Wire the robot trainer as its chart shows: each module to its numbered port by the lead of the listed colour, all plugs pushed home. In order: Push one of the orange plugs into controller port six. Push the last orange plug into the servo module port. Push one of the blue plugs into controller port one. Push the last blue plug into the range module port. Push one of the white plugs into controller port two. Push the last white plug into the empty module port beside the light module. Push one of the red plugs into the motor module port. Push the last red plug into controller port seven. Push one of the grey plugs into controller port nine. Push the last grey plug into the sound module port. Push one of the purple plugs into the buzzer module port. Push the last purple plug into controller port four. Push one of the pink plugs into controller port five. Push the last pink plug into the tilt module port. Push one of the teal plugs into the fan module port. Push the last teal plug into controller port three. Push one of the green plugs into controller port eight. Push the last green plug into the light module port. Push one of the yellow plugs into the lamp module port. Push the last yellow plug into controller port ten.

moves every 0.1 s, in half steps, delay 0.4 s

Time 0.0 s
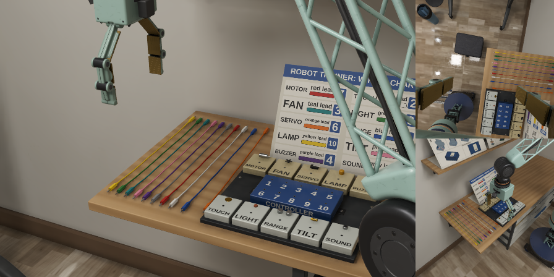C527 R452628560500600500545500589176e514484479

hold
R500504500
R500514500e500514500
R500530500e500532500
R500544500e500544500
R500552500e498546501
R500550500e498544501
R500548500e499544502
R500542500e500542500
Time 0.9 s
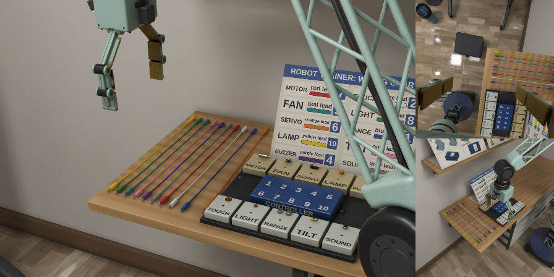C527 R452634560500600500545500589176e514490479

R500542500e500542500
R500542500e500542500
R500542500e500542500
R500540500e501542498
R500540500e501542498
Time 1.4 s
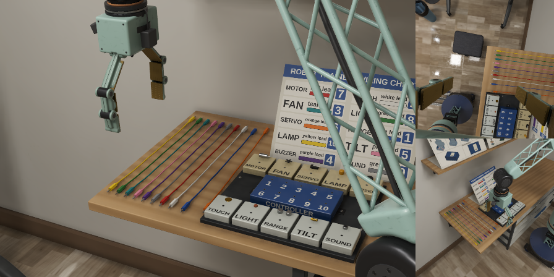C527 R452645560500600500545500589176e514499480

R500536500e502542499
R500526500e503534497
R500512500e503518497
R500502500
hold
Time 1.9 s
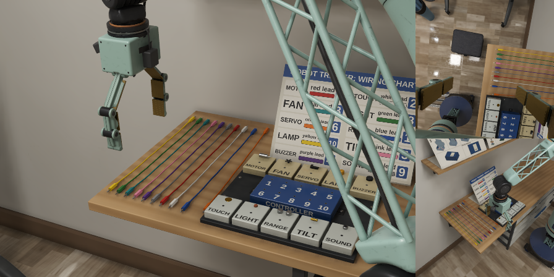C527 R452656560500600500545500589176e514510480

hold
hold
R505502506500500500460
R511504514500500500460
R523512530502498501460
R536518548502494499500
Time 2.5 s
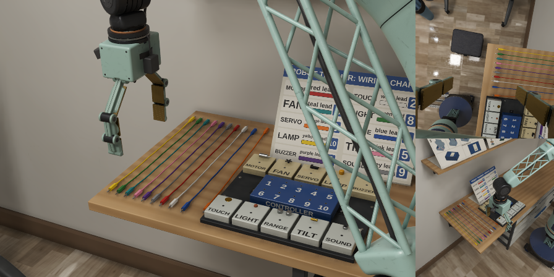C527 R452659560500600500545500589176e514515479

R553526570507484496500
R563530583515474492500
R571534592522462488460
R575534595528454481460
R576536597530448475460
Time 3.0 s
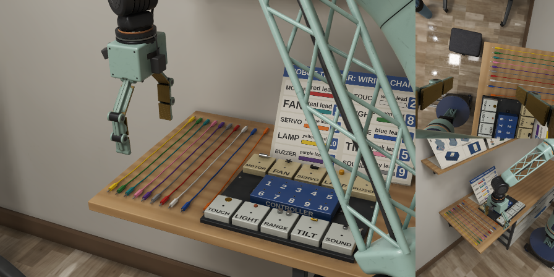C527 R457661566500600501543499590176e515516483

R575534595531448474460
R575534595529448471460
R573536594528448467460
R569534591527452466460
R563532585524456467460
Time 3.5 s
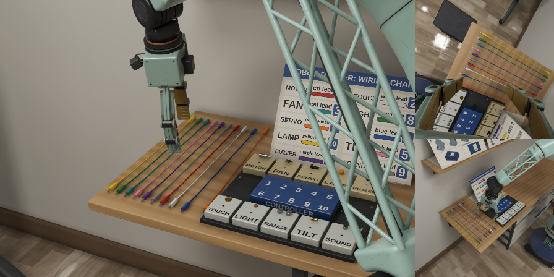C527 R475670590508598518507482598124e518520492

R559528577522460467463
R557530575520462466500
R555528574520464466500
R557528575519466464500
R558532579518466459500
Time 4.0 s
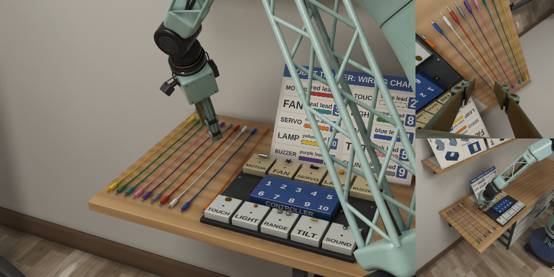C527 R496680617520587544454468583045e519527503

R563534585519466458500
R567538592517466455500
R570540595516470459500
R566542594513478468500
R560536580510486480500
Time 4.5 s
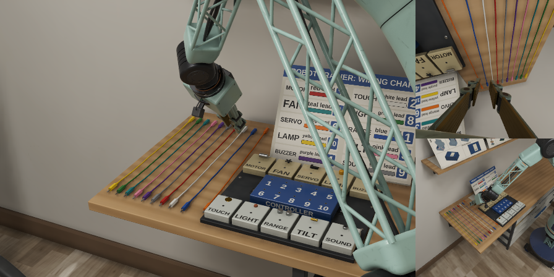C527 R512688637528573562422480559030e520538516

R546530563507492490500
R531520542
R516512523
R505504510
hold
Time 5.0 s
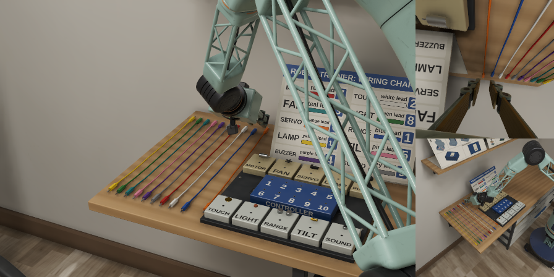C527 R528698658533560573409499542030e524552530

R499500502
R499500502
hold
hold
R500502500501500498488
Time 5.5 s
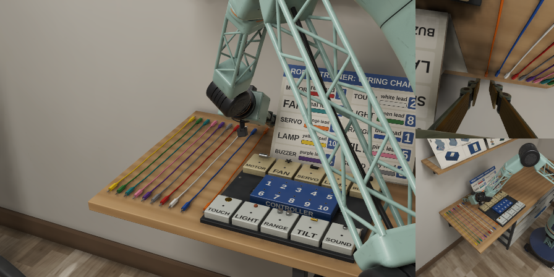C527 R533701665533558575408500540030e527557535

R501506502
R501512504
R502524509
R501536511
R500532506
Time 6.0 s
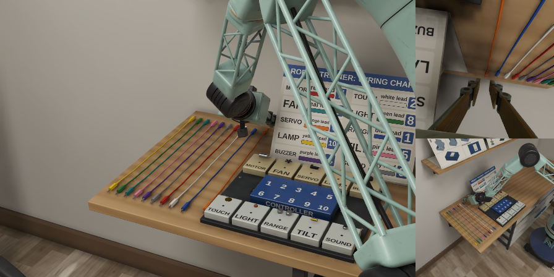C527 R533701665533557575408500540026e527557535

R500518500
hold
R500504500500498500482
hold
R502500501500500500500
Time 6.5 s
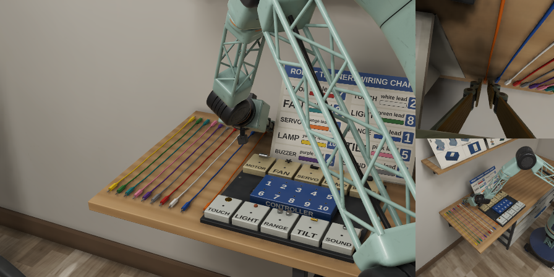C527 R533708667533557575409500540018e526563539

R500500500
hold
hold
R500498500
R499492498
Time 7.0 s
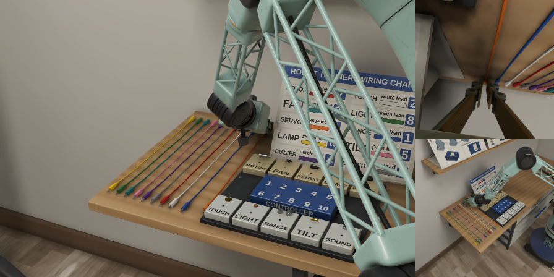C527 R533708667533557575408501540011e526563539

R496480493
R490460483
R484440475
R472414469
R461398464
R453384461499502502500
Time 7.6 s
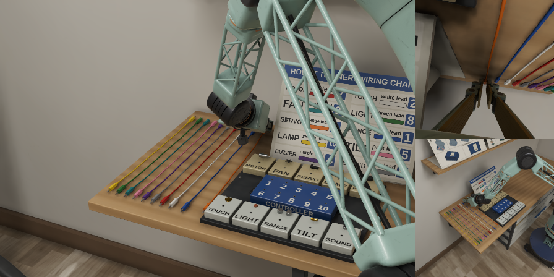C527 R532706666533557575408500540010e526560536

R449382462503502503500
R449382462502504507500
R446382463501508511500
R446378463499514516500
R446380465496518522500
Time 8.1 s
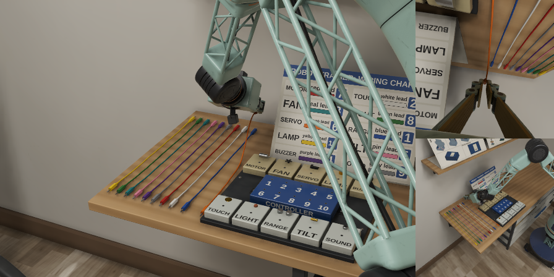C527 R524684658532556576408499539010e524544523

R449384468494520527500
R451386469490518533500
R453390468489516536500
R457390462489514538500
R465400448486510540500
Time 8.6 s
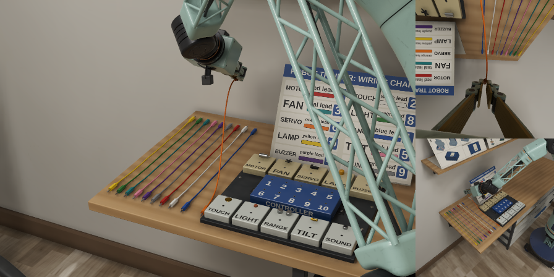C527 R511652648531559574413488547010e523526503

R478418427482508541500
R497448412478508541500
R518492403472510540500
R537532402465510540500
R548554408461512541500
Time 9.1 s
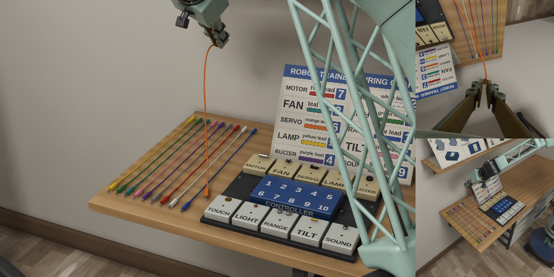C527 R499622635519575563429466562010e532510482

R554562416461516541500
R555570418462518543500
R557570419464520544500
R555572418468524545500
R555576420468526545500
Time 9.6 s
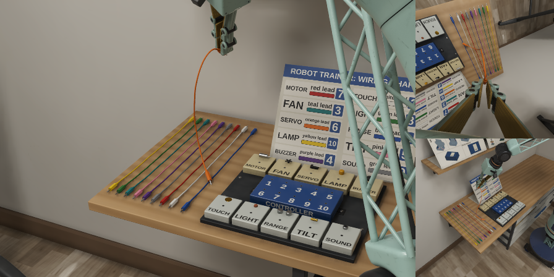C527 R505624613498589546448460575010e544503472

R554586422470530545500
R552596421470534545500
R547608430472534540500
R540616443472532531500
R529624458473524521500
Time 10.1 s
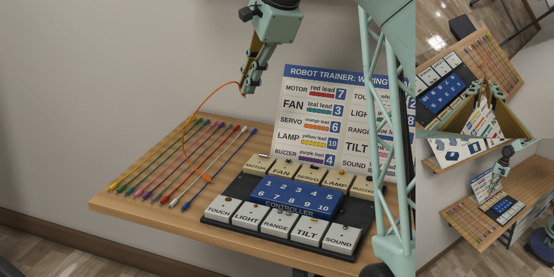C527 R520645589466591523483470594010e562502473

R520624468474516511500
R514608481480508505500
R507586492490504499500
R503556497497502497500
R501530498
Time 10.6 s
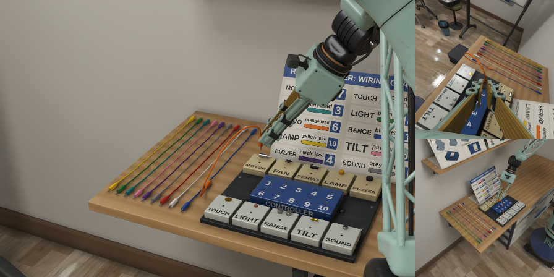C527 R530671574445582517515490598010e572509488

R501512498
hold
hold
hold
hold
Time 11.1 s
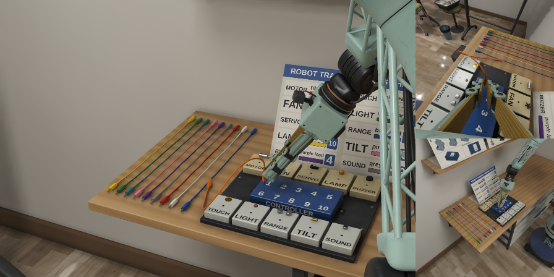C527 R531691572444582511519500598010e575519504

R501504502498500501500
R503508505
R501512504
R500512500
R500514500
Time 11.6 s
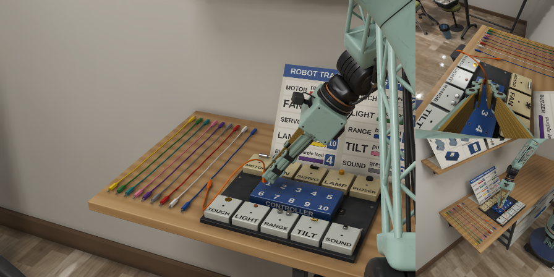C527 R531692572444582512519499598010e574519504

R500516500
R502516501
R502520501
R500522500
R500524500
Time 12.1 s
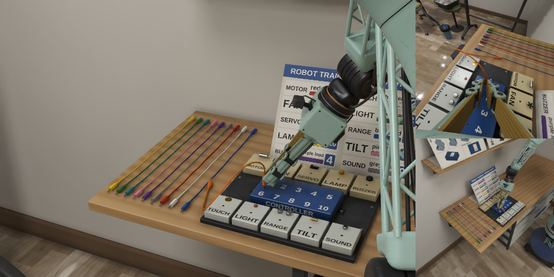C527 R532694572444582511519501598010e575521507

R500520500
hold
R500508500
R500504500
hold
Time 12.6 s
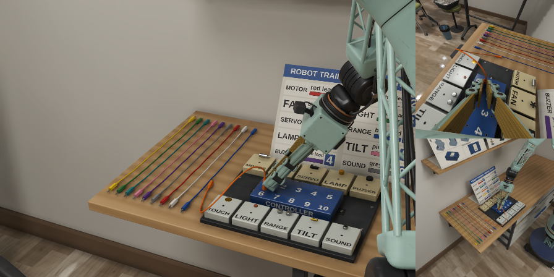C527 R532698572442581511519500598010e576524510

hold
R500500500500500500500
hold
hold
hold
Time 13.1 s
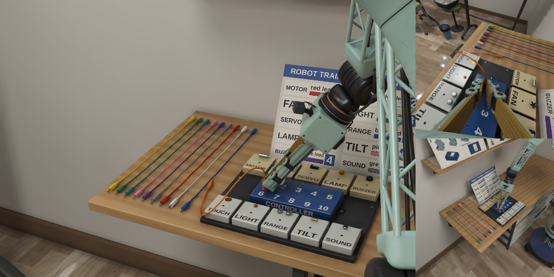C527 R532698572443582511519501598010e576524510

R500500500500500500510
R500500500500500500505
hold
hold
R502498501
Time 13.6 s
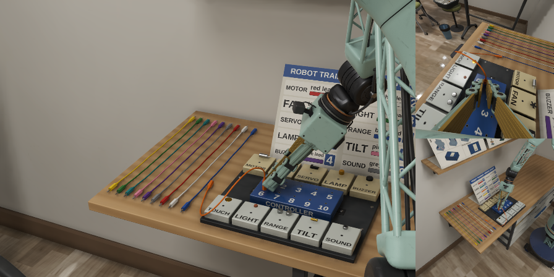C527 R532698572443582511519501598010e575524510

R504494499
R509480498
R515456498
R513432500502494494534
R496414507504482485500
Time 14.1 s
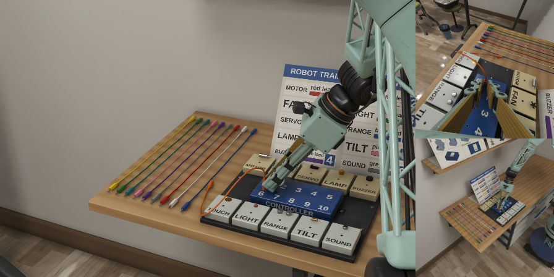C527 R532698572443582511519501598016e576523509

R475416514505472474500
R464440517504464466500
R459464519504460459500
R456480521506462458500
R453486520508464457500
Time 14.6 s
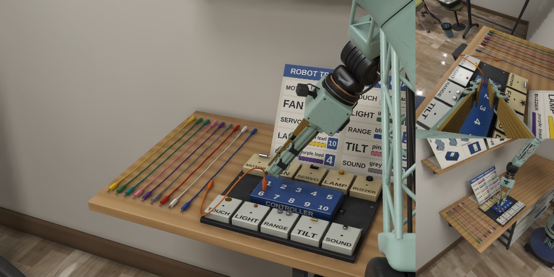C527 R534684572446584510514498599026e574515498

R451494519509466455500
R451500517511468453500
R452504515516468453500
R450506515520468454500
R450510515522468454500
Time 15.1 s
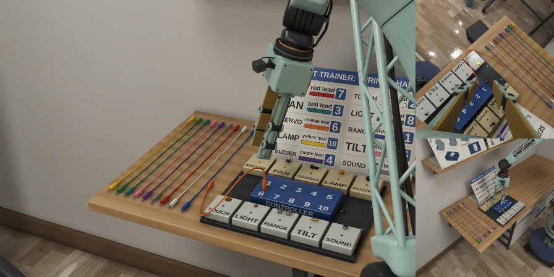C527 R522674578480598501476494597050e552511491

R455512512523468457500
R455516512524468459500
R457516510526468462500
R455518510527466464500
R458520509528466469500
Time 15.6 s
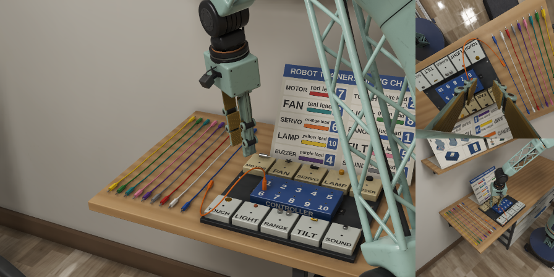C527 R512674581515598512450497587050e534514489

R462520510529466473500
R464526508527464479500
R467530507523464484500
R471532506520464487500
R477542508517464490500
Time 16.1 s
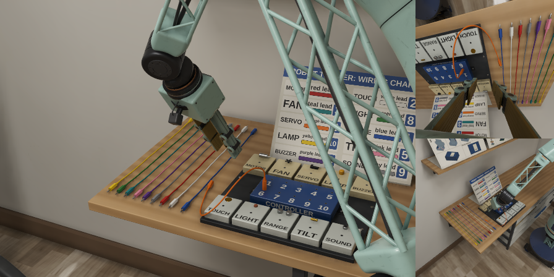C527 R500679584538582543425500566050e511520486

R482550505516464496500
R482558503510470501500
R482564503504478501500
R486558504498486499500
R493538502
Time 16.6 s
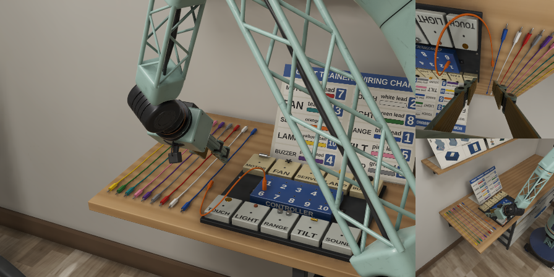C527 R493686587532568566409501542050e502525488

R498516499
R500506500
hold
hold
hold
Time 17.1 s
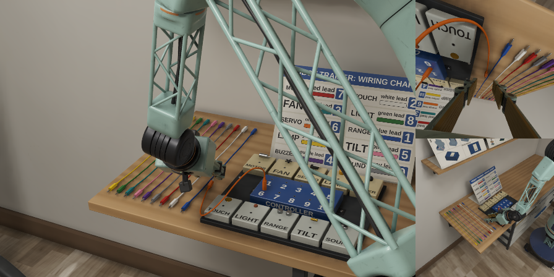C527 R490700588521565573404501527050e497533496

hold
R499502496500500500467
R499506489
R498508485
R497510482500502500500
R497512482
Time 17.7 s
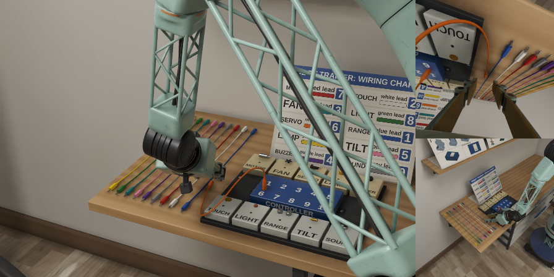C527 R490701588520566573404501526050e497534496

R496514484
R500518487500500500500
R498520491
R501518496
R501514502
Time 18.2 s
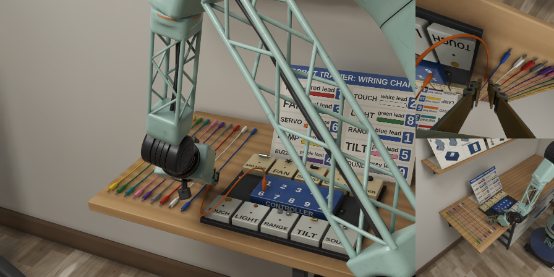C527 R489703584521566573404500527017e495535496

R500508513
R500504521
R503500526
R505500526
R504502522
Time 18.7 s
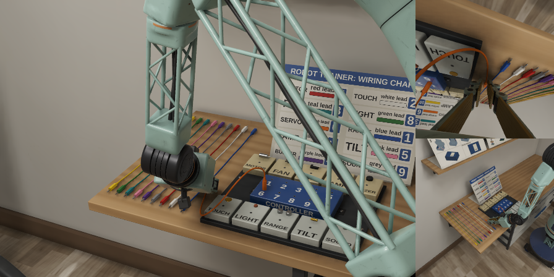C527 R489708583521565573404500527017e492538498

R504502516
R504500509
R503500505502500501483
hold
hold
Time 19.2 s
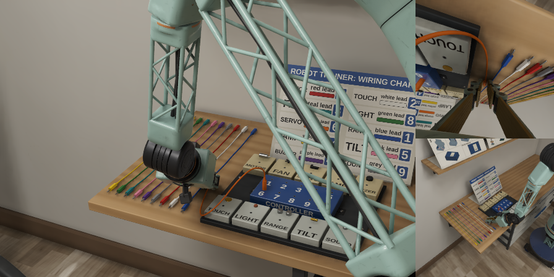C527 R490708588521566572404500527017e494539501

hold
hold
hold
R501498498
R499492496
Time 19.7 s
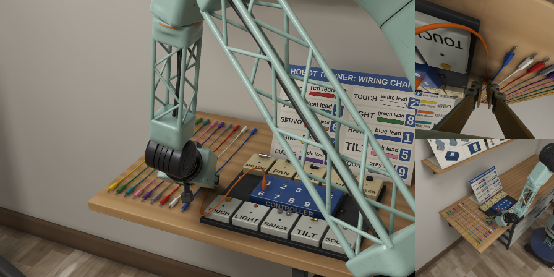C527 R490708590521565573404500527011e494540502

R498482493
R500462485
R506440481499504502500
R522422488497518503500
R537420500494534505500
R539436509490542507500
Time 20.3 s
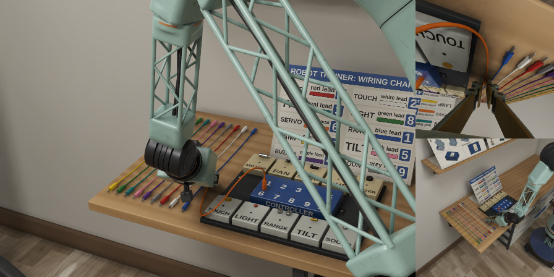C527 R490706589520565573404500527010e494538500

R534452512488544511500
R530464513485542514500
R530470513484542520500
R534472512483540524500
R536474511481540530500
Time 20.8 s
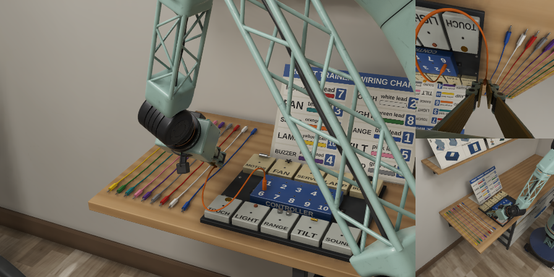C527 R497688587530569566411497545010e504525489

R541476510482538534500
R543478510481538536500
R545482509482536541500
R547486510483536543500
R550486508485536544500
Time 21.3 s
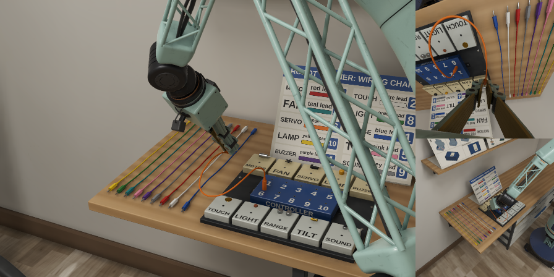C527 R505680590536583542435491575010e516520490

R551488504487534544500
R551490504489534545500
R553494503491534545500
R553496503493536546500
R554496499495536544500
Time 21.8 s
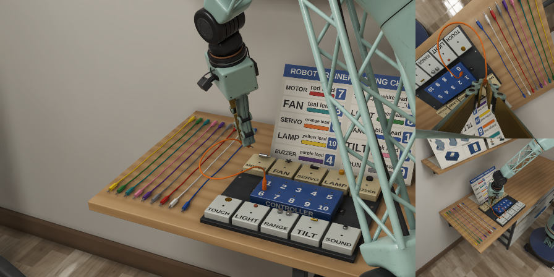C527 R517676592514597519468486594010e536515493

R553498497498536543500
R553500497500536542500
R551502496503538538500
R550502494504538535500
R548504493506538531500
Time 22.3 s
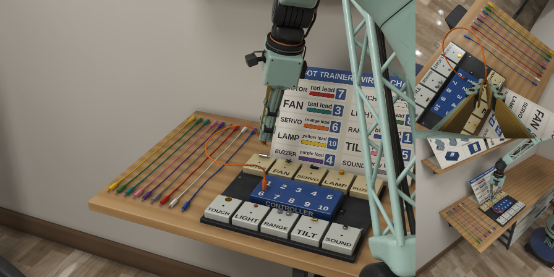C527 R531674592477596514509488599010e561512494

R547504495505540526500
R545504494506540523500
R543504494507540519500
R544506492508540515500
R544510492507538510500
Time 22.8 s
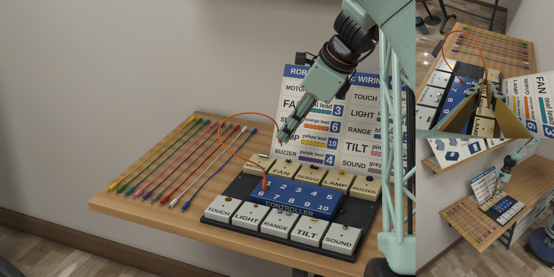C527 R544674591455584529545493589010e576511492

R547534495502538507500
R547562497499536504500
R534578499496526501500
R515572498496512499500
R502552501
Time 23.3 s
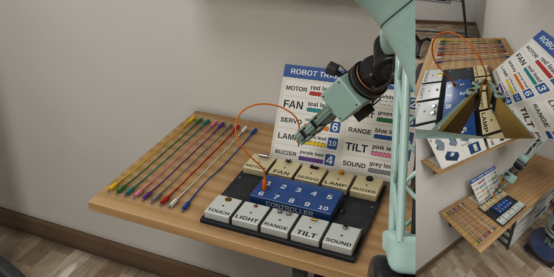C527 R555675589456575549572497570010e582510489

R498528499
R499508498
R500504500
hold
hold
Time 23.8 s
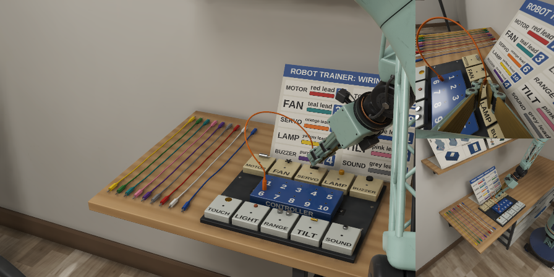C527 R562692589463575555583500556010e585518501

hold
hold
hold
hold
hold
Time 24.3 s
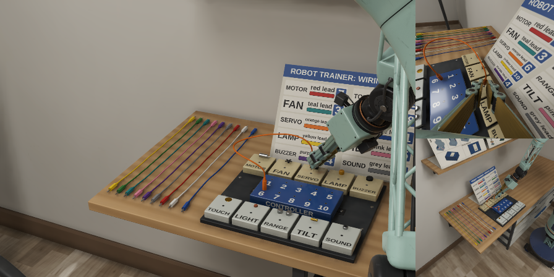C527 R562693589464576555583500555010e585519502

hold
hold
hold
hold
R500506500
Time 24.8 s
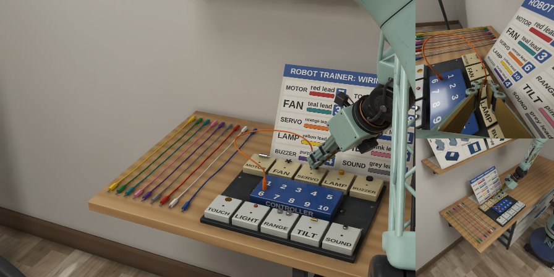C527 R562693589464576555583500555010e585519502

R498510499
R498514499
R500512500
R500512500
R500514500
R500516500
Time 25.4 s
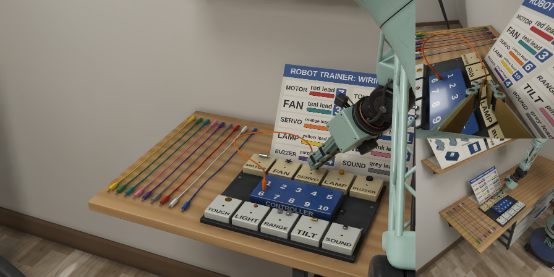C527 R562694589464576555583500556010e585520503

R501520498
R501524498
R501524498499500498500
R500522500
hold
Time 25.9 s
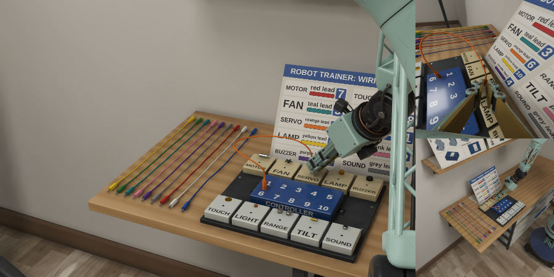C527 R562698589464575555583500556010e586522507

R500508500
R500504500
R500502500
hold
hold
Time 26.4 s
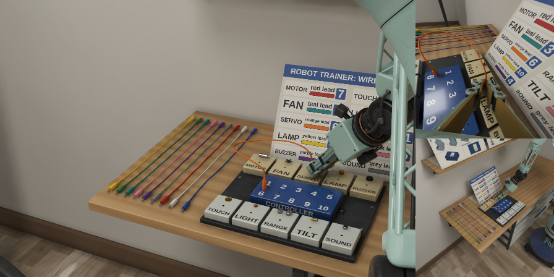C527 R562700589463574556583499556010e587524509

R500502500498500499510
R500502500498500499505
R500502500
hold
hold
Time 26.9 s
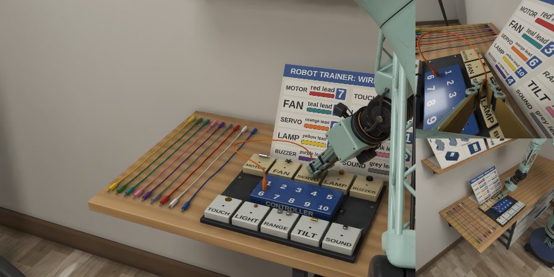C527 R562700589464575555583499555010e586523508

hold
R500496500
R500488500
R503470497
R507446492
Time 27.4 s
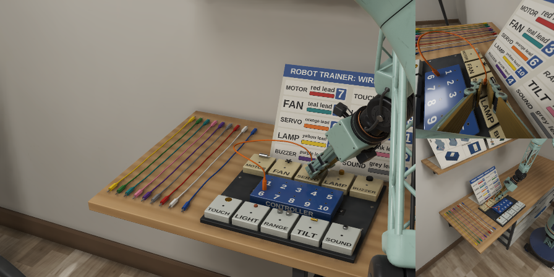C527 R562700589464576555583499556016e586523508

R507422475502498501500
R507406454504496499500
R488404447503486497514
R456414452502470494500
R436436471500458492500
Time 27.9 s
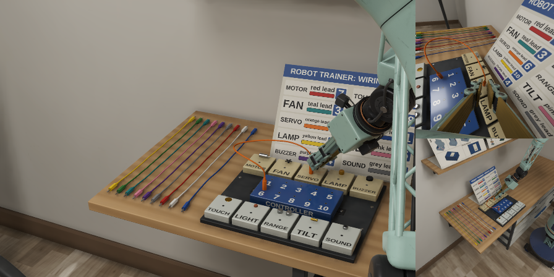C527 R563689586464575555583499556016e585516497

R435456494499454489500
R440472512496452486500
R445482526496452484500
R448486537498452479500
R452492544499454475500
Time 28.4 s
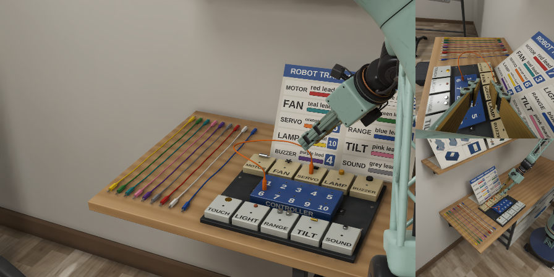C527 R554670576457576549569492572030e580504478

R454496549500456471500
R458498552501458469500
R459500555504460466500
R461502555507462462500
R461506555507464460500
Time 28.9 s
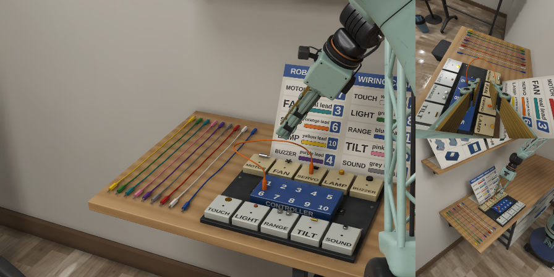C527 R540666585458586528531485594030e573505481

R462506553510466459500
R463508554513466456500
R463508554515468456500
R465512554515470456500
R468514553517472455500
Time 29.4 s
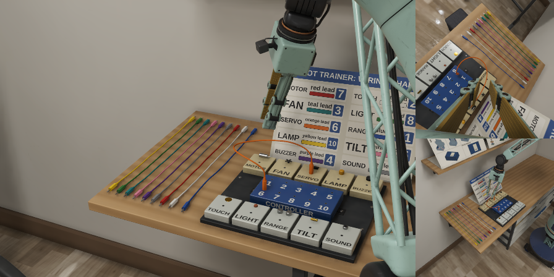C527 R530666599480596518489480597030e559511491

R470518552519472456500
R473518550521472456500
R477522552523472457500
R479524552524472459500
R485526552524472461500
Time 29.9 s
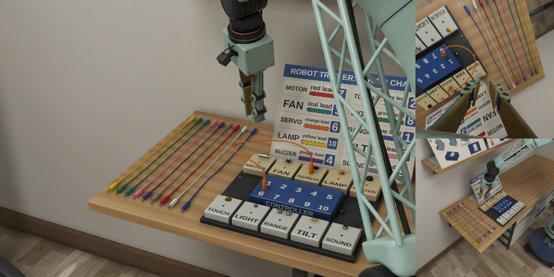C527 R521669615515595528451482585030e538520500

R490528549523470463500
R494532550523470465500
R499534552522470469500
R505544562520470473500
R515554571521470477500
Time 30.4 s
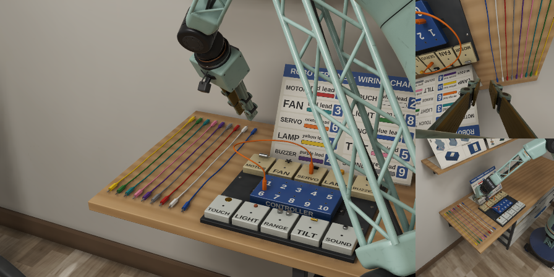C527 R516674628534581548428489569030e525528506

R522566581518476482500
R528570589514486489500
R527570587
R524564569
R517544542
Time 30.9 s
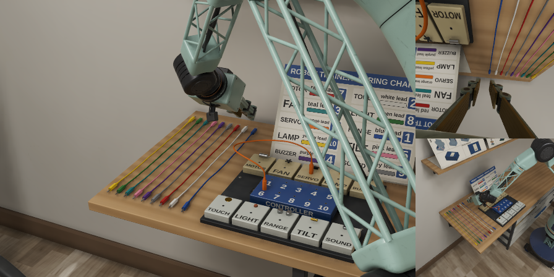C527 R518687648537561571411500546030e517544520

R511528520
R507514506
R504508499502498501500
hold
hold
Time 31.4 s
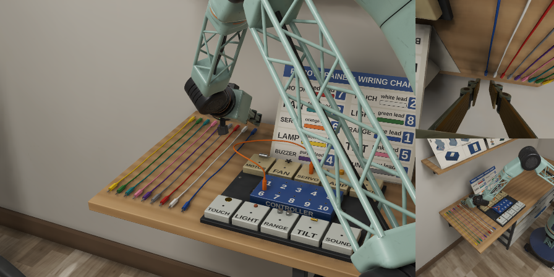C527 R522700664537558573410501544030e518559534

hold
hold
hold
R501506502500500500488
R502514507
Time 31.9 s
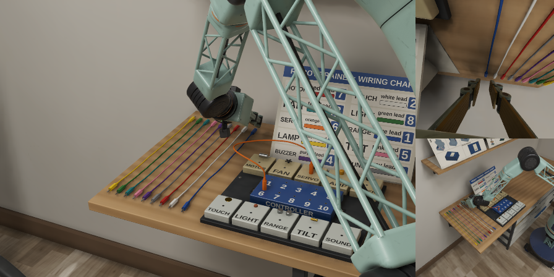C527 R523701664536557574410500544030e519560534

R504528509
R505536512
R504530507
R501518502
R501506498
R500504500498500499482
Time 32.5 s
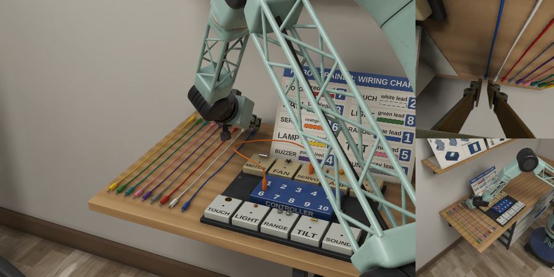C527 R523705666536557574410500544018e519562536

hold
hold
hold
hold
hold
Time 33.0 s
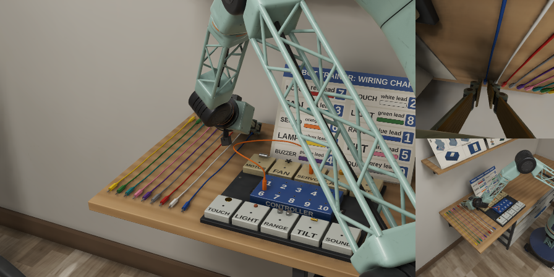C527 R523708666536557573410501544018e518566538

R500500500
R499492498
R496482493
R492460483501500502500
R491438474501502504500
R490410462500506515500
R490392455500510527500
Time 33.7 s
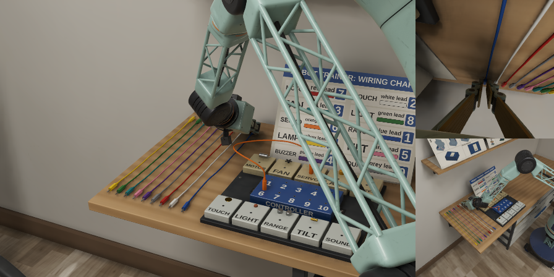C527 R523708666536557573410501544010e518564537

R493382452500516542500
R496384455499520554500
R498384456499524562500
R501384454497526566500
R499400460494524557500
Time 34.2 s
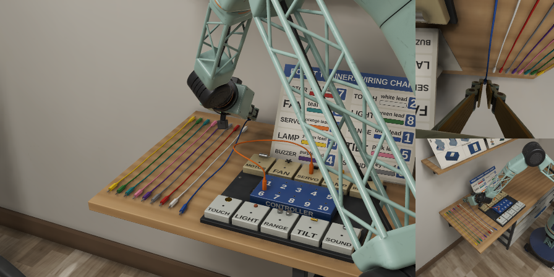C527 R521686657531560574413486547010e524543522

R499418468493520546500
R499434475493518540500
R502442473494516536500
R502448471495514532500
R501454469494514529500
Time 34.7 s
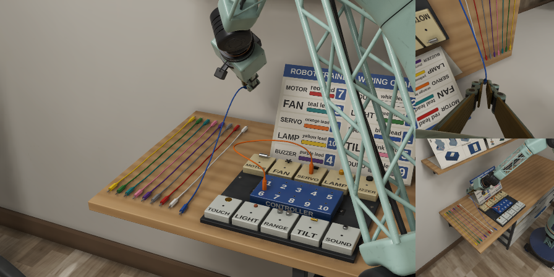C527 R520658646512571569443448564010e539520501

R502458465492516529500
R505462462492516529500
R507470456492516529500
R507478446489516530500
R510486443489516530500
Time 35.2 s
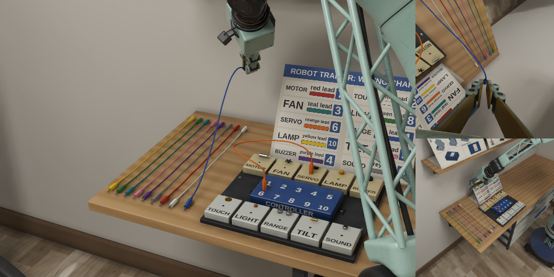C527 R521645639501576565467439572010e545513491

R512496443487516530500
R512506443485516531500
R514514444485518531500
R517522442485518531500
R517528442483520530500
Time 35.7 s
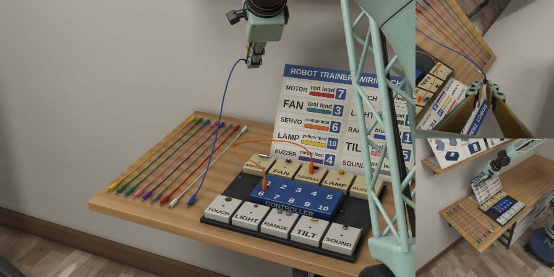C527 R523637625490579560498439579010e553504477

R520536439480522534500
R519542435477524537500
R523556430474526540500
R525572420467530542500
R528588419465530542500
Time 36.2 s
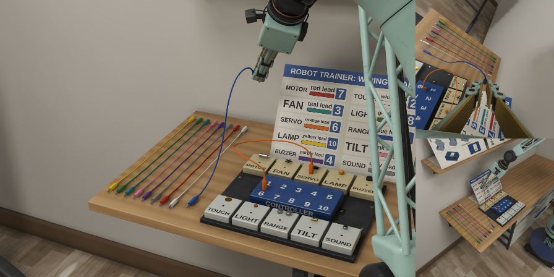C527 R527642610478581554529453583010e560501472

R524602426472524533500
R517602440479516523500
R512588458486508511500
R508564473
R503538484
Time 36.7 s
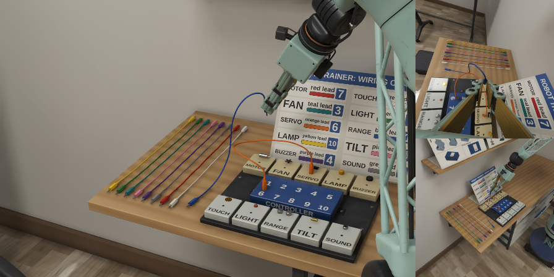C527 R533657592463582543559485579010e566502474

R500518492
hold
R500502500
hold
hold
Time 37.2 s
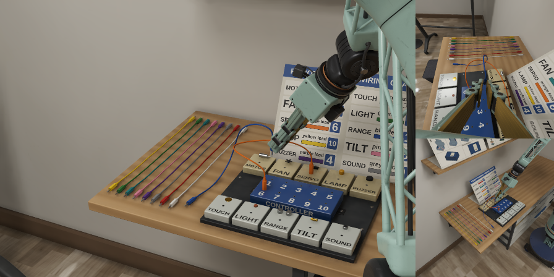C527 R536677582456581539566500575010e571508486

hold
hold
hold
hold
R500514500
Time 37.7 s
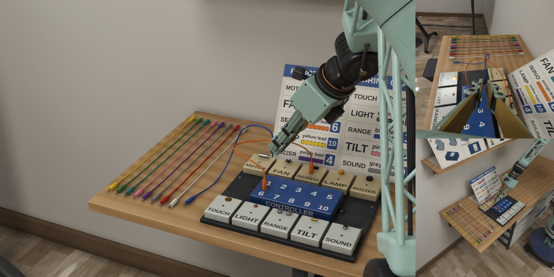C527 R536678581457582538566500575010e570508487

R500530500
R500542500
R501546498
R500552500
R500550500
R500540500
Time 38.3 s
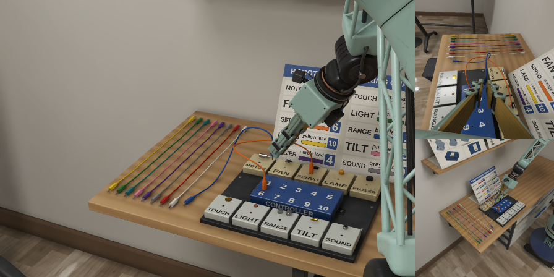C527 R536682581457582538566500575010e571511491

R501528498
R501526498
R500526500
R500526500
R501526498
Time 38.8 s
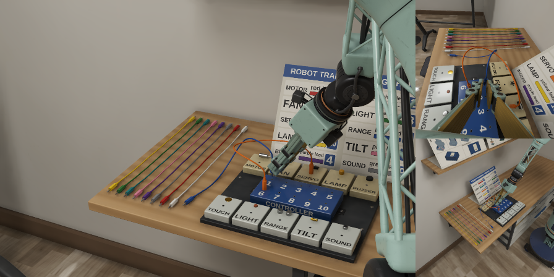C527 R536694581457582538566500575010e571517501

R501522498
hold
R500506500
R501502498
R501500498
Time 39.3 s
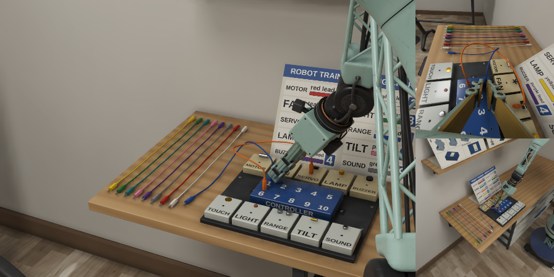C527 R536698581456581539566499575011e571520505

hold
hold
R501500498498500499510
R501500498500500500505
hold
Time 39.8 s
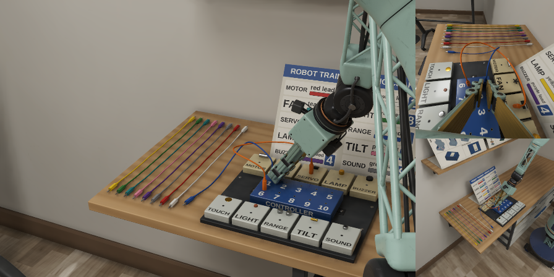C527 R536698581457582539566499575010e571520505

hold
R500496500
R500492500
R502474499
R506452495
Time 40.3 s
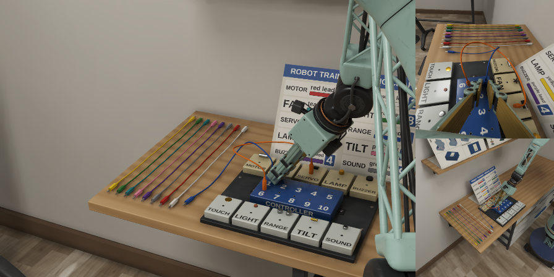C527 R536698581457582538566500575016e571520505

R513426485500502500500
R520404475499504502500
R508404471494510513500
R481426480484518527500
R456452493475522536500
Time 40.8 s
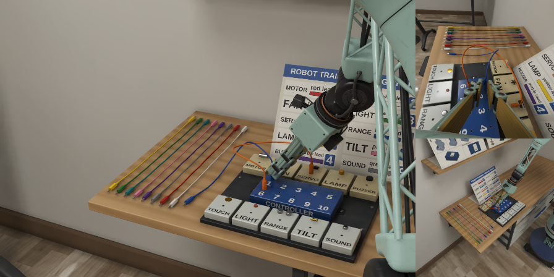C527 R537691580457582539566499575016e572513495

R448472499466524538500
R448486501461524541534
R444498505455522539500
R446502505452520536500
R444506505446518534500
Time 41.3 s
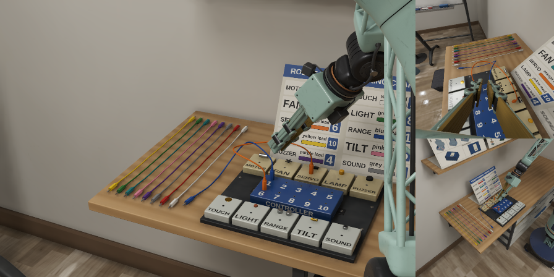C527 R535672575450578537574517565016e573506482

R446510505444516529500
R446512507443514525500
R442514506442514521500
R444516507440512514500
R442516506440510507500
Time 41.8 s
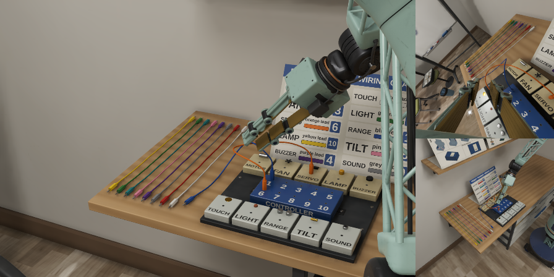C527 R519670576432571516572563528048e573514497

R441520508439506503500
R442524506438506497500
R444528507438506490500
R444532505438506484500
R448540506440504476500
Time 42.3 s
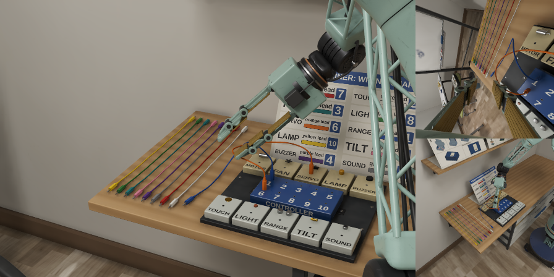C527 R506673578425566491566573485050e569525512

R453550505440504470500
R457566504444504465500
R462578503450504465500
R469576499466502475500
R480566498483500487500
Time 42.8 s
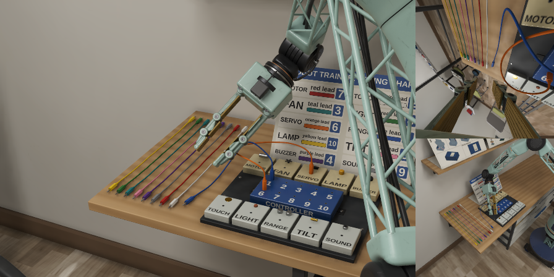C527 R492681579433561458573543447050e556545532

R490542497
R494522500
R498506499
R498504499
R500502500500502500500
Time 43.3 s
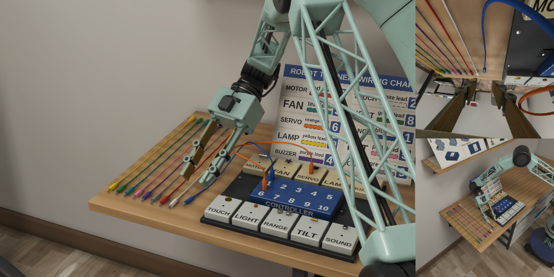C527 R483699580449557436578499438050e542572548

hold
hold
hold
R497504497500498500468
R495512496
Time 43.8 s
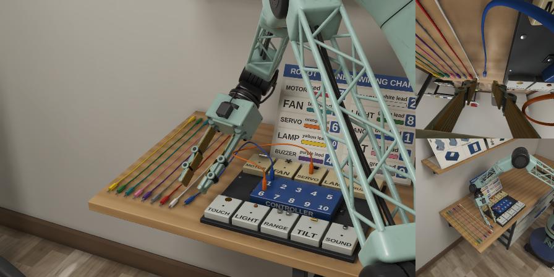C527 R483701580448557436577500437050e542572549

R489526495500494500500
R489534495502492501500
R490530497
R498518499
R500508500
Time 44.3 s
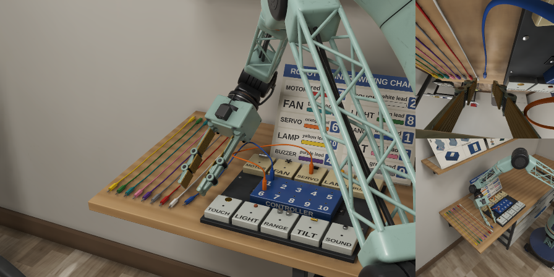C527 R482703579449557436578500438046e542573549

R500502500500500500482
hold
hold
hold
hold
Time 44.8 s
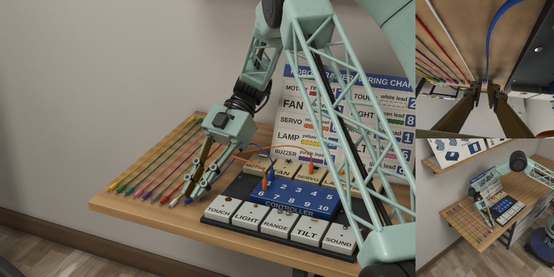C527 R481708579451557434580500440018e539578551

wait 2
R501492502
R505482506
R512462510
R520442510501500496500
R524430497508500488500
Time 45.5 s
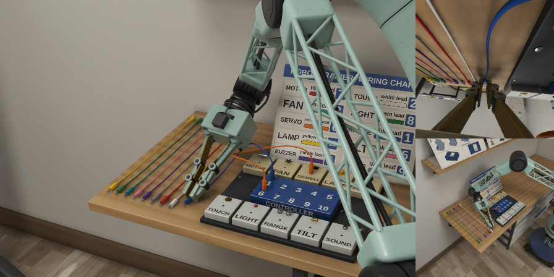C527 R481708579451557434580500440010e539578551

R526428481515500477500
R527428470519500470500
R526436468525500466500
R524448467526500462500
R525454466526500460500
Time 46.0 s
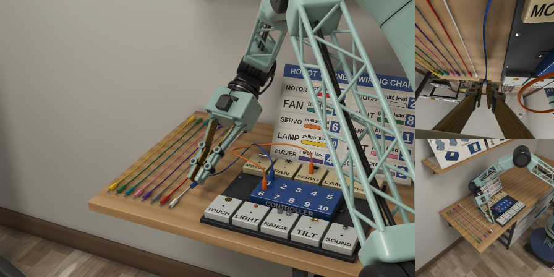C527 R485695580453562437579499439010e542569546

R527460464529500458500
R535464458532502455500
R540468455536504454500
R548470451541506454500
R553474447544506450500
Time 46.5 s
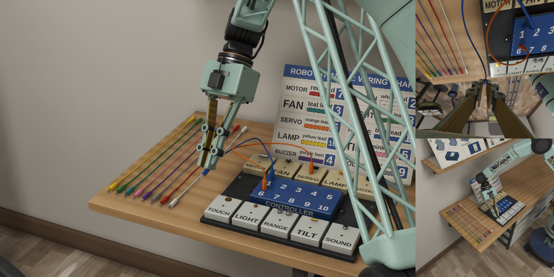C527 R492681571474585454576489435010e539538522

R552482449543506452500
R549488454542506456500
R547494460538506461500
R543496460535506464500
R543502460535506466500
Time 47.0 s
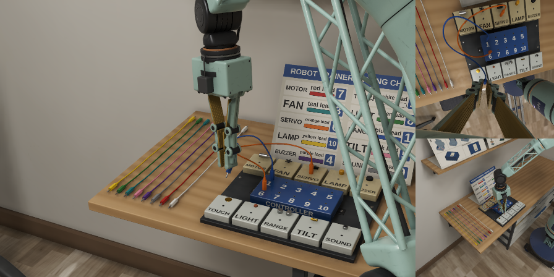C527 R506673557511599491565486425010e533511484

R547506460534504468500
R552510457533504472500
R551520461525502480500
R547530466514502487500
R536528477
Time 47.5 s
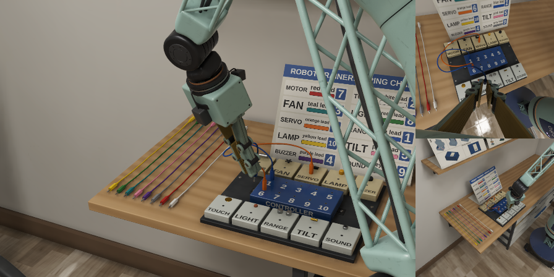C527 R517673547537591519557493418010e529505470

R518518487501502498500
R508508494
hold
R501502498
hold
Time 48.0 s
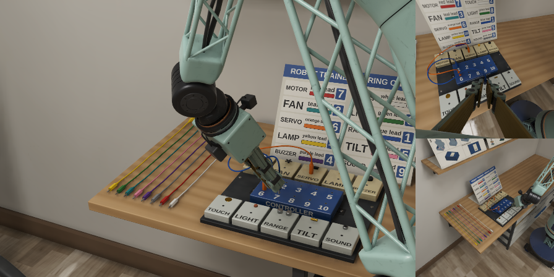C527 R529678539548582532556500417010e523506467

R500500500
hold
hold
R500514500
R499528502502500501500
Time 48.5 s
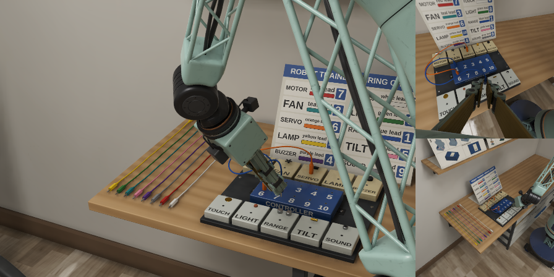C527 R529679538548582532556500417010e523506467

R498542501
R498548499
R500552500
R501550498
R501538498
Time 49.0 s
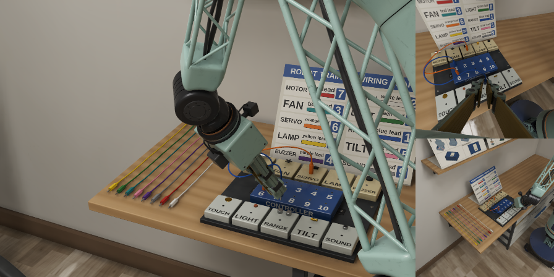C527 R529683539548582532555500417010e521507469

R500528500
R500524500
R498526499
R498526499
R498524499
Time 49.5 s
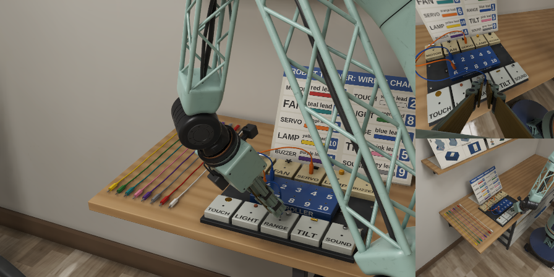C527 R529695539548581533555501417010e513515479

R500520500
hold
R500506500
R500502500
R500500500
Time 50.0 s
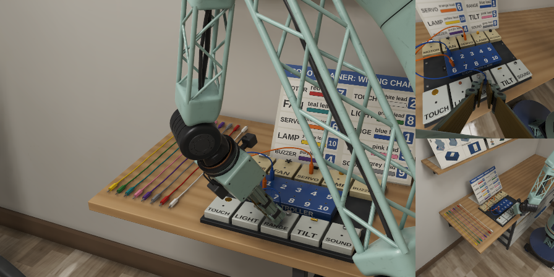C527 R529700539549581533556501417011e509518483

hold
hold
R500502500500500500510
R500502500500500500505
hold
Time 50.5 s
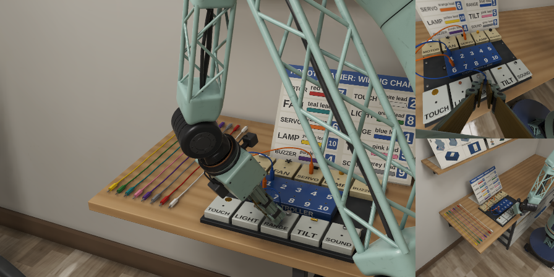C527 R529699539548582533556501417010e510518483

hold
R500494500
R500486500
R497470497
R491448495
R479420488
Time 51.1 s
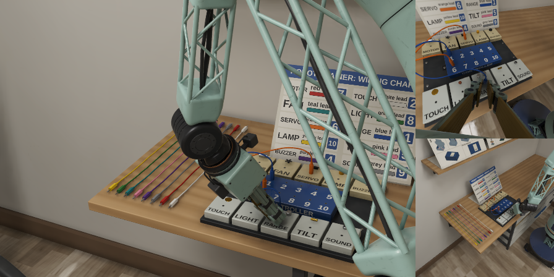C527 R529700539548582533556501417016e510518483

R462400479
R457398498497494497514
R460410543492484491500
R471434585486470485500
R486464604480452477500
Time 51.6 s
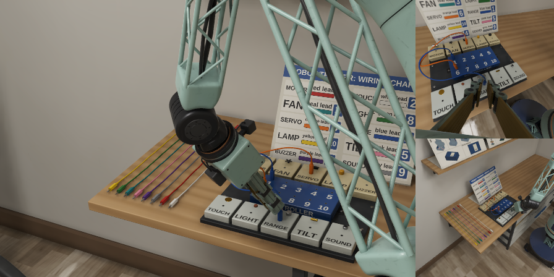C527 R526689537547582533556501417016e516511473

R496484607479440473500
R498496599479436471500
R497500591480436469500
R498504587480434467500
R498506585480436467500
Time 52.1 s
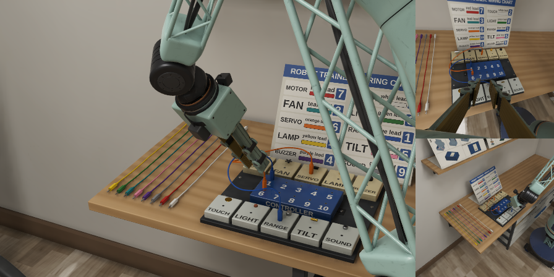C527 R518668550547581535572488432030e523505465

R499504583480436467500
R498508585481436465500
R498510585481438465500
R498510585482440463500
R498510585482438461500
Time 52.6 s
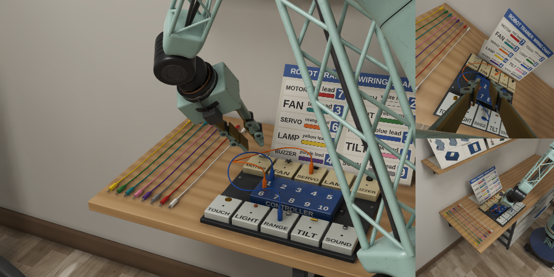C527 R517668573546578543588455487030e521511476

R497510582482440461500
R498510585480440461500
R498512585481442459500
R498510585483442460500
R499514583483442458500
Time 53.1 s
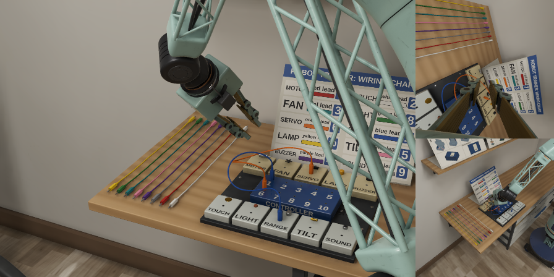C527 R516670596544573551561433542030e519517488

R501514584482442455500
R496520584482442455500
R499520583484444454500
R501524582484446454500
R499530581483446451500
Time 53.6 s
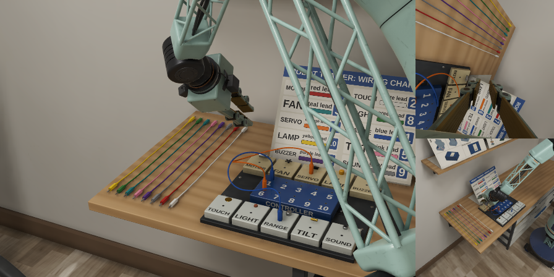C527 R516673619542569560498435576030e518527502

R501538584485446450500
R500548585486446448500
R501560590487450452500
R499568596489458459500
R501572588494470471500
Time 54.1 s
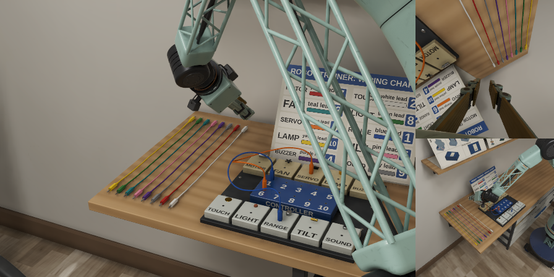C527 R515679641539564566438465570030e517539515

R501566569498482485500
R502548544
R501530525
R501514511504496501500
R501508502
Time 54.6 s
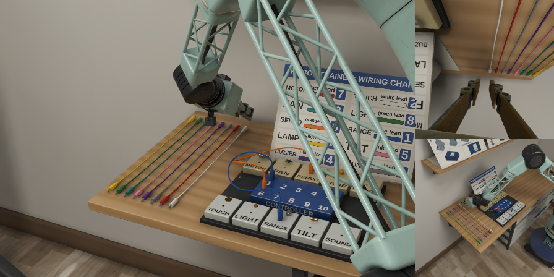C527 R516695664538559571412500547030e515559532

R499506502
hold
hold
hold
R501506502500500500488
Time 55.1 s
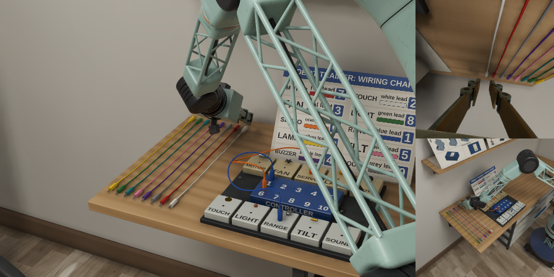C527 R516701668536558573410500544030e515563535

R503514505
R504528509501500498500
R503536511
R502532507
R501518502
R500506500500500500500
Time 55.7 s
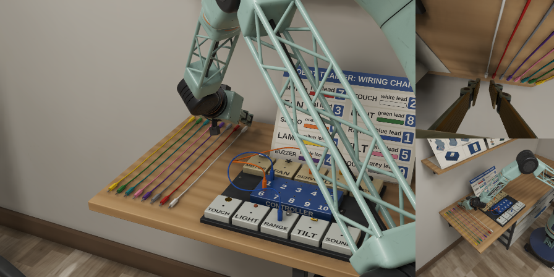C527 R516703669536558573410500544021e515565537

R500502500500500500482
hold
hold
hold
hold
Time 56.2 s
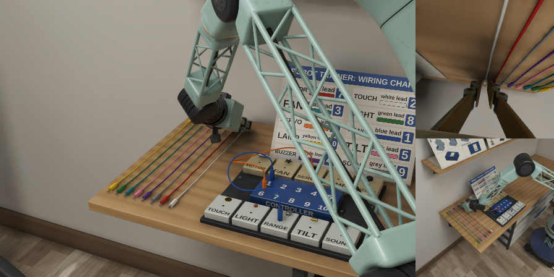C527 R516708671536557573410500544018e514569539

R499492498
R496482493
R494462484
R492442477499502502500
R491414472501508511500
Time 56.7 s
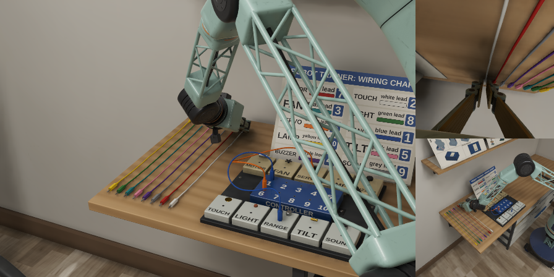C527 R516708670536557574410500544010e514569538

R492394471505518520500
R494386471510530536500
R495392474513538548500
R498402477516544553500
R501414475515544554500
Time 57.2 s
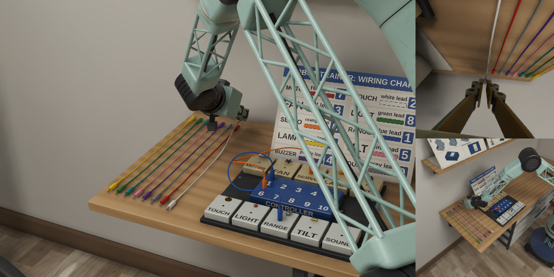C527 R514690664536558574413492548010e516554529

R503422470516546553500
R506426458516546553500
R509440448516546553500
R516452438514548552500
R518466430513548550500
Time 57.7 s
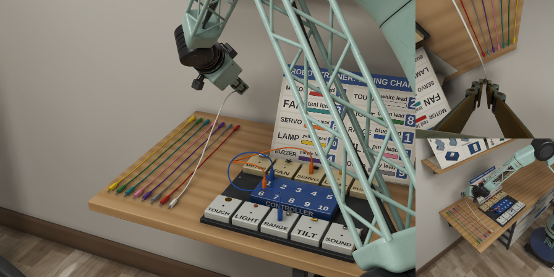C527 R514667658534563570445453569010e521540517

R522478423513550550500
R523490421513550550500
R525500422511552549500
R525508422511552549500
R525512422509552546500
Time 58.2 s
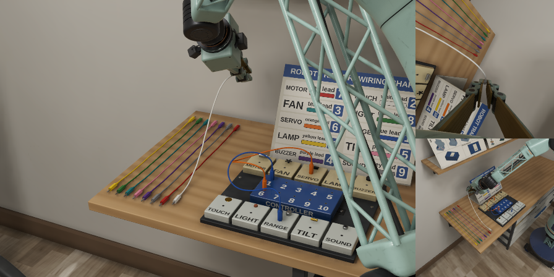C527 R518654643532568566504429570010e527525503

R525512422509554546500
R525514422509554546500
R527516422510554545500
R526518424508556544500
R526522424508556544500
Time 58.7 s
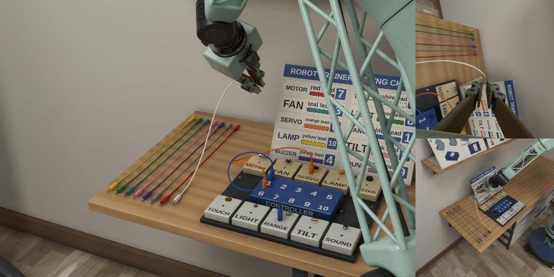C527 R524654622529573562563436545010e533514490

R527526422508556544500
R527530420509556542500
R527538420507554540500
R527550420503546532500
R524562424503536526500
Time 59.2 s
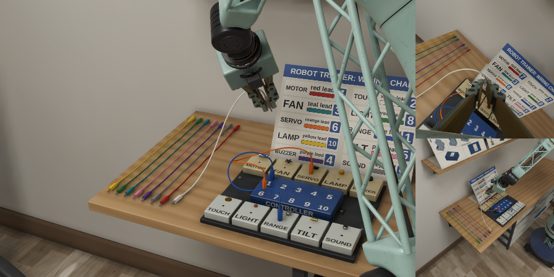C527 R531659600527578557596472493010e539506478

R520562437500522515500
R516556451498510508500
R509540469
R504522485498502501500
R502510492
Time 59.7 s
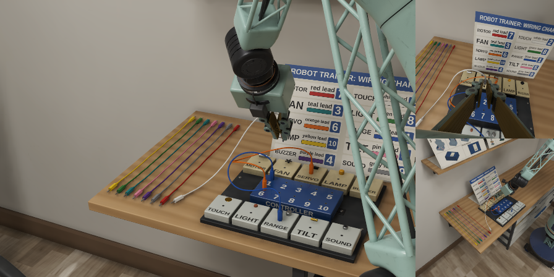C527 R537672580525581553591500458010e541505475

hold
hold
hold
R500500500
hold
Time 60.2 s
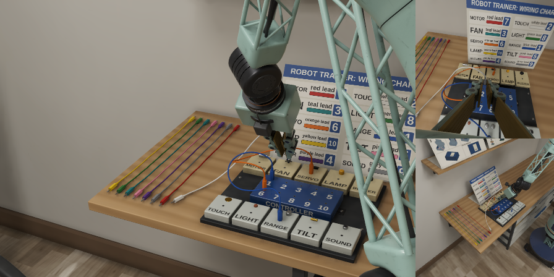C527 R539678576525582552590500456010e540506477

hold
R500514500
R498528499502500501500
R498542499
R501548498
R500554500
R500552500
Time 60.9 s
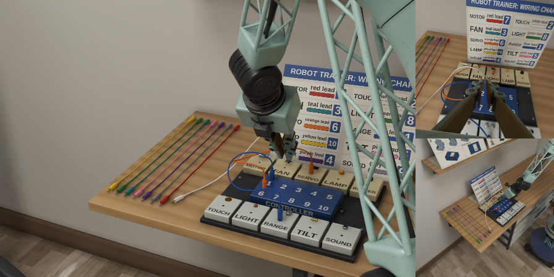C527 R539681576525582552590501456010e539507480

R500540500
R500528500
R501524498
R501526498
R501526498
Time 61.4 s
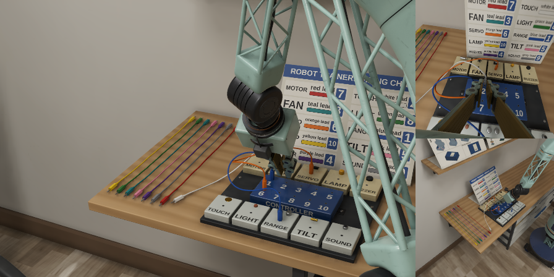C527 R539693576525582552590501456010e534515491

R499524498
R500522500
hold
R500508500
R500502500
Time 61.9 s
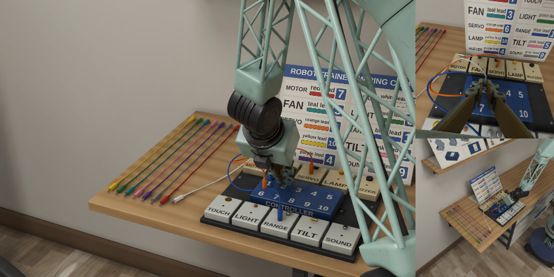C527 R539698575525581553590501456010e532517495

hold
hold
R500500500500500500500
hold
hold
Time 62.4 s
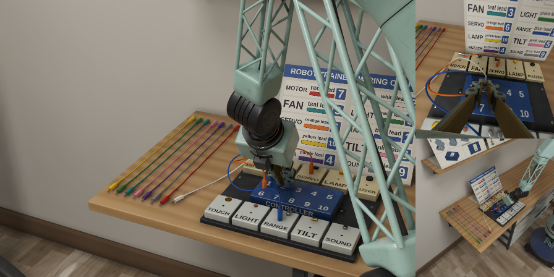C527 R539698576525582552590501456010e532518495

hold
R500500500500500500510
R500500500498500499505
hold
hold
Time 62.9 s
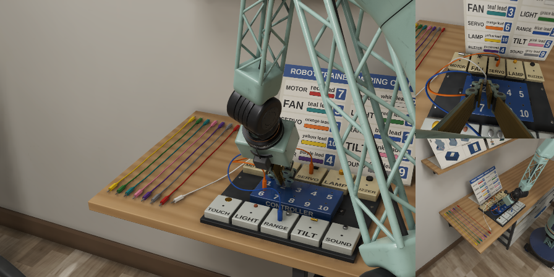C527 R539698576525581553590501456010e532518495

hold
R500494500
R500488500
R497468495
R495446490
R489420474
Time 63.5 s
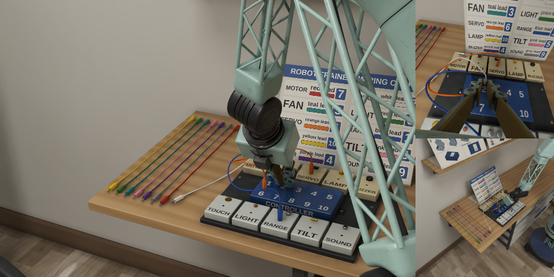C527 R539698576525582552590500456016e532518495

R480406461500500500534
R461400455502500499500
R442406462504500495500
R432434484499504489500
R432468503493510488500
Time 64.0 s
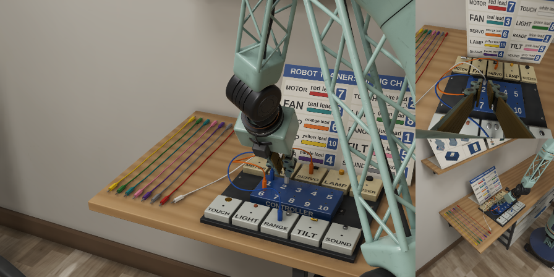C527 R537687573525582552590501457016e536510484

R430490517487512486500
R432496518482516489500
R432502518479518494500
R434508520475520499500
R438508521471520506500
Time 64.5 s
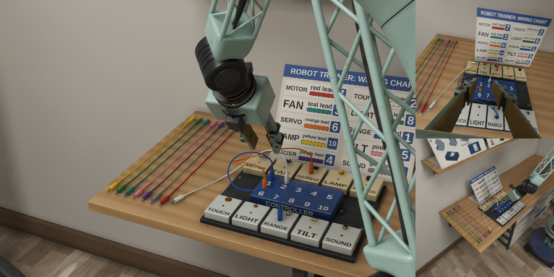C527 R523667566530580552589496454050e533502465

R439510522467520513500
R441512522463520520500
R441514524459520528500
R443518525456518535500
R445524526452516542500
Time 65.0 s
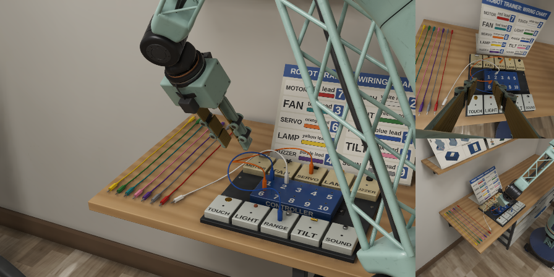C527 R504667571540588525579481442050e519513480

R449530525452514551500
R455538524452512557500
R463542518453512561500
R470552516455514562500
R480560513456514564500
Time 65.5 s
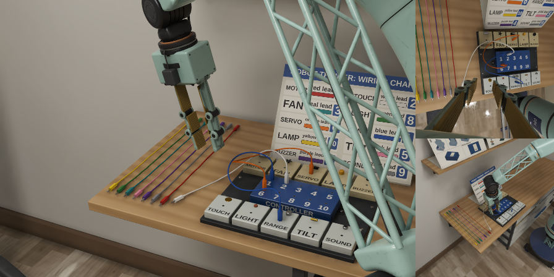C527 R490670576520597488575477438050e520524499

R483570510461516564500
R486578506464516558500
R484578504473514542500
R487572502484508525500
R490550497492504512500
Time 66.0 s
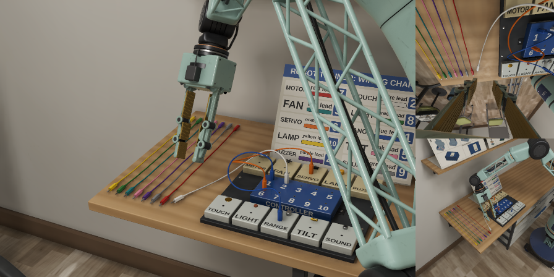C527 R479683581467579448577492437050e535552534

R498532499
R500512500
hold
R501502498
hold
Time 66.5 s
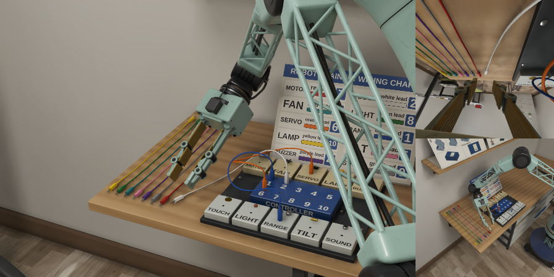C527 R475700582445557439574500433050e539572548

hold
hold
R498506499501502498468
R497514497501504498500
R496528493500508500500
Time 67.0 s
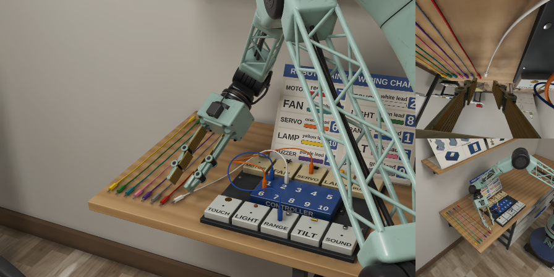C527 R475701582444557440573500432050e539572548

R496536491498510499500
R497532495
R498518499
hold
R500502500502502501482
hold
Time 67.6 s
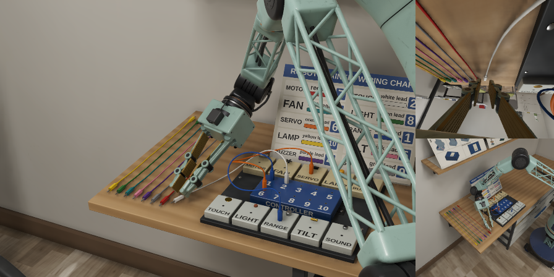C527 R474706580442557442570499429019e540573548

hold
hold
hold
hold
R500500500
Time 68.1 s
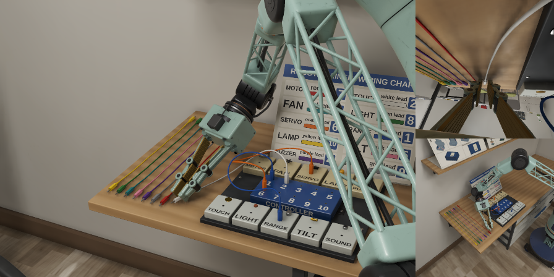C527 R474708580441557444569500428016e540574549

R504494501
R507482504
R512456510501500498500
R516436511502498494500
R516426503509498484500
R509424492518500474500
R506422485522500467500
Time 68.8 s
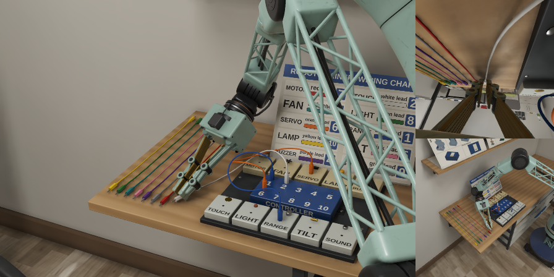C527 R475707581441557444569500427010e541573549

R503428484526500462500
R501434484527500458500
R500438479529500456500
R503436474533500451500
R507434469535500450500
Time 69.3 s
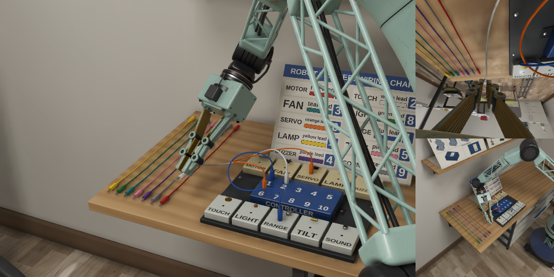C527 R478688580450571451568497426010e540551534

R512436466538502447500
R524446461540504447500
R532458455543504446500
R539476453540502447500
R541494454539502451500
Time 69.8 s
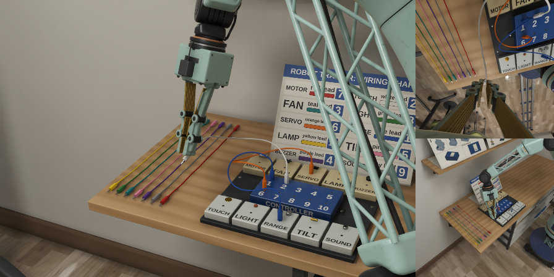C527 R479672574481595474564492423010e531525505

R540516457539504453500
R536538461538504457500
R528556469534502462500
R521566477522502473500
R513562485513500485500
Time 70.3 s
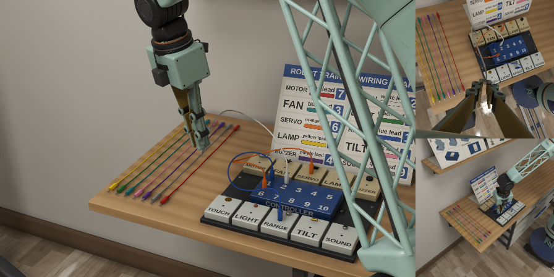C527 R489663562526596513557496418010e520510474

R509546492504500493500
R503522497
hold
R502502499
hold
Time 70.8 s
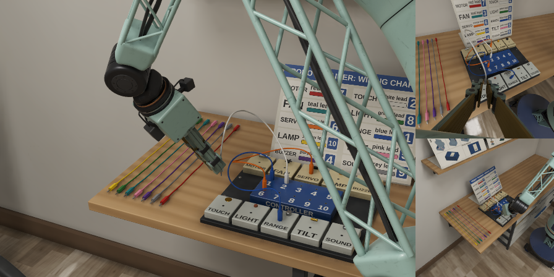C527 R495676556548582532555500417010e506515474

R500500500
hold
hold
hold
hold
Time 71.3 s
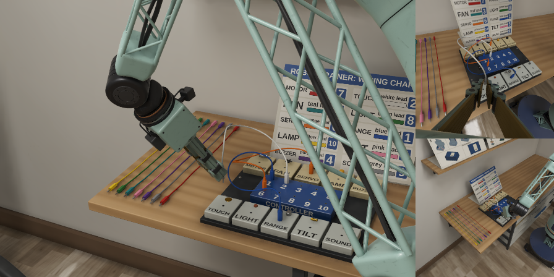C527 R496679555548582532555500417010e505517475

hold
R500514500
R498530499501500502500
R498544499
R499548498
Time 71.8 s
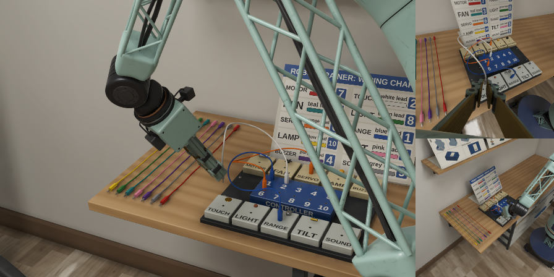C527 R496679555548582532555500417010e505517475

R500552500
R500550500
R500540500
R500528500
R501524498
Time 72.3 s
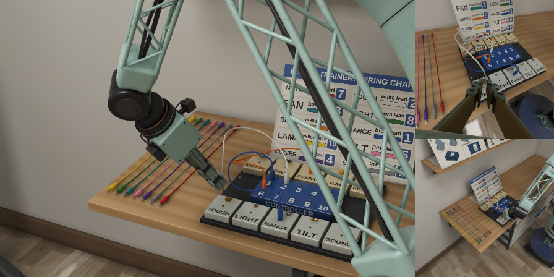C527 R495687555548582533555501416010e501521479

R498526499
R498526499
R500526500
hold
hold
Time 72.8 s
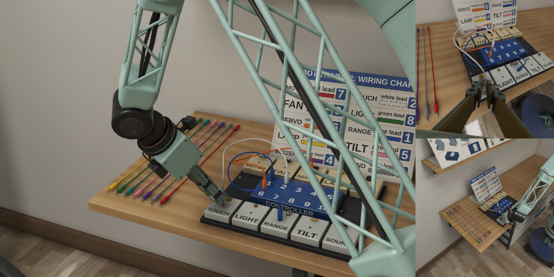C527 R496697555548582533555501417010e496526484

R500508500
R500502500
hold
hold
R500502500499500502510
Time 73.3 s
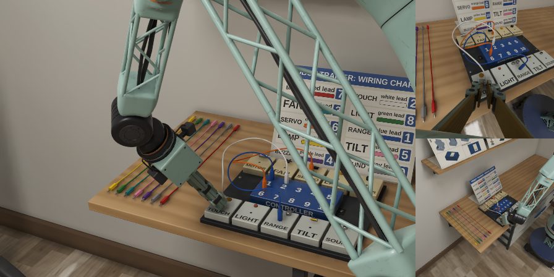C527 R495700555548581533555502417010e494528486

R500502500500500500505
hold
hold
hold
hold
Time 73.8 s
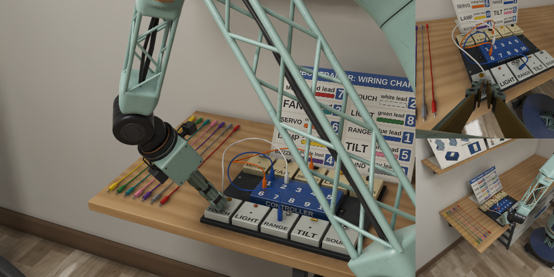C527 R495700555547582533555501417015e495528486

R500496500
R500488500
R497468497
R490446493
R477420485
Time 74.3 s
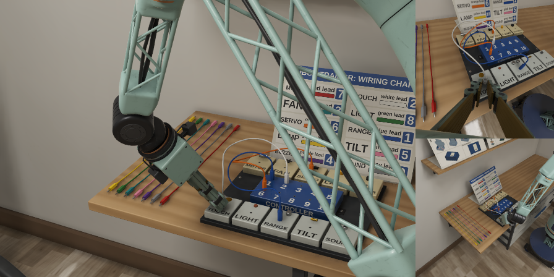C527 R495700555547582533555501417016e495528486

R464402475
R457388483497498497534
R460384507495490494500
R482408547489478488500
R509442582482460482500
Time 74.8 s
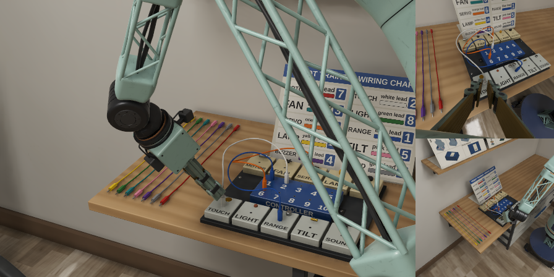C527 R493689553547582533555502417016e499521479

R525476601476444474500
R531492594475436470500
R527498585478434469500
R527500581480436469500
R523504578480436467500
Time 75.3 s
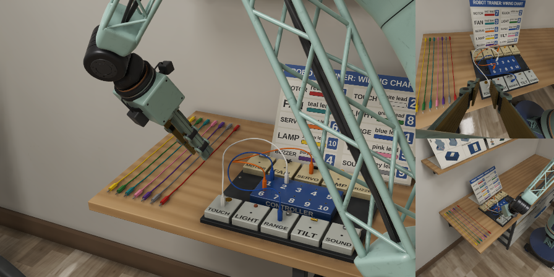C527 R487664560546582535569492428040e507513470

R525508578480436467500
R525508578481436465500
R525506578479438465500
R523510578480438463500
R525510578480438461500
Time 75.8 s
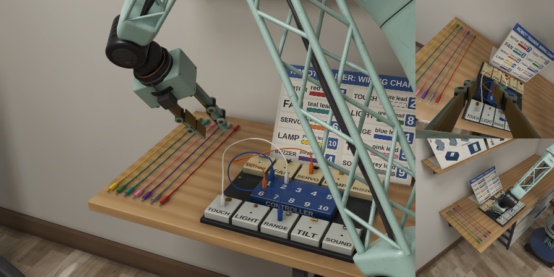C527 R494663584546578543588455487050e510517481

R526510576482438461500
R525510578480440461500
R525512578481440459500
R523512578481440457500
R521514577481442457500
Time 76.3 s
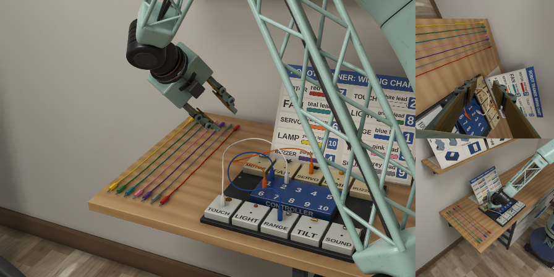C527 R500665602545574550565434539050e512521489

R521518579482442455500
R519522576482444455500
R517526576484444454500
R513530577485444452500
R510536574483444451500
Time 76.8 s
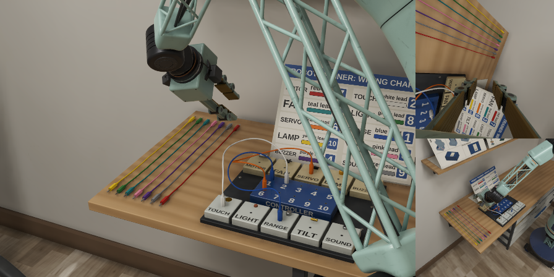C527 R507668625542569559502434575050e514529502

R506544573483446451500
R502554573484446447500
R493568575485450450500
R489582580488456457500
R488584576492468469500
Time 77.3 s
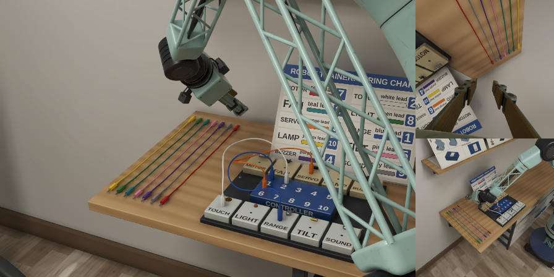C527 R510675642540564566446458573050e515537512

R490576562497480482500
R493554540502490492500
R496534522
R497518510
R499508504
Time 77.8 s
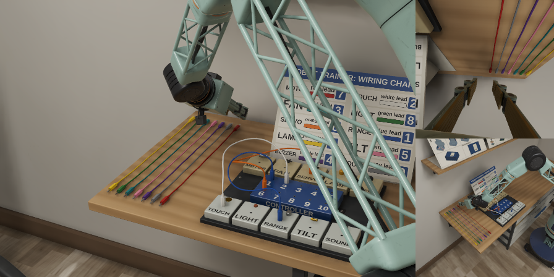C527 R509693662538559571412497548050e511556528

R499504502
hold
hold
hold
R503500505500500500468
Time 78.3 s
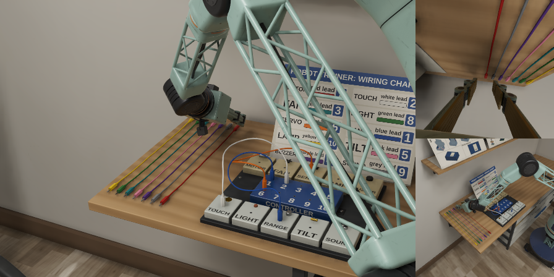C527 R508701668537557573411500545050e510565534

R505502510
R510508522498498499500
R514514529
R512528524
R505536512
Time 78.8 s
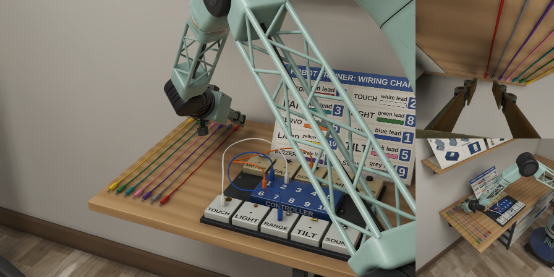C527 R508701669536557574410500544050e510565534

R499530502
R501520498
R498516499
R500500500500500500482
hold
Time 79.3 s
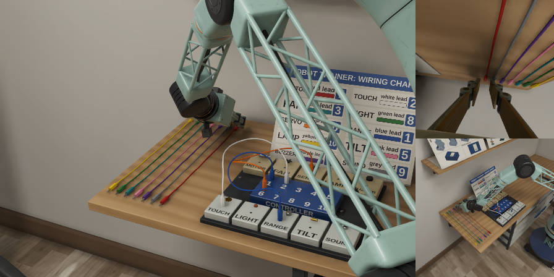C527 R510706674536557574410500544018e511571539

R501500498
hold
hold
R499492498
R496482493
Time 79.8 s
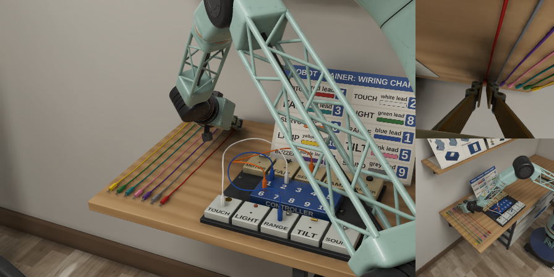C527 R510708673536557573410500544010e511572539

R494460484
R493442473501502504500
R495416461504512514500
R499402454507524527500
R505404454509536540500
R507414460513544550500
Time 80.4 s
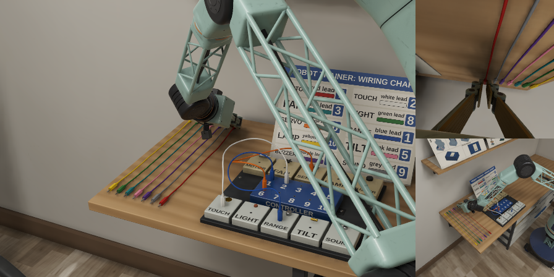C527 R509703671536557574410500544010e511565535

R506426466516548553500
R505432468516550553500
R505436470517552551500
R505436470516552551500
R505436470517552549500
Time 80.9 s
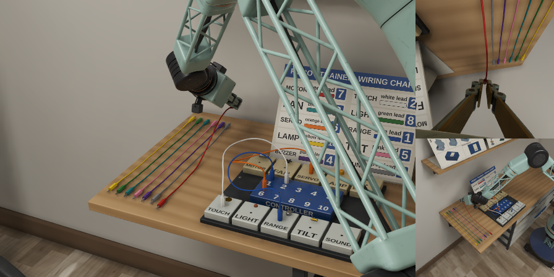C527 R509679660535561571430467563010e516545521

R505436468517552549500
R506440466518552547500
R507442460518554547500
R508446457518554545500
R510450453516554544500
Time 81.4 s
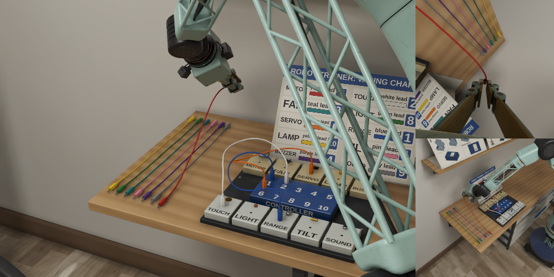C527 R511664652537566566481436575010e519536512

R511458449516556544500
R512466443516556544500
R516484438517556542500
R519500435517558540500
R517516436517560540500
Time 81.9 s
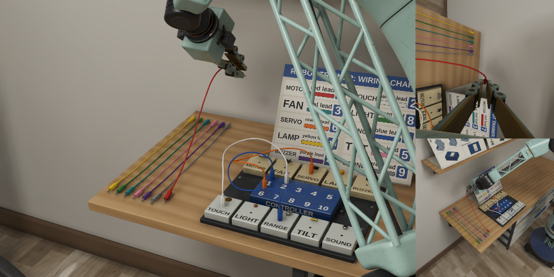C527 R513649642537570560543429556010e524525501

R516526438515560540500
R516536444515560540500
R515544448516560538500
R513556454516560538500
R512566458517562536500
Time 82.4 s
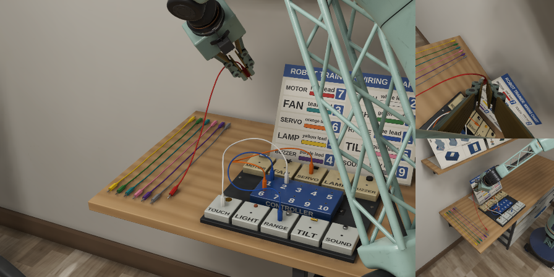C527 R517646625538575555585449511010e528517491

R513582464513556533500
R510594467511548528500
R507588475508530517500
R503572482504514509500
R503544490
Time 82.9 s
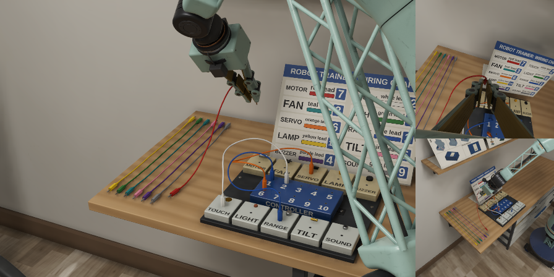C527 R521660611539580547586488450010e527517492

R502522494
hold
R500504500
hold
hold
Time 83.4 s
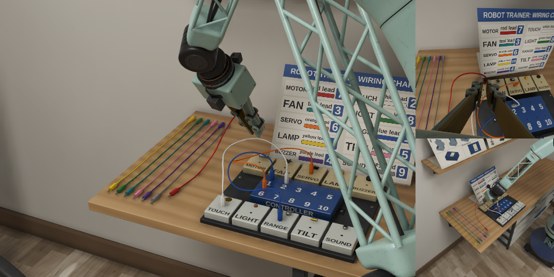C527 R522678606538581543575500434010e524522498

hold
R506504495
R511512491
R510528493
R502542499
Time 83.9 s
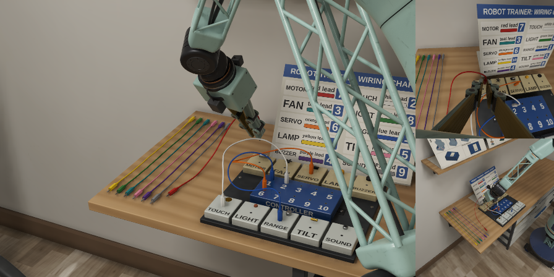C527 R522679606538582543575500434010e525522498

R492546506
R488540507
R491542504
R496544501
R500538500
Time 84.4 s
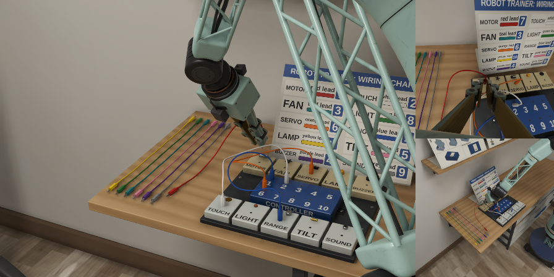C527 R523687605538582543575499434010e523526502

R500524500
R500518500
R501522498
R501526498
R501526498
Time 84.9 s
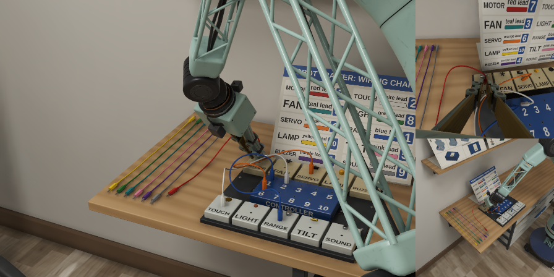C527 R522697606538582543575500434010e520531508

hold
hold
R501506498
R501502498
hold
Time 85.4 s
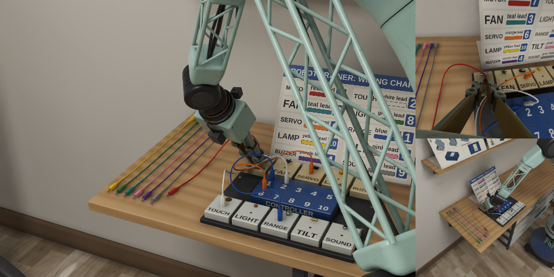C527 R522700606539581544575500434011e518533510

hold
R500500500500500500500
hold
R500500500500500500500
hold
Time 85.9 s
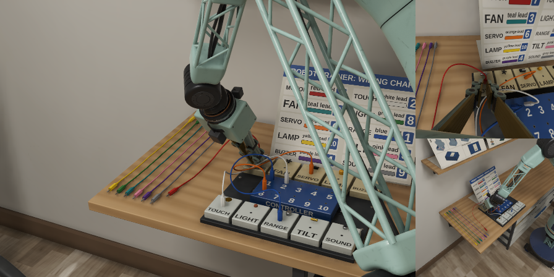C527 R522700606538582544575500434010e519533510

R500500500500500500500
hold
hold
hold
R500500500500500500510
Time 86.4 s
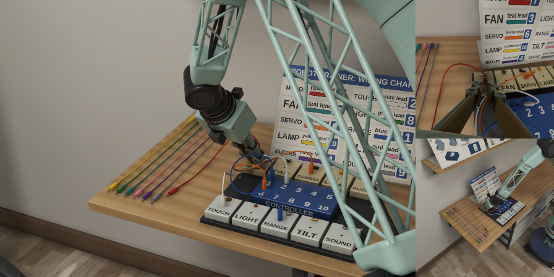C527 R522700606538581544576500434010e519533510

R500500500498500499505
hold
R500500500500500500500
hold
hold
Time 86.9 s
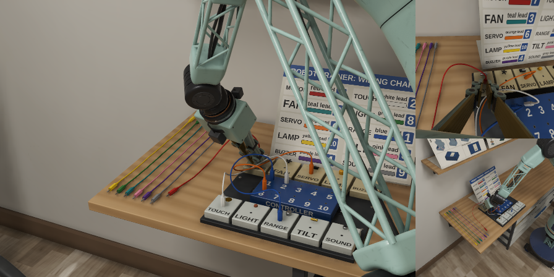C527 R522700606538582543575500434014e519533510

R500498500
R500492500
R498480499
R497456497
R494430492
R488402484
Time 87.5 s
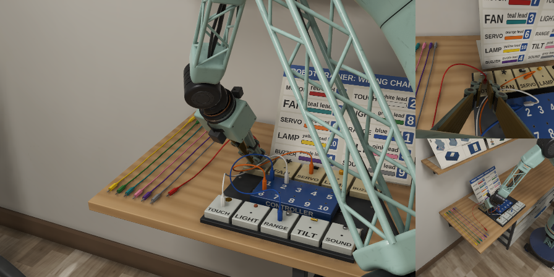C527 R522699606538582543575500434016e519533509

R480384477500502500534
R475374472
R471382464498500499500
R454418437493500502500
R438458411488502507500
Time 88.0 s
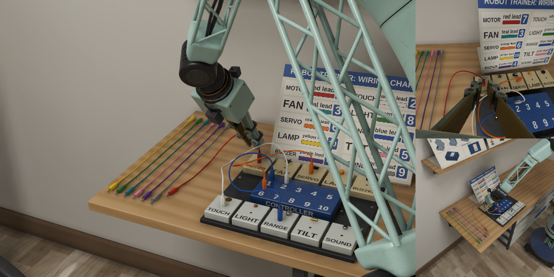C527 R520682604538582544576500435016e522525501

R436488406475502514500
R444494413465500521500
R449496425459498528500
R450498429456500529500
R452500430456500531500
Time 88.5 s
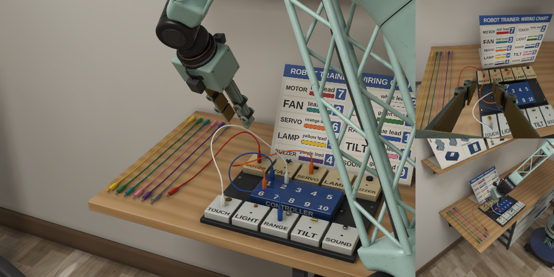C527 R507660585533586538576500435050e526510477

R447502424452498536500
R446500420449498539500
R440502414444498542500
R434506406441498545500
R444512436440498547500
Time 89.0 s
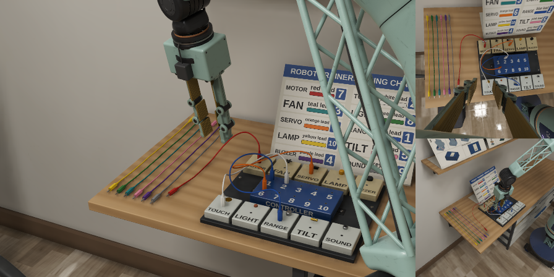C527 R495659567513599509577496436050e530507475

R467520484445498544500
R486528527448500541500
R494524550456500537500
R492522571464500531500
R492520577469500528500
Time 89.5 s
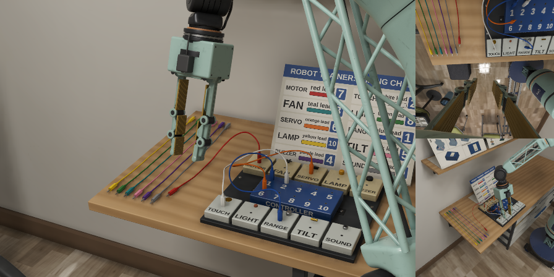C527 R480661548477590462581496441050e535515492

R488524584472502525500
R481526594477502520500
R472532602483502516500
R469554599489502509500
R471580594
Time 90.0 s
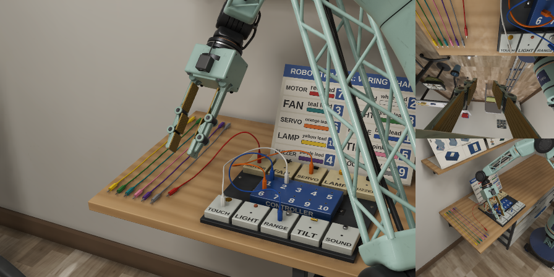C527 R478665563459568439582498443050e537535519

R479606565
R489620536
R497608512
R499586504
R502554501
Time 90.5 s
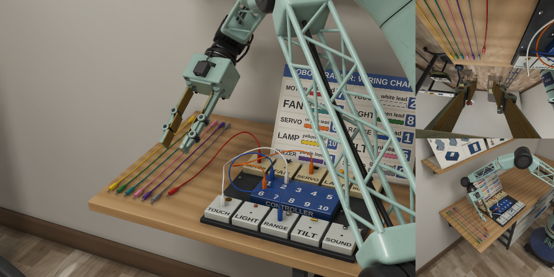C527 R471678588455558432583498444050e534567544

R500530500
R500512500
hold
hold
hold
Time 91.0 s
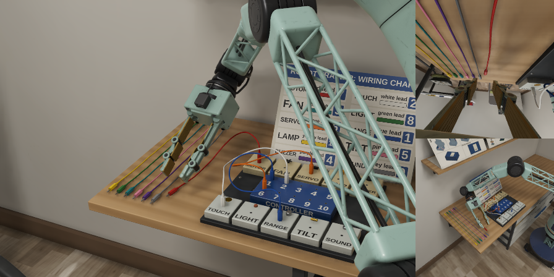C527 R470700591453557432582499443050e533586554

hold
R499506498500500500468
R497514495
R493528494502502501500
R494538492502504501500
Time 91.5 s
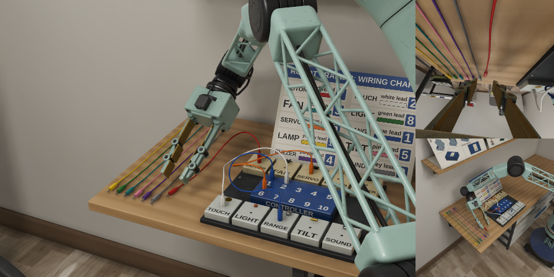C527 R470701591453558433582500442050e533585553

R495532494
R498520499
R500506500
R502502501500500500482
hold
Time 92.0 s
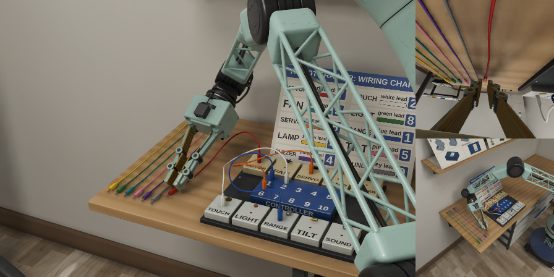C527 R469707590452558434581500441018e532587554

hold
hold
R500502500
hold
R500500500
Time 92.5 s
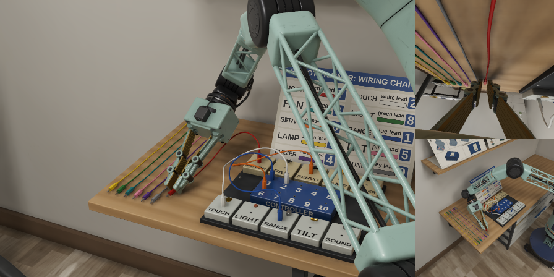C527 R469708590451557434581500441011e532588554

R501494502
R505482506
R512458510505500497500
R519436512511500491500
R522420504517498476500
R520418495523496463500
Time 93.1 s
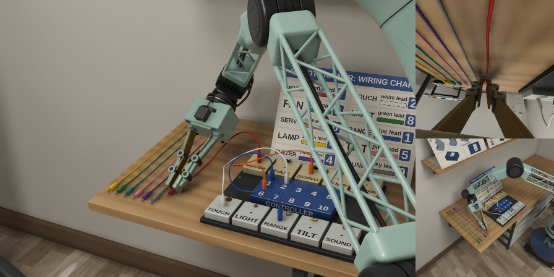C527 R470707590452557434581500441010e533587554

R516422488530492455500
R515428486534490449500
R511432482537490446500
R512434479541492445500
R516434475545492446500
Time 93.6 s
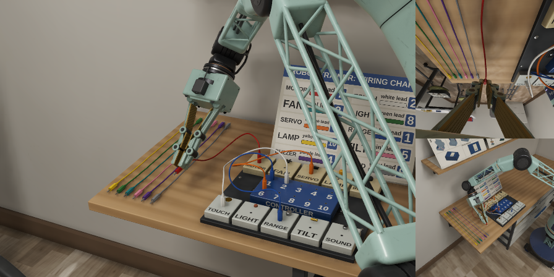C527 R474690591463573443580494441010e533569545

R523436471549490448500
R534438470552488451500
R542442469553488455500
R554450466553486461500
R562460466552484465500
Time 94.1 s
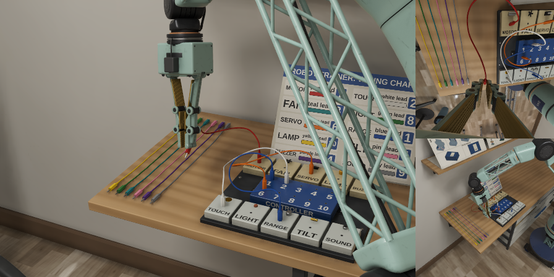C527 R479673586503596472577480440010e521540518

R568470466548482472500
R570482468541480481500
R575490470535480487500
R575498470529482494500
R575506472523484500500
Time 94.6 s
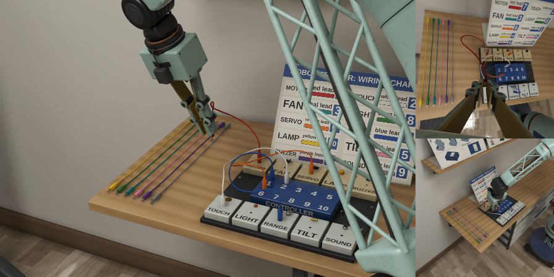C527 R493660577535592519578483440010e517516485

R574510474518484503500
R576520474513486506500
R580542475505490510500
R579562479499494510500
R561570482494498507500
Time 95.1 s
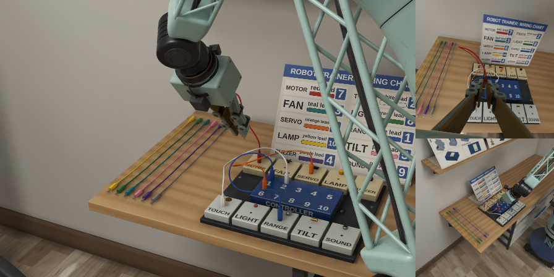C527 R512659570534580550587494450010e527504465

R541566487489502501500
R521548494
R509526498
R502508499
R502504501
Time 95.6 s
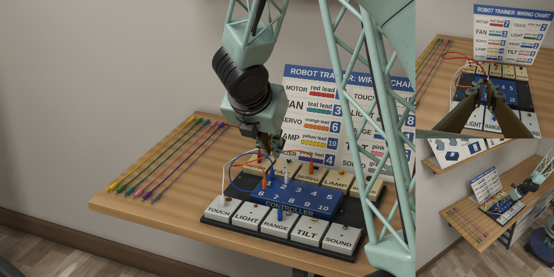C527 R531672564524581554590502457010e538501465

hold
hold
hold
hold
hold
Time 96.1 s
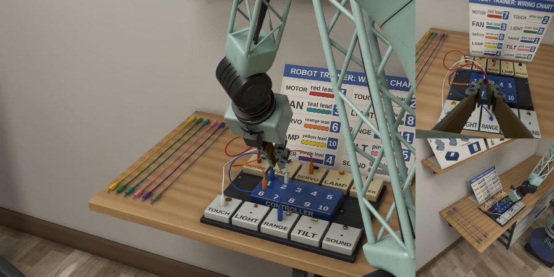C527 R533678564525582552590500456010e536504471

R500512500
R498528499
R498542499
R499548498
R500552500
R500550500
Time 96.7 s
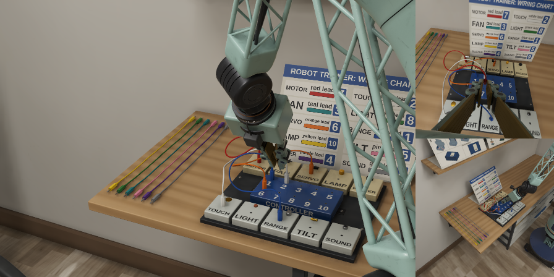C527 R533679564525582552590500456010e535505474

R500538500
R501528498
R501526498
R500528500
R498526499
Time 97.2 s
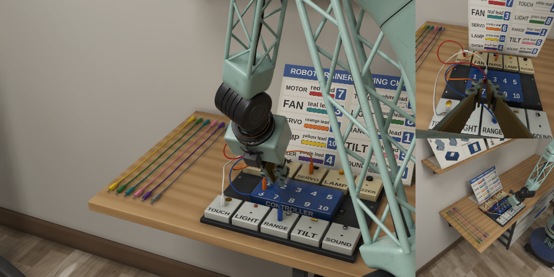C527 R533692564525582552590500456010e529513485

R499524498
R501522498
R500512500
R500506500
R500502500
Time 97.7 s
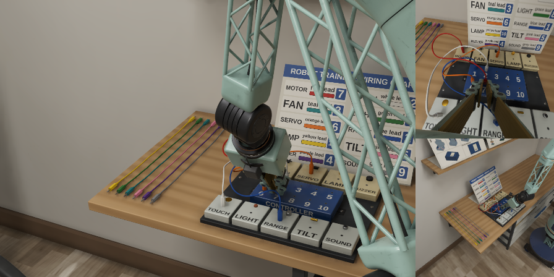C527 R533698564526581553590501456010e526516490

R500500500
hold
hold
hold
R500500500499500502510
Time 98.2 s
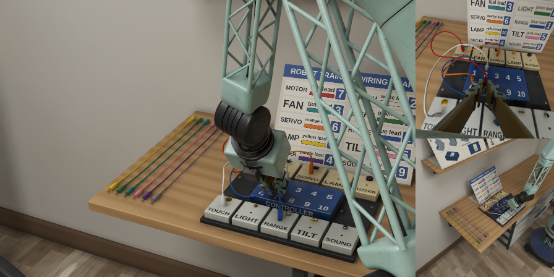C527 R533698564526582552590500456010e527516490

R500500500499500502505
hold
hold
R500496500
R500488500
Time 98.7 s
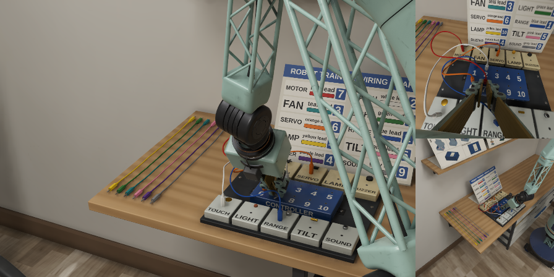C527 R533698564525582552590501456010e527516490

R499470496
R496448491
R488422476
R481402459
R474392461499498498514
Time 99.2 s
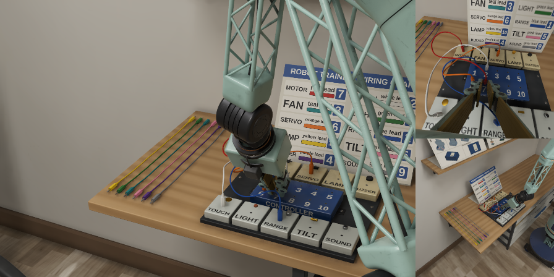C527 R533696564525582552590501456016e529514487

R468392482498494493500
R467408522496484486500
R472440569492468477500
R476472603491454466500
R481492609490446457500
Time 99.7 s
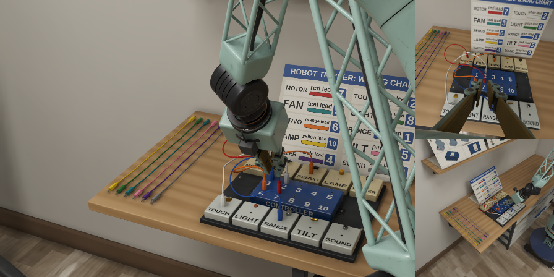C527 R528673556524582552590500457018e537500460

R484500599490442455500
R485504594492442456500
R484506589493442454500
R483506589493442454500
R484510589491444454500
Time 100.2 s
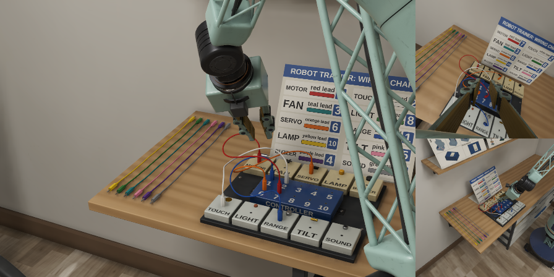C527 R521662576527580554596472493030e535503468

R486510590491446454500
R484512591491444452500
R486512590491446452500
R486512590489446451500
R484514589489448451500
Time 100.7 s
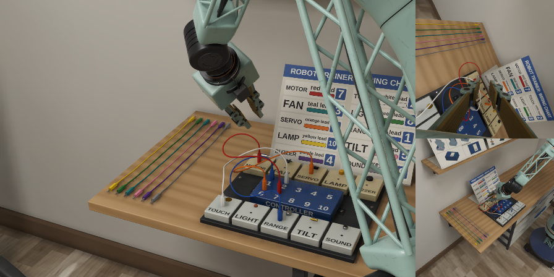C527 R518663597529576558572442539030e530510480

R484516589490448449500
R483522589488448449500
R485524587488448449500
R486528585488450447500
R486534585488450447500
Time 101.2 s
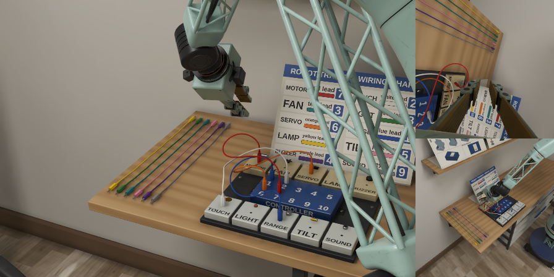C527 R513667622532570564510431571030e522523498

R484540583487452446500
R487546582487452446500
R485558581485452444500
R484568583488454449500
R481578586490462455500
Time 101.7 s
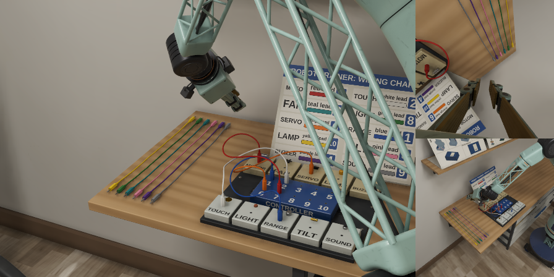C527 R509674644535565568447453571030e516538514

R485578581495472467500
R487572565499484483500
R493554544502492492500
R495532526
R497516512504496501500
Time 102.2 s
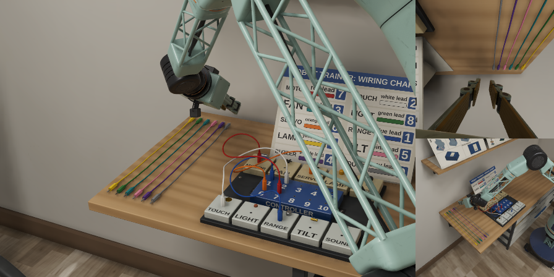C527 R506688664536560571414492551030e511555527

R499506504
R499504502
hold
hold
hold
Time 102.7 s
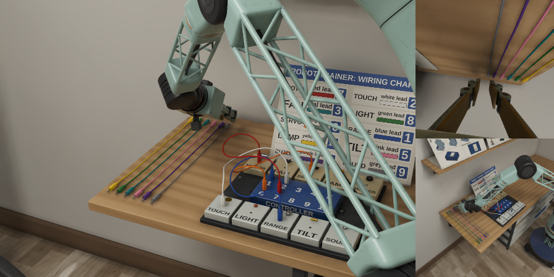C527 R503700674537558573411501545030e508569536

R499502502500500500488
R499506504
R499516510500498500500
R498524514500496500500
R499530512500494500500
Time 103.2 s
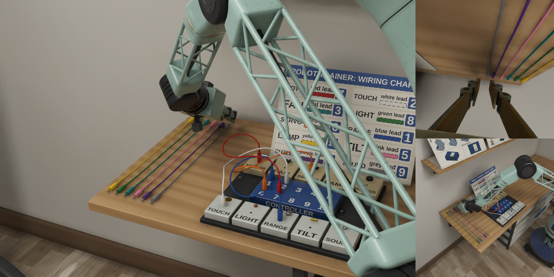C527 R503701674536558573410500544030e508569536

R498530506
R501522502
R500518500
R502508501500500500500
R500502500500500500491
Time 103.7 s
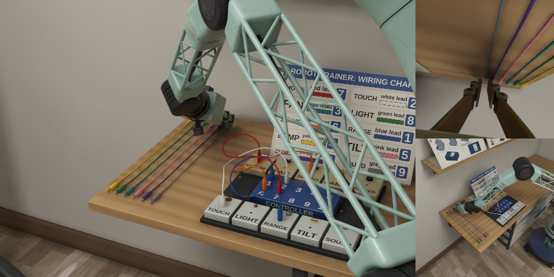C527 R503706677534557574409500542017e508574539

R500502500500500500482
hold
hold
hold
hold
R500500500
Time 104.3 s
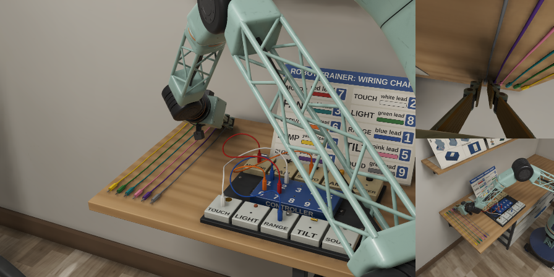C527 R503708677534557575409500541018e508575539

R499492498
R498482493
R496462484
R498442472499502502500
R505420454502508509500
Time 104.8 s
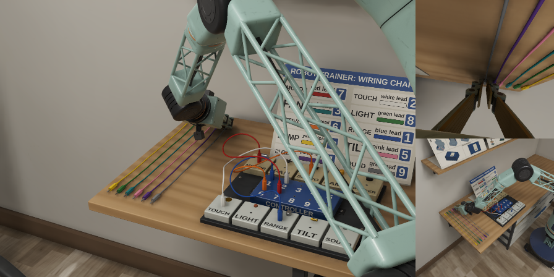C527 R503708677534557575409500541010e508574539

R517408442503516518500
R527402437508528531500
R531406436510538543500
R531418438511546549500
R529430442512550551500
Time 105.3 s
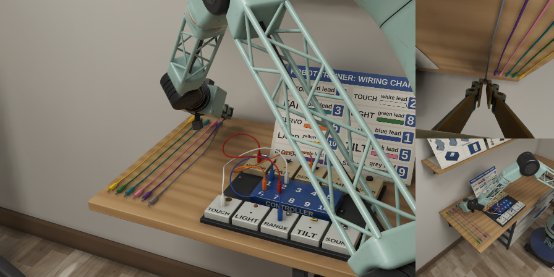C527 R504692668533557575411493545010e511559530

R532440441513550550500
R533448437513550548500
R532456432515552548500
R531464430515552548500
R532470426513552548500
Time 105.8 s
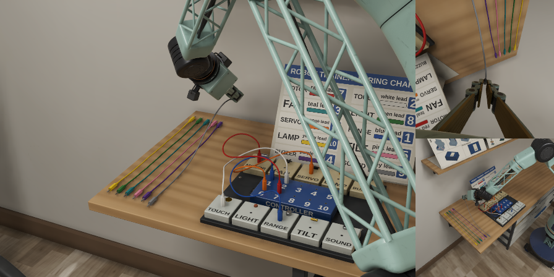C527 R511672653534562571441455567010e518540517

R533476422514554546500
R533484422514554546500
R534488420514554546500
R534492420512556543500
R532496420512556543500
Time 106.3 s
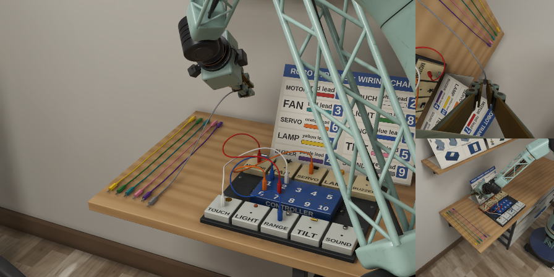C527 R519662635535567566499430571010e525525503

R532498420513558541500
R534496418515558542500
R532498420513558541500
R532498420514558539500
R532500420514558539500
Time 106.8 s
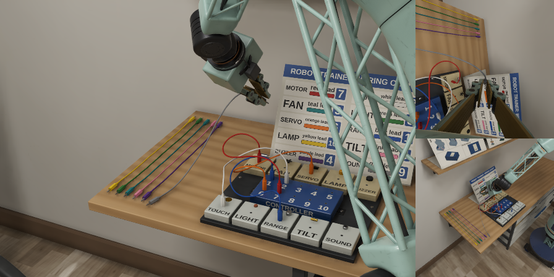C527 R528659611537572559563434542010e532513487

R532502418514560537500
R534508418514560537500
R532512418515562536500
R536522413515562536500
R538532407513560533500
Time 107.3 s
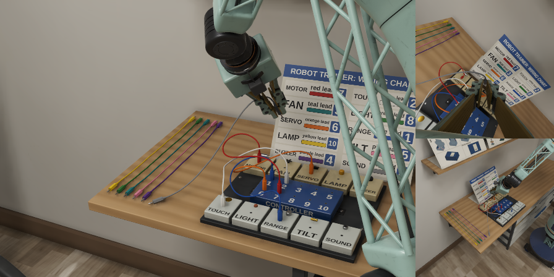C527 R536658590537577552592462492010e538505474

R537552409511550526500
R533566416507538519500
R525568434503522511500
R518556453498510506500
R512536472
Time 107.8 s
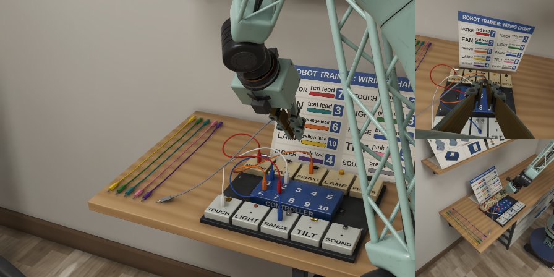C527 R544663570537580546584493446010e542501467

R506518487
R504508495498502499500
R501504498
hold
hold
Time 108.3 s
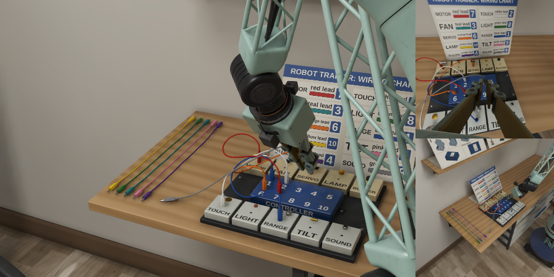C527 R550677556537582544576500435010e540503470

hold
hold
R501514498501500502500
R501528498
R500542500501500502500
R500548500
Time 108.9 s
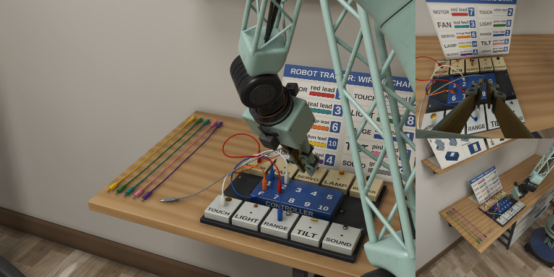C527 R550678556538582543575500434010e540503471

R500554500
R498550499
R498538499
R500528500
R501524498
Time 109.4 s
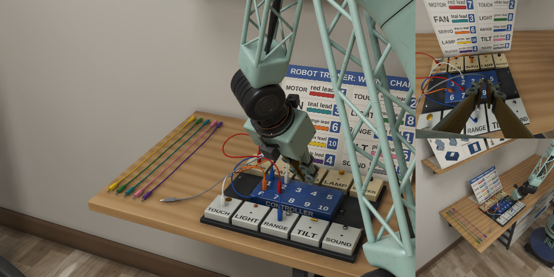C527 R550687556537582544575501434010e536509481

R501526498
R501526498
R500524500
R500520500
hold
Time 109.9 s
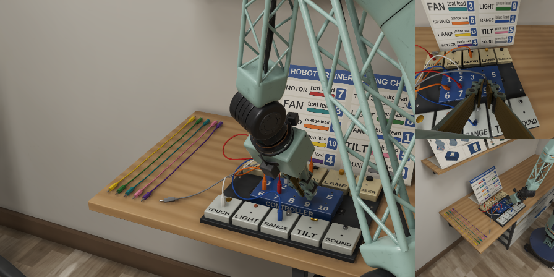C527 R550695556537582544575501434010e532513487

R501508498
R501502498
hold
hold
R500500500500500500500
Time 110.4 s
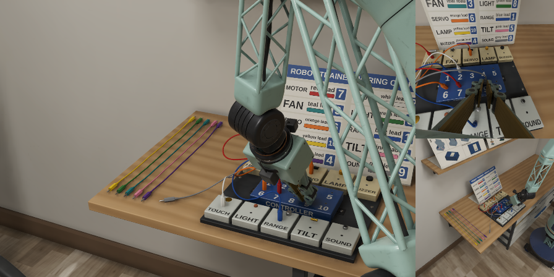C527 R550698556538581545575502434010e530515491

hold
hold
hold
R500500500500500500510
R500500500498500499505
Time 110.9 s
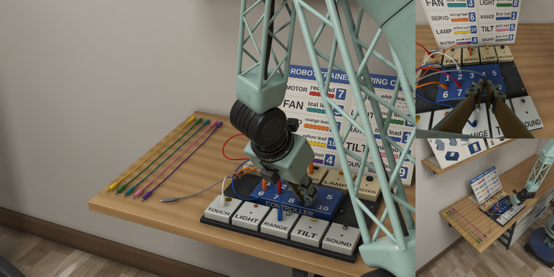C527 R550698556537582544575502434010e531515490

hold
R500500500500500500500
hold
R500494500
R501486498
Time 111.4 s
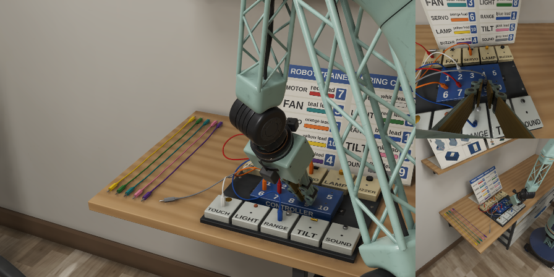C527 R550698556537582544575501434019e531515490

R497466495
R493444490
R482420476
R469404464500500500534
R452394459501498502500
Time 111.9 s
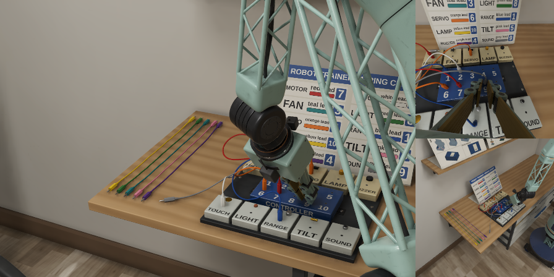C527 R550697556537582544575501434016e532514489

R440394464505498504500
R429416488500502506500
R419446514491510508500
R417472534485516510500
R420488537480518513500
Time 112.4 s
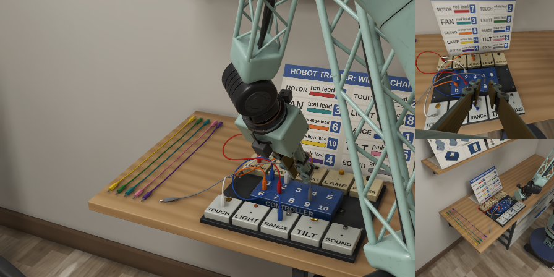C527 R542672548535582546576504435037e540498457

R426498539477518516500
R429506542475518522500
R432508541473518528500
R434510541472518531500
R434514541472516538500
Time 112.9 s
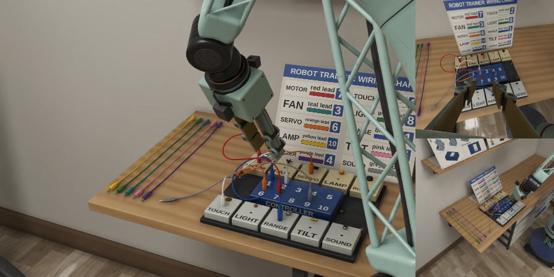C527 R523661551533587536569503428050e537498456

R436516540471514542500
R438518540471512548500
R436522542472512552500
R441526539474512555500
R442534535477512558500
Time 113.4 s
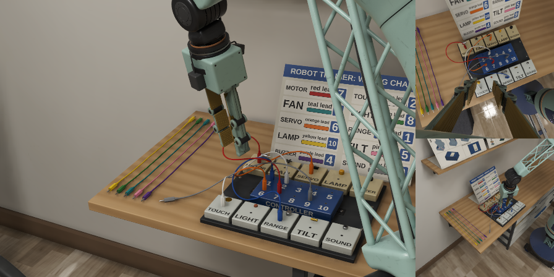C527 R505663561516598508556498417050e534505473

R444540534478514560500
R447548530480518563500
R453560526479520565500
R458572521482522561500
R463588518484524554500
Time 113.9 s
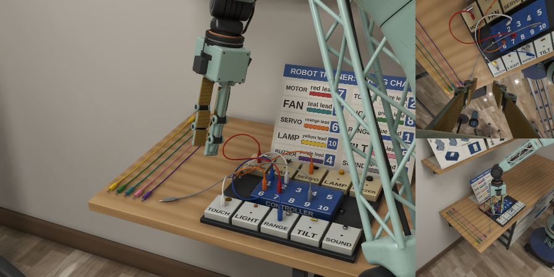C527 R487670571470594483546499411050e541519500

R465594513485522544500
R472588509490516528500
R479574506494508515500
R487544500
R493526502
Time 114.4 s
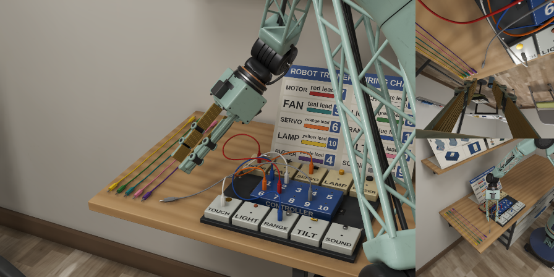C527 R476685577431569478532502405050e548536522

R499508498500502500500
R500506500
hold
hold
hold
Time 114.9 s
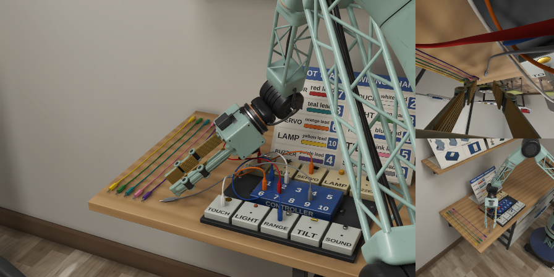C527 R471700578421557479526500403050e548551536

R498506499501502498468
R494512498501502496500
R490524497502506494500
R490534497503508490500
R492530498
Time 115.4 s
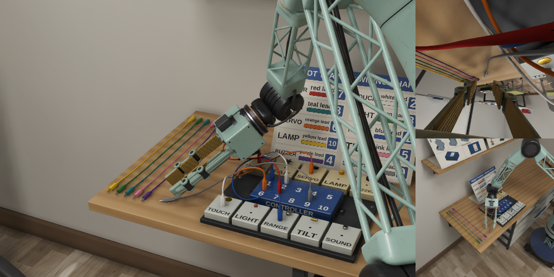C527 R471702578421558480525500403050e548551536

R498518499
R502508501
R500502500501500498482
hold
hold
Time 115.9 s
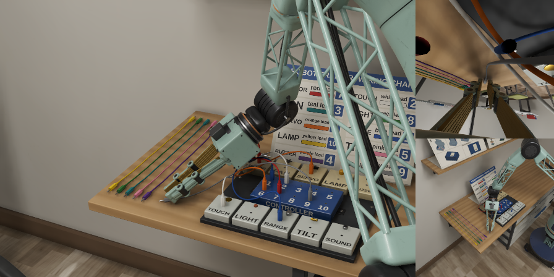C527 R469708578423561483521500402018e545553536

hold
hold
hold
R500500500
R504492501
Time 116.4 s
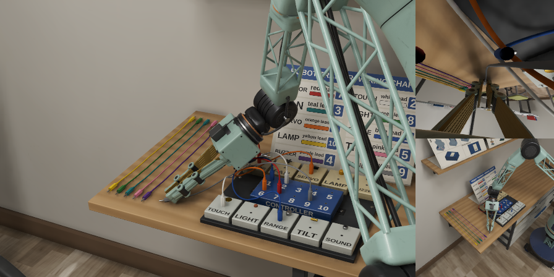C527 R469708578423562483521500402011e544552536

R508480500
R519460499
R528440498
R538414490499500496500
R542394483499500489500
R543390475500498479500
R539396474500498473500
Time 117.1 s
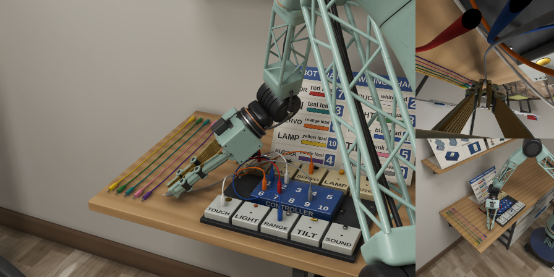C527 R473700577423562484520501402010e548546532

R536400471499496468500
R541402468500498465500
R546406465502498459500
R560410457503498455500
R577418450502500451500
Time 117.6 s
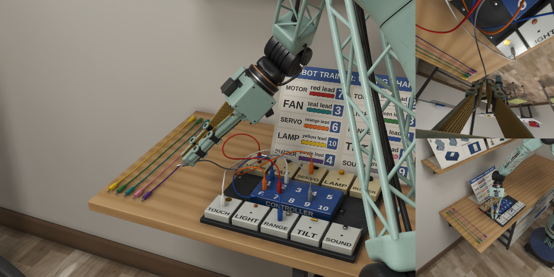C527 R483676572433572486519499402010e552526512

R594434442502502449500
R601454440503500447500
R606474437504500445500
R608486438504502445500
R610496438504502445500
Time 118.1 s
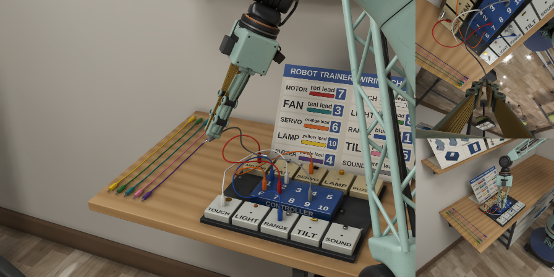C527 R499652561462592490516496401010e552506481

R610500438504502443500
R610512438506502443500
R608522438506502443500
R603544440507502446500
R592564448507502448500
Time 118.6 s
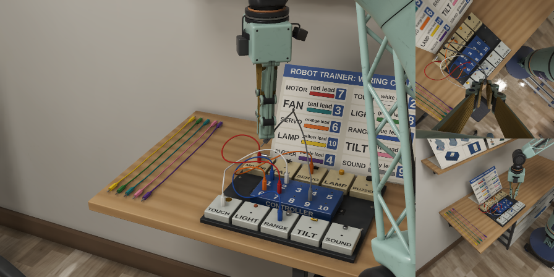C527 R530648543508600496511495401010e553495454

R569588462507502454500
R545602474507502462500
R528612481504500472500
R523616486503500482500
R515606490502500492500
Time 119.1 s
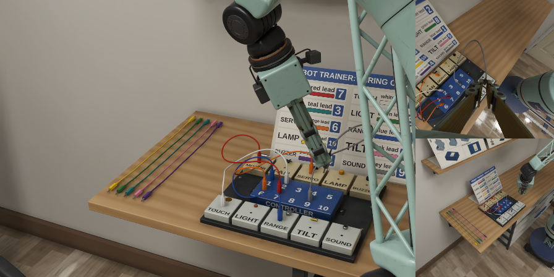C527 R555661528549587502507499400010e546497457

R508588494
R501560496
R498532499
R501512498
hold
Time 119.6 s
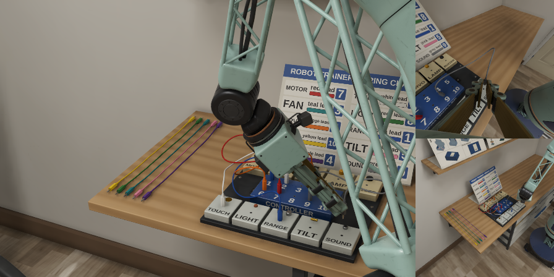C527 R561689525563578504506500400010e528513484

R500502500500500500500
hold
hold
hold
hold
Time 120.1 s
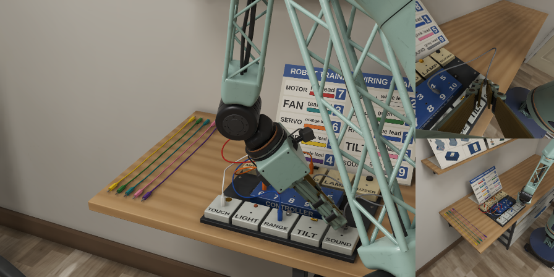C527 R561693525561579504506500400010e527515487

hold
hold
hold
R500504500
R500508500
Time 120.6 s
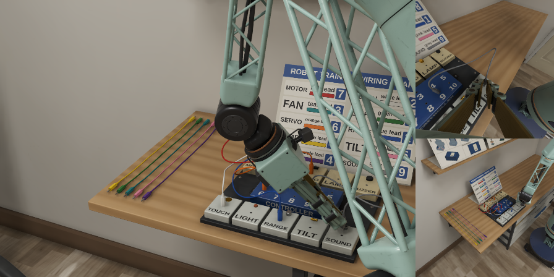C527 R561693525562579504506500400010e526515488

R500512500
R500514500
R500514500
R500514500
R500516500
R500520500
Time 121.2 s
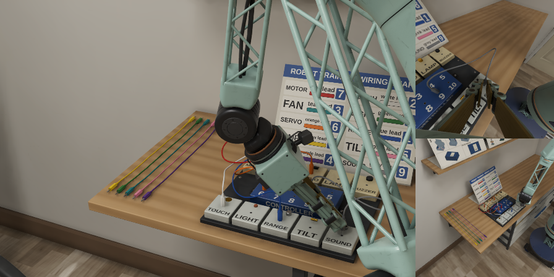C527 R561696525562578504506500400010e525517490

R500522500
R498524499
R500518500499500504500
hold
R500506500
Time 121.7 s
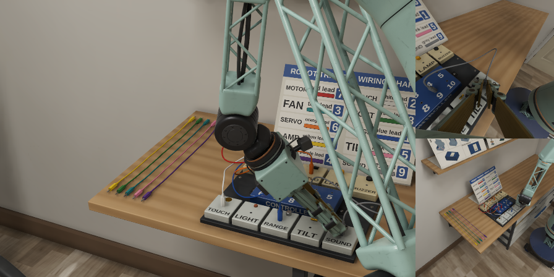C527 R561698525563578504506500400010e523519492

R500502500
R500500500
hold
hold
R500502500500500500510
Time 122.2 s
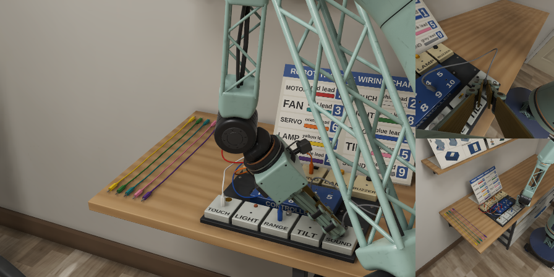C527 R561700525562578504507500400010e522520494

R500502500500500500505
hold
hold
hold
R500500500
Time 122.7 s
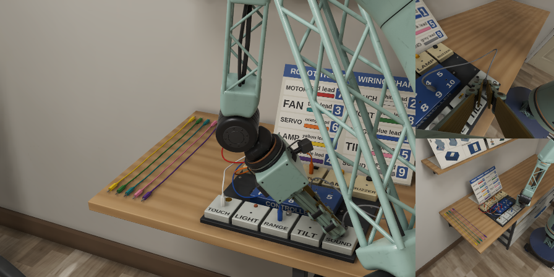C527 R561700525562579504507500400015e523520494

R500496500
R500488500
R496470501
R487448500
R471424498
R453406497
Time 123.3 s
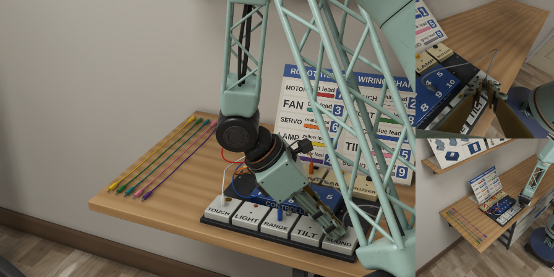C527 R561700525562579504507500400016e523519493

R433398501498500499514
R416400511493500502500
R407418527481496507500
R401440546469492512500
R401464561461490520500
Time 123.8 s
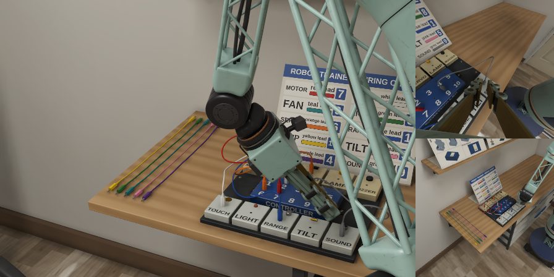C527 R555684525561579505507501400016e528509478

R406486566455486526500
R410500567453484532500
R406510573453482538500
R401516575454480545500
R401522575456478550500
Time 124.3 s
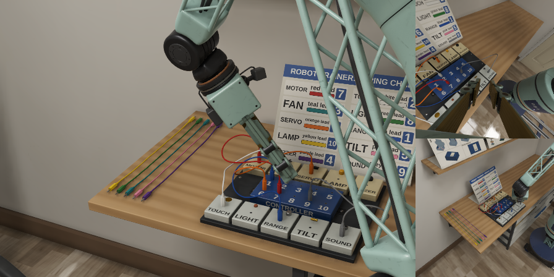C527 R528663535551585490516480403030e528508475

R403524576458478552500
R406524573463480554500
R406528573467482557500
R410530565471484558500
R413536564472488559500
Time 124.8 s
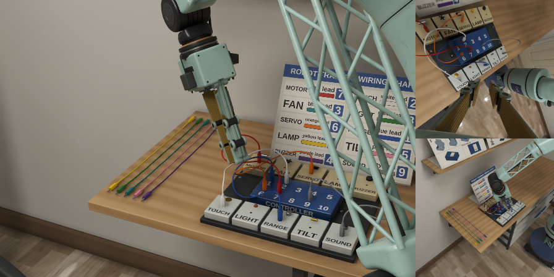C527 R503666553524589461545454424030e524525502

R416540559475490557500
R419548558479492556500
R422554552483494558500
R428564548486496554500
R429584544488498547500
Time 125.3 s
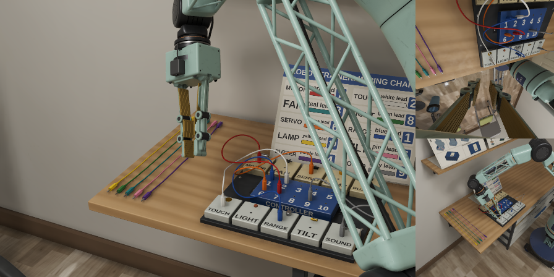C527 R481671569496580440574462445030e522546524

R433596537492500535500
R451588525496502522500
R468564516499504512500
R481540509
R493522504
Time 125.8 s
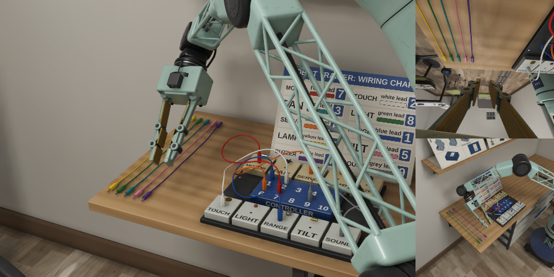C527 R459689584469561427590494457030e519585549

R498508501
R500504500
hold
R500502500
hold
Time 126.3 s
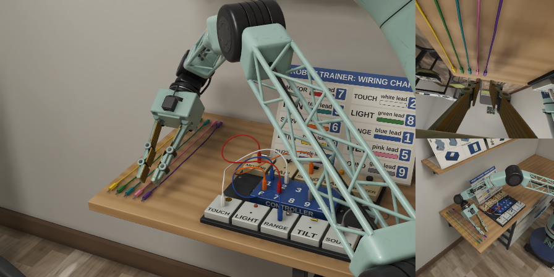C527 R453700587465557426590499457030e517595553

hold
hold
R499506498500500500488
R497514495
R496528493
R496536493500502500500
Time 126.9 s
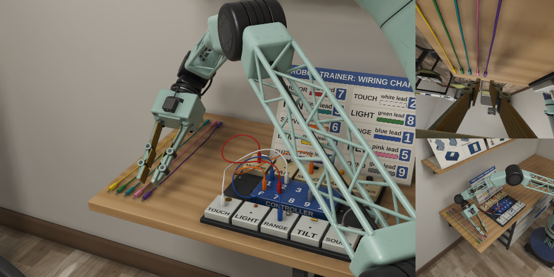C527 R453701587464558427590500456030e517594552

R497530495
R499516498
R500506500
R500502500500500500482
hold
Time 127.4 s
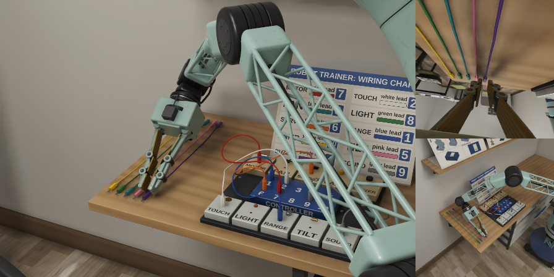C527 R452707586464557426590500455018e516596553

hold
hold
hold
hold
R499500502
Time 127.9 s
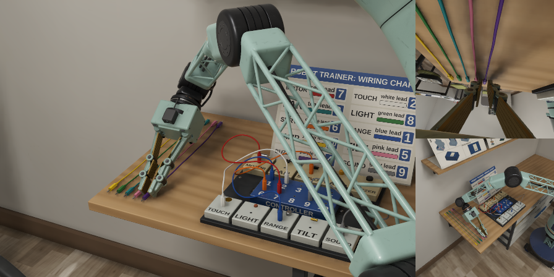C527 R452708585463557426589500455011e516597553

R501492504
R504480507
R515458513504502499500
R527438514507502496500
R543418508512504489500
R554408501514504479500
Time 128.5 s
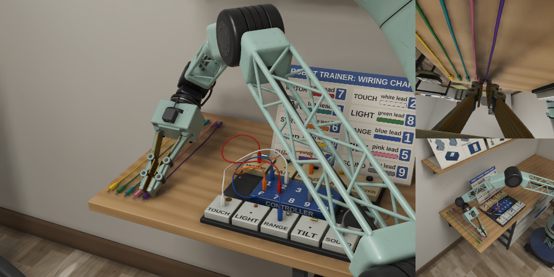C527 R452707586463557426589500455010e516597553

R560408493520502468500
R555418489524500459500
R550424485527498456500
R550430485530496453500
R554434485535498452500
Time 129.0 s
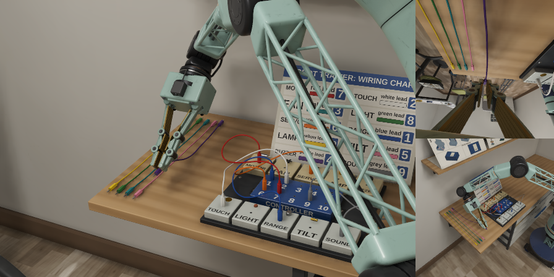C527 R464686588467569435587494450010e524572544

R559438484538498449500
R572440483542498448500
R582444482547498447500
R599450483551496446500
R611460482553494447500
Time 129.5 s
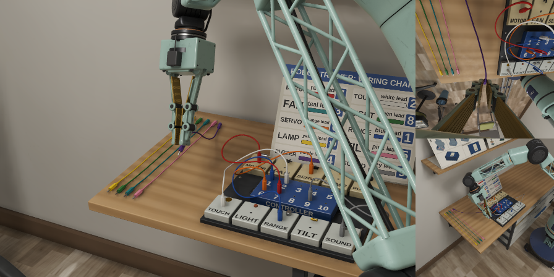C527 R477670584493589455581478445010e522548526

R618474482552490451500
R622484483548488456500
R623492486544486465500
R627496487541484472500
R629498487537484482500
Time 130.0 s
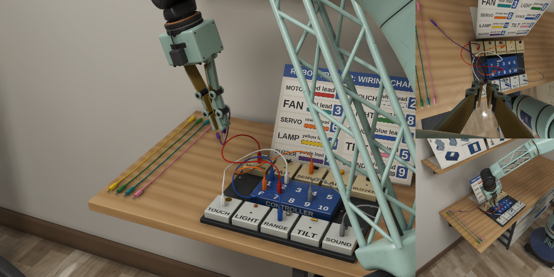C527 R502658580533594495570472435010e522522496

R629498487534484491500
R628500489528488498500
R628502489524490505500
R623508492521494508500
R617518490515498513500
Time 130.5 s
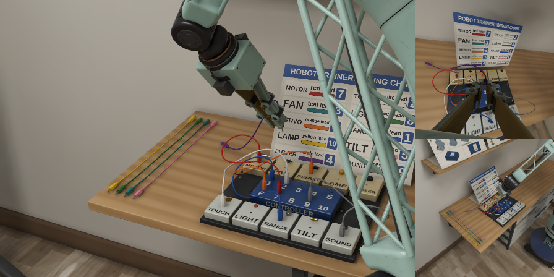C527 R536657576552579534573480434010e530508476

R609530492511500514500
R604556495502504513500
R592584498496504513500
R573606500489506509500
R554614501486506504500
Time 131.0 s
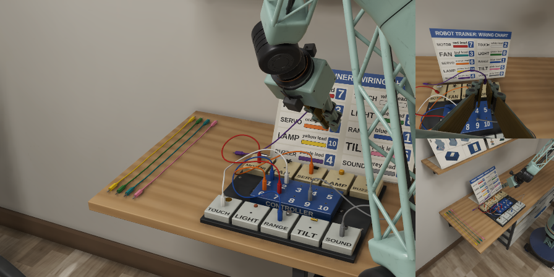C527 R568659574543574551578498437010e549500466

R527602502487504500500
R512584501
R502552499
R500530500
R500512500
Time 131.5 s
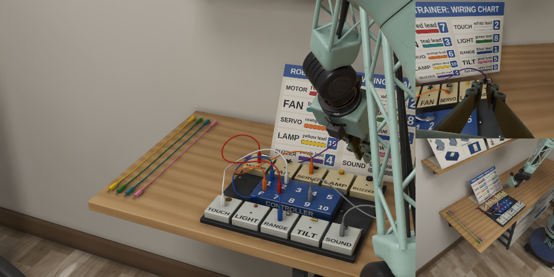C527 R588686573538582544575501434010e561509487

hold
hold
R500500500
hold
hold
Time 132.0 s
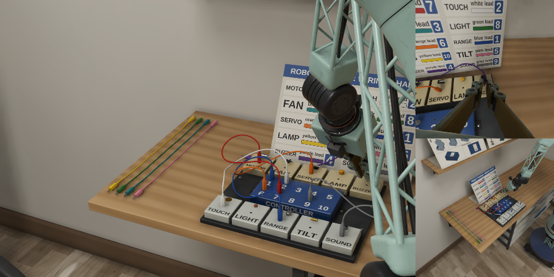C527 R589693573538582543575500434010e560513495

hold
hold
hold
hold
hold
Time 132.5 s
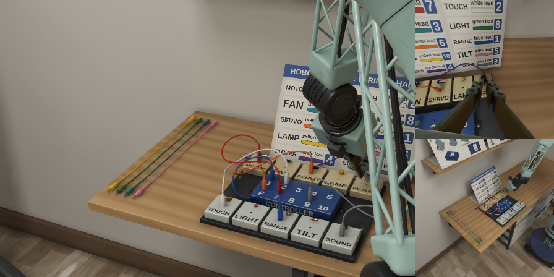C527 R589693573538582543575500434010e560514495

hold
hold
hold
hold
R498504499
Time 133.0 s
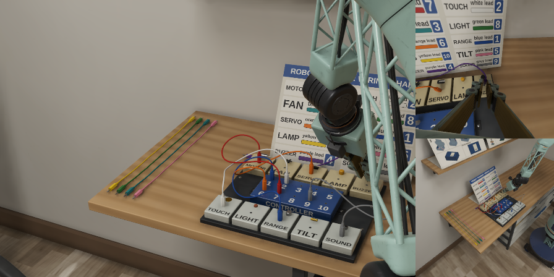C527 R589693573538582543575500434010e560514495

R498508499498500499500
R500512500
R500512500
R499512502
R498514499
R500518500
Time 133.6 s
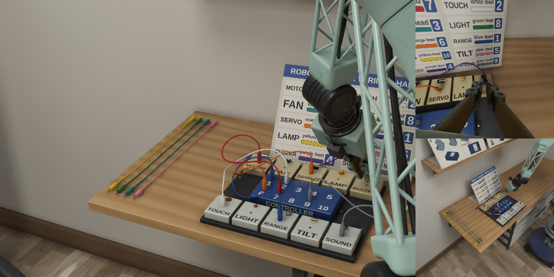C527 R588695573538582543575500434010e560515497

R499520498
R500524500
R499524498
R500522500
hold
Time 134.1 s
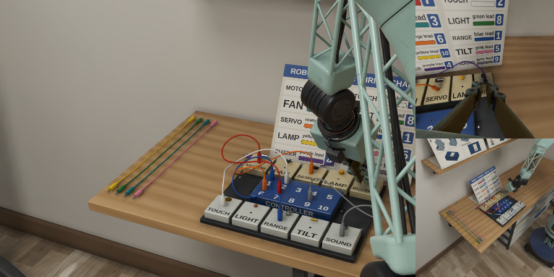C527 R588697573538582543575500434010e559516500

R500508500
R501504498
R501502498
hold
hold
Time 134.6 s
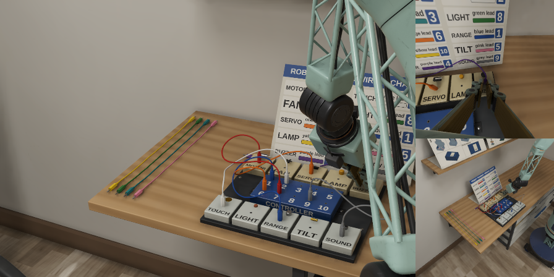C527 R588700573539581544575499434010e559518502

R498502499498500499510
R498502499500500500505
hold
hold
R499496498498500501496
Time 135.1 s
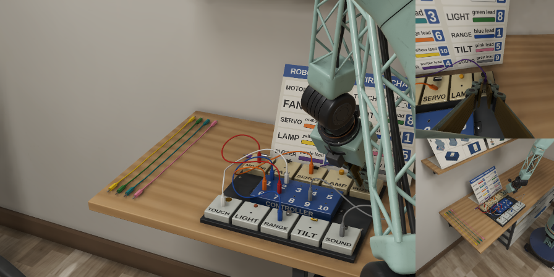C527 R588700573538582543575500434010e559518502

R497490495
R489472486500500500500
R480452477
R468426466500500500509
R458408457
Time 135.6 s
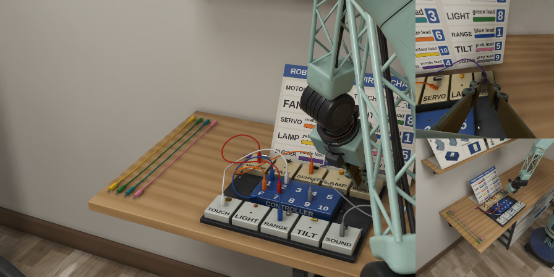C527 R588699573538582542575499434018e559517501

R440400449501502502500
R424404447505502506500
R417424457505508512500
R418450474501518517500
R421474494498524522500
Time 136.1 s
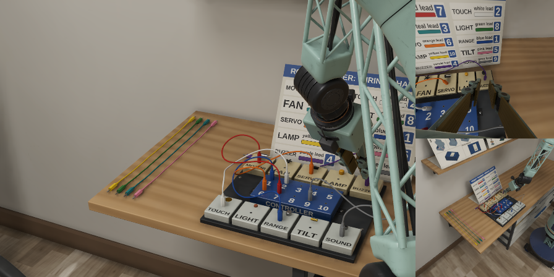C527 R582684566538582543575500434026e557507483

R425488516495530526500
R432492539495534530500
R438500557495536532500
R449502562494538536500
R455506570495538538500
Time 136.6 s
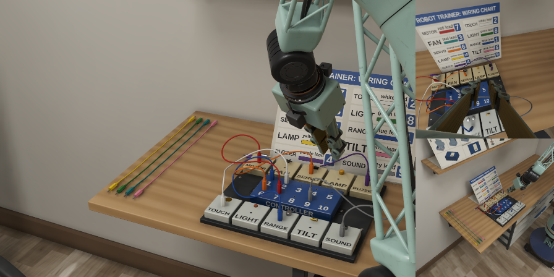C527 R559666557533585542565512425026e551497459

R460508574497538539500
R464508575498538541500
R467508576498538541500
R469510578498538543500
R467514578499538546500
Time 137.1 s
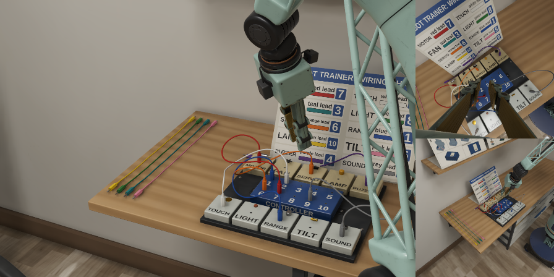C527 R545666572520594528529521407026e551502471

R469516576499538546500
R469518576501536546500
R469522576501536548500
R470530581501536548500
R468542589501536546500
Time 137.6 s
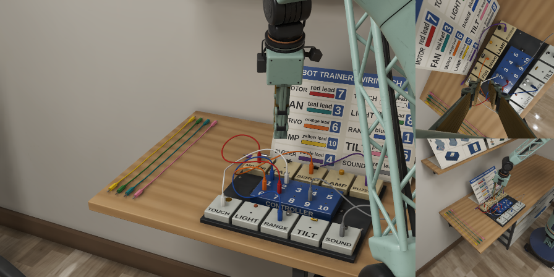C527 R536668589497598521491521403026e554507484

R467558590501532540500
R472578588500522529500
R475590580501512517500
R480588563504506509500
R488568542
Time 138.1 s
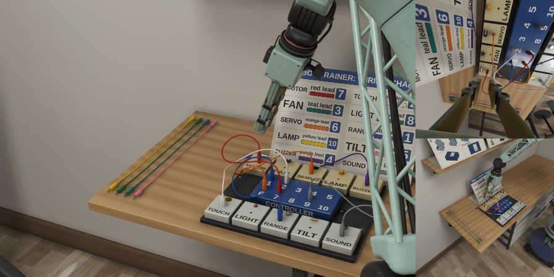C527 R528675610468592525453507412026e561518502

R495542526
R497522512
R499508504
hold
hold
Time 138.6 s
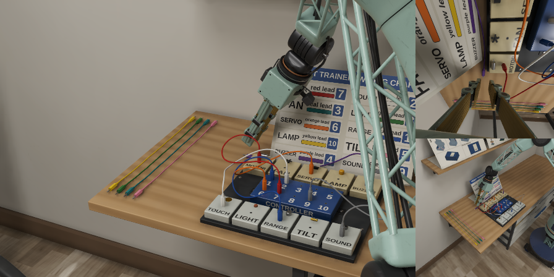C527 R522695628459587527443499418026e561536524

R500502500
hold
hold
hold
R498506501497502497492
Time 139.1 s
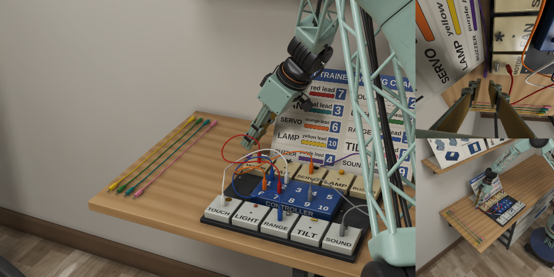C527 R521698629459587528443500418026e561538526

R494514505494502492500
R492522506495504490500
R494522507494504492500
R497520503496504493500
R499522504
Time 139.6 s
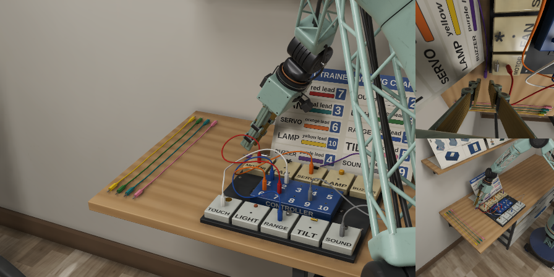C527 R521699629459587528443500418026e561539526

R498518501
R499516502
R500510500
R500508500
hold
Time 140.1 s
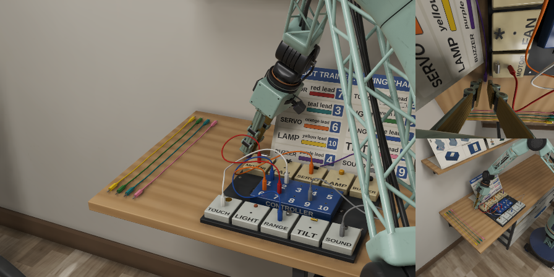C527 R520705631466591525440500420018e556543530

hold
hold
R500500500500500500482
hold
hold
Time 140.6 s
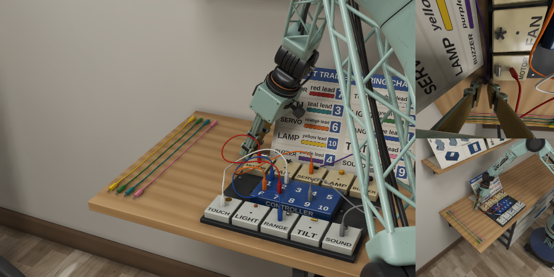C527 R520708631466591525440500420018e556544530

hold
hold
hold
R498498501500502500500
R494494505500506500500
R488494511500512500500
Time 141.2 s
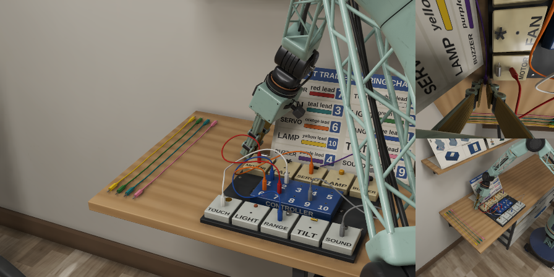C527 R520708631466591525440500420010e556544530

R482496518500520500500
R477500520501524498500
R477500520501524498500
R480500519502520499500
R485504514502516499500
R491504508502510501500
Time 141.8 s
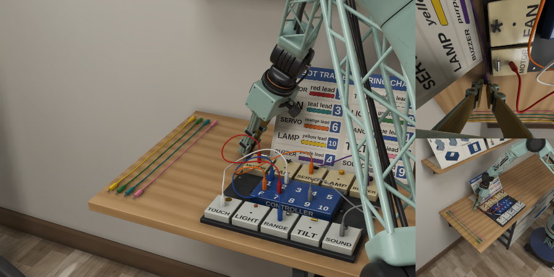C527 R517707634469591528432499427010e552544530

hold
R498500499500500500510
hold
hold
hold
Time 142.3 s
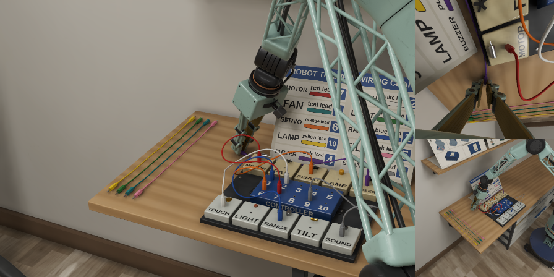C527 R513707637474591533422500437010e548544530

R501498498503500503500
R501496496507500506500
R504494495510500509500
R503496497512500510500
R504498495510500509500
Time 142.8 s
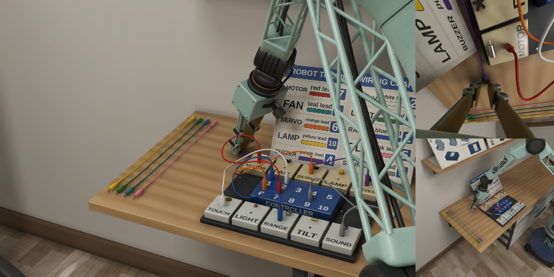C527 R513707637474591533422500437021e548544530

R506498495510500509500
R506498495510498509500
R506498495510498509500
R504498495512500510500
R504498493513500512500
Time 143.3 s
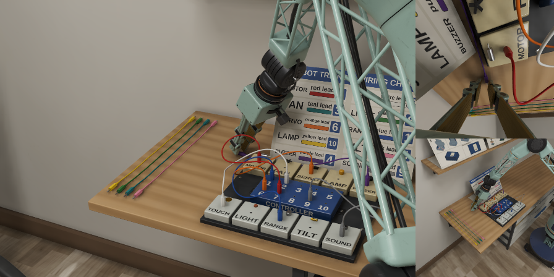C527 R513706636468586540422500437021e551542528

R506500493515500513500
R507500496515500513500
R506500495517500513500
R506502495517500513500
R505502497514500510500
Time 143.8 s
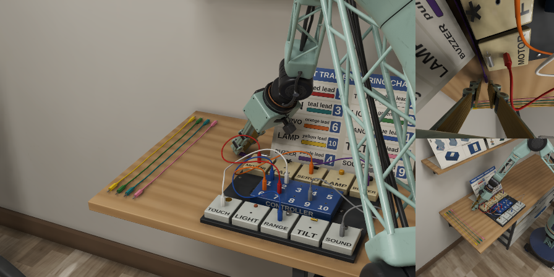C527 R515706634460577549422500437021e556542529

hold
R501500498501498502500
hold
R500500500
hold
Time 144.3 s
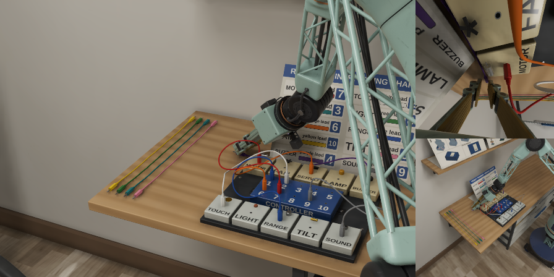C527 R516706633453566559422501438021e559544531

hold
R501502498500494500500
R501506496500488500500
R501512496500488500500
R501514498500492500500
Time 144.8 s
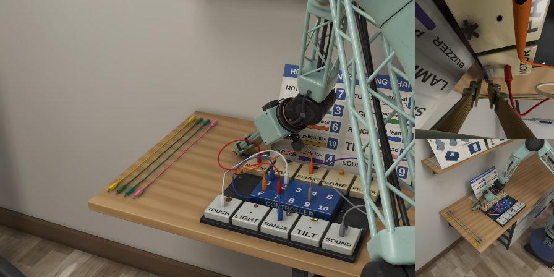C527 R516706633453566559422500437021e560544531

hold
R502502501499498502479
R500502500
R500502500500500500500
hold
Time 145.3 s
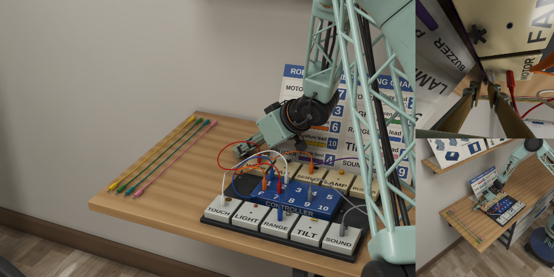C527 R517708632449566555427500432021e562547533

R500500500
R501494498
R504482495
R512462489
R518442480
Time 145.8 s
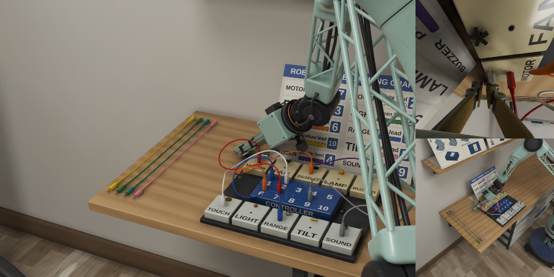C527 R517708632448566555427500431011e563547534

R526416468
R532398461
R535386458495498494500
R530390461493498490500
R522414469490498485500
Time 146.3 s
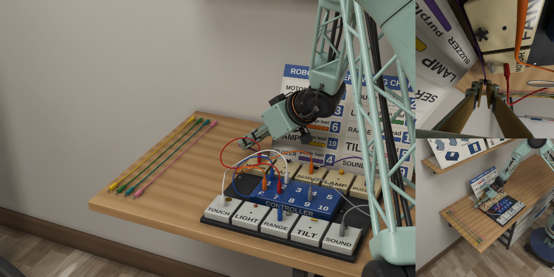C527 R520696628449565556427501432011e565537525

R515442477489498482500
R511458484489498480500
R510464486489498480500
R510470486489498480500
R510476488491498481500
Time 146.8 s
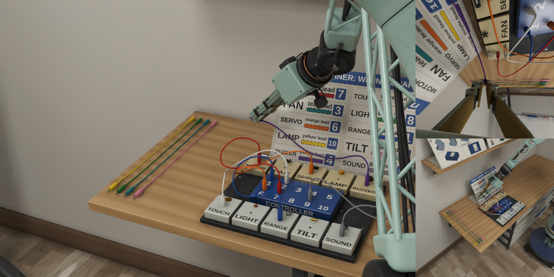C527 R527672619454573552428504431011e567518502

R508476488490500483500
R508478488490500483500
R508480486491498481500
R509480484489498480500
R511478482487498480500
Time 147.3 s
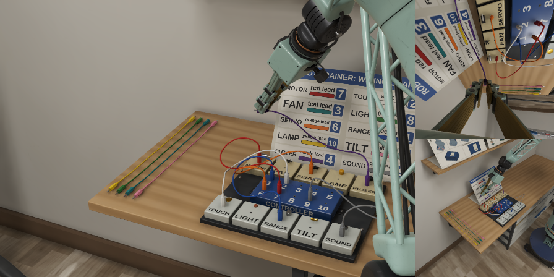C527 R530664615465582545430509429011e564513494

R515480477486498477500
R516480473484498475500
R517480470483496472500
R524482459475494464500
R533484445469494456500
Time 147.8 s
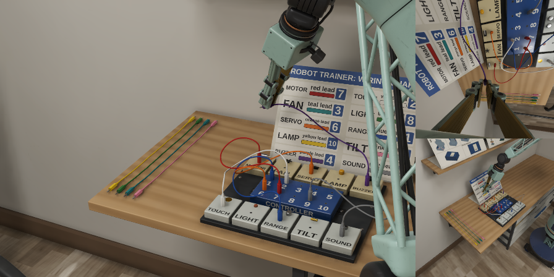C527 R532658611478590537433513427011e560509488

R540492435463494448500
R545502424457492442500
R544518421449492439500
R545536424445492438500
R540560433448494443500
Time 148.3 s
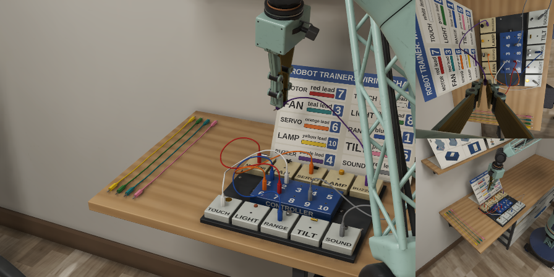C527 R540653597508599515443517420011e553509486

R536582442452494451500
R527588456463496464500
R519580470479498479500
R512556481492500491500
R507530490
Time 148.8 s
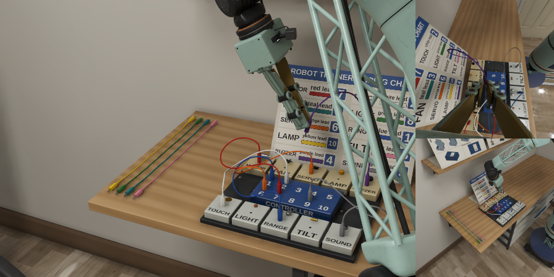C527 R550662580548586481454506411010e540520501

R504512495
hold
hold
hold
hold
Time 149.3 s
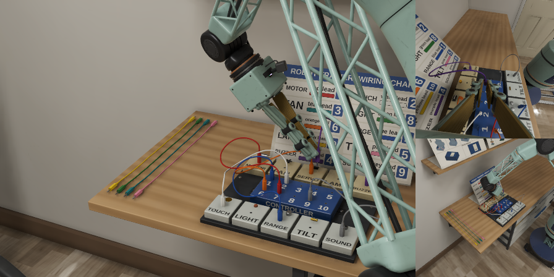C527 R554677574560575471456500410010e531534516

hold
hold
R498514499509500496500
R498528499517500492500
R498542499515498492500
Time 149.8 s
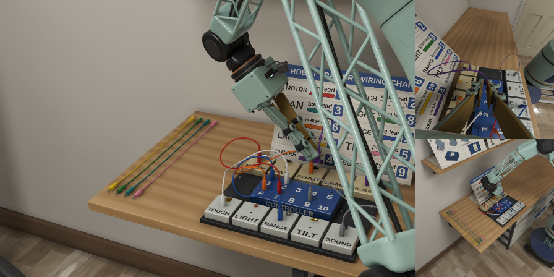C527 R554678574559575471456500410010e532534516

R500548500
R500552500
R500550500
R498540499
R498528499501500502500
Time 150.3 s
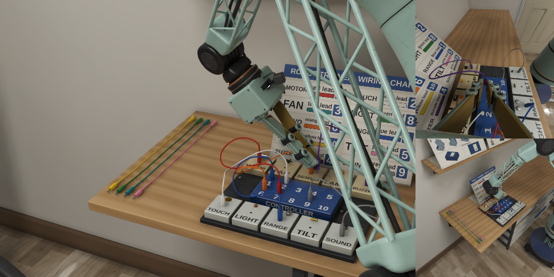C527 R554684574563574477456510411010e529535516

R498514499
R500504500
hold
hold
hold
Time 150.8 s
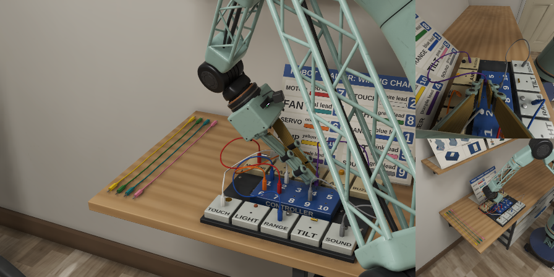C527 R554695574563575477456510411010e527541521

hold
hold
hold
R499502502
R501510502
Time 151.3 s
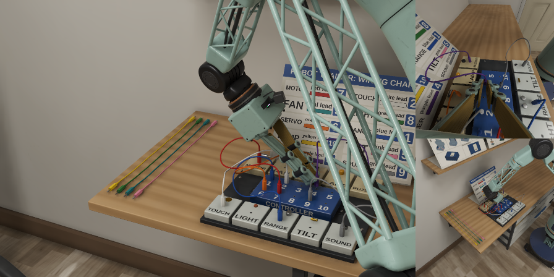C527 R554695574562575478456510411010e527541521

R501520502
R501526502
R501524502
R502522501
R500512500
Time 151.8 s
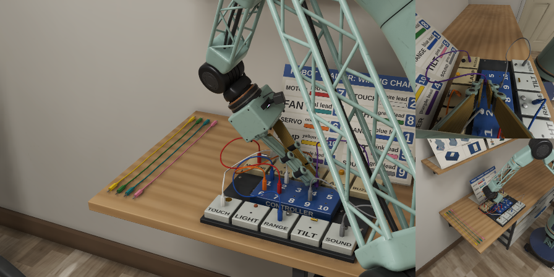C527 R554696574562575477456509411010e527541522

R500508500
R500502500
hold
hold
R499502502500500500510
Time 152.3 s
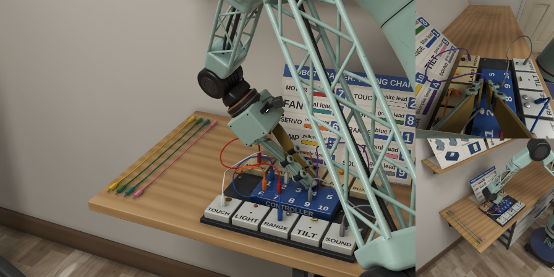C527 R554698574563574477456510411010e526544524

R499502502500500500505
hold
hold
hold
hold
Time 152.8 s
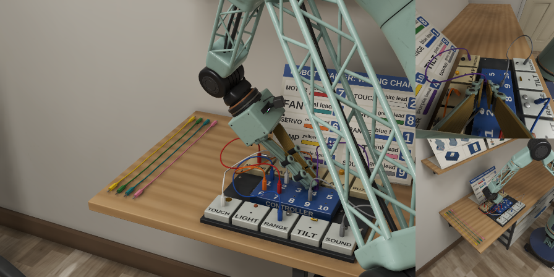C527 R554698574562575477456509411010e526543523

R500496500
R500488500
R496468501
R488446505
R470422510
R447404518
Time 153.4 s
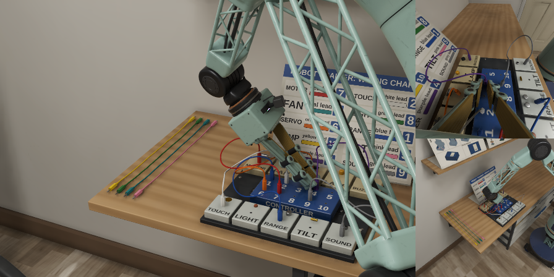C527 R554698574562575477456510411016e526543523

R425400514499498504514
R408406500498490508500
R398422477487482517500
R394446457469476528500
R400468450455474539500
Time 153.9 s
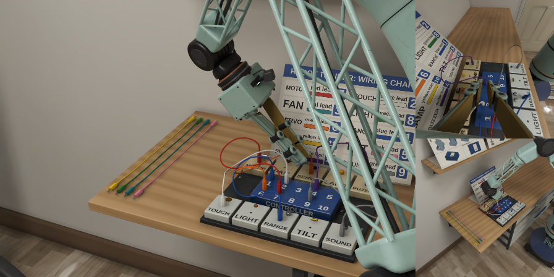C527 R543676577561576479457509410016e525534513

R401482454449472548500
R403492468449472552500
R403502482453472555500
R401508496458472559500
R404512507461472562500
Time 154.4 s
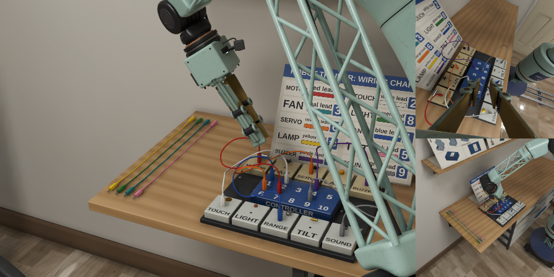C527 R516663567545584470481476405030e522527504

R408514517465472565500
R409520526470474568500
R410522530474474569500
R413526533477476570500
R415532536481476574500
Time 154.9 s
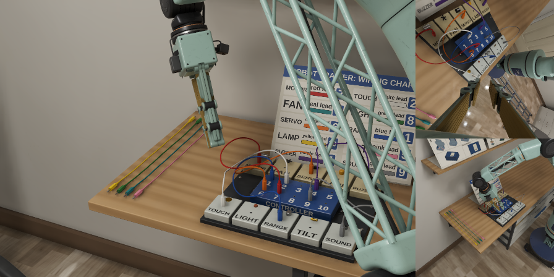C527 R493663566517585450523448418030e521534512

R419536535484478577500
R418548539489480574500
R423562544493482569500
R426578545494486557500
R437596546497494539500
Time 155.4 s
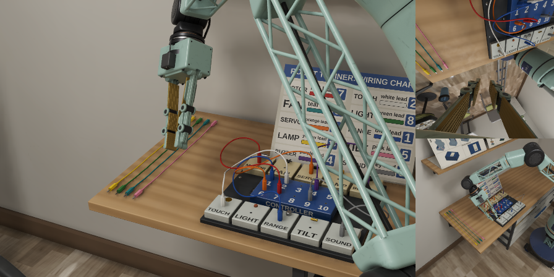C527 R468670575482572433576466444030e521557533

R448602543500500523500
R463592535
R474570524
R488544513
R496522505
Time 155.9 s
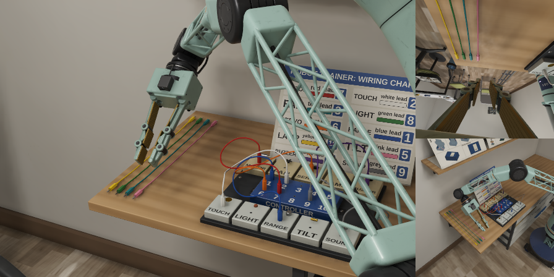C527 R450690587466558426590498456030e516589550

R499510502
hold
hold
hold
hold
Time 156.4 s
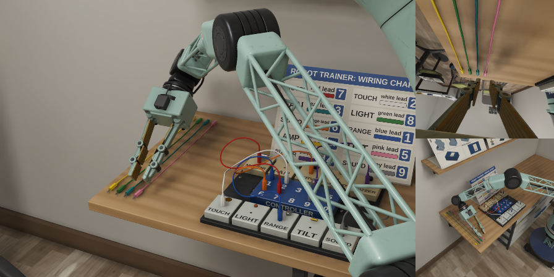C527 R447701591463557426589500455030e514600554

R498504499500500500488
R499508498
R496518493
R495524488
R496530491
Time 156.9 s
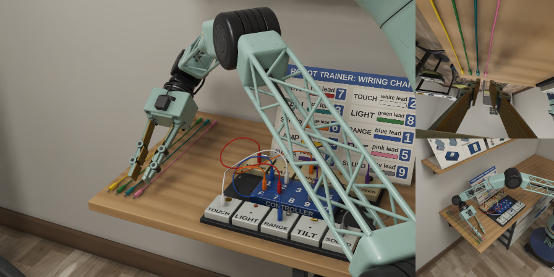C527 R447701590463557427589500455029e515599553

R499528496
R500520500
R498510499
hold
R500502500502500501482
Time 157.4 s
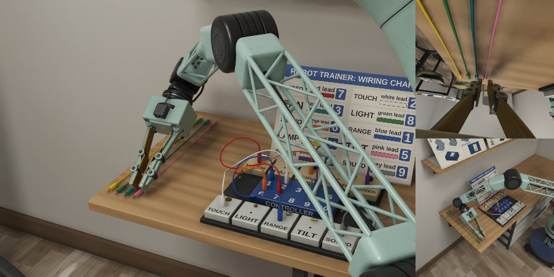C527 R446707589463557427589500455018e513602554

hold
hold
hold
hold
hold
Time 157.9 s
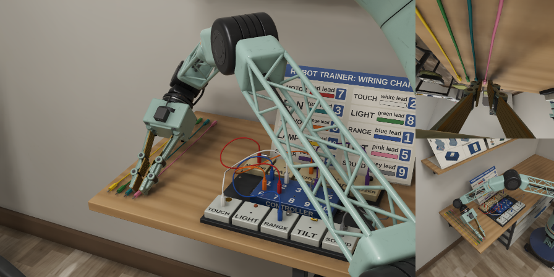C527 R446708588463557427589500455018e513602554

hold
R501494502
R505482506
R511460512502500501500
R521440514505502504500
R538418507509504513500
R551404498514504525500
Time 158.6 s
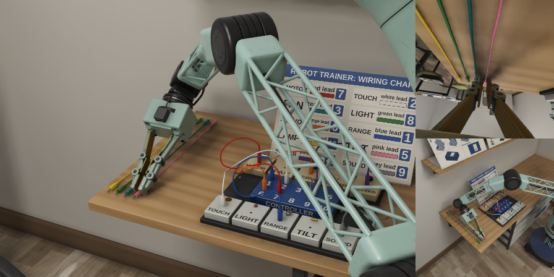C527 R446708589463557427589500455010e513602554

R557406492520504531500
R554416487523504534500
R553422484525504534500
R553426484532502534500
R553428482538502534500
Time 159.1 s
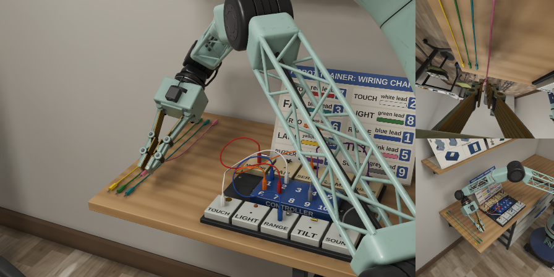C527 R453691590455558432587512453010e522585550

R556432481541504531500
R562438479543506525500
R569442476546506522500
R578448477549506516500
R588458476553508511500
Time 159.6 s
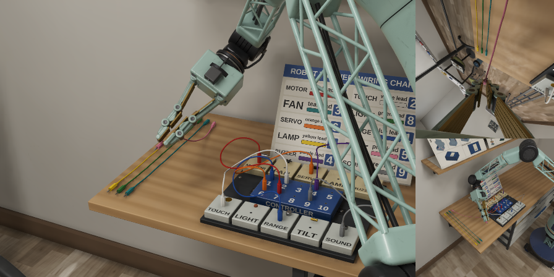C527 R468669586431555453572556460010e546547532

R595466474555508506500
R600478473557508498500
R602490473555506489500
R601500475553504482500
R600508477553502476500
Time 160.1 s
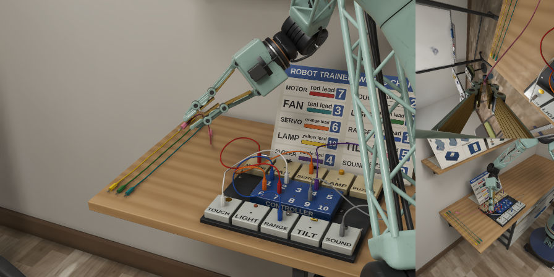C527 R489656580418555486557581487010e564522508

R598514479551500469500
R594514477546498463500
R592514479543498460500
R591516481540494457500
R589518482536492454500
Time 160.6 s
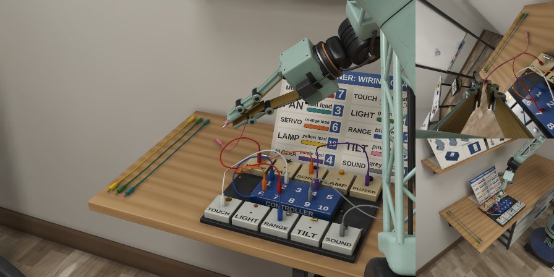C527 R513654574422560518562575521010e574509488

R589522486530492453500
R594528484527490450500
R600538485521490450500
R598554485508496459500
R589564488498500470500
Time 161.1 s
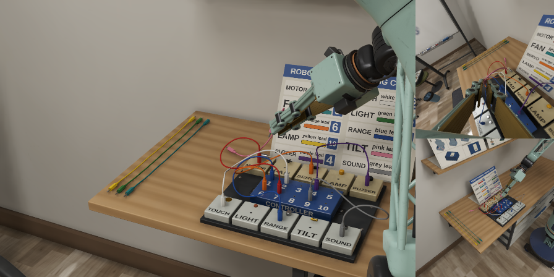C527 R538658568441569542579538548010e578500470

R571562493493504481500
R551552498492506491500
R527532502
R512518503
hold
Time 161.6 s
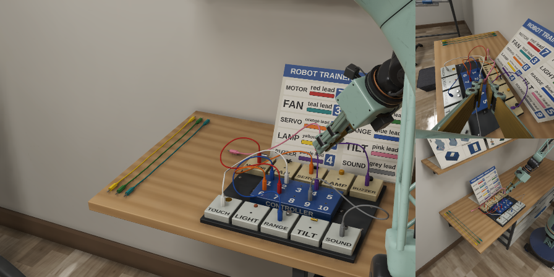C527 R565672563465579549582500557010e583500469

R501502502
hold
hold
hold
R502514501501494498500
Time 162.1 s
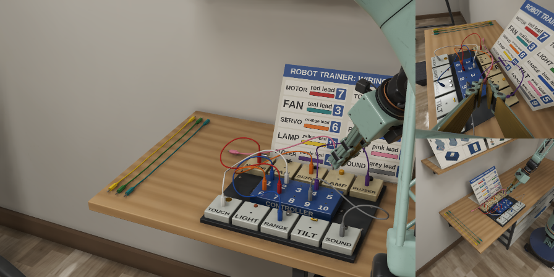C527 R571678563468582548583500555010e585502473

R502528501501488496500
R502542501501490498500
R502546501
R502550501
R500550500
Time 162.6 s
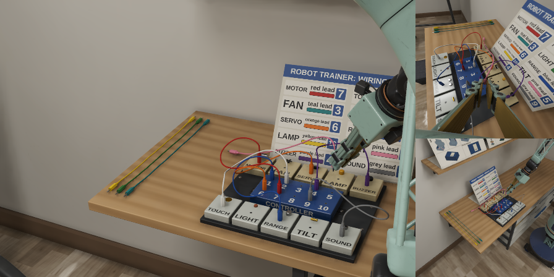C527 R571681563467582547581499559010e586504476

R501540498
R501528498
R501524498
R500526500501500498500
R500526500
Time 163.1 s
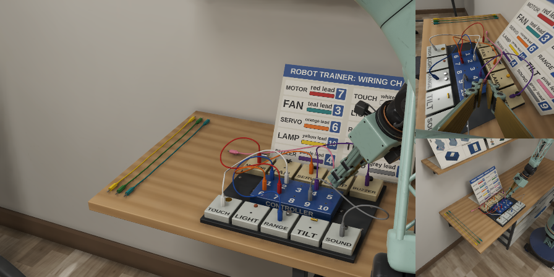C527 R571692563466582546580499560010e589510487

R500524500
R500522500
R500512500
R500508500
R500502500
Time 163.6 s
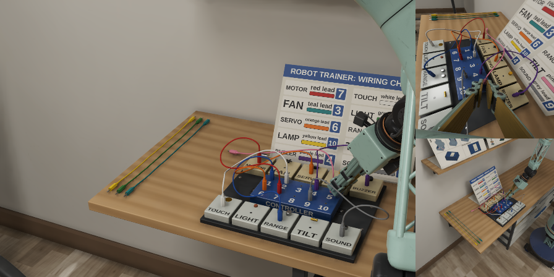C527 R571698563466581548580498560011e592515495

hold
hold
R500500500500500500500
hold
hold
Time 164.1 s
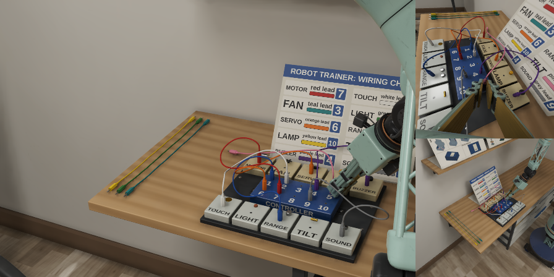C527 R571698563467582547580498560010e592515494

hold
R500500500500500500510
R500500500500500500505
hold
hold
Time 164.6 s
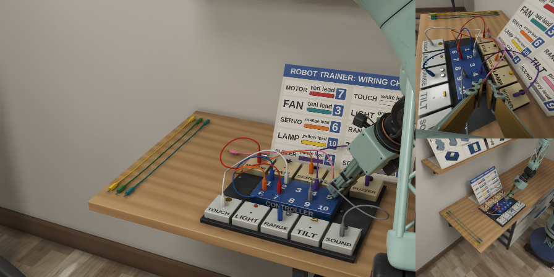C527 R571698563467582547580498560010e591515494

hold
R500494500
R500486500498500499500
R503466497
R507444490
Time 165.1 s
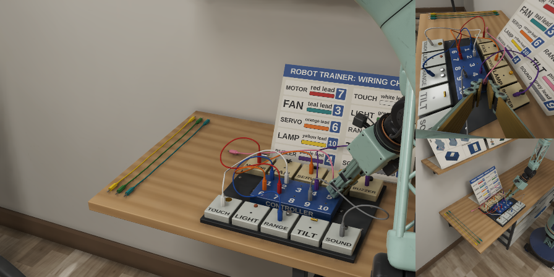C527 R571698563467582547580498560016e591515494

R518420474
R525402464500500500514
R523392465499502504500
R512390479496508507500
R485414514491522516500
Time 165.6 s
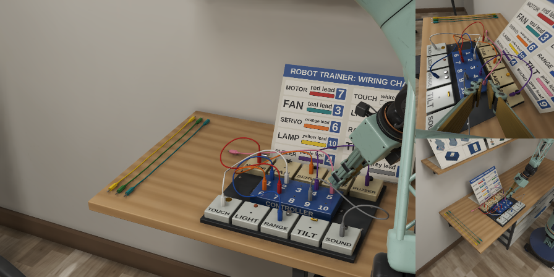C527 R572689561467582547580498560016e590510486

R453448553486538527500
R439482574481548536500
R442496569482554541500
R449504562483554543500
R449510560483554545500
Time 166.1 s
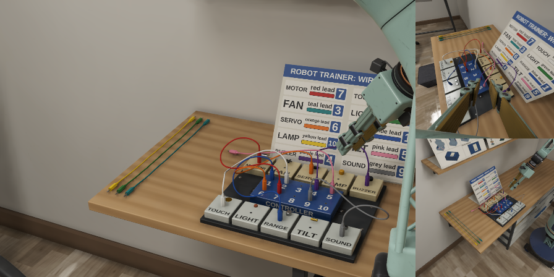C527 R574663558466581548586506550030e583496456

R451512561481554544500
R452512559481554544500
R452516557481552544500
R452516557480552546500
R452518559478552546500
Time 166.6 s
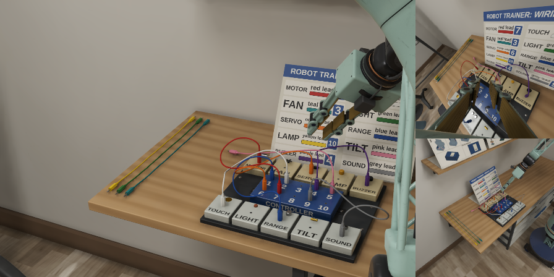C527 R558664577462577551588547495030e579500469

R452518557478550546500
R452518557478550546500
R454520557478550548500
R452520559478548548500
R454522559476548547500
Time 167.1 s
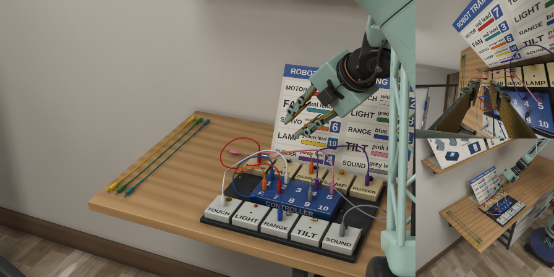C527 R547667591458573554555568451030e576505481

R452522557476546547500
R453526555475546549500
R455526556475546549500
R453530555473546550500
R452536557473546550500
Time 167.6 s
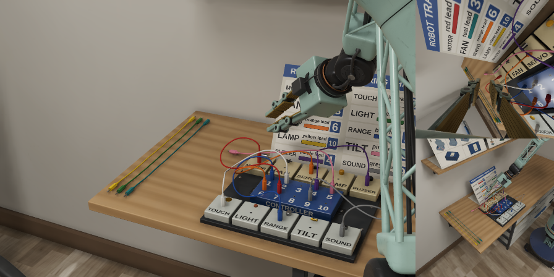C527 R534672606454568557498563423030e572513495

R452544557473544550500
R452562557476540547500
R458580552478536541500
R465584542485524529500
R475572528496512515500
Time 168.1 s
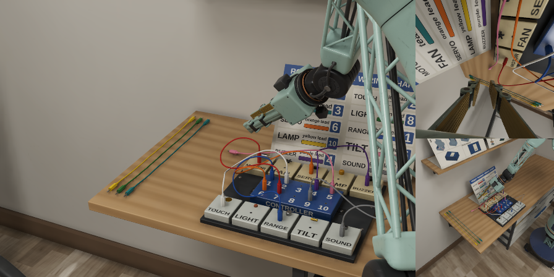C527 R521681622449561561439524424030e565526513

R485550516
R491532508
R498514501500502500500
hold
R500502500
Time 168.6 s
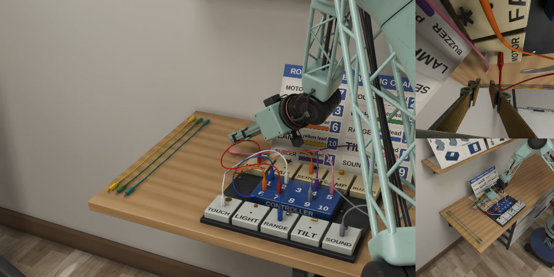C527 R513699632447557563424500435030e561543530

hold
hold
hold
R498502501498500499490
R495504503494498498500
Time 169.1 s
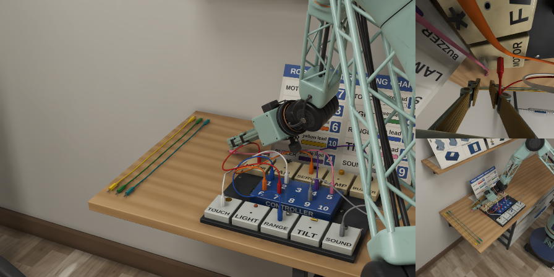C527 R513701632448557563423500436030e560544531

R492508506484498491500
R489510509474500482500
R491514510475502478500
R495520509481504480500
R496520505490502485500
R497514503
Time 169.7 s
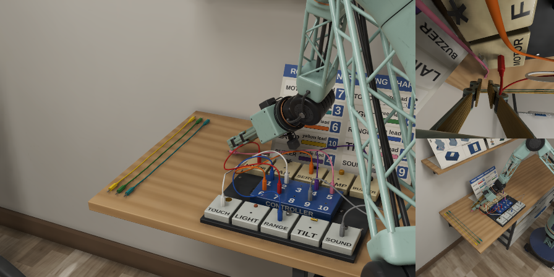C527 R511702633449564558424498435020e559544531

R502506501
hold
R500500500500502500480
hold
hold
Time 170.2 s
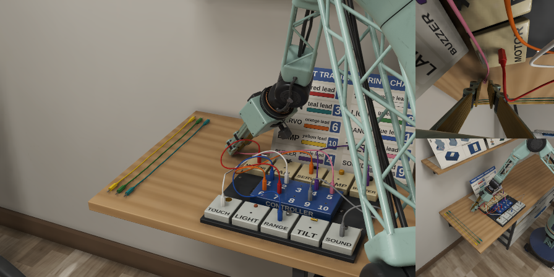C527 R510706634458576550423500436020e553543529

hold
hold
hold
R501496498
R501490496
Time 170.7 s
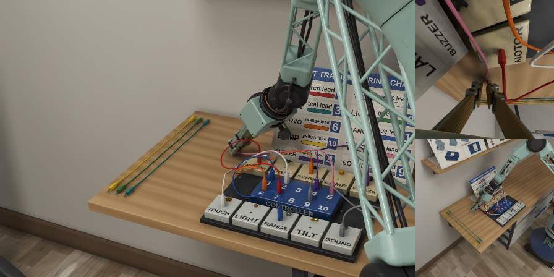C527 R510707634459576551423500437010e553543529

R507474492
R511452482
R515424471502498501500
R519404458502494499500
R521392450502488499500
R522386446501482498500
R520394445497476495500
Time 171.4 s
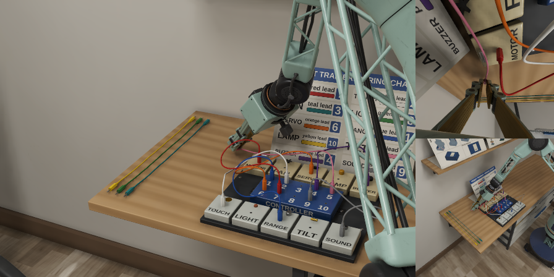C527 R511701633459575551422500437010e554538525

R518410445494474492500
R520420445495474488500
R522428440494476486500
R524438432491476481500
R528446427490478478500
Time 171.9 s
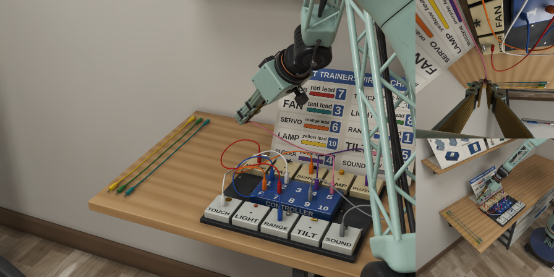C527 R516673620455575549430504429010e560519504

R527456420487478473500
R529466415486478469500
R530478413486478463500
R531486409487478459500
R529492408486480456500
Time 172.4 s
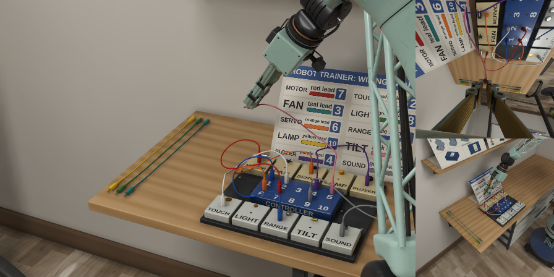C527 R522655603457582537447510416010e564507484

R529498408486480454500
R529502406489480451500
R529506406492478448500
R527512408493476446500
R526520410493474444500
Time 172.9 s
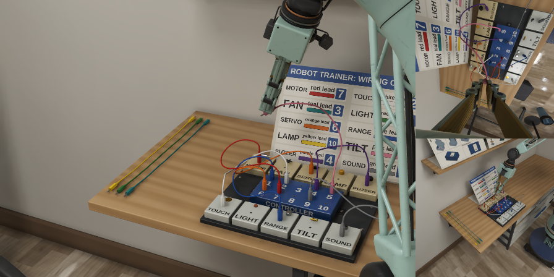C527 R531649578482596522470516406010e559498463

R526536412493470444500
R526550412493468444500
R523570419490468447500
R521588429487470452500
R516594444483478464500
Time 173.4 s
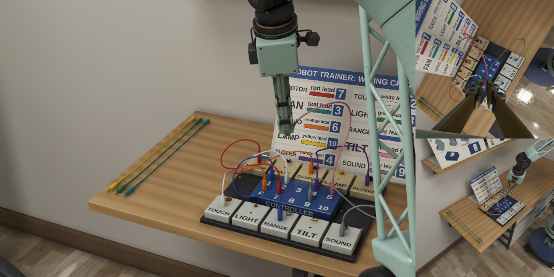C527 R537651555517597519496520402010e553495453

R512582460484488477500
R510560474486496490500
R506534485492498498500
R502514492
hold
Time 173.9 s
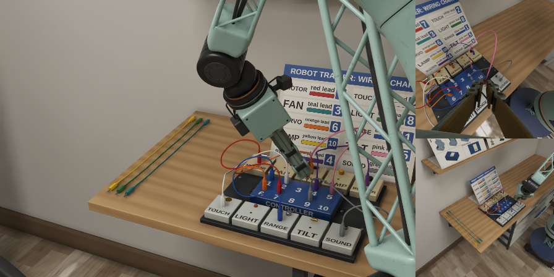C527 R544672535552582522531505405010e531503466

R500504500
hold
hold
hold
hold
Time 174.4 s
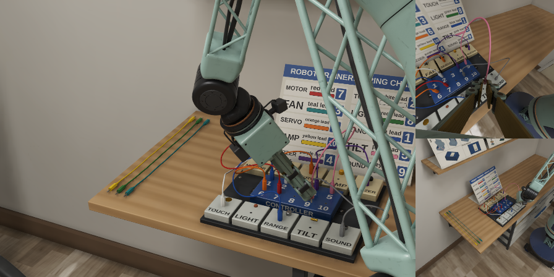C527 R544679532554582519532500405010e529505470

hold
hold
hold
hold
hold
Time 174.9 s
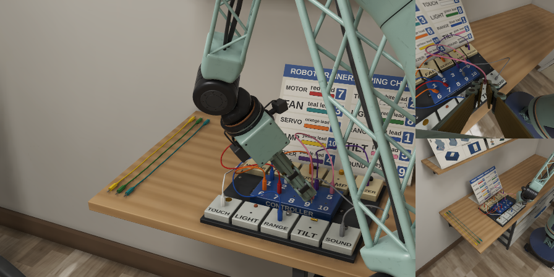C527 R545679532554582519532500405010e529505470

hold
hold
R501514498
R501528498502500501500
R500542500504500501500
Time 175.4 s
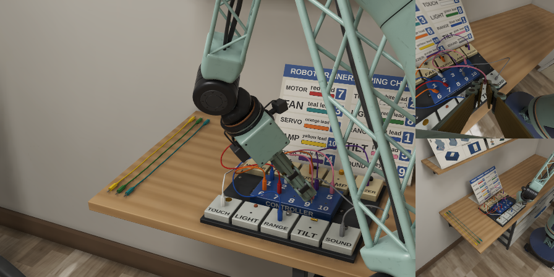C527 R545679532554582519532500405010e529505470

R500548500
R500552500
R500550500
R498540499
R498528499
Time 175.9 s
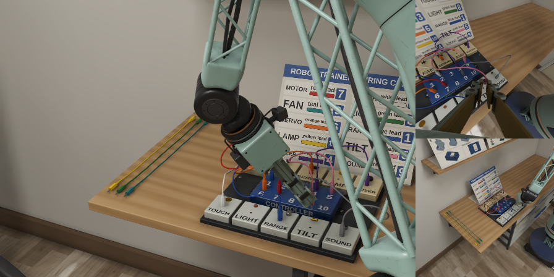C527 R545684531554582519532501405010e526508474

hold
R500504500
hold
hold
hold
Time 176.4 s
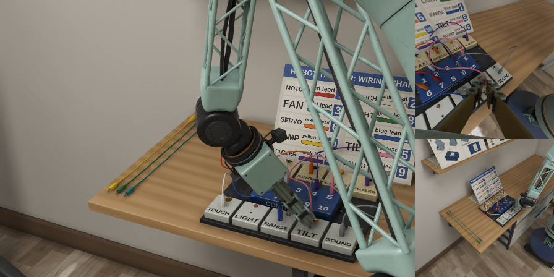C527 R545696532554582520532502405010e519515483

R500512500
R500522500
R499528502
R499524502
R501520502
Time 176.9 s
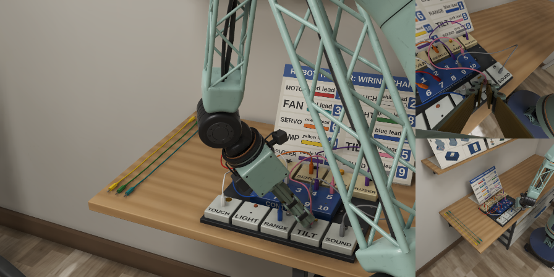C527 R545696532554582520532502405010e519515484

R500512500
R502506501
R502502501
hold
R500500500
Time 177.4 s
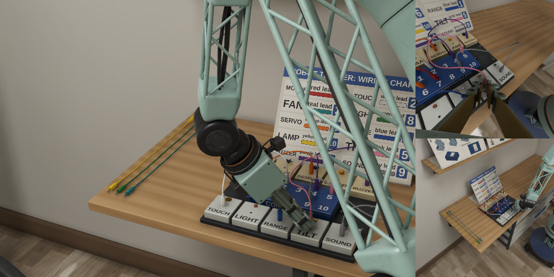C527 R545700532555581520532502405011e516518487

hold
hold
R500502500500500500510
R500502500500500500505
hold
hold
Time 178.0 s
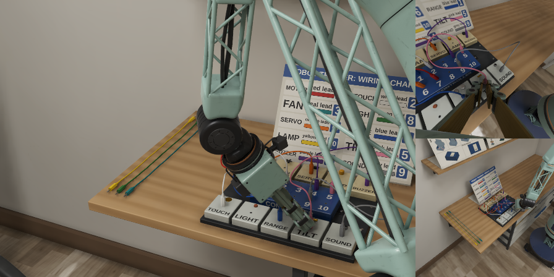C527 R545700532554582520532502405010e517517487

R500496500
R500490500
R498472499
R490450497
R478424491
R458406486
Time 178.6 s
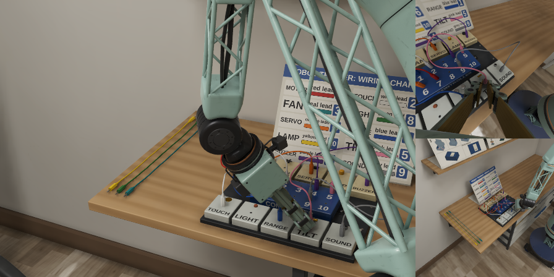C527 R545700532554582520532502405016e517517486

R442396485496500499514
R425396493494500500500
R415412513484498504500
R408436538472496511500
R407466561462492516500
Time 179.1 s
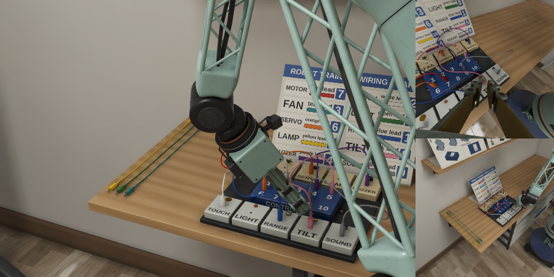C527 R538681529553582521533502406016e525505467

R410490567458488523500
R415506571455486526500
R414518575454484530500
R409526578454484537500
R412532572457484540500
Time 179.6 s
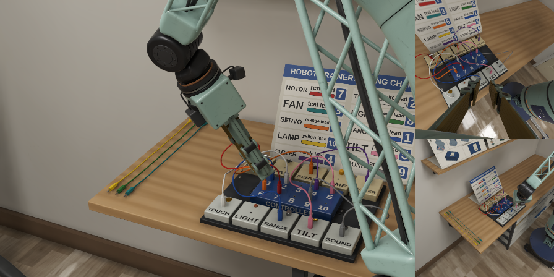C527 R515663537545589505539486409030e526505468

R417536570461484541500
R422538567465486542500
R425536564467488542500
R426536562469488543500
R429538558471490544500
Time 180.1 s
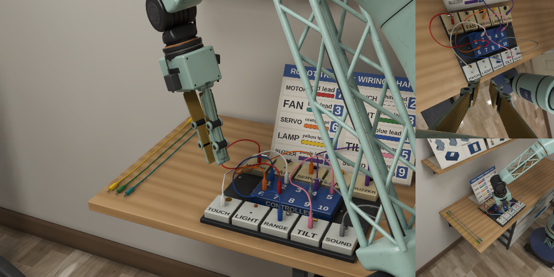C527 R494667554523594474556466425030e522519492

R432538555473492542500
R434538554475492543500
R434538549477494543500
R436542548479496542500
R437542546479498542500
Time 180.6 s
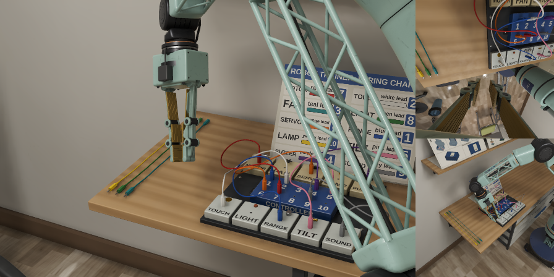C527 R474675571497586448576468444030e518544521

R433548545482498539500
R431556544486500533500
R431560538488502526500
R445562530493504517500
R461556518
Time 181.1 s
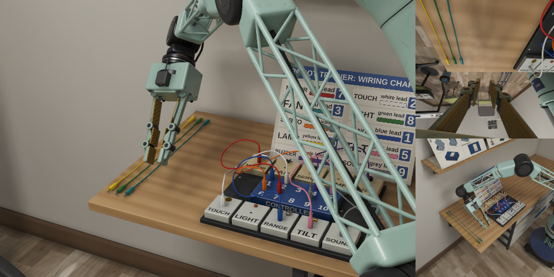C527 R455686585474567430589489456030e515582546

R481536509498504506500
R491522504499504504500
hold
R499504502
R499502502
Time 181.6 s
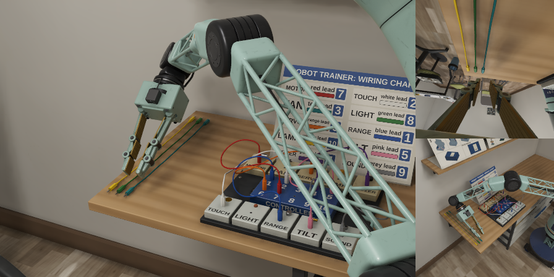C527 R442698593466558426591498458030e511604554

hold
hold
hold
R499506498500500500488
R498512493
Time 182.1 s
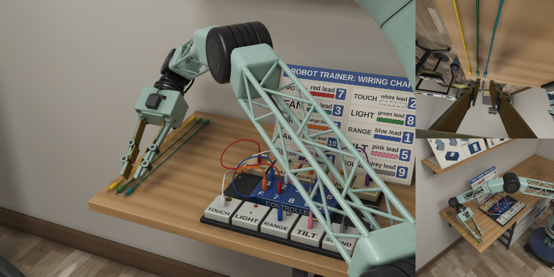C527 R441701593464557426590500456030e511607555

R495526490500502500500
R493534488
R496532493
R499520498
R500510500502502501500
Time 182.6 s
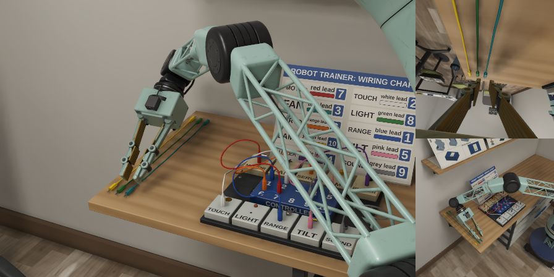C527 R440702593464557426590500456022e510607554

R500504500502502501482
hold
hold
hold
hold
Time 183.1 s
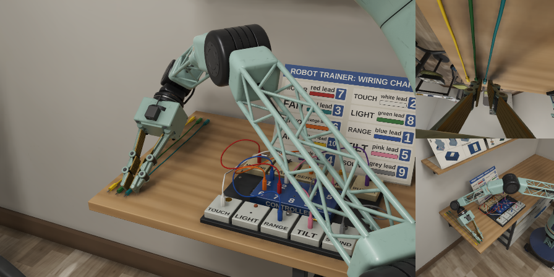C527 R440708591463557427589500455018e510608555

hold
hold
R501494502
R502482507
R511460514
R520442518503502497500
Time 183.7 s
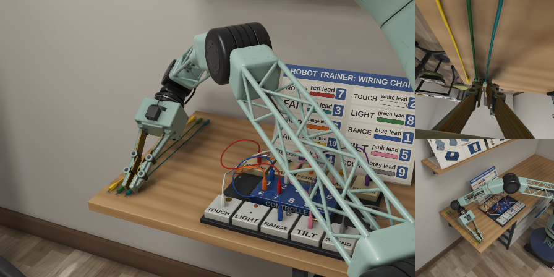C527 R440708591463557427589500455010e510608554

R535424514510504488500
R546414507514504479500
R545416503523504471500
R540430499529502465500
R535436494533500458500
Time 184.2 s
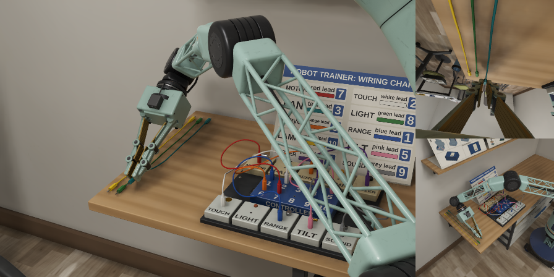C527 R443699594463559428589500453010e512604554

R537440494536500454500
R542442493541498454500
R548446493544498455500
R556452493547498453500
R566454494551496452500
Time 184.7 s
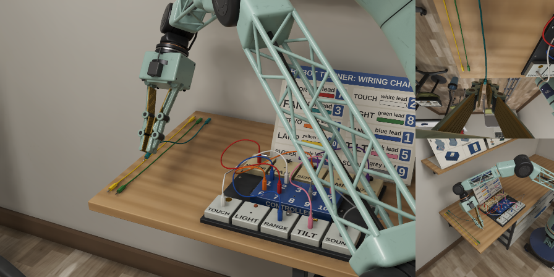C527 R454680594478581445584487447010e515572541

R578462498555494454500
R588468499557490456500
R594476500555486460500
R595484503551482467500
R597490503548480472500
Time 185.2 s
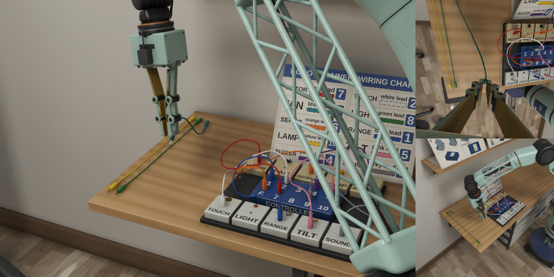C527 R471667592516598486577479439010e511537510

R594496505540478483500
R594498505534478489500
R596502505528480496500
R596508507522482502500
R598512508517482505500
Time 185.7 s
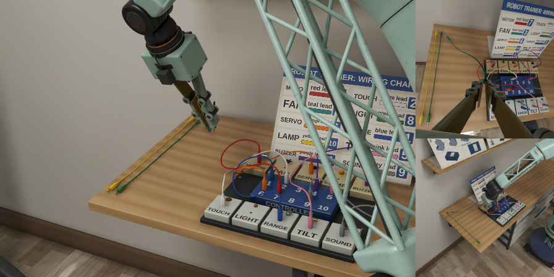C527 R495664593537589528580485442010e515521491

R600524508512486508500
R602542509505492510500
R595556511500498508500
R572558509495502503500
R544548507494502498500
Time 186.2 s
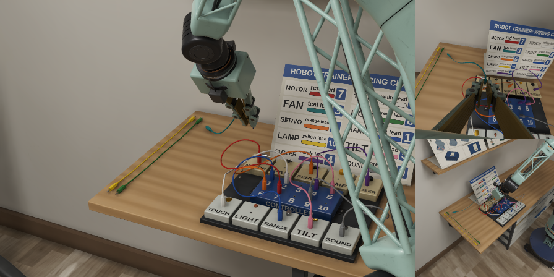C527 R520665595529580552589497455010e529510481

R522532504497502497500
R510514501
hold
hold
hold
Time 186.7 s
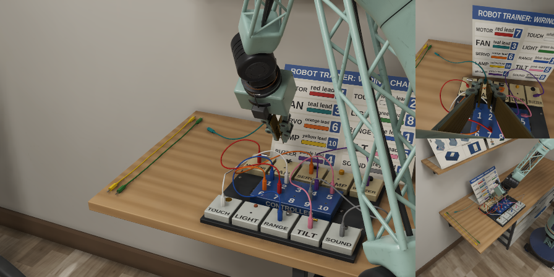C527 R539679597525582552590500456010e540512489

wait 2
R502506507
R504514514
R503530511
R501542504
R500550500502500501500
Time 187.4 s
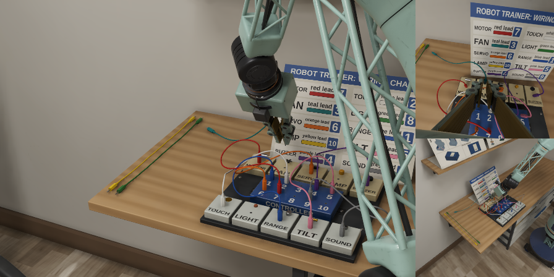C527 R540679597525582552590500456010e540513490

R499552498
R496544493
R495534488
R497518489
R500510494
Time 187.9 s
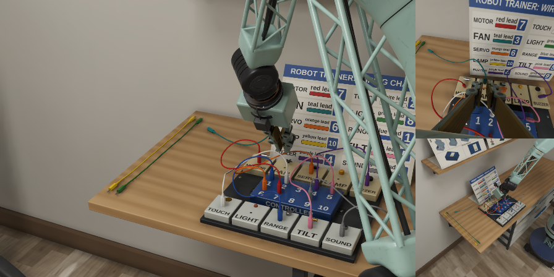C527 R540688599525582551590500456010e538518497

R502510499
R502516501
R500520500
R498522499
R500524500
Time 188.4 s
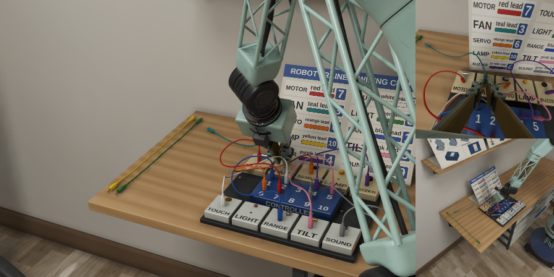C527 R540695597525582552590500456010e536521502

R500526500
hold
hold
R500508500
R500504500
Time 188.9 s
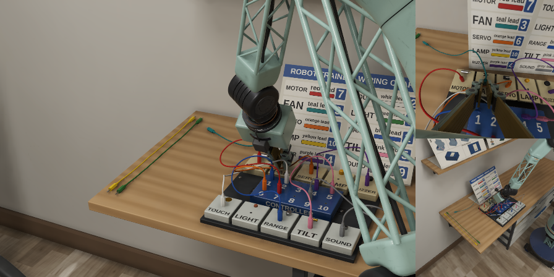C527 R540699597526581553590501456010e535524505

hold
hold
R500500500500500500500
hold
hold
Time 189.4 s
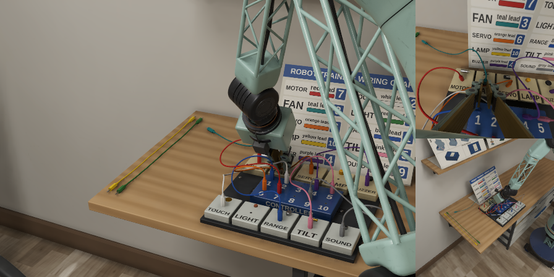C527 R540700597525582552590500456010e535524505

hold
R500500500500500500510
R500500500498500499505
hold
hold
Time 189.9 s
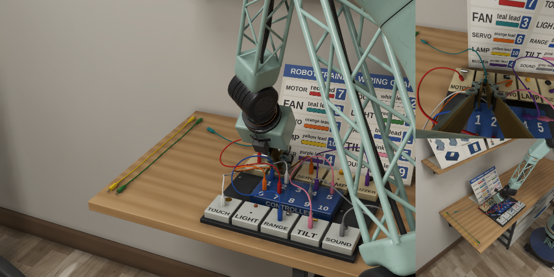C527 R540700597525581552590500456010e535524505

hold
R500496500
R500488500499500502500
R497464495
R495440488
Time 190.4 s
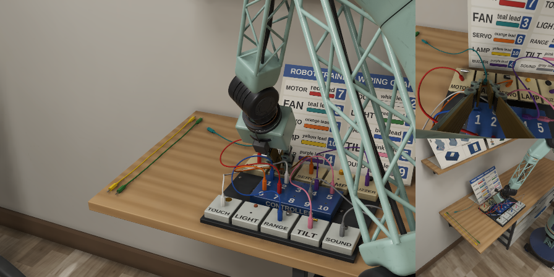C527 R540700597525582552590500456016e535524505

R486414471
R477400456500502500534
R462392443501502502500
R449398439502504507500
R440424455500512515500
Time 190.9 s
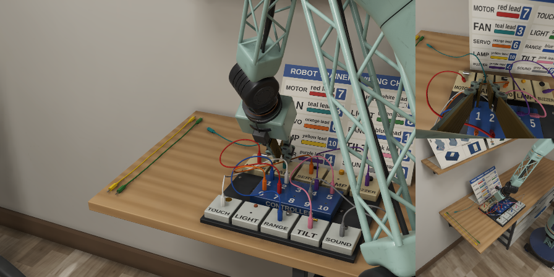C527 R539691595524582552590501456016e537519499

R434452475496520522500
R433474495490524526500
R444484513489528530500
R454494530489532532500
R460502543488532534500
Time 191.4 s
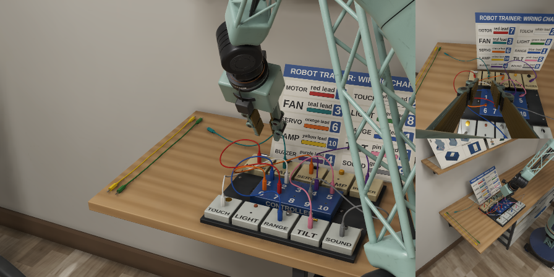C527 R525665582520583552585511449050e539503471

R467502549489532536500
R476504553491532539500
R479508556491532539500
R481508557490532541500
R483508558492534541500
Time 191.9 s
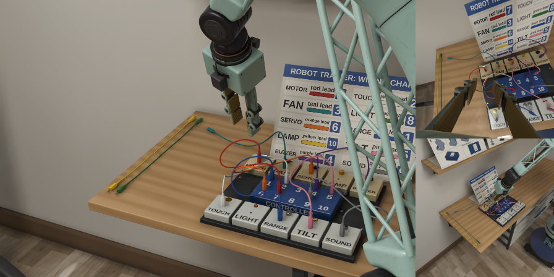C527 R514663588511591540565524428050e539505474

R487508559493534544500
R488510557493532544500
R489510559495532544500
R489512559497532545500
R489510559498532543500
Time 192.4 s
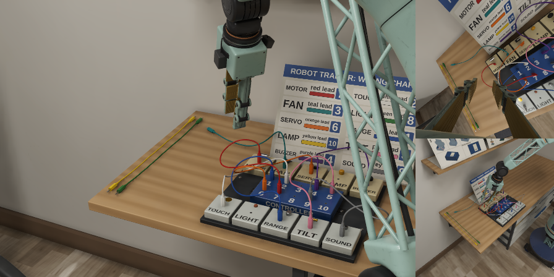C527 R509664603491595531529532410050e543510487

R489512559498532543500
R487512559498532543500
R490512557500532542500
R488514555501534538500
R488516555502534536500
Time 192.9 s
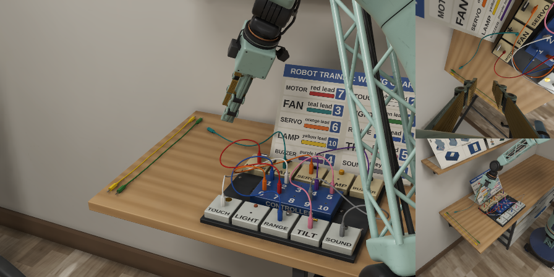C527 R506667618466588532489530405050e550517499

R486518554504534535500
R486518554505534533500
R486522554504534530500
R486522554503534526500
R484530556503536524500
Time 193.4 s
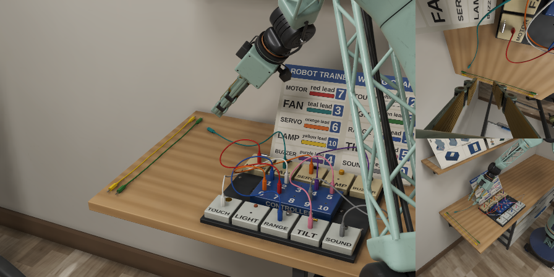C527 R502671634450573545450518415050e555526512

R483542564504536522500
R485556575505534518500
R485576579505526512500
R488588576504516507500
R492586562503508503500
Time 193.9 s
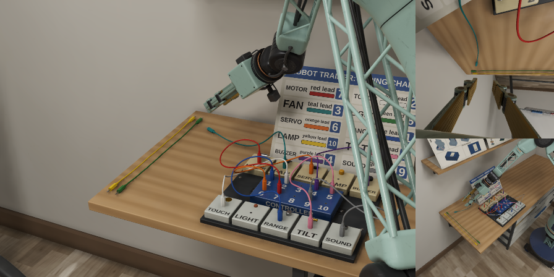C527 R498677647450563560426505433050e552533519

R495570544
R497544524
R499526512
R499510504
R499508502
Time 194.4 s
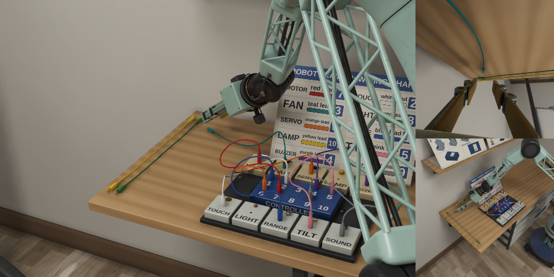C527 R495696665454558567417499444050e546552536

R500504500500502500500
hold
hold
R500502500
hold
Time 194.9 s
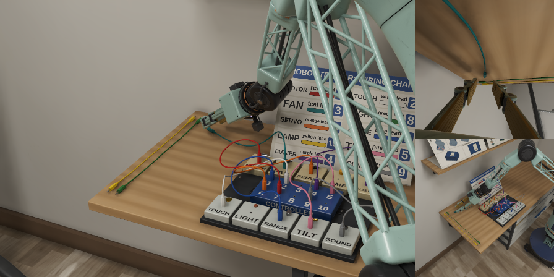C527 R495701668455557568416500445050e545558540

hold
R499502502500500500468
R498506506500498500500
R497514512497494497500
R495522517495492496500
R496526515495492496500
R497528510497494497500
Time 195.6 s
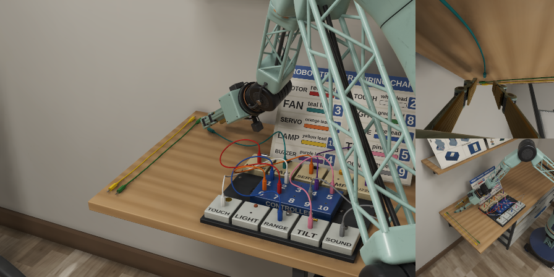C527 R495701668455557569416500446050e545559541

R499520504
R499512502
R500502500500500500500
R500502500498500499482
hold
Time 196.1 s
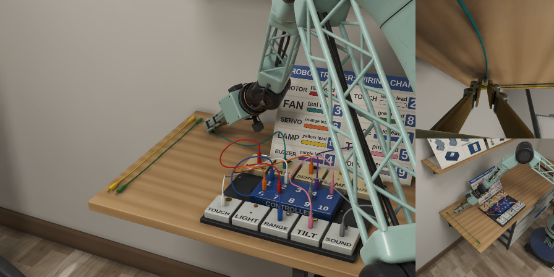C527 R494708671453561564420500441018e545564544

R500502500500500500500
hold
R500500500
R501492498
R504482493
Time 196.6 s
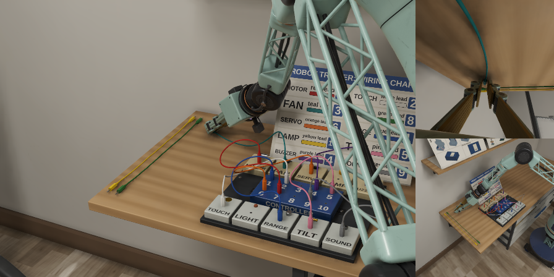C527 R494708671453562563420500440011e546564545

R511458482501498498500
R521440471504494495500
R527420456509480482500
R532410447515466469500
R533412445520454460500
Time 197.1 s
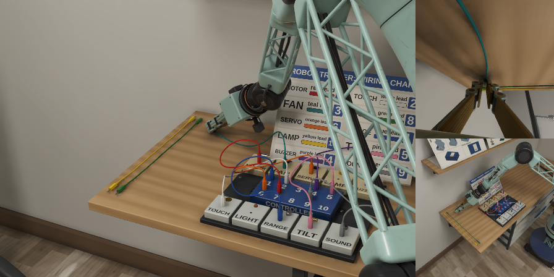C527 R494707671453561563420500440010e546563544

R532424449524448455500
R529440452526444455500
R529446450527444456500
R534454447527444458500
R535460444527444458500
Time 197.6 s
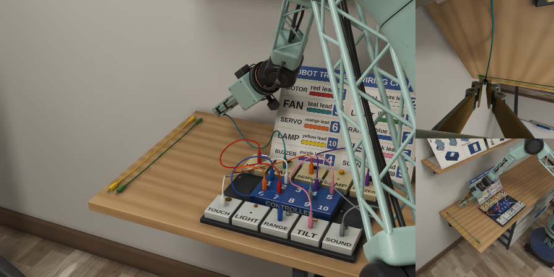C527 R501686660452563562436524427010e552544530

R536470442527444458500
R537476438526442460500
R539480436528442462500
R540484435528442462500
R540488435528442462500
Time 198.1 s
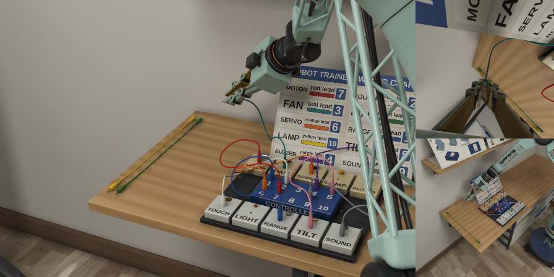C527 R510672646450567555493560420010e559531518

R540492435528440462500
R540496435527438464500
R542496435528440467500
R542498433528438467500
R542500435530438467500
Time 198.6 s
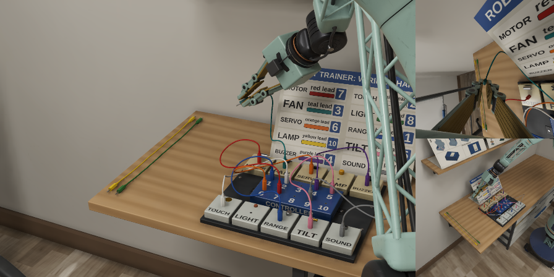C527 R521666628448571548556570456010e567520505

R540500435530438469500
R540502433530438469500
R540502435529438471500
R542504435529438471500
R543510431529436473500
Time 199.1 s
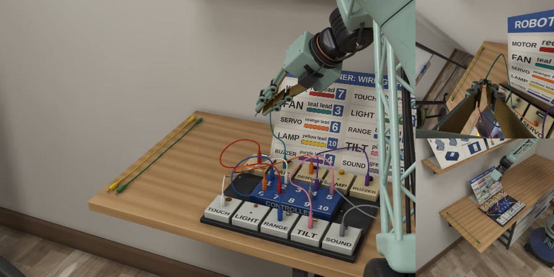C527 R532665611446574541584553515010e574514497

R547514424529436473500
R551528417528440477500
R552540413522450481500
R545550426512468489500
R533548445502484492500
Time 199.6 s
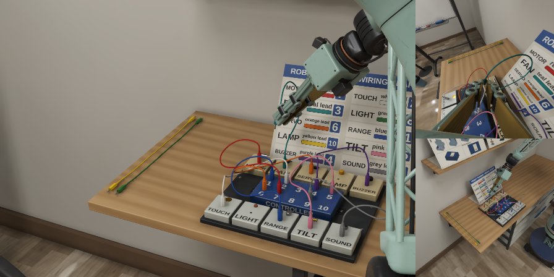C527 R543666593445577533568519571010e580510489

R520536468
R509520484
R504508493
hold
hold
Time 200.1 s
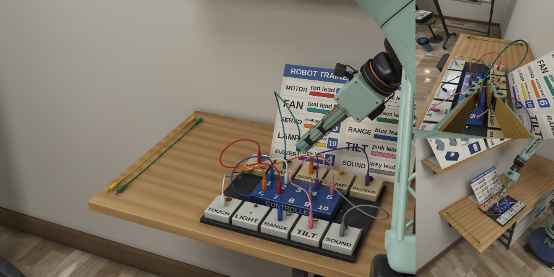C527 R553675576444578529545499589010e586510488

hold
hold
R502514499502500501500
R502530499504500501500
R502542501
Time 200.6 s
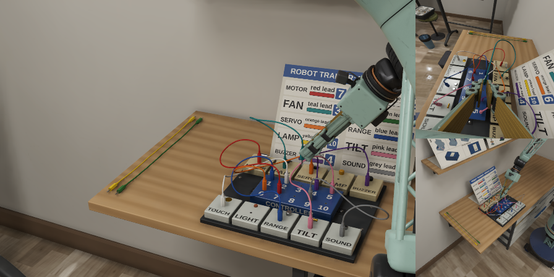C527 R555678573445579527544500590010e587511489

R502546501
R500552500501500498500
R500550500
R500540500
R501530498
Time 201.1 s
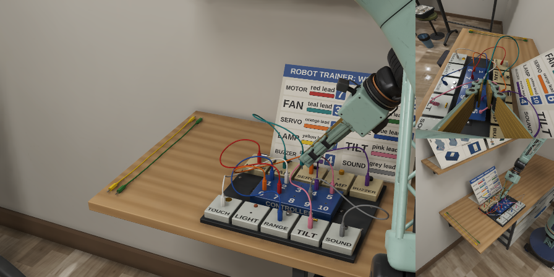C527 R555684573444578528544499590010e589515496

R499528498
R499528498
R501528498
R500528500
R501524498
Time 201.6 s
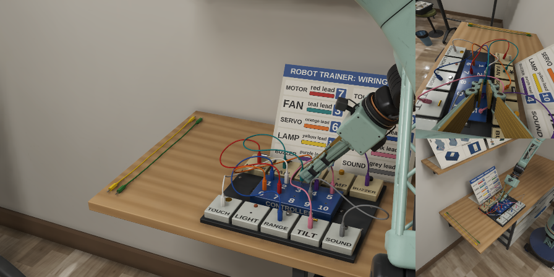C527 R555695574445578528544498590010e591521504

hold
R501510498
R500504500
hold
hold
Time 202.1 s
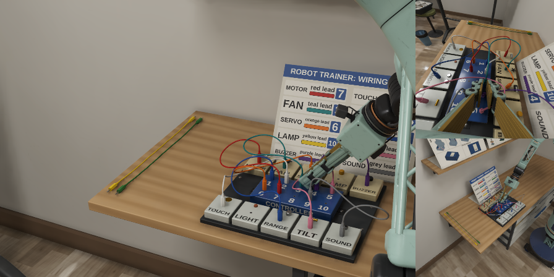C527 R555698573444578529544498590010e592523506

hold
R500500500500500500500
hold
hold
hold
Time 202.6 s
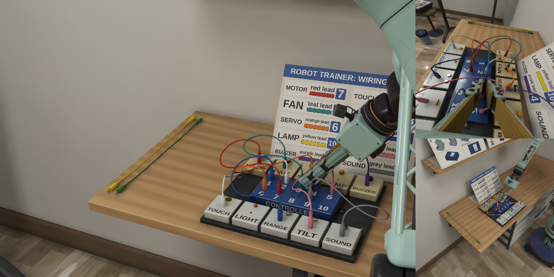C527 R555698573445579528544498590010e591522506

R500500500500500500500
hold
hold
hold
R500500500500500500510
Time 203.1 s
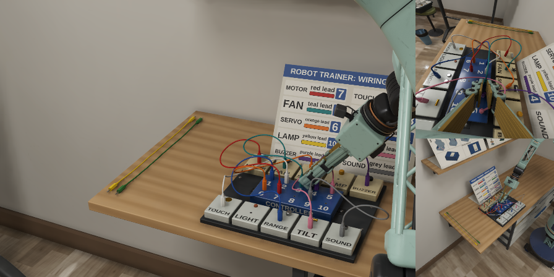C527 R555698574445579528544498590010e591522505

R500500500500500500505
hold
hold
hold
R500496500
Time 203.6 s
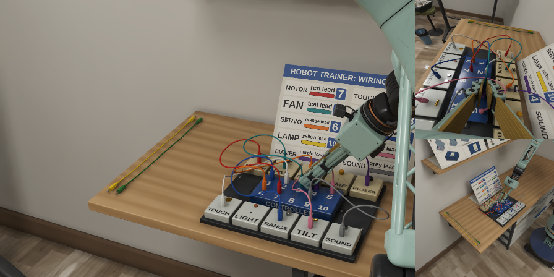C527 R555698574445579528543498590011e590522505

R501490498499502502500
R505470497
R512446493
R527420485
R544404477500500500514
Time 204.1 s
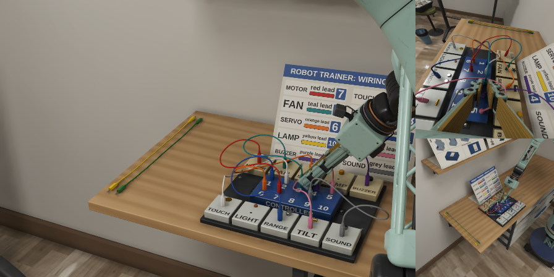C527 R555697574445579528544498590016e591522505

R534394475502496499500
R510390474507492496500
R461410491507480490500
R418444511506464485500
R391474537504454478500
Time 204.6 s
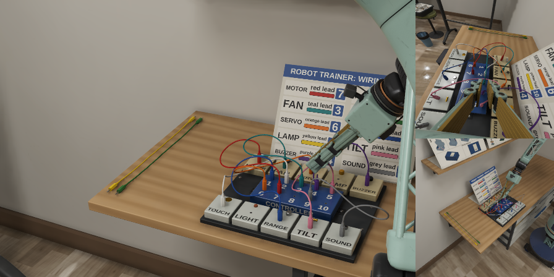C527 R560682571445579529545498589016e591512491

R399488554503452474500
R410492567505452470500
R420500581508452467500
R422500588511454464500
R423506599514456460500
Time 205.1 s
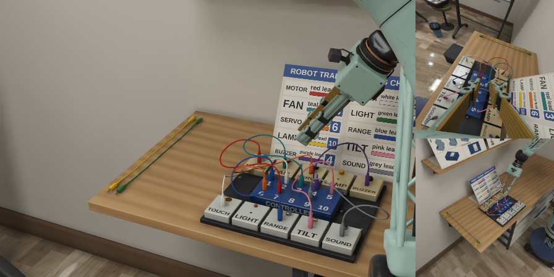C527 R546662572450585520518487598030e575504477

R424508605519458458500
R426510610524462455500
R427510608526466453500
R427512608529468452500
R429514608532468453500
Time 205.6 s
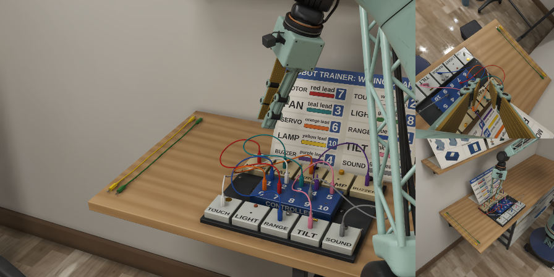C527 R527661592473596508475485595030e560510490

R429514607534470454500
R432516605536472456500
R432518605537472459500
R436524606539472459500
R440532607540472462500
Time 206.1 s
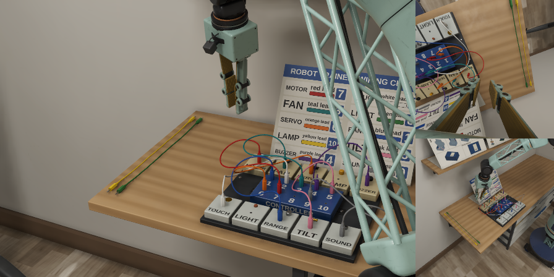C527 R509664621509597523439487578030e535524504

R443542609539472466500
R450554608536474469500
R459570605532478476500
R467584601525484484500
R478590591519490493500
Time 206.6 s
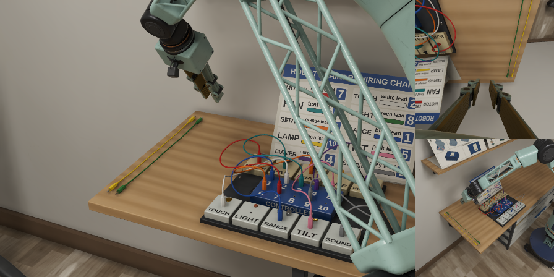C527 R492669649533579552418496557030e511542515

R485592581
R494578563508496500500
R497562545
R500538523
R499522510
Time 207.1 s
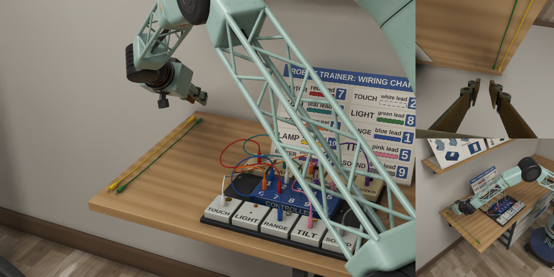C527 R481687676537560571411502545030e498570531

hold
R502508501
hold
hold
hold
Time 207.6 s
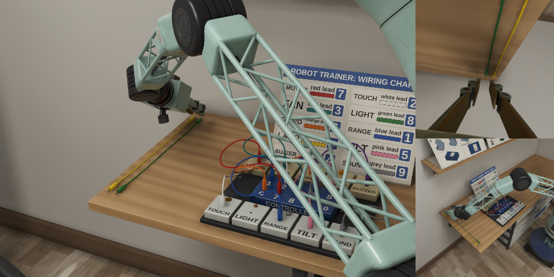C527 R479700686536558573410501544030e496585539

R502500501500500500488
R503506503
R503512505
R504526507
R504534507502502499500
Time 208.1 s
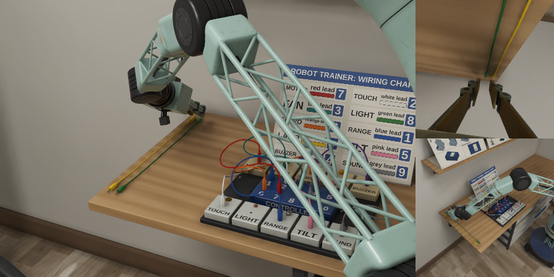C527 R479701686535558574410500543030e496585539

R502530507
R499520502
hold
R500502500500500500482
hold
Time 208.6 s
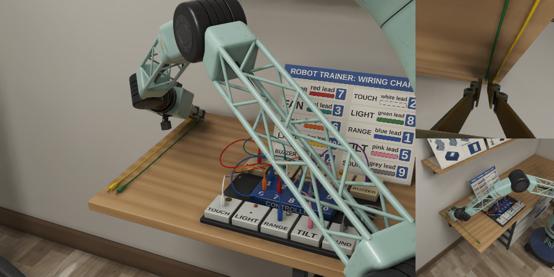C527 R480708688537557573410501544018e495591541

hold
hold
hold
hold
R500498500
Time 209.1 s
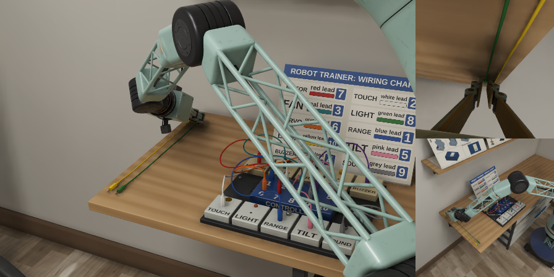C527 R480708688537557574410500544011e495592542

R499492498
R496482491
R495462480
R499442466499500502500
R513422450501506511500
R527410435503516520500
R541406424505528533500
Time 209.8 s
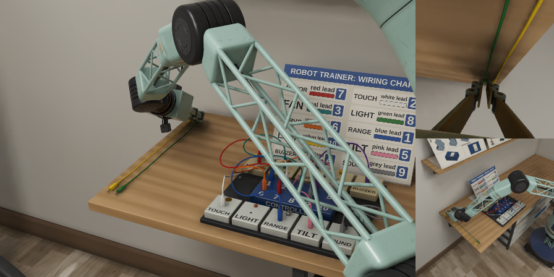C527 R480707687537557574410500544010e495590541

R547410424508538544500
R548422427512544551500
R547436426513548554500
R547448426513550554500
R545456424512550553500
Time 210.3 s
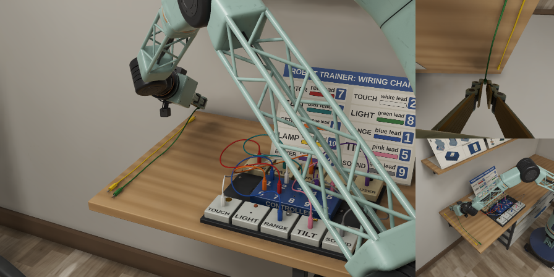C527 R485684671534558574418481553010e503559526

R546464422512550551500
R547472418512550551500
R548480414512552551500
R547486412510552551500
R547490412510554551500
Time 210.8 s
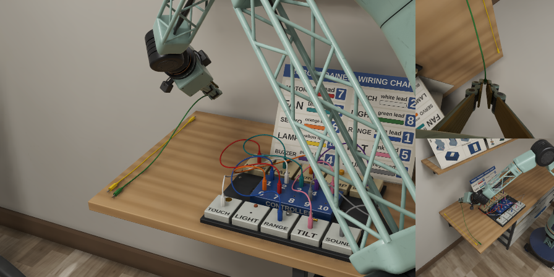C527 R496670654532563570459443571010e511541514

R546494413508554550500
R544496413509554548500
R545498411509556548500
R545498411509556546500
R547498412509556546500
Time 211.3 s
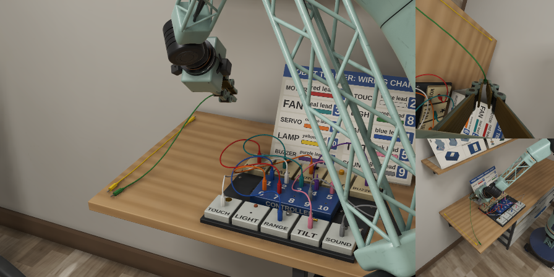C527 R507664631531569566522427565010e521525500

R545498411509556546500
R547500412508558544500
R547502412508558544500
R545506411508558544500
R548514406508558544500
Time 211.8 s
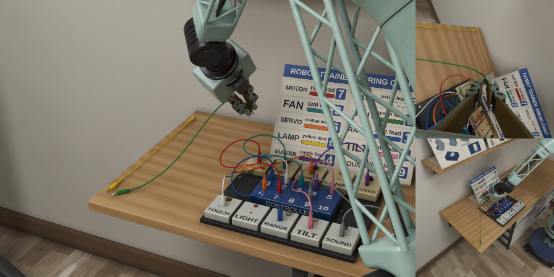C527 R519663608528574561576444532010e530513485

R549520404507556540500
R549534404504546530500
R546548407502536523500
R539554424500524515500
R530550440
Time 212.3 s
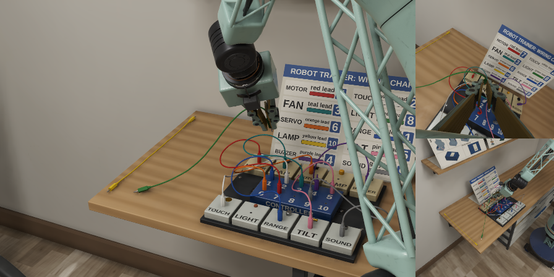C527 R530664584526579556597481483010e539504471

R519538462496506501500
R512522481
hold
R502504499
hold
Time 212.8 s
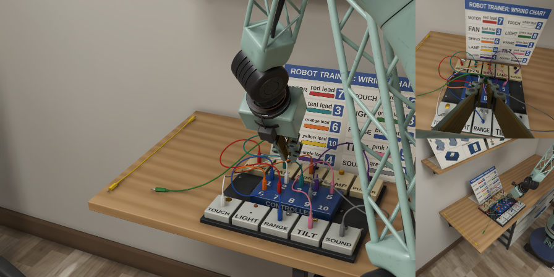C527 R541676561525581553590500457010e542502468

hold
hold
R502512501501506502500
R504528499503512503500
R504542501
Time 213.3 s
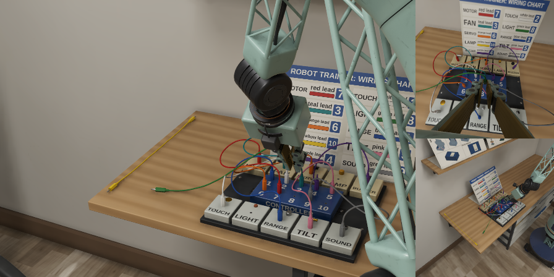C527 R542678560525582551590500456010e541502469

R502546501
R500548500
R500544500
R501528498
R496510499
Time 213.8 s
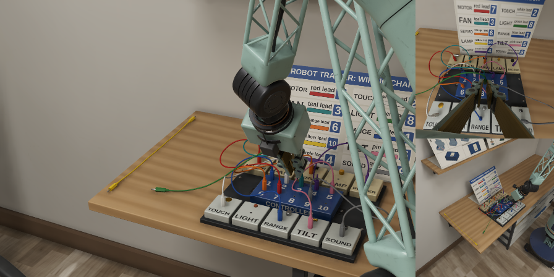C527 R543683560527582551587502451010e539505474

R480500498
R465500498
R473500498
R492500500
R515500500499500502500
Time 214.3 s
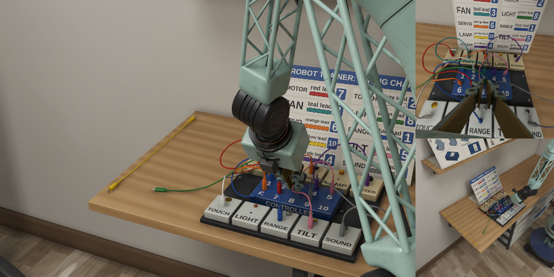C527 R543691559527581551587502451010e534510483

R527500502
R520508502
R508518500
R502520501
R500518500
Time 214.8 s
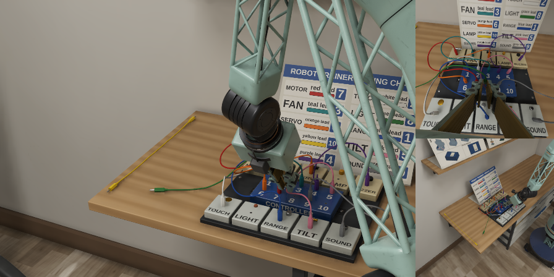C527 R540691559527582551587502451010e533510483

R499518498
R499524498
R500526500
R500524500
R500522500
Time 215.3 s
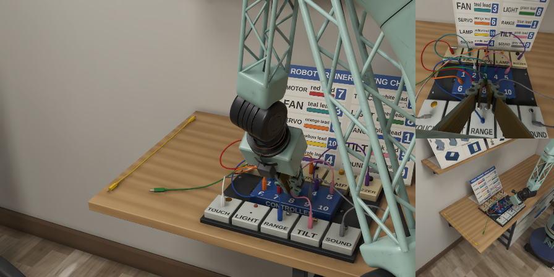C527 R542695560527581551587502451010e532513487

hold
R500510500
R500506500
hold
hold
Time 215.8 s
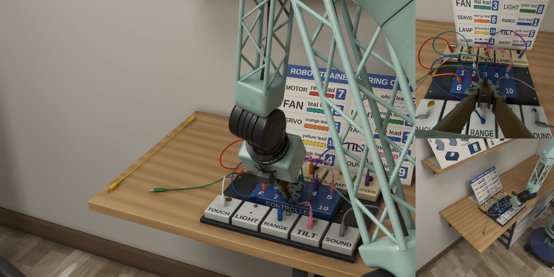C527 R542698559528581552587502451010e530515490

R498502499
R498500499498500501510
R498500499499500502505
hold
R501500498
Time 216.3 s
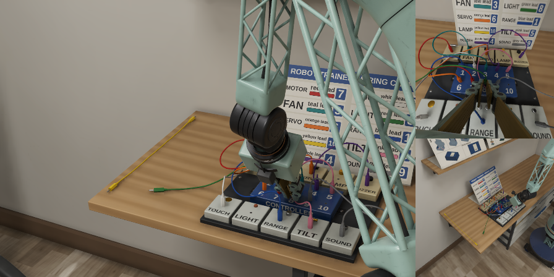C527 R542698559527581551587502451010e531515490

hold
R500494500
R500484500
R497462495
R493440488
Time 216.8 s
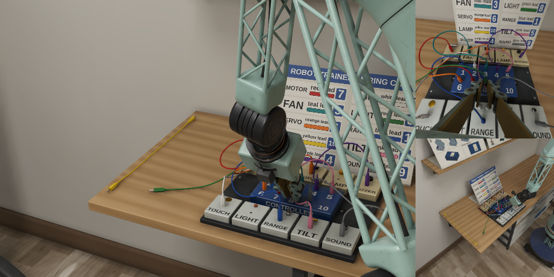C527 R541698559527582551587502451015e531514489

R486416471
R474402459500500500534
R462394453501500502500
R449398460505500504500
R436422490502506507500
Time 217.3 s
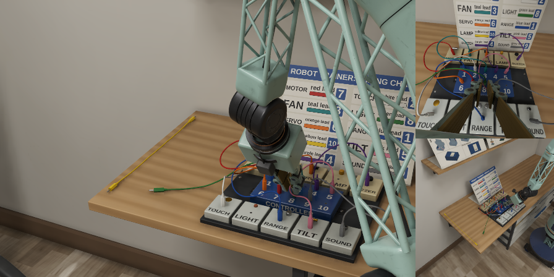C527 R541690558527582551587502451016e534509481

R426452518496514507500
R427478537489520509500
R433494537486524513500
R443504540483524516500
R443512540480524519500
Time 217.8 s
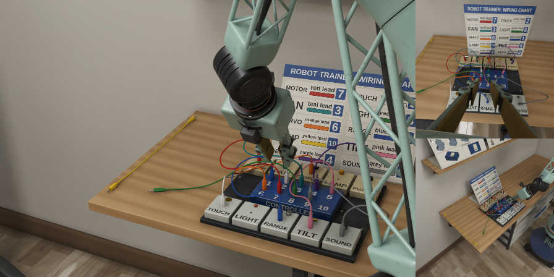C527 R530664549525581553586507450043e542496451

R445512538479524523500
R445516540480524527500
R449518539478522531500
R451520540476522533500
R451522540477522537500
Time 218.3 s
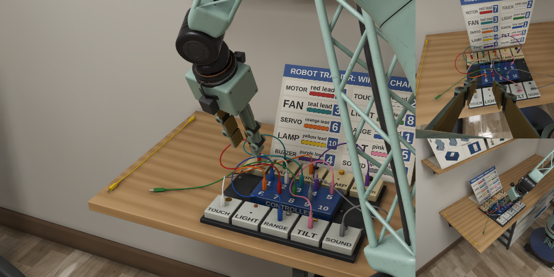C527 R511663559524591534571507430050e534501463

R449524539476522541500
R451524538476520545500
R451528538477520550500
R454530537479520550500
R454530535480522553500
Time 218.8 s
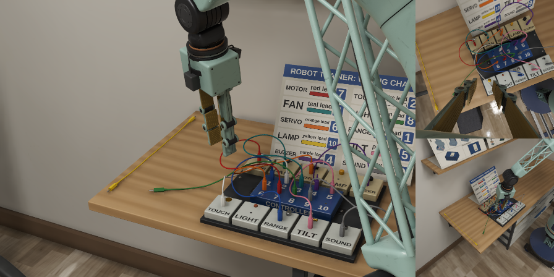C527 R498667568506599512554507416050e534507477

R453532534482522553500
R455536533484522554500
R454542528487524552500
R455544526489528553500
R451556525492528550500
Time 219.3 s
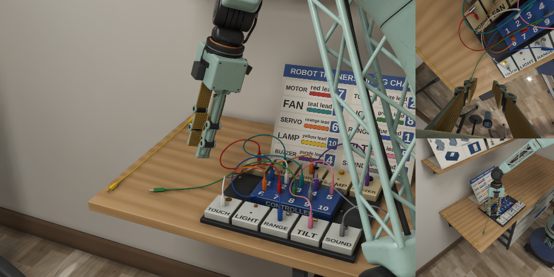C527 R484674578464593494532506405050e541519500

R447576524492526543500
R451584519493520531500
R466576511495512517500
R480552505
R491532502
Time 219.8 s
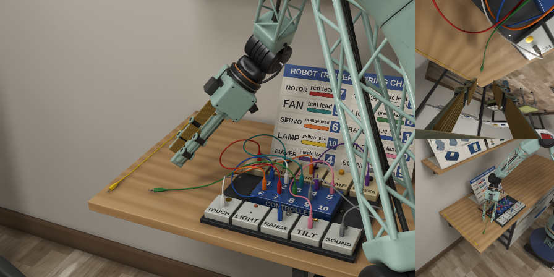C527 R471686586429570496509503400050e545536521

R498514499
hold
R500504500
R500502500500500500500
hold
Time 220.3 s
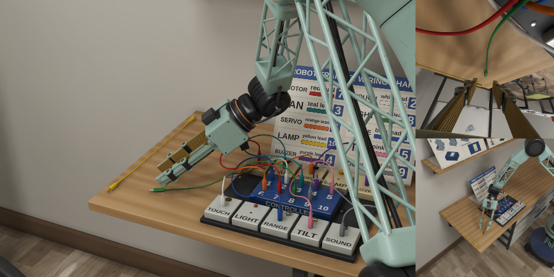C527 R464700588421562499502501400050e542546531

hold
R500500500500500500468
R498506499
R494514498
R492526500500496500500
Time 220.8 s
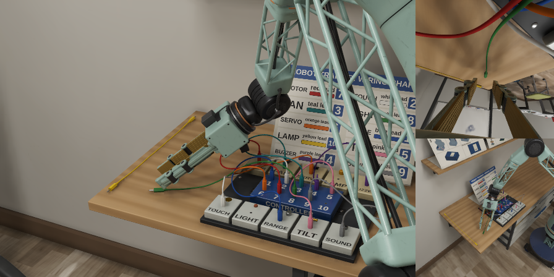C527 R464701589421562499501501400050e542547531

R489536501
R493532502498496499500
R496520499
hold
R500502500502502501482
hold
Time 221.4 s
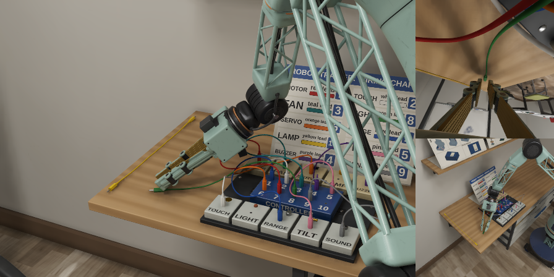C527 R462706589421562498503500400018e541551534

hold
hold
hold
hold
R500500500
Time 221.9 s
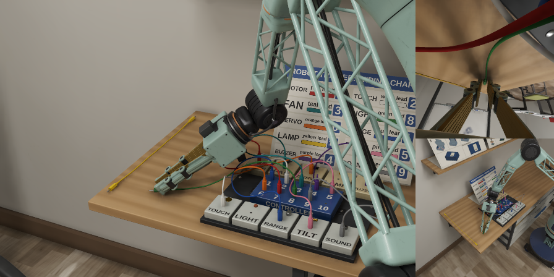C527 R462708589421561497504500400018e540553535

R502494499
R508482500
R517460499
R526438497
R532412489501496496500
R536392483501492490500
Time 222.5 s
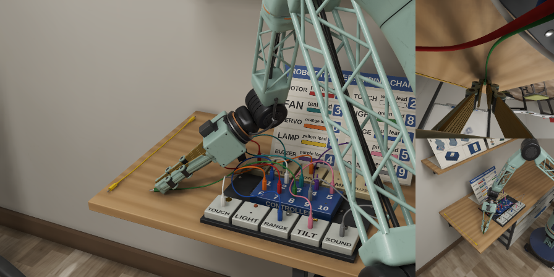C527 R462707589421562498503500400010e541552535

R533378480500486479500
R529374479499480468500
R528380477500478458500
R526386476501482452500
R531394472505488447500
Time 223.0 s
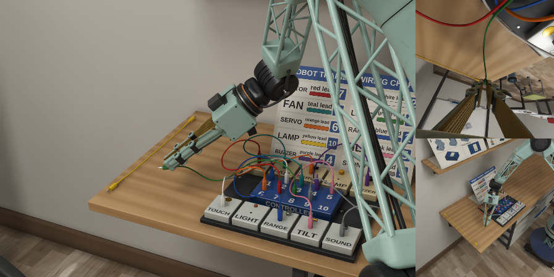C527 R471683586425566496507502400010e547533519

R540404462510492445500
R549416454512496443500
R558436444513500441500
R566456438513502439500
R571486433514502437500
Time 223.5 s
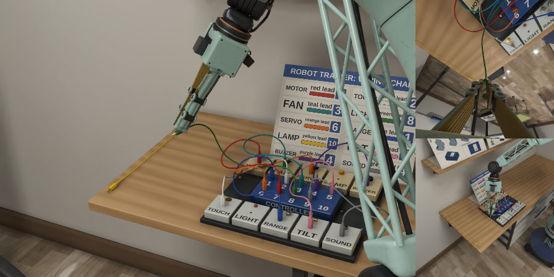C527 R478656579454588491519500402010e544516496

R573510434515502434500
R568536437517500434500
R558560444517494434500
R549582452517488434500
R538602463513486441500
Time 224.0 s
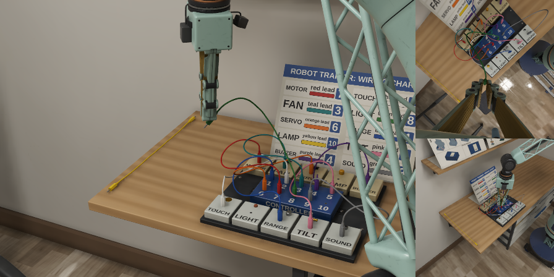C527 R497646561507600505519504402010e538502466

R527610472507486454500
R520600483499492468500
R514576487495496482500
R509546492
R504524495
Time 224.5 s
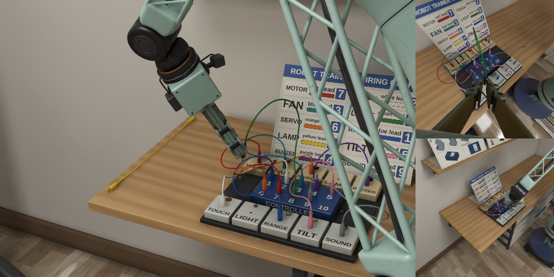C527 R509667550552583521530505405010e516510471

R501508498
hold
hold
hold
hold
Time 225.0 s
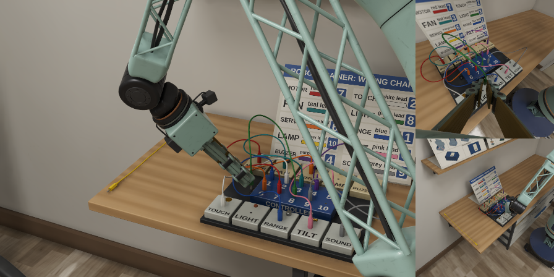C527 R511679548559578520532500405010e507517478

hold
hold
hold
hold
hold
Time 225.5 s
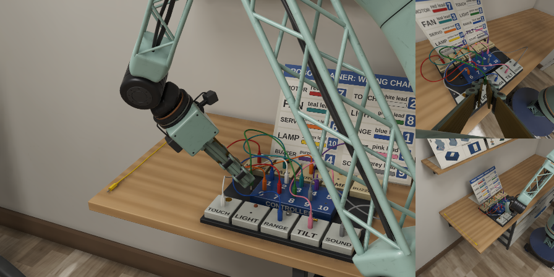C527 R511679548558579520532500405010e508517478

hold
hold
hold
hold
R500514500
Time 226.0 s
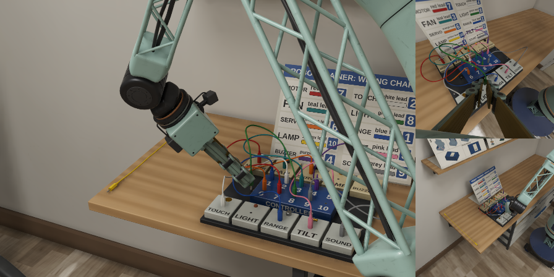C527 R511679548558579520532500405010e508517478

R499530502502500501500
R499542502
R500548500
R500552500
R500550500
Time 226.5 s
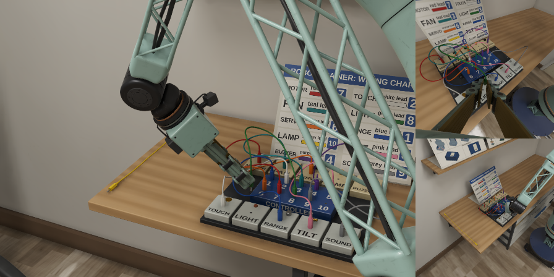C527 R511681548558579520532500405010e507517479

R498540499
R498530499
R500524500
R500524500
R500526500
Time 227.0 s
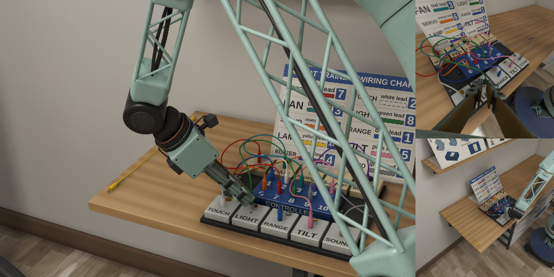C527 R511695548559578520532501405010e500526487

R500526500
hold
hold
R500506500
R500502500
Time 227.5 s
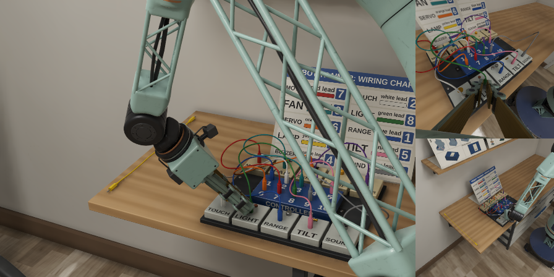C527 R511699548559578521532501405011e498528489

R500500500
hold
hold
R500500500500500500510
R500500500500500500505
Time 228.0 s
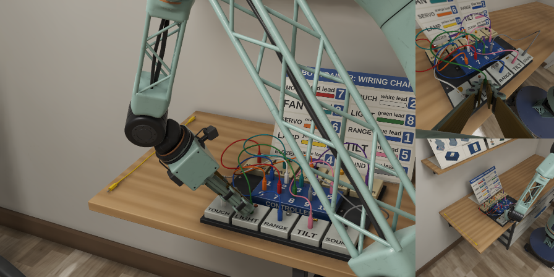C527 R511700548559578521532501405010e497529490

hold
hold
R500496500
R500490500
R496472499
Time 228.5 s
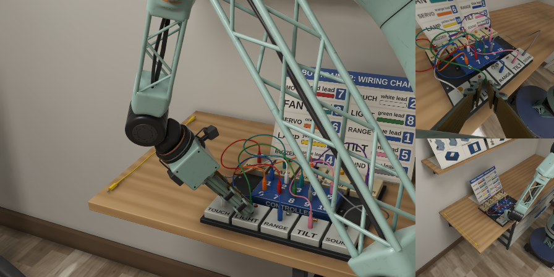C527 R511700548558579521532501405016e498529490

R489450495
R474424490
R454404485
R436396485498500501514
R421394492491500502500
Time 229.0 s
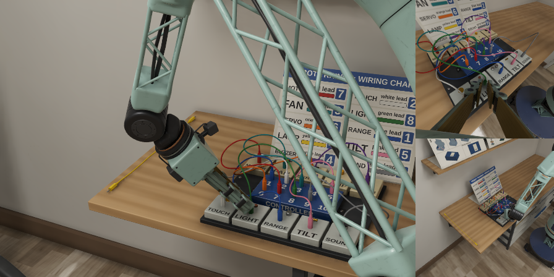C527 R510694548558579521532501405016e500525486

R414414515479498506500
R415442540464494515500
R420470560454490522500
R424492569450488527500
R425508572451486534500
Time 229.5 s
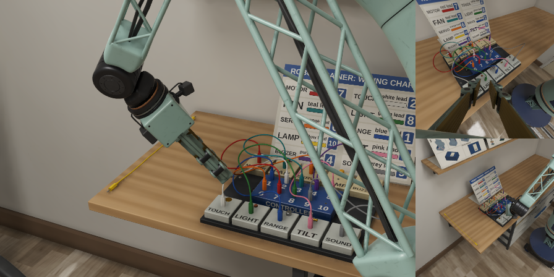C527 R495670545556581519533499406030e505516473

R427520572451484538500
R427524572452484542500
R427530571456484545500
R433532566460486545500
R436532561464488546500
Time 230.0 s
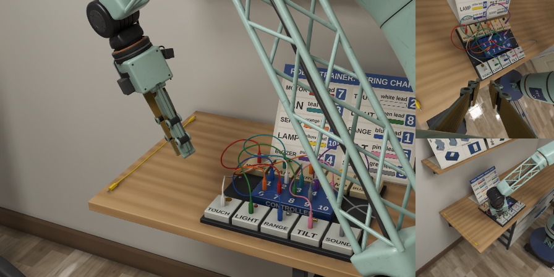C527 R473665562533593484549469419030e505527494

R441534558468490545500
R445534553470490545500
R446536551472492546500
R449540548475494545500
R452540542477496543500
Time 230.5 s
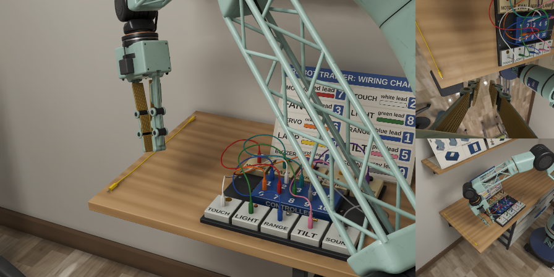C527 R455672579504588454572465440030e505553522

R450542542479496544500
R451548538479498542500
R453558534483500537500
R453568532484500535500
R457568527488502528500
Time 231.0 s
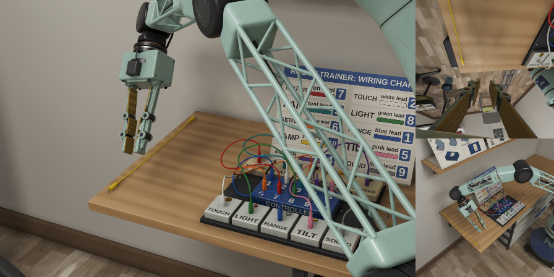C527 R443680590481575437585480451030e506577540

R463572520492504519500
R476554512
R487536509
R495518503
R498508501499502502500
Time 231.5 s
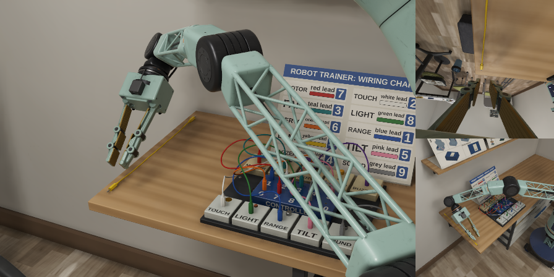C527 R431694598466560427590498456030e505611553

hold
hold
hold
R500502500
hold
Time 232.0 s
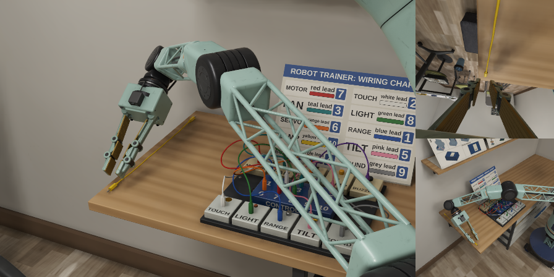C527 R428701599463558427589500455030e505622556

hold
R500500500500500500488
R499504498
R497512495
R496524493
R496534493500498500500
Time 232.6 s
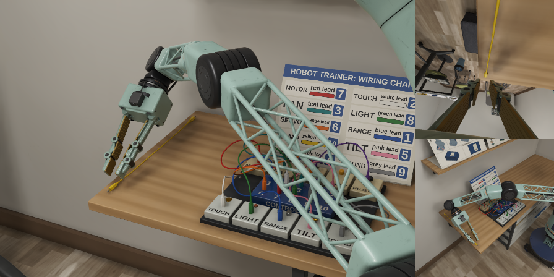C527 R428701599463558427589500454030e505622556

R498530493
R499520498
R500508500
R500504500500500500482
hold
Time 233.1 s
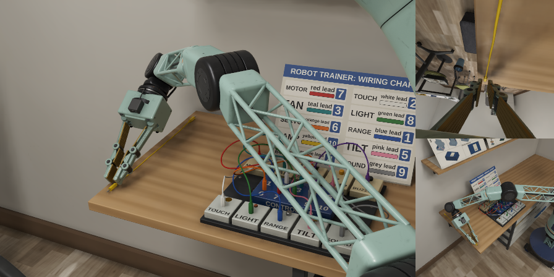C527 R428707598463557427589500455018e504623556

hold
hold
R499498502
R501492504
R504480507
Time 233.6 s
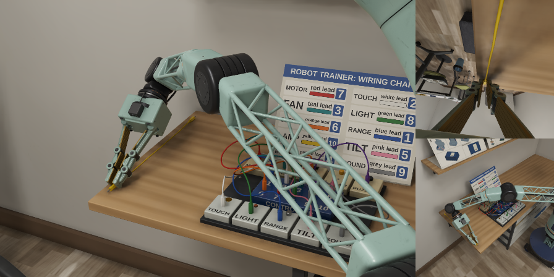C527 R428708597463557427589500455011e504625556

R511456512501502502500
R521434512503502505500
R532418505503504511500
R538410499504504516500
R542410491506506521500
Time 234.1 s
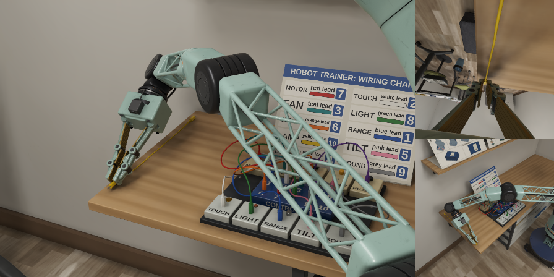C527 R428705599463557427589500455010e504625556

R539418488509506526500
R539424486512506529500
R537426486514506529500
R542428483518506530500
R547432482523510530500
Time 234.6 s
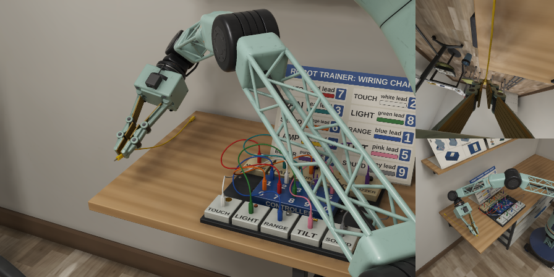C527 R438682598449553432585518451010e517593552

R551436484526512531500
R557440483530514527500
R568446480533514522500
R576450481536516519500
R587456481541520516500
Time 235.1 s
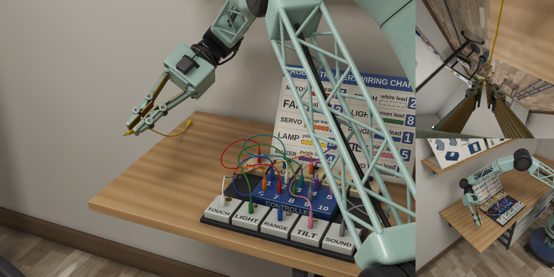C527 R449664594428545447570551449010e534563541

R597468480545522511500
R608478479548524506500
R614492481553522497500
R618502482556522487500
R615506485554518478500
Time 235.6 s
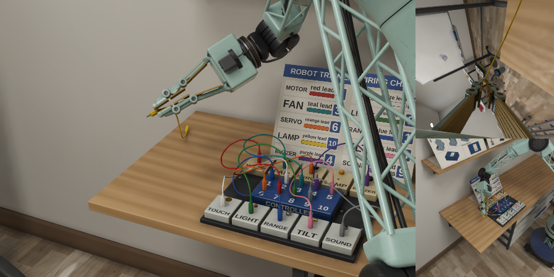C527 R467653589413542475549577460010e550540526

R612508487553516469500
R608510488548514464500
R608510488546510457500
R607510490544508455500
R602510492541504452500
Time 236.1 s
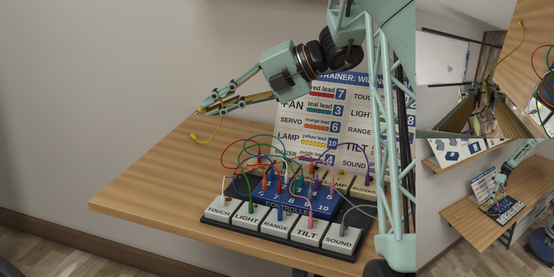C527 R498652585414548517547588492010e568518502

R600512494536504448500
R597514495530500446500
R597516495527498443500
R596520499521496444500
R602532499514496444500
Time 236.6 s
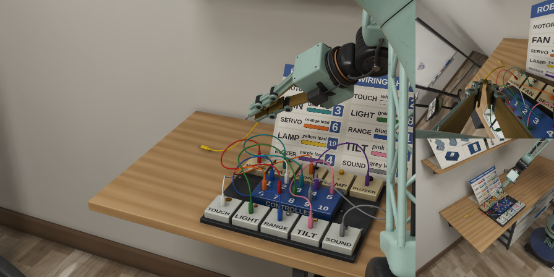C527 R526654581435560546574563522010e574505480

R614544502507496446500
R612560503501500454500
R600570506493504467500
R579568508492506479500
R562558510491508489500
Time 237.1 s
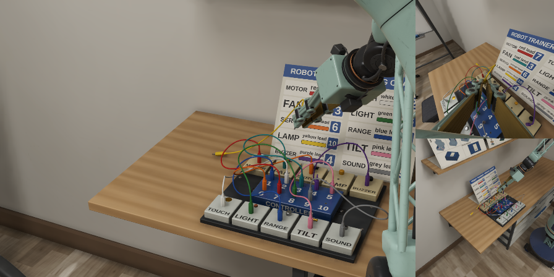C527 R553661580464573558592517535010e575500468

R538538507493506494500
R519520508
R507506506
R503502505501502498500
hold
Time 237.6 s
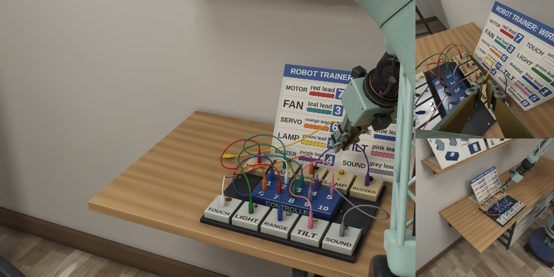C527 R575677580480581555594501533010e581504477

hold
hold
hold
R499514502500494500500
R501528502501488498500
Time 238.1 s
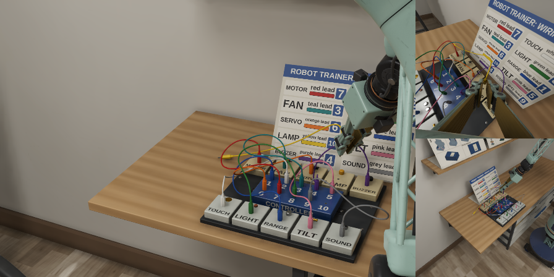C527 R577679580482582554595500532010e582505480

R501544502501490498500
R500548500
R502552501
R502550501
R500540500
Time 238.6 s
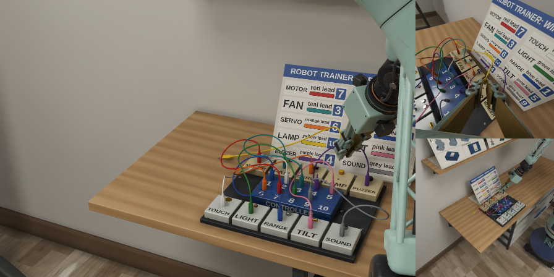C527 R577683581480582553593499537010e583507483

R498532499
R501524498
R501526498500500500500
R501526498
R500524500
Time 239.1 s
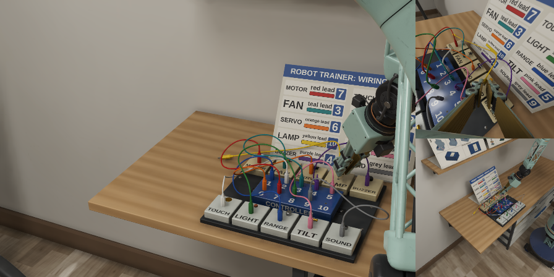C527 R577696581480582553593499537010e586515497

R500522500
hold
R500508500
R498504499
R498502499
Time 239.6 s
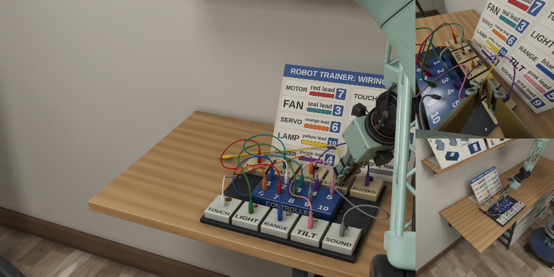C527 R577700581479581555593499538010e588518501

hold
hold
R500502500500498500510
R500502500500500500505
hold
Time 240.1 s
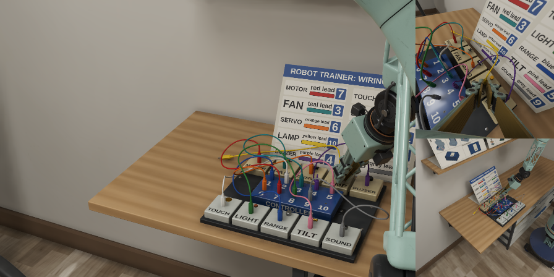C527 R577700581480582554593498537010e587518500

hold
R500496500
R500490500
R501472496
R503448490
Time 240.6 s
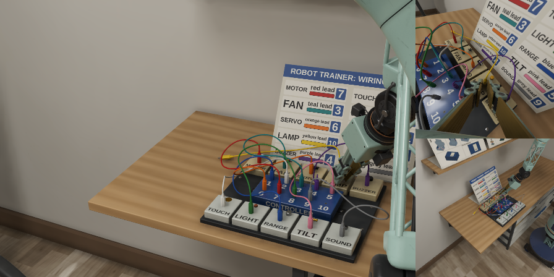C527 R577700581479582554593499537016e587518501

R509422476
R516404459
R510390453501502502510
R495386461505506506500
R472406488504514516500
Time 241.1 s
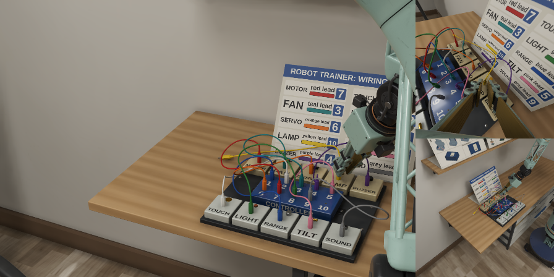C527 R578692579480582554593499537016e586514494

R447446524497522530500
R435480550491528539500
R437496552485532544500
R443502546483534545500
R447510547481534544500
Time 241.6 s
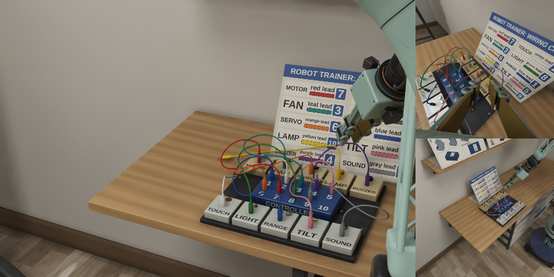C527 R576665571478579558595505530026e581498464

R447510547480536546500
R447514547478536546500
R445516546474536545500
R445516546473536542500
R447516547471536542500
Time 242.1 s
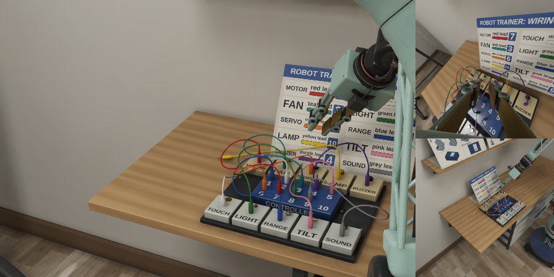C527 R559665585466577554589546492026e578503475

R445518546471534542500
R445522546469534541500
R447520545468536539500
R447520545465536536500
R445520544465534534500
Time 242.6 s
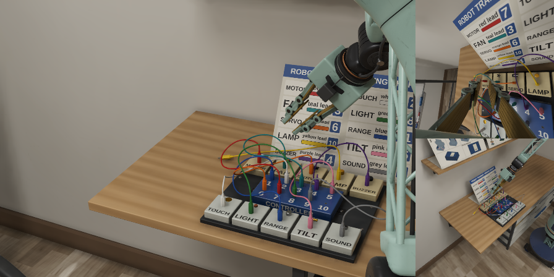C527 R545670598454575547558565451026e576510489

R447524547463534533500
R447524545463536533500
R445526546462536531500
R445528545461534528500
R447534545459534526500
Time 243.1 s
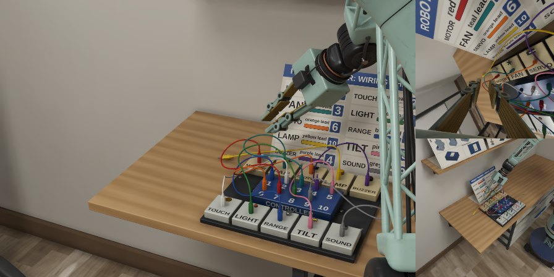C527 R531675609446574539517555418026e573519504

R444546542458534523500
R440566543459532519500
R447576539468524516500
R460574530481512509500
R477554516493506504500
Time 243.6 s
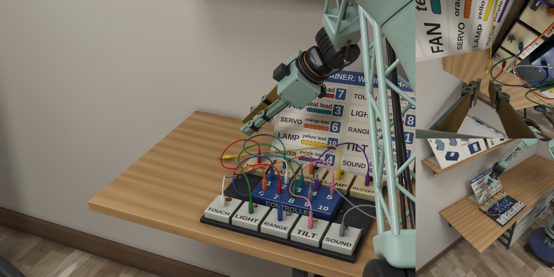C527 R519682620440574529482523404026e569529516

R488534507
R496514501
R500506500
R498504499502500501500
hold
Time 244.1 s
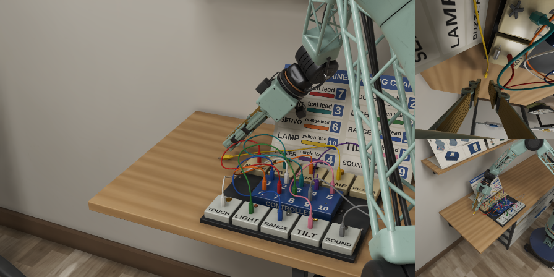C527 R508699628437575521467499405026e564545532

hold
hold
R498504501500500500494
R493512502
R489524503499502498500
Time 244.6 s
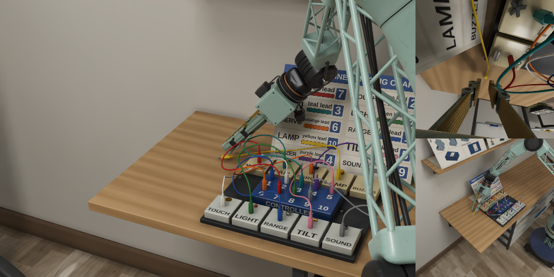C527 R508700628437574522467500406026e564546533

R487532502499504498500
R491528502
R498518499
R502506501
R500502500501500498480
hold
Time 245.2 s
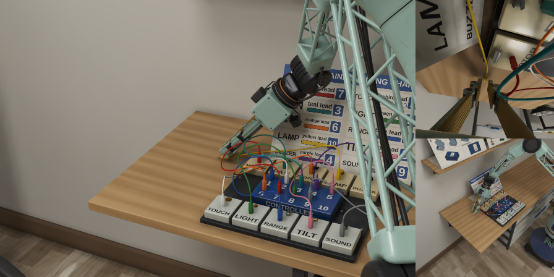C527 R505705628438575522466500406020e562549535

hold
hold
hold
hold
hold
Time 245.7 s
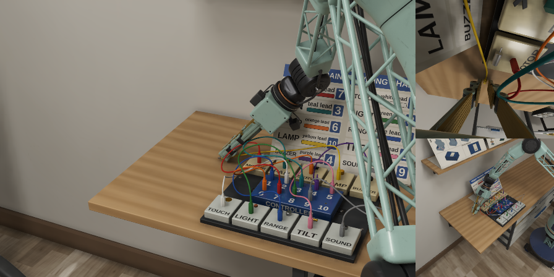C527 R505707628439576523465500406020e561550536

hold
hold
R502494499
R505484497
R512462493
R518438489502498501500
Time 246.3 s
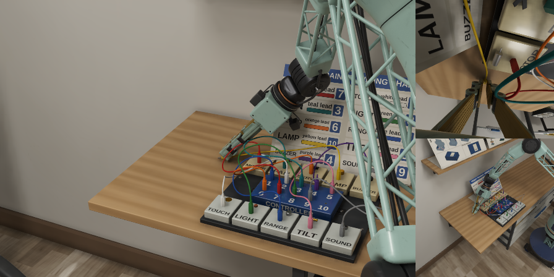C527 R505707628439576523465500406010e561550536

R523412478511492497500
R527398466523482492500
R528396462536468485500
R525404464544456479500
R523418465546450478500
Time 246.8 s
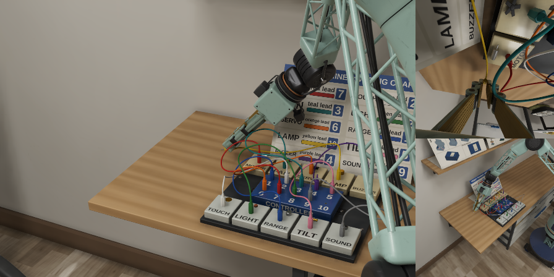C527 R508697626438575524466502406010e563544532

R523428465548450477500
R525434464548452477500
R528438460545452474500
R535442452544452471500
R538448447544452471500
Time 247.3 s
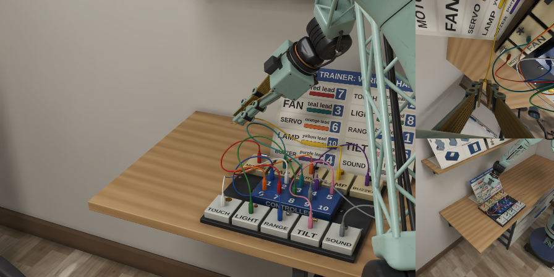C527 R515672617441574533501541409010e566524511

R544458442544452469500
R547466439542452469500
R551474434539452466500
R553482432537454465500
R553490432535454464500
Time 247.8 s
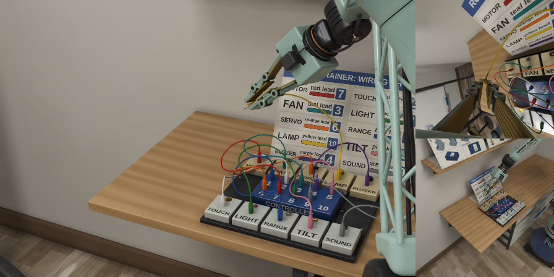C527 R525655603444572540553569450010e570509487

R553496432535454464500
R553500432534454462500
R554506430532454461500
R554514430530454461500
R554518435528454462500
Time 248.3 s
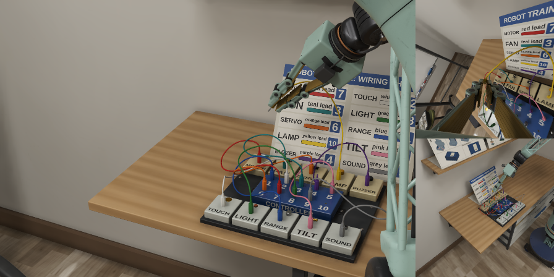C527 R538651587448572545581559499010e574502473

R553528434524454461500
R550540435521454462500
R549556439516458465500
R547578445508464473500
R541590454499472481500
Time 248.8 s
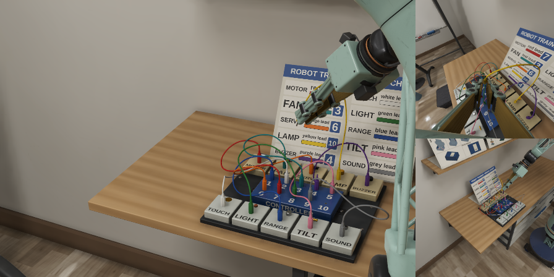C527 R552653569453574548584522549010e577497459

R530584467491486489500
R519564476489496495500
R510540488
R504520493
hold
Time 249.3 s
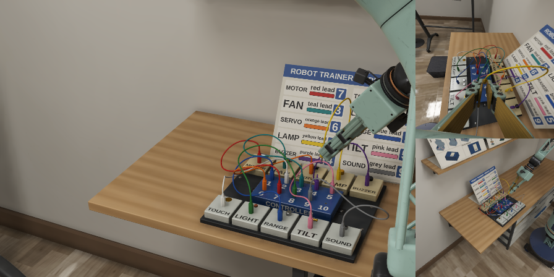C527 R565672554456580541566498575010e586500467

R501502498
R500502500498500499500
hold
hold
hold
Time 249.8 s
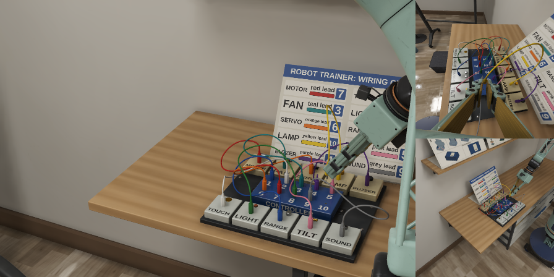C527 R566677552457582538566499575010e587502471

hold
hold
hold
hold
hold
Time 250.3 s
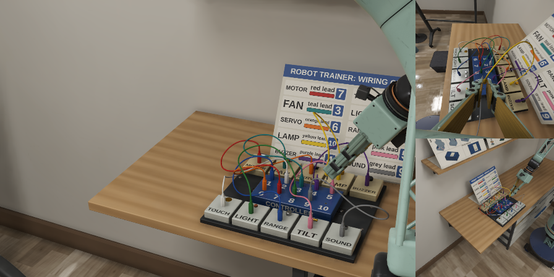C527 R566678552457582538566500575010e587502471

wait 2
R500512500
R500528500502500499500
R502544501
R501550498
R502554501
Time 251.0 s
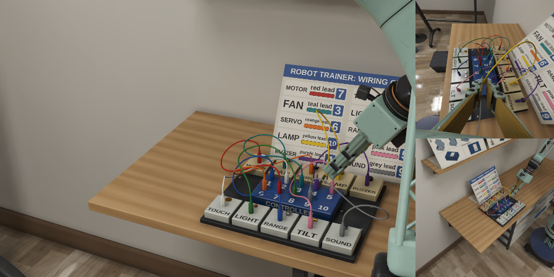C527 R566678552457582538566500575010e587502471

R500552500
R500540500
R501528498
R501514498
hold
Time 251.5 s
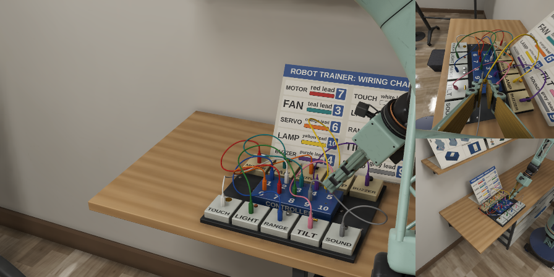C527 R566689552457582539566499575010e591508483

hold
hold
hold
hold
hold
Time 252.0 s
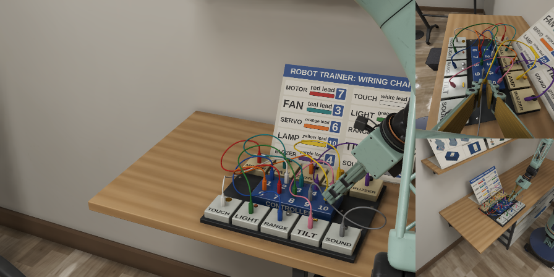C527 R566695552457582539566499575010e593512489

R499512502
R499524502498500501500
R499528502
R500524500
R498522499
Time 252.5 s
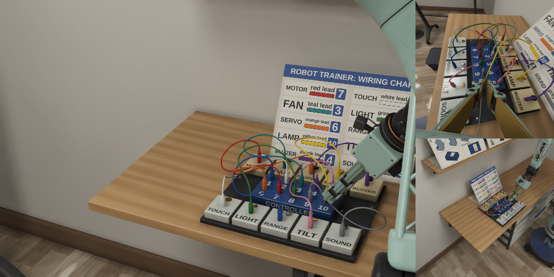C527 R566696552458582539566499575010e593512490

R498514499
R498510499
R498506499
hold
R500506500
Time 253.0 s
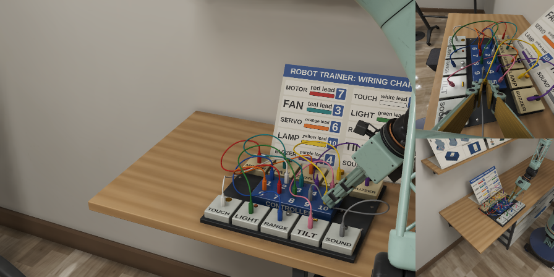C527 R566698552456581539566500575010e595515493

hold
hold
R500500500
R500500500502502499500
hold
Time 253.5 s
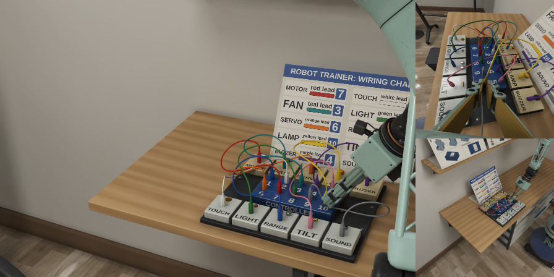C527 R566698552457582537566500575010e594514493

hold
R500500500
hold
hold
hold
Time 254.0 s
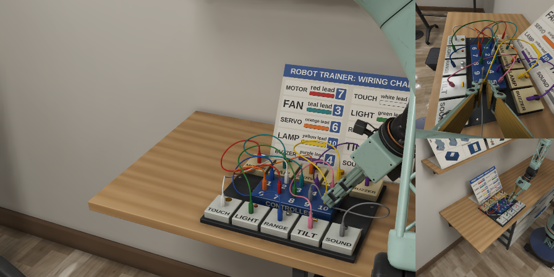C527 R566698552457582538566500575010e594514493

R500500500498498499510
R500500500500500500505
hold
hold
hold
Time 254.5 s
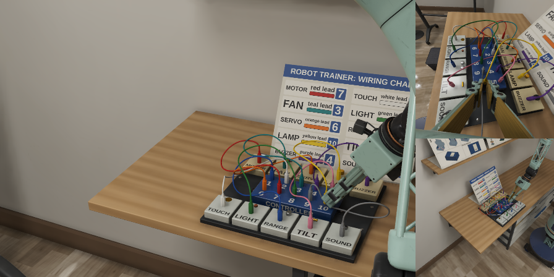C527 R566698552457582538566500575010e594514493

R500496500
R500484500500498500500
R503456497
R507428492
R515404486
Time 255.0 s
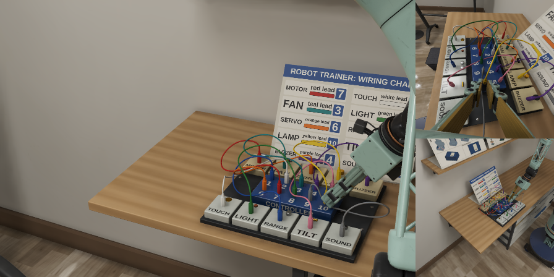C527 R566698552457582538566500575015e594514492

R522392483500500500540
R529382488499500502540
R532376499499500502540
R531378524498498501540
R524384547
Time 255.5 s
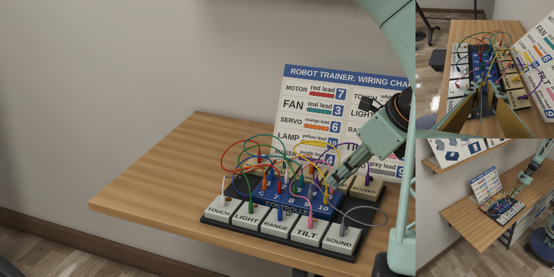C527 R569678549458582538566499575016e589501469

R520402554
R512422543
R506452529
R504476516
R502492509
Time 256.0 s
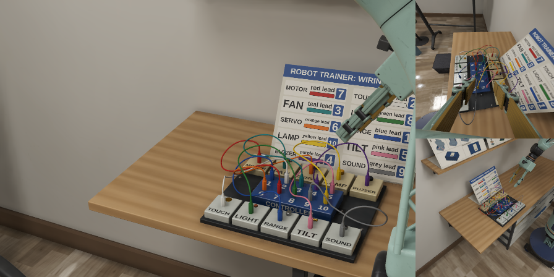C527 R576649555457582537566500575060e583494448

hold
hold
R500500500
hold
hold
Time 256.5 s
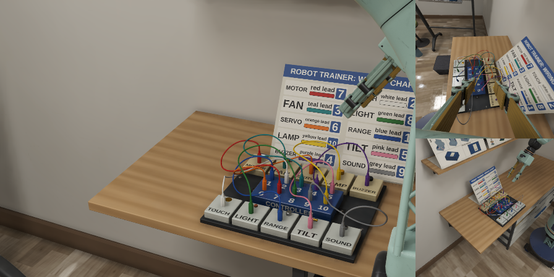C527 R577640560457582537566500575060e582493445

R499506498500500500460
R497514497500500500460
R496534493501498498460
R493558488501492498463
R489586480500484500500
R486606477500478500500
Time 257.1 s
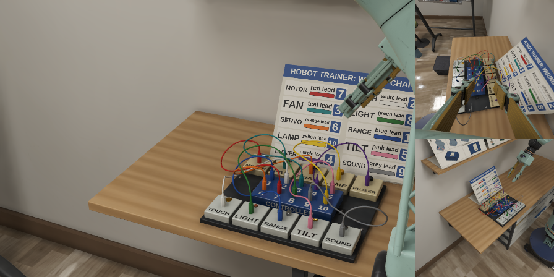C527 R577641560457582537566500575057e582493446

R484622475500476500500
R483626474500474500500
R479624479500480500500
R474614488501488498500
R473594498
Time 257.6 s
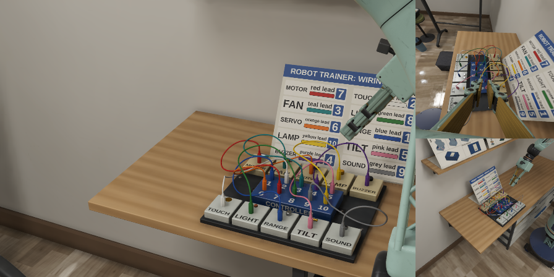C527 R575658556453582533557500582015e587497458

R480568505499500498500
R488540507
R493520504
hold
R500502500501500498485
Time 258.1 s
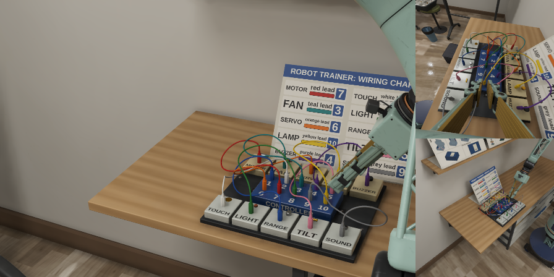C527 R568691552448582526544499590015e597513490

hold
R500500500500500500500
hold
hold
hold
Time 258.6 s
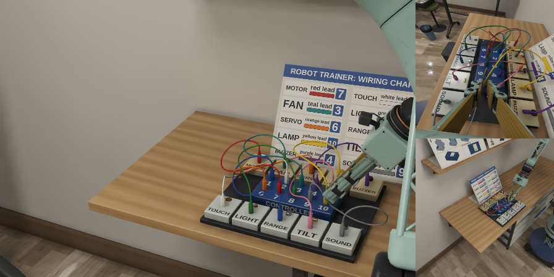C527 R567695553449582526544499590015e597515493

hold
R500504500
R500508500
R500512500
R500516500
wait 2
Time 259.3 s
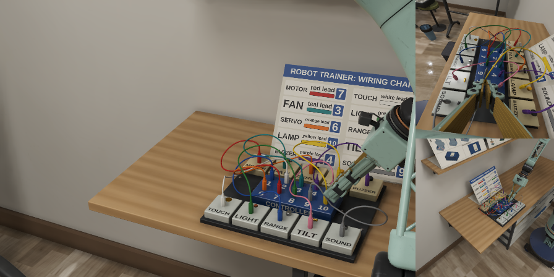C527 R567695553449582526544499590005e597515493

R498512499
R498510499
hold
hold
R498506499
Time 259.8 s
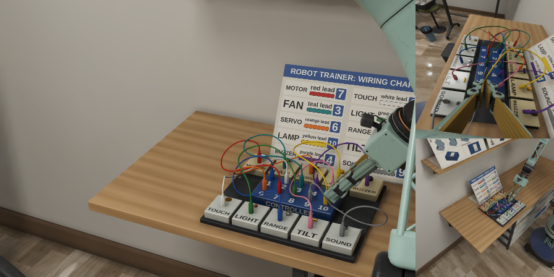C527 R567695553448581527544499590005e598516494

R498502499499500498510
R498502499499500498508
hold
R500500500
hold
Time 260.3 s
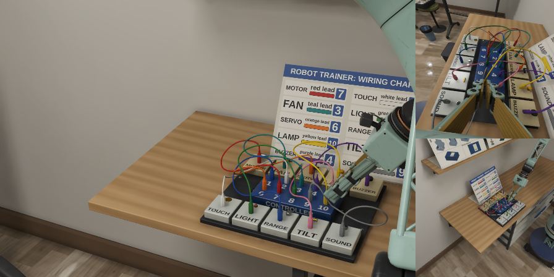C527 R567695553448581526545499590005e598515493

R500494500500500500503
R500484500
R502460499
R507436496
R517408492
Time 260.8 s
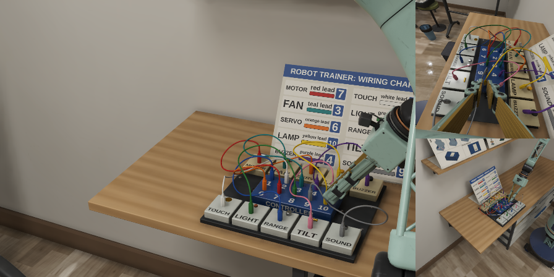C527 R567695553449582526545499590014e597515493

R527388487500500500540
R529374479499498502540
R523372478499498502534
R494382469
R465392463
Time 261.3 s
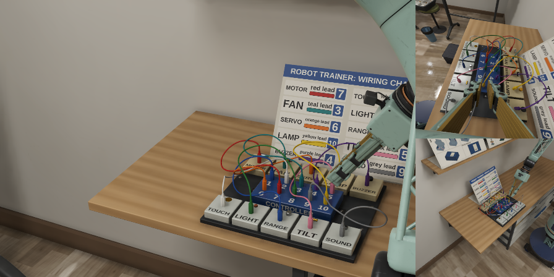C527 R569679552449582527545499589020e594507480

R458412467
R467432476
R481460488
R489480495
hold
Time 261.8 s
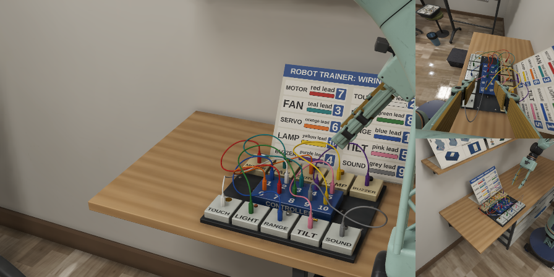C527 R569648544450582527545498589060e583494448

R496498499
hold
hold
hold
hold
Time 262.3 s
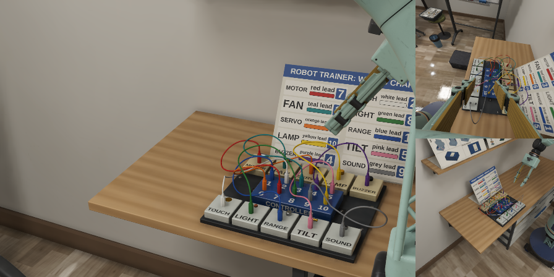C527 R565640541449582526545499590060e578491437

hold
hold
hold
hold
hold
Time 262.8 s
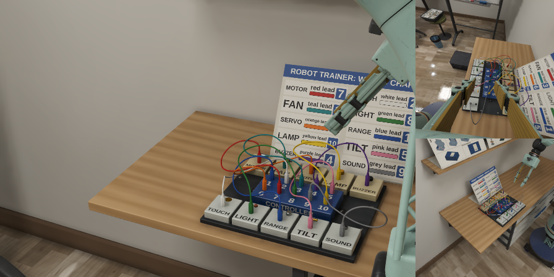C527 R565640541449582526544499590060e578491437

hold
hold
hold
hold
hold
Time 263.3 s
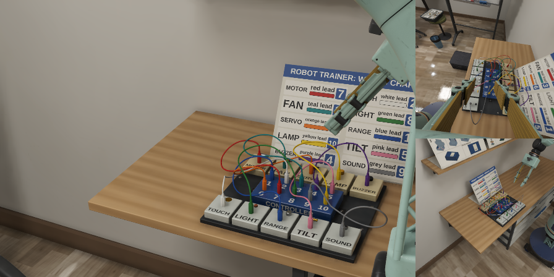C527 R565640541449582526544499590060e578491437

done
